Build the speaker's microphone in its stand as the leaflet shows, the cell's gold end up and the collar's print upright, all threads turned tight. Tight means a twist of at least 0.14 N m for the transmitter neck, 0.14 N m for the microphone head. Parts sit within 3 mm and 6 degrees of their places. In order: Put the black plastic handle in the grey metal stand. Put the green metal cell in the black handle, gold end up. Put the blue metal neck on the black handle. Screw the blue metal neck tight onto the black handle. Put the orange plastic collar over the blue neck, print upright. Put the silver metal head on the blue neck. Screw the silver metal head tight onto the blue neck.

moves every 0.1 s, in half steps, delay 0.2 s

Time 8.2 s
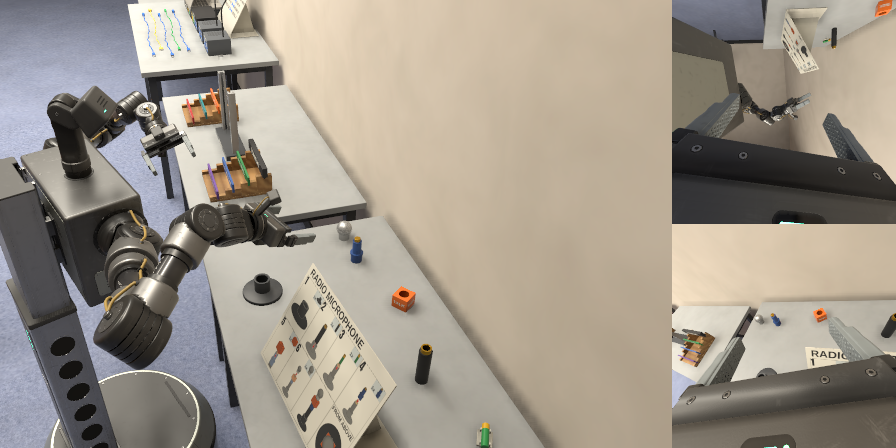C536 R481704536560544567569515429110e417690433 L390720629549526417586471542110e310735717

hold
R500498500 L500498500
R500490500e500490500 L500490500e500490500
R500480500e500480500 L500480500e500480500
R500470500e500470500 L500470500e500470500
R498462500e500464500 L498464500e500464500
R500454500e500456500 L498454500e502456500
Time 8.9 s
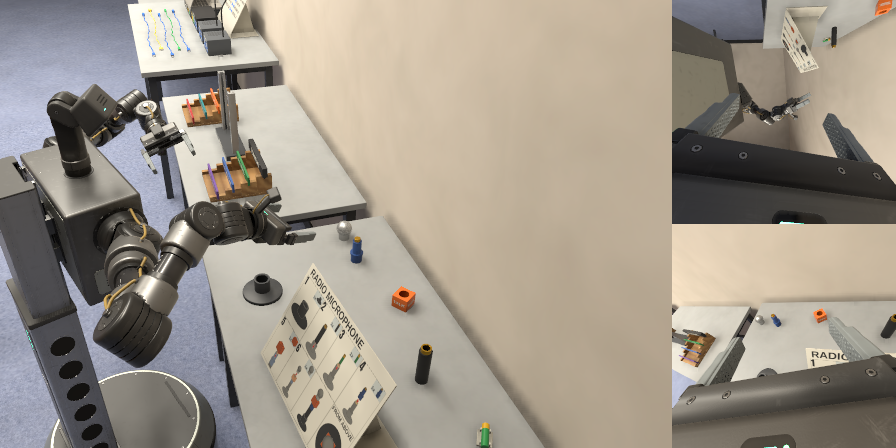C536 R481702536560544567569515429110e417687433 L390717629549526417586471542110e310732717

R500446500e500450502 L500446500e504450500
R500446500e500450502 L500446500e504450500
R500452500e500454500 L500452500e502452500
R500456500e500456500 L500456500e500454500
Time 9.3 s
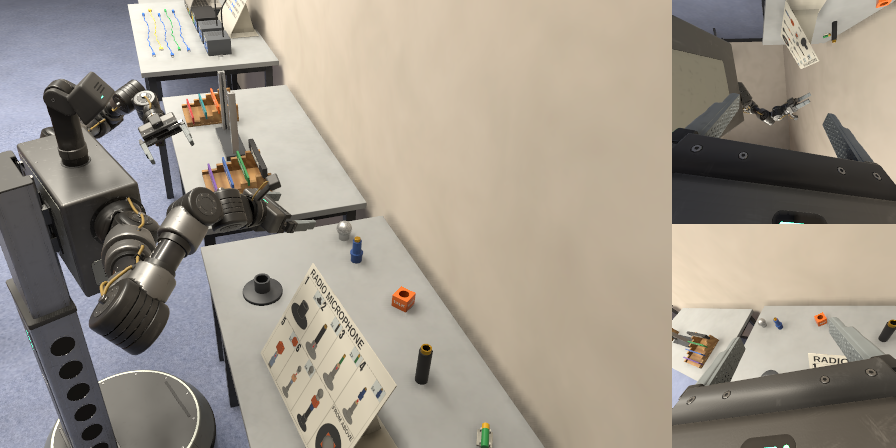C536 R481692536560544567569515429110e417677434 L390708629549526417586471542110e311723717

R500456500e500456500 L500456500e500456500
R500454500e500454500 L500454500e500454500
R500454500e500454500 L500454500e500454500
R500454500e500454500 L500454500e500454500
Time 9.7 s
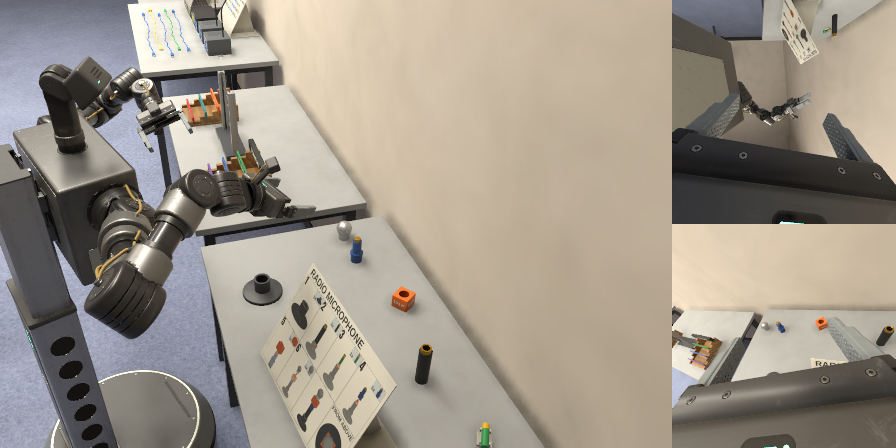C536 R481682535560544567569515429110e417668434 L390697629549526417586471542110e311714717

R500454500e500454500 L500454500e500454500
R500456500e500454500 L500456500e500454500
R498454500e500454500 L500454500e500454500
R498454500e500454500 L500454500e498454500
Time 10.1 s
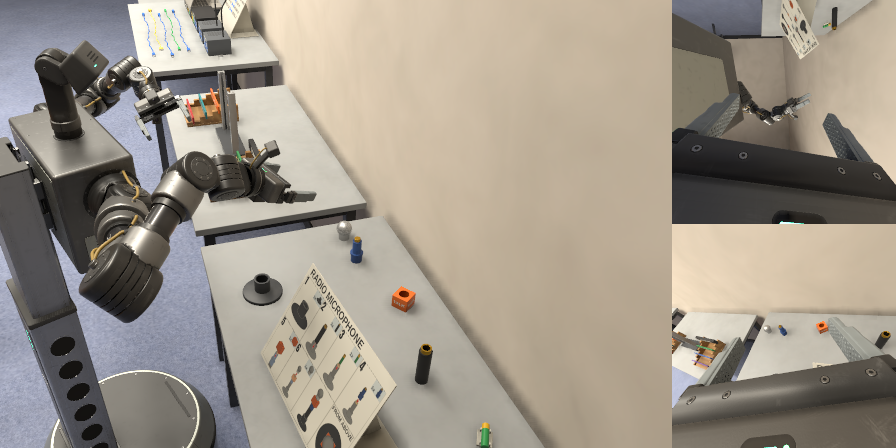C536 R481673535560544567569515429110e417659434 L390688629549526417586471542110e311704717

R500452500e500452500 L498452500e500452500
R500452500e500454500 L498454500e500454500
R500454500e500456500 L500456500e500456500
R500456500e500456500 L500454500e502456500
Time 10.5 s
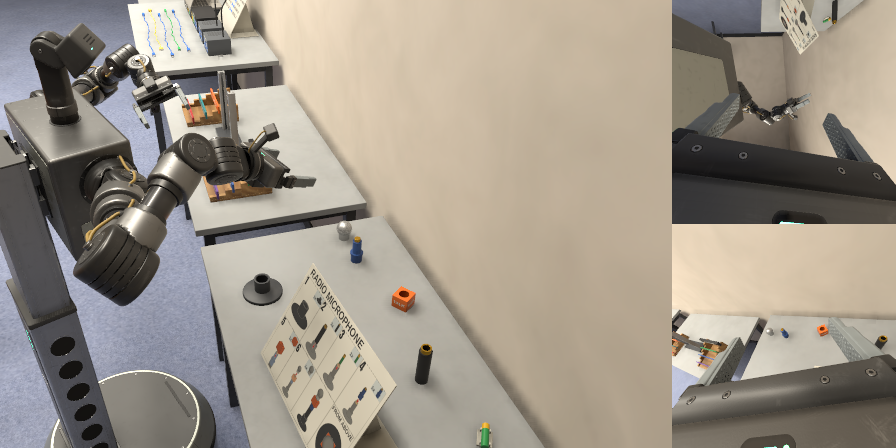C536 R481663535560544567569515429110e417650434 L389679629549526417586471542110e311695717

R500456500e500456500 L500454500e500454500
R500454500e500454500 L500454500e500454500
R500456500e500456500 L500458500e498456500
R500458500e500456500 L500458500e500458500
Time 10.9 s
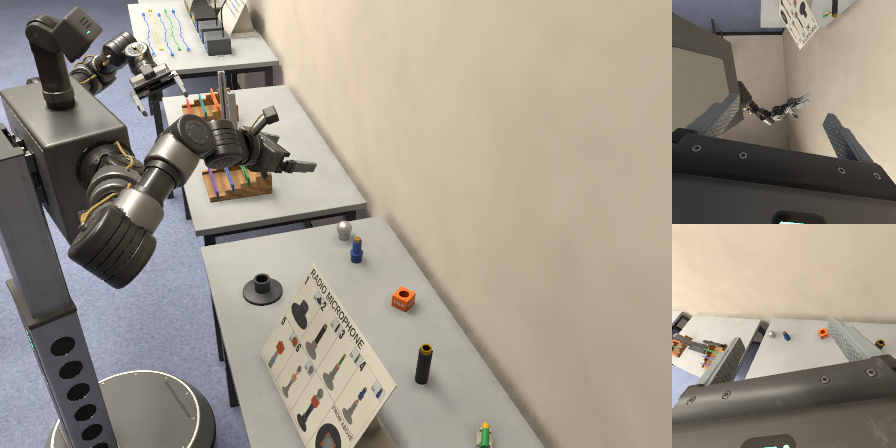C536 R481655535560544567569515429110e417641434 L390670629549526417586471542110e311686717

R500458500e500458500 L500458500e500458500
R500456500e500458500 L500456500e500458500
R500458500e502458500 L500458500e500458500
R500460500e502458500 L500460500e498458500
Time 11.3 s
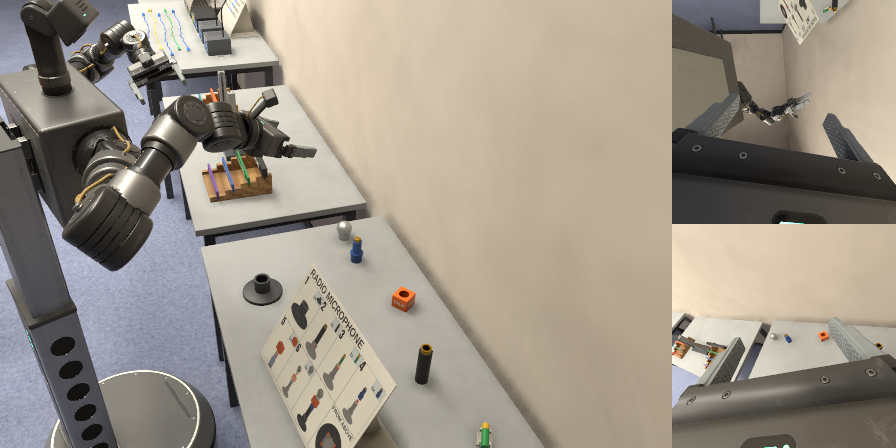C536 R481647535560544567569515429110e417633434 L390663629549526417586471542110e311678717

R498466500e500460498 L500464500e496460498
R498472500e500468498 L500472500e496468498
R500482502e500480500 L498482500e496480498
hold
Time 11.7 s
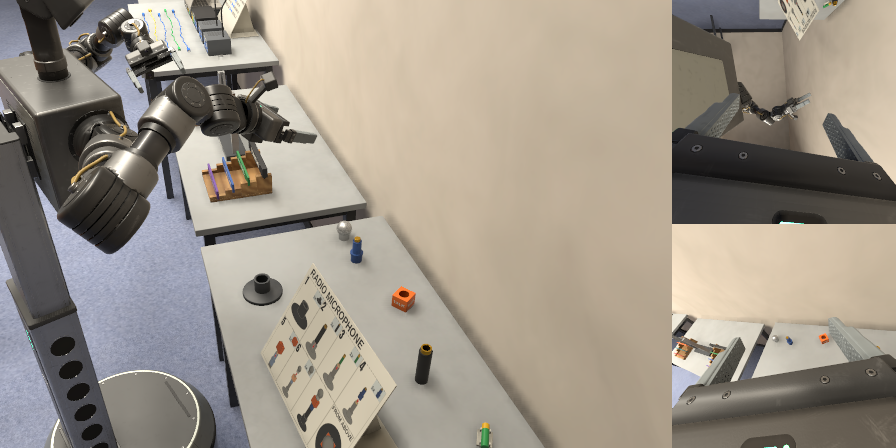C536 R481640535560544567569515429110e417625433 L390655629549526417586471542110e310670717

L500498500
R500498500
hold
hold
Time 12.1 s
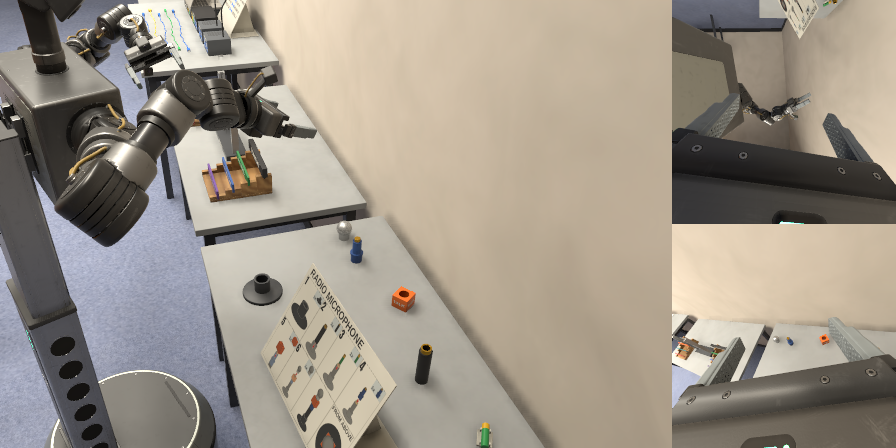C536 R481638536560544567569515429110e417624433 L390654629549526417586471542110e310669717

hold
B499500497
B496500489
B491500477
R498498494 B486500464
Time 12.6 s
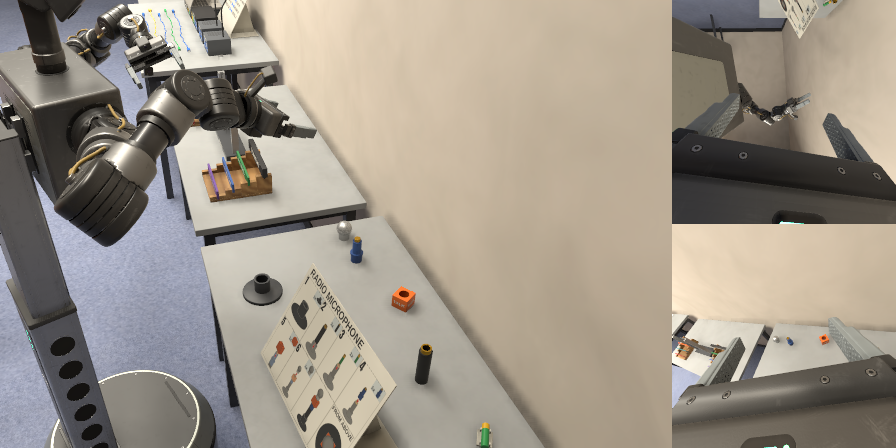C536 R481638534560544567568515429110e415624432 L390654628548526416586471541110e311669717

B482501453
L496498492 B478501444
R496498494 B475501436
B472502430
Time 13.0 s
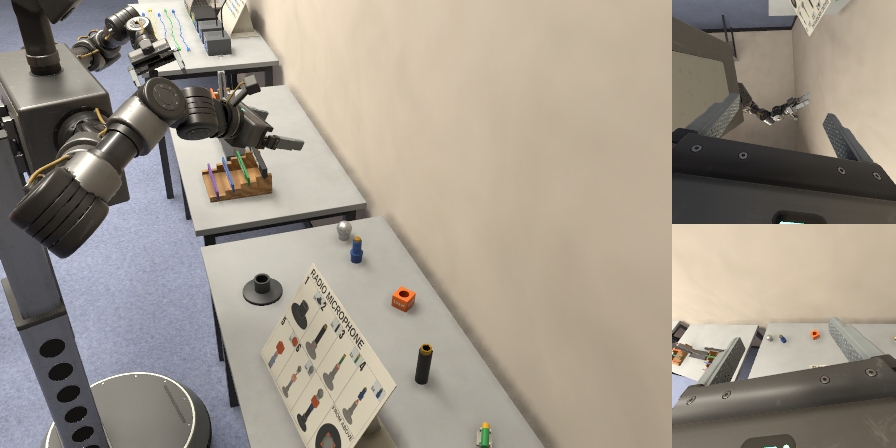C536 R470638512568544559559515421110e392624420 L392654617537526411591471530110e325669715

B470502422
Re494492501 L498498500 B468502419
B468503418
B468503417
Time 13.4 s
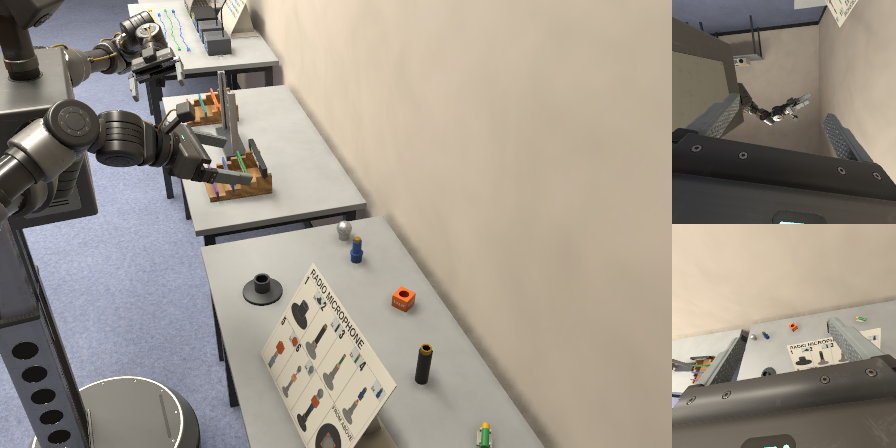C536 R450638483578544545543515411110e350624405 L393654600520526406595471512110e348669708

B467503417
L501500502 B469502423
B471502428
B474502433
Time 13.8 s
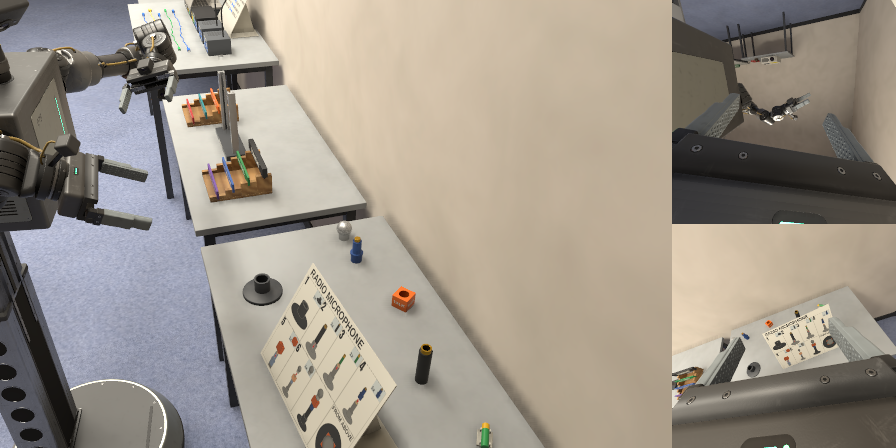C536 R416638451586544526521515403110e301623400 L388654579497526403595471490110e370669694

B477502441
B481501451
B484501461
R506500503 L503500503 B489501472
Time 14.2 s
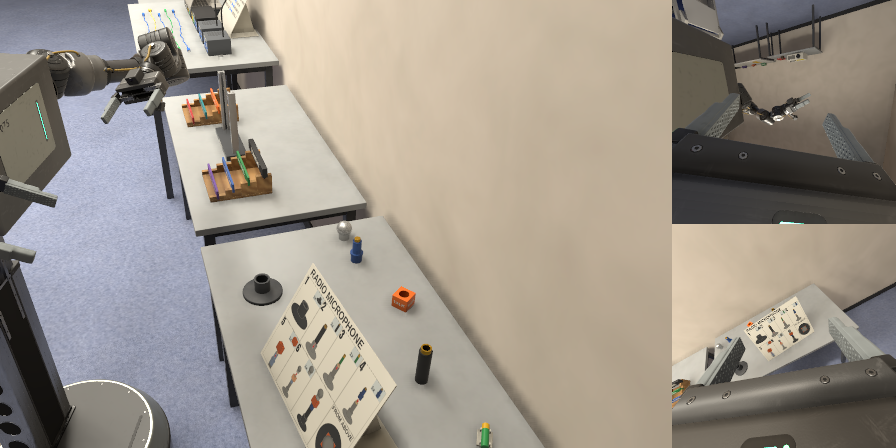C536 R385638433590544509503515401110e265623403 L381654563480526406591471472110e385669681

B493501483
R507500504e510506493 L504502504 B499501494
B507500498
B517500497
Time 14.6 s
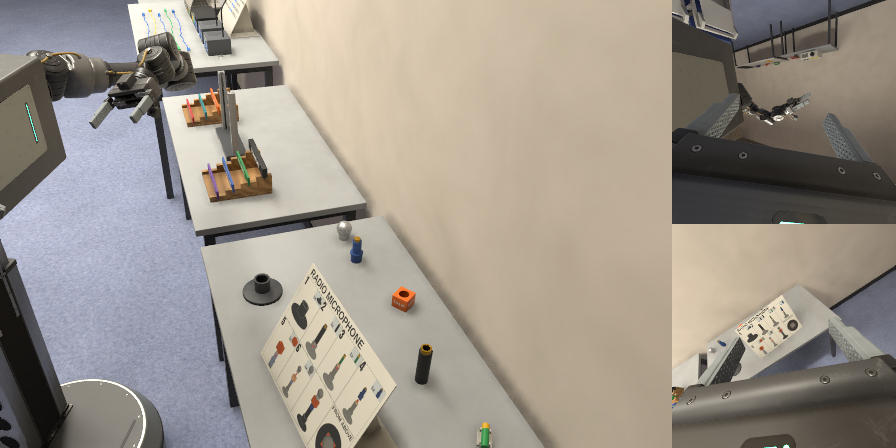C536 R373638428590544503496515401110e254623405 L378654558473526407589470466110e388669677

L507500499 B526500493
R508504497 B536500491
B544500489
B553500488
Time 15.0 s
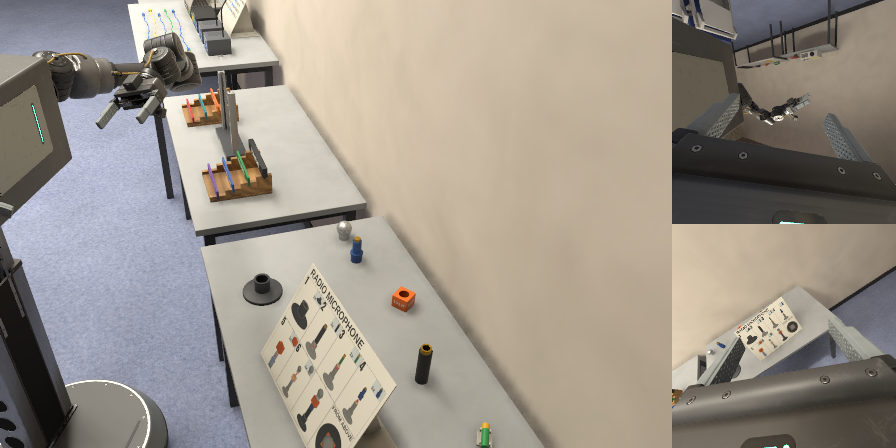C536 R380638427590544502495515401110e263624403 L385653557473526407589470466110e398669675

B559499487
B565499486
B569499486
B572499487
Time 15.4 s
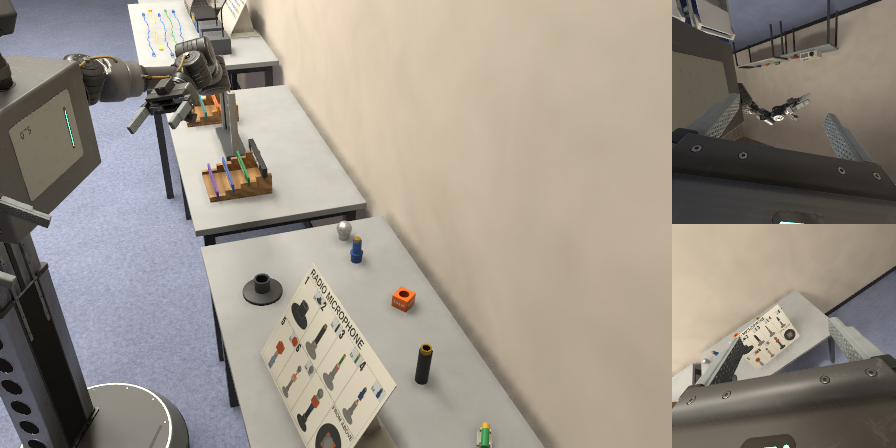C536 R398638420590544499492515401110e281624401 L407653550470526408588470463110e426669667

B574499486
B573499487
B572499487
B570499487
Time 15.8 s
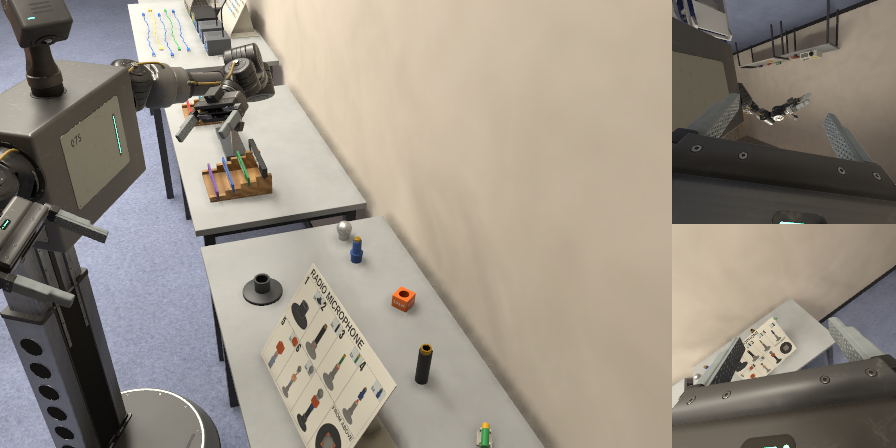C536 R426638410590544496488515402110e305624396 L441654539466526410586471459110e459669657

B565499488
B560499490
B554499491
B547500493
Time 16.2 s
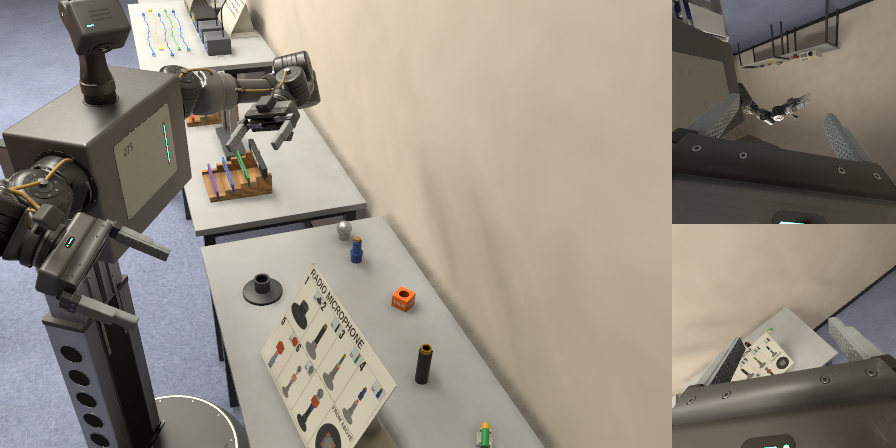C536 R445638401590544493485515402110e326624391 L464654530463526411585471456110e490669646

B539500494
B528500495
B519500495
B509500498
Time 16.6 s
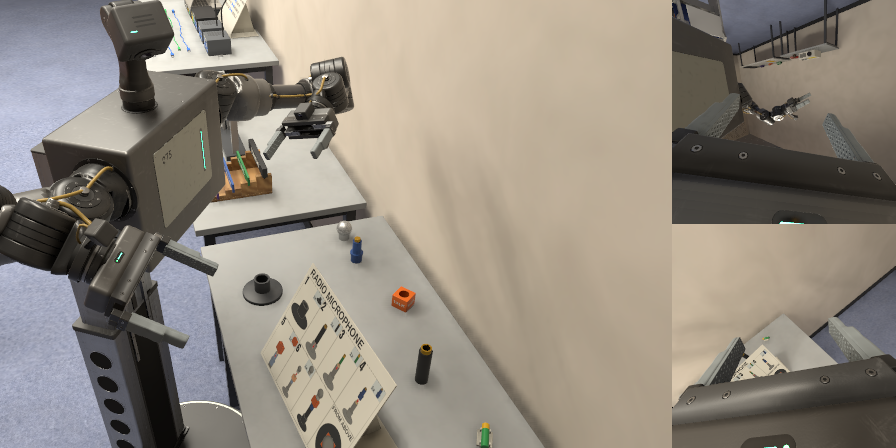C536 R461639394589544491483515403110e340624387 L484654523461526412584471454110e508669639

hold
hold
hold
hold
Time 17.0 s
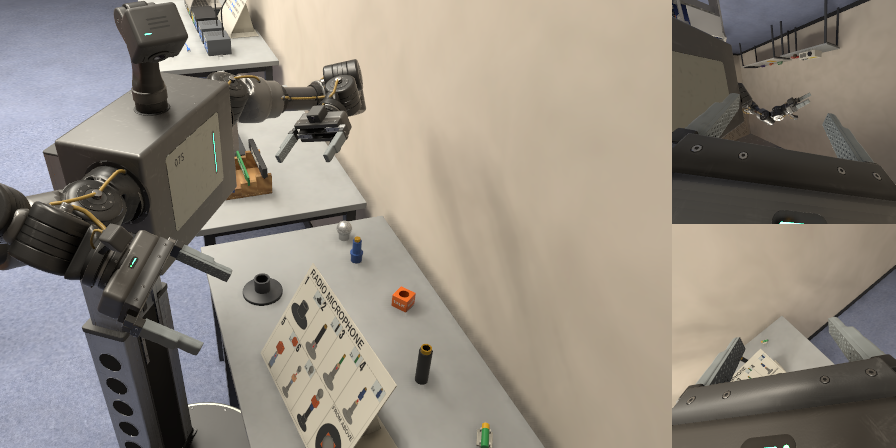C536 R462638393589544490482515403110e341624387 L485654522460526412584471454110e511669638

hold
hold
hold
hold
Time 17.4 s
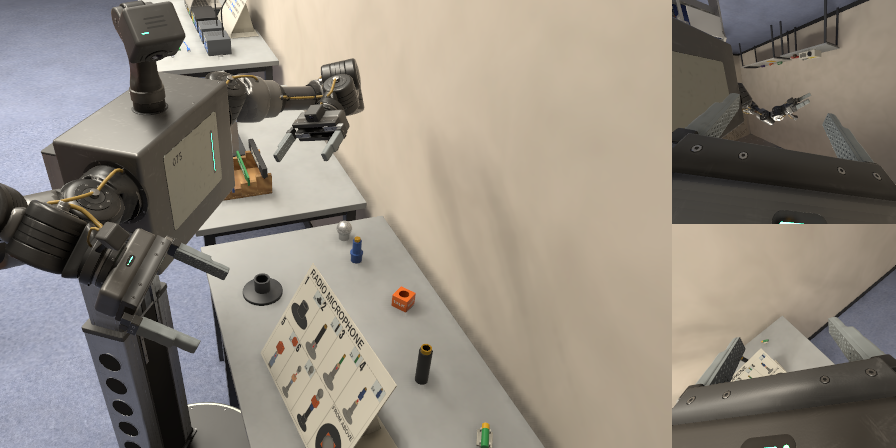C536 R462638394589544490482515403110e341624387 L485654522461526412584471454110e510669638

hold
hold
L540520493509490504460
L576544484517480508460
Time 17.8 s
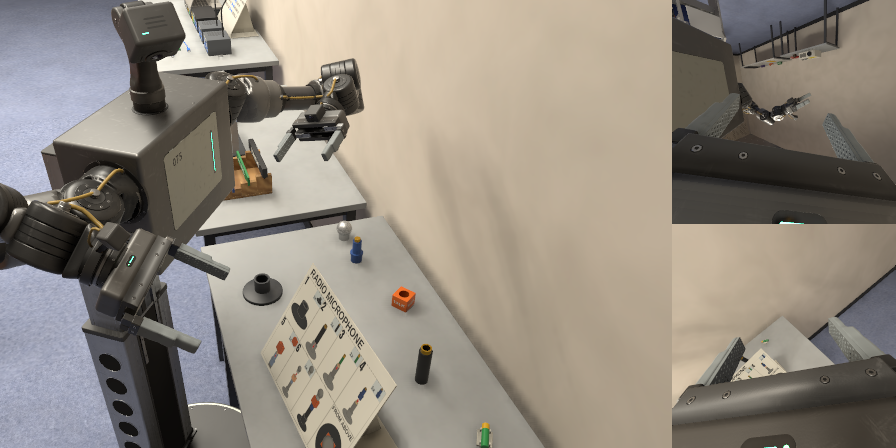C536 R462638394589544490482515403110e341624387 L484654522461526412584471454110e510669638

L596566482523472510460
L593578482524470508460
L586590484522468507468
L578596486521468508500
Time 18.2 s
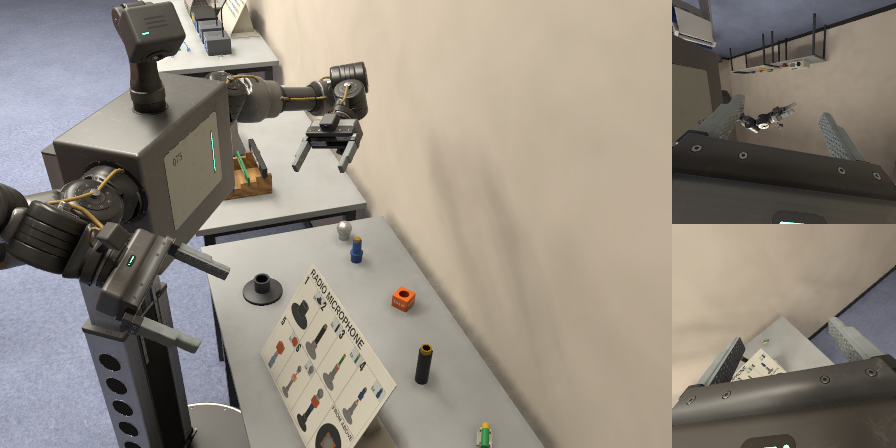C536 R462638394589544490482515403110e341624387 L501665519473536411592481465076e512670636

L572602486518468509500
L571604488518466509500
L567608490517466508500
L566606489517468508500
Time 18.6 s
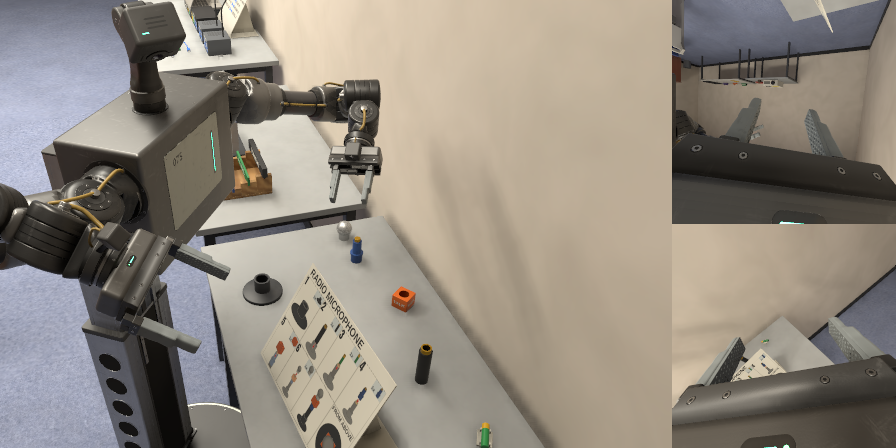C536 R462638394589544490482515403110e341624387 L515684516489546412598490483058e512677633

L563606489515468506500
L562606491514468505500
L558608493512468507500
L559610494511468506500
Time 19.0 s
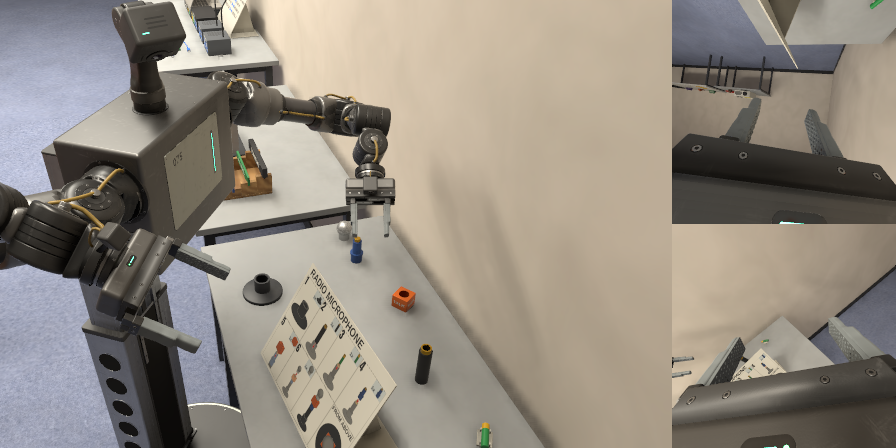C536 R462638394589544490482515403110e341624387 L526703515503554416600495501058e510685629

L556610495511468506500
L555610496509468504500
L553610499509470504500
L552614501508470503500
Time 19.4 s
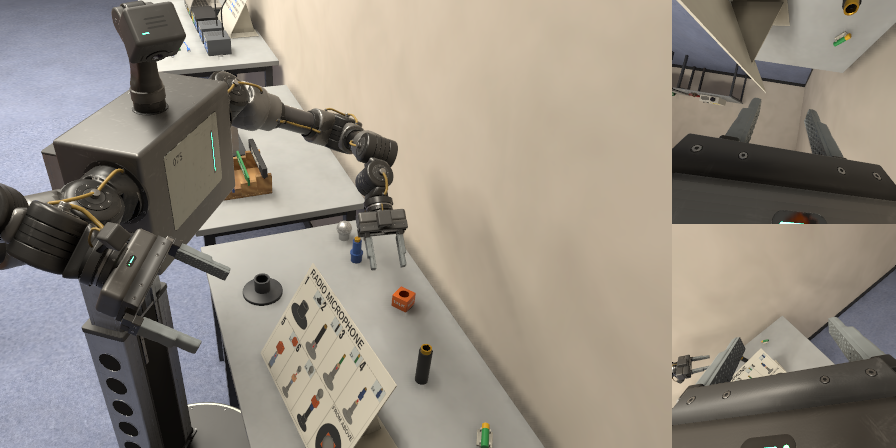C536 R462638394589544490482515403110e341624387 L538724513517560422598499521058e507695625

L550612503506470502500
L549612501505470504500
L547612500505470504500
L548610496504472501500
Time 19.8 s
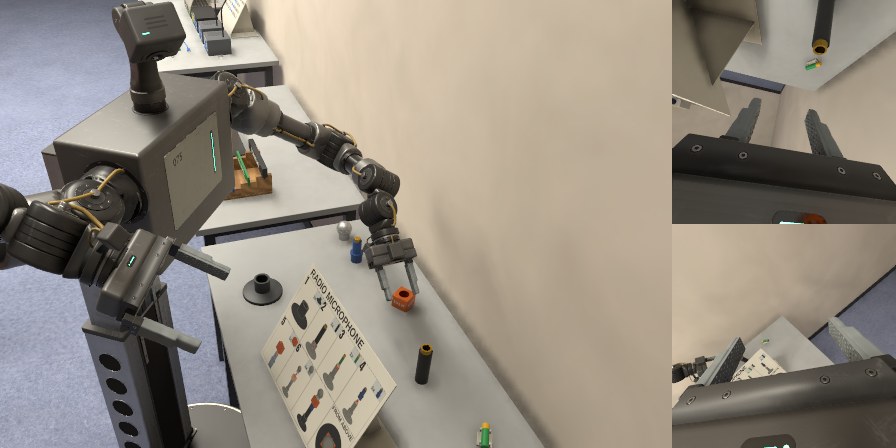C536 R462638394589544490482515403110e341624387 L548746513530565430592500540058e503706620

L546606489503476500500
L540594483503482500500
L525560486502488501500
L512522494
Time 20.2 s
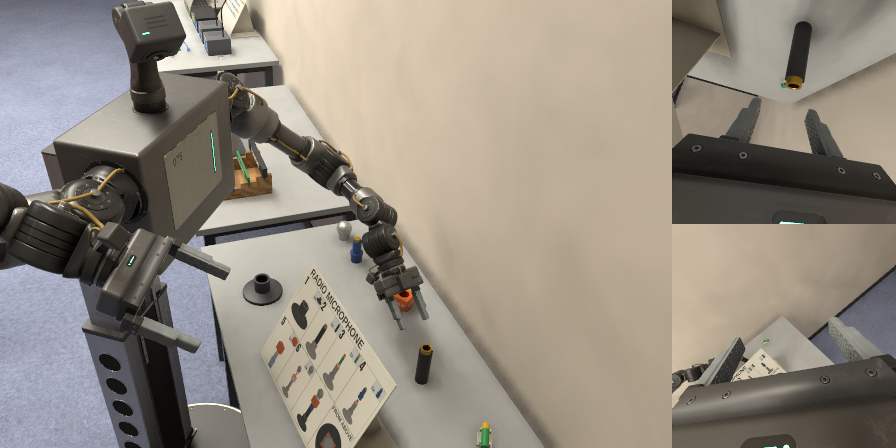C536 R462638394589544490482515403110e341624387 L557767512540567438584500554058e499715610

hold
hold
hold
L500500500
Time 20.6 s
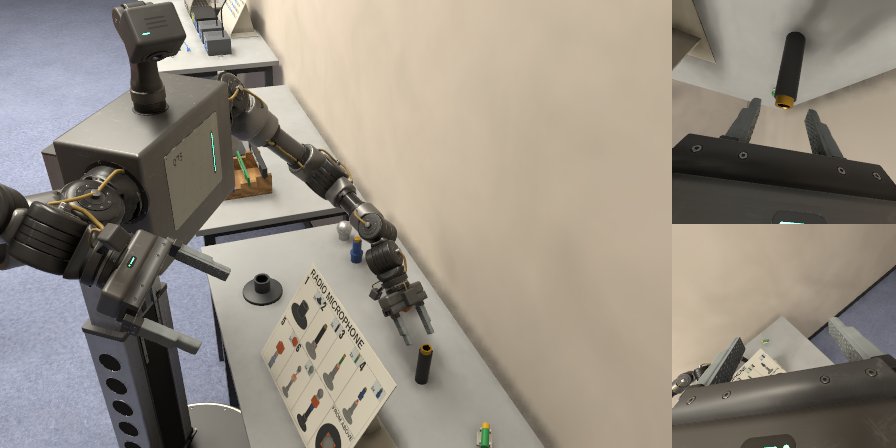C536 R462638394589544490482515403110e341624387 L559773511542568440582500557058e498716608

L500502500
L500510500
L503520500500500497500
L510538490
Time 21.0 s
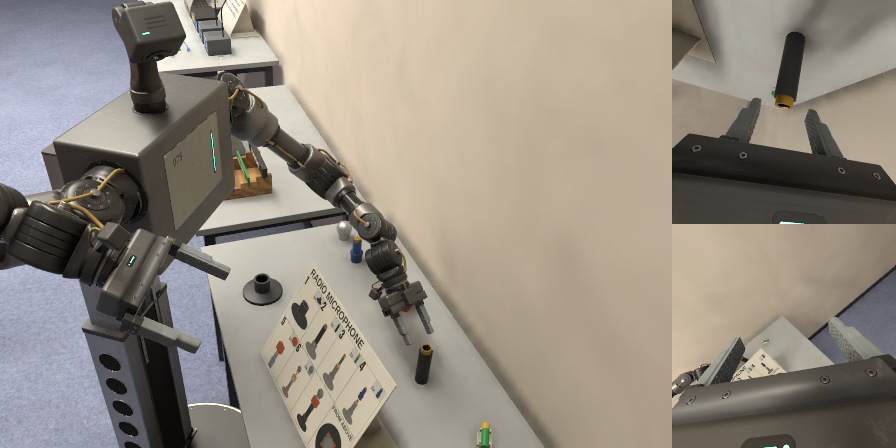C536 R462638394589544490482515403110e341624387 L559773511542568440582500557058e498716608

L517552480
L520554470
L519548472
L515540476
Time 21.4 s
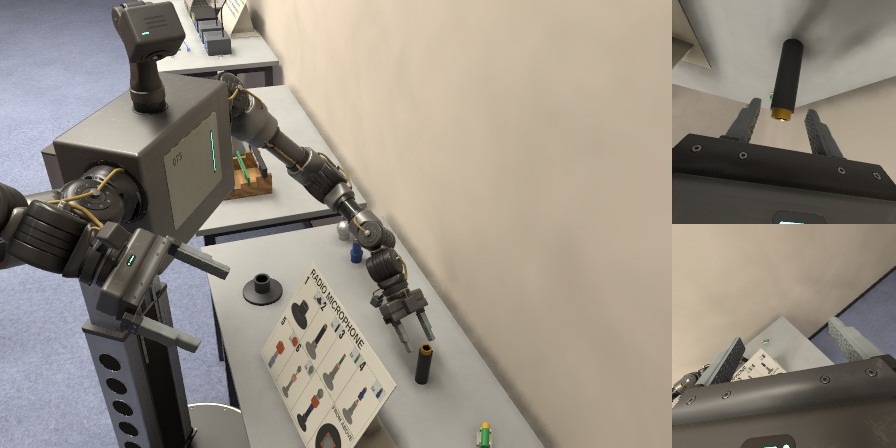C536 R462638394589544490482515403110e341624387 L561781508543567439582500557058e498718601

L513534482
L510526487
L507518490
hold
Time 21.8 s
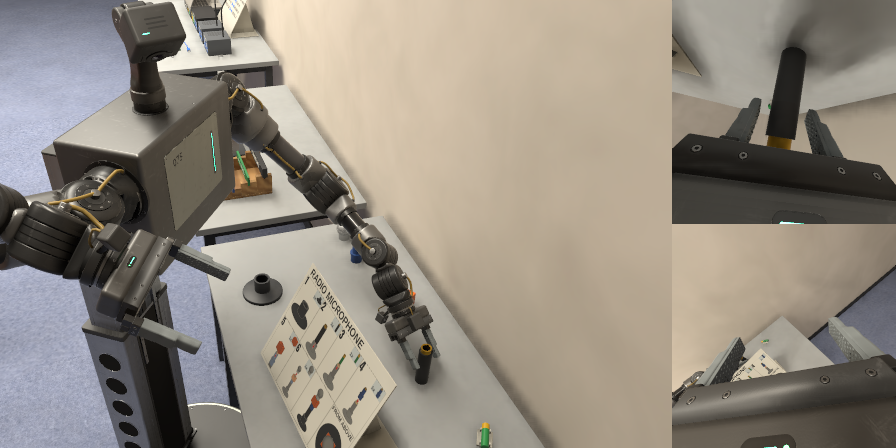C536 R462638394589544490482515403110e341624387 L564789504543567439582500557058e498719592

hold
L500500500
hold
hold
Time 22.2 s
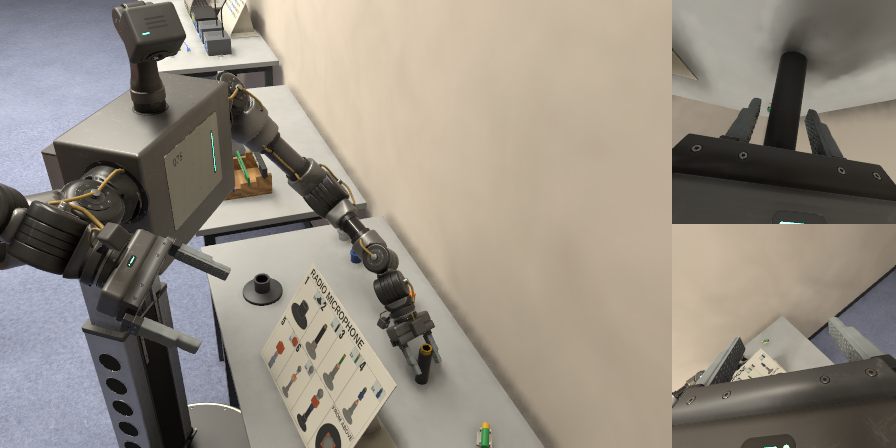C536 R462638394589544490482515403110e341624387 L565790503543567439582499557058e499720591

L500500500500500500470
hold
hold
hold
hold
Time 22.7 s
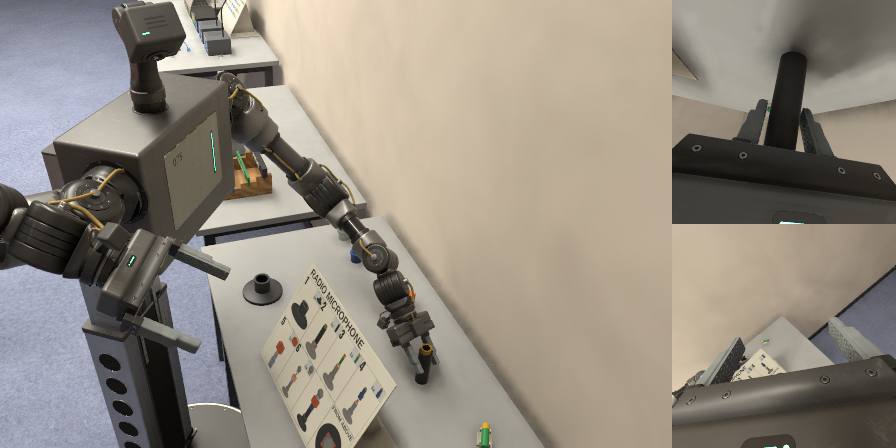C536 R462638394589544490482515403110e341624387 L565790503543567439582499557034e499720591

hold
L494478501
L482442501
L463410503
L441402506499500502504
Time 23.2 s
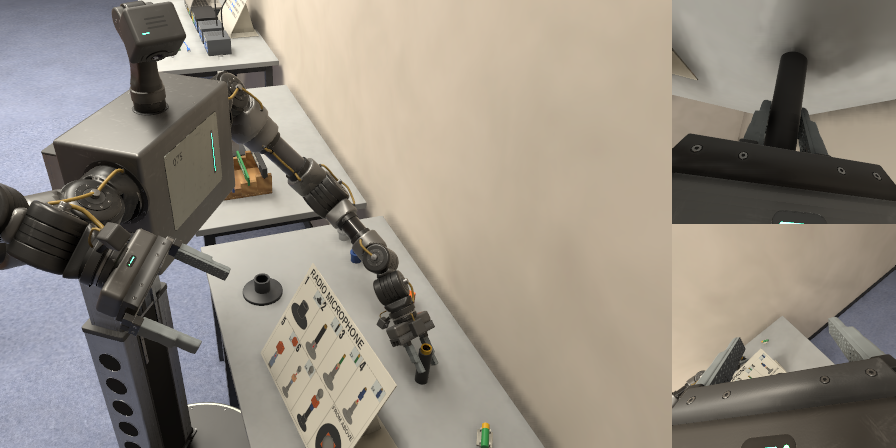C536 R462638393589544490482515403110e341624387 L564786503543567440582499558034e499719594

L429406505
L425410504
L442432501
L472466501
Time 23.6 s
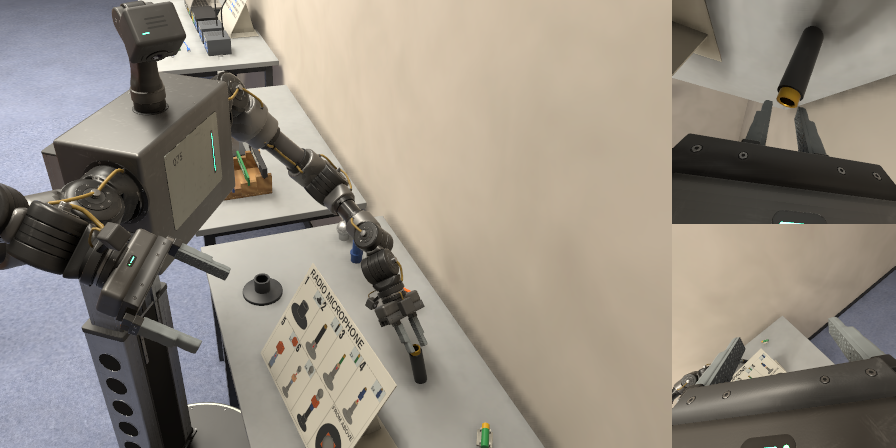C536 R462638394589544490482515403110e341624387 L551767504543567439582500558028e498717606

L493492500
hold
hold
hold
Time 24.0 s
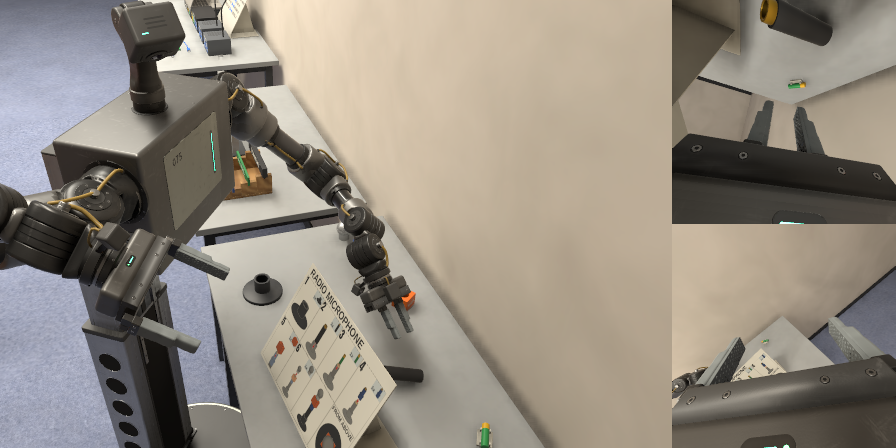C536 R462638394589544490482515403110e341624387 L547763504543567439582500558028e498716608

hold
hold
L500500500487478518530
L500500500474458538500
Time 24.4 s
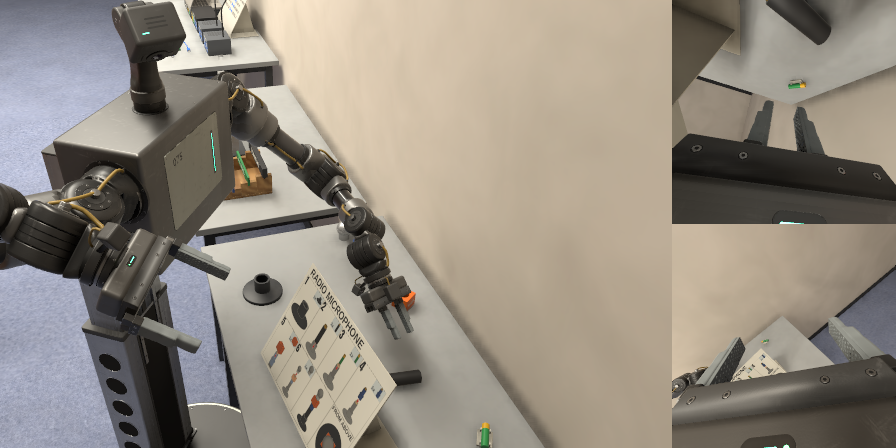C536 R462638394589544490482515403110e341624387 L547763504543567439582500558028e498716608

L499500502466446549500
L500498500465446551500
L497500500465444551500
L499504502470446547500
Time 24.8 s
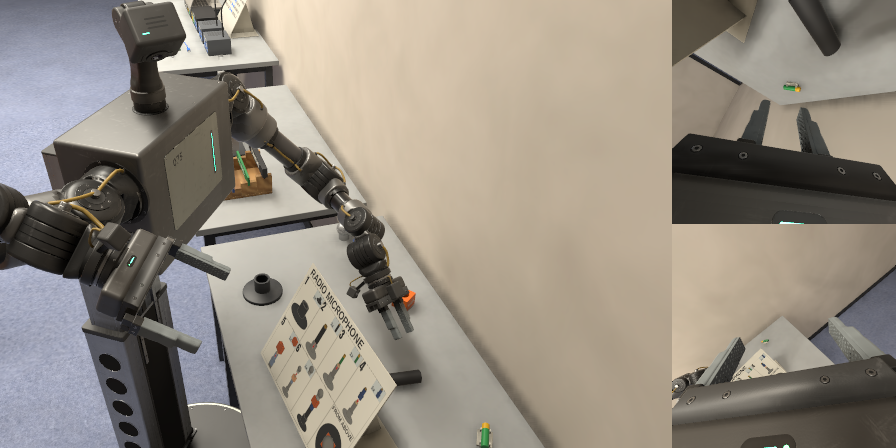C536 R462638394589544490482515403110e341624387 L547762504543567439560529575051e493721607

L486522505489458539500
L475542507512474531500
L471554506525482526500
L478556503528484526500
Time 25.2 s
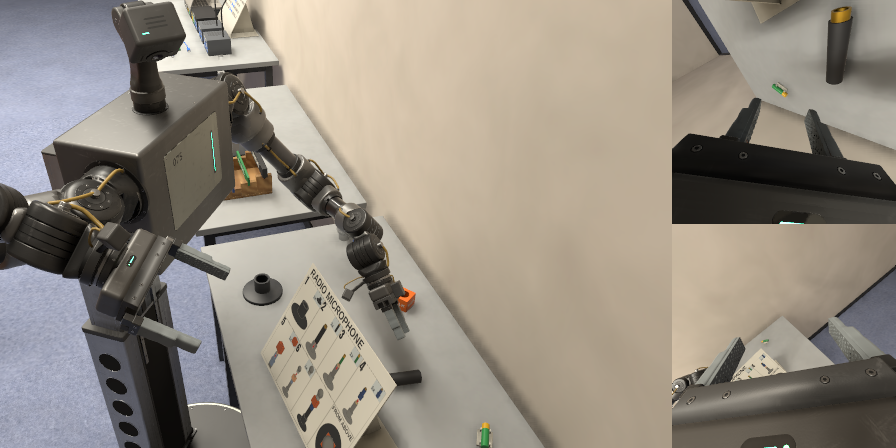C536 R462638394589544490482515403110e341624387 L545765504541571443521553582058e490725602

L481556498529484524500
L484552495529484524500
L486550492531482523500
L492546491531482523500
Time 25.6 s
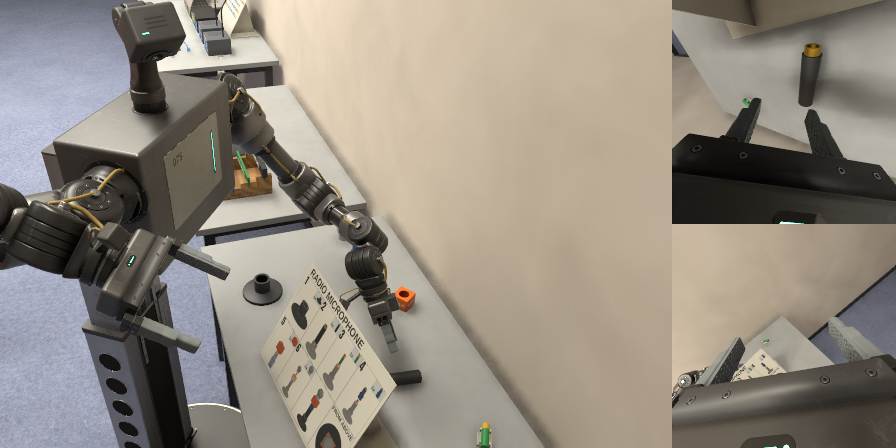C536 R462638394589544490482515403110e341624387 L540777504532588465502537593058e492725589

L495544494529484521500
L498542496526484519500
L497528500516490512500
hold
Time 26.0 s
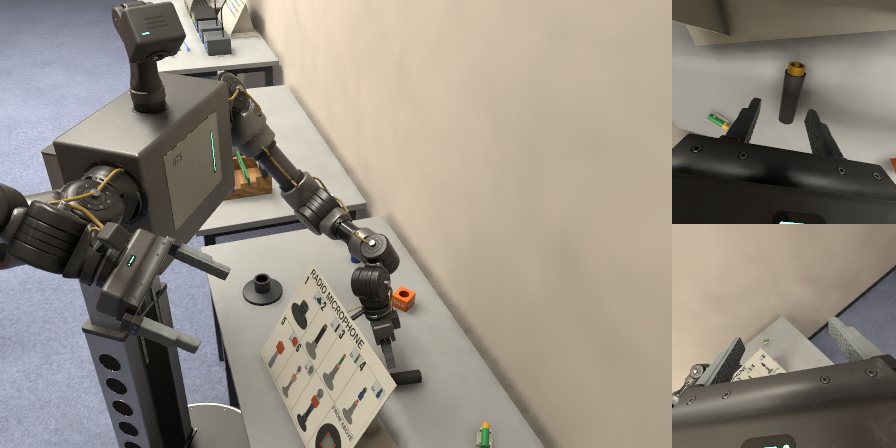C536 R462638393589544490482515403110e341624387 L539787503521597486486518597058e495722572

hold
hold
hold
L502530497503496500500
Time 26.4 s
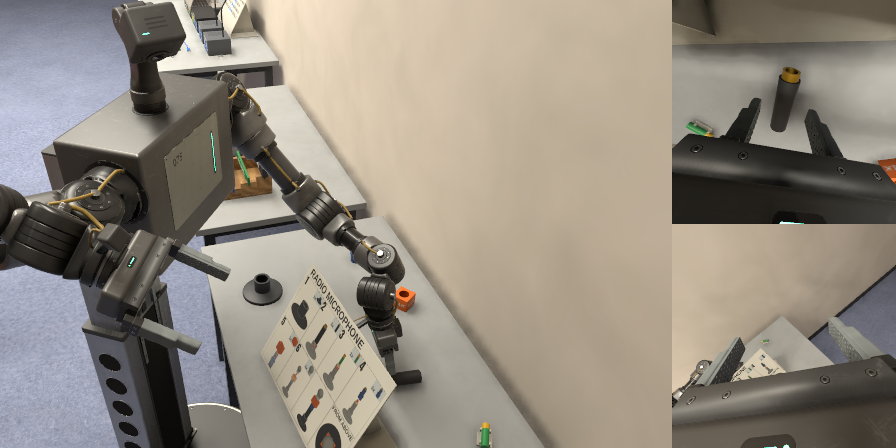C536 R462638394589544490482515403110e341624387 L539788503519597489484514598058e495721569

L504558495
L505568494500496500500
L508556496
L507542498
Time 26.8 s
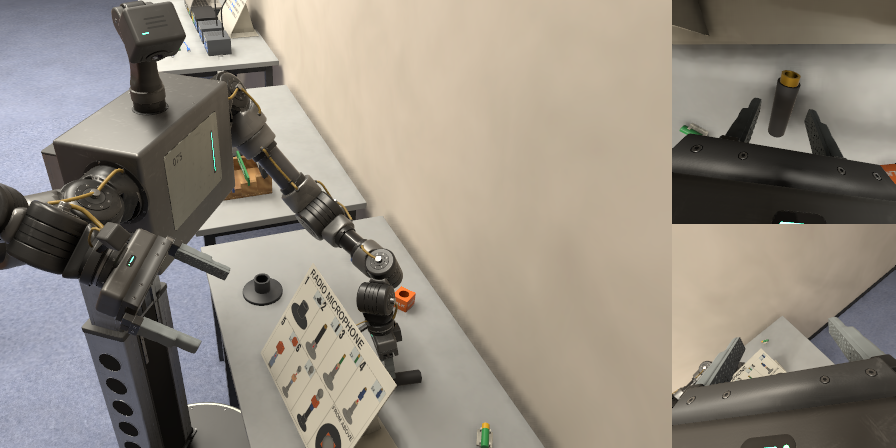C536 R462638393589544490482515403110e341624387 L539797502519598490482513598058e495721568

L504530501
hold
hold
L500500500
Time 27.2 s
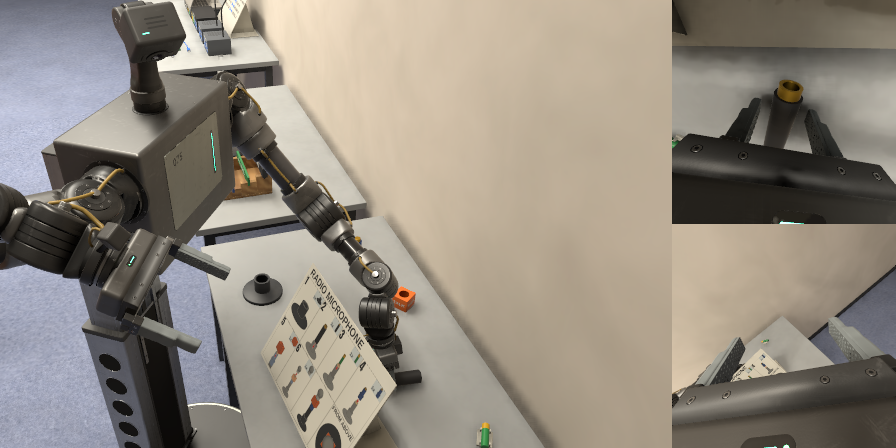C536 R462638394589544490482515403110e341624387 L540803502519598490482514597058e495720566

hold
hold
L500500500500500500470
hold
hold
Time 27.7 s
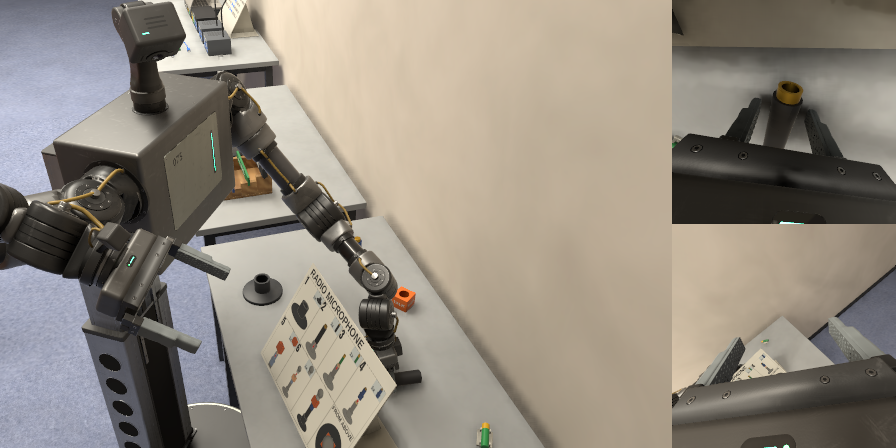C536 R462638394589544490482515403110e341624387 L540803502520598490482514597048e495721566

hold
hold
hold
L504478498
L508440496e503498502
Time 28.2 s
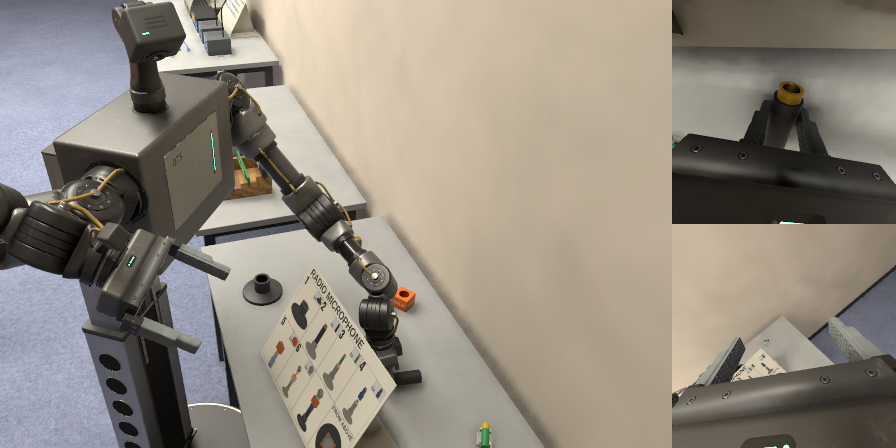C536 R462638394589544490482515403110e341624387 L540803502519598490482514597033e495720566

L518406489
L528394483
L536392479
L537398477
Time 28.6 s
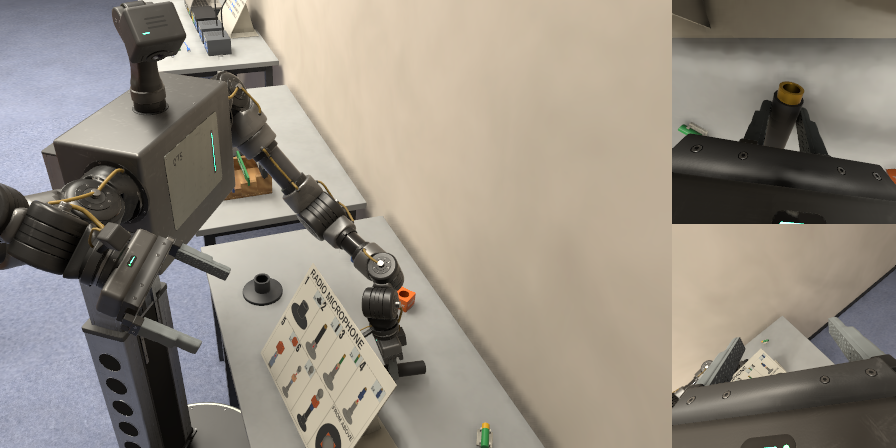C536 R462638394589544490482515403110e341624387 L544786500520597489482514597033e497719565

L530420483
L516458489
L504488498
hold
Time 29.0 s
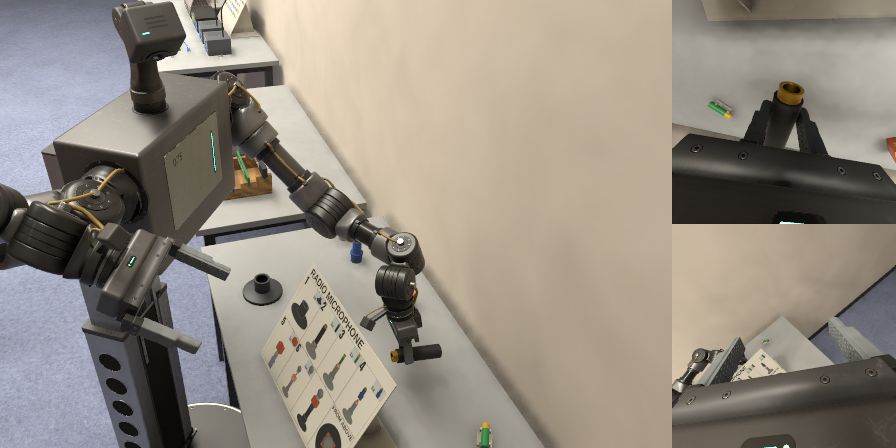C536 R462638393589544490482515403110e341624387 L549773497519598490482514597033e502712559

hold
hold
B500500504
B500500511
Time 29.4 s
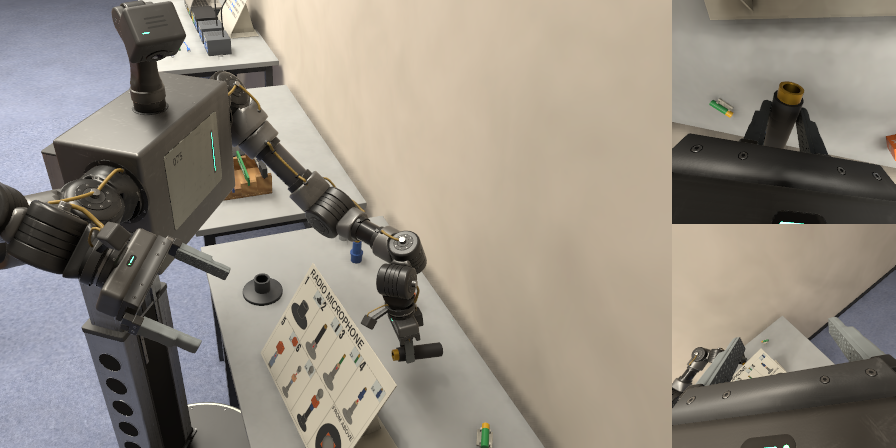C536 R462638394589544490482515403110e341624387 L549773497519598490482514597033e502712559

B499500520
L500500503 B499500528
R502498504 B499500537
B499500544
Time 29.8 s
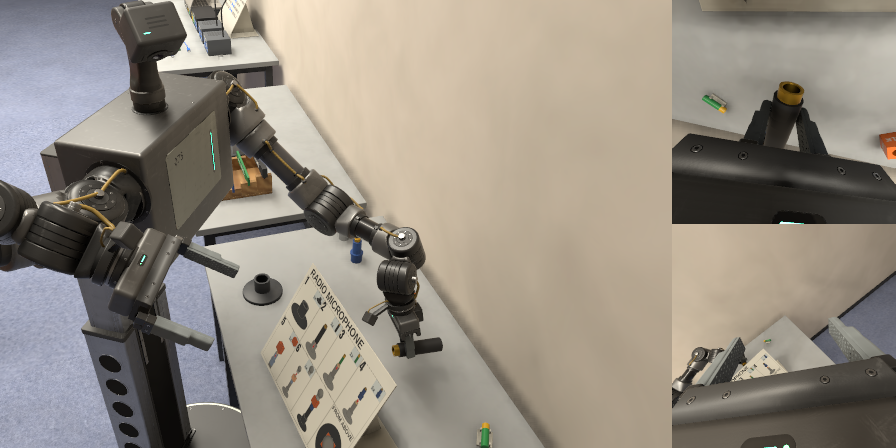C536 R470638398590544496488515402110e348624384 L550773506520598491476514596033e500712563

R503500503 L500500503 B499500551
B499500558
B499500564
L501498501 B498500570
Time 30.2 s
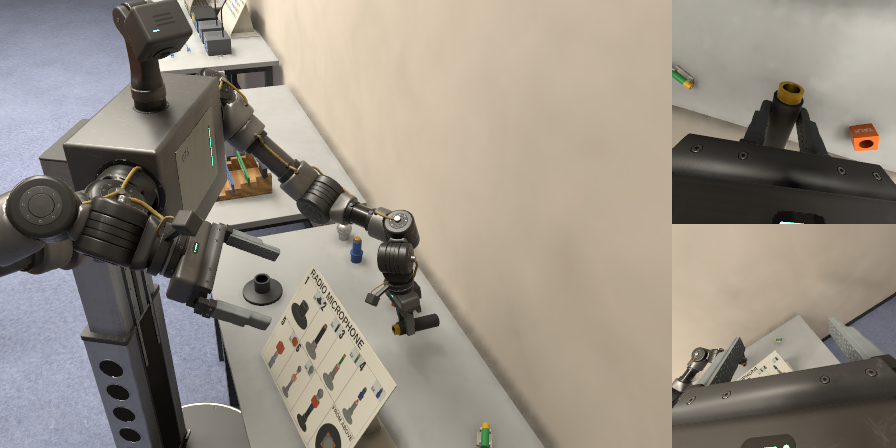C536 R488638410589544510503515401110e368624378 L551773529521598494462514591033e493712578

R501498504 L500498503 B498500575
L500498503 B498500578
B498500583
R500500500 B498500586
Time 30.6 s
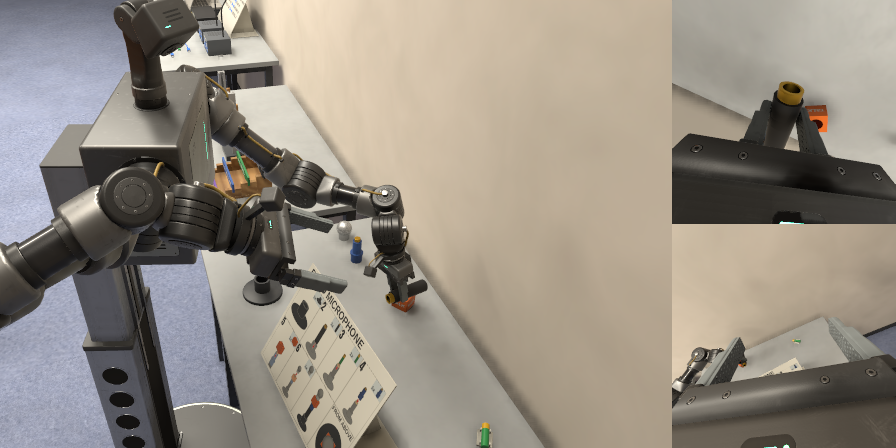C536 R510638432585544528524515404110e400624375 L546773562522598499443514581033e480712596

B498500587
L498500501502498499500 B498500589
B498500588
B498500589
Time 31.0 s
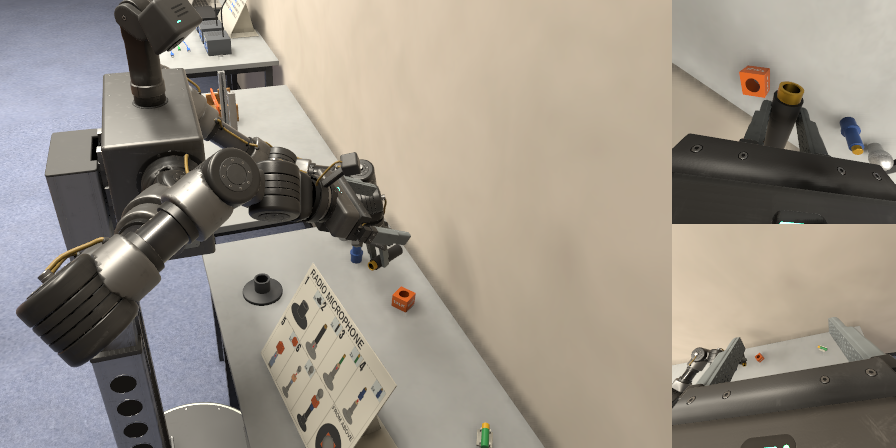C536 R528638458577544546545515412110e436624380 L535773593522598504427514567033e460712614

B498500587
L500498500 B498500585
B498500581
B498500578
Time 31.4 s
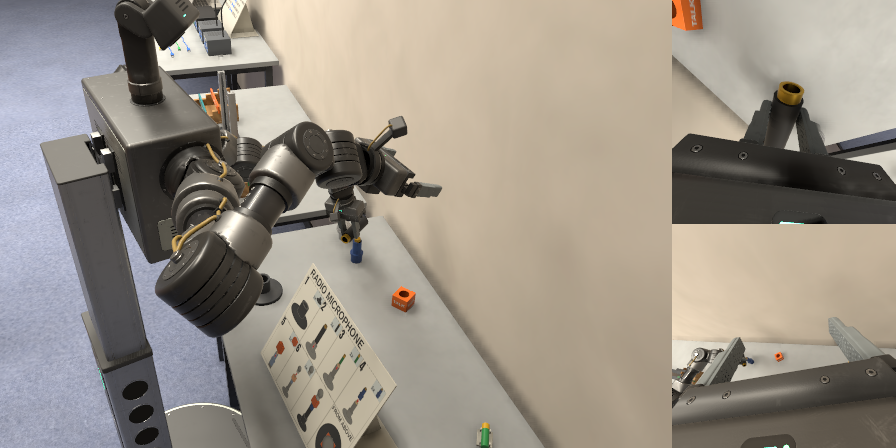C536 R541638496561544566567515427110e470624393 L510773628520598510411514543033e436712626

B498500574
B498500570
B498500563
B499500556
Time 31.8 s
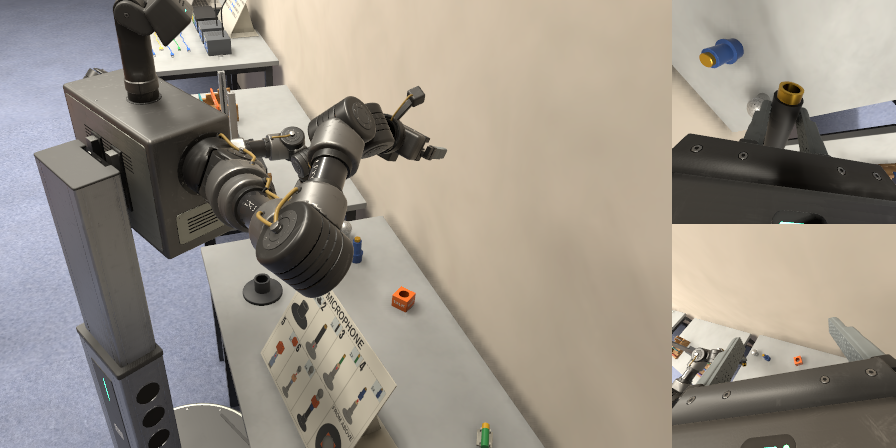C536 R543638526546544577581515443110e496624412 L486773649517598514404514524033e413712631

R498500498 B499500549
L502498499 B499500543
L502498499500502500500 B499500535
R499498496 B499500527
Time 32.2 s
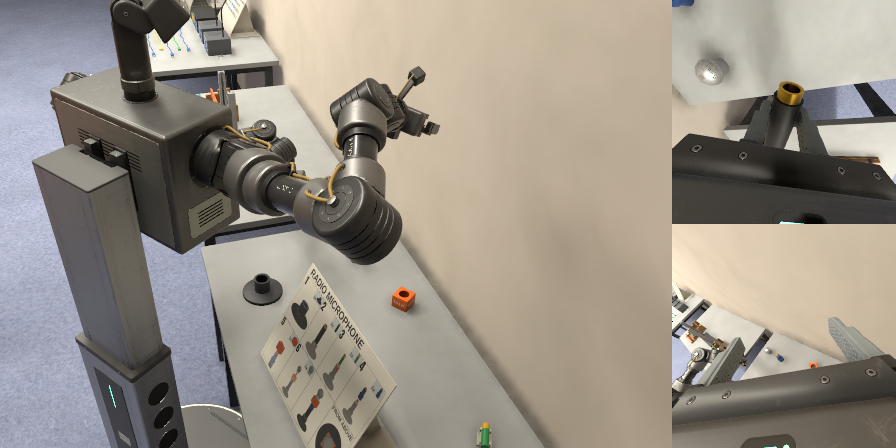C536 R541638546536544583588515454110e512624427 L468773659515598516402514511033e397712632

B499500518
L501500498 B500500509
R500500496
hold
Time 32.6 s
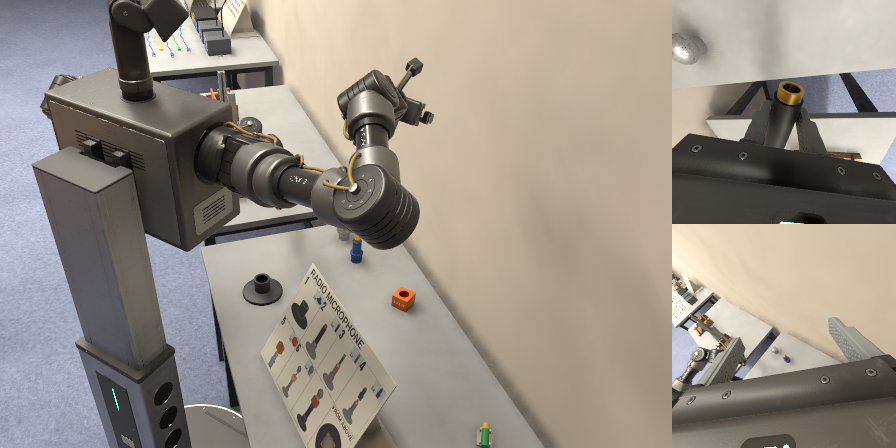C536 R540638552532544584590515458110e517624434 L462773662515598517401514507033e391712632

hold
L500498500
hold
hold
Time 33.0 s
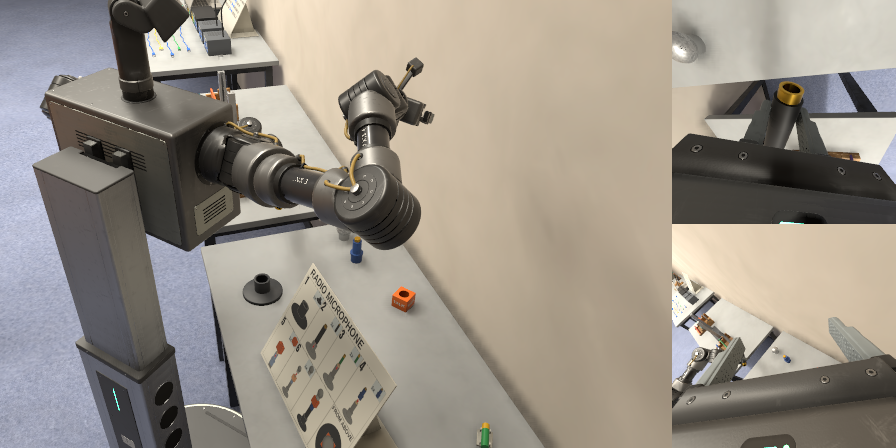C536 R540638552532544584590515458110e517624433 L462773662514598517401513507033e391712632

hold
hold
R525530482489500500460 L487518467494498487500
R551558465479502498460 L475538434490496472500
R568580450470502499460 L463554410485494464500
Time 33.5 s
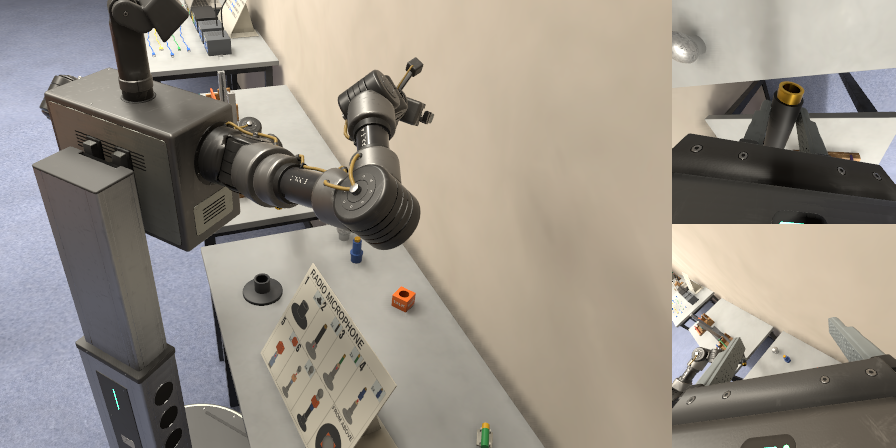C536 R541638552532544584590515458110e516624433 L462773662515597517401514507033e389713631

R567584445470502499500 L462550407483494461500
R561590445468502498500 L457546405482494460500
R557594445468502498500 L454542406479494461500e372564422
R550600445468502500460 L451534409479496461500e377552416
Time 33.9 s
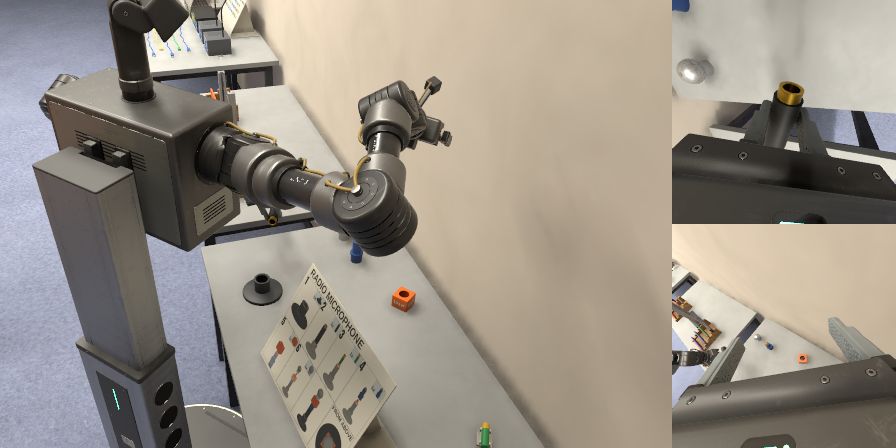C536 R553654542533559574590506456109e516626432 L456782645537592508407537500033e366731620

R546602445470500501460 L446528409479496461500
R540604445470500501461 L441524405478496463500
R538604444470500501500 L441518405478496463500
R533604444470500501500 L441512405478496463500
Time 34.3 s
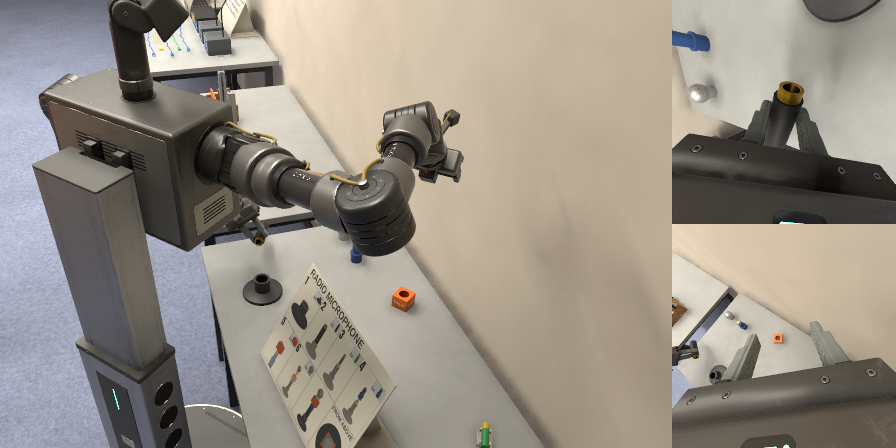C536 R563674532533573560590496456051e517626433 L446789627560580497420559491033e342739603

R533606444470500501500 L445504402476498462500
R531604444470498501500 L451492398476500464500e424494415
R531606444469498502500 L460478397475500466500
R529604445471498503500 L471460396475500466500
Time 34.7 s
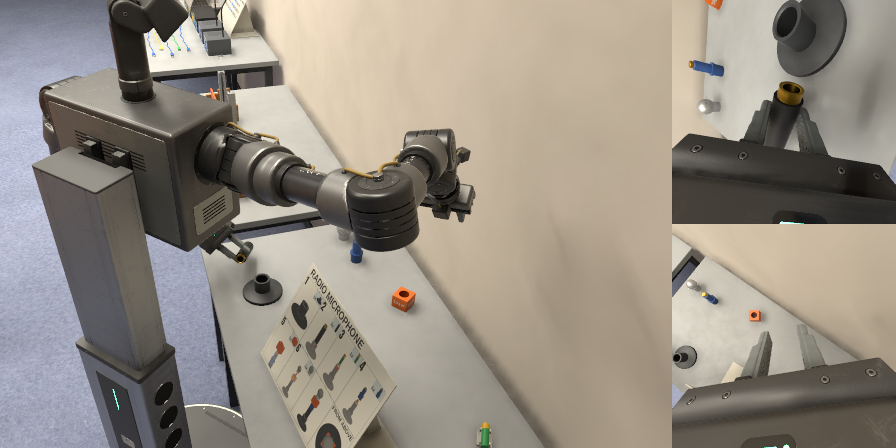C536 R571697519532585542590487459034e521626436 L434790605580559486440576477033e324739586

R529604445471500503500 L483446398473502465500
R530602443471498503500 L496432403473502465500
R528604442471498503500 L506424410473504465500
R528602442471498503500 L523424423477504471500
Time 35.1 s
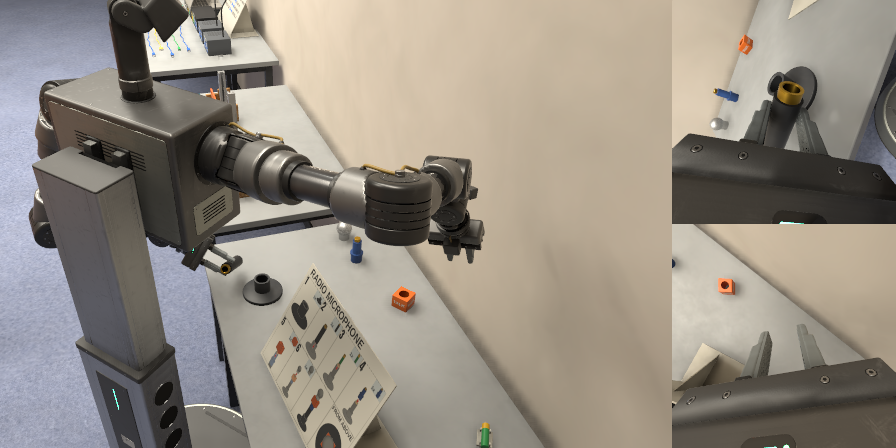C536 R576715510530592527591482462034e528630442 L429782587590539478456582465033e315737573

R528602440471498503500 L532434437476502479500
R529600438472498506500 L526460463454494496500
R527600438472498506500 L512484486428488514500e521506474
R525598437472498506500 L502498501410484524500e518504477
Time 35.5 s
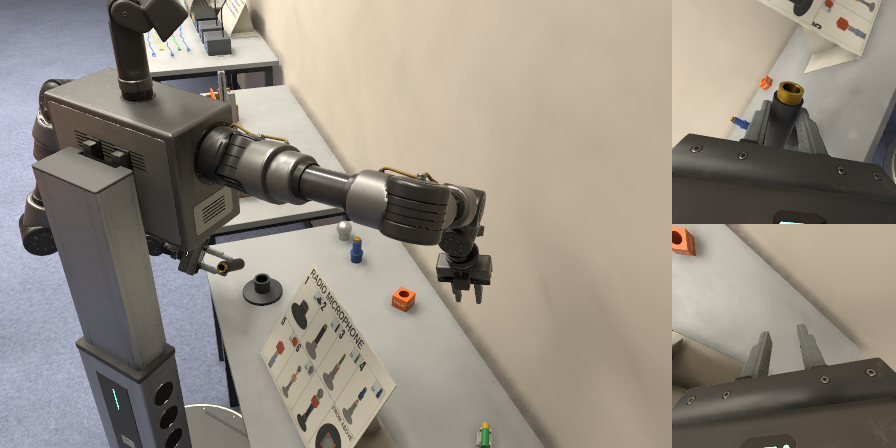C536 R582736498526596509592478468034e536637449 L434769573594519472469581451033e316737565

R524596434473496504500 L499500502407484527500
R524594434474498507500 L497500501409484528500
R524594434474498507500 L500500500414486526500
R522594444479498504500 L500500500443490518500
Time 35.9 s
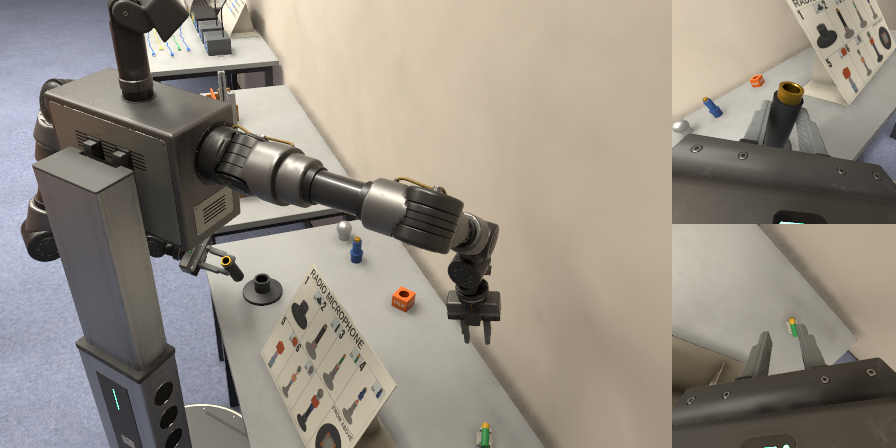C536 R588758483522597489594476475034e542648457 L434768572594517472468526409033e319737561

R521588454484498502500
R513558473
R506522490497500501500 L500498500498500499500
hold
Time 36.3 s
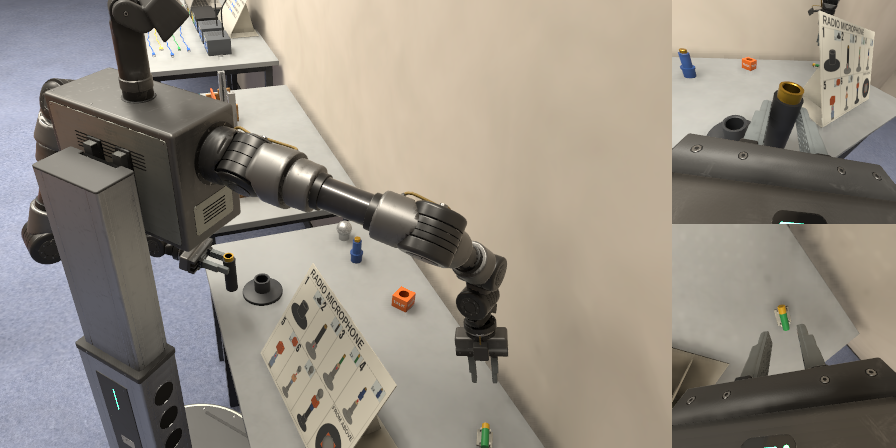C536 R592774475519596479595477479034e545661465 L435768572594517472471500404033e320738560

hold
hold
R499500502
L503500503
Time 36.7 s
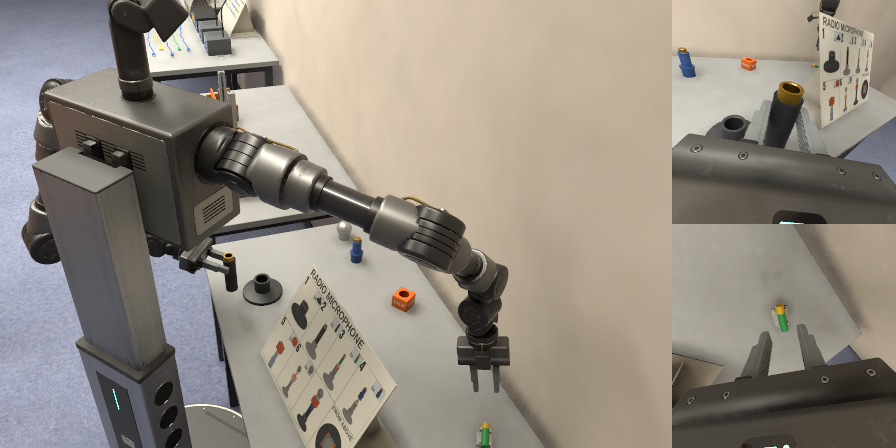C536 R592775474518596478595477479034e546662465 L435768572594517471471499404033e320738560

L522500520
L544502535
L556502544e556520533
L553502541
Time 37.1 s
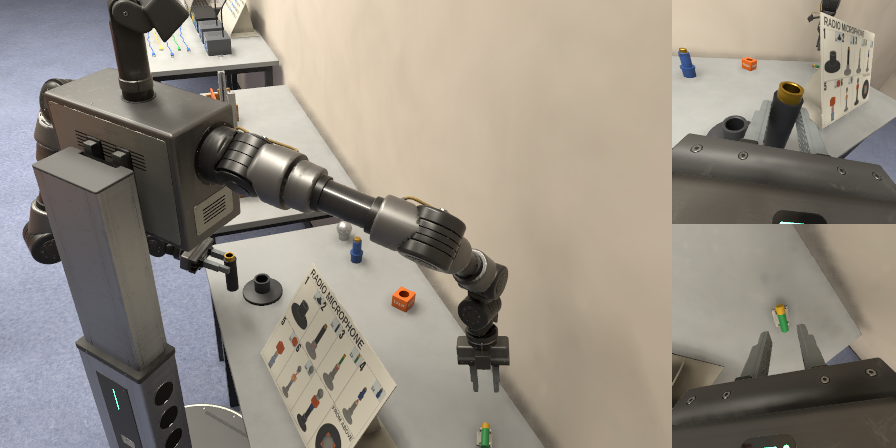C536 R592775474519596478595477479034e546662465 L439768576594517472471499404033e324739563

L546502536
L539502531
L534500529
L529500525
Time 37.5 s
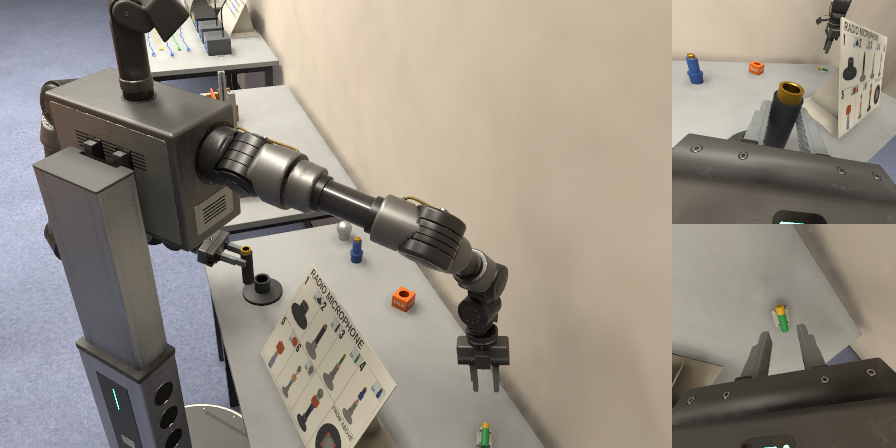C536 R592775474518596478595477479034e546662465 L448769583594517471471499404033e333742570

L522502520
L518502514
L511506509
L507510505
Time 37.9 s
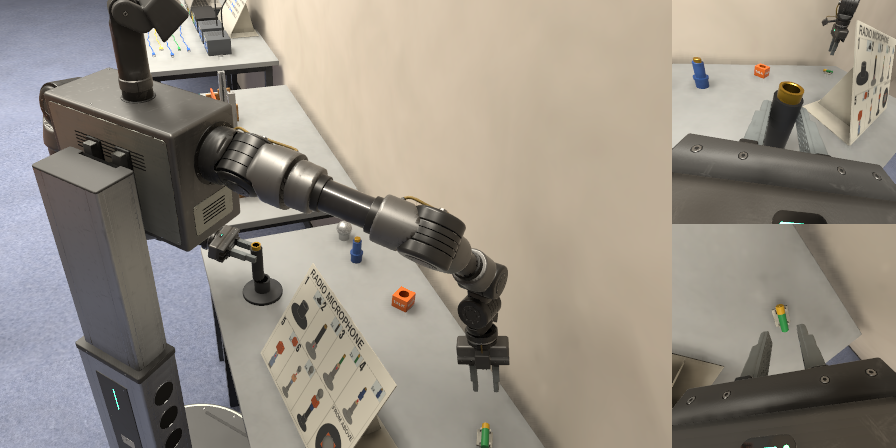C536 R592775474518596478595477479034e546662465 L453769587594517471471499404033e338743574

L503514503
L501518503
L499526502
L498536499
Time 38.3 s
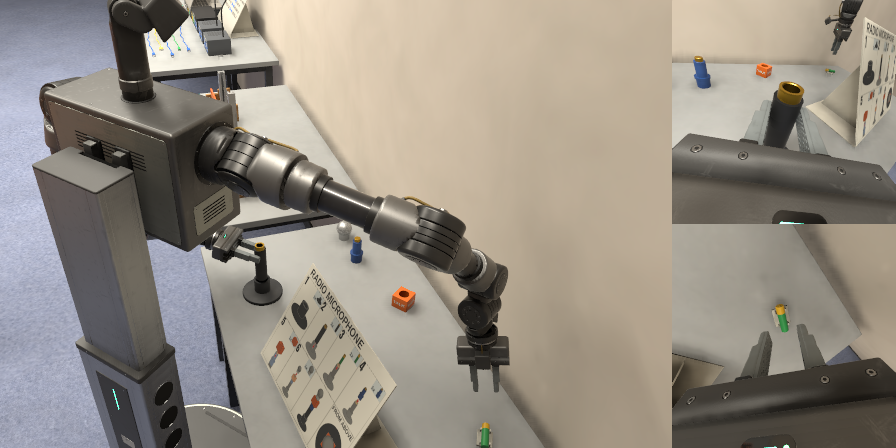C536 R592775474518596478595477479034e546662465 L454772588594517471471499404033e340743575

L498540499
L500538500
L500528500
L500520500
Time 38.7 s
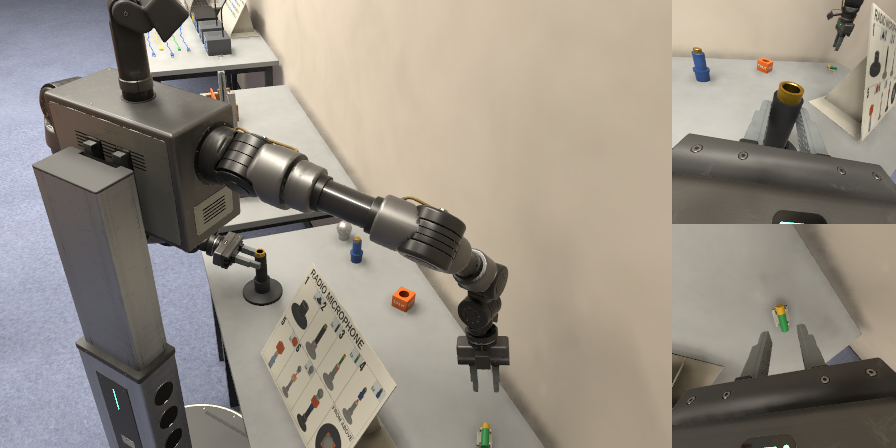C536 R592775474518596478595477479034e546662465 L454779588594517471471499404033e341743577

hold
hold
hold
R505528498498504499500
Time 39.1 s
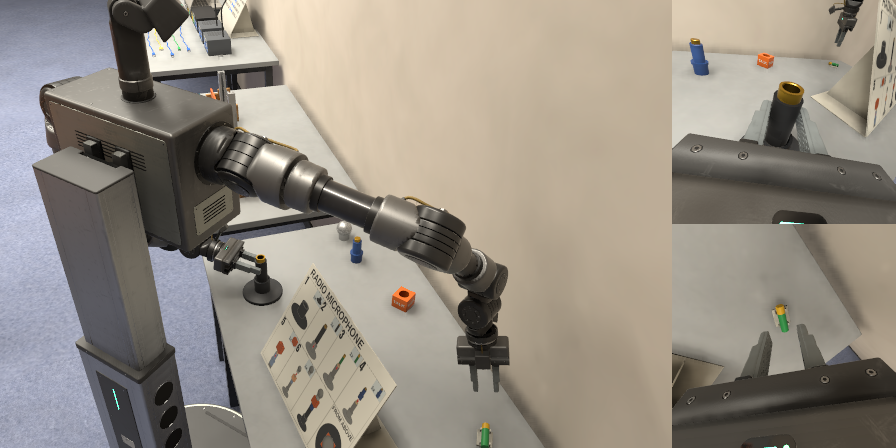C536 R592775474518596478595477479034e546662465 L454781588594517471471499404033e342743577

R510558497498508499500
R510574496
R512570492
R509562489 L500500500501500498500
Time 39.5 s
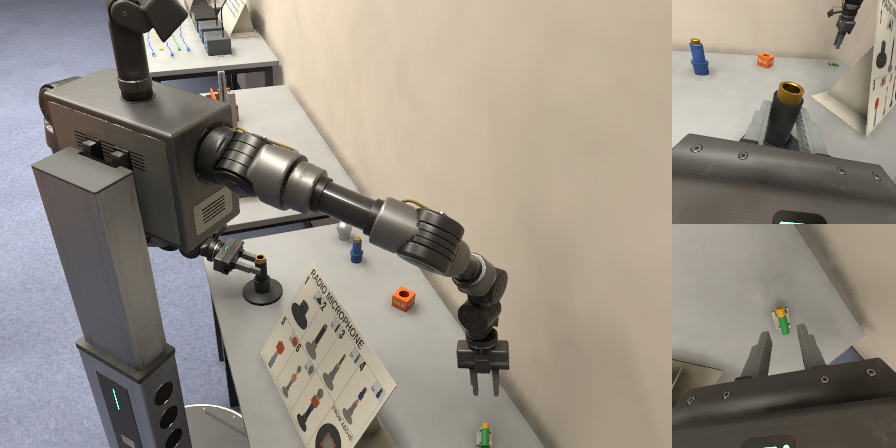C536 R593782474518596477594477476034e546669470 L454781588594517472471499404033e342743577

R506556490501500498500
R506548491e497542529
R505544493
R506538496
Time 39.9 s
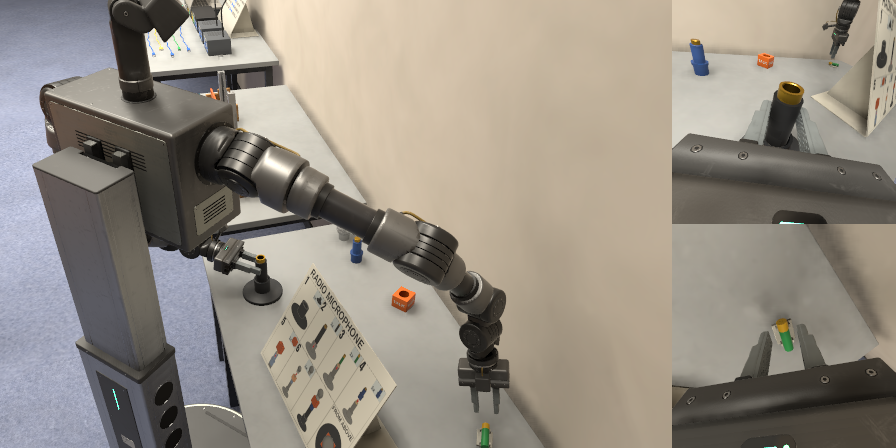C536 R595794472518596477594477475034e545680476 L454781588594516472471500404033e342743577

R502532494
R501524496
R501516496
R501508498
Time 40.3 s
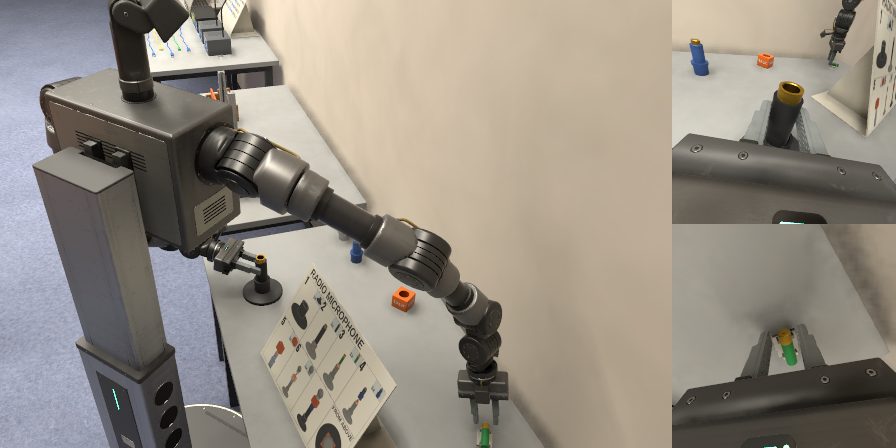C536 R596802471518596477594476476034e544687480 L454781588594516472471500404033e342744577

hold
hold
hold
R500500500500500500478 L500500500500500500525
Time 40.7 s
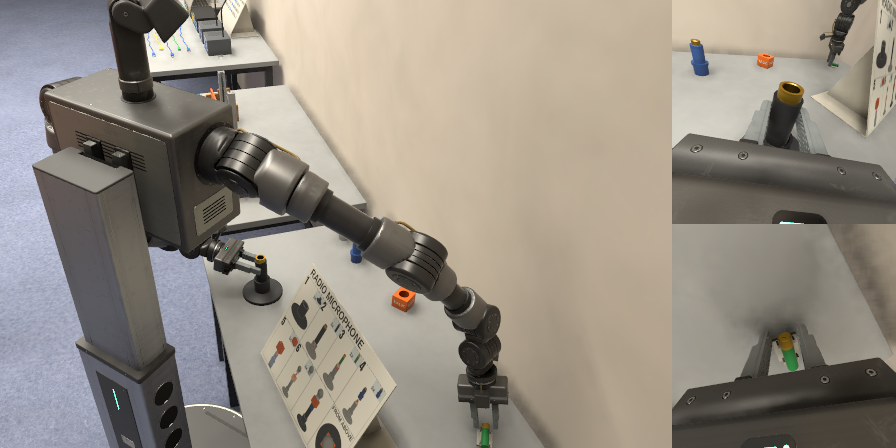C536 R596803470518596477594476476034e544688481 L454781588594516472471500404033e342744577

hold
hold
hold
hold
hold
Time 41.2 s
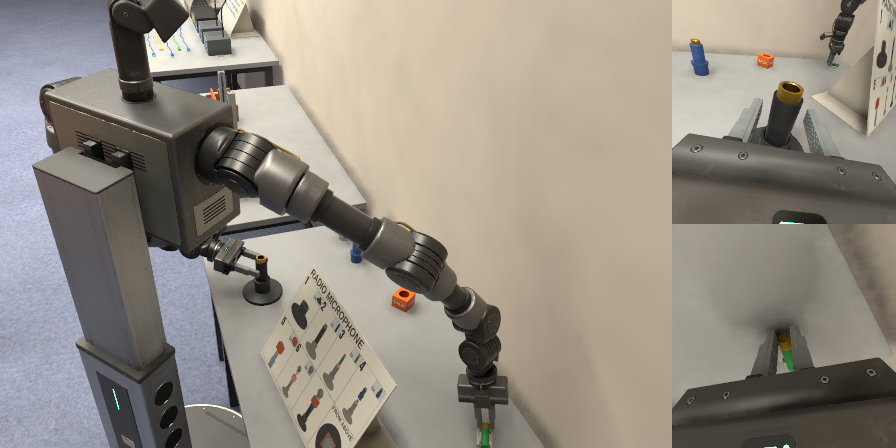C536 R596803470518596477594476476017e543688481 L454781588594516471471500404058e342744577

R494482504499500502500 L503504499503502508500
R481450510500498504500 L510512496508504518500
R455436525503492510500 L517518494508506527500
R423454542506488517500 L521520491510506530500
R399476558507484525500 L516516493509504525500
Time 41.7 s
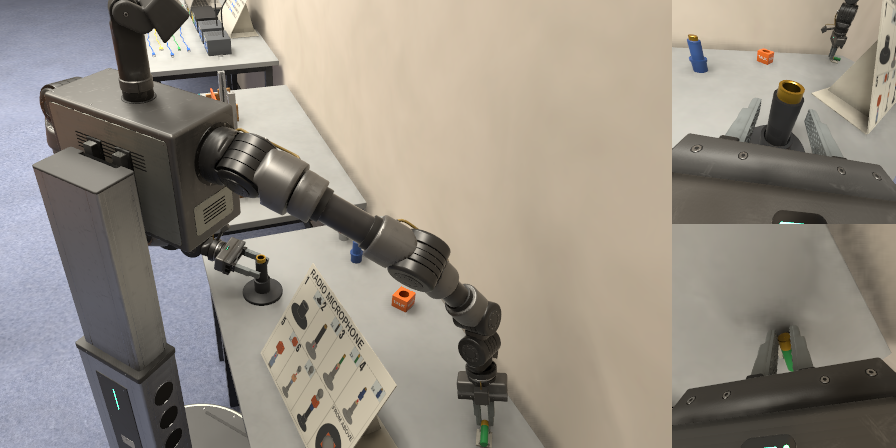C536 R594797472517596477595478477017e545679475 L456783588592525471470500405058e343744578

R390486564507482526500
R392486569508480529500
R395484572510478530500
R401476579511478530500
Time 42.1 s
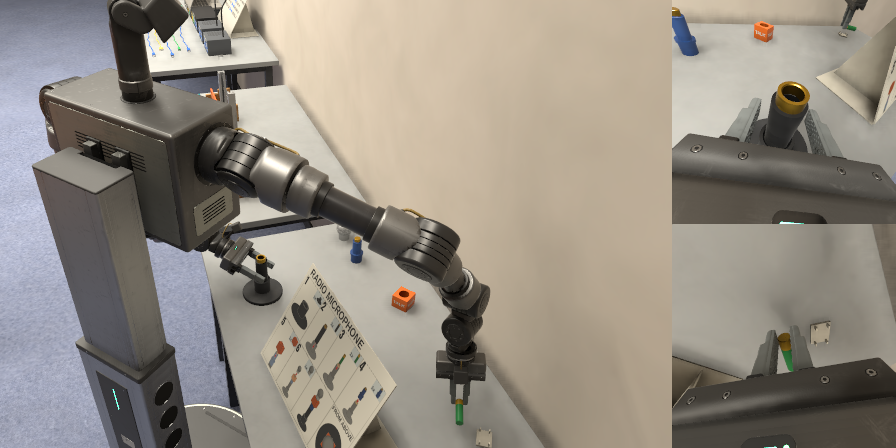C536 R572792484503599483599495489017e546672471 L459786586587538470467500406058e345744578

R408470584514478529500
R414466590516476530500
R418462592518476531500
R427460591518476531500
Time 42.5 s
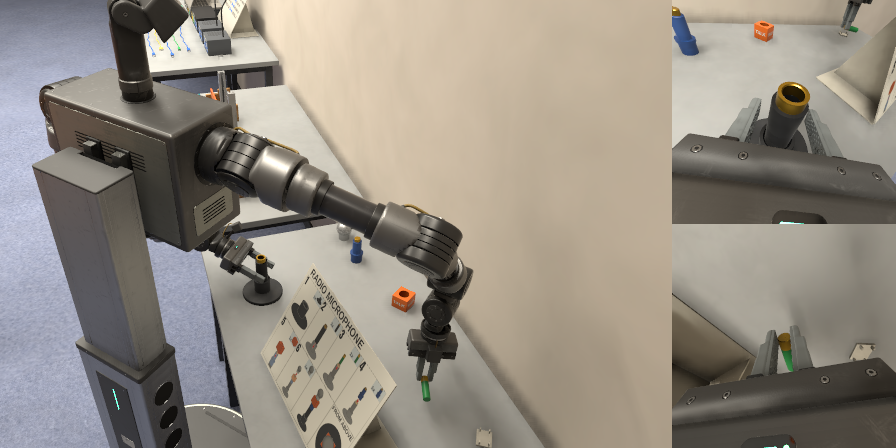C536 R554786500485598491599515505017e547670472 L458786586587538470467500406058e345744578

R431458591518476529500
R434460588520476530500
R437458587521478528500
R440458586523478529500
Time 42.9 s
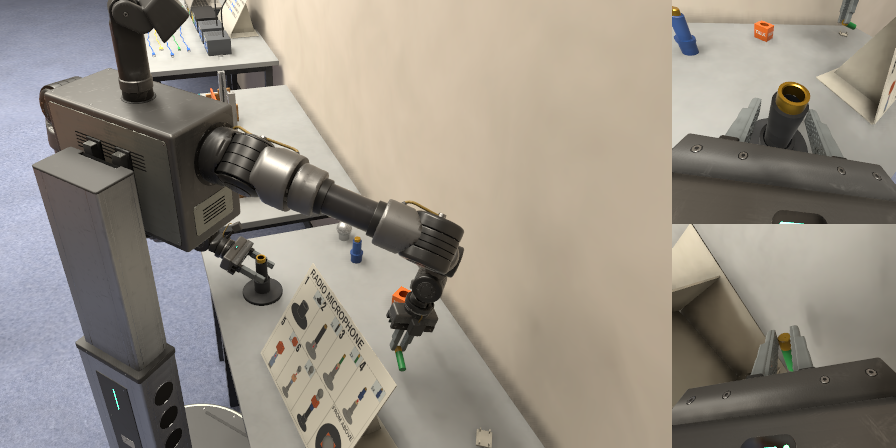C536 R541779515469595498593530521017e548671476 L458786586587538470467500406058e345744578

R443458583524478527500
R443460578526478526500
R441462577529480525500e506508528
R440464573529480525500
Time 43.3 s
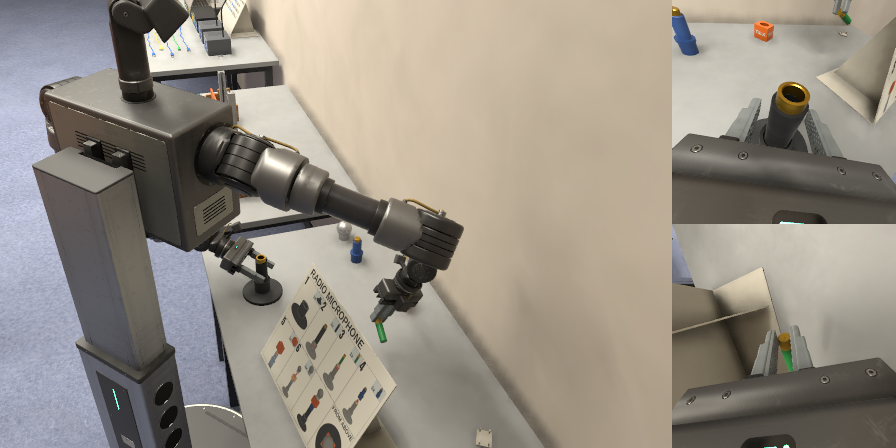C536 R530771532452587506581542540017e549673481 L458786586587538470467500406058e345744578

R439464570529482525500
R437466565529482525500
R436468563531484524500
R435470560532484522500 L500500500
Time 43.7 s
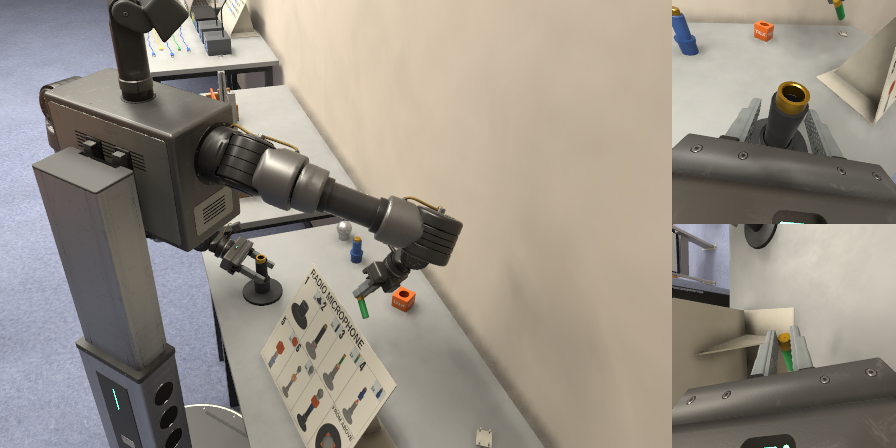C536 R518764546437576515567545559017e550675486 L458786586587538470467500406058e345744578

R433472555533486520500
R430474550533486520500
R430478545535488521500
R427480542535488521500
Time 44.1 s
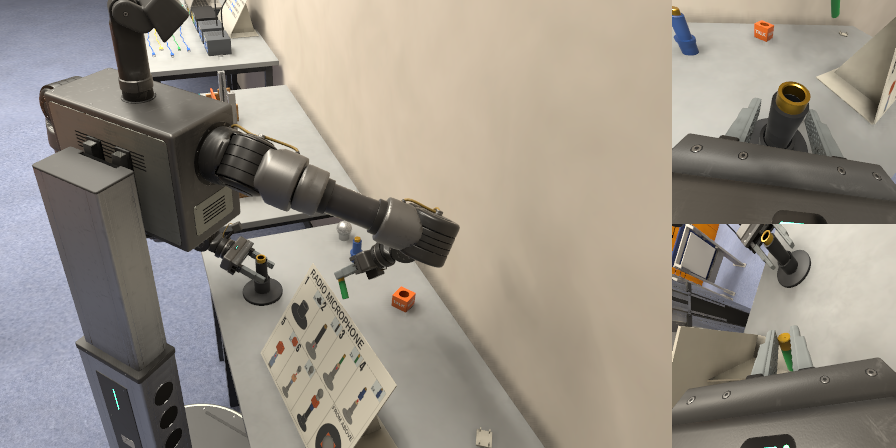C536 R503758558423560523552538576017e549680490 L458786586587538470467500406058e345744578

R426484535535490521500
R425486530537492519500
R426488528537494519500
R426490528538494518500
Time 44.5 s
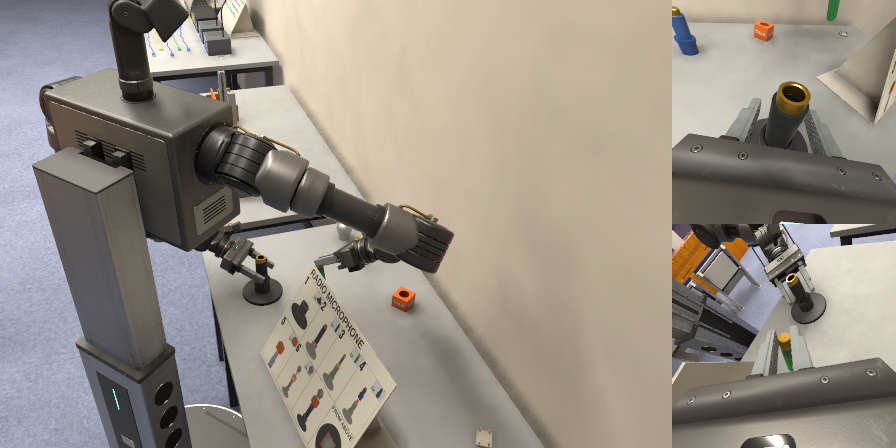C536 R489755566414542529542524588017e547687492 L458786586587538470467500406058e345744578

R429490527538496518500
R430494530533496515500
R428498534525498512500
R440500530517500507500
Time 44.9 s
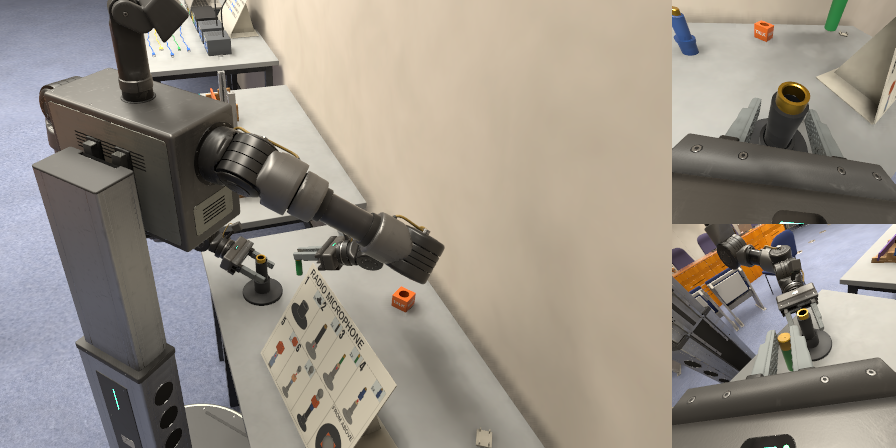C536 R474753571409523535537506593017e542696494 L458786586587538470467500406058e345744578

R467502517
R491500505502500501500
hold
R501500498
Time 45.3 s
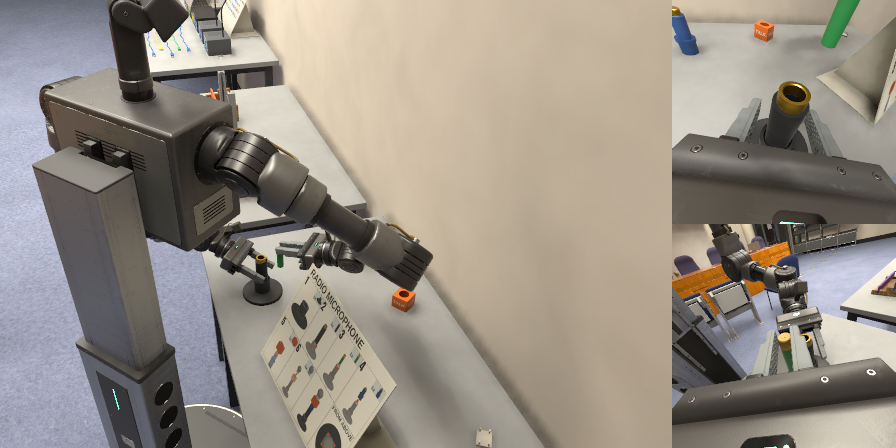C536 R466753576408518536537500593017e539701497 L458786586587538470467500406058e345744578

R497500503
R474502522
R452502543
R442502552
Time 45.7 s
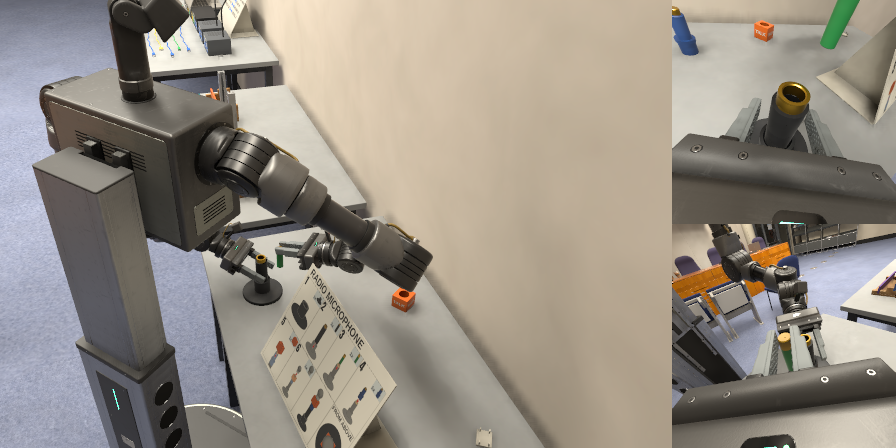C536 R466753576408518536536500593017e539702498 L458786586587538470467500406058e345744578

R450502549
R461502538
R469504528
R480506518
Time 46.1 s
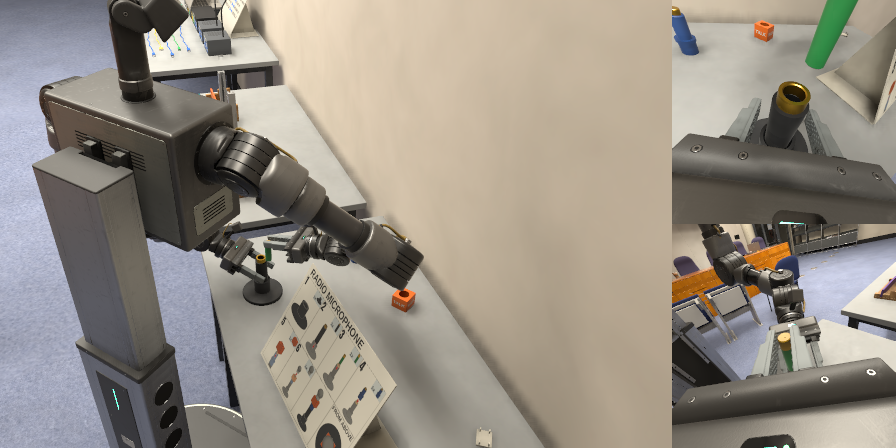C536 R456754585408518536536500593017e535708506 L458786587587538470467500406058e345744578

R487510510
R494516504
R497522501
R500532500
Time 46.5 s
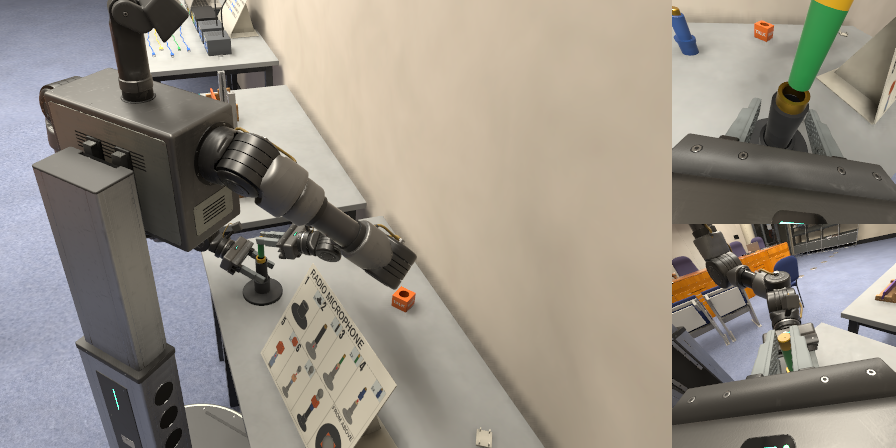C536 R452756589408518536536500593017e533710509 L458786586587538470467500406058e345744578

R500544500
R500550500
R500550500
R500538500
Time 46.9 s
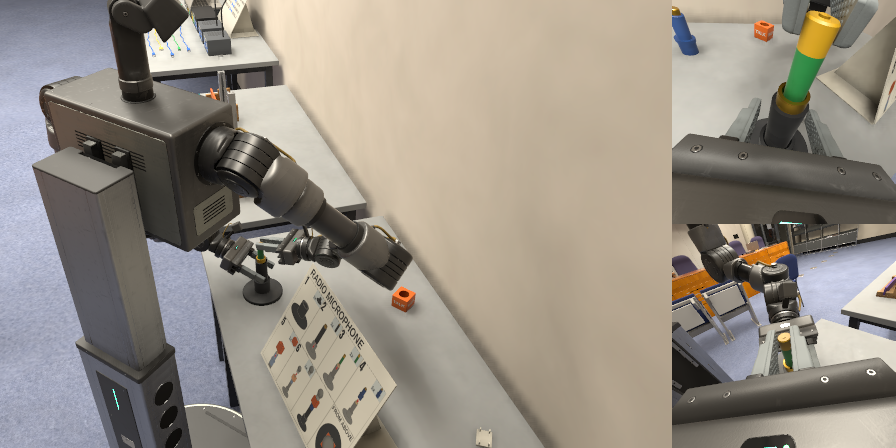C536 R452762589408518536536500593017e530713511 L458786586587538470467500406058e345744578

R500524500
hold
hold
R500502500500500500500
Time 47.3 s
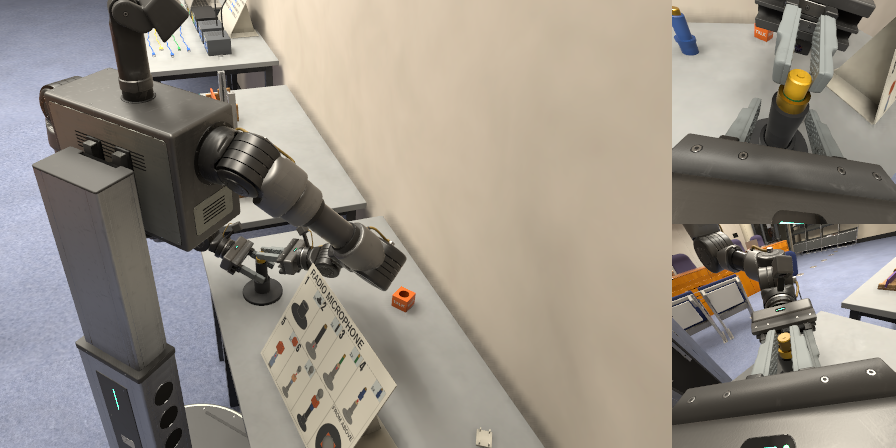C536 R452769589408517536536500593017e528715513 L458786586587538470467500406058e345744578

hold
hold
R500502500500500500537 L500500500500502500467
hold
L499500502500500500500
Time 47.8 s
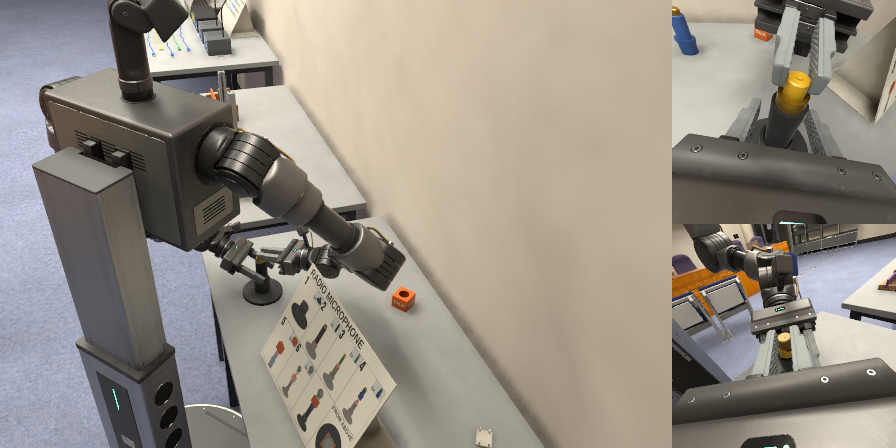C536 R452769589408517536536500593017e528715513 L458786586587538470467500406058e345744579

hold
hold
hold
R519496495499502497500
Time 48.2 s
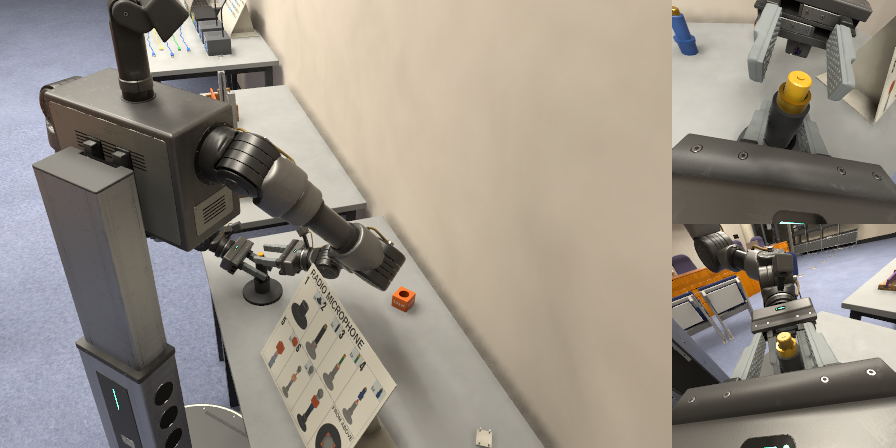C536 R452769589408517536536500593054e528715513 L458786587587538469467500406034e345744579

R557488486497506497500
R587480498492514493500
R594476529486522486500
R591476558481530482500
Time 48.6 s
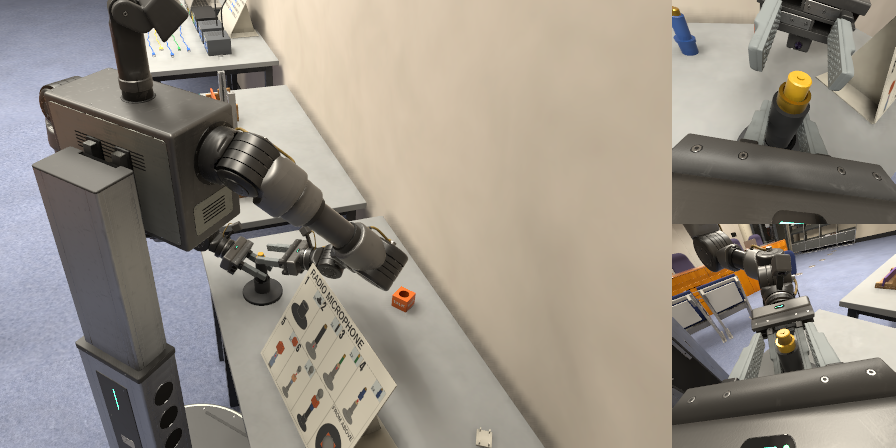C536 R459768587410519538539501592054e532711509 L458786587587538469467500406033e345744579

R590480571480532481500 L500500500
R593490570479534483500
R596498567481534482500
R598508561483536482500
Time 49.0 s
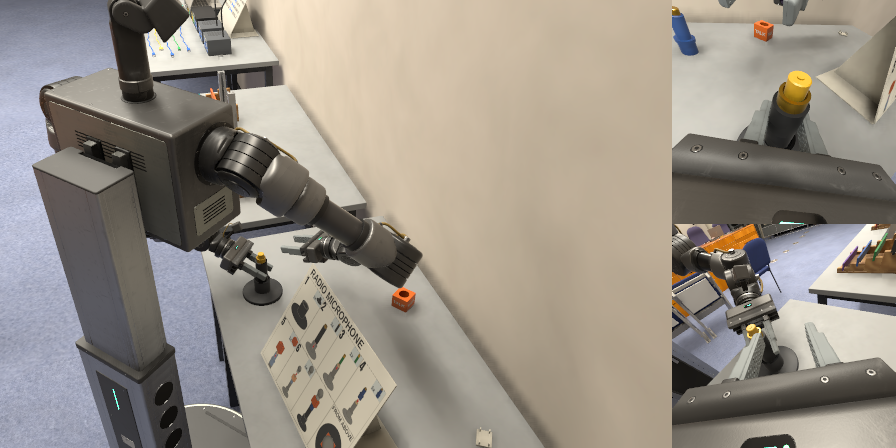C536 R477764598421535551556506582054e537705507 L458786586587538469467500406033e345744579

R604512557483538482500
R606518552485538483500
R609522546485538483500
R609530535487538484500
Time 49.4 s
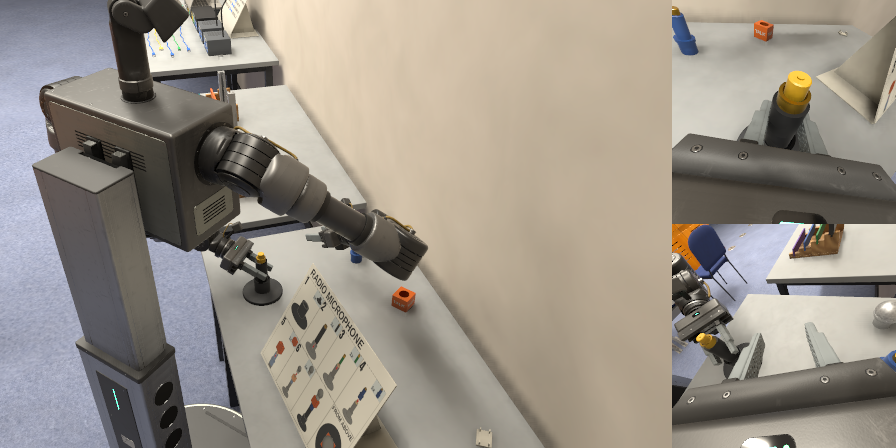C536 R499765612443551565578507563054e539702509 L458786586587538470467500406033e345744579

R609538525487538484500
R597550522488536487500
R576562531490534487500
R548558530493526491500
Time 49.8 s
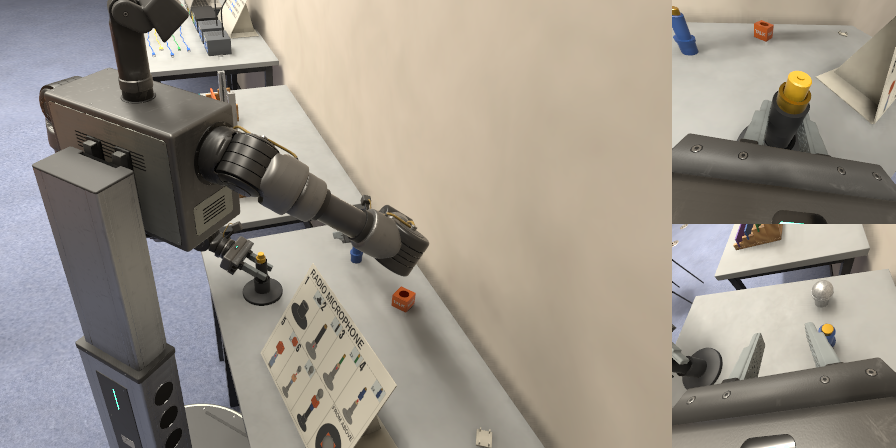C536 R520773617466562571591503541054e539702512 L458786586587538470467500406033e345744579

R520534519
hold
R498500499501500498500
hold
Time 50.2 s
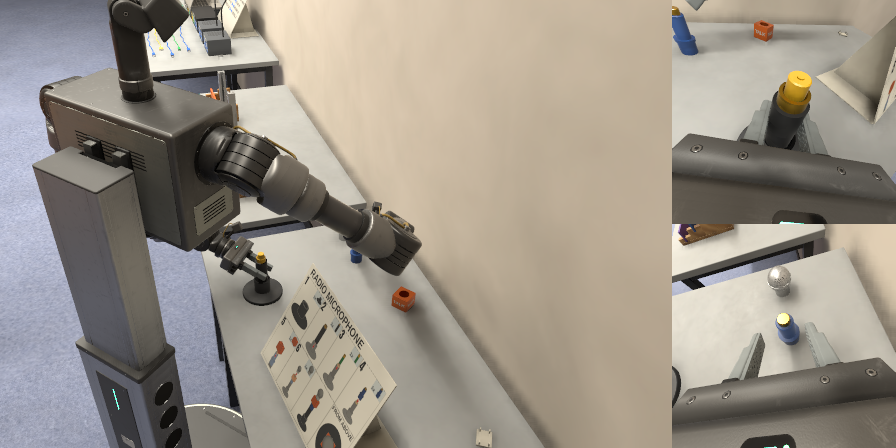C536 R527780622477565572595501530054e536706516 L458786586587538469467500406033e345744579

hold
R493520517
R488542534
R485552542
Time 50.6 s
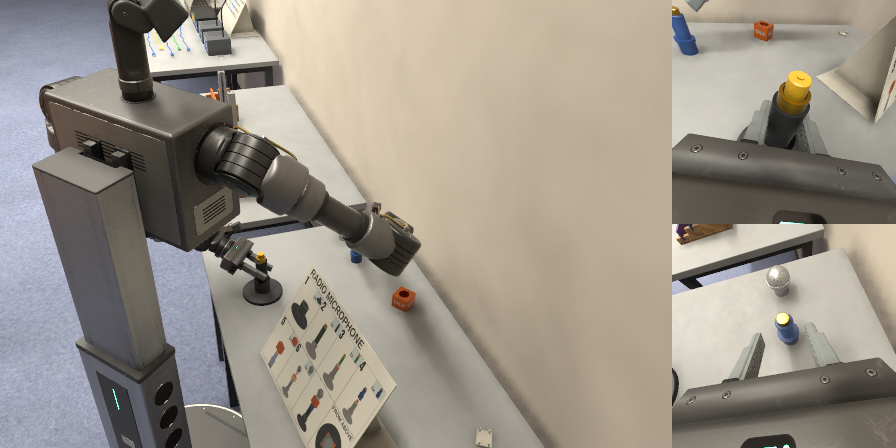C536 R527780622477565572595500530054e535706517 L458786586587538470467500406033e345744579

R489546539
R490540530
R492532525
R495524517
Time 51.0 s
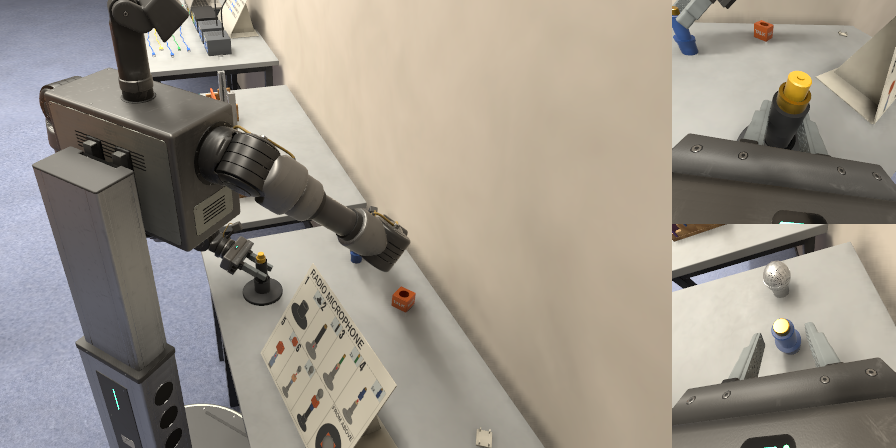C536 R524791630477565572595500530054e529711527 L458786586587538469467500406033e345744579

R497516514
hold
R499502502
hold
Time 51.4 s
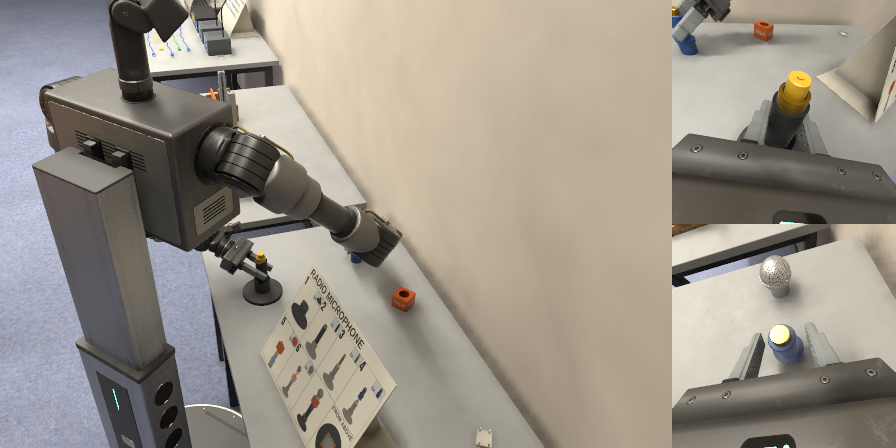C536 R523794633477565572595500530054e526713532 L458786586587538469467500406033e345744579

hold
hold
R500500500500500500469
hold
hold
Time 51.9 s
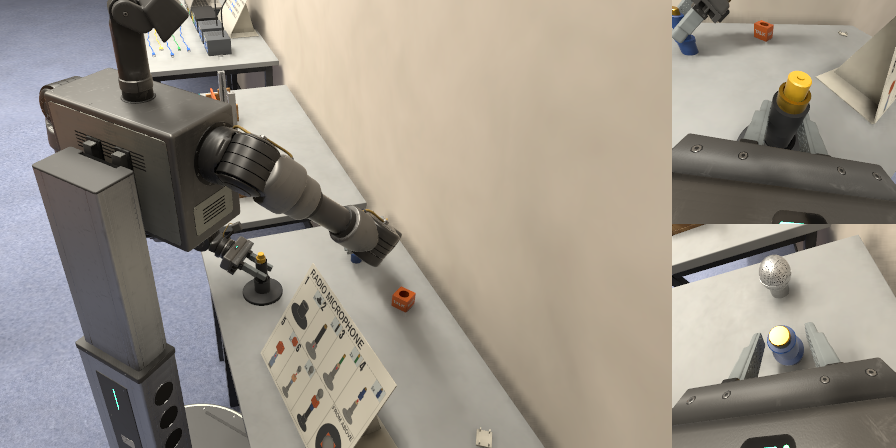C536 R523794633477565572595500530043e526713532 L458786586587538469467500406033e345744579

hold
hold
hold
R494482498500498500500
R488448493498496499500
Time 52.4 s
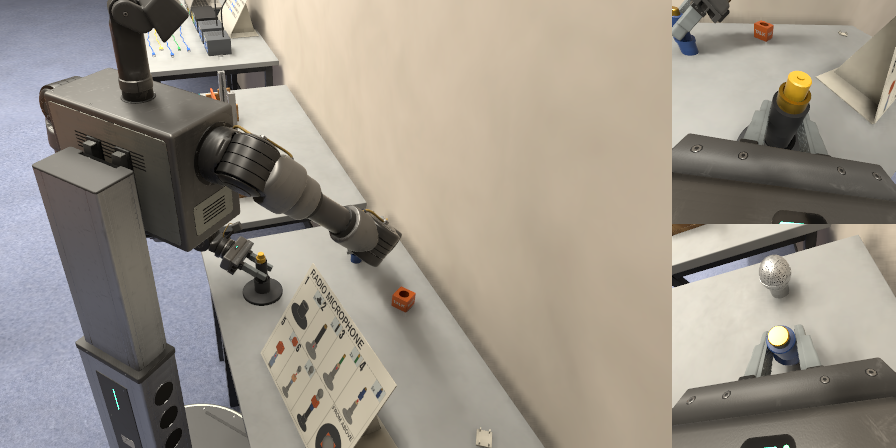C536 R523794632477565572595500530028e526713532 L458786586587538469467500406033e345744579

R470426479498490499500
R444428458498482499500
R420444442498476499500
R408452439497476501500
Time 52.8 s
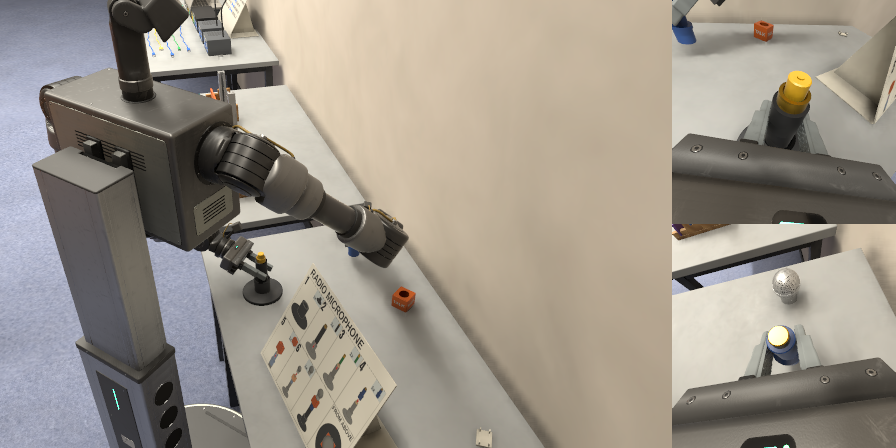C536 R517783629474566570593499536028e533708524 L458786586587538469467500406033e345744579

R405454447499476502500
R403452452499476502500
R401450456500476500500
R401448458500476500500
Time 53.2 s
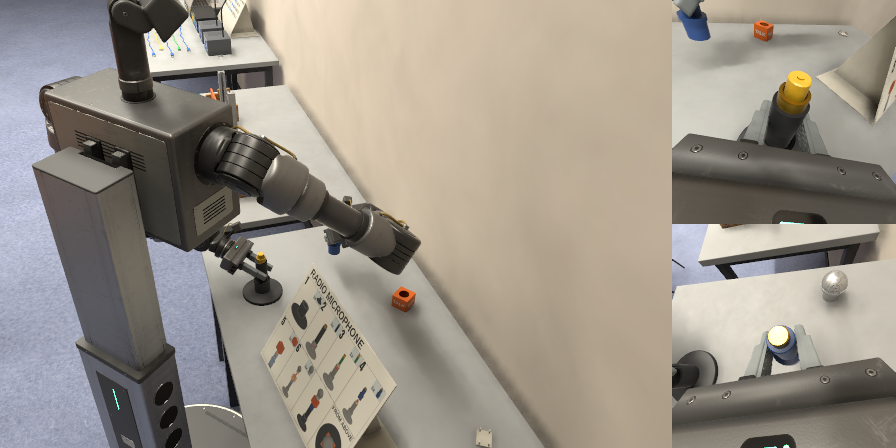C536 R497772616462567564585500552028e537705515 L458786586587538469467500406033e345744579

R400448460499476502500
R400448460499476502500
R402448460499478502500
R403450457501478503500
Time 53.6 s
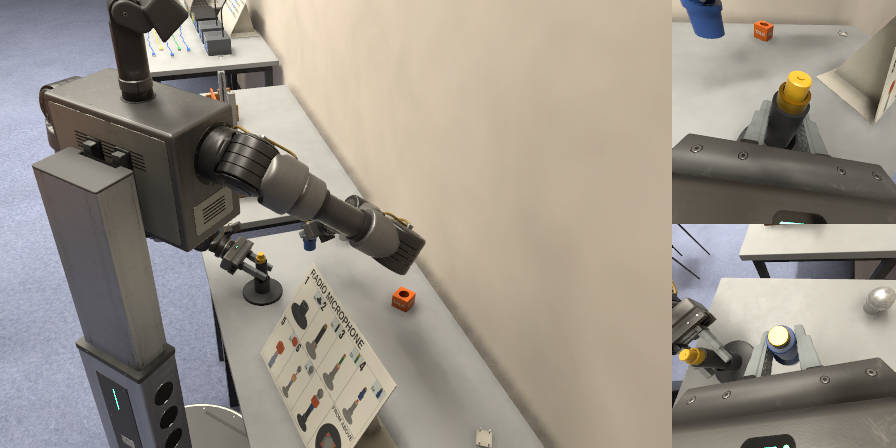C536 R480764609453567558578500563028e538703514 L458786586587538470467500406033e345744579

R405452451501478503500
R406456445501478503500
R411470443502480501500
R420494446501484503500
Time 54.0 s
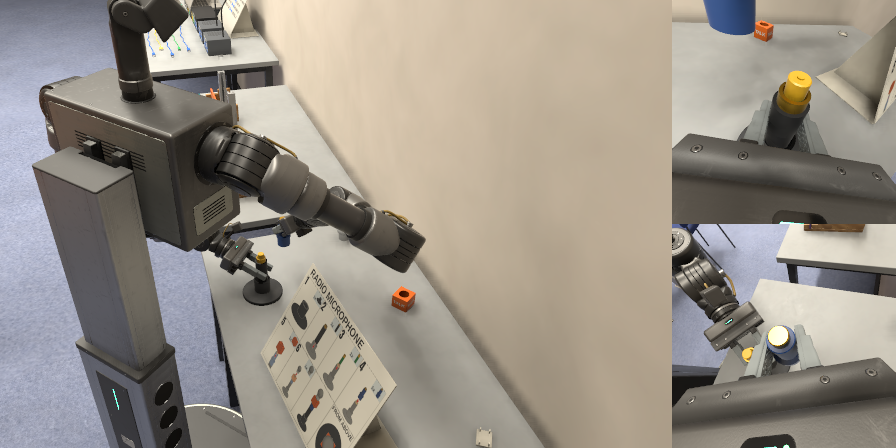C536 R461754599445566551568500574028e538703515 L458786586587538470467500406033e345744579

R442510457501488503500
R470508479
R491502494
hold
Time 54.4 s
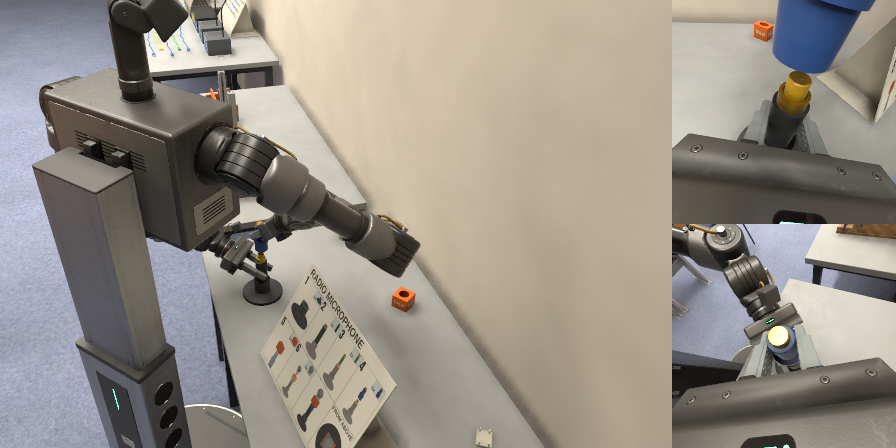C536 R449754591440565546561500579028e535707514 L458786586587538470467500406033e346744579

hold
hold
R503512499
R504524500
R504532500
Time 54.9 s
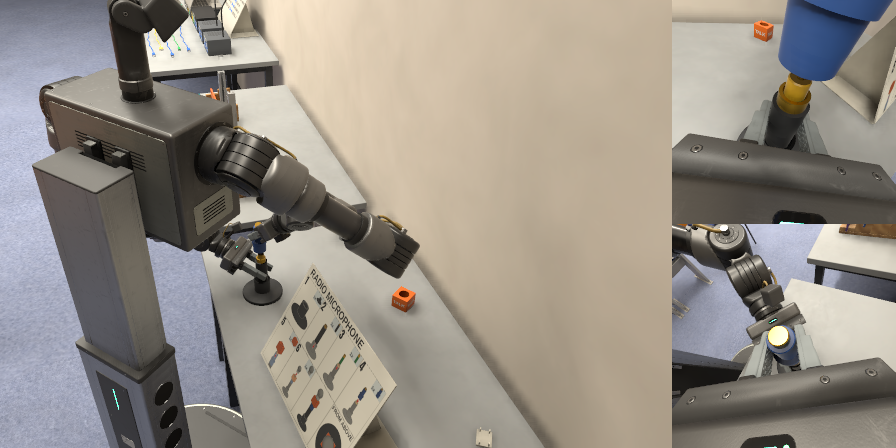C536 R449755591440565546561500579028e535707514 L458786586587538470467500406033e345744579

R503530499
R500526500
R500522500
R498518499
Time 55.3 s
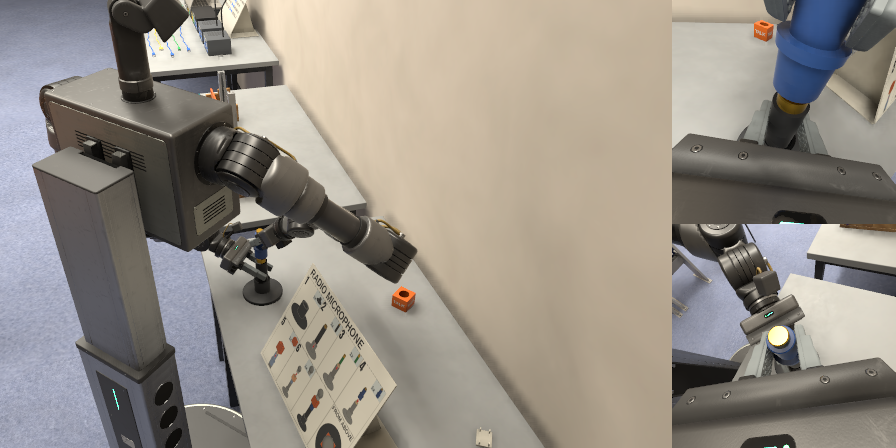C536 R450761591440565546561500579028e534709512 L458786586587538470467500406033e345744579

R500516500
hold
hold
R502506501500500500526
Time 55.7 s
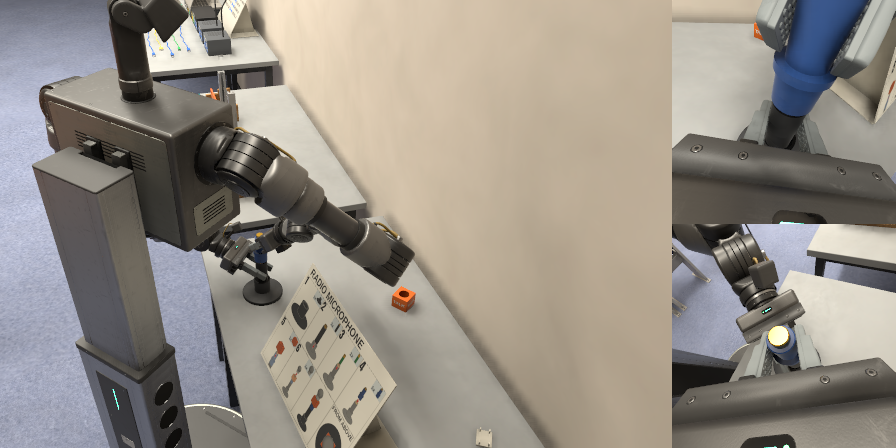C536 R450763591440565546561500579028e533710512 L458786586587538470467500406033e346743579

hold
hold
hold
hold
hold
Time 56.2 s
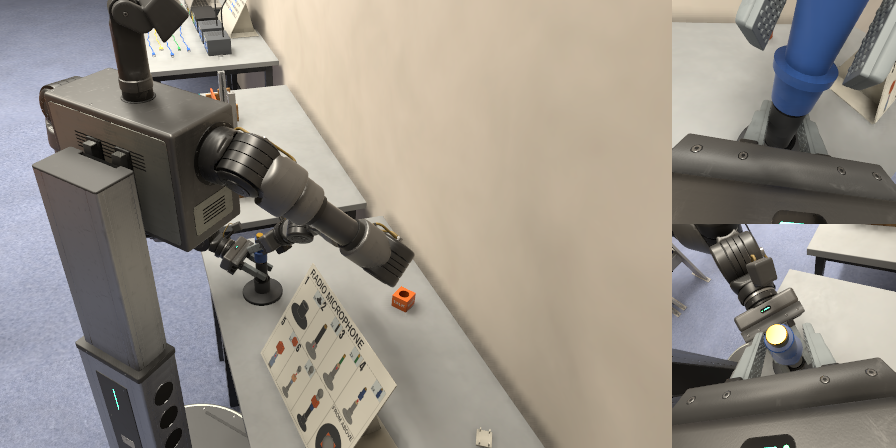C536 R450764591440565546561500579054e533711512 L458786586587538470467500406033e345744579

R500500500499500497500
R501502498489502489500
R501502498479504478500
R501502498471504471500
R503504497470504468500
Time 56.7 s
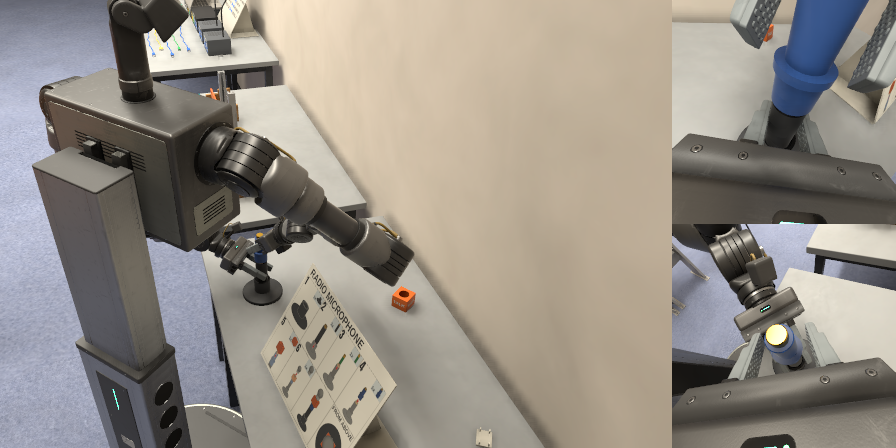C536 R450764591443569544562501579054e533710517 L458786586587538470467501406033e345744579

R506504496470506466500
R506504496470506466500
R506502496470506466500e466450644
R506500496470506466500e458428651
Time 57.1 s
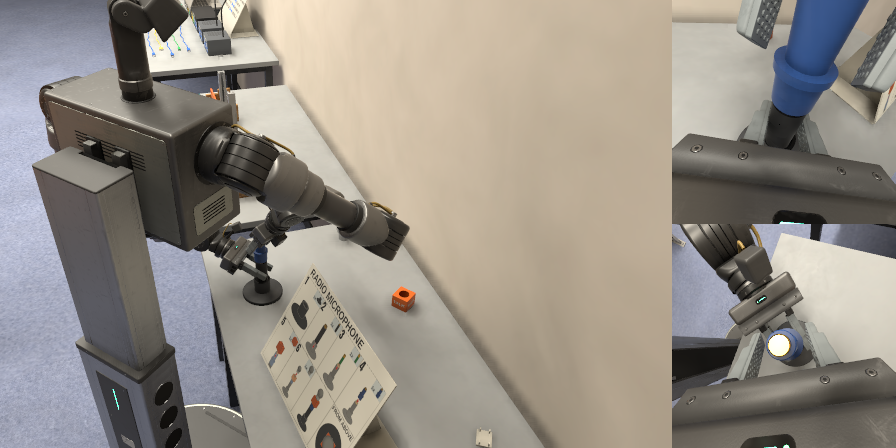C536 R451764590461587530565503576054e530705539 L458786586587538470467500406033e345744579

R506500496470506466500e449412652
R507500494470506466500e436408642
R509500493471506465500e424412629
R509496495475506466500e419418610
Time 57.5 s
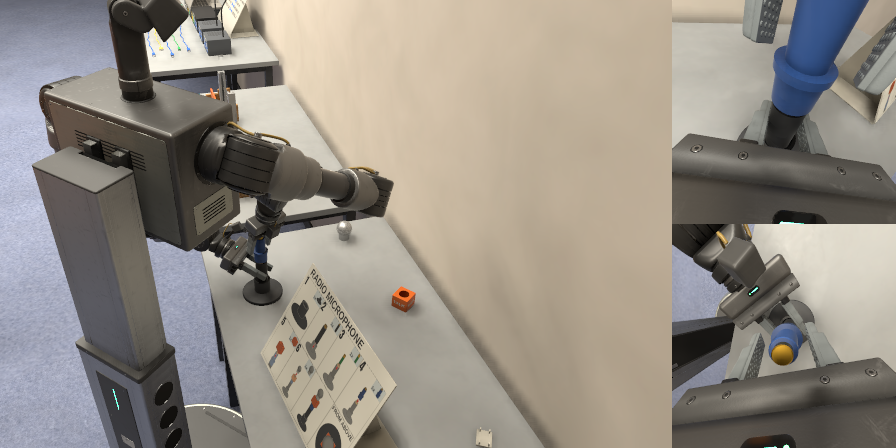C536 R451765589482597514568502573054e520690567 L458786586587538470467500406033e345743579

R508496497483504478500e443446567
hold
hold
R501500498500500500500
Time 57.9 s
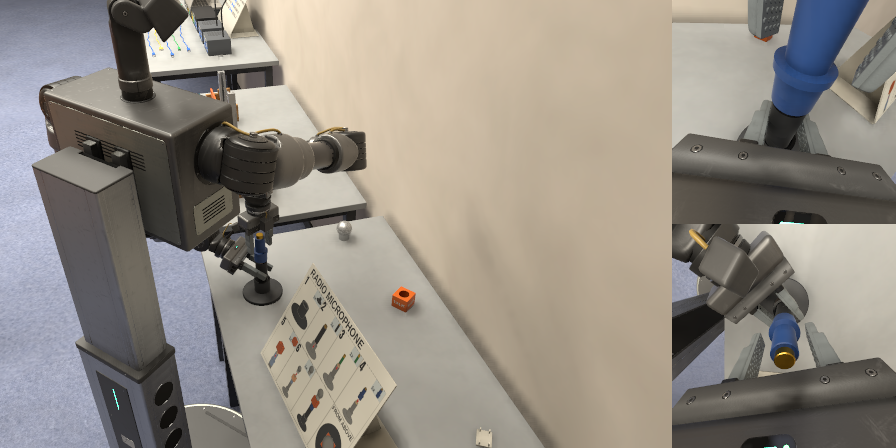C536 R453764589500600500571500570054e510679581 L458786587587538469467500406033e346743579

hold
hold
R499500502500500500469
R500500500
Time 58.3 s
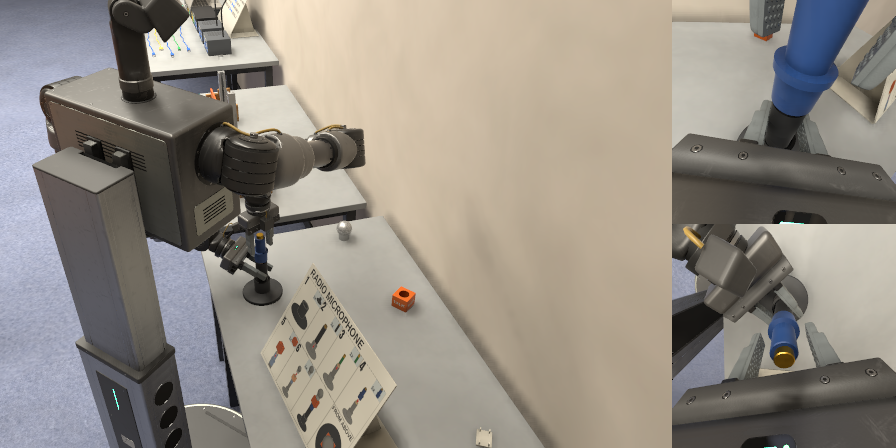C536 R453764588500600500571499570054e510679581 L458786587587538470467500406033e345743579

hold
hold
hold
hold
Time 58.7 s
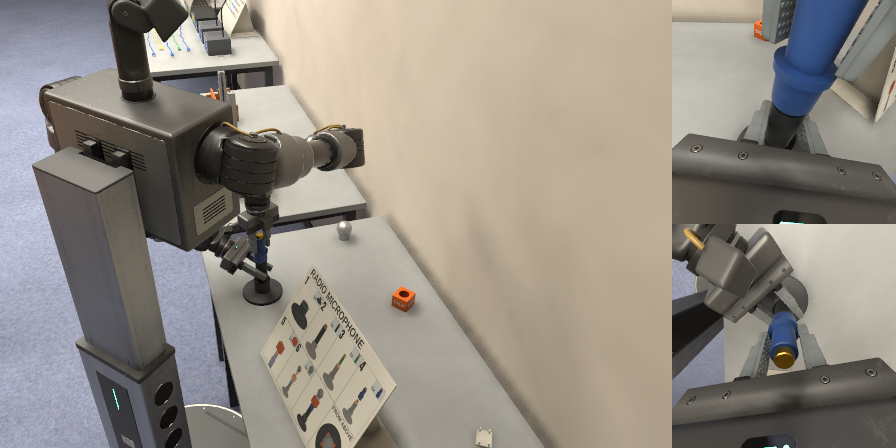C536 R453764588500600500571500570028e510679581 L458786586587538470467500406033e345743579

R500500500500504500500
R500500500500512500500e500490504
R500500500500536500500e494470515
R500500500500572500500e487442527
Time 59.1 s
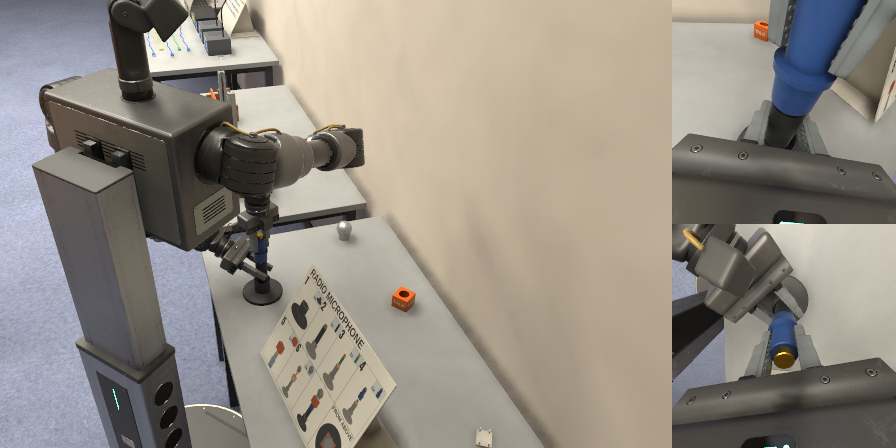C536 R453764588500600500575500566028e509679582 L458786586587538470467500406033e345743579

R500502500500600500500e489454522
R500500500500610500500e489464517
R500500500500610500500e490484509
R500500500500612500500
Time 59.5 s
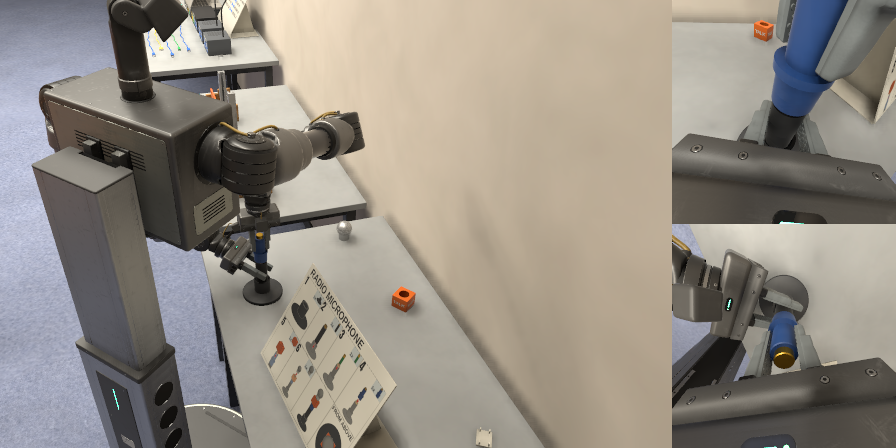C536 R453764588500600500599500516028e508670586 L458786587587538470467500406033e346744579

R500500500500614500500
R500500500500612500500e504510495
R500502500500612500500e496490505
R500500500500612500500
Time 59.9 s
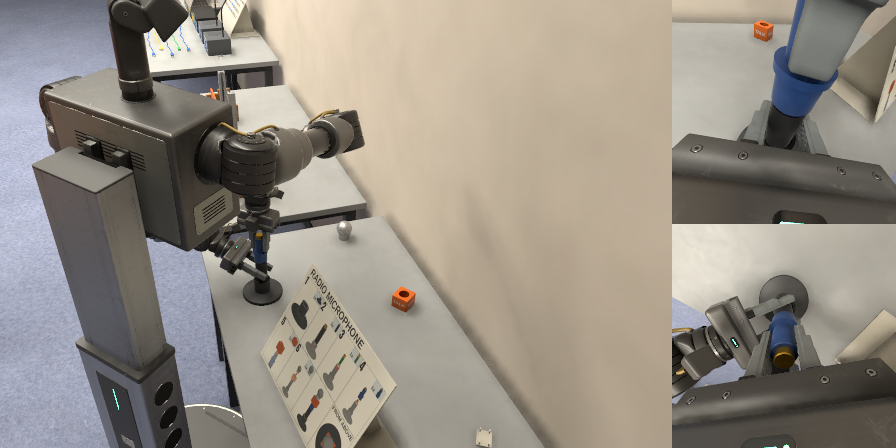C536 R453764588500600500577500436028e508671585 L458786587587538469467500406033e345743579

R498500499500612500500
R500502500500612500500e505514493
R500502500500612500500e500500500
R500502500500614500500e495486507
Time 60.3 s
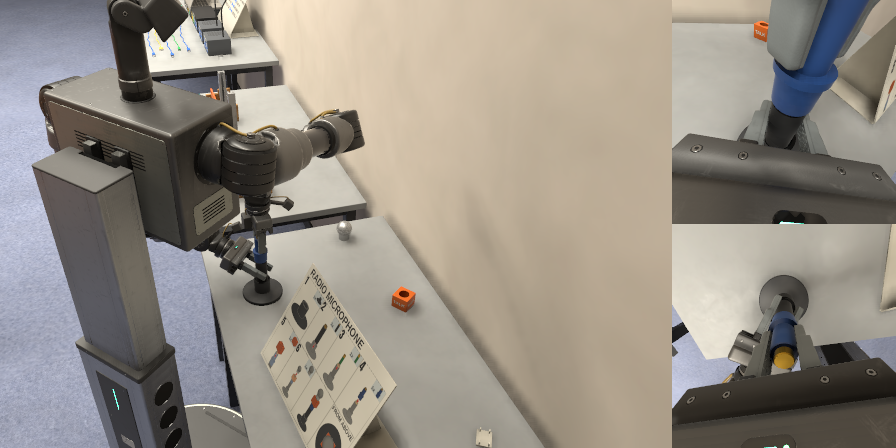C536 R453764588500600500521500402028e508671585 L458786587587538469467500406033e345743579

R500502500500614500500
R500502500500612500500
R500502500500612500500
R500502500500614500500e499496502
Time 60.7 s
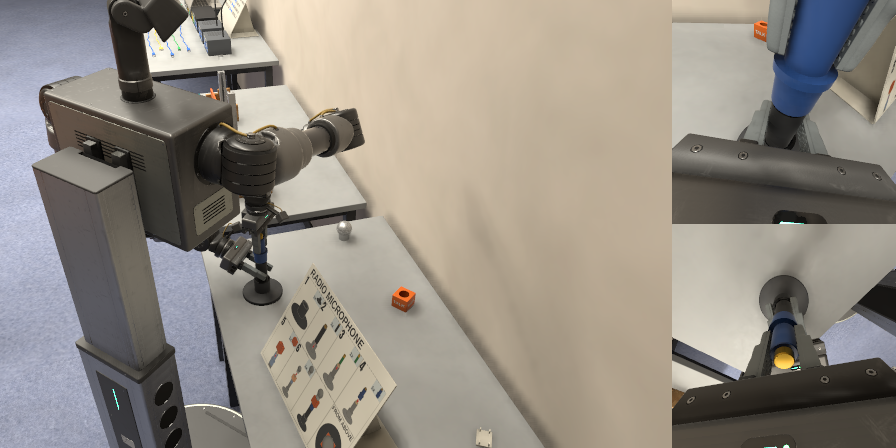C536 R453764588500600500439500420028e508670585 L458786587587538469467500406033e346743579

R500502500500614500500e495488507
R499502502500612500500
R499502502500590500500
R500500500500550500500
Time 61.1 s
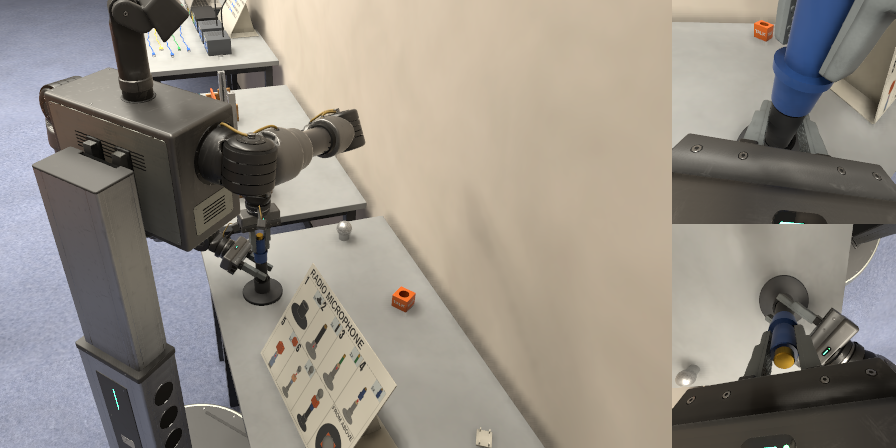C536 R453764588500600500401500484028e508670586 L458786587587538469467500406033e345744579

hold
hold
hold
R499500502500492500510
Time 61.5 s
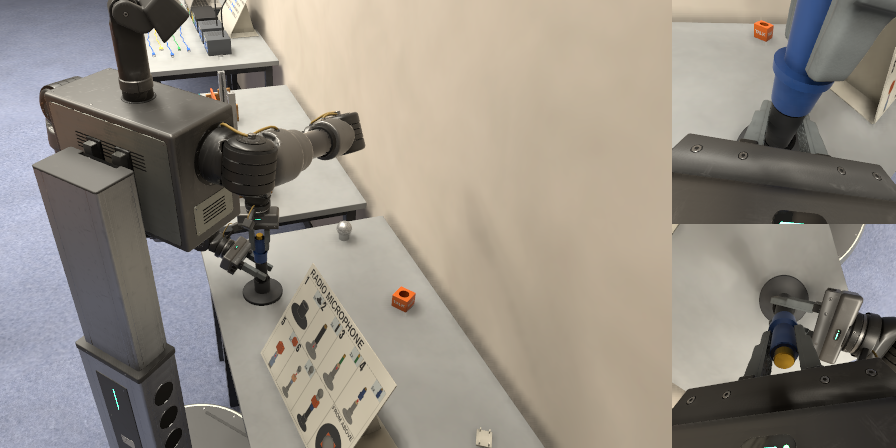C536 R453764588500600500400500497028e508671585 L458786587587538469467500406033e345744579

R500500500500478500507
R500500500500442500500e496488505
R500500500500406500500
R499500502500384500500
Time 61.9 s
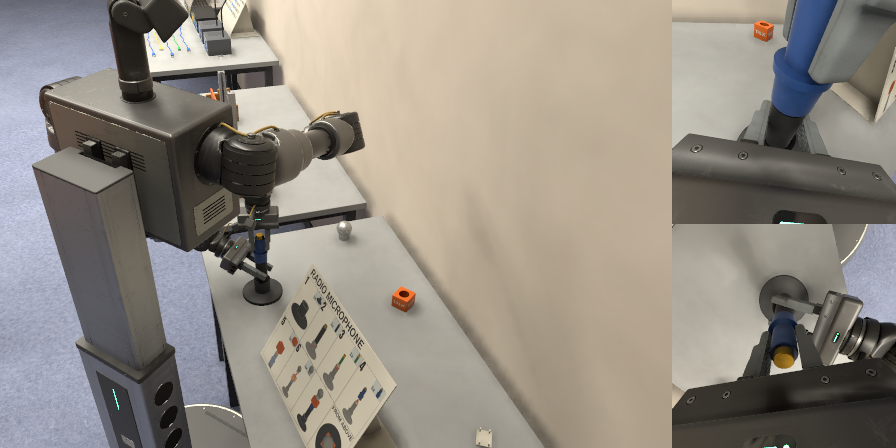C536 R453764588500600500404500472035e508670585 L458786587587538470467500406033e345744579

R500502500500382500500e494482509
R500500500500382500500
R501500498500382500500
R501500498499382502500
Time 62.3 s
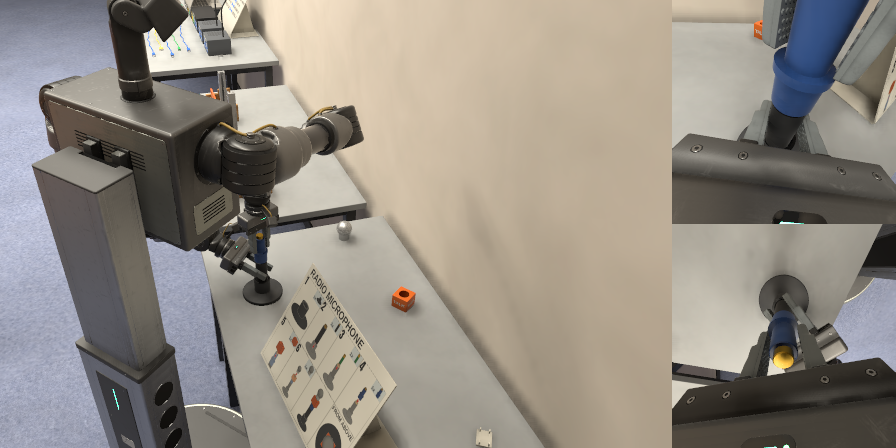C536 R453765589500600500454500411035e506667587 L458786587587538470467500406033e345743579

R500500500500380500500e494480509
R500498500500380500500
R500500500500380500500
R500500500500382500500e490480509
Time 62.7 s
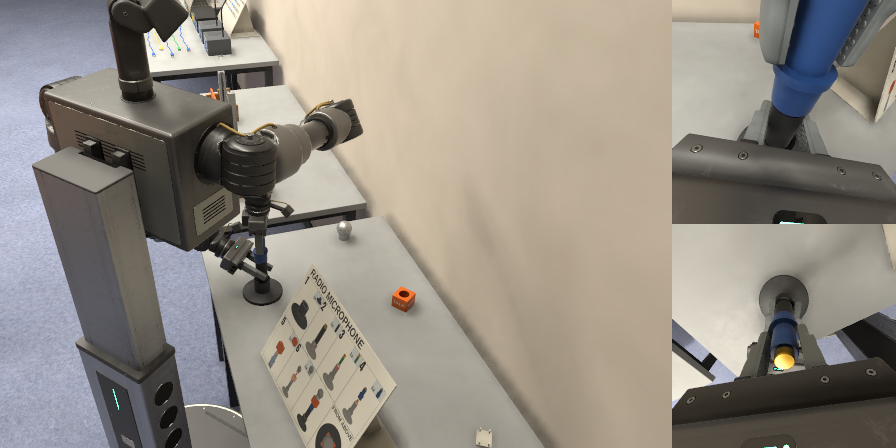C536 R453765588500600500523500403035e505663589 L458786586587538470467500406033e345744579

R502500501500380500500
R500498500500380500500
R500500500500380500500
R500500500500380500500e488482508
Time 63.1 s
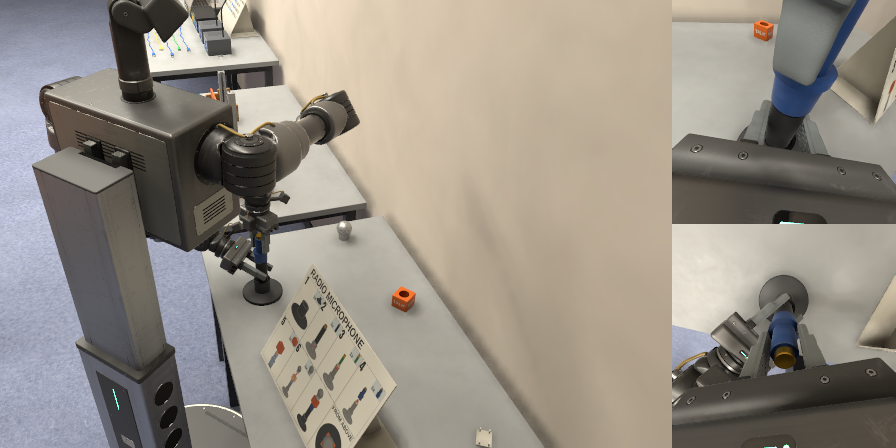C536 R453765588500600500586500449035e503660590 L458786587587538470467500406033e345744579

R500500500500382500500e497498501
R500500500500382500500
R501500498500380500500
R500500500500380500500
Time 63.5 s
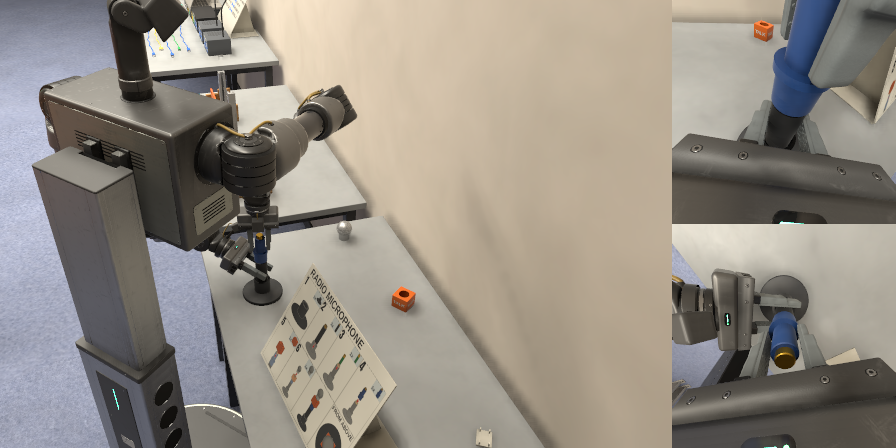C536 R453765588501600500596499528035e502659591 L458786587587538470467500406033e346743579

R500500500500380500500e508506497
R499500502499380502500
R500500500499380502500
R502500501500380500500e500498500
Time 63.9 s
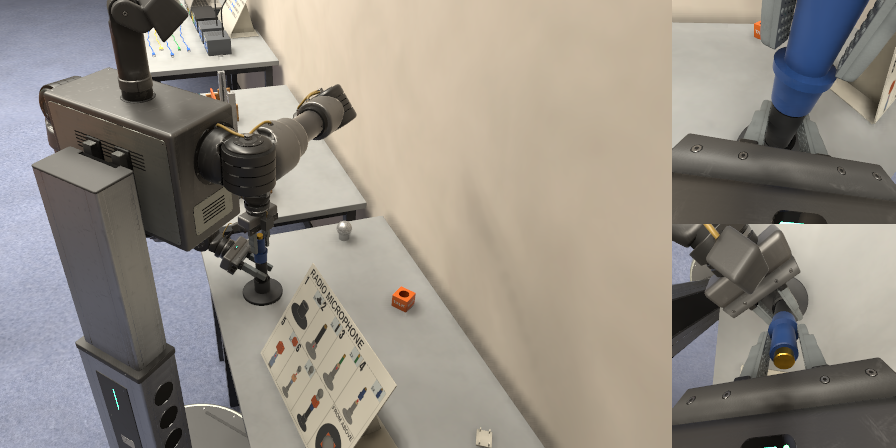C536 R453765588500600500546500589035e502659591 L458786587587538470467500406033e346744579

R500500500500382500500e503506497
R498500499500380500500
R500500500500378500500
R500498500500380500500
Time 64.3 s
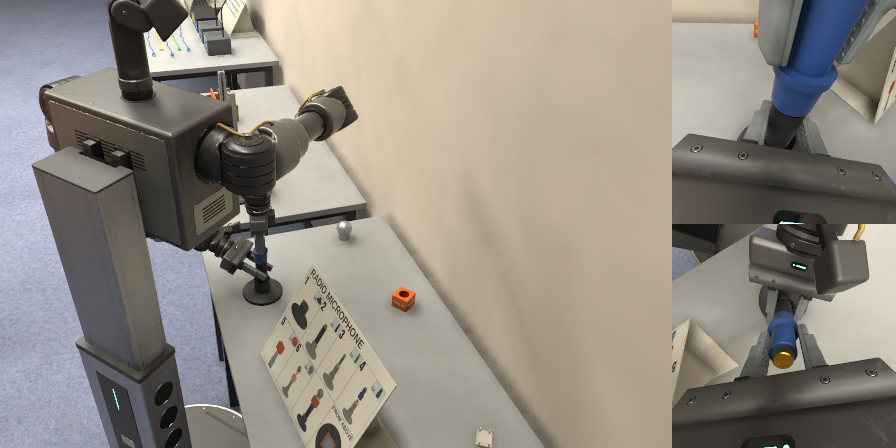C536 R453765589500600500467500594035e502658591 L458786587587538470467500406033e346743579

R500498500500388500500
R500500500500426500500
R501500498500468500500
hold
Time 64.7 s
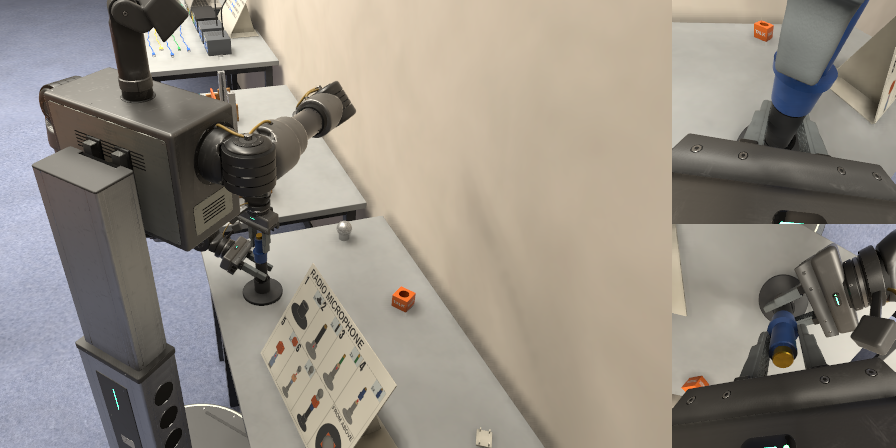C536 R453765589500600500412500548035e500656592 L458786587587538470467500406033e346743579

R500500500
hold
R500500500500506500488
R500500500500512500500
R500500500500538500500
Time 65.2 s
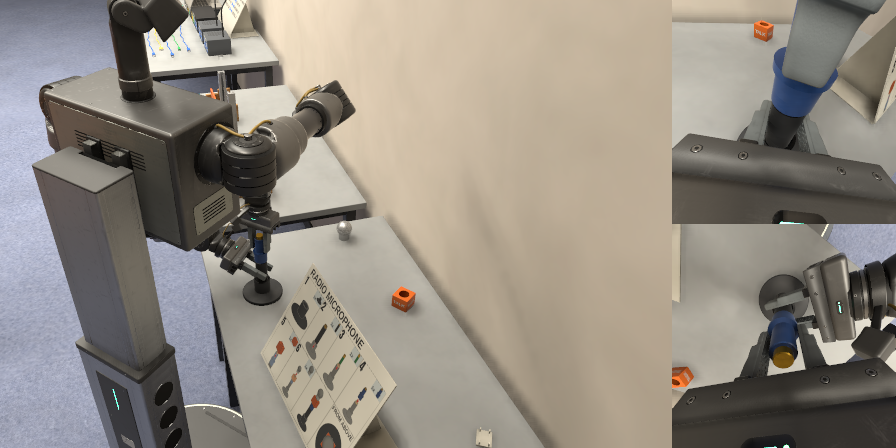C536 R453765589500600500413500549030e500656592 L458786587587538470467500406033e346743579

R498500499500576500500
R500500500500606500500e507516494
R500500500500618500500
R500500500500620500500
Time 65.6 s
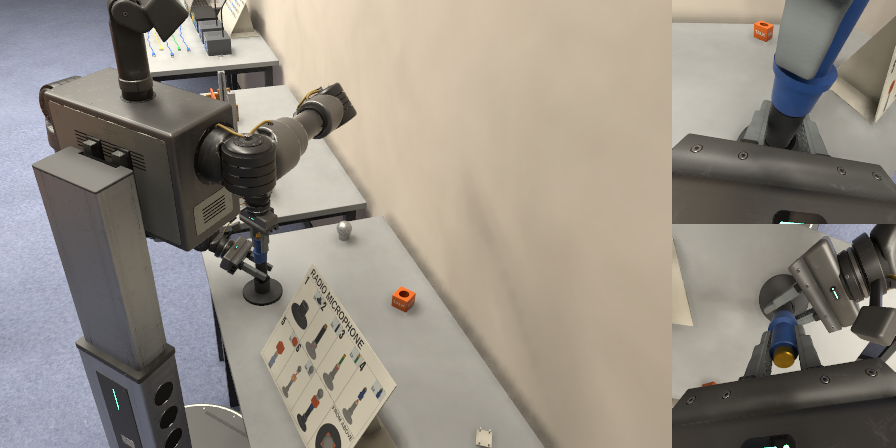C536 R453765589501600500450500586028e501658591 L458786587587538469467500406033e345743579

R500500500502620501500e514514493
R498500499502620501500
R498500499500620500500
R497500501500620500500
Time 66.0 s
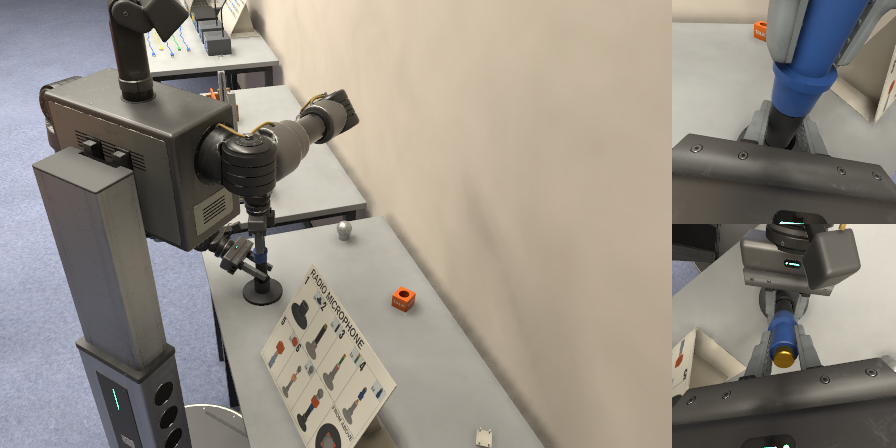C536 R453765588501600500518500598028e503661590 L458786587587538469467500406033e345743579

R499500502502620501500
R500500500502620501500e510516491
R500500500502620501500
R500500500502620501500
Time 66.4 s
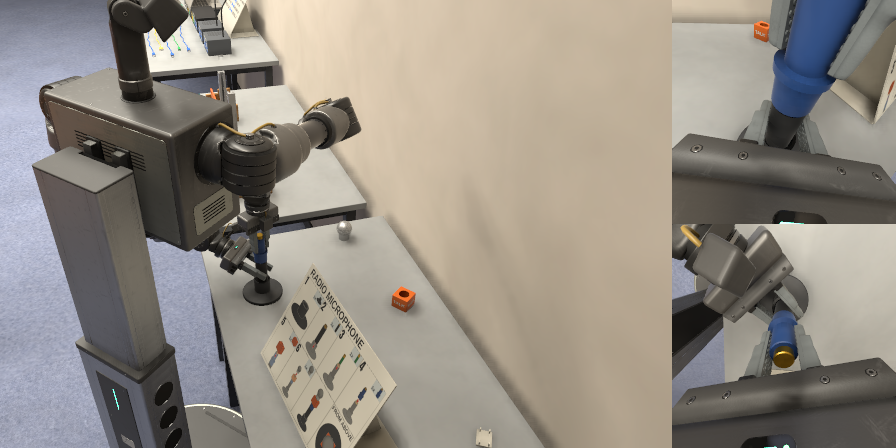C536 R453765588501600500589500545028e505665588 L458786587587538469467500406033e346743579

R499500502500620500500
R499500502500620500500
R499500502500620500500e505514493
R500500500500618500500
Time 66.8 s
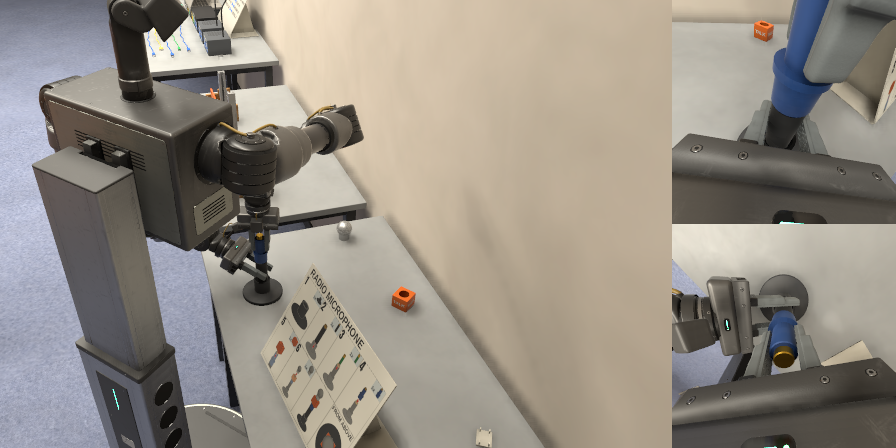C536 R453765588500600499597500476028e507669586 L458786587587538469467500406033e346743579

R500500500500618500500
R500500500500620500500e503504497
R500500500500620500500e496490505
R500500500500620500500
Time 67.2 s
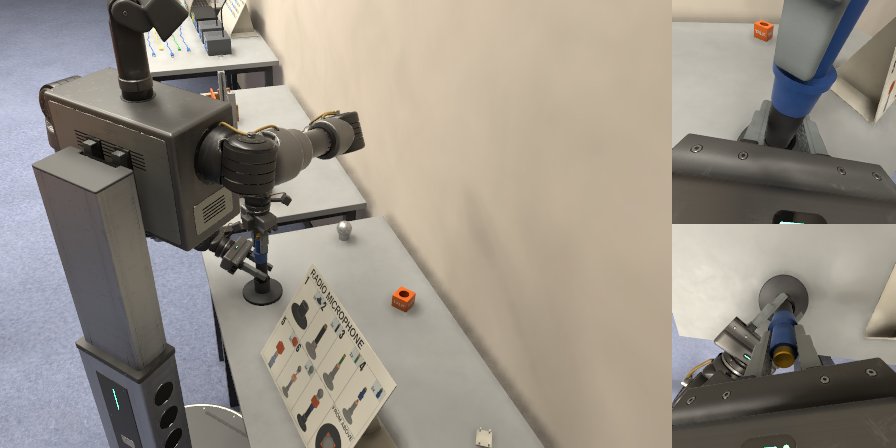C536 R453765588500600500541500409028e508671585 L458786587587538469467500406033e346743579

R500500500500620500500
R500500500500620500500e502512494
R500500500500620500500e496490505
R500500500500620500500e496490505
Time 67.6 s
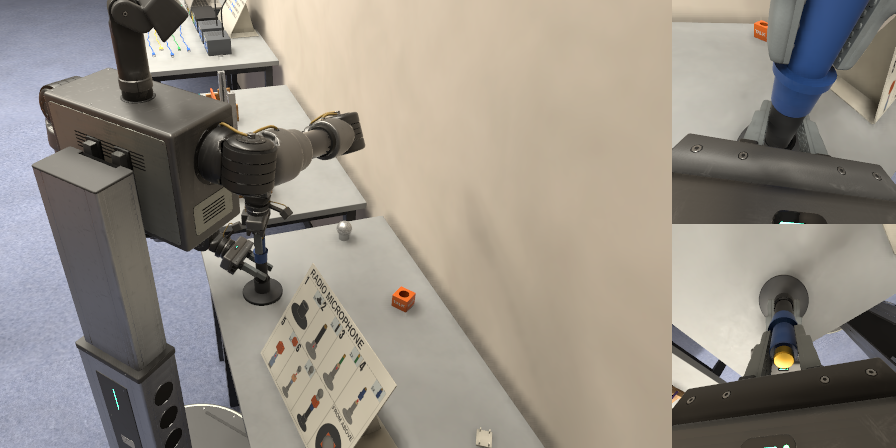C536 R453765588500600500471500404028e508672585 L458786587587538469467500406033e346744579

R500500500500620500500
R500500500500620500500e502514494
R500500500500620500500
R500500500500594500500
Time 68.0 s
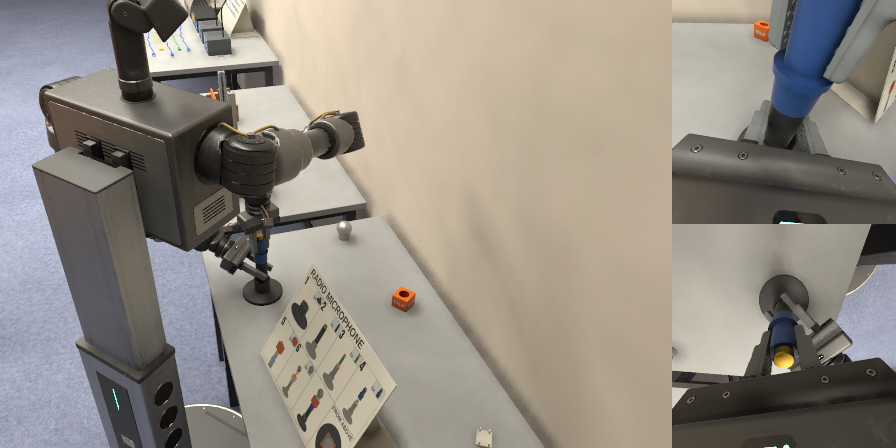C536 R453765589500600500406500465028e508672585 L458786587587538469467500406033e346744579

R500500500500552500500
hold
hold
hold
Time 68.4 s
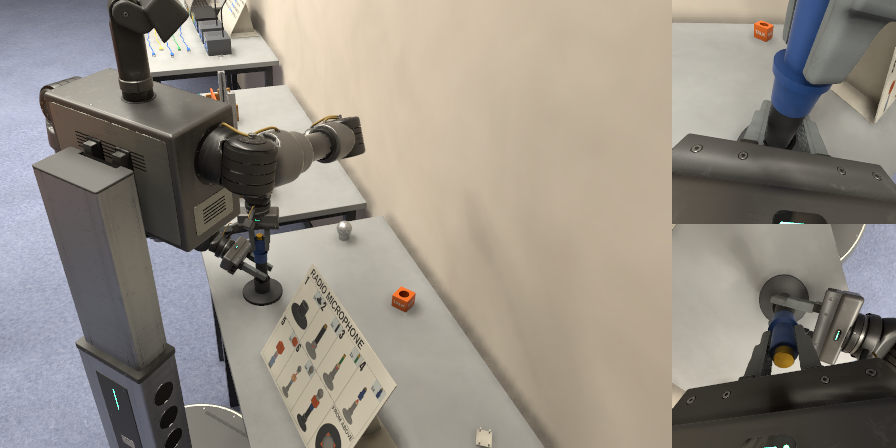C536 R453765589500600500400500498028e509673584 L458786587587538469467500406033e345744579

R499500497500492500510
R498500499500478500507
R498500499500442500500
R500500500500406500500e497482507
R501500498500386500500
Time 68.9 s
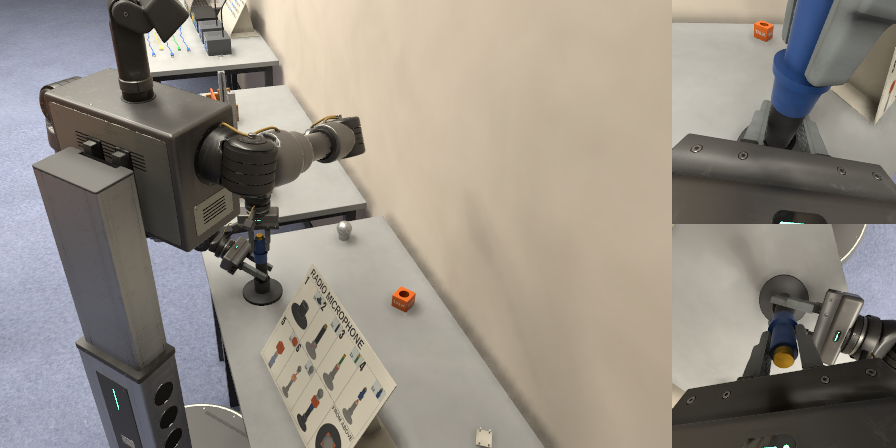C536 R453765589500600500401500488038e508673584 L458786587587538470467501406033e345744579

R500500500500380500500
R500500500500380500500
R500500500500382500500e494480509
R500500500500382500500
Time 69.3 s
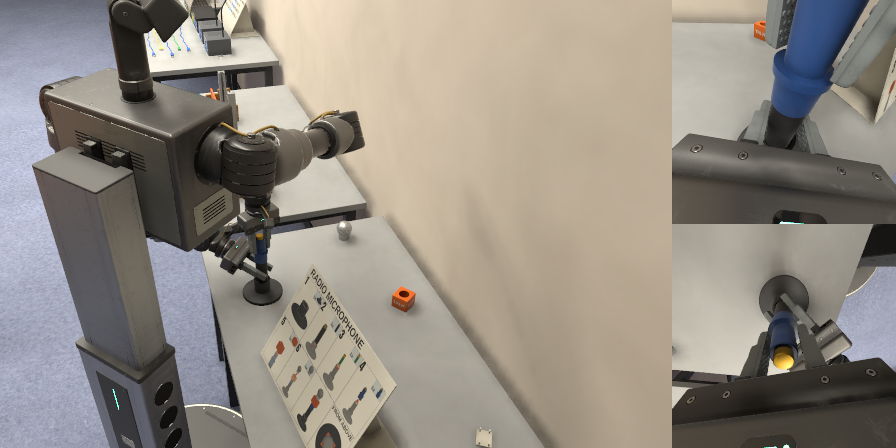C536 R453765589500600500445500416035e508670586 L458786587587538470467500406033e346744579

R500498500500380500500
R500500500500380500500
R500500500500380500500e490482509
R500500500500382500500
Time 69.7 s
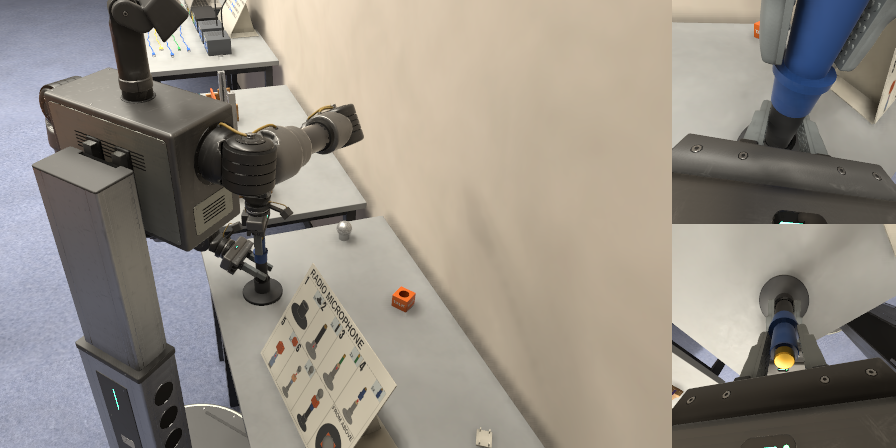C536 R453765588500600500513500401035e506666587 L458786587587538470467500406033e346743579

R500498500500380500500
R500500500500382500500e485482509
R500500500500380500500
R500500500500382500500
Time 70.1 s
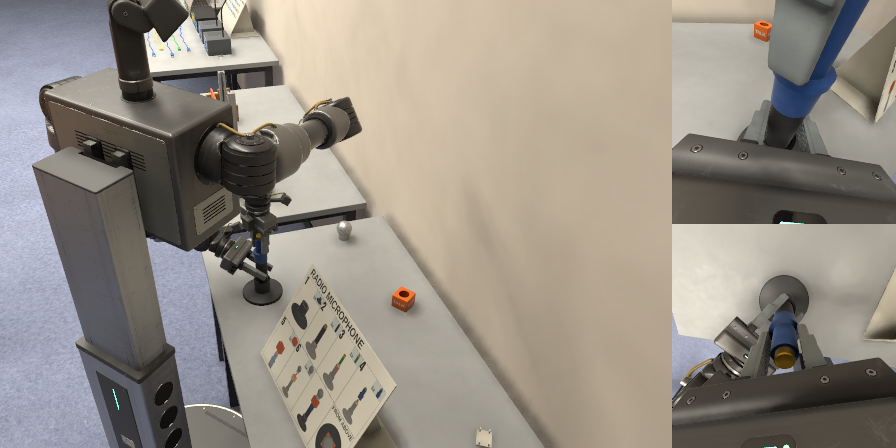C536 R453765588500600500581500441035e504663589 L458786587587538470467500406033e346744579

R500500500500380500500e488482508
R500500500500380500500
R500498500500380500500e497492503
R500498500500382500500e503506497
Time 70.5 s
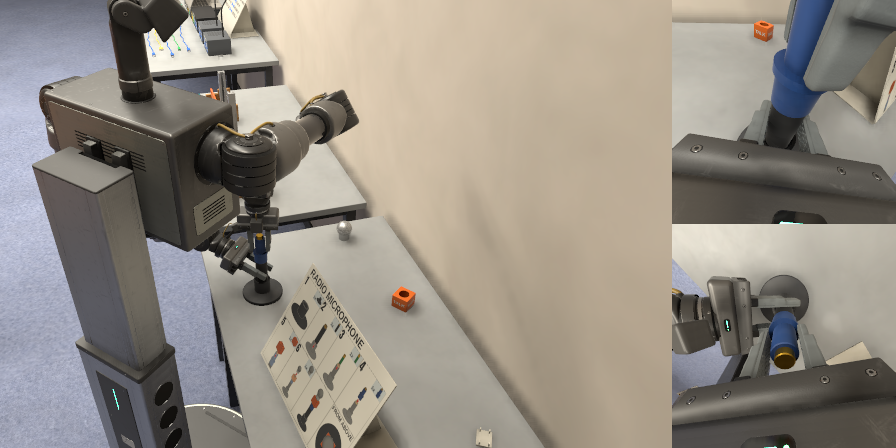C536 R453765589501600500598499518035e502659591 L458786587587538470467500406033e346744579

R500500500500380500500
R500500500500378500500
R500500500500380500500e503500499
R500500500500382500500
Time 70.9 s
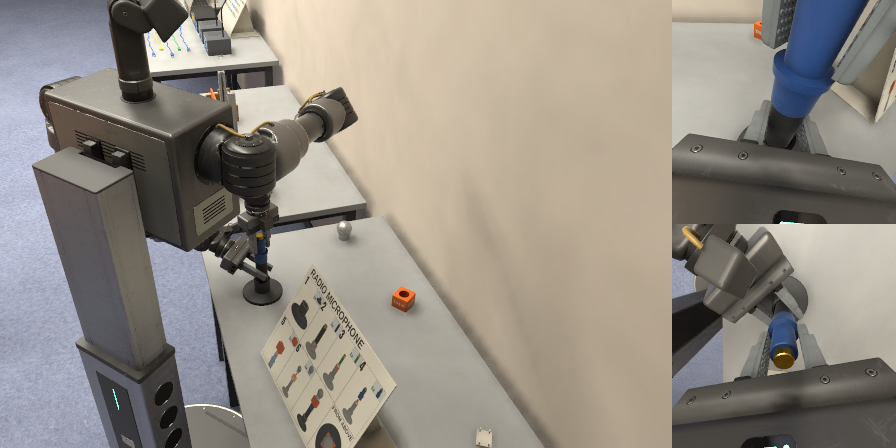C536 R453765588501600500554499584035e501659591 L458786586587538470467500406033e345744579

R501500498500380500500
R500500500500380500500e500500500
R500500500500382500500e506508496
R500500500500380500500
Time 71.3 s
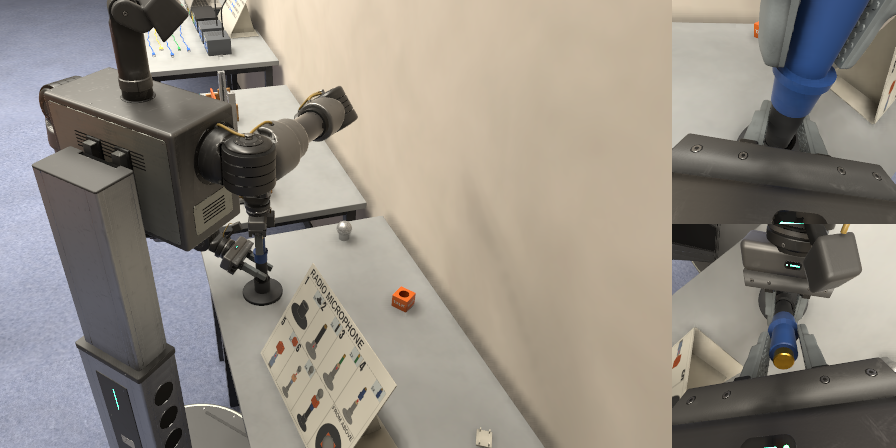C536 R453765588500600501467499594035e501658591 L458786586587538470467500406033e346743579

R500500500500388500500
R500500500500424500500
hold
hold
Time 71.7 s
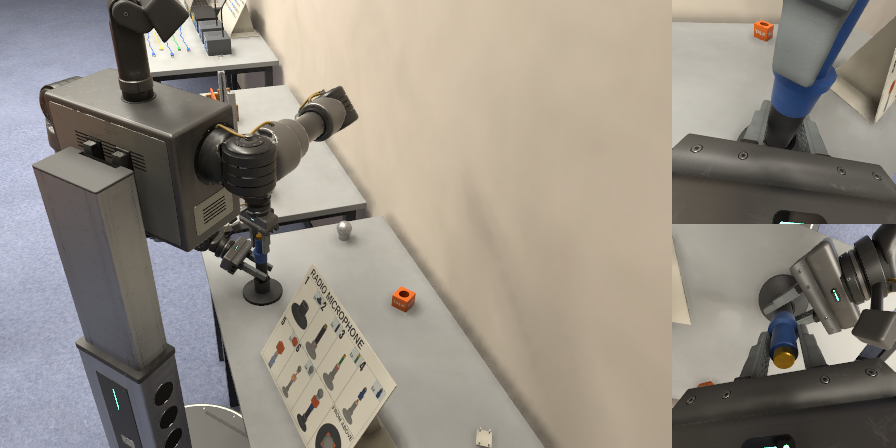C536 R453765588500600501415500553035e501658591 L458786587587538470467500406033e345744579

hold
R500500500500508500488
R500500500500522500500
R500500500500558500500
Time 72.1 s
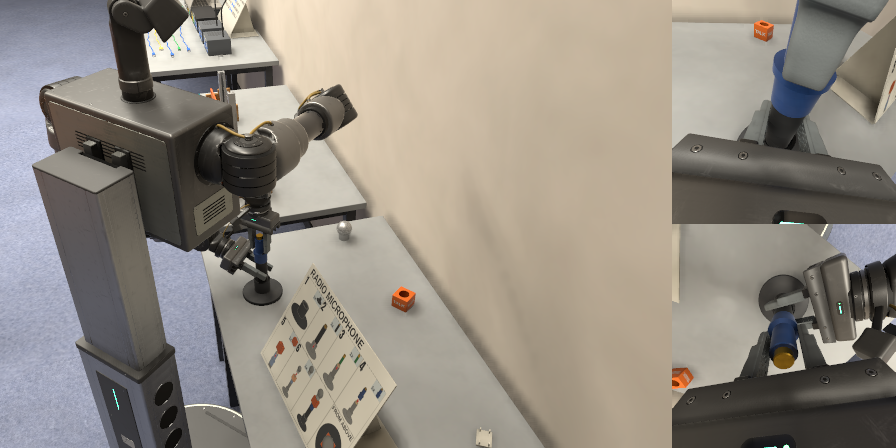C536 R453765588500600501413499549035e502658591 L458786587587538470467500406033e345744579

R500500500500592500500
R500500500500614500500
R500500500500618500500
R498500499500620500500e511514494
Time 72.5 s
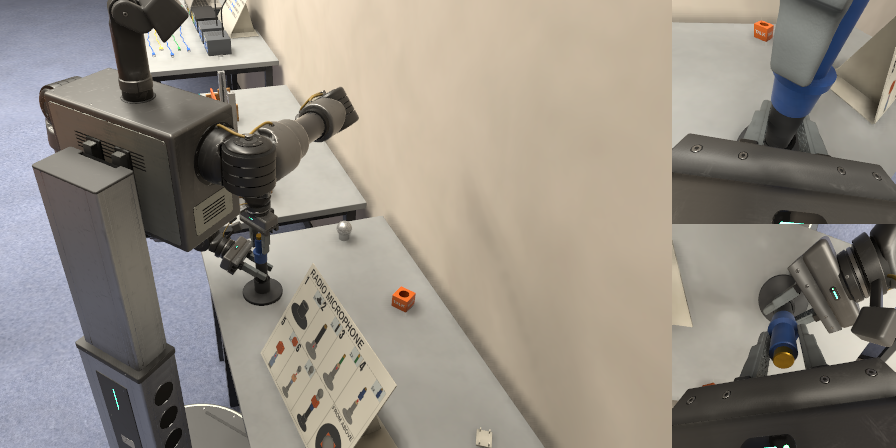C536 R453765588500600501441500581028e503661590 L458786587587538470467500406033e345744579

R500500500500620500500
R498500499500620500500
R498500499500620500500
R500500500502620501500
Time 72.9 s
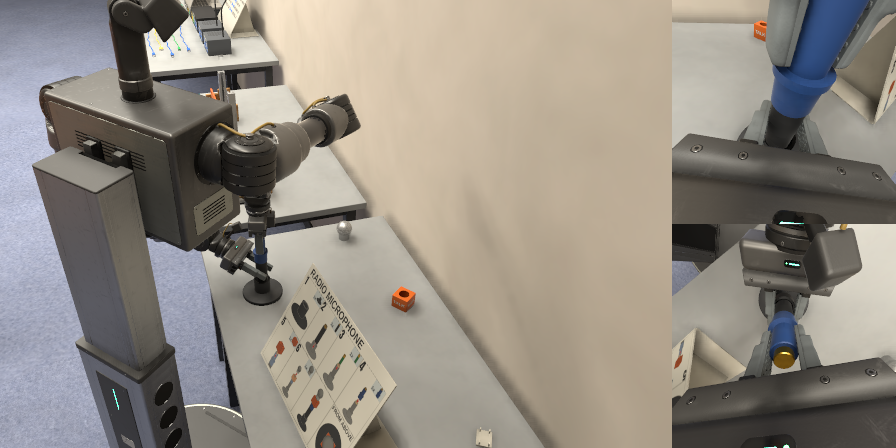C536 R453765588501600500518500598028e505664589 L458786587587538469467500406033e346743579

R500500500502620501500e509512493
R500500500502618501500
R497500501500620500500
R497500501500618500500
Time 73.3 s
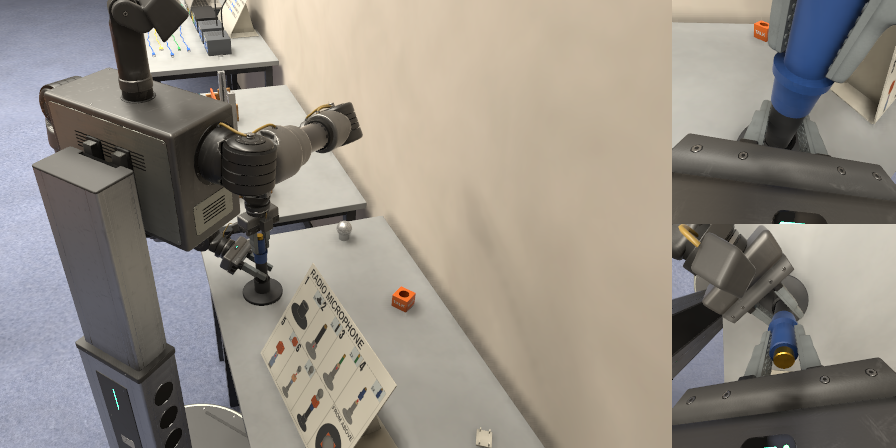C536 R453765588501600500584500554028e506667587 L458786587587538469467500406033e346743579

R499500502500620500500
R500500500502620501500
R500500500502622501500e507508494
R500500500500620500500e499490504
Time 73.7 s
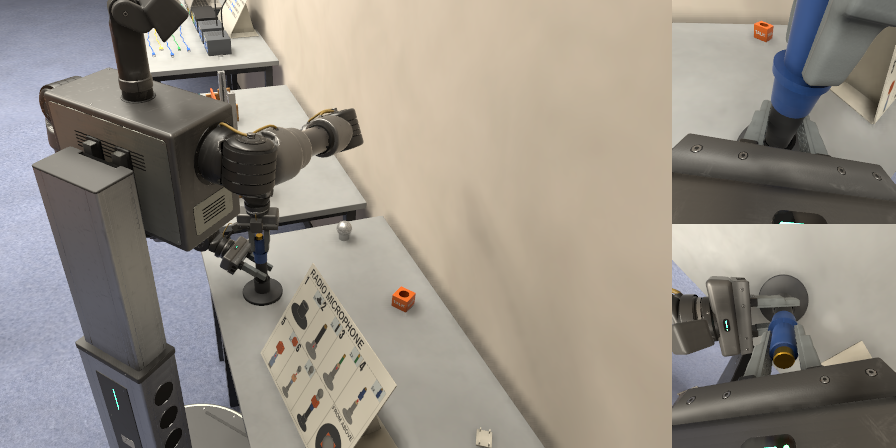C536 R453765588501600499597499476028e508671585 L458786587587538469467500406033e346743579

R499500502500618500500
R499500502500618500500e501502498
R500500500500620500500e503504497
R500500500500620500500e499490504
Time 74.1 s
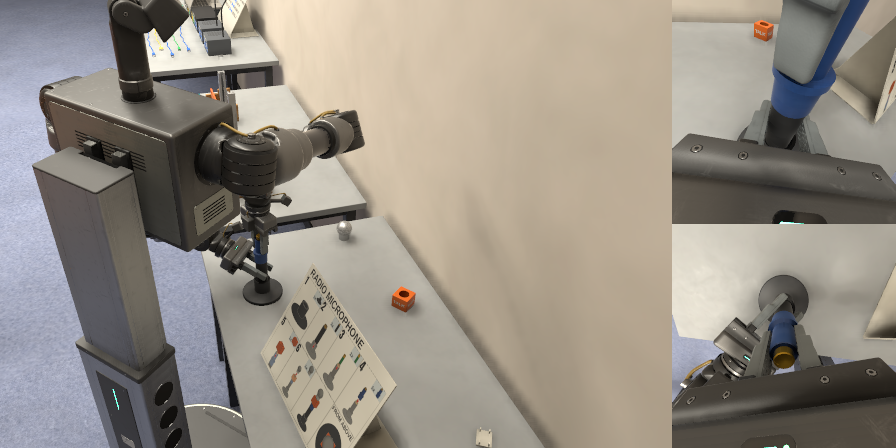C536 R453765588500600499550499413028e508671585 L458786587587538469467500406033e346744579

R500500500500620500500
R500500500500620500500e501504498
R500500500500620500500
R500500500500620500500e499494502
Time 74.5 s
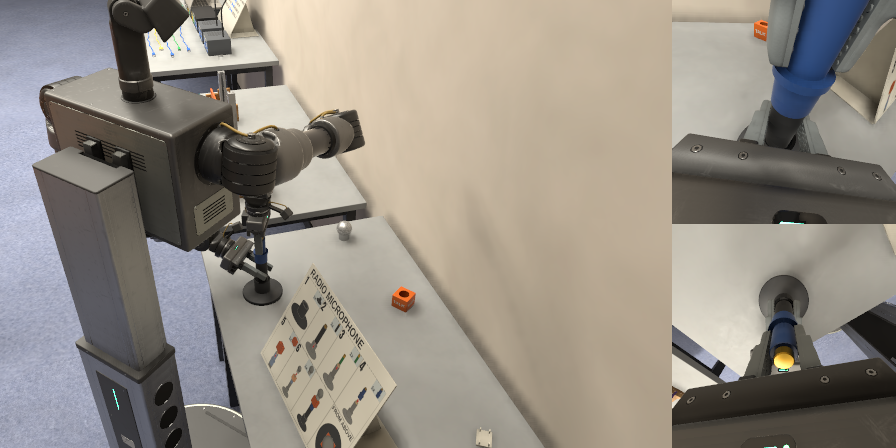C536 R453765588500600500461500408028e508671585 L458786587587538469467500406033e346744579

R500500500500620500500e497492503
R500500500500620500500
R500500500500612500500
R500500500500576500500
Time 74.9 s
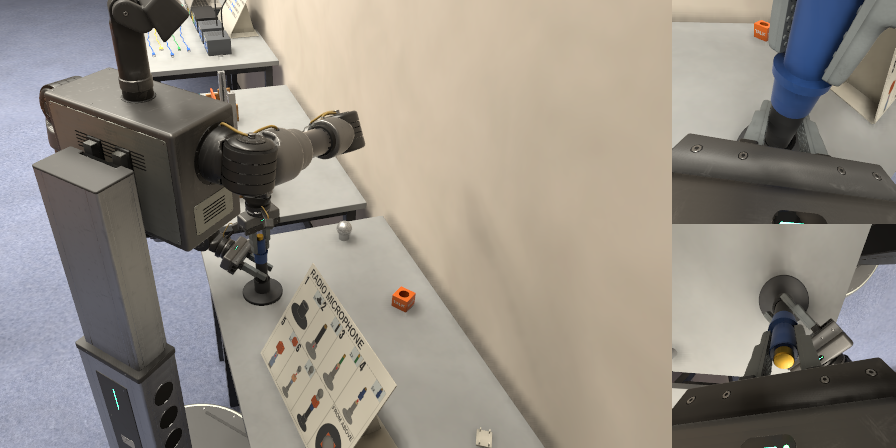C536 R453765589500600500407500464028e508671585 L458786586587538469467500406033e346743579

hold
hold
hold
R498500499500492500510
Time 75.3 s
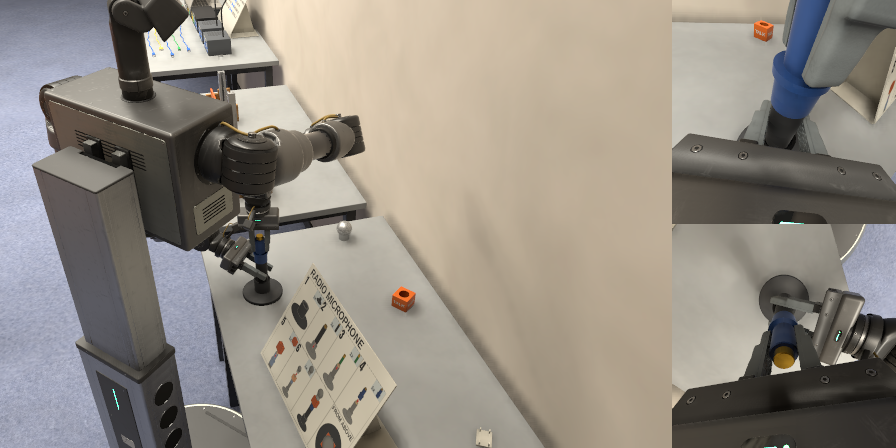C536 R453765589500600500400500497028e508673584 L458786586587538469467500406033e346743579

R500500500500478500507e500490504
R500500500500442500500
R500500500500408500500
R498500499500388500500
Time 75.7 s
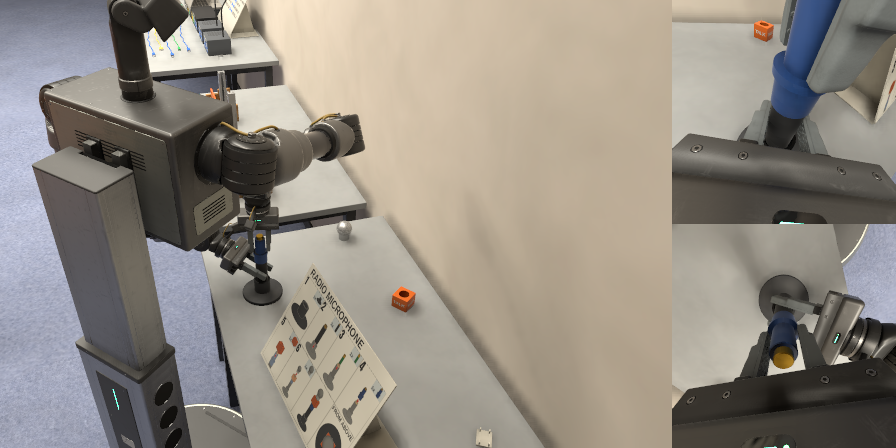C536 R453765589500600500404500472035e508671585 L458786586587538470467500406033e346744579

R500498500500382500500e494480509
R501498498500380500500
R500500500500382500500
R500500500500382500500e494480509
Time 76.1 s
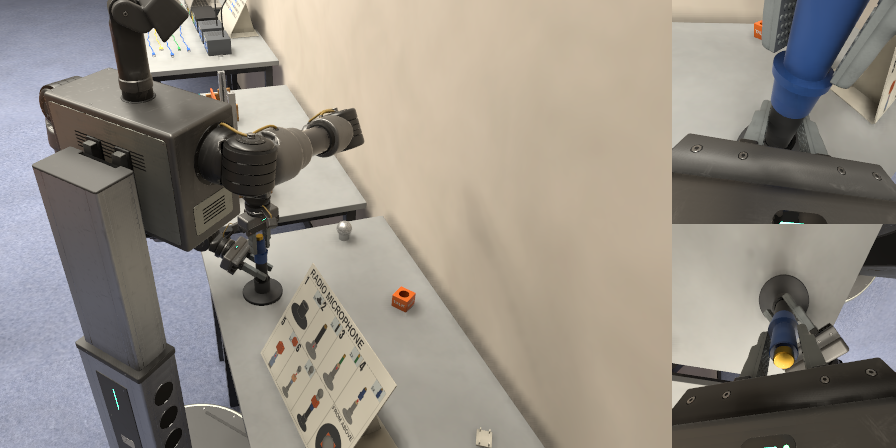C536 R453765588500600500453500412035e507668586 L458786586587538470467500406033e346744579

R500500500500382500500
R500500500500380500500
R500500500500380500500e492478510
R500500500500382500500
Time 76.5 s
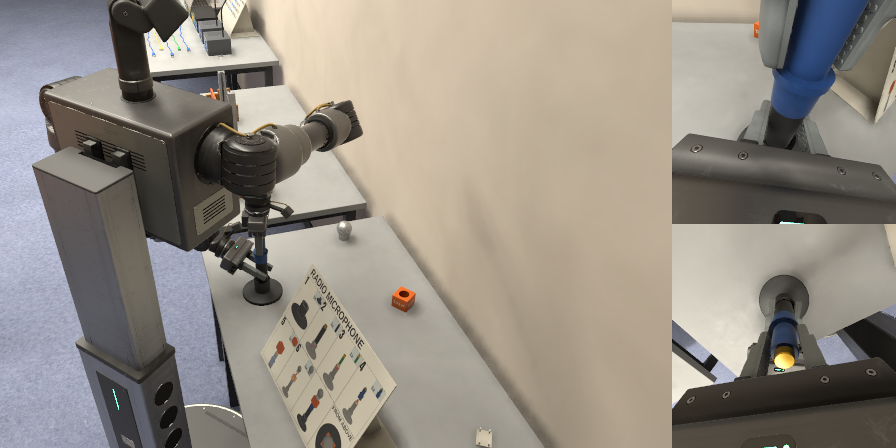C536 R453765588500600500521500402035e505665588 L458786586587538470467500406033e346743579

R501500498500382500500
R500500500500380500500
R500498500500382500500
R500500500500382500500e485476511
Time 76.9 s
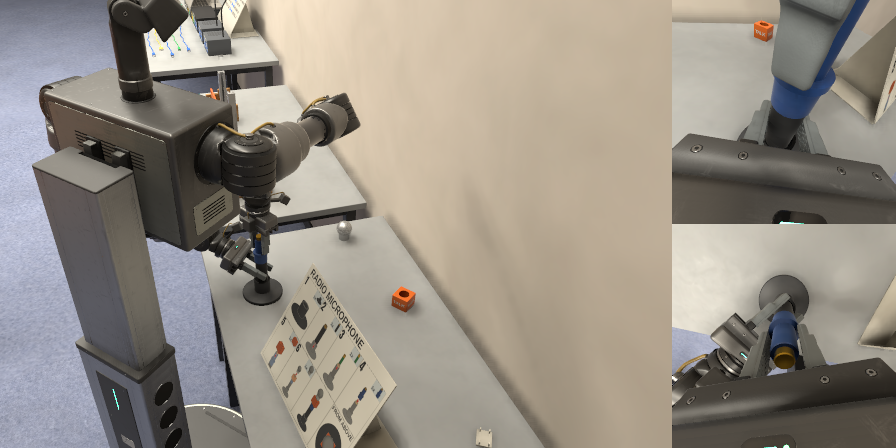C536 R453765588500600500590500456035e503661590 L458786586587538470467500406033e346744579

R500500500500382500500e488482508
R500500500500382500500e498504499
R500500500500380500500
R503500499500380500500
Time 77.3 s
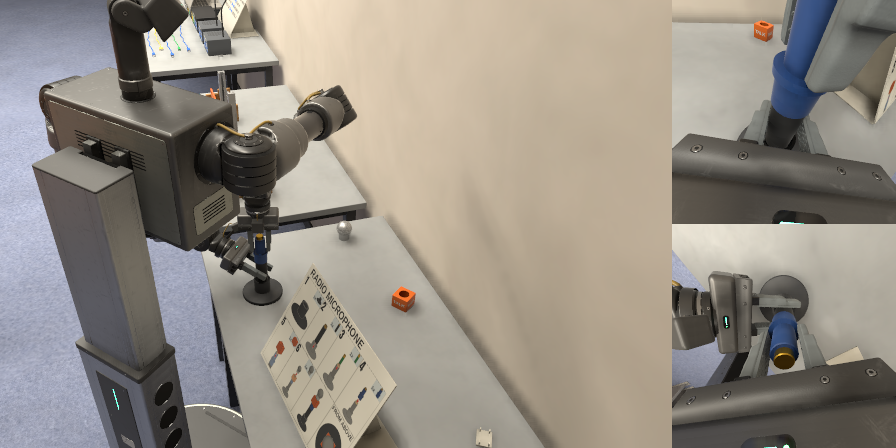C536 R453765589500600500597500525035e501659591 L458786586587538470467500406033e346743579

R500498500500382500500e503502499
R498500499500382500500
R500500500500382500500
R499500502500382500500
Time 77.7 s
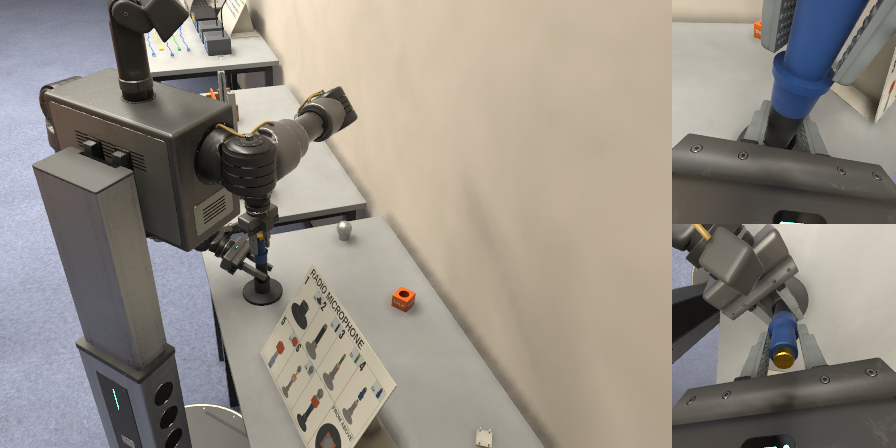C536 R453765588501600500549500587035e502660591 L458786586587538470467500406033e346744579

R500500500500382500500e506508496
R500500500499382502500
R502500501499382502500
R500500500500382500500
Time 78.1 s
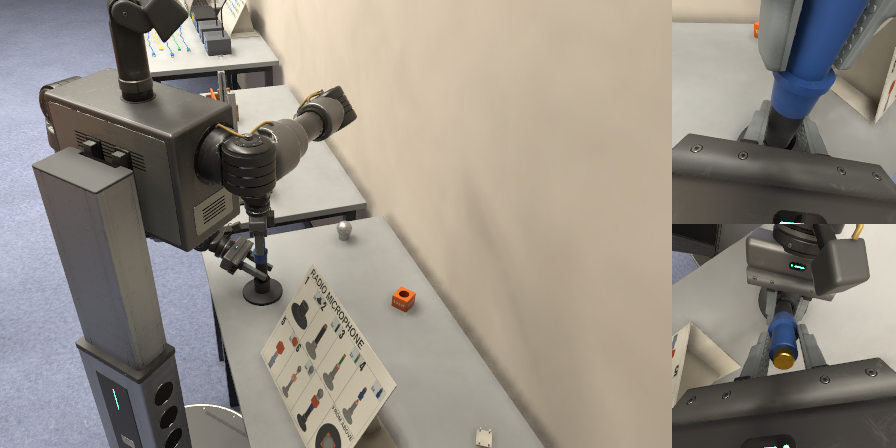C536 R453765588500600500471500596035e502660590 L458786587587538470467500406033e346744579

R498500499500388500500
R498498499500426500500
hold
hold
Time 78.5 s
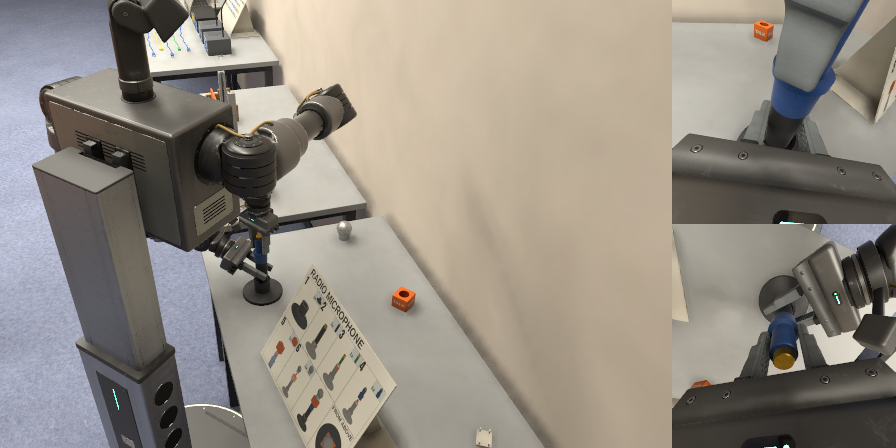C536 R453765589500600500415500552035e501657592 L458786587587538469467500406033e346744579

hold
hold
R500500500500508500488
R500500500500520500500
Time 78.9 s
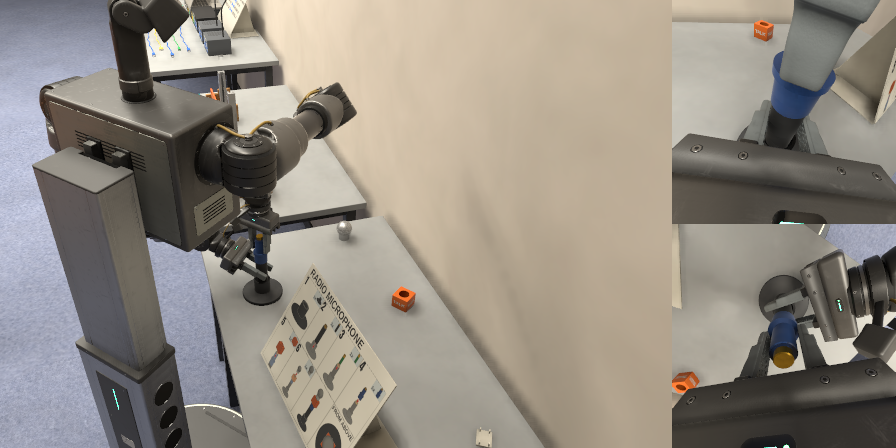C536 R453765588500600500415500552035e501657592 L458786586587538470467500406033e345744579

R500500500500554500500
R500500500500588500500e503508497
R500500500500608500500
R500500500500612500500
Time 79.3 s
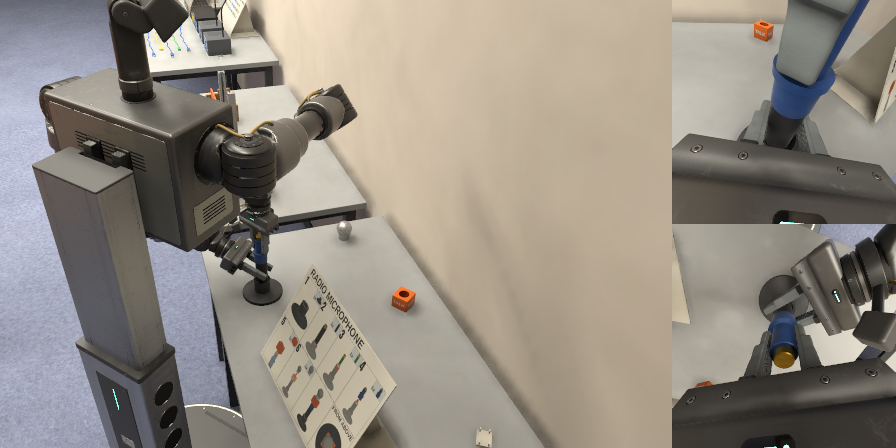C536 R453765588500600500436500577028e502658591 L458786586587538469467500406033e345744579

R500500500500614500500
R500500500500612500500
R500502500500612500500
R500502500500612500500
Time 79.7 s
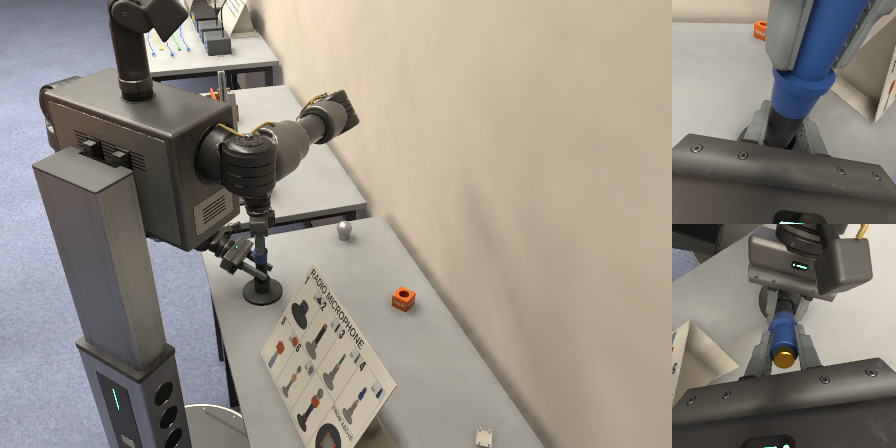C536 R453765588500600500507500600028e503662590 L458786587587538469467500406033e346744579

R500502500500612500500e507514494
R500502500500612500500
R500502500500612500500
R500502500500614500500
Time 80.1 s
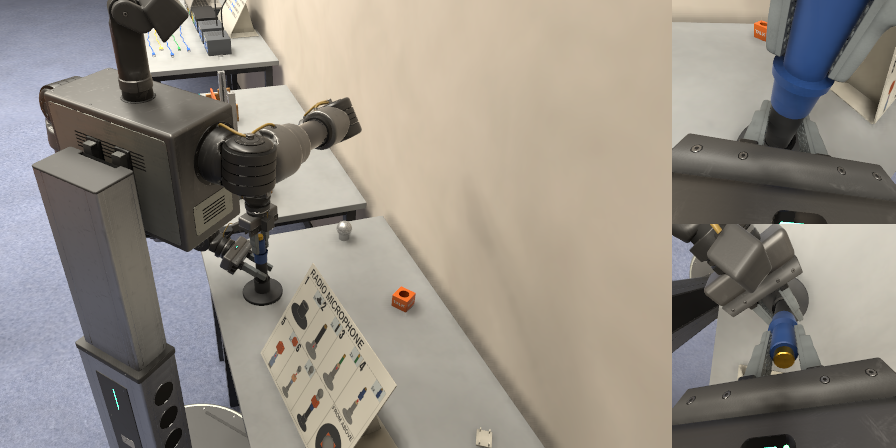C536 R453765588500600500574500567028e505665588 L458786587587538469467500406033e346744579

R500502500500612500500
R500502500500612500500
R498502499500612500500e505516493
R500502500500612500500
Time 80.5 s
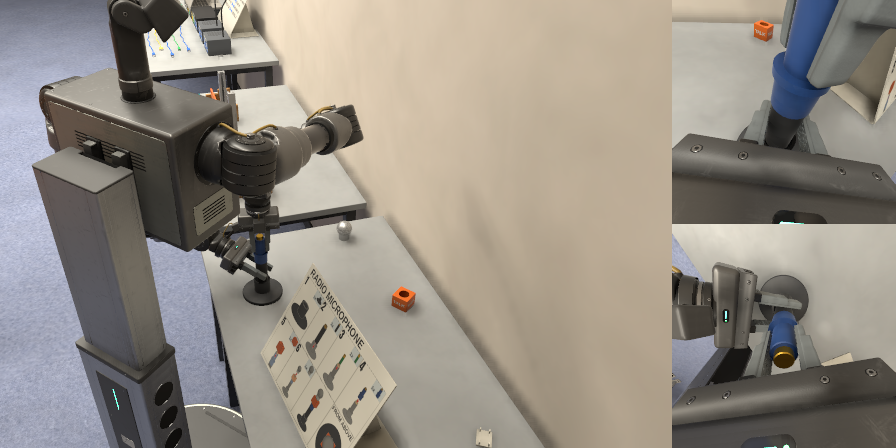C536 R453765588500600500600500497028e507669586 L458786587587538469467500406033e346744579

R500502500500612500500
R500502500500612500500
R500500500500614500500e500498500
R500500500500612500500e498486506
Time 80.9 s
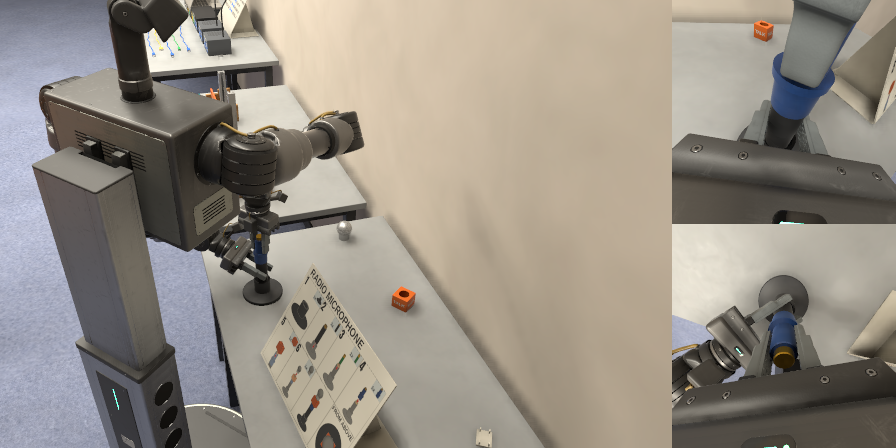C536 R453765588500600500570500428028e508672585 L458786587587538469467500406033e346744579

R500500500500612500500
R498500499500612500500
R500500500500614500500e501508496
R500500500500606500500e498488506
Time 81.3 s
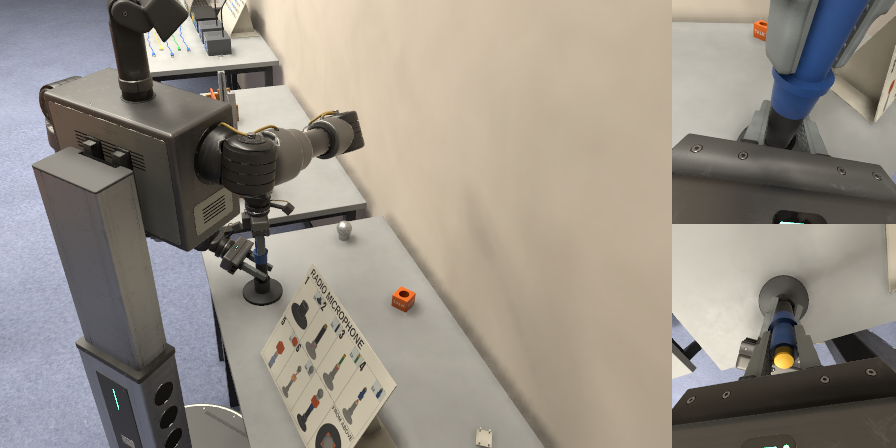C536 R453765588500600500492500400029e508672585 L458786586587538469466500406033e346743579

R500500500500572500500
R497500501500532500500
R500500500
hold
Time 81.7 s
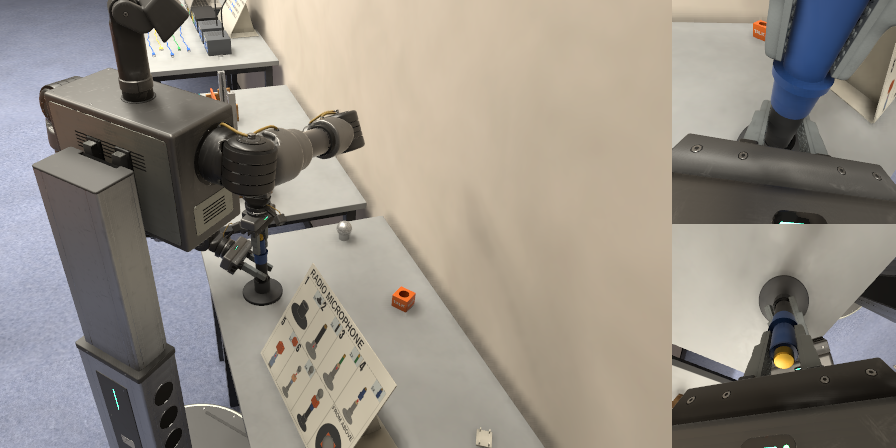C536 R453765588500600500453500412028e508671586 L458786586587538469466500406033e346744579

hold
R500500500
R500500500500502500540
R500500500500502500540
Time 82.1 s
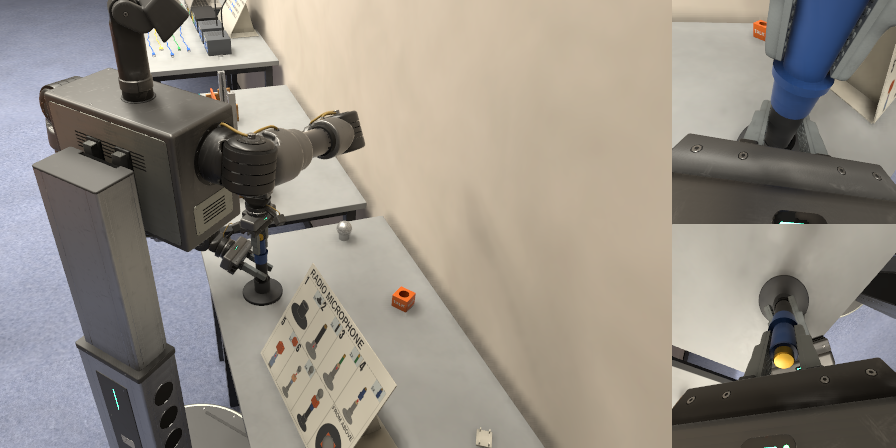C536 R453765588500600500453500412028e508671585 L458786586587538469466500406033e346744579

R500500500500502500540
R500500500500500500540
hold
hold
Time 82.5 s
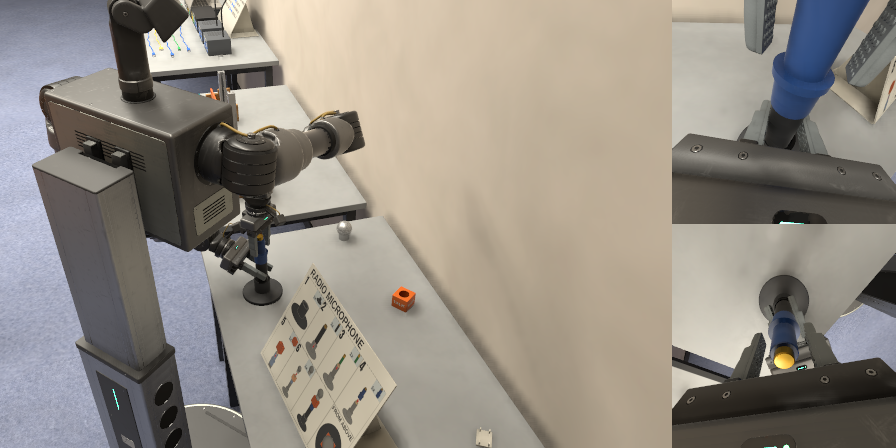C536 R453765588500600500453500412072e508671585 L458786586587538470467500406033e346744579

R500494500
R500460500e498460510
R503424499e503426514
R520414497503490497500e506402511
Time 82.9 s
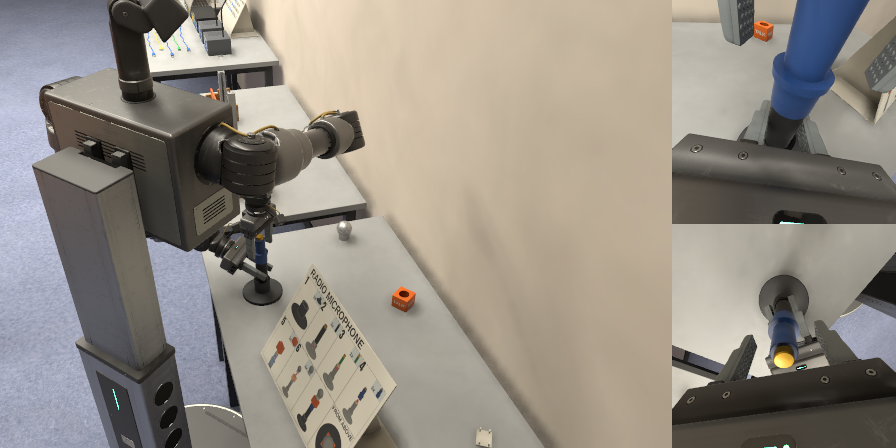C536 R453763588500600500453500412076e508668586 L458786586587538470467500406033e346744579

R546434493507480492500e518414499
R572476486511470489500e533452481
R587510483512466487500
R594528482512464486500
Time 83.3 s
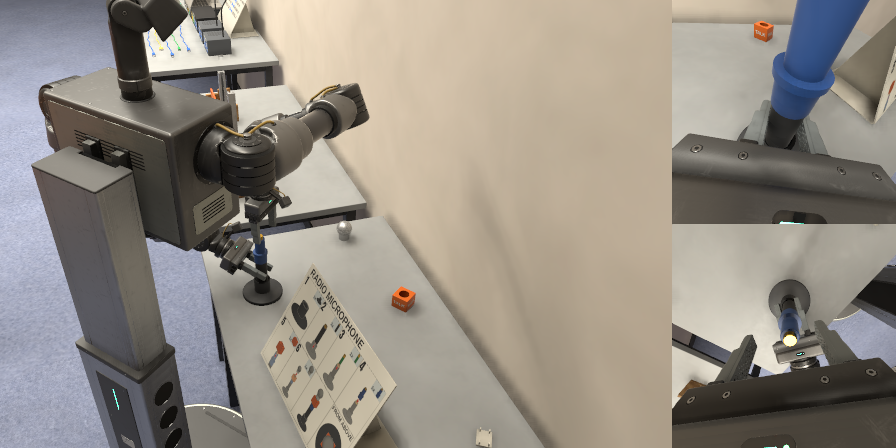C536 R460750587504600505463506407076e511653586 L458786586587538470467500406033e346743579

R594532482512464486500
R592534481511464483500e568542439
R592534481511464483500e567538430
R592536481510464480500e566536427
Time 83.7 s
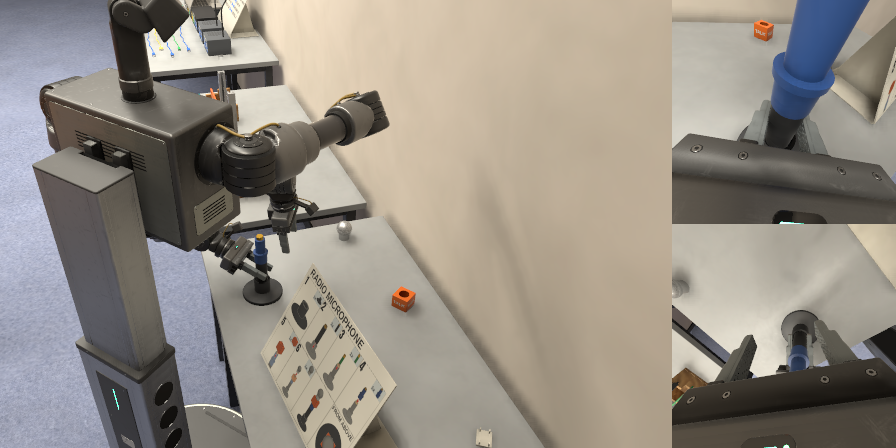C536 R481757583512598516492517402076e524657576 L458786586587538470467500406033e345744579

R594534482510464480500
R591534483508464480500e569540398
R591532483508464480500e570538380
R589534482509466478500e566538369
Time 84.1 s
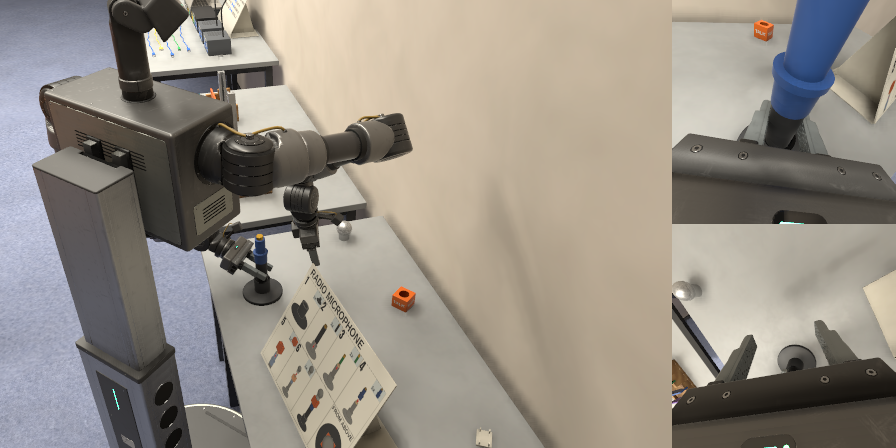C536 R499764580519595526518522404076e538664559 L458786587587538469467500406033e345743579

R589532482509466478500e556542346
R587534481507466477500e547538340
R590532480505466476500
R588530484506466474500e521518364
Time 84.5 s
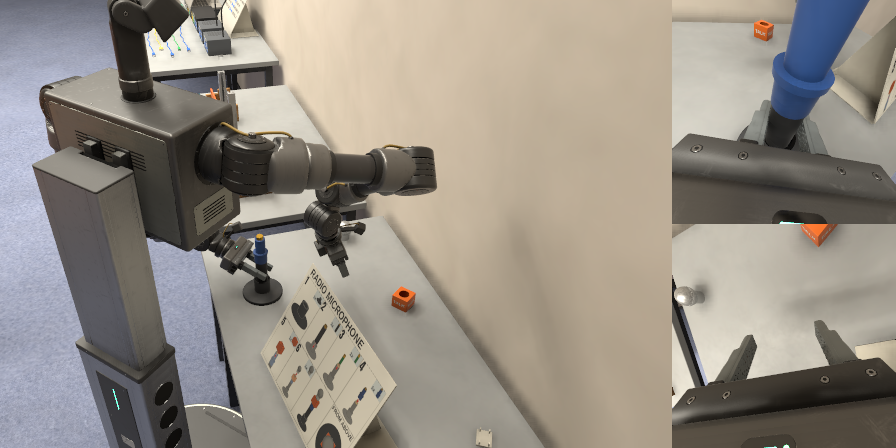C536 R514770577526591534540522411076e549672531 L458786587587538470467500406033e345744579

R586530485506468474500e508522378
R586532485507468473500e501522397
R586532485507468473500e494524424
R585534487505468472500e491524442
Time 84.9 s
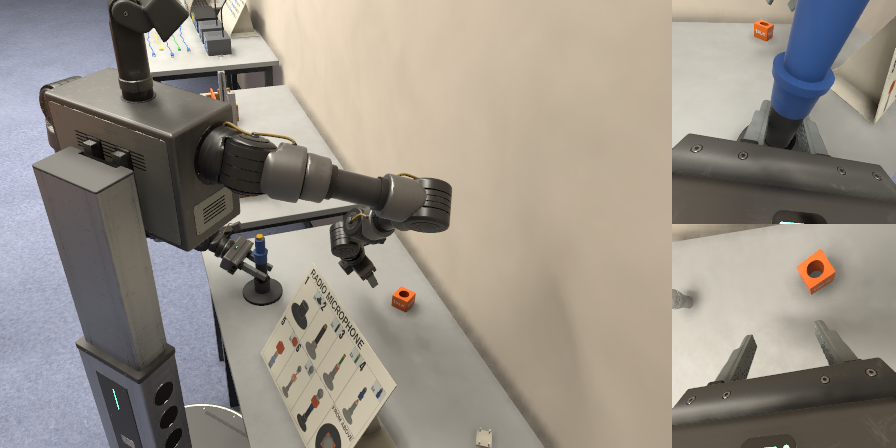C536 R532776573533584542561515422076e551676508 L458786586587538470467500406033e345743579

R584538491503470471500e488532456
R573546501503474476500
R561550509504480480500
R536536512503486488500
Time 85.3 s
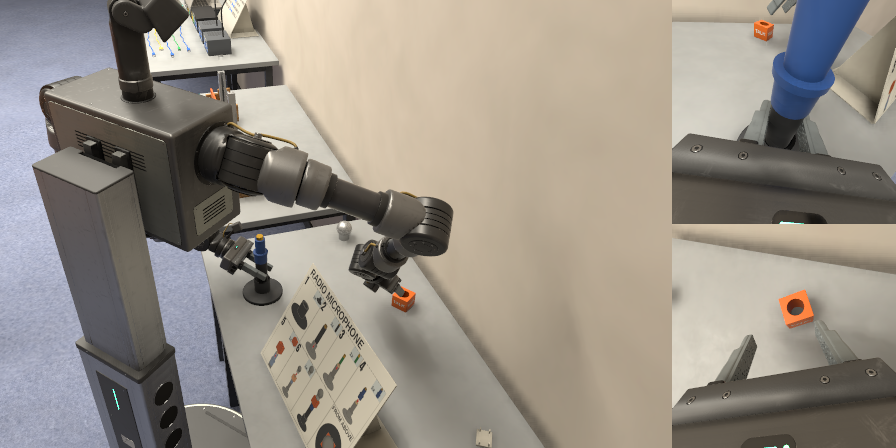C536 R549784570539577550577503436076e550682499 L458786586587539470467500406033e345744579

hold
hold
hold
R499500502
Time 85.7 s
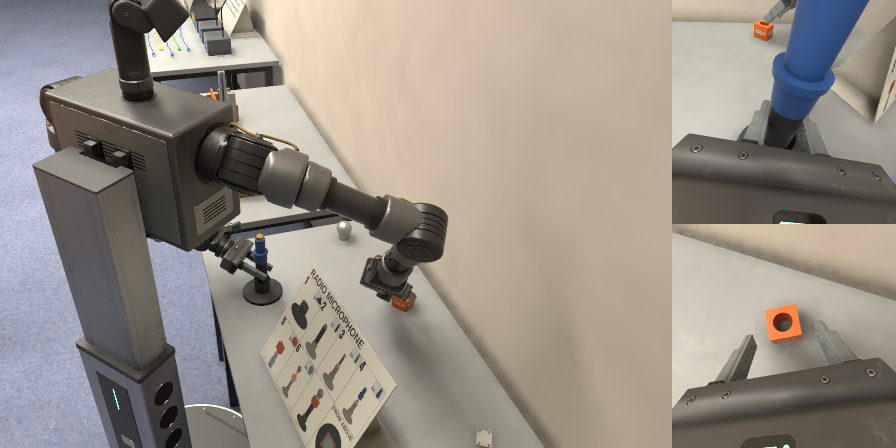C536 R553789572540574554581500441076e548685501 L458786586587538469467500406033e345744579

R500504504
R507522514
R513540522500502500500
R517548526
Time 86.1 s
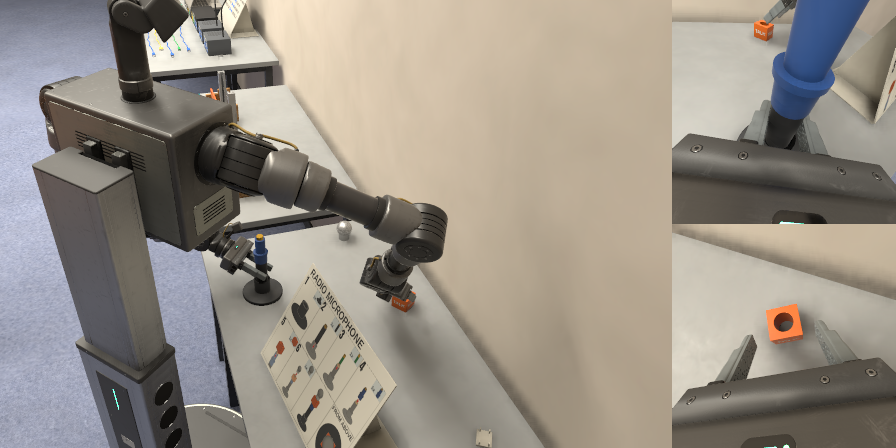C536 R554792573540574554580500441076e548686503 L458786586587538470467500406033e345744579

R517546526
R516538519
R512532518
R508524512
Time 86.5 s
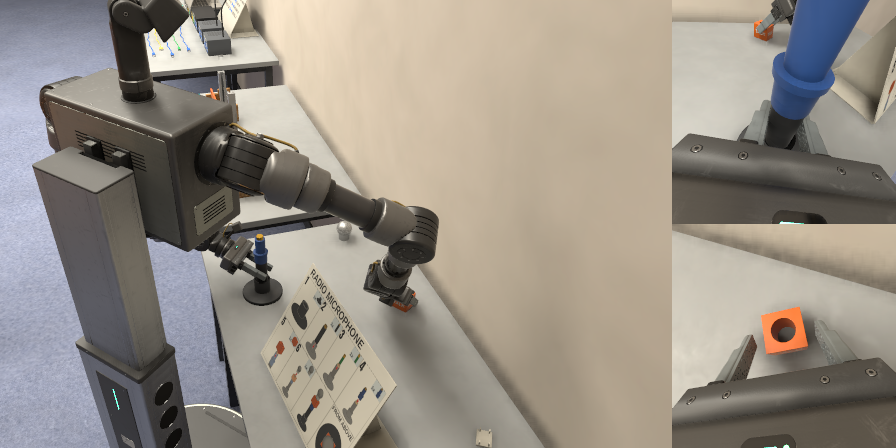C536 R558800578540574553580500440076e545693509 L458786586587538470467500406033e345744579

R507516509
hold
R502502501
hold
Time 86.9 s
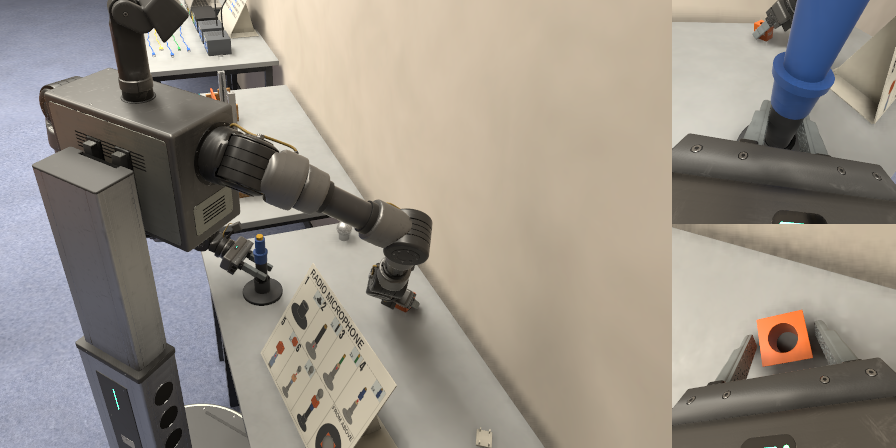C536 R559803579540574553580500440076e543695512 L458786586587538470467500406033e345744579

hold
hold
R500500500500500500469
hold
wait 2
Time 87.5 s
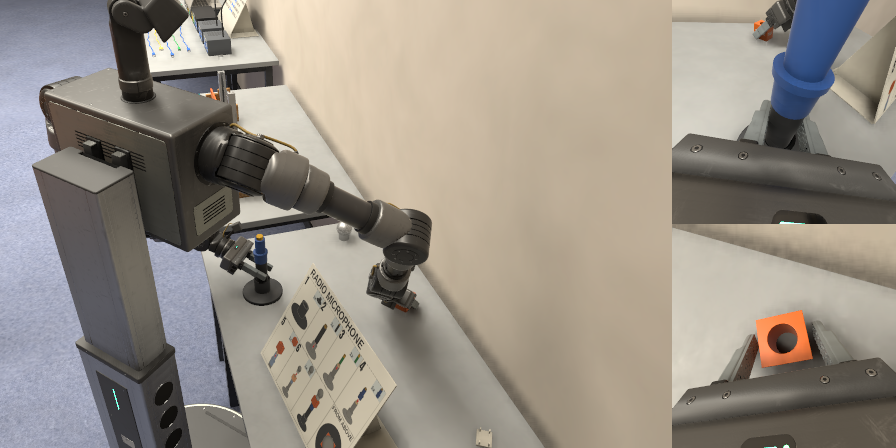C536 R559803579540574553580500440057e543695512 L458786586587538470467500406033e345744579

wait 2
R496480500500498500500
R487444501500494500500
R465418501497486501500
R432416503495478502500e530436473
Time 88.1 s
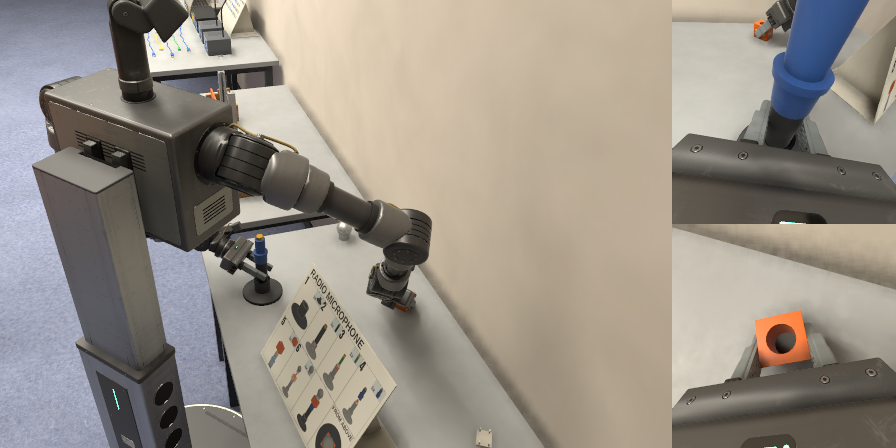C536 R558799579539574554581500441050e545692510 L458786586587538469467500406033e345744579

R408426504494470504500e523446481
R399434504494468504500
R396438506495466502500
R394440507495466502500e506480479
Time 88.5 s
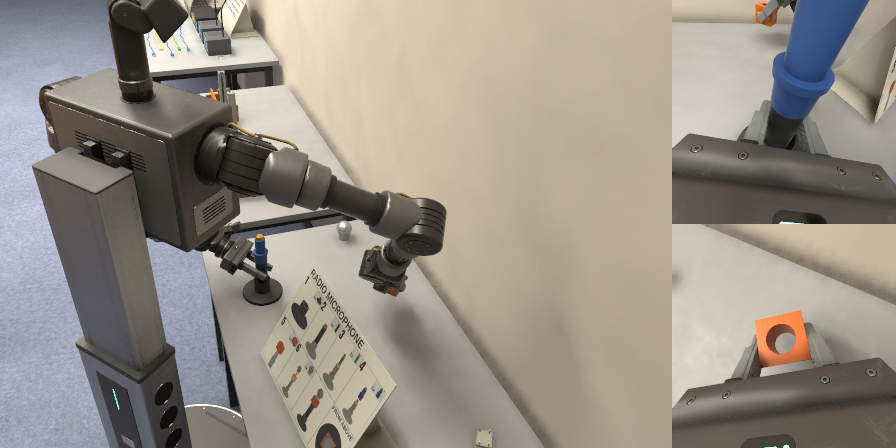C536 R542783580528577557590499456050e550681505 L458786586587538470467500406033e346744579

R394442507497468503500
R394442507497468503500
R391442508499466502500
R392442510499466502500
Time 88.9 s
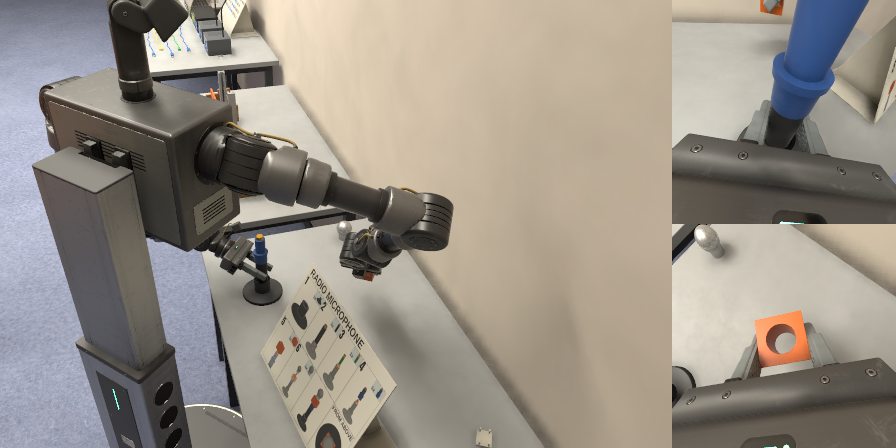C536 R521772581514579560597499477050e551678502 L458786586587538470467500406033e346744579

R392446510499468502500
R392444512501468503500
R390446511501466503500e499496549
R392448512504466501500e499494562
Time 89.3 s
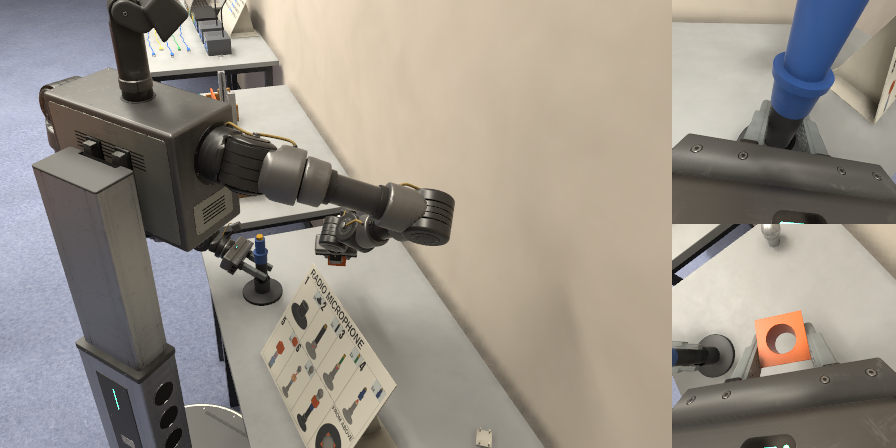C536 R502762582502579561600500497050e551677507 L458786586587538470467500406033e346744579

R388450515504466501500e493500577
R387454517504468501500e488506584
R386456521506468502500e477506599
R384462524506468502500e472502612
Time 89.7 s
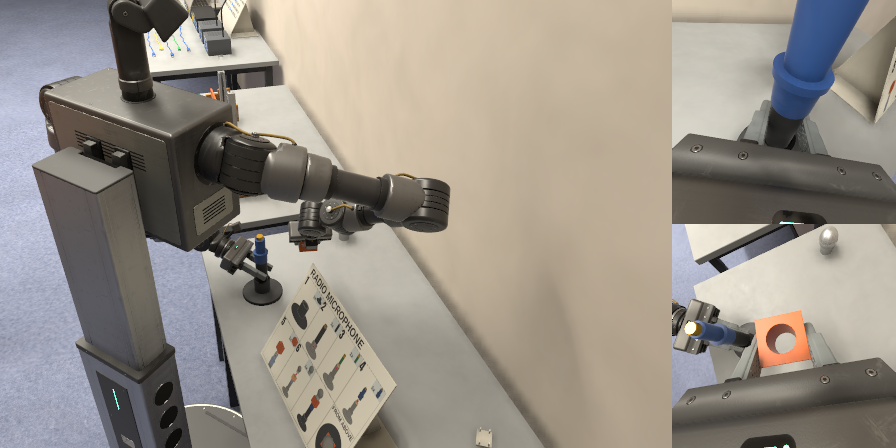C536 R481751585487578561598501519050e550677520 L458786586587538470467500406033e346744579

R391478525506470502500e462514605
R401500525506476502500e457534584
R426514518504484501500e462544551
R462510508e478530521
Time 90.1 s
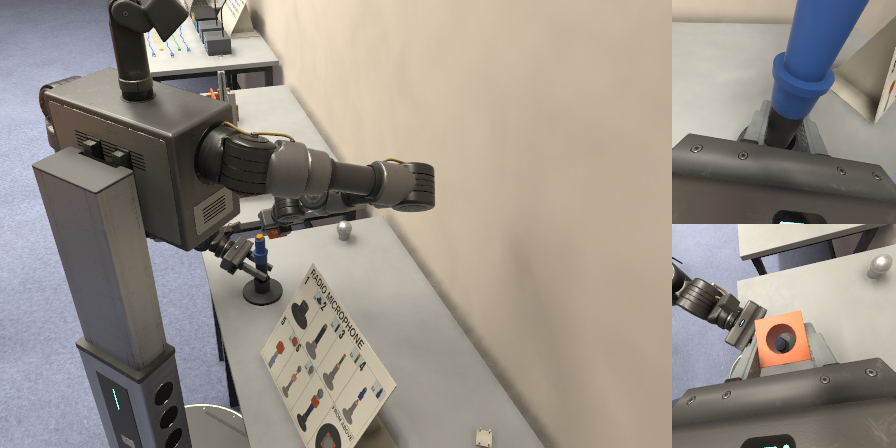C536 R459745589474575560592500539050e543680540 L458786586587538469467500406033e346744579

R491502501502498501500e495508502
Re499500497
hold
R499504502
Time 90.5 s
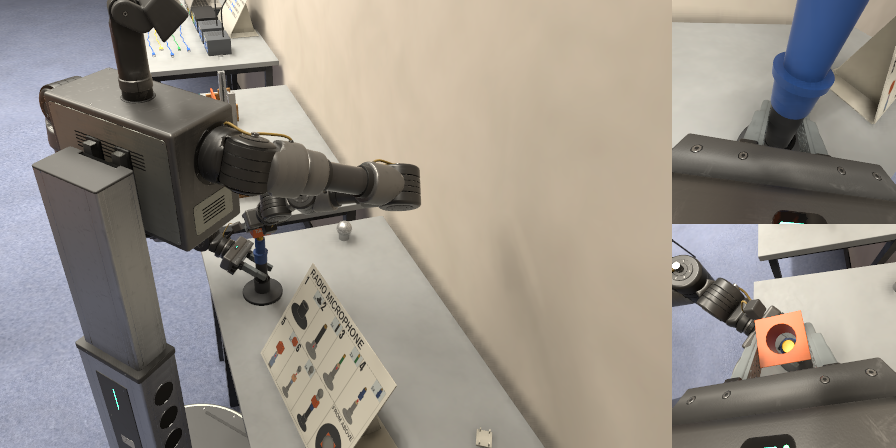C536 R451747591470574560590500544050e541683543 L458786586587538470467500406033e346744579

R500520500
R503536499
R503538497
R503530499
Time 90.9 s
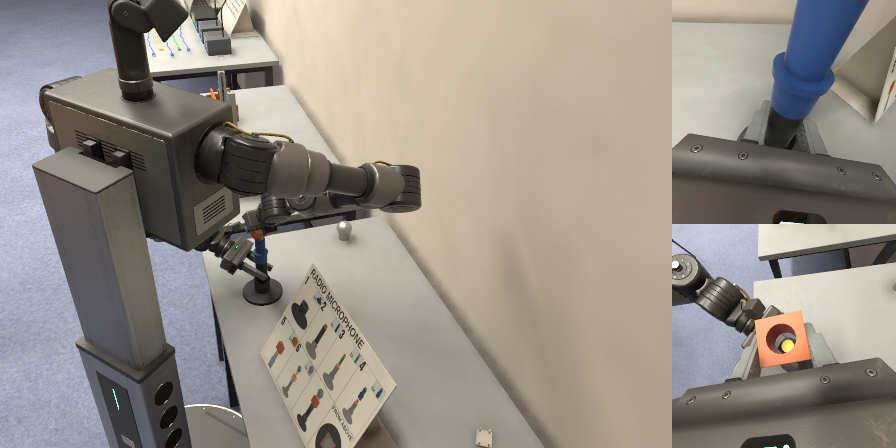C536 R452751591470574560590500544050e540688540 L458786586587538469467500406033e346744579

R499530502
R499538502
R498542499
R501542498
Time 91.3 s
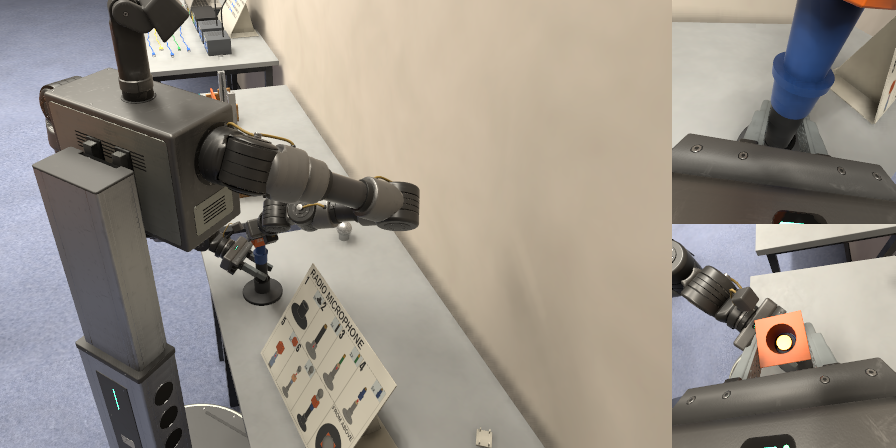C536 R452758591470574560590500544050e539694535 L458786586587538469467500406033e346744579

R501534498
R500522500
hold
hold
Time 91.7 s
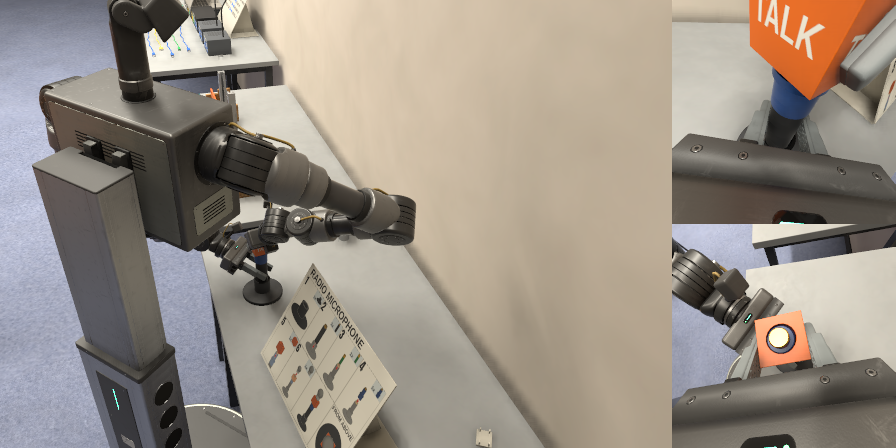C536 R452764591470574560590500544050e537699531 L458786586587538470467500406033e346743579

R499506502500498500528
hold
hold
R499502502500500500500
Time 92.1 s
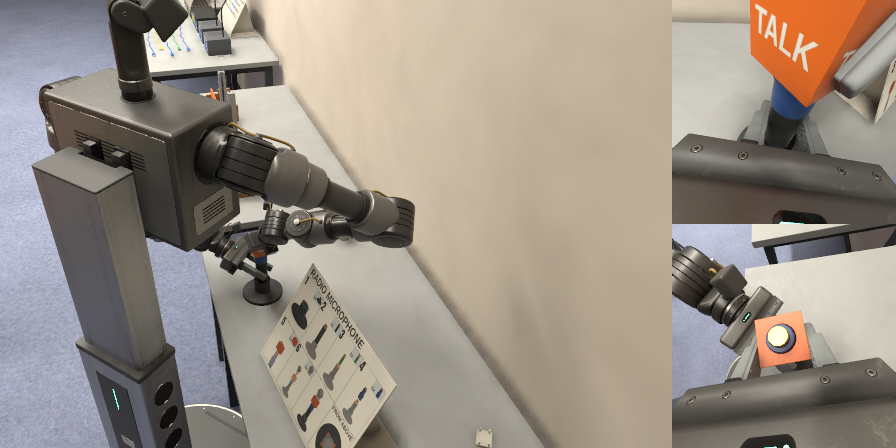C536 R452764591470574560590500544056e537699531 L458786586587538470467500406033e346743579

hold
hold
R502494494
R512470475
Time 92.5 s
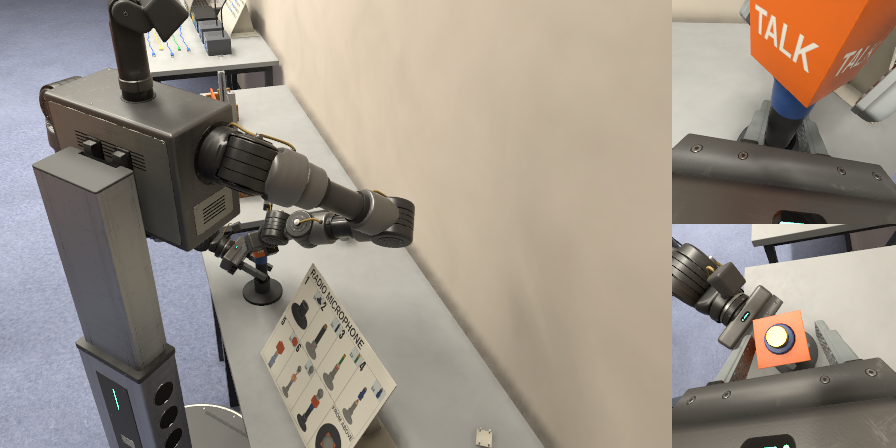C536 R452765591470574560590500544078e537699531 L458786586587538470467500406033e346744579

R525442454
R545430447500504500500e546446445
R563438456500508500500
R586468490498512499500
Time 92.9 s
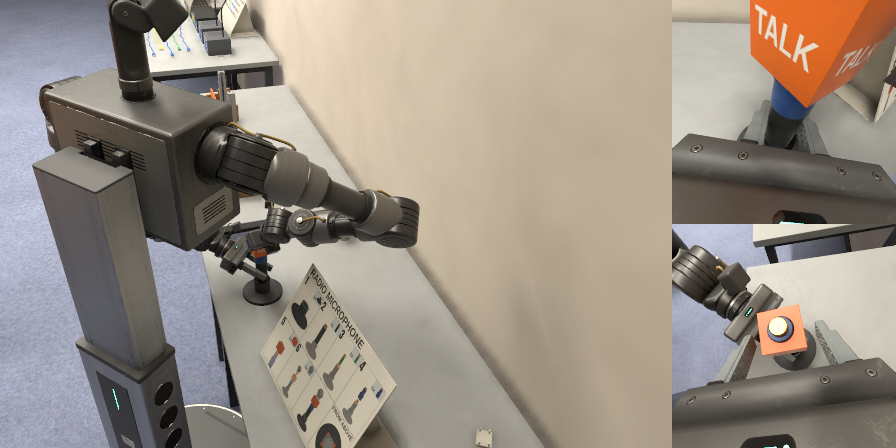C536 R456756584471574560590500544078e542694524 L458786586587538469467500406033e346744579

R599500523498516499500
R605522551498520499500
R598532561498522499500e511464511
R592536572499524497500
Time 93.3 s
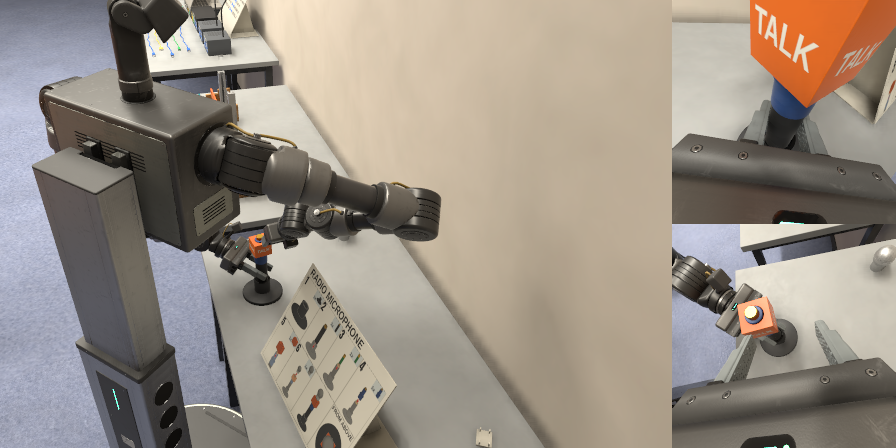C536 R472753584476575562593500536078e549681517 L458786586587538470467500406033e345744579

R584538579499526497500
R580542584499530497500
R574542588501532498500
R567544590501534496500e478520560
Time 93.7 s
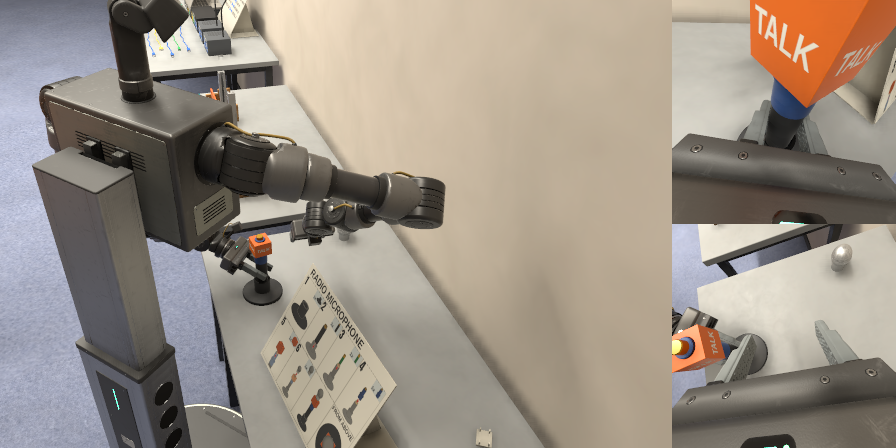C536 R492761601489575565598499517078e549679523 L458786586587538470467500406033e345744579

R561544594503536497500e470526568
R551542598505538498500
R541544601505540498500
R528542597507540499500
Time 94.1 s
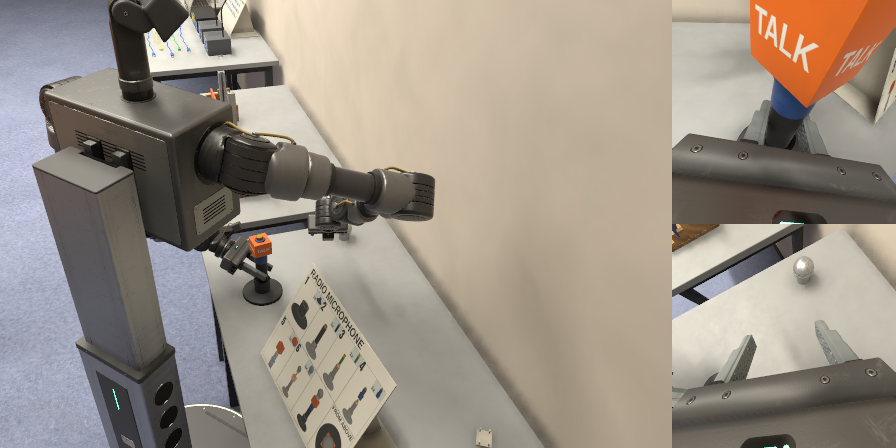C536 R504770620506574567600498493078e543684536 L458786586587538470467500406033e346743579

R518540596510540497500
R510540593510540497500
R506540587512540498500
R510546577512534498500
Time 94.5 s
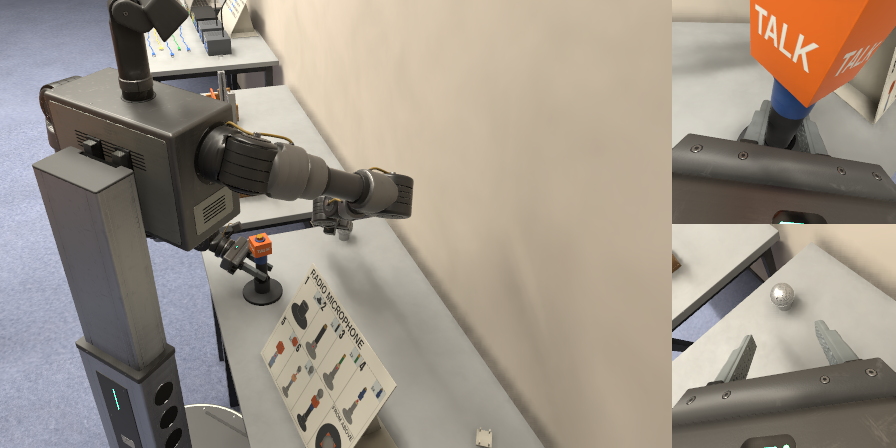C536 R509778639525570567594498467078e531695550 L458786586587538470467500406033e346743579

R512548565510528497500
R510532541505516498500
hold
hold
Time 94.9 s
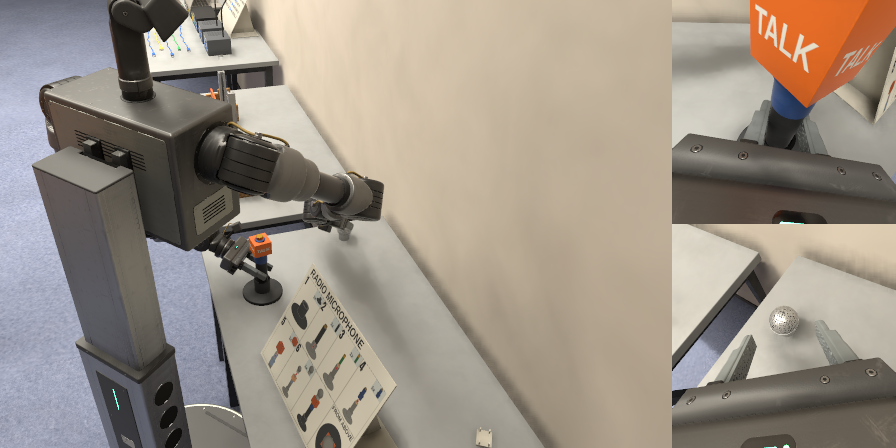C536 R511786652537566565586500450078e516703560 L458786586587538469467500406033e346743579

R498500499
hold
hold
R509520515501500498500
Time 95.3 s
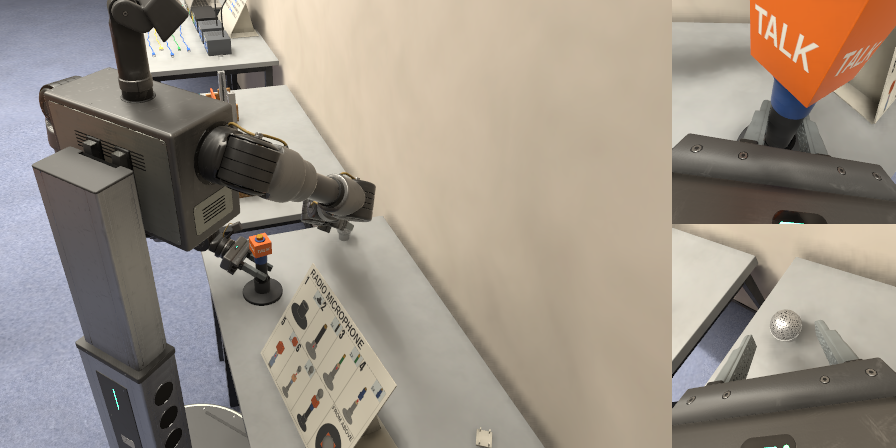C536 R511786652538566565586500449078e516704560 L458786586587538470467500406033e346743579

R521540528
R525550534
R521544532
R517536528
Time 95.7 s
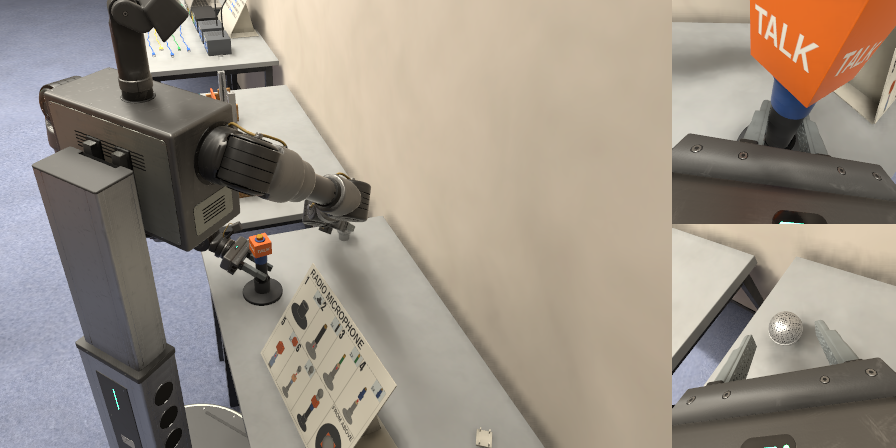C536 R514791656539566565586500449078e509707564 L458786586587538470467500406033e346743579

R513532522
R508524516
R506516511
hold
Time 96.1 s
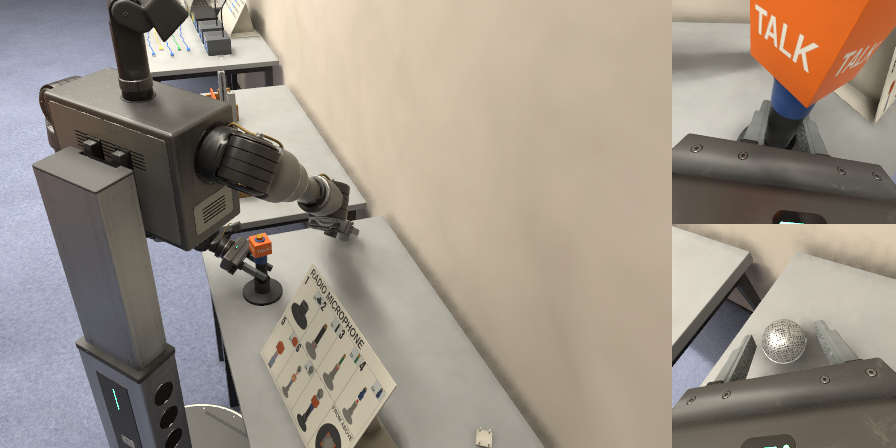C536 R517799662539566565586500449078e496711569 L458786586587538470467500406033e346743579

R502502501
hold
hold
hold
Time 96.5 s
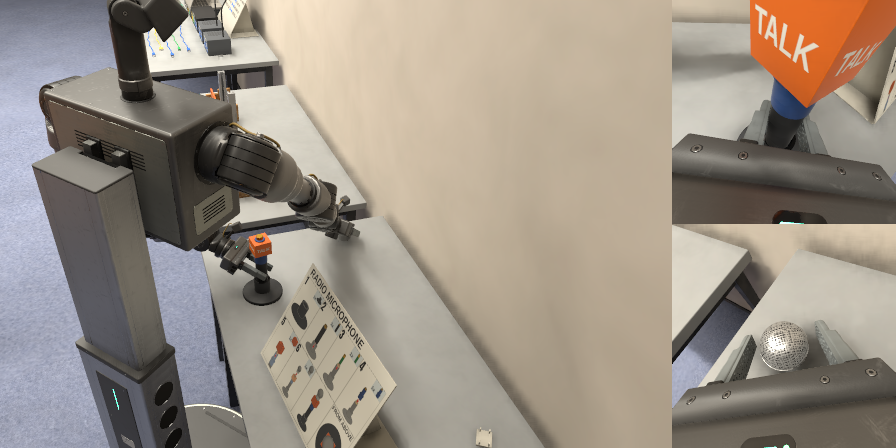C536 R518800662539566565586500449078e493711570 L458786586587538470467500406033e346743579

R500500500500500500470
R500500500
hold
hold
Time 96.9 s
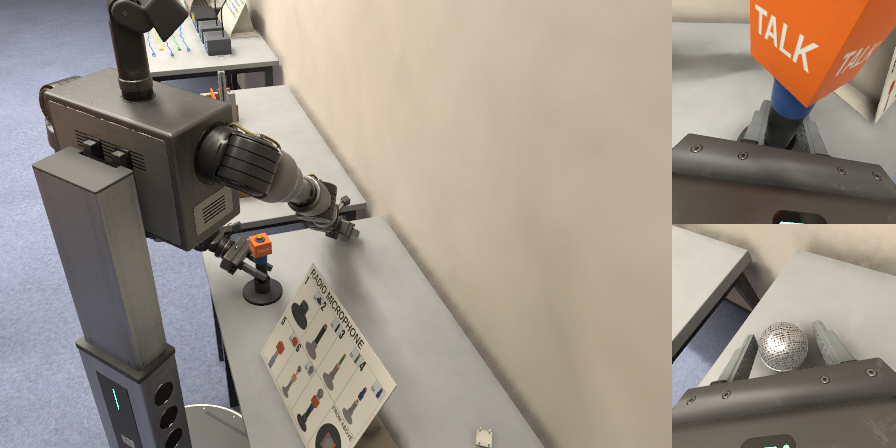C536 R518800662539566565586500449058e493711570 L458786586587538470467500406033e346743579

hold
hold
R496486499500498500500
R491462494499496502500
R491440490497492501500
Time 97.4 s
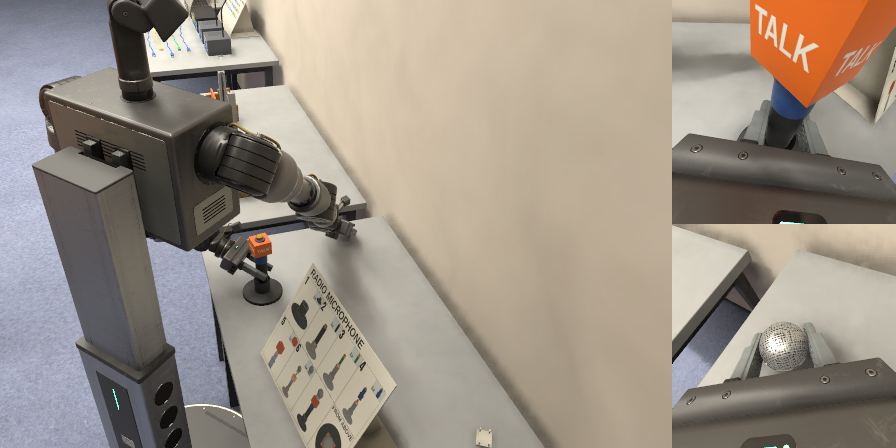C536 R517800662539566565586500449051e494711569 L458786586587538469467500406033e346743579

R472434474495484502500
R446436452493472501500
R426438433492464503500
R420442425492462503500e586444457
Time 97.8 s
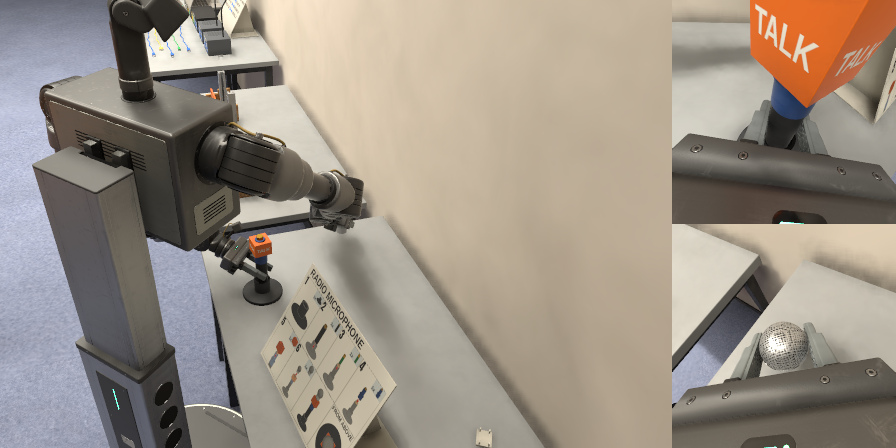C536 R510786656529568567592499461051e514702563 L458786586587538469467500406033e346743579

R420440425493460501500e571448462
R420442425495460502500e560452464
R420442425497460503500
R421442423497460503500
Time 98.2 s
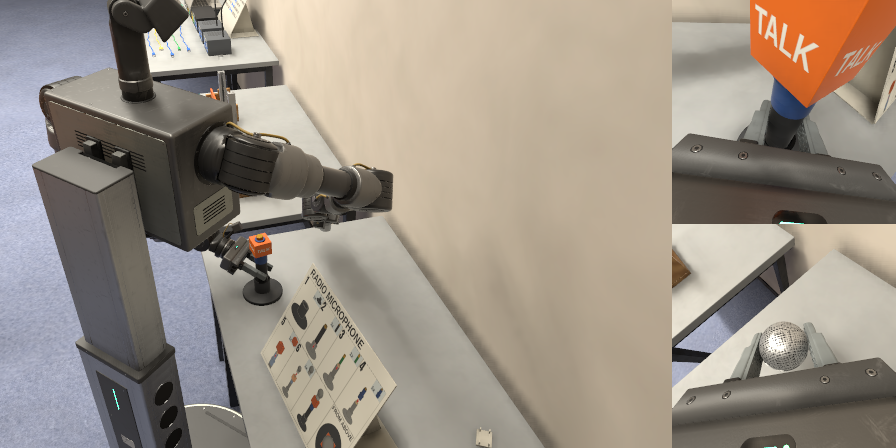C536 R497776643513571569599499483051e529692555 L458786586587538469467500406033e346743579

R423440424497460501500
R423438424499460502500
R423440424501462503500
R424440422503462503500e528470473
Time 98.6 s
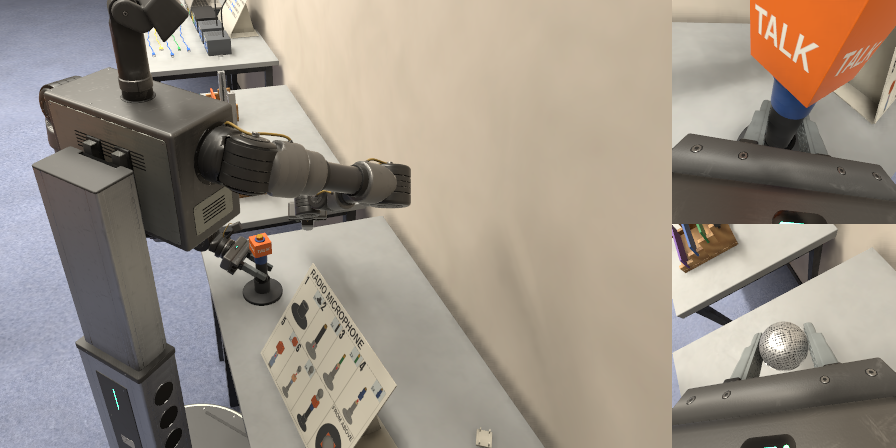C536 R480763625491572569599500513051e538685548 L458786586587538469467500406033e346743579

R424440422503462503500
R425440420503460503500
R423440417506460502500
R424442415507462503500
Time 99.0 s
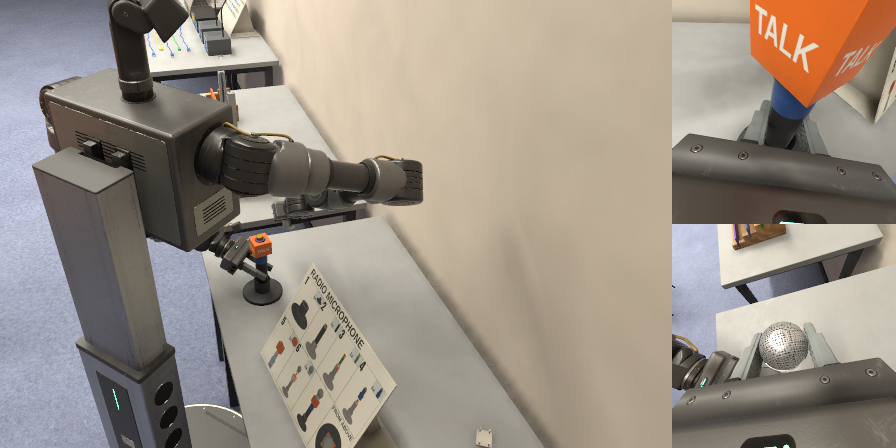C536 R465751610473570566593501537051e543680543 L458786586587538469467500406033e345744579

R428458417507466503500
R434480424507472505500e502530464
R453498445505480504500e498532469
R477502471504490501500e497520481
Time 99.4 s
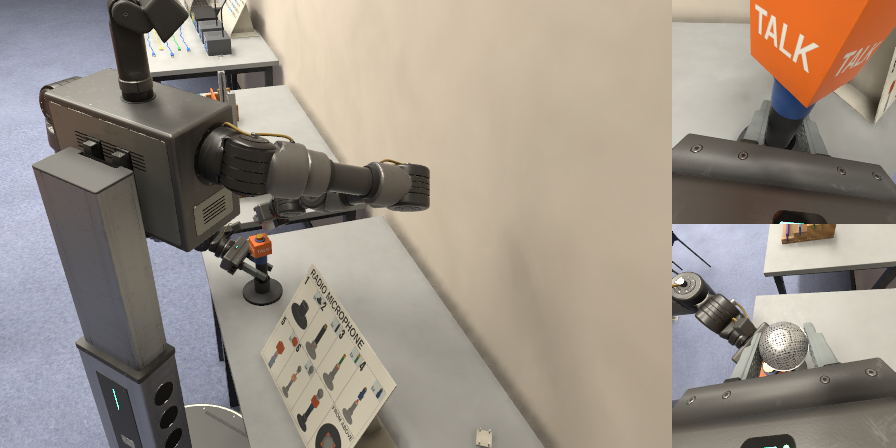C536 R452744594458566562583500556051e544682536 L458786586587538470467500406033e345744579

R494500493
hold
hold
R499508502
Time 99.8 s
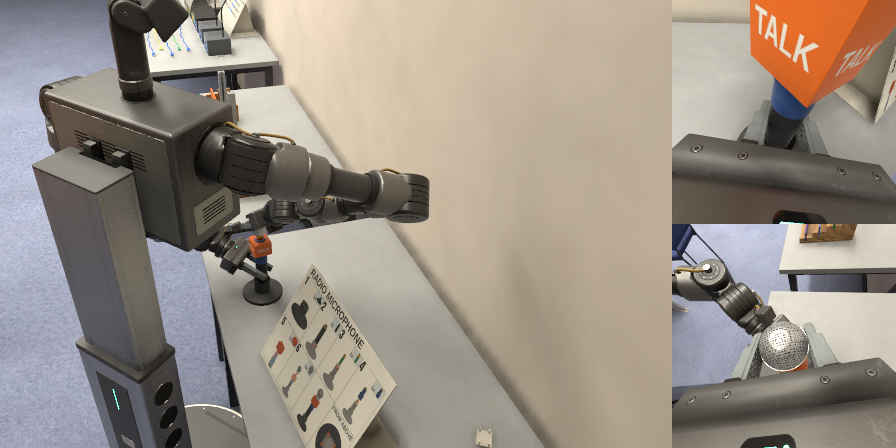C536 R450744592456566561581500559051e544685534 L458786586587538469467500406033e346743579

R500516500
R500520500
R502520501
R500516500
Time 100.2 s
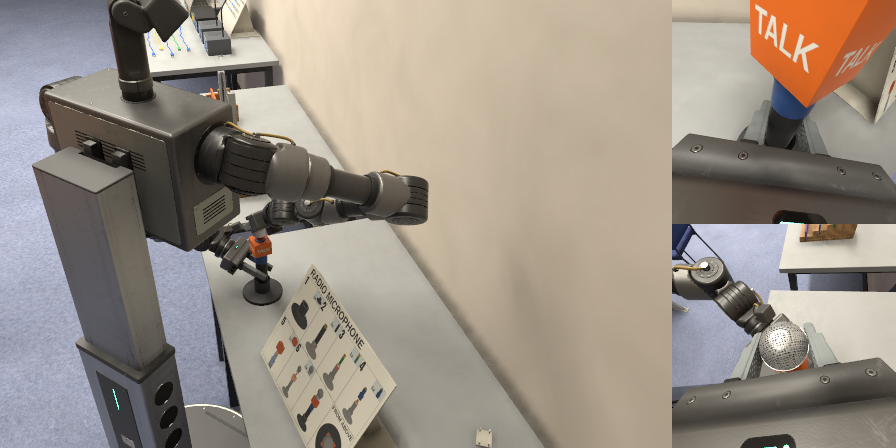C536 R450747592456566561581500559051e544687533 L458786586587538470467500406033e346744579

R500510500
hold
R500504500
hold
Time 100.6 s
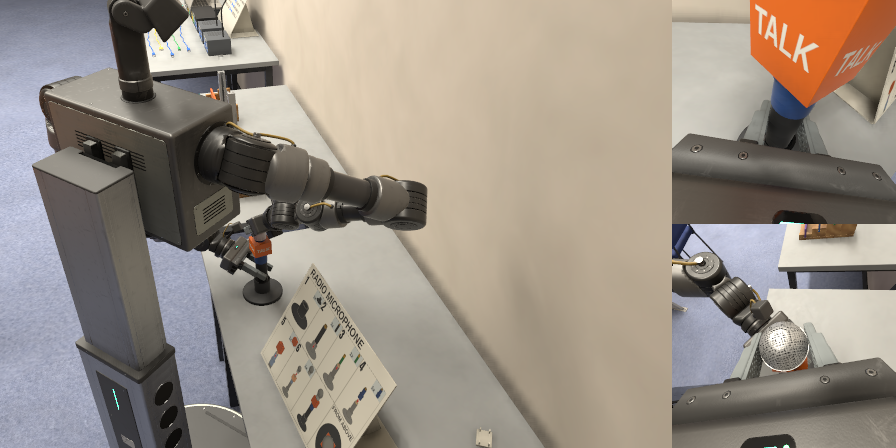C536 R450749592456565562581500559051e543688532 L458786587587538469467500406033e346743579

hold
R500504500497500501527
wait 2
R500504500500500500500
hold
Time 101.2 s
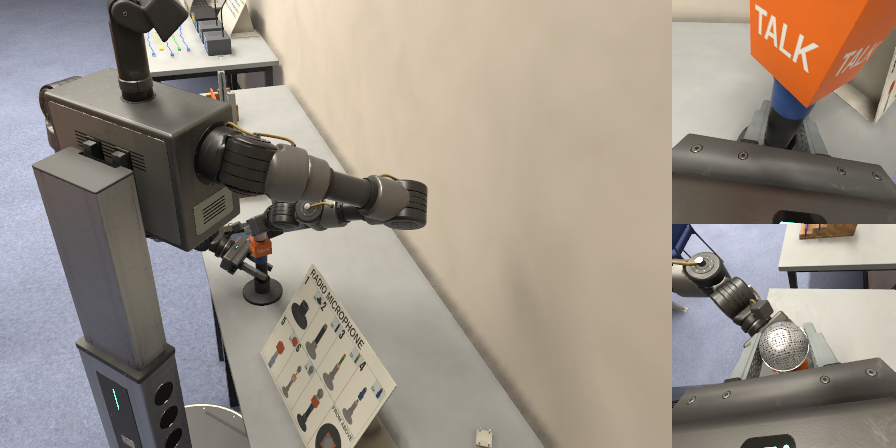C536 R450749592456566561581500559065e543688532 L458786586587538470467500406033e346744579

hold
R499500497493498495500
R498502495480498485500
R499500497470498477500
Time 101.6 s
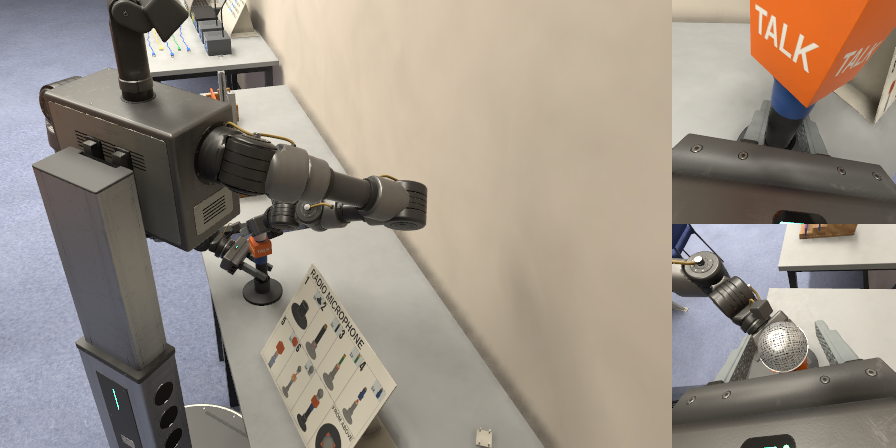C536 R450749592456566561581500559078e543687533 L458786586587538470467500406033e346744579

R501500498467498474500e451372674
R506500496466496471500e425364675
R509500493466496471500e411380650
R509498493466496471500
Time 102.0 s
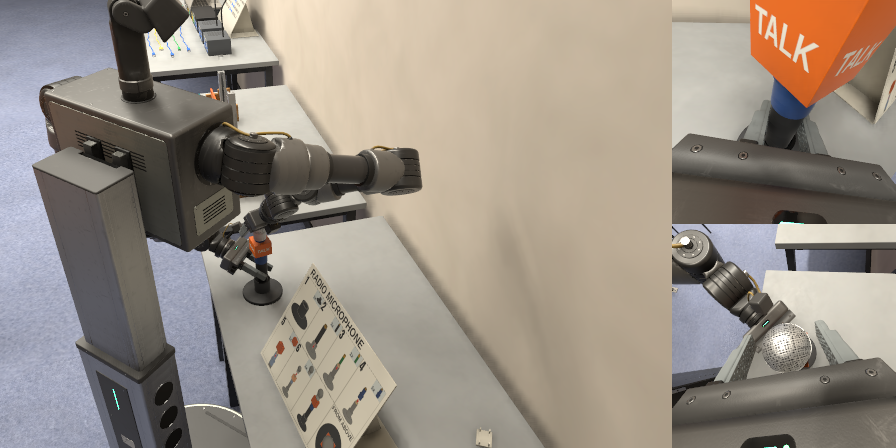C536 R450749592465581547580500560078e535667562 L458786586587538469467500406033e346743579

R509498493466498471500
R507498492464498472500
R507496492464498472500
R507494492466496473500
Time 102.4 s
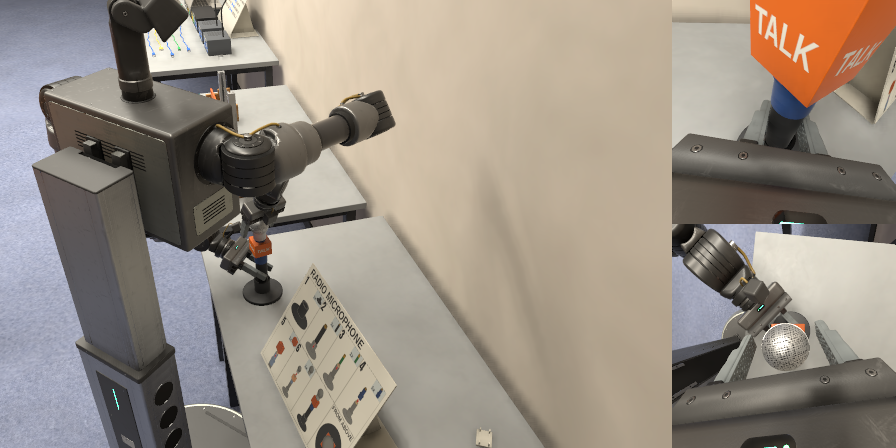C536 R451749590480594527578499562078e516648583 L458786586587538470467500406033e346743579

R507494492466496473500
R505494493471496480500
R501496496485498490500
hold
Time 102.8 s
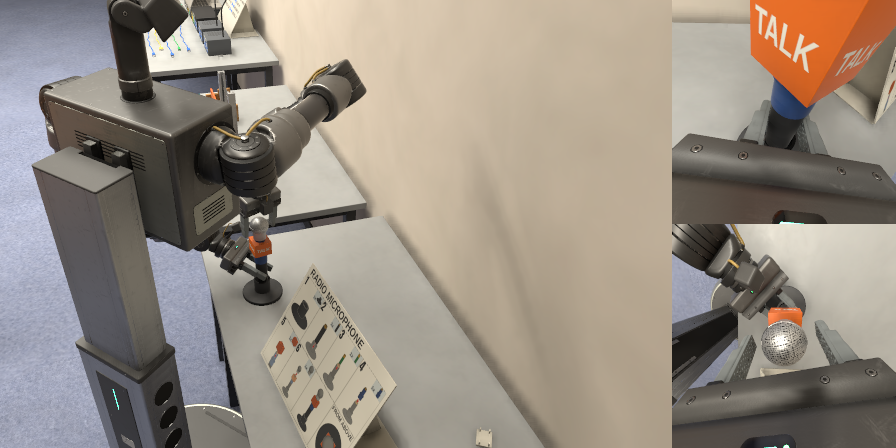C536 R453748589497600504577500564078e501639591 L458786586587538470467500406033e346743579

hold
hold
hold
R499500502500500500470
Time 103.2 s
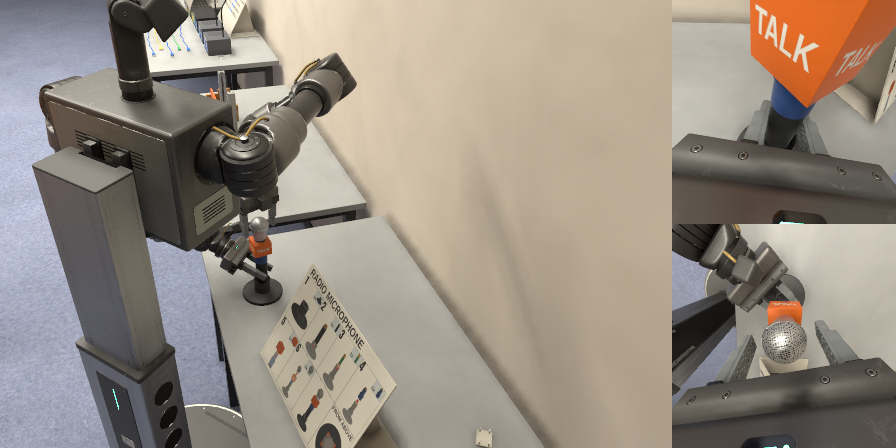C536 R453748588500600500576500565078e500639592 L458786586587538470467500406033e346743579

hold
R500500500
hold
hold
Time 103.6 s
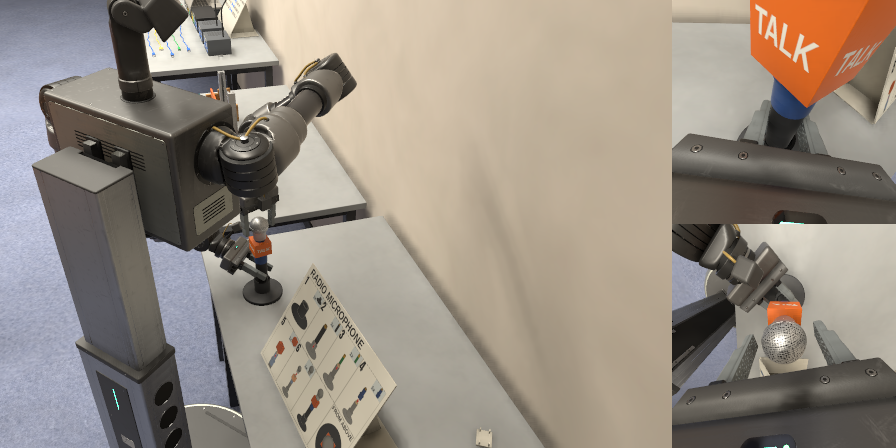C536 R453748589500600500576500565059e500639592 L458786586587538469467500406033e346743579

hold
R500500500500504500500
R500502500500512500500
R500502500500538500500
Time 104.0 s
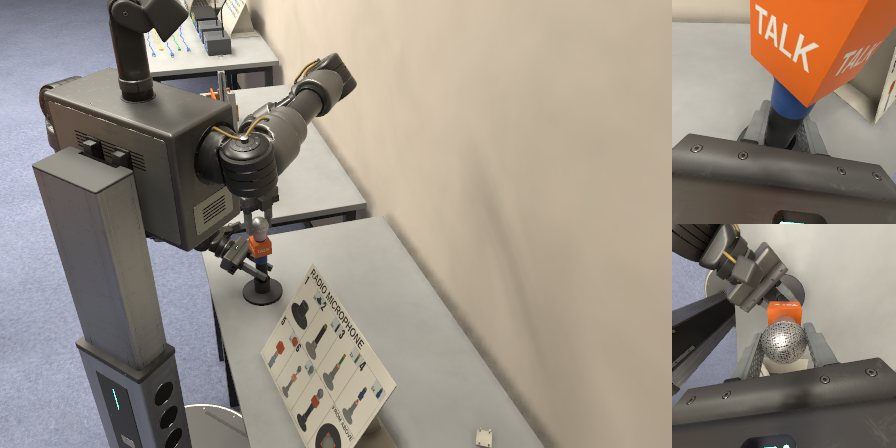C536 R453748589500600500577500564051e500639592 L458786586587538470467500406033e346743579

R500502500500574500500e500504500
R500502500500602500500
R500502500500614500500
R500502500500618500500
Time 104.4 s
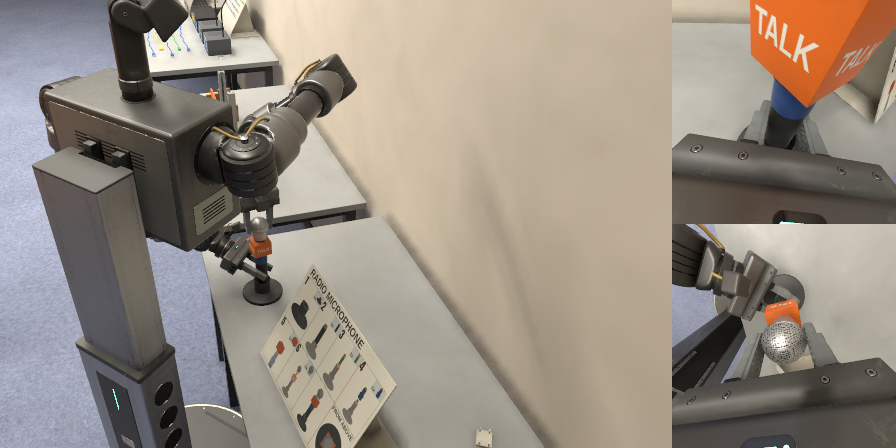C536 R453748589500600500598500517051e500639592 L458786586587538469467501406033e346744579

R500502500500618500500e507508499
R498502499499618502500
R498502499499616502500
R498502499500616500500e503510499
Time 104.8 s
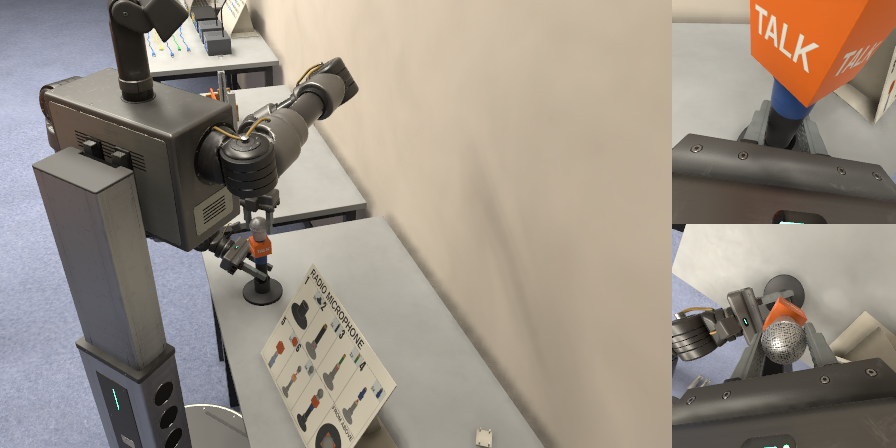C536 R453748589500600500581500442051e502641591 L458786586587538469467501406033e346743579

R498502499500616500500
R498502499500616500500
R498502499500616500500
R500502500500616500500e503510499
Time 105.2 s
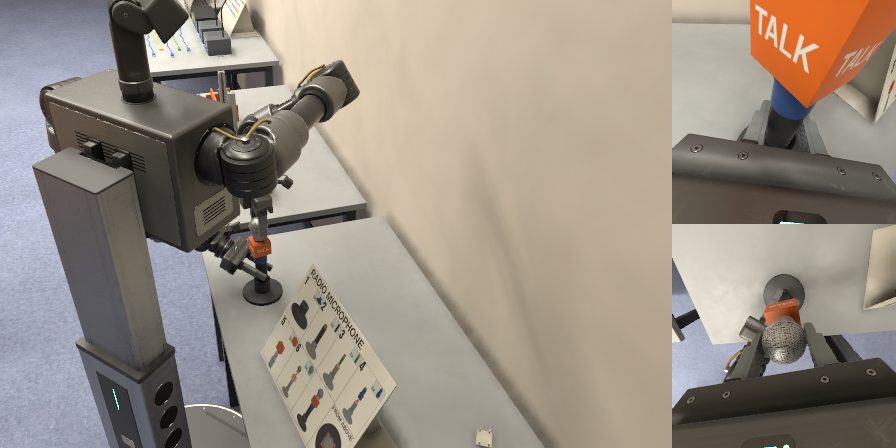C536 R453748589500600500526500403051e503643591 L458786586587538469467501406033e345744579

R500502500500616500500
R499502502500616500500
R497502501500618500500e505512498
R499502502500616500500 Le504496495
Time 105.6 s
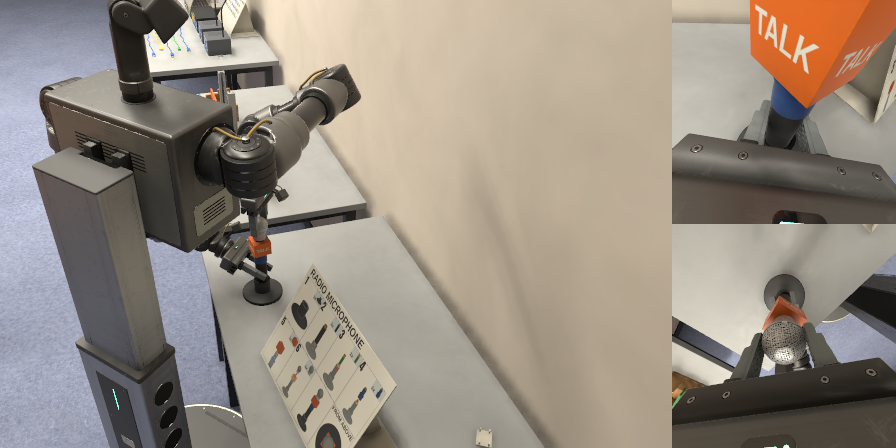C536 R453748589501600500441500419051e503645590 L458786587587538469467500406033e345744579

R500502500502616501500
R500502500502594501500
R500502500499552502500
hold
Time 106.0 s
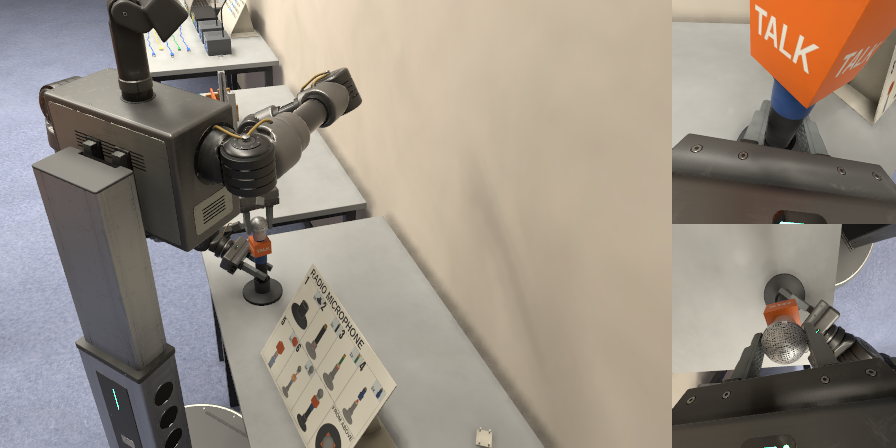C536 R453748588501600500404501471051e504647590 L458786587587538469467500406033e346744578

hold
hold
R499502502500492500507
R499502502502478501500e492494503
R499502502502442501500
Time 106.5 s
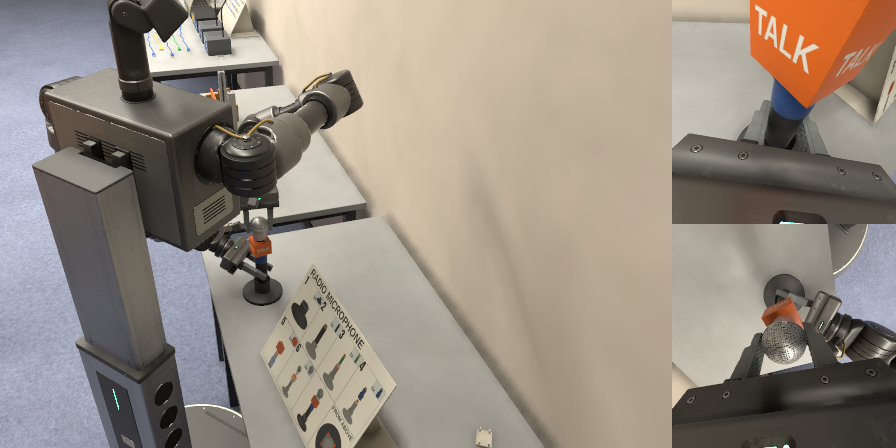C536 R453748588500600500402500478051e505648590 L458786587587538469467500406033e346744578

R500500500500406500500
R499498497500384500500
R501498498500380500500e495488502
R500500500500380500500
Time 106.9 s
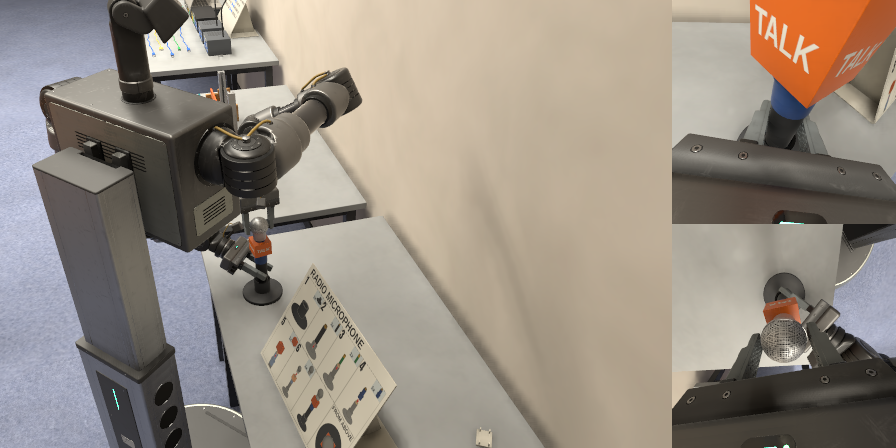C536 R453748589500600500429500430058e504646590 L458786586587538470467500406033e346744578

R500500500500380500500
R500500500500380500500e495488502
R502498501500380500500
R500500500500382500500
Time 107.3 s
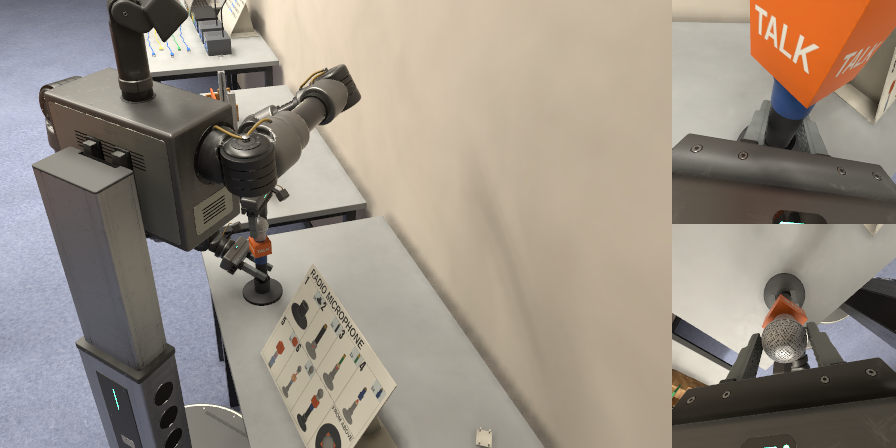C536 R453748589500600500502500400058e503644591 L458786586587538470467500406033e346744578

R499502497500380500500
R500500500500380500500e495490502
R500498500500380500500
R500498500500382500500
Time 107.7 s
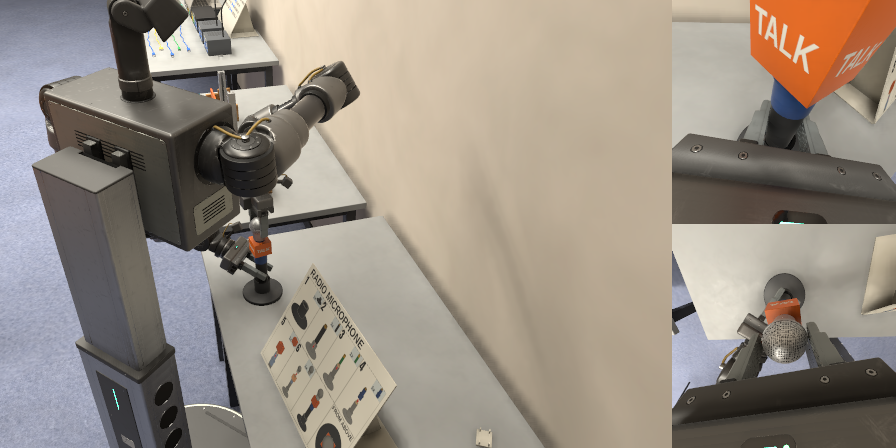C536 R453748588500600500567500426058e502643591 L458786586587538470467500406033e346743578

R500500500500382500500e490492503
R500500500500380500500
R500500500500380500500
R500500500500382500500e495490502
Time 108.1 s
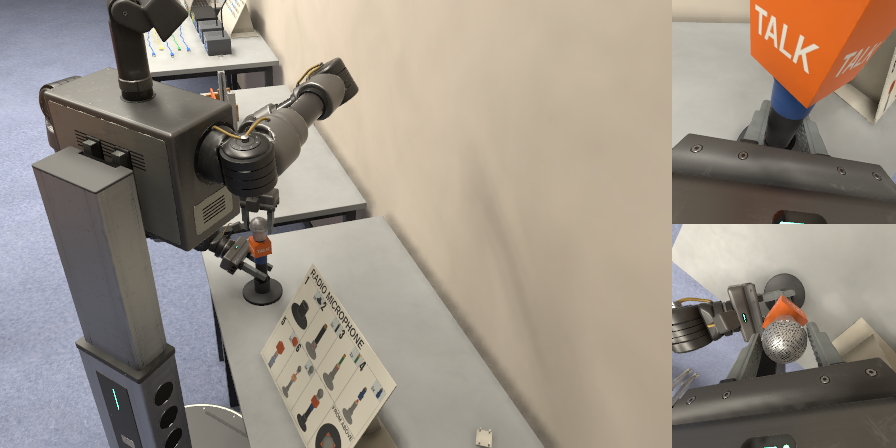C536 R453748589500600500600500498058e500641592 L458786586587539470467500406033e346744578

R500500500500382500500
R500500500500382500500e492484503
R500500500500382500500
R500500500500380500500
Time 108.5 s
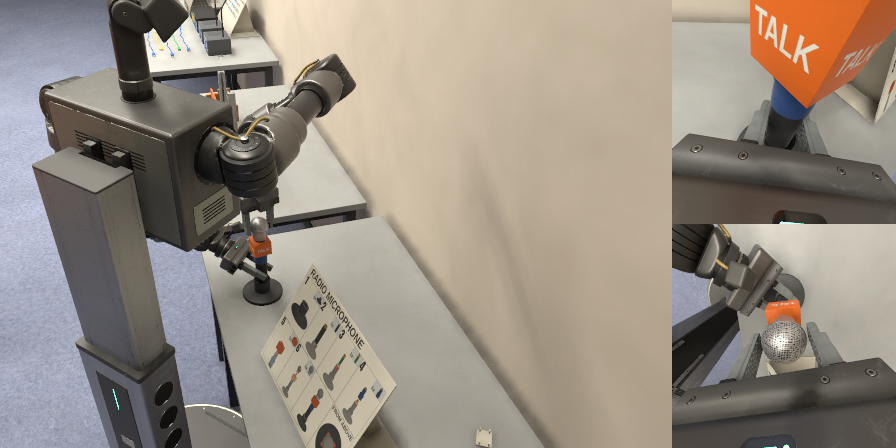C536 R453748589500600500563500577058e499639592 L458786586587538470467500406033e346744578

R500500500499380502500
R500500500499380502500e496490500
R502500501500382500500e503504499
R500500500500380500500
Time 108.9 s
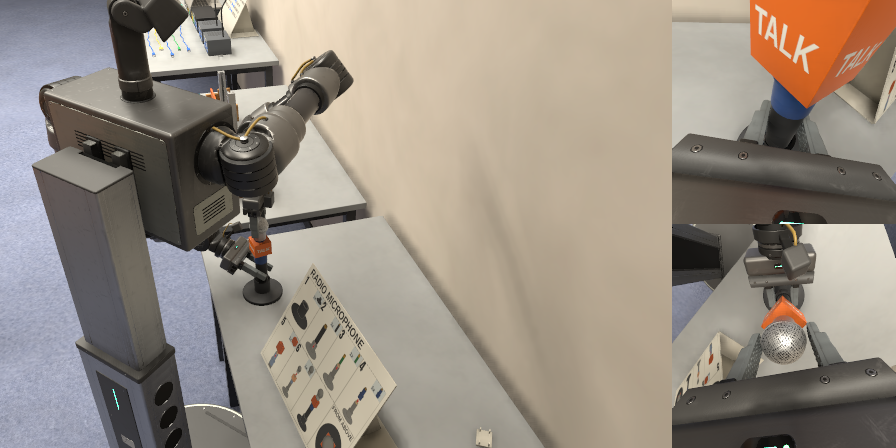C536 R453748589500600500487500599058e498637592 L458786586587538470467500406033e346743578

R500500500500380500500
R500500500500380500500
R500500500500388500500
R500500500500426500500
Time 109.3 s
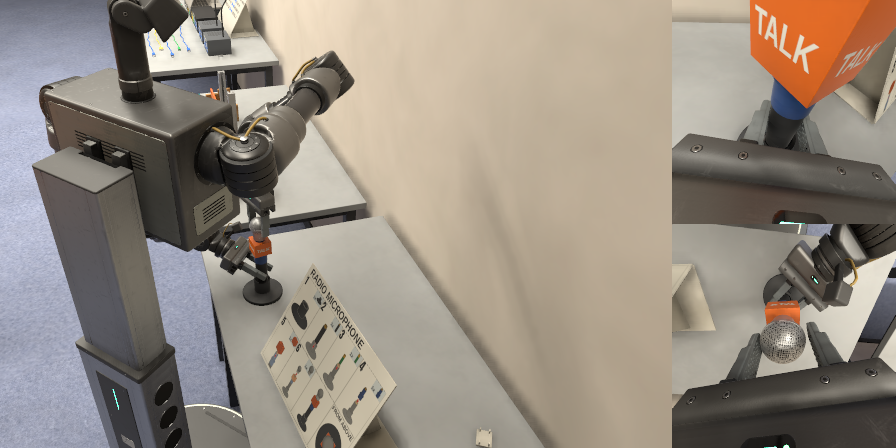C536 R453748589500600500419500559058e498638592 L458786586587538470467500406033e346744578

R500500500500468500500
hold
hold
R500498500500508500490
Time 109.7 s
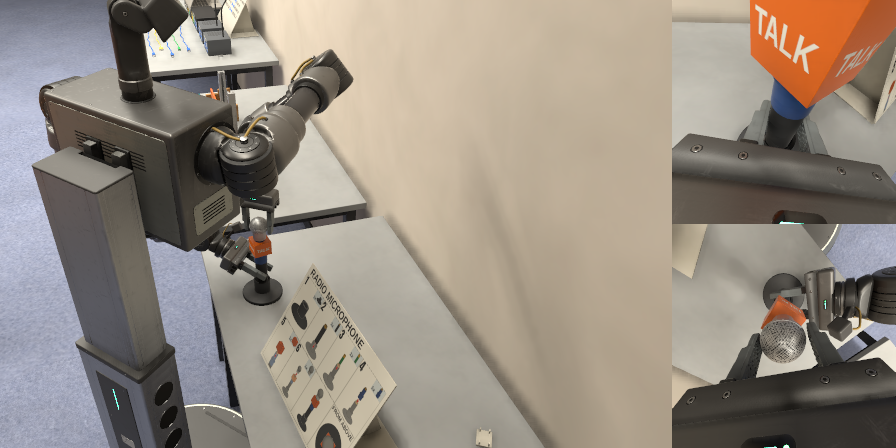C536 R453748589500600500404500529058e498637592 L458786586587538470467500406033e346744578

R500498500500522500500
R500500500500558500500
R500502500500594500500
R500502500500616500500e507508499
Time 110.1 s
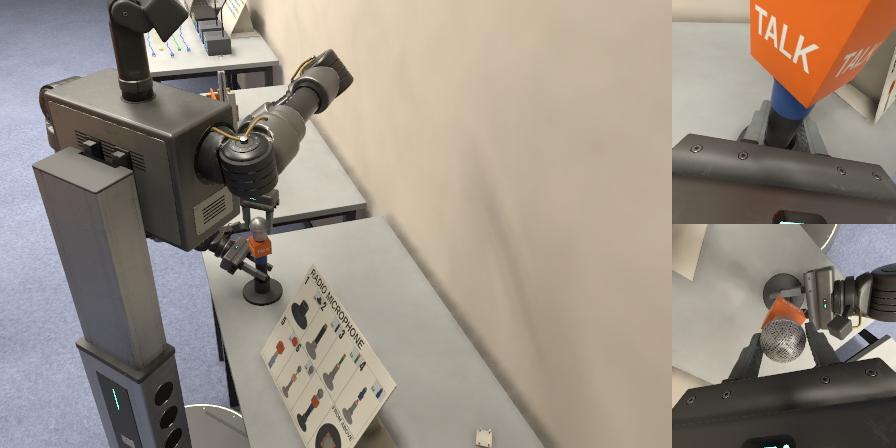C536 R453748589500600500410500544051e498638592 L458786586587538469467500406033e346744578

R500502500500618500500
R498502499500618500500
R498502499500618500500
R500502500500620500500e510508497
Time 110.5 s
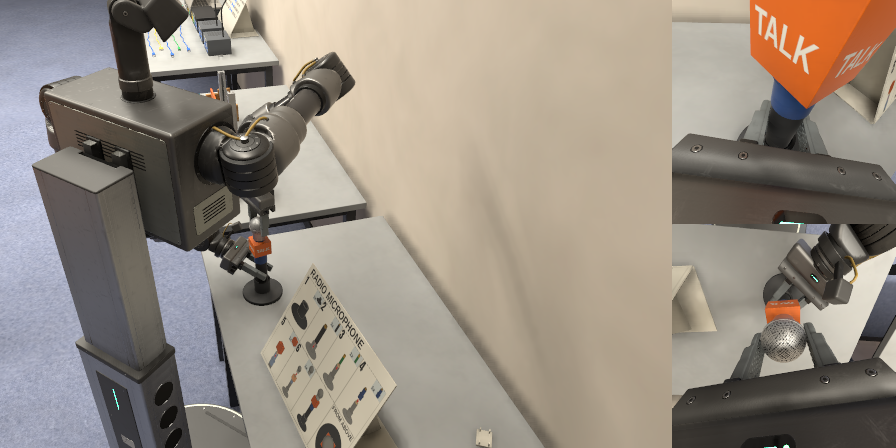C536 R453748589500600500459500591051e500639592 L458786587587538469467500406033e346743578

R500502500500620500500
R500502500500622500500
R498502499500622500500e510510497
R500502500500618500500
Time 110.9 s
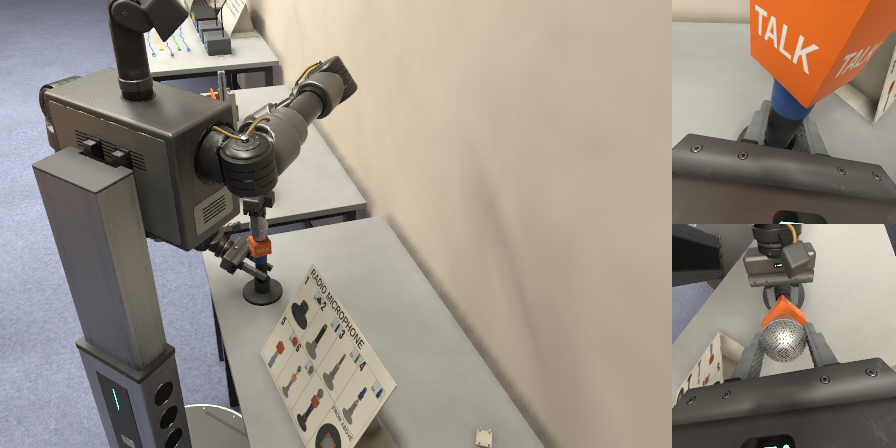C536 R453748589500600500538500592051e501641591 L458786587587538469467500406033e346743578

R500502500500618500500
R500502500500620500500e505510498
R500502500500622500500
R498502499499620502500
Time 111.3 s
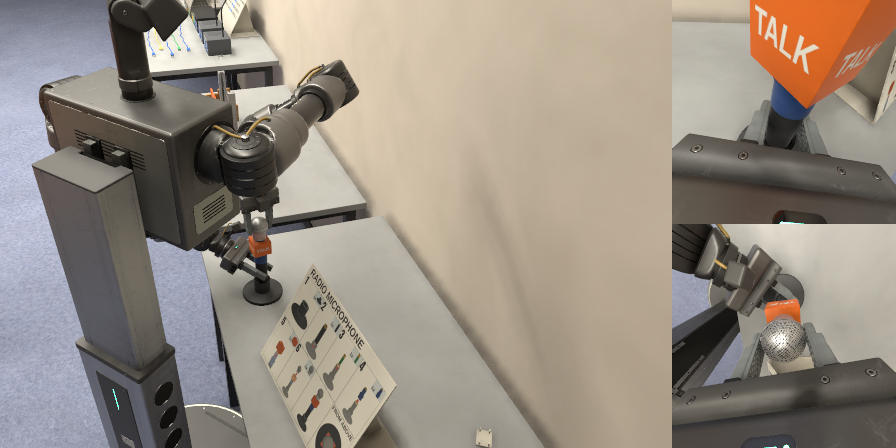C536 R453748589500600500593500536051e502643591 L458786587587538469467500406033e346743578

R498502499499620502500
R499500502500620500500e505506498
R499500502500618500500
R499500502500620500500
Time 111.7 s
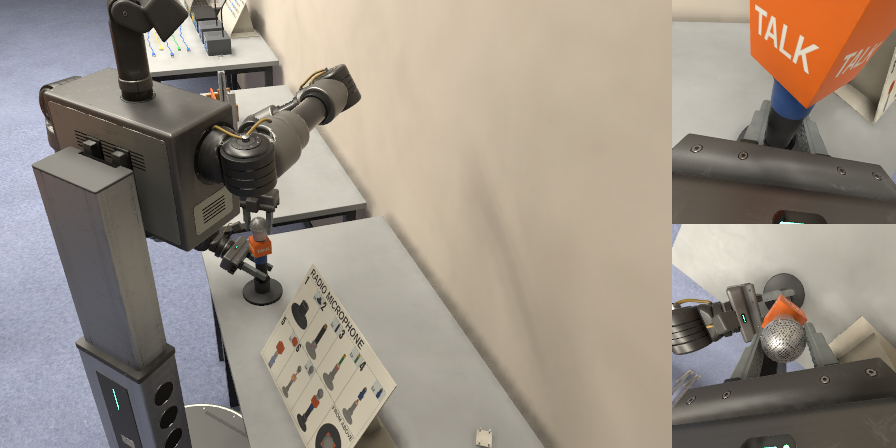C536 R453748588500600500590500456051e504645590 L458786587587538469467500406033e346743578

R500500500500622500500e506512496
R502500501501620498500
R500500500500618500500
R500500500500618500500e504508500
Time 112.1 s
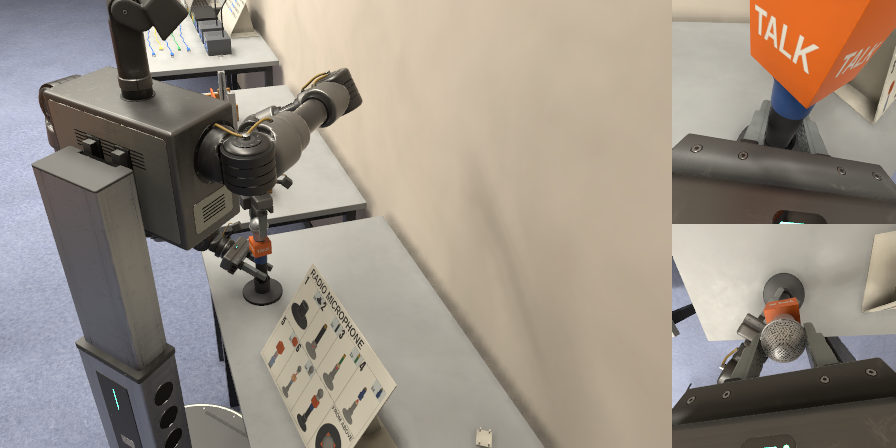C536 R453748589500600500530500405051e504647590 L458786587587538469467500406033e346743578

R500500500500620500500
R500500500500620500500
R500500500500620500500e505510498
R500500500500620500500
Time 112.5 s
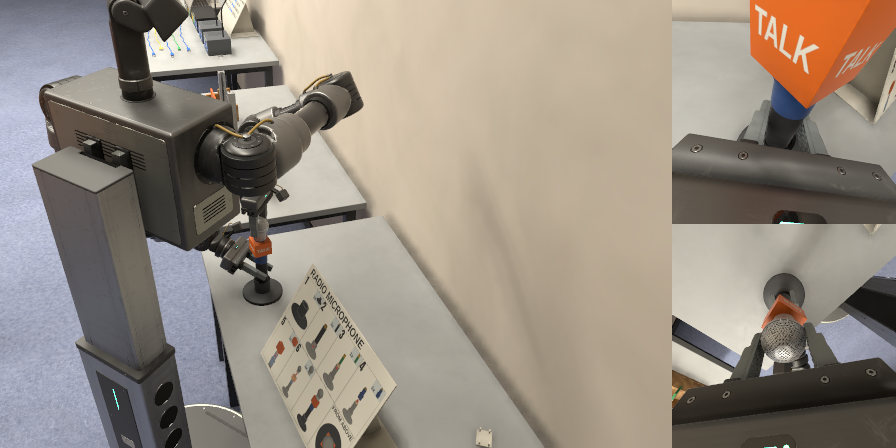C536 R453748589500600500443500418051e506649589 L458786586587538469467500406033e346743578

R501500498500612500500
R501500498500574500500
hold
hold
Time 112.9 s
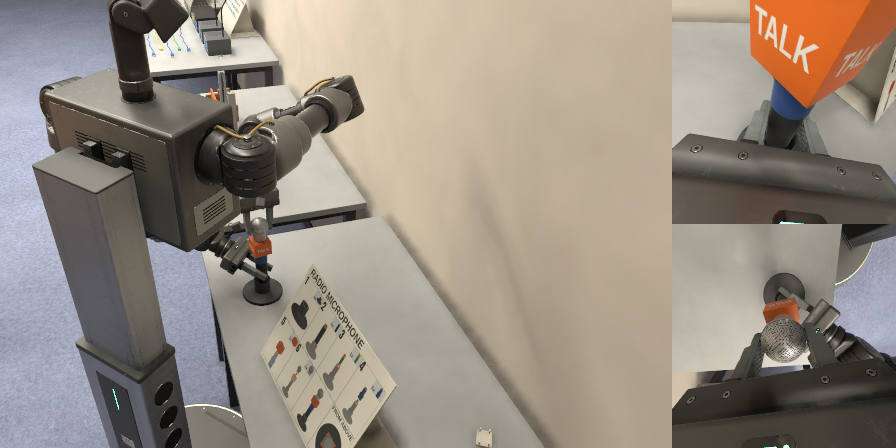C536 R453748589500600500404500471051e506651589 L458786586587538469467500406033e346744578

hold
R498500499500492500507e497492503
R498500499500478500500
R500500500500442500500
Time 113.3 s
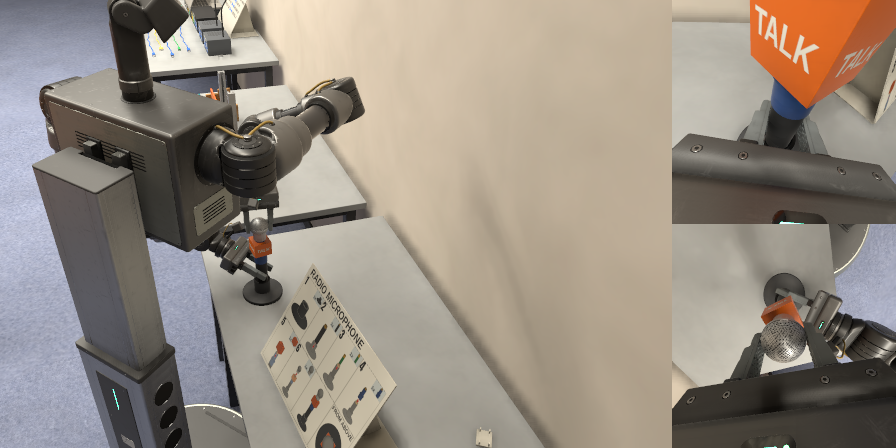C536 R453749589500600500403500474058e506651589 L458786586587538470467500406033e346744578

R500500500500408500500
R502500501500386500500
R500500500498382499500e494488504
R500500500498382499500
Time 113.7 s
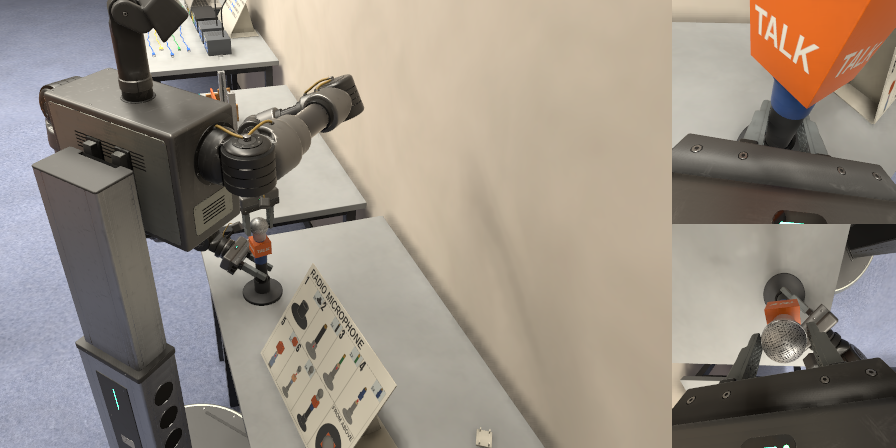C536 R453749589500600501436500423058e506650589 L458786586587538470467500406033e346744578

R500500500500380500500
R498500499499380502500e495490502
R500500500500382500500
R500500500500380500500
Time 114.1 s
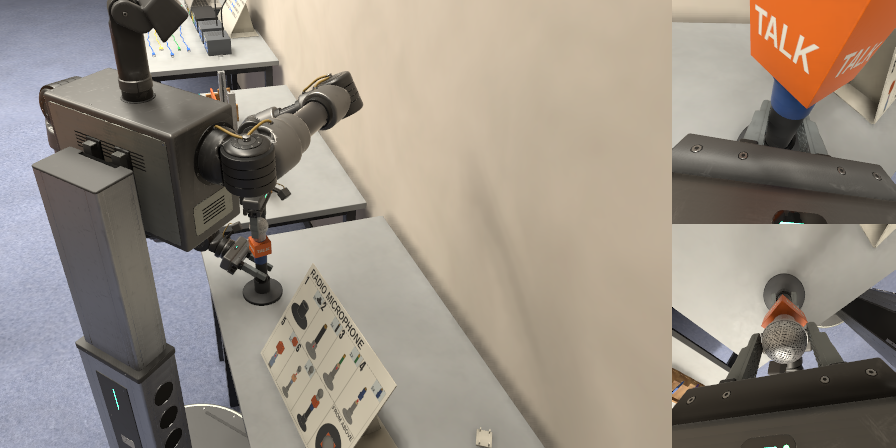C536 R453749589500600500512500401058e505648590 L458786586587539470467500406033e346744578

R498498499500378500500
R500500500500382500500e492488503
R500500500500382500500
R502500501500382500500
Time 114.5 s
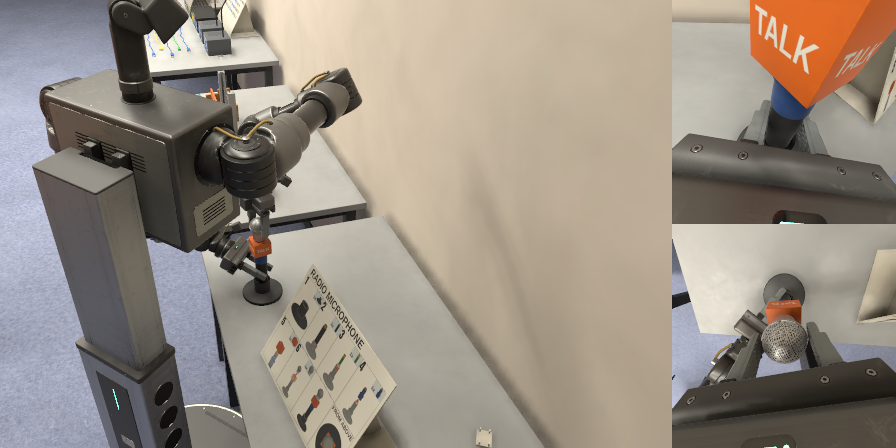C536 R453749589500600500574500433058e504646590 L458786586587538470467500406033e346744578

R500500500500380500500
R500500500500382500500e492488503
R500500500499382502500
R500500500499380502500
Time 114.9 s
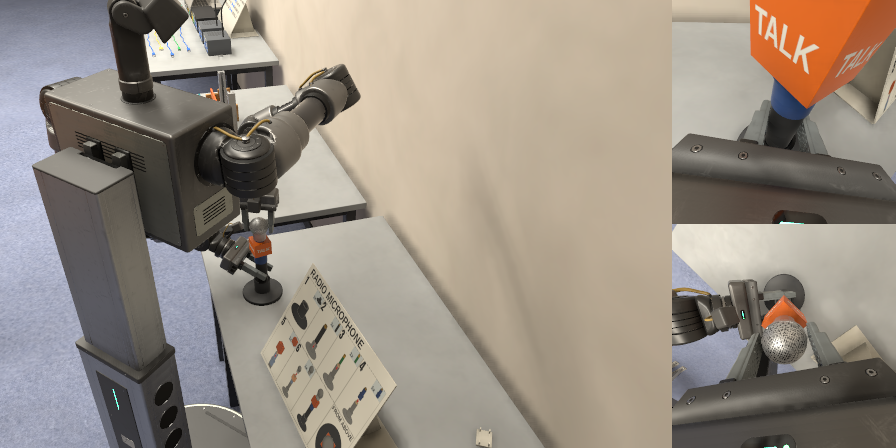C536 R453749589500600500600500507058e502644591 L458786586587538470467500406033e346744578

R500500500500380500500
R500500500500380500500e490488504
R500498500500380500500
R500498500500380500500
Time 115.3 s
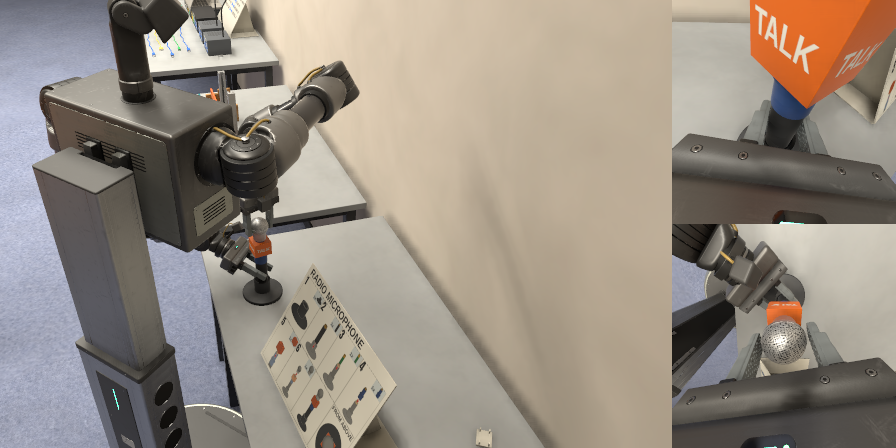C536 R453749589500600500563500578058e501642591 L458786586587538470467500406033e346744578

R500500500500380500500e495490502
R500500500499380502500
R500500500499382502500
R500500500500382500500e492486503
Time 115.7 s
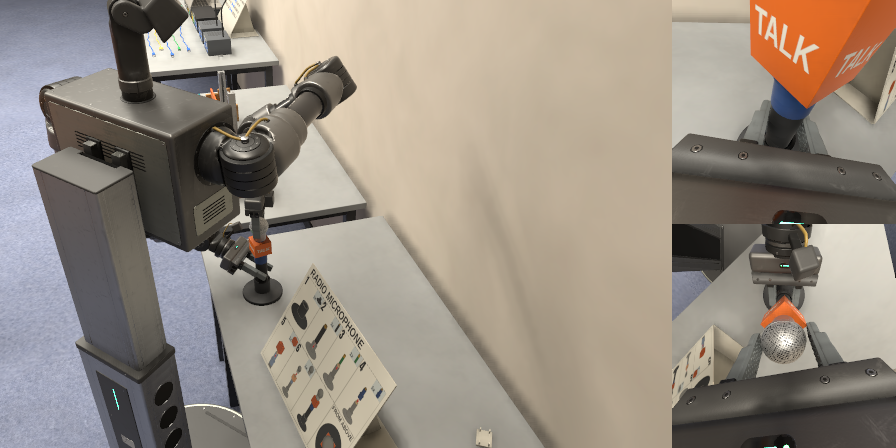C536 R453749589500600500477500597058e500640592 L458786586587538470467500406033e346744578

R500500500500380500500
R500500500500380500500
R500500500500388500500
R500500500500424500500
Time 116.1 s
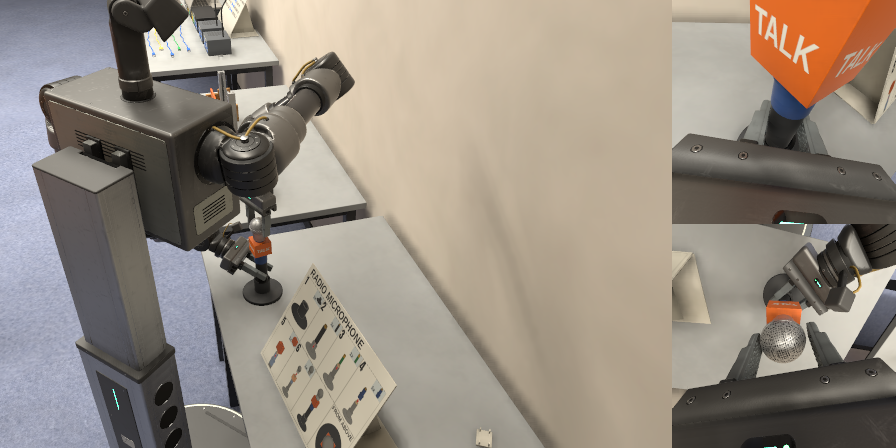C536 R453749589500600500419500559058e498638592 L458786586587538470467500406033e346743578

hold
R500500500500494500500
hold
hold
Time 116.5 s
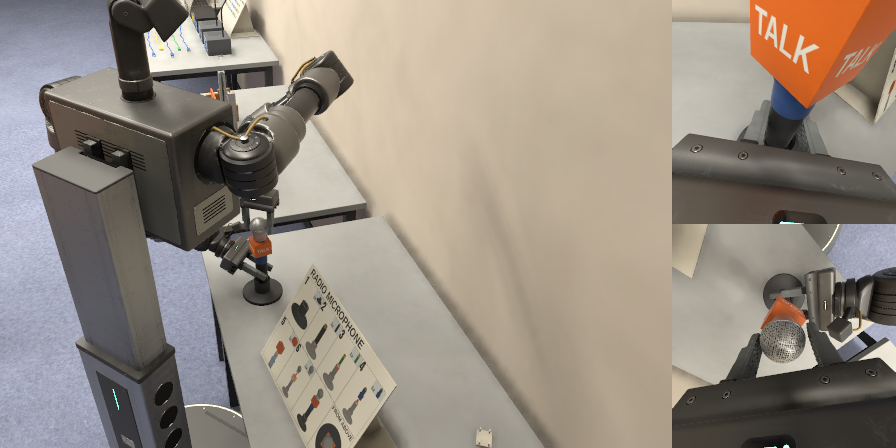C536 R453749589500600500404500529058e498638593 L458786586587538470467500406033e346743578

R501500498500508500490
R501500498500522500500
R500500500500558500500e503502499
R500500500500592500500
R500500500500614500500e503506499
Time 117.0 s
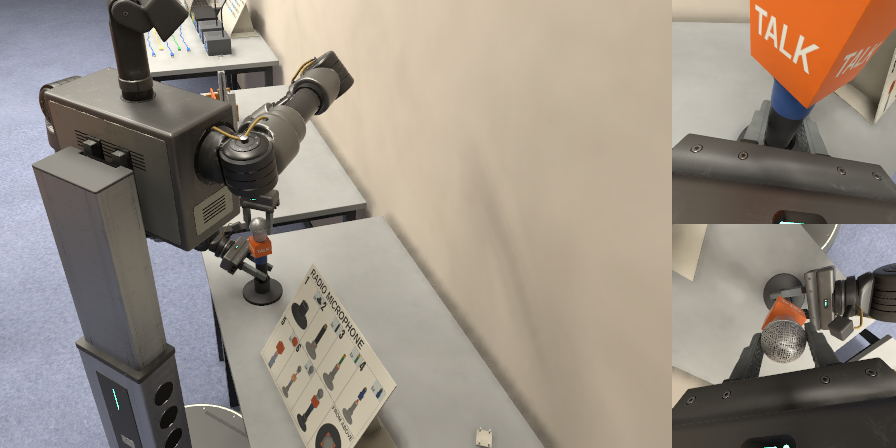C536 R453749588500600500408500538051e498638592 L458786586587538469467500406033e346743578

R500500500500618500500
R500500500500620500500
R500500500500622500500
R500500500500620500500e505508498
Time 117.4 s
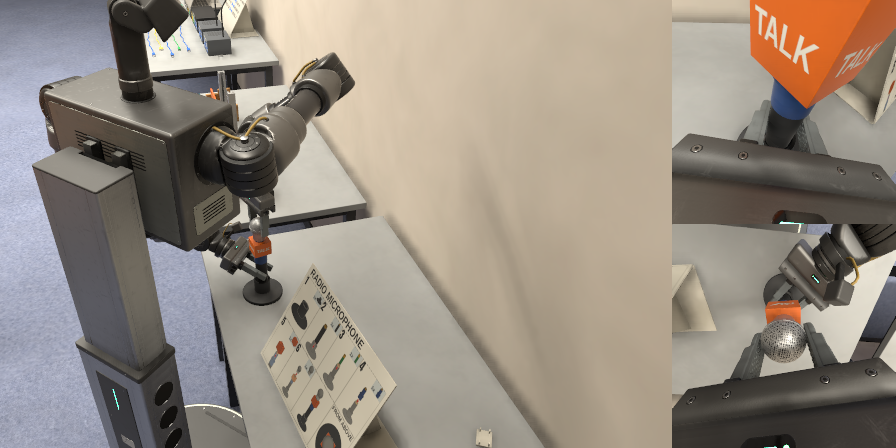C536 R453749589500600500469500595050e500640592 L458786587587538469467500406033e346743578

R500500500500620500500
R498500499500618500500
R498500499500620500500
R500500500500620500500e505510498
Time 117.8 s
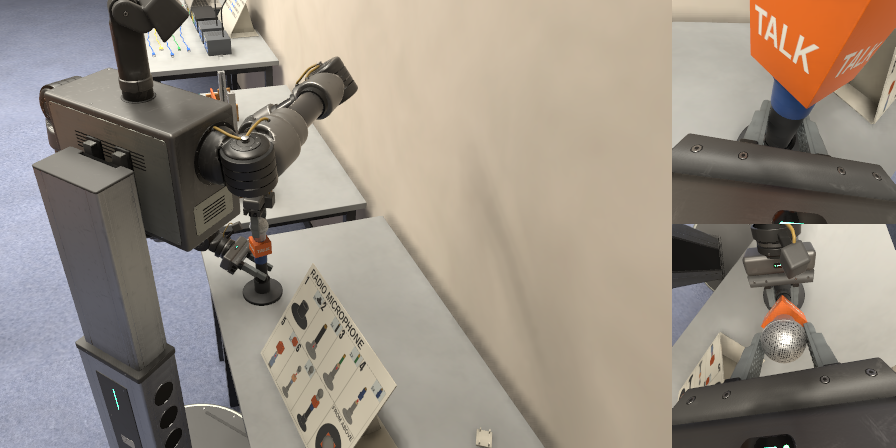C536 R453749589500600500538500592050e501642591 L458786587587538469467500406033e346744578

R500500500500620500500
R500500500500618500500e503504499
R498500499500620500500
R500500500500620500500
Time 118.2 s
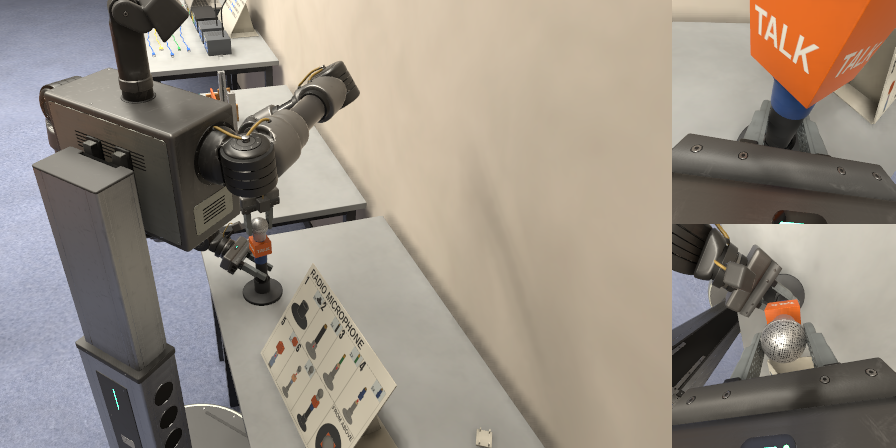C536 R453749589500600500593500536050e502644591 L458786587587538469467500406033e346744578

R500500500500620500500
R500500500500620500500e505508498
R499500502500620500500 Le498502499
R499500502500620500500
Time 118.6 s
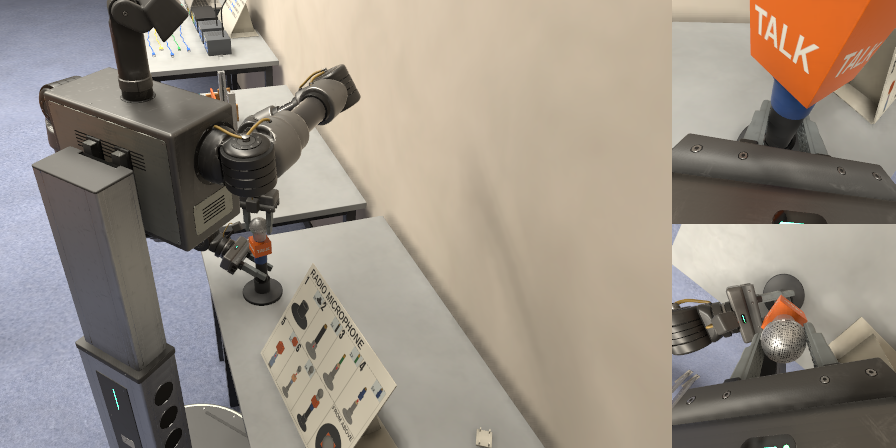C536 R453749588500600500590500457050e503646591 L458786587587538469467500406033e346743578

R500500500502620501500
R500500500502620501500e505510498
R500500500500620500500
R500500500500618500500
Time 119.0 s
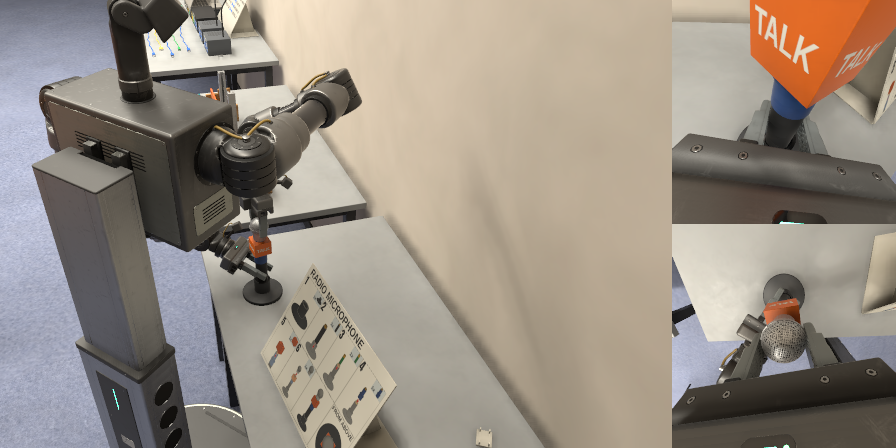C536 R453749589500600500530500405050e505648590 L458786587587538469467500406033e346744578

R500500500500620500500e505508498
R500500500500620500500
R500500500500620500500
R500500500500620500500e505508498
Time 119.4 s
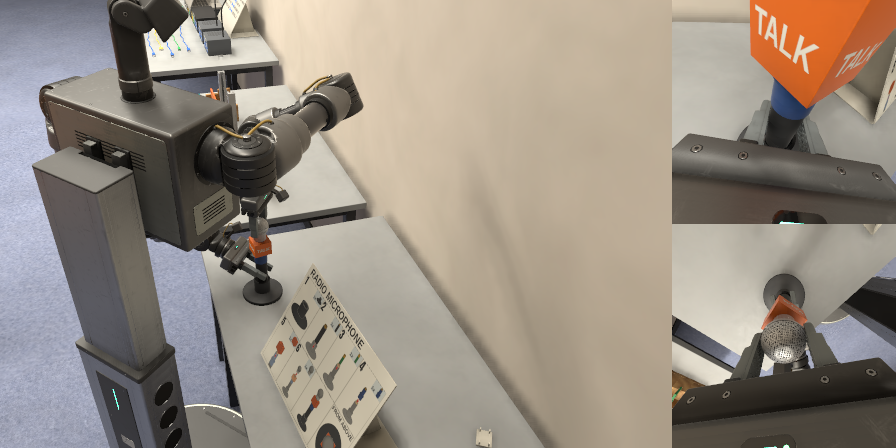C536 R453749589500600500452500412050e505649590 L458786587587538469467500406033e346743578

R500500500500612500500
R500500500500574500500
hold
R500500500500506500500
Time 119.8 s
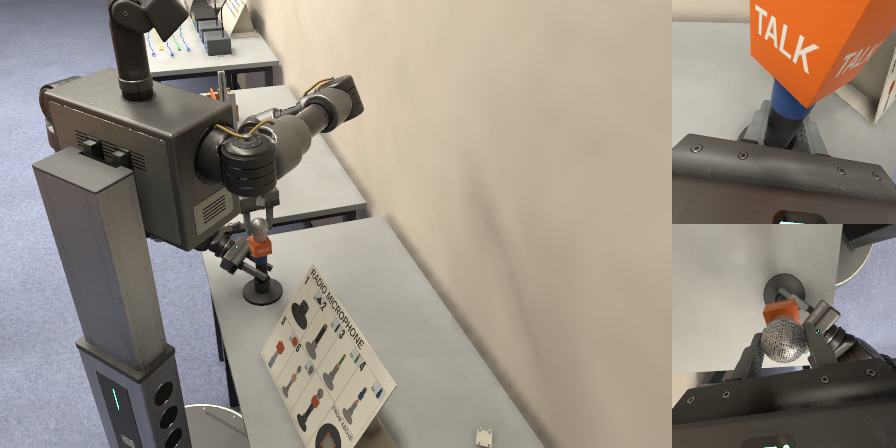C536 R453749589501600500403501475050e506651589 L458786586587538469467500406033e346743578

hold
hold
hold
R500500500500492500507
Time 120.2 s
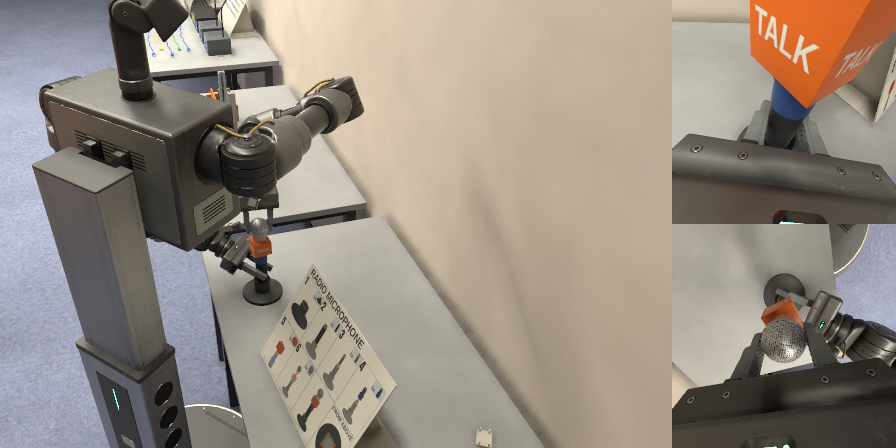C536 R453749589501600500402501478050e506651589 L458786586587538469467500406033e346743578

R500500500500478500500
R500500500499442502500
R500500500499406502500e497490501 Le498500499
R500500500500386500500
R498500499500380500500
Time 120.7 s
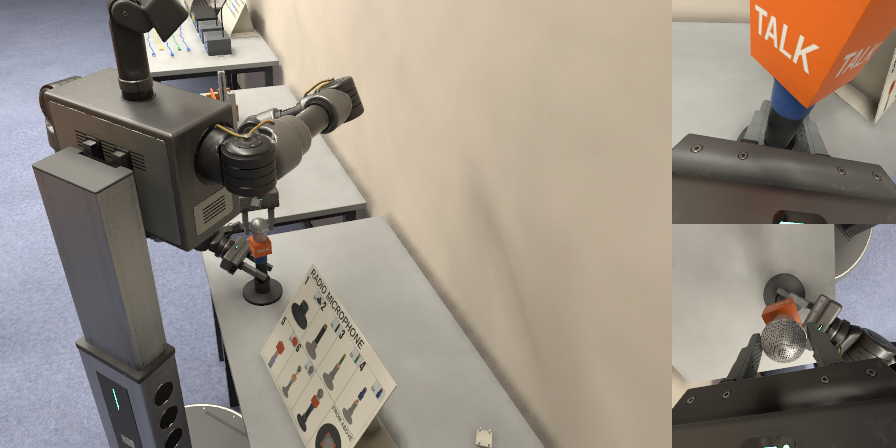C536 R453749589500600500411500454057e506651589 L458786586587538470467500406033e346744578

R498500499500380500500
R500500500500380500500e497490503
R500500500500380500500
R500500500500382500500
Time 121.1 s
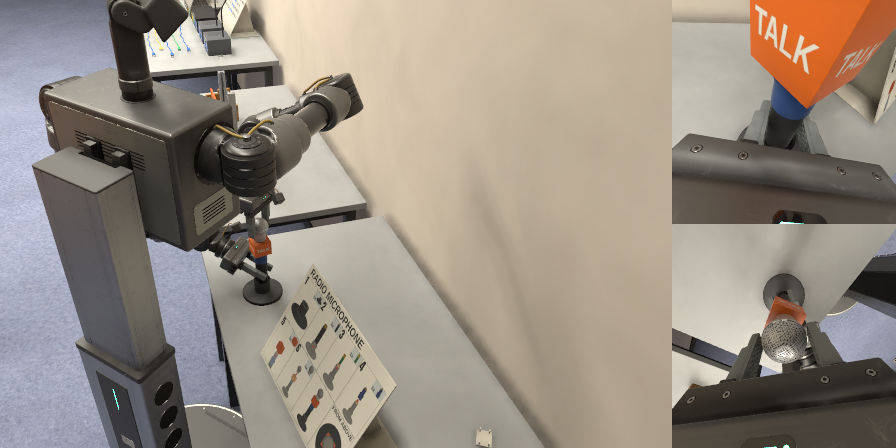C536 R453749589500600500482500402057e505649590 L458786586587538470467500406033e346743578

R500500500500382500500e495490502
R500498500500380500500 Le501504498
R500498500500380500500
R500498500499380502500
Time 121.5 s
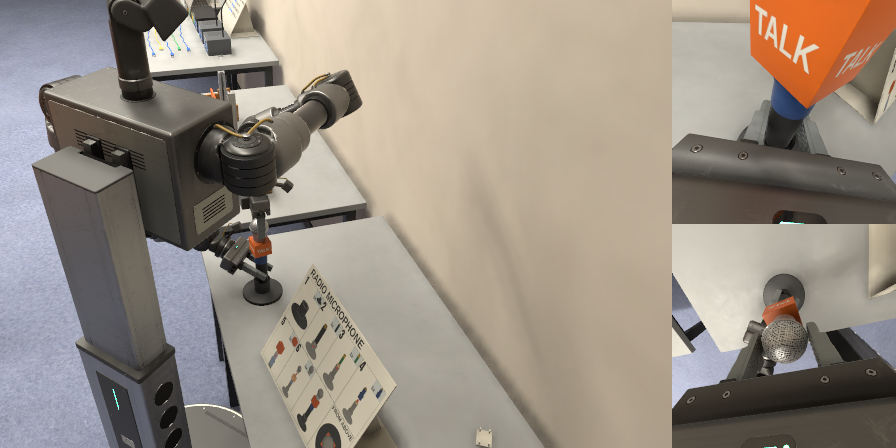C536 R453749589500600500550500414057e504647590 L458786586587539470467500406033e346744578

R501502498499382502500e500492500
R501500498500380500500
R500500500500380500500
R500500500500380500500e495488502
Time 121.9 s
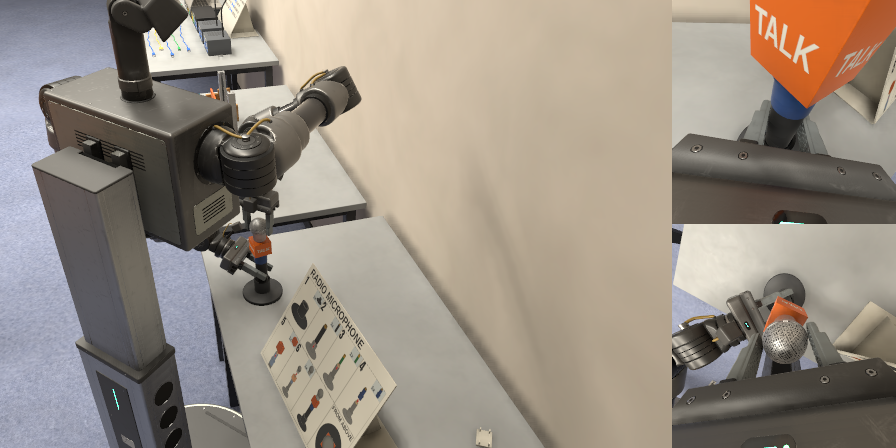C536 R453749589500600500597500477057e503645591 L458786586587538470467500406033e346743578

R500500500500380500500
R500500500500380500500
R500500500499380502500
R500500500499380502500e493490501
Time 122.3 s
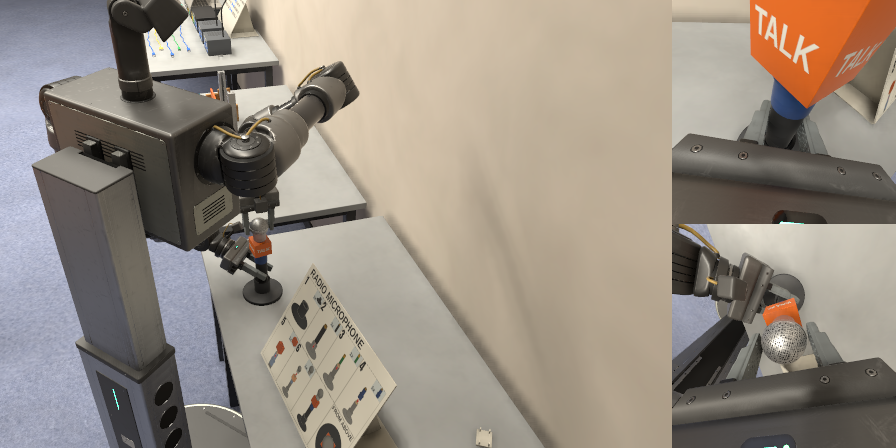C536 R453749588500600500584500555057e501643591 L458786586587538470467500406033e346744578

R500500500500380500500
R500500500500380500500
R500498500500380500500
R500500500500380500500e492486503
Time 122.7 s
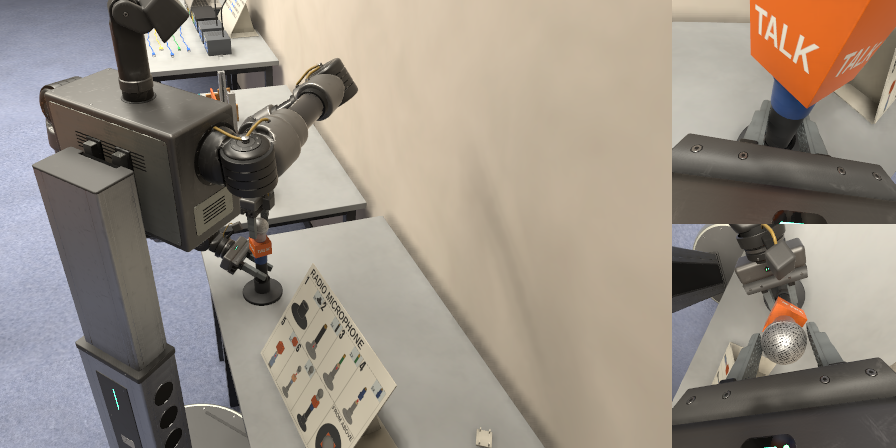C536 R453749589500600500508500600057e500641592 L458786586587538470467500406033e346744578

R500500500500382500500
R500500500500380500500
R500500500499380502500
R500500500499388502500e493486501
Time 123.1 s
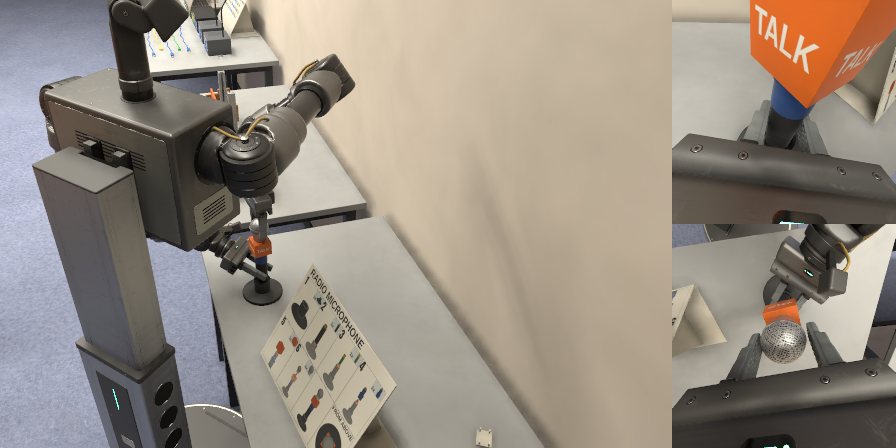C536 R453749589501600500441500581057e499639592 L458786586587538470467500406033e346743578

R500500500500424500500
hold
hold
hold
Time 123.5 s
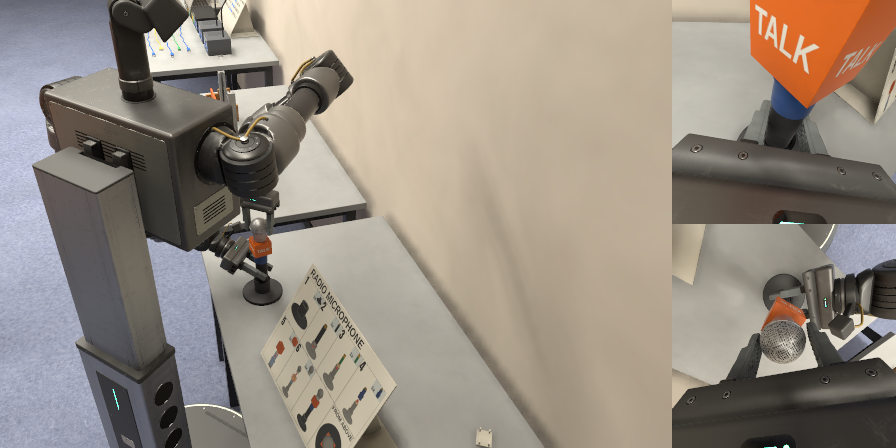C536 R453749589500600500404500529057e497637593 L458786586587538470467500406033e346744578

hold
R500500500500508500490
R500500500500522500500
R500500500500558500500
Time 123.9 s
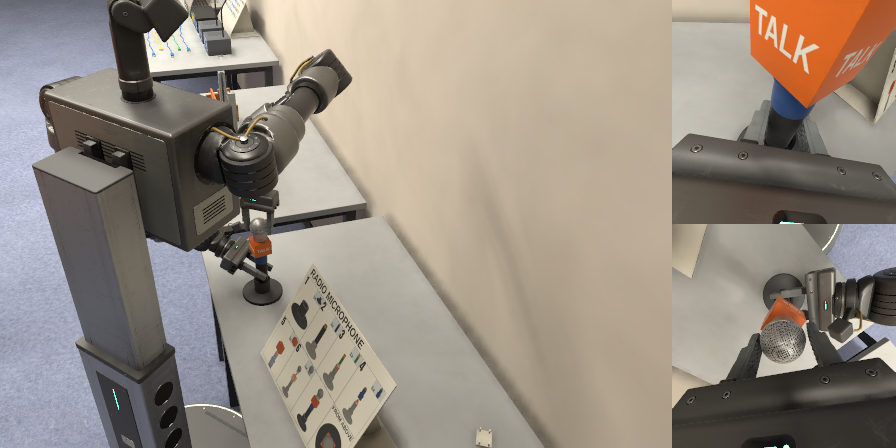C536 R453749589500600500404500530057e497637593 L458786586587538470467500406033e346744578

R500500500500592500500
R500500500500612500500
R500500500500620500500
R500500500500620500500e512508496
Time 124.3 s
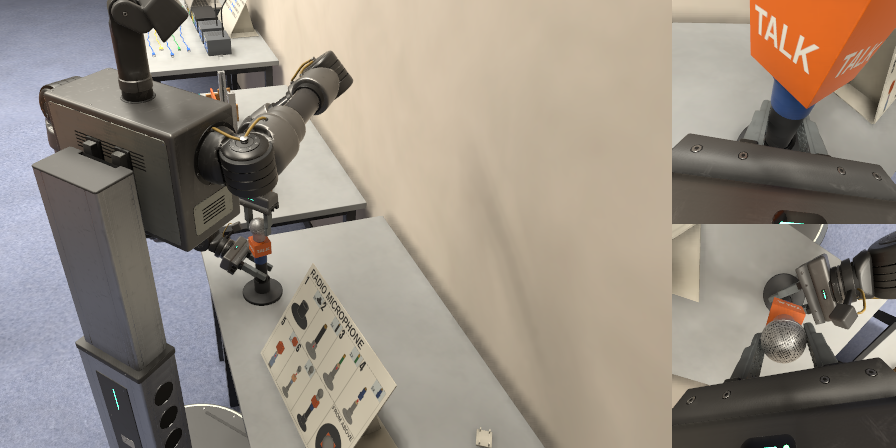C536 R453749589501600500426501568050e499639592 L458786587587538469467500406033e346744578

R500500500500620500500
R500500500500620500500
R500500500500618500500e505510498
R500500500500620500500
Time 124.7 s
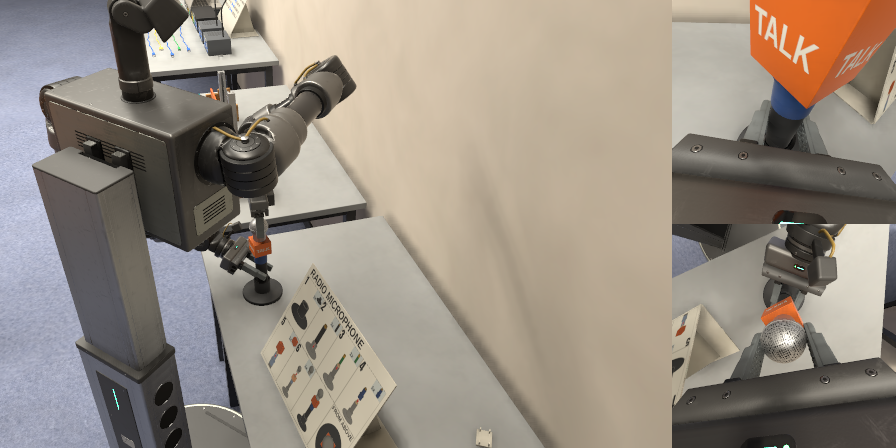C536 R453749589500600500508500600050e501641592 L458786587587538469467500406033e346744578

R498500499500620500500
R498500499500620500500e503508499
R500500500500620500500
R500500500500620500500
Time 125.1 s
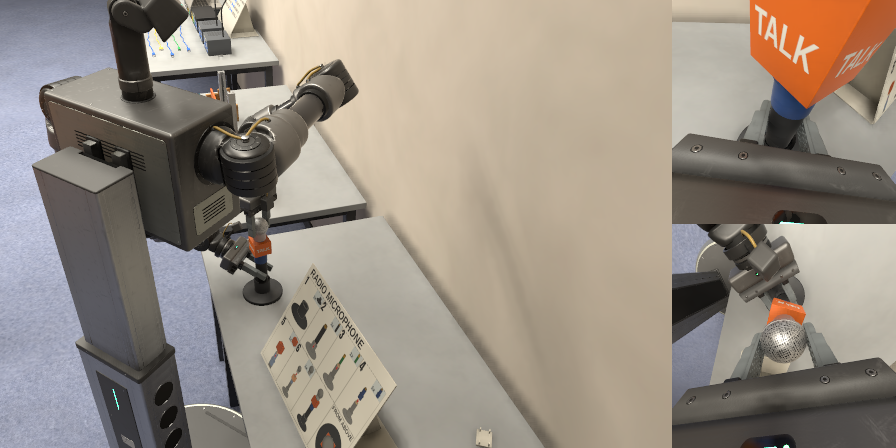C536 R453749589500600500578500563050e502643591 L458786587587538469467500406033e346743578

R500500500500620500500
R498500499500620500500e505510498
R500500500502618501500
R500500500502620501500
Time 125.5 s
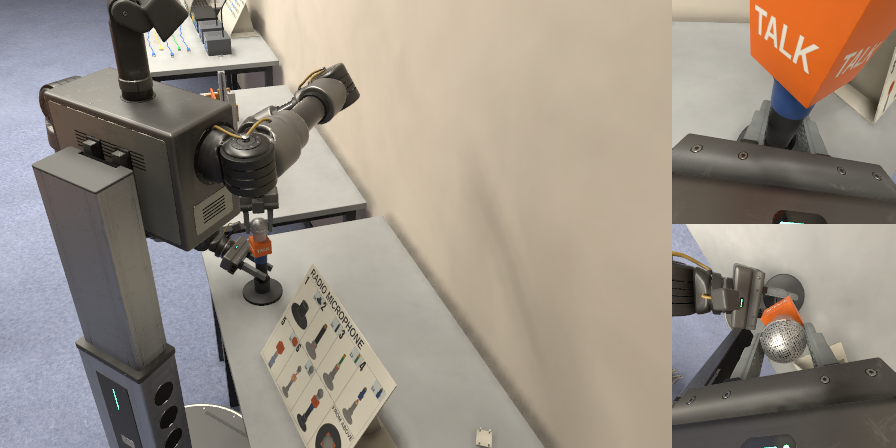C536 R453749589501600500600499496050e503645591 L458786587587538469467500406033e346743578

R500500500501618503500e508510497
R499500502499618502500
R499500502500620500500
R499500502500622500500
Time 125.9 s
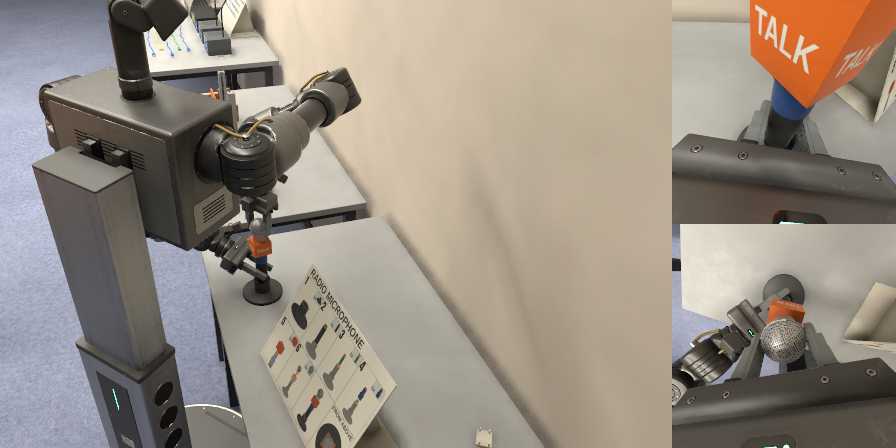C536 R453749588500600500559500419050e504647590 L458786586587539469467500406033e346743578

R500500500500622500500e504508500
R500500500500620500500
R501500498500614500500
R500500500500576500500
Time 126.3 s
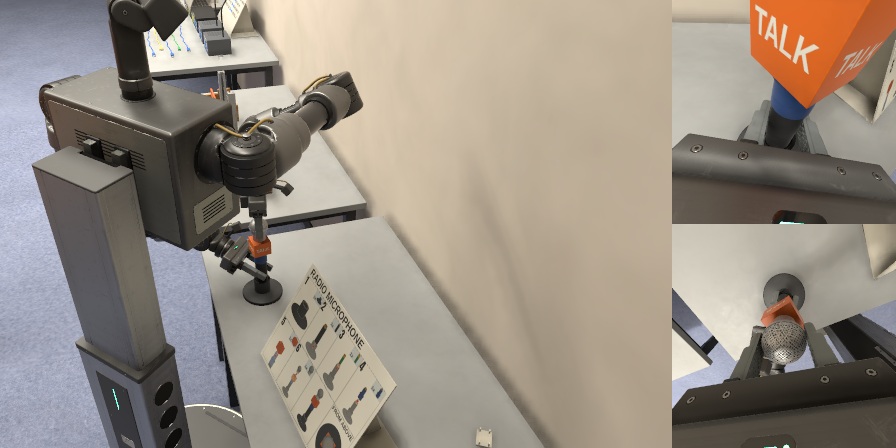C536 R453749589500600500482500402051e505649590 L458786586587538468466500406033e346744579

R500500500500534500500
hold
hold
R500500500500502500527 L500500500500498500526
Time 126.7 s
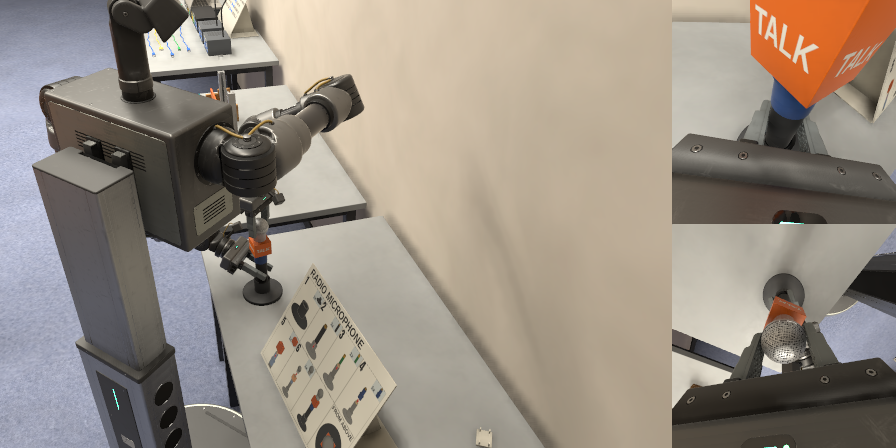C536 R453749589500600500452500413051e506650589 L458786586587538468466500406033e346744579

hold
hold
hold
hold
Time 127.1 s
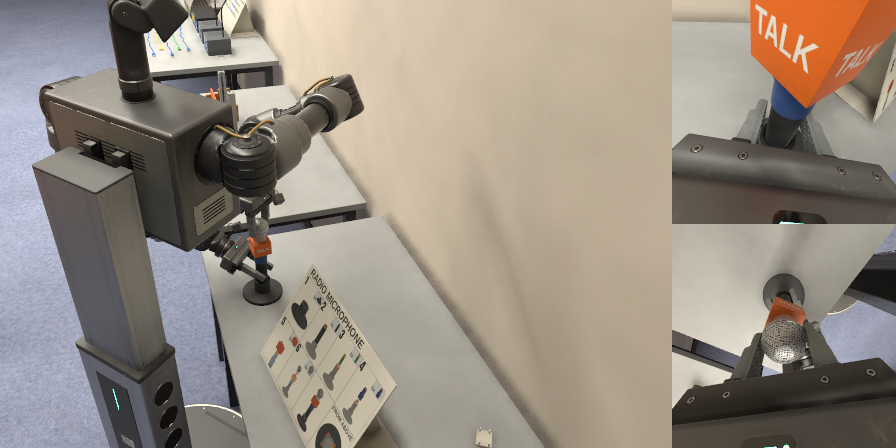C536 R453749589500600500451500413060e506650589 L458786586587538469466500406057e346744578

hold
R500494500 L495498502
R500462500 L468486511
R500426500e501428496 L437472522
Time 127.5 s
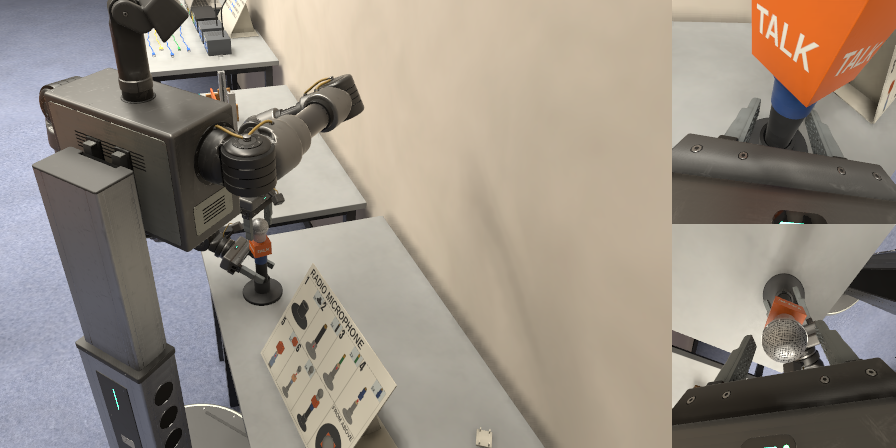C536 R453749589500600500451500413078e506650589 L458786586587538469467500406059e346744578

R505402498e507404488 L414462532
R510396497 L407456533
R519398497 L410456535
R523408496 L423460531
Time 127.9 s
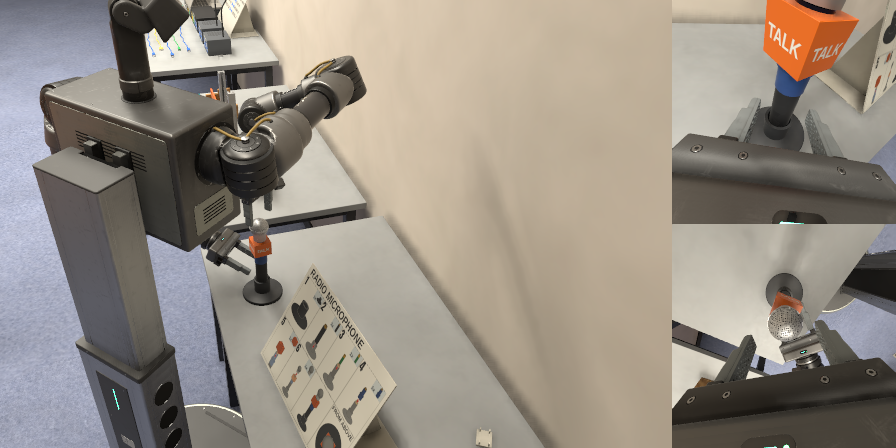C536 R454729588500600500451500413078e507634587 L441778593587539470467500406059e332742580

R519442497 L452474522
hold
hold
hold
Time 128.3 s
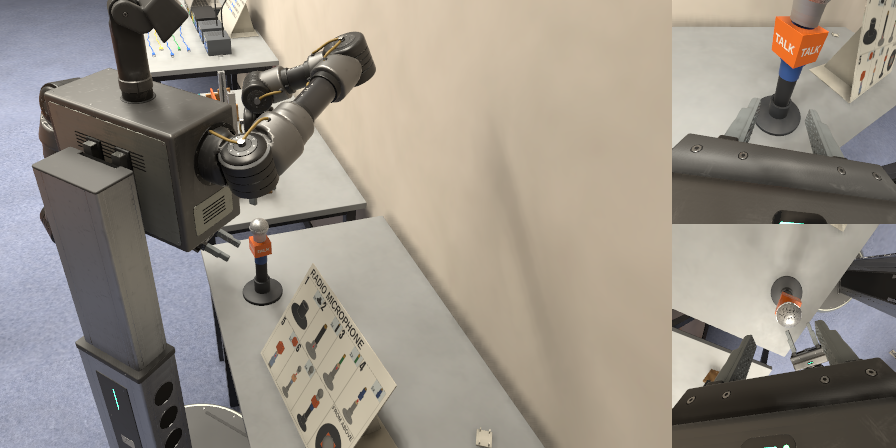C536 R457719588500600500451500413078e511623582 L432773596587539469467500406059e322739583

hold
hold
hold
hold
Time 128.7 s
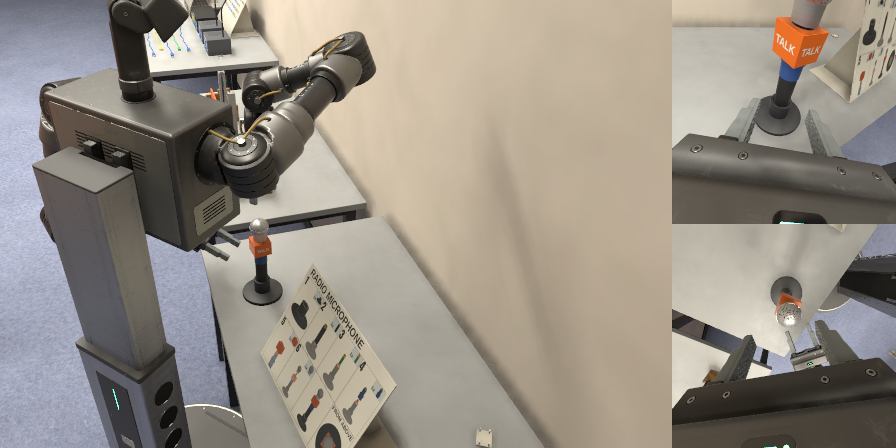C536 R457720588500600500451500413078e511623582 L433774596587538469467500406059e323740583

hold
hold
hold
hold
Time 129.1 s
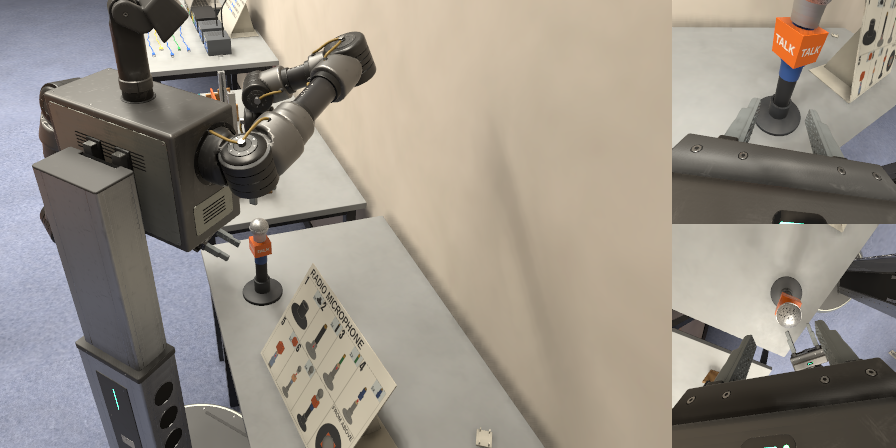C536 R457720588500600500451500413078e511623582 L433774596587538469467500406059e323740583

hold
hold
hold
hold
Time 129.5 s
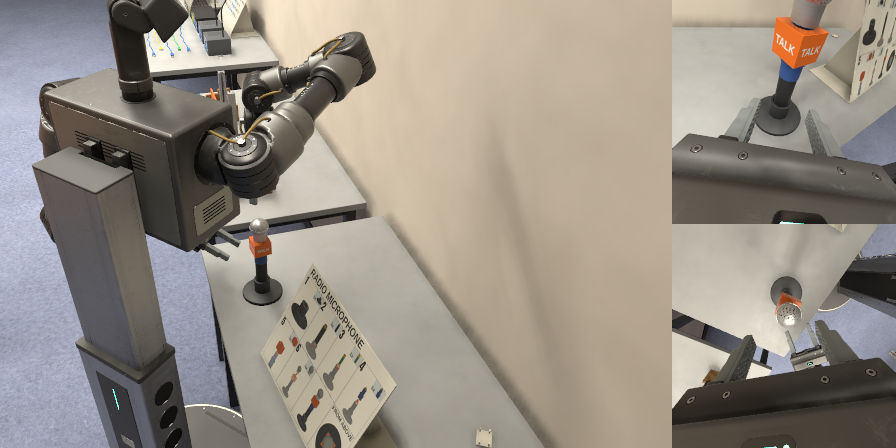C536 R457720588500600500451500413078e511623582 L433774596587538469467500406059e323740583

done
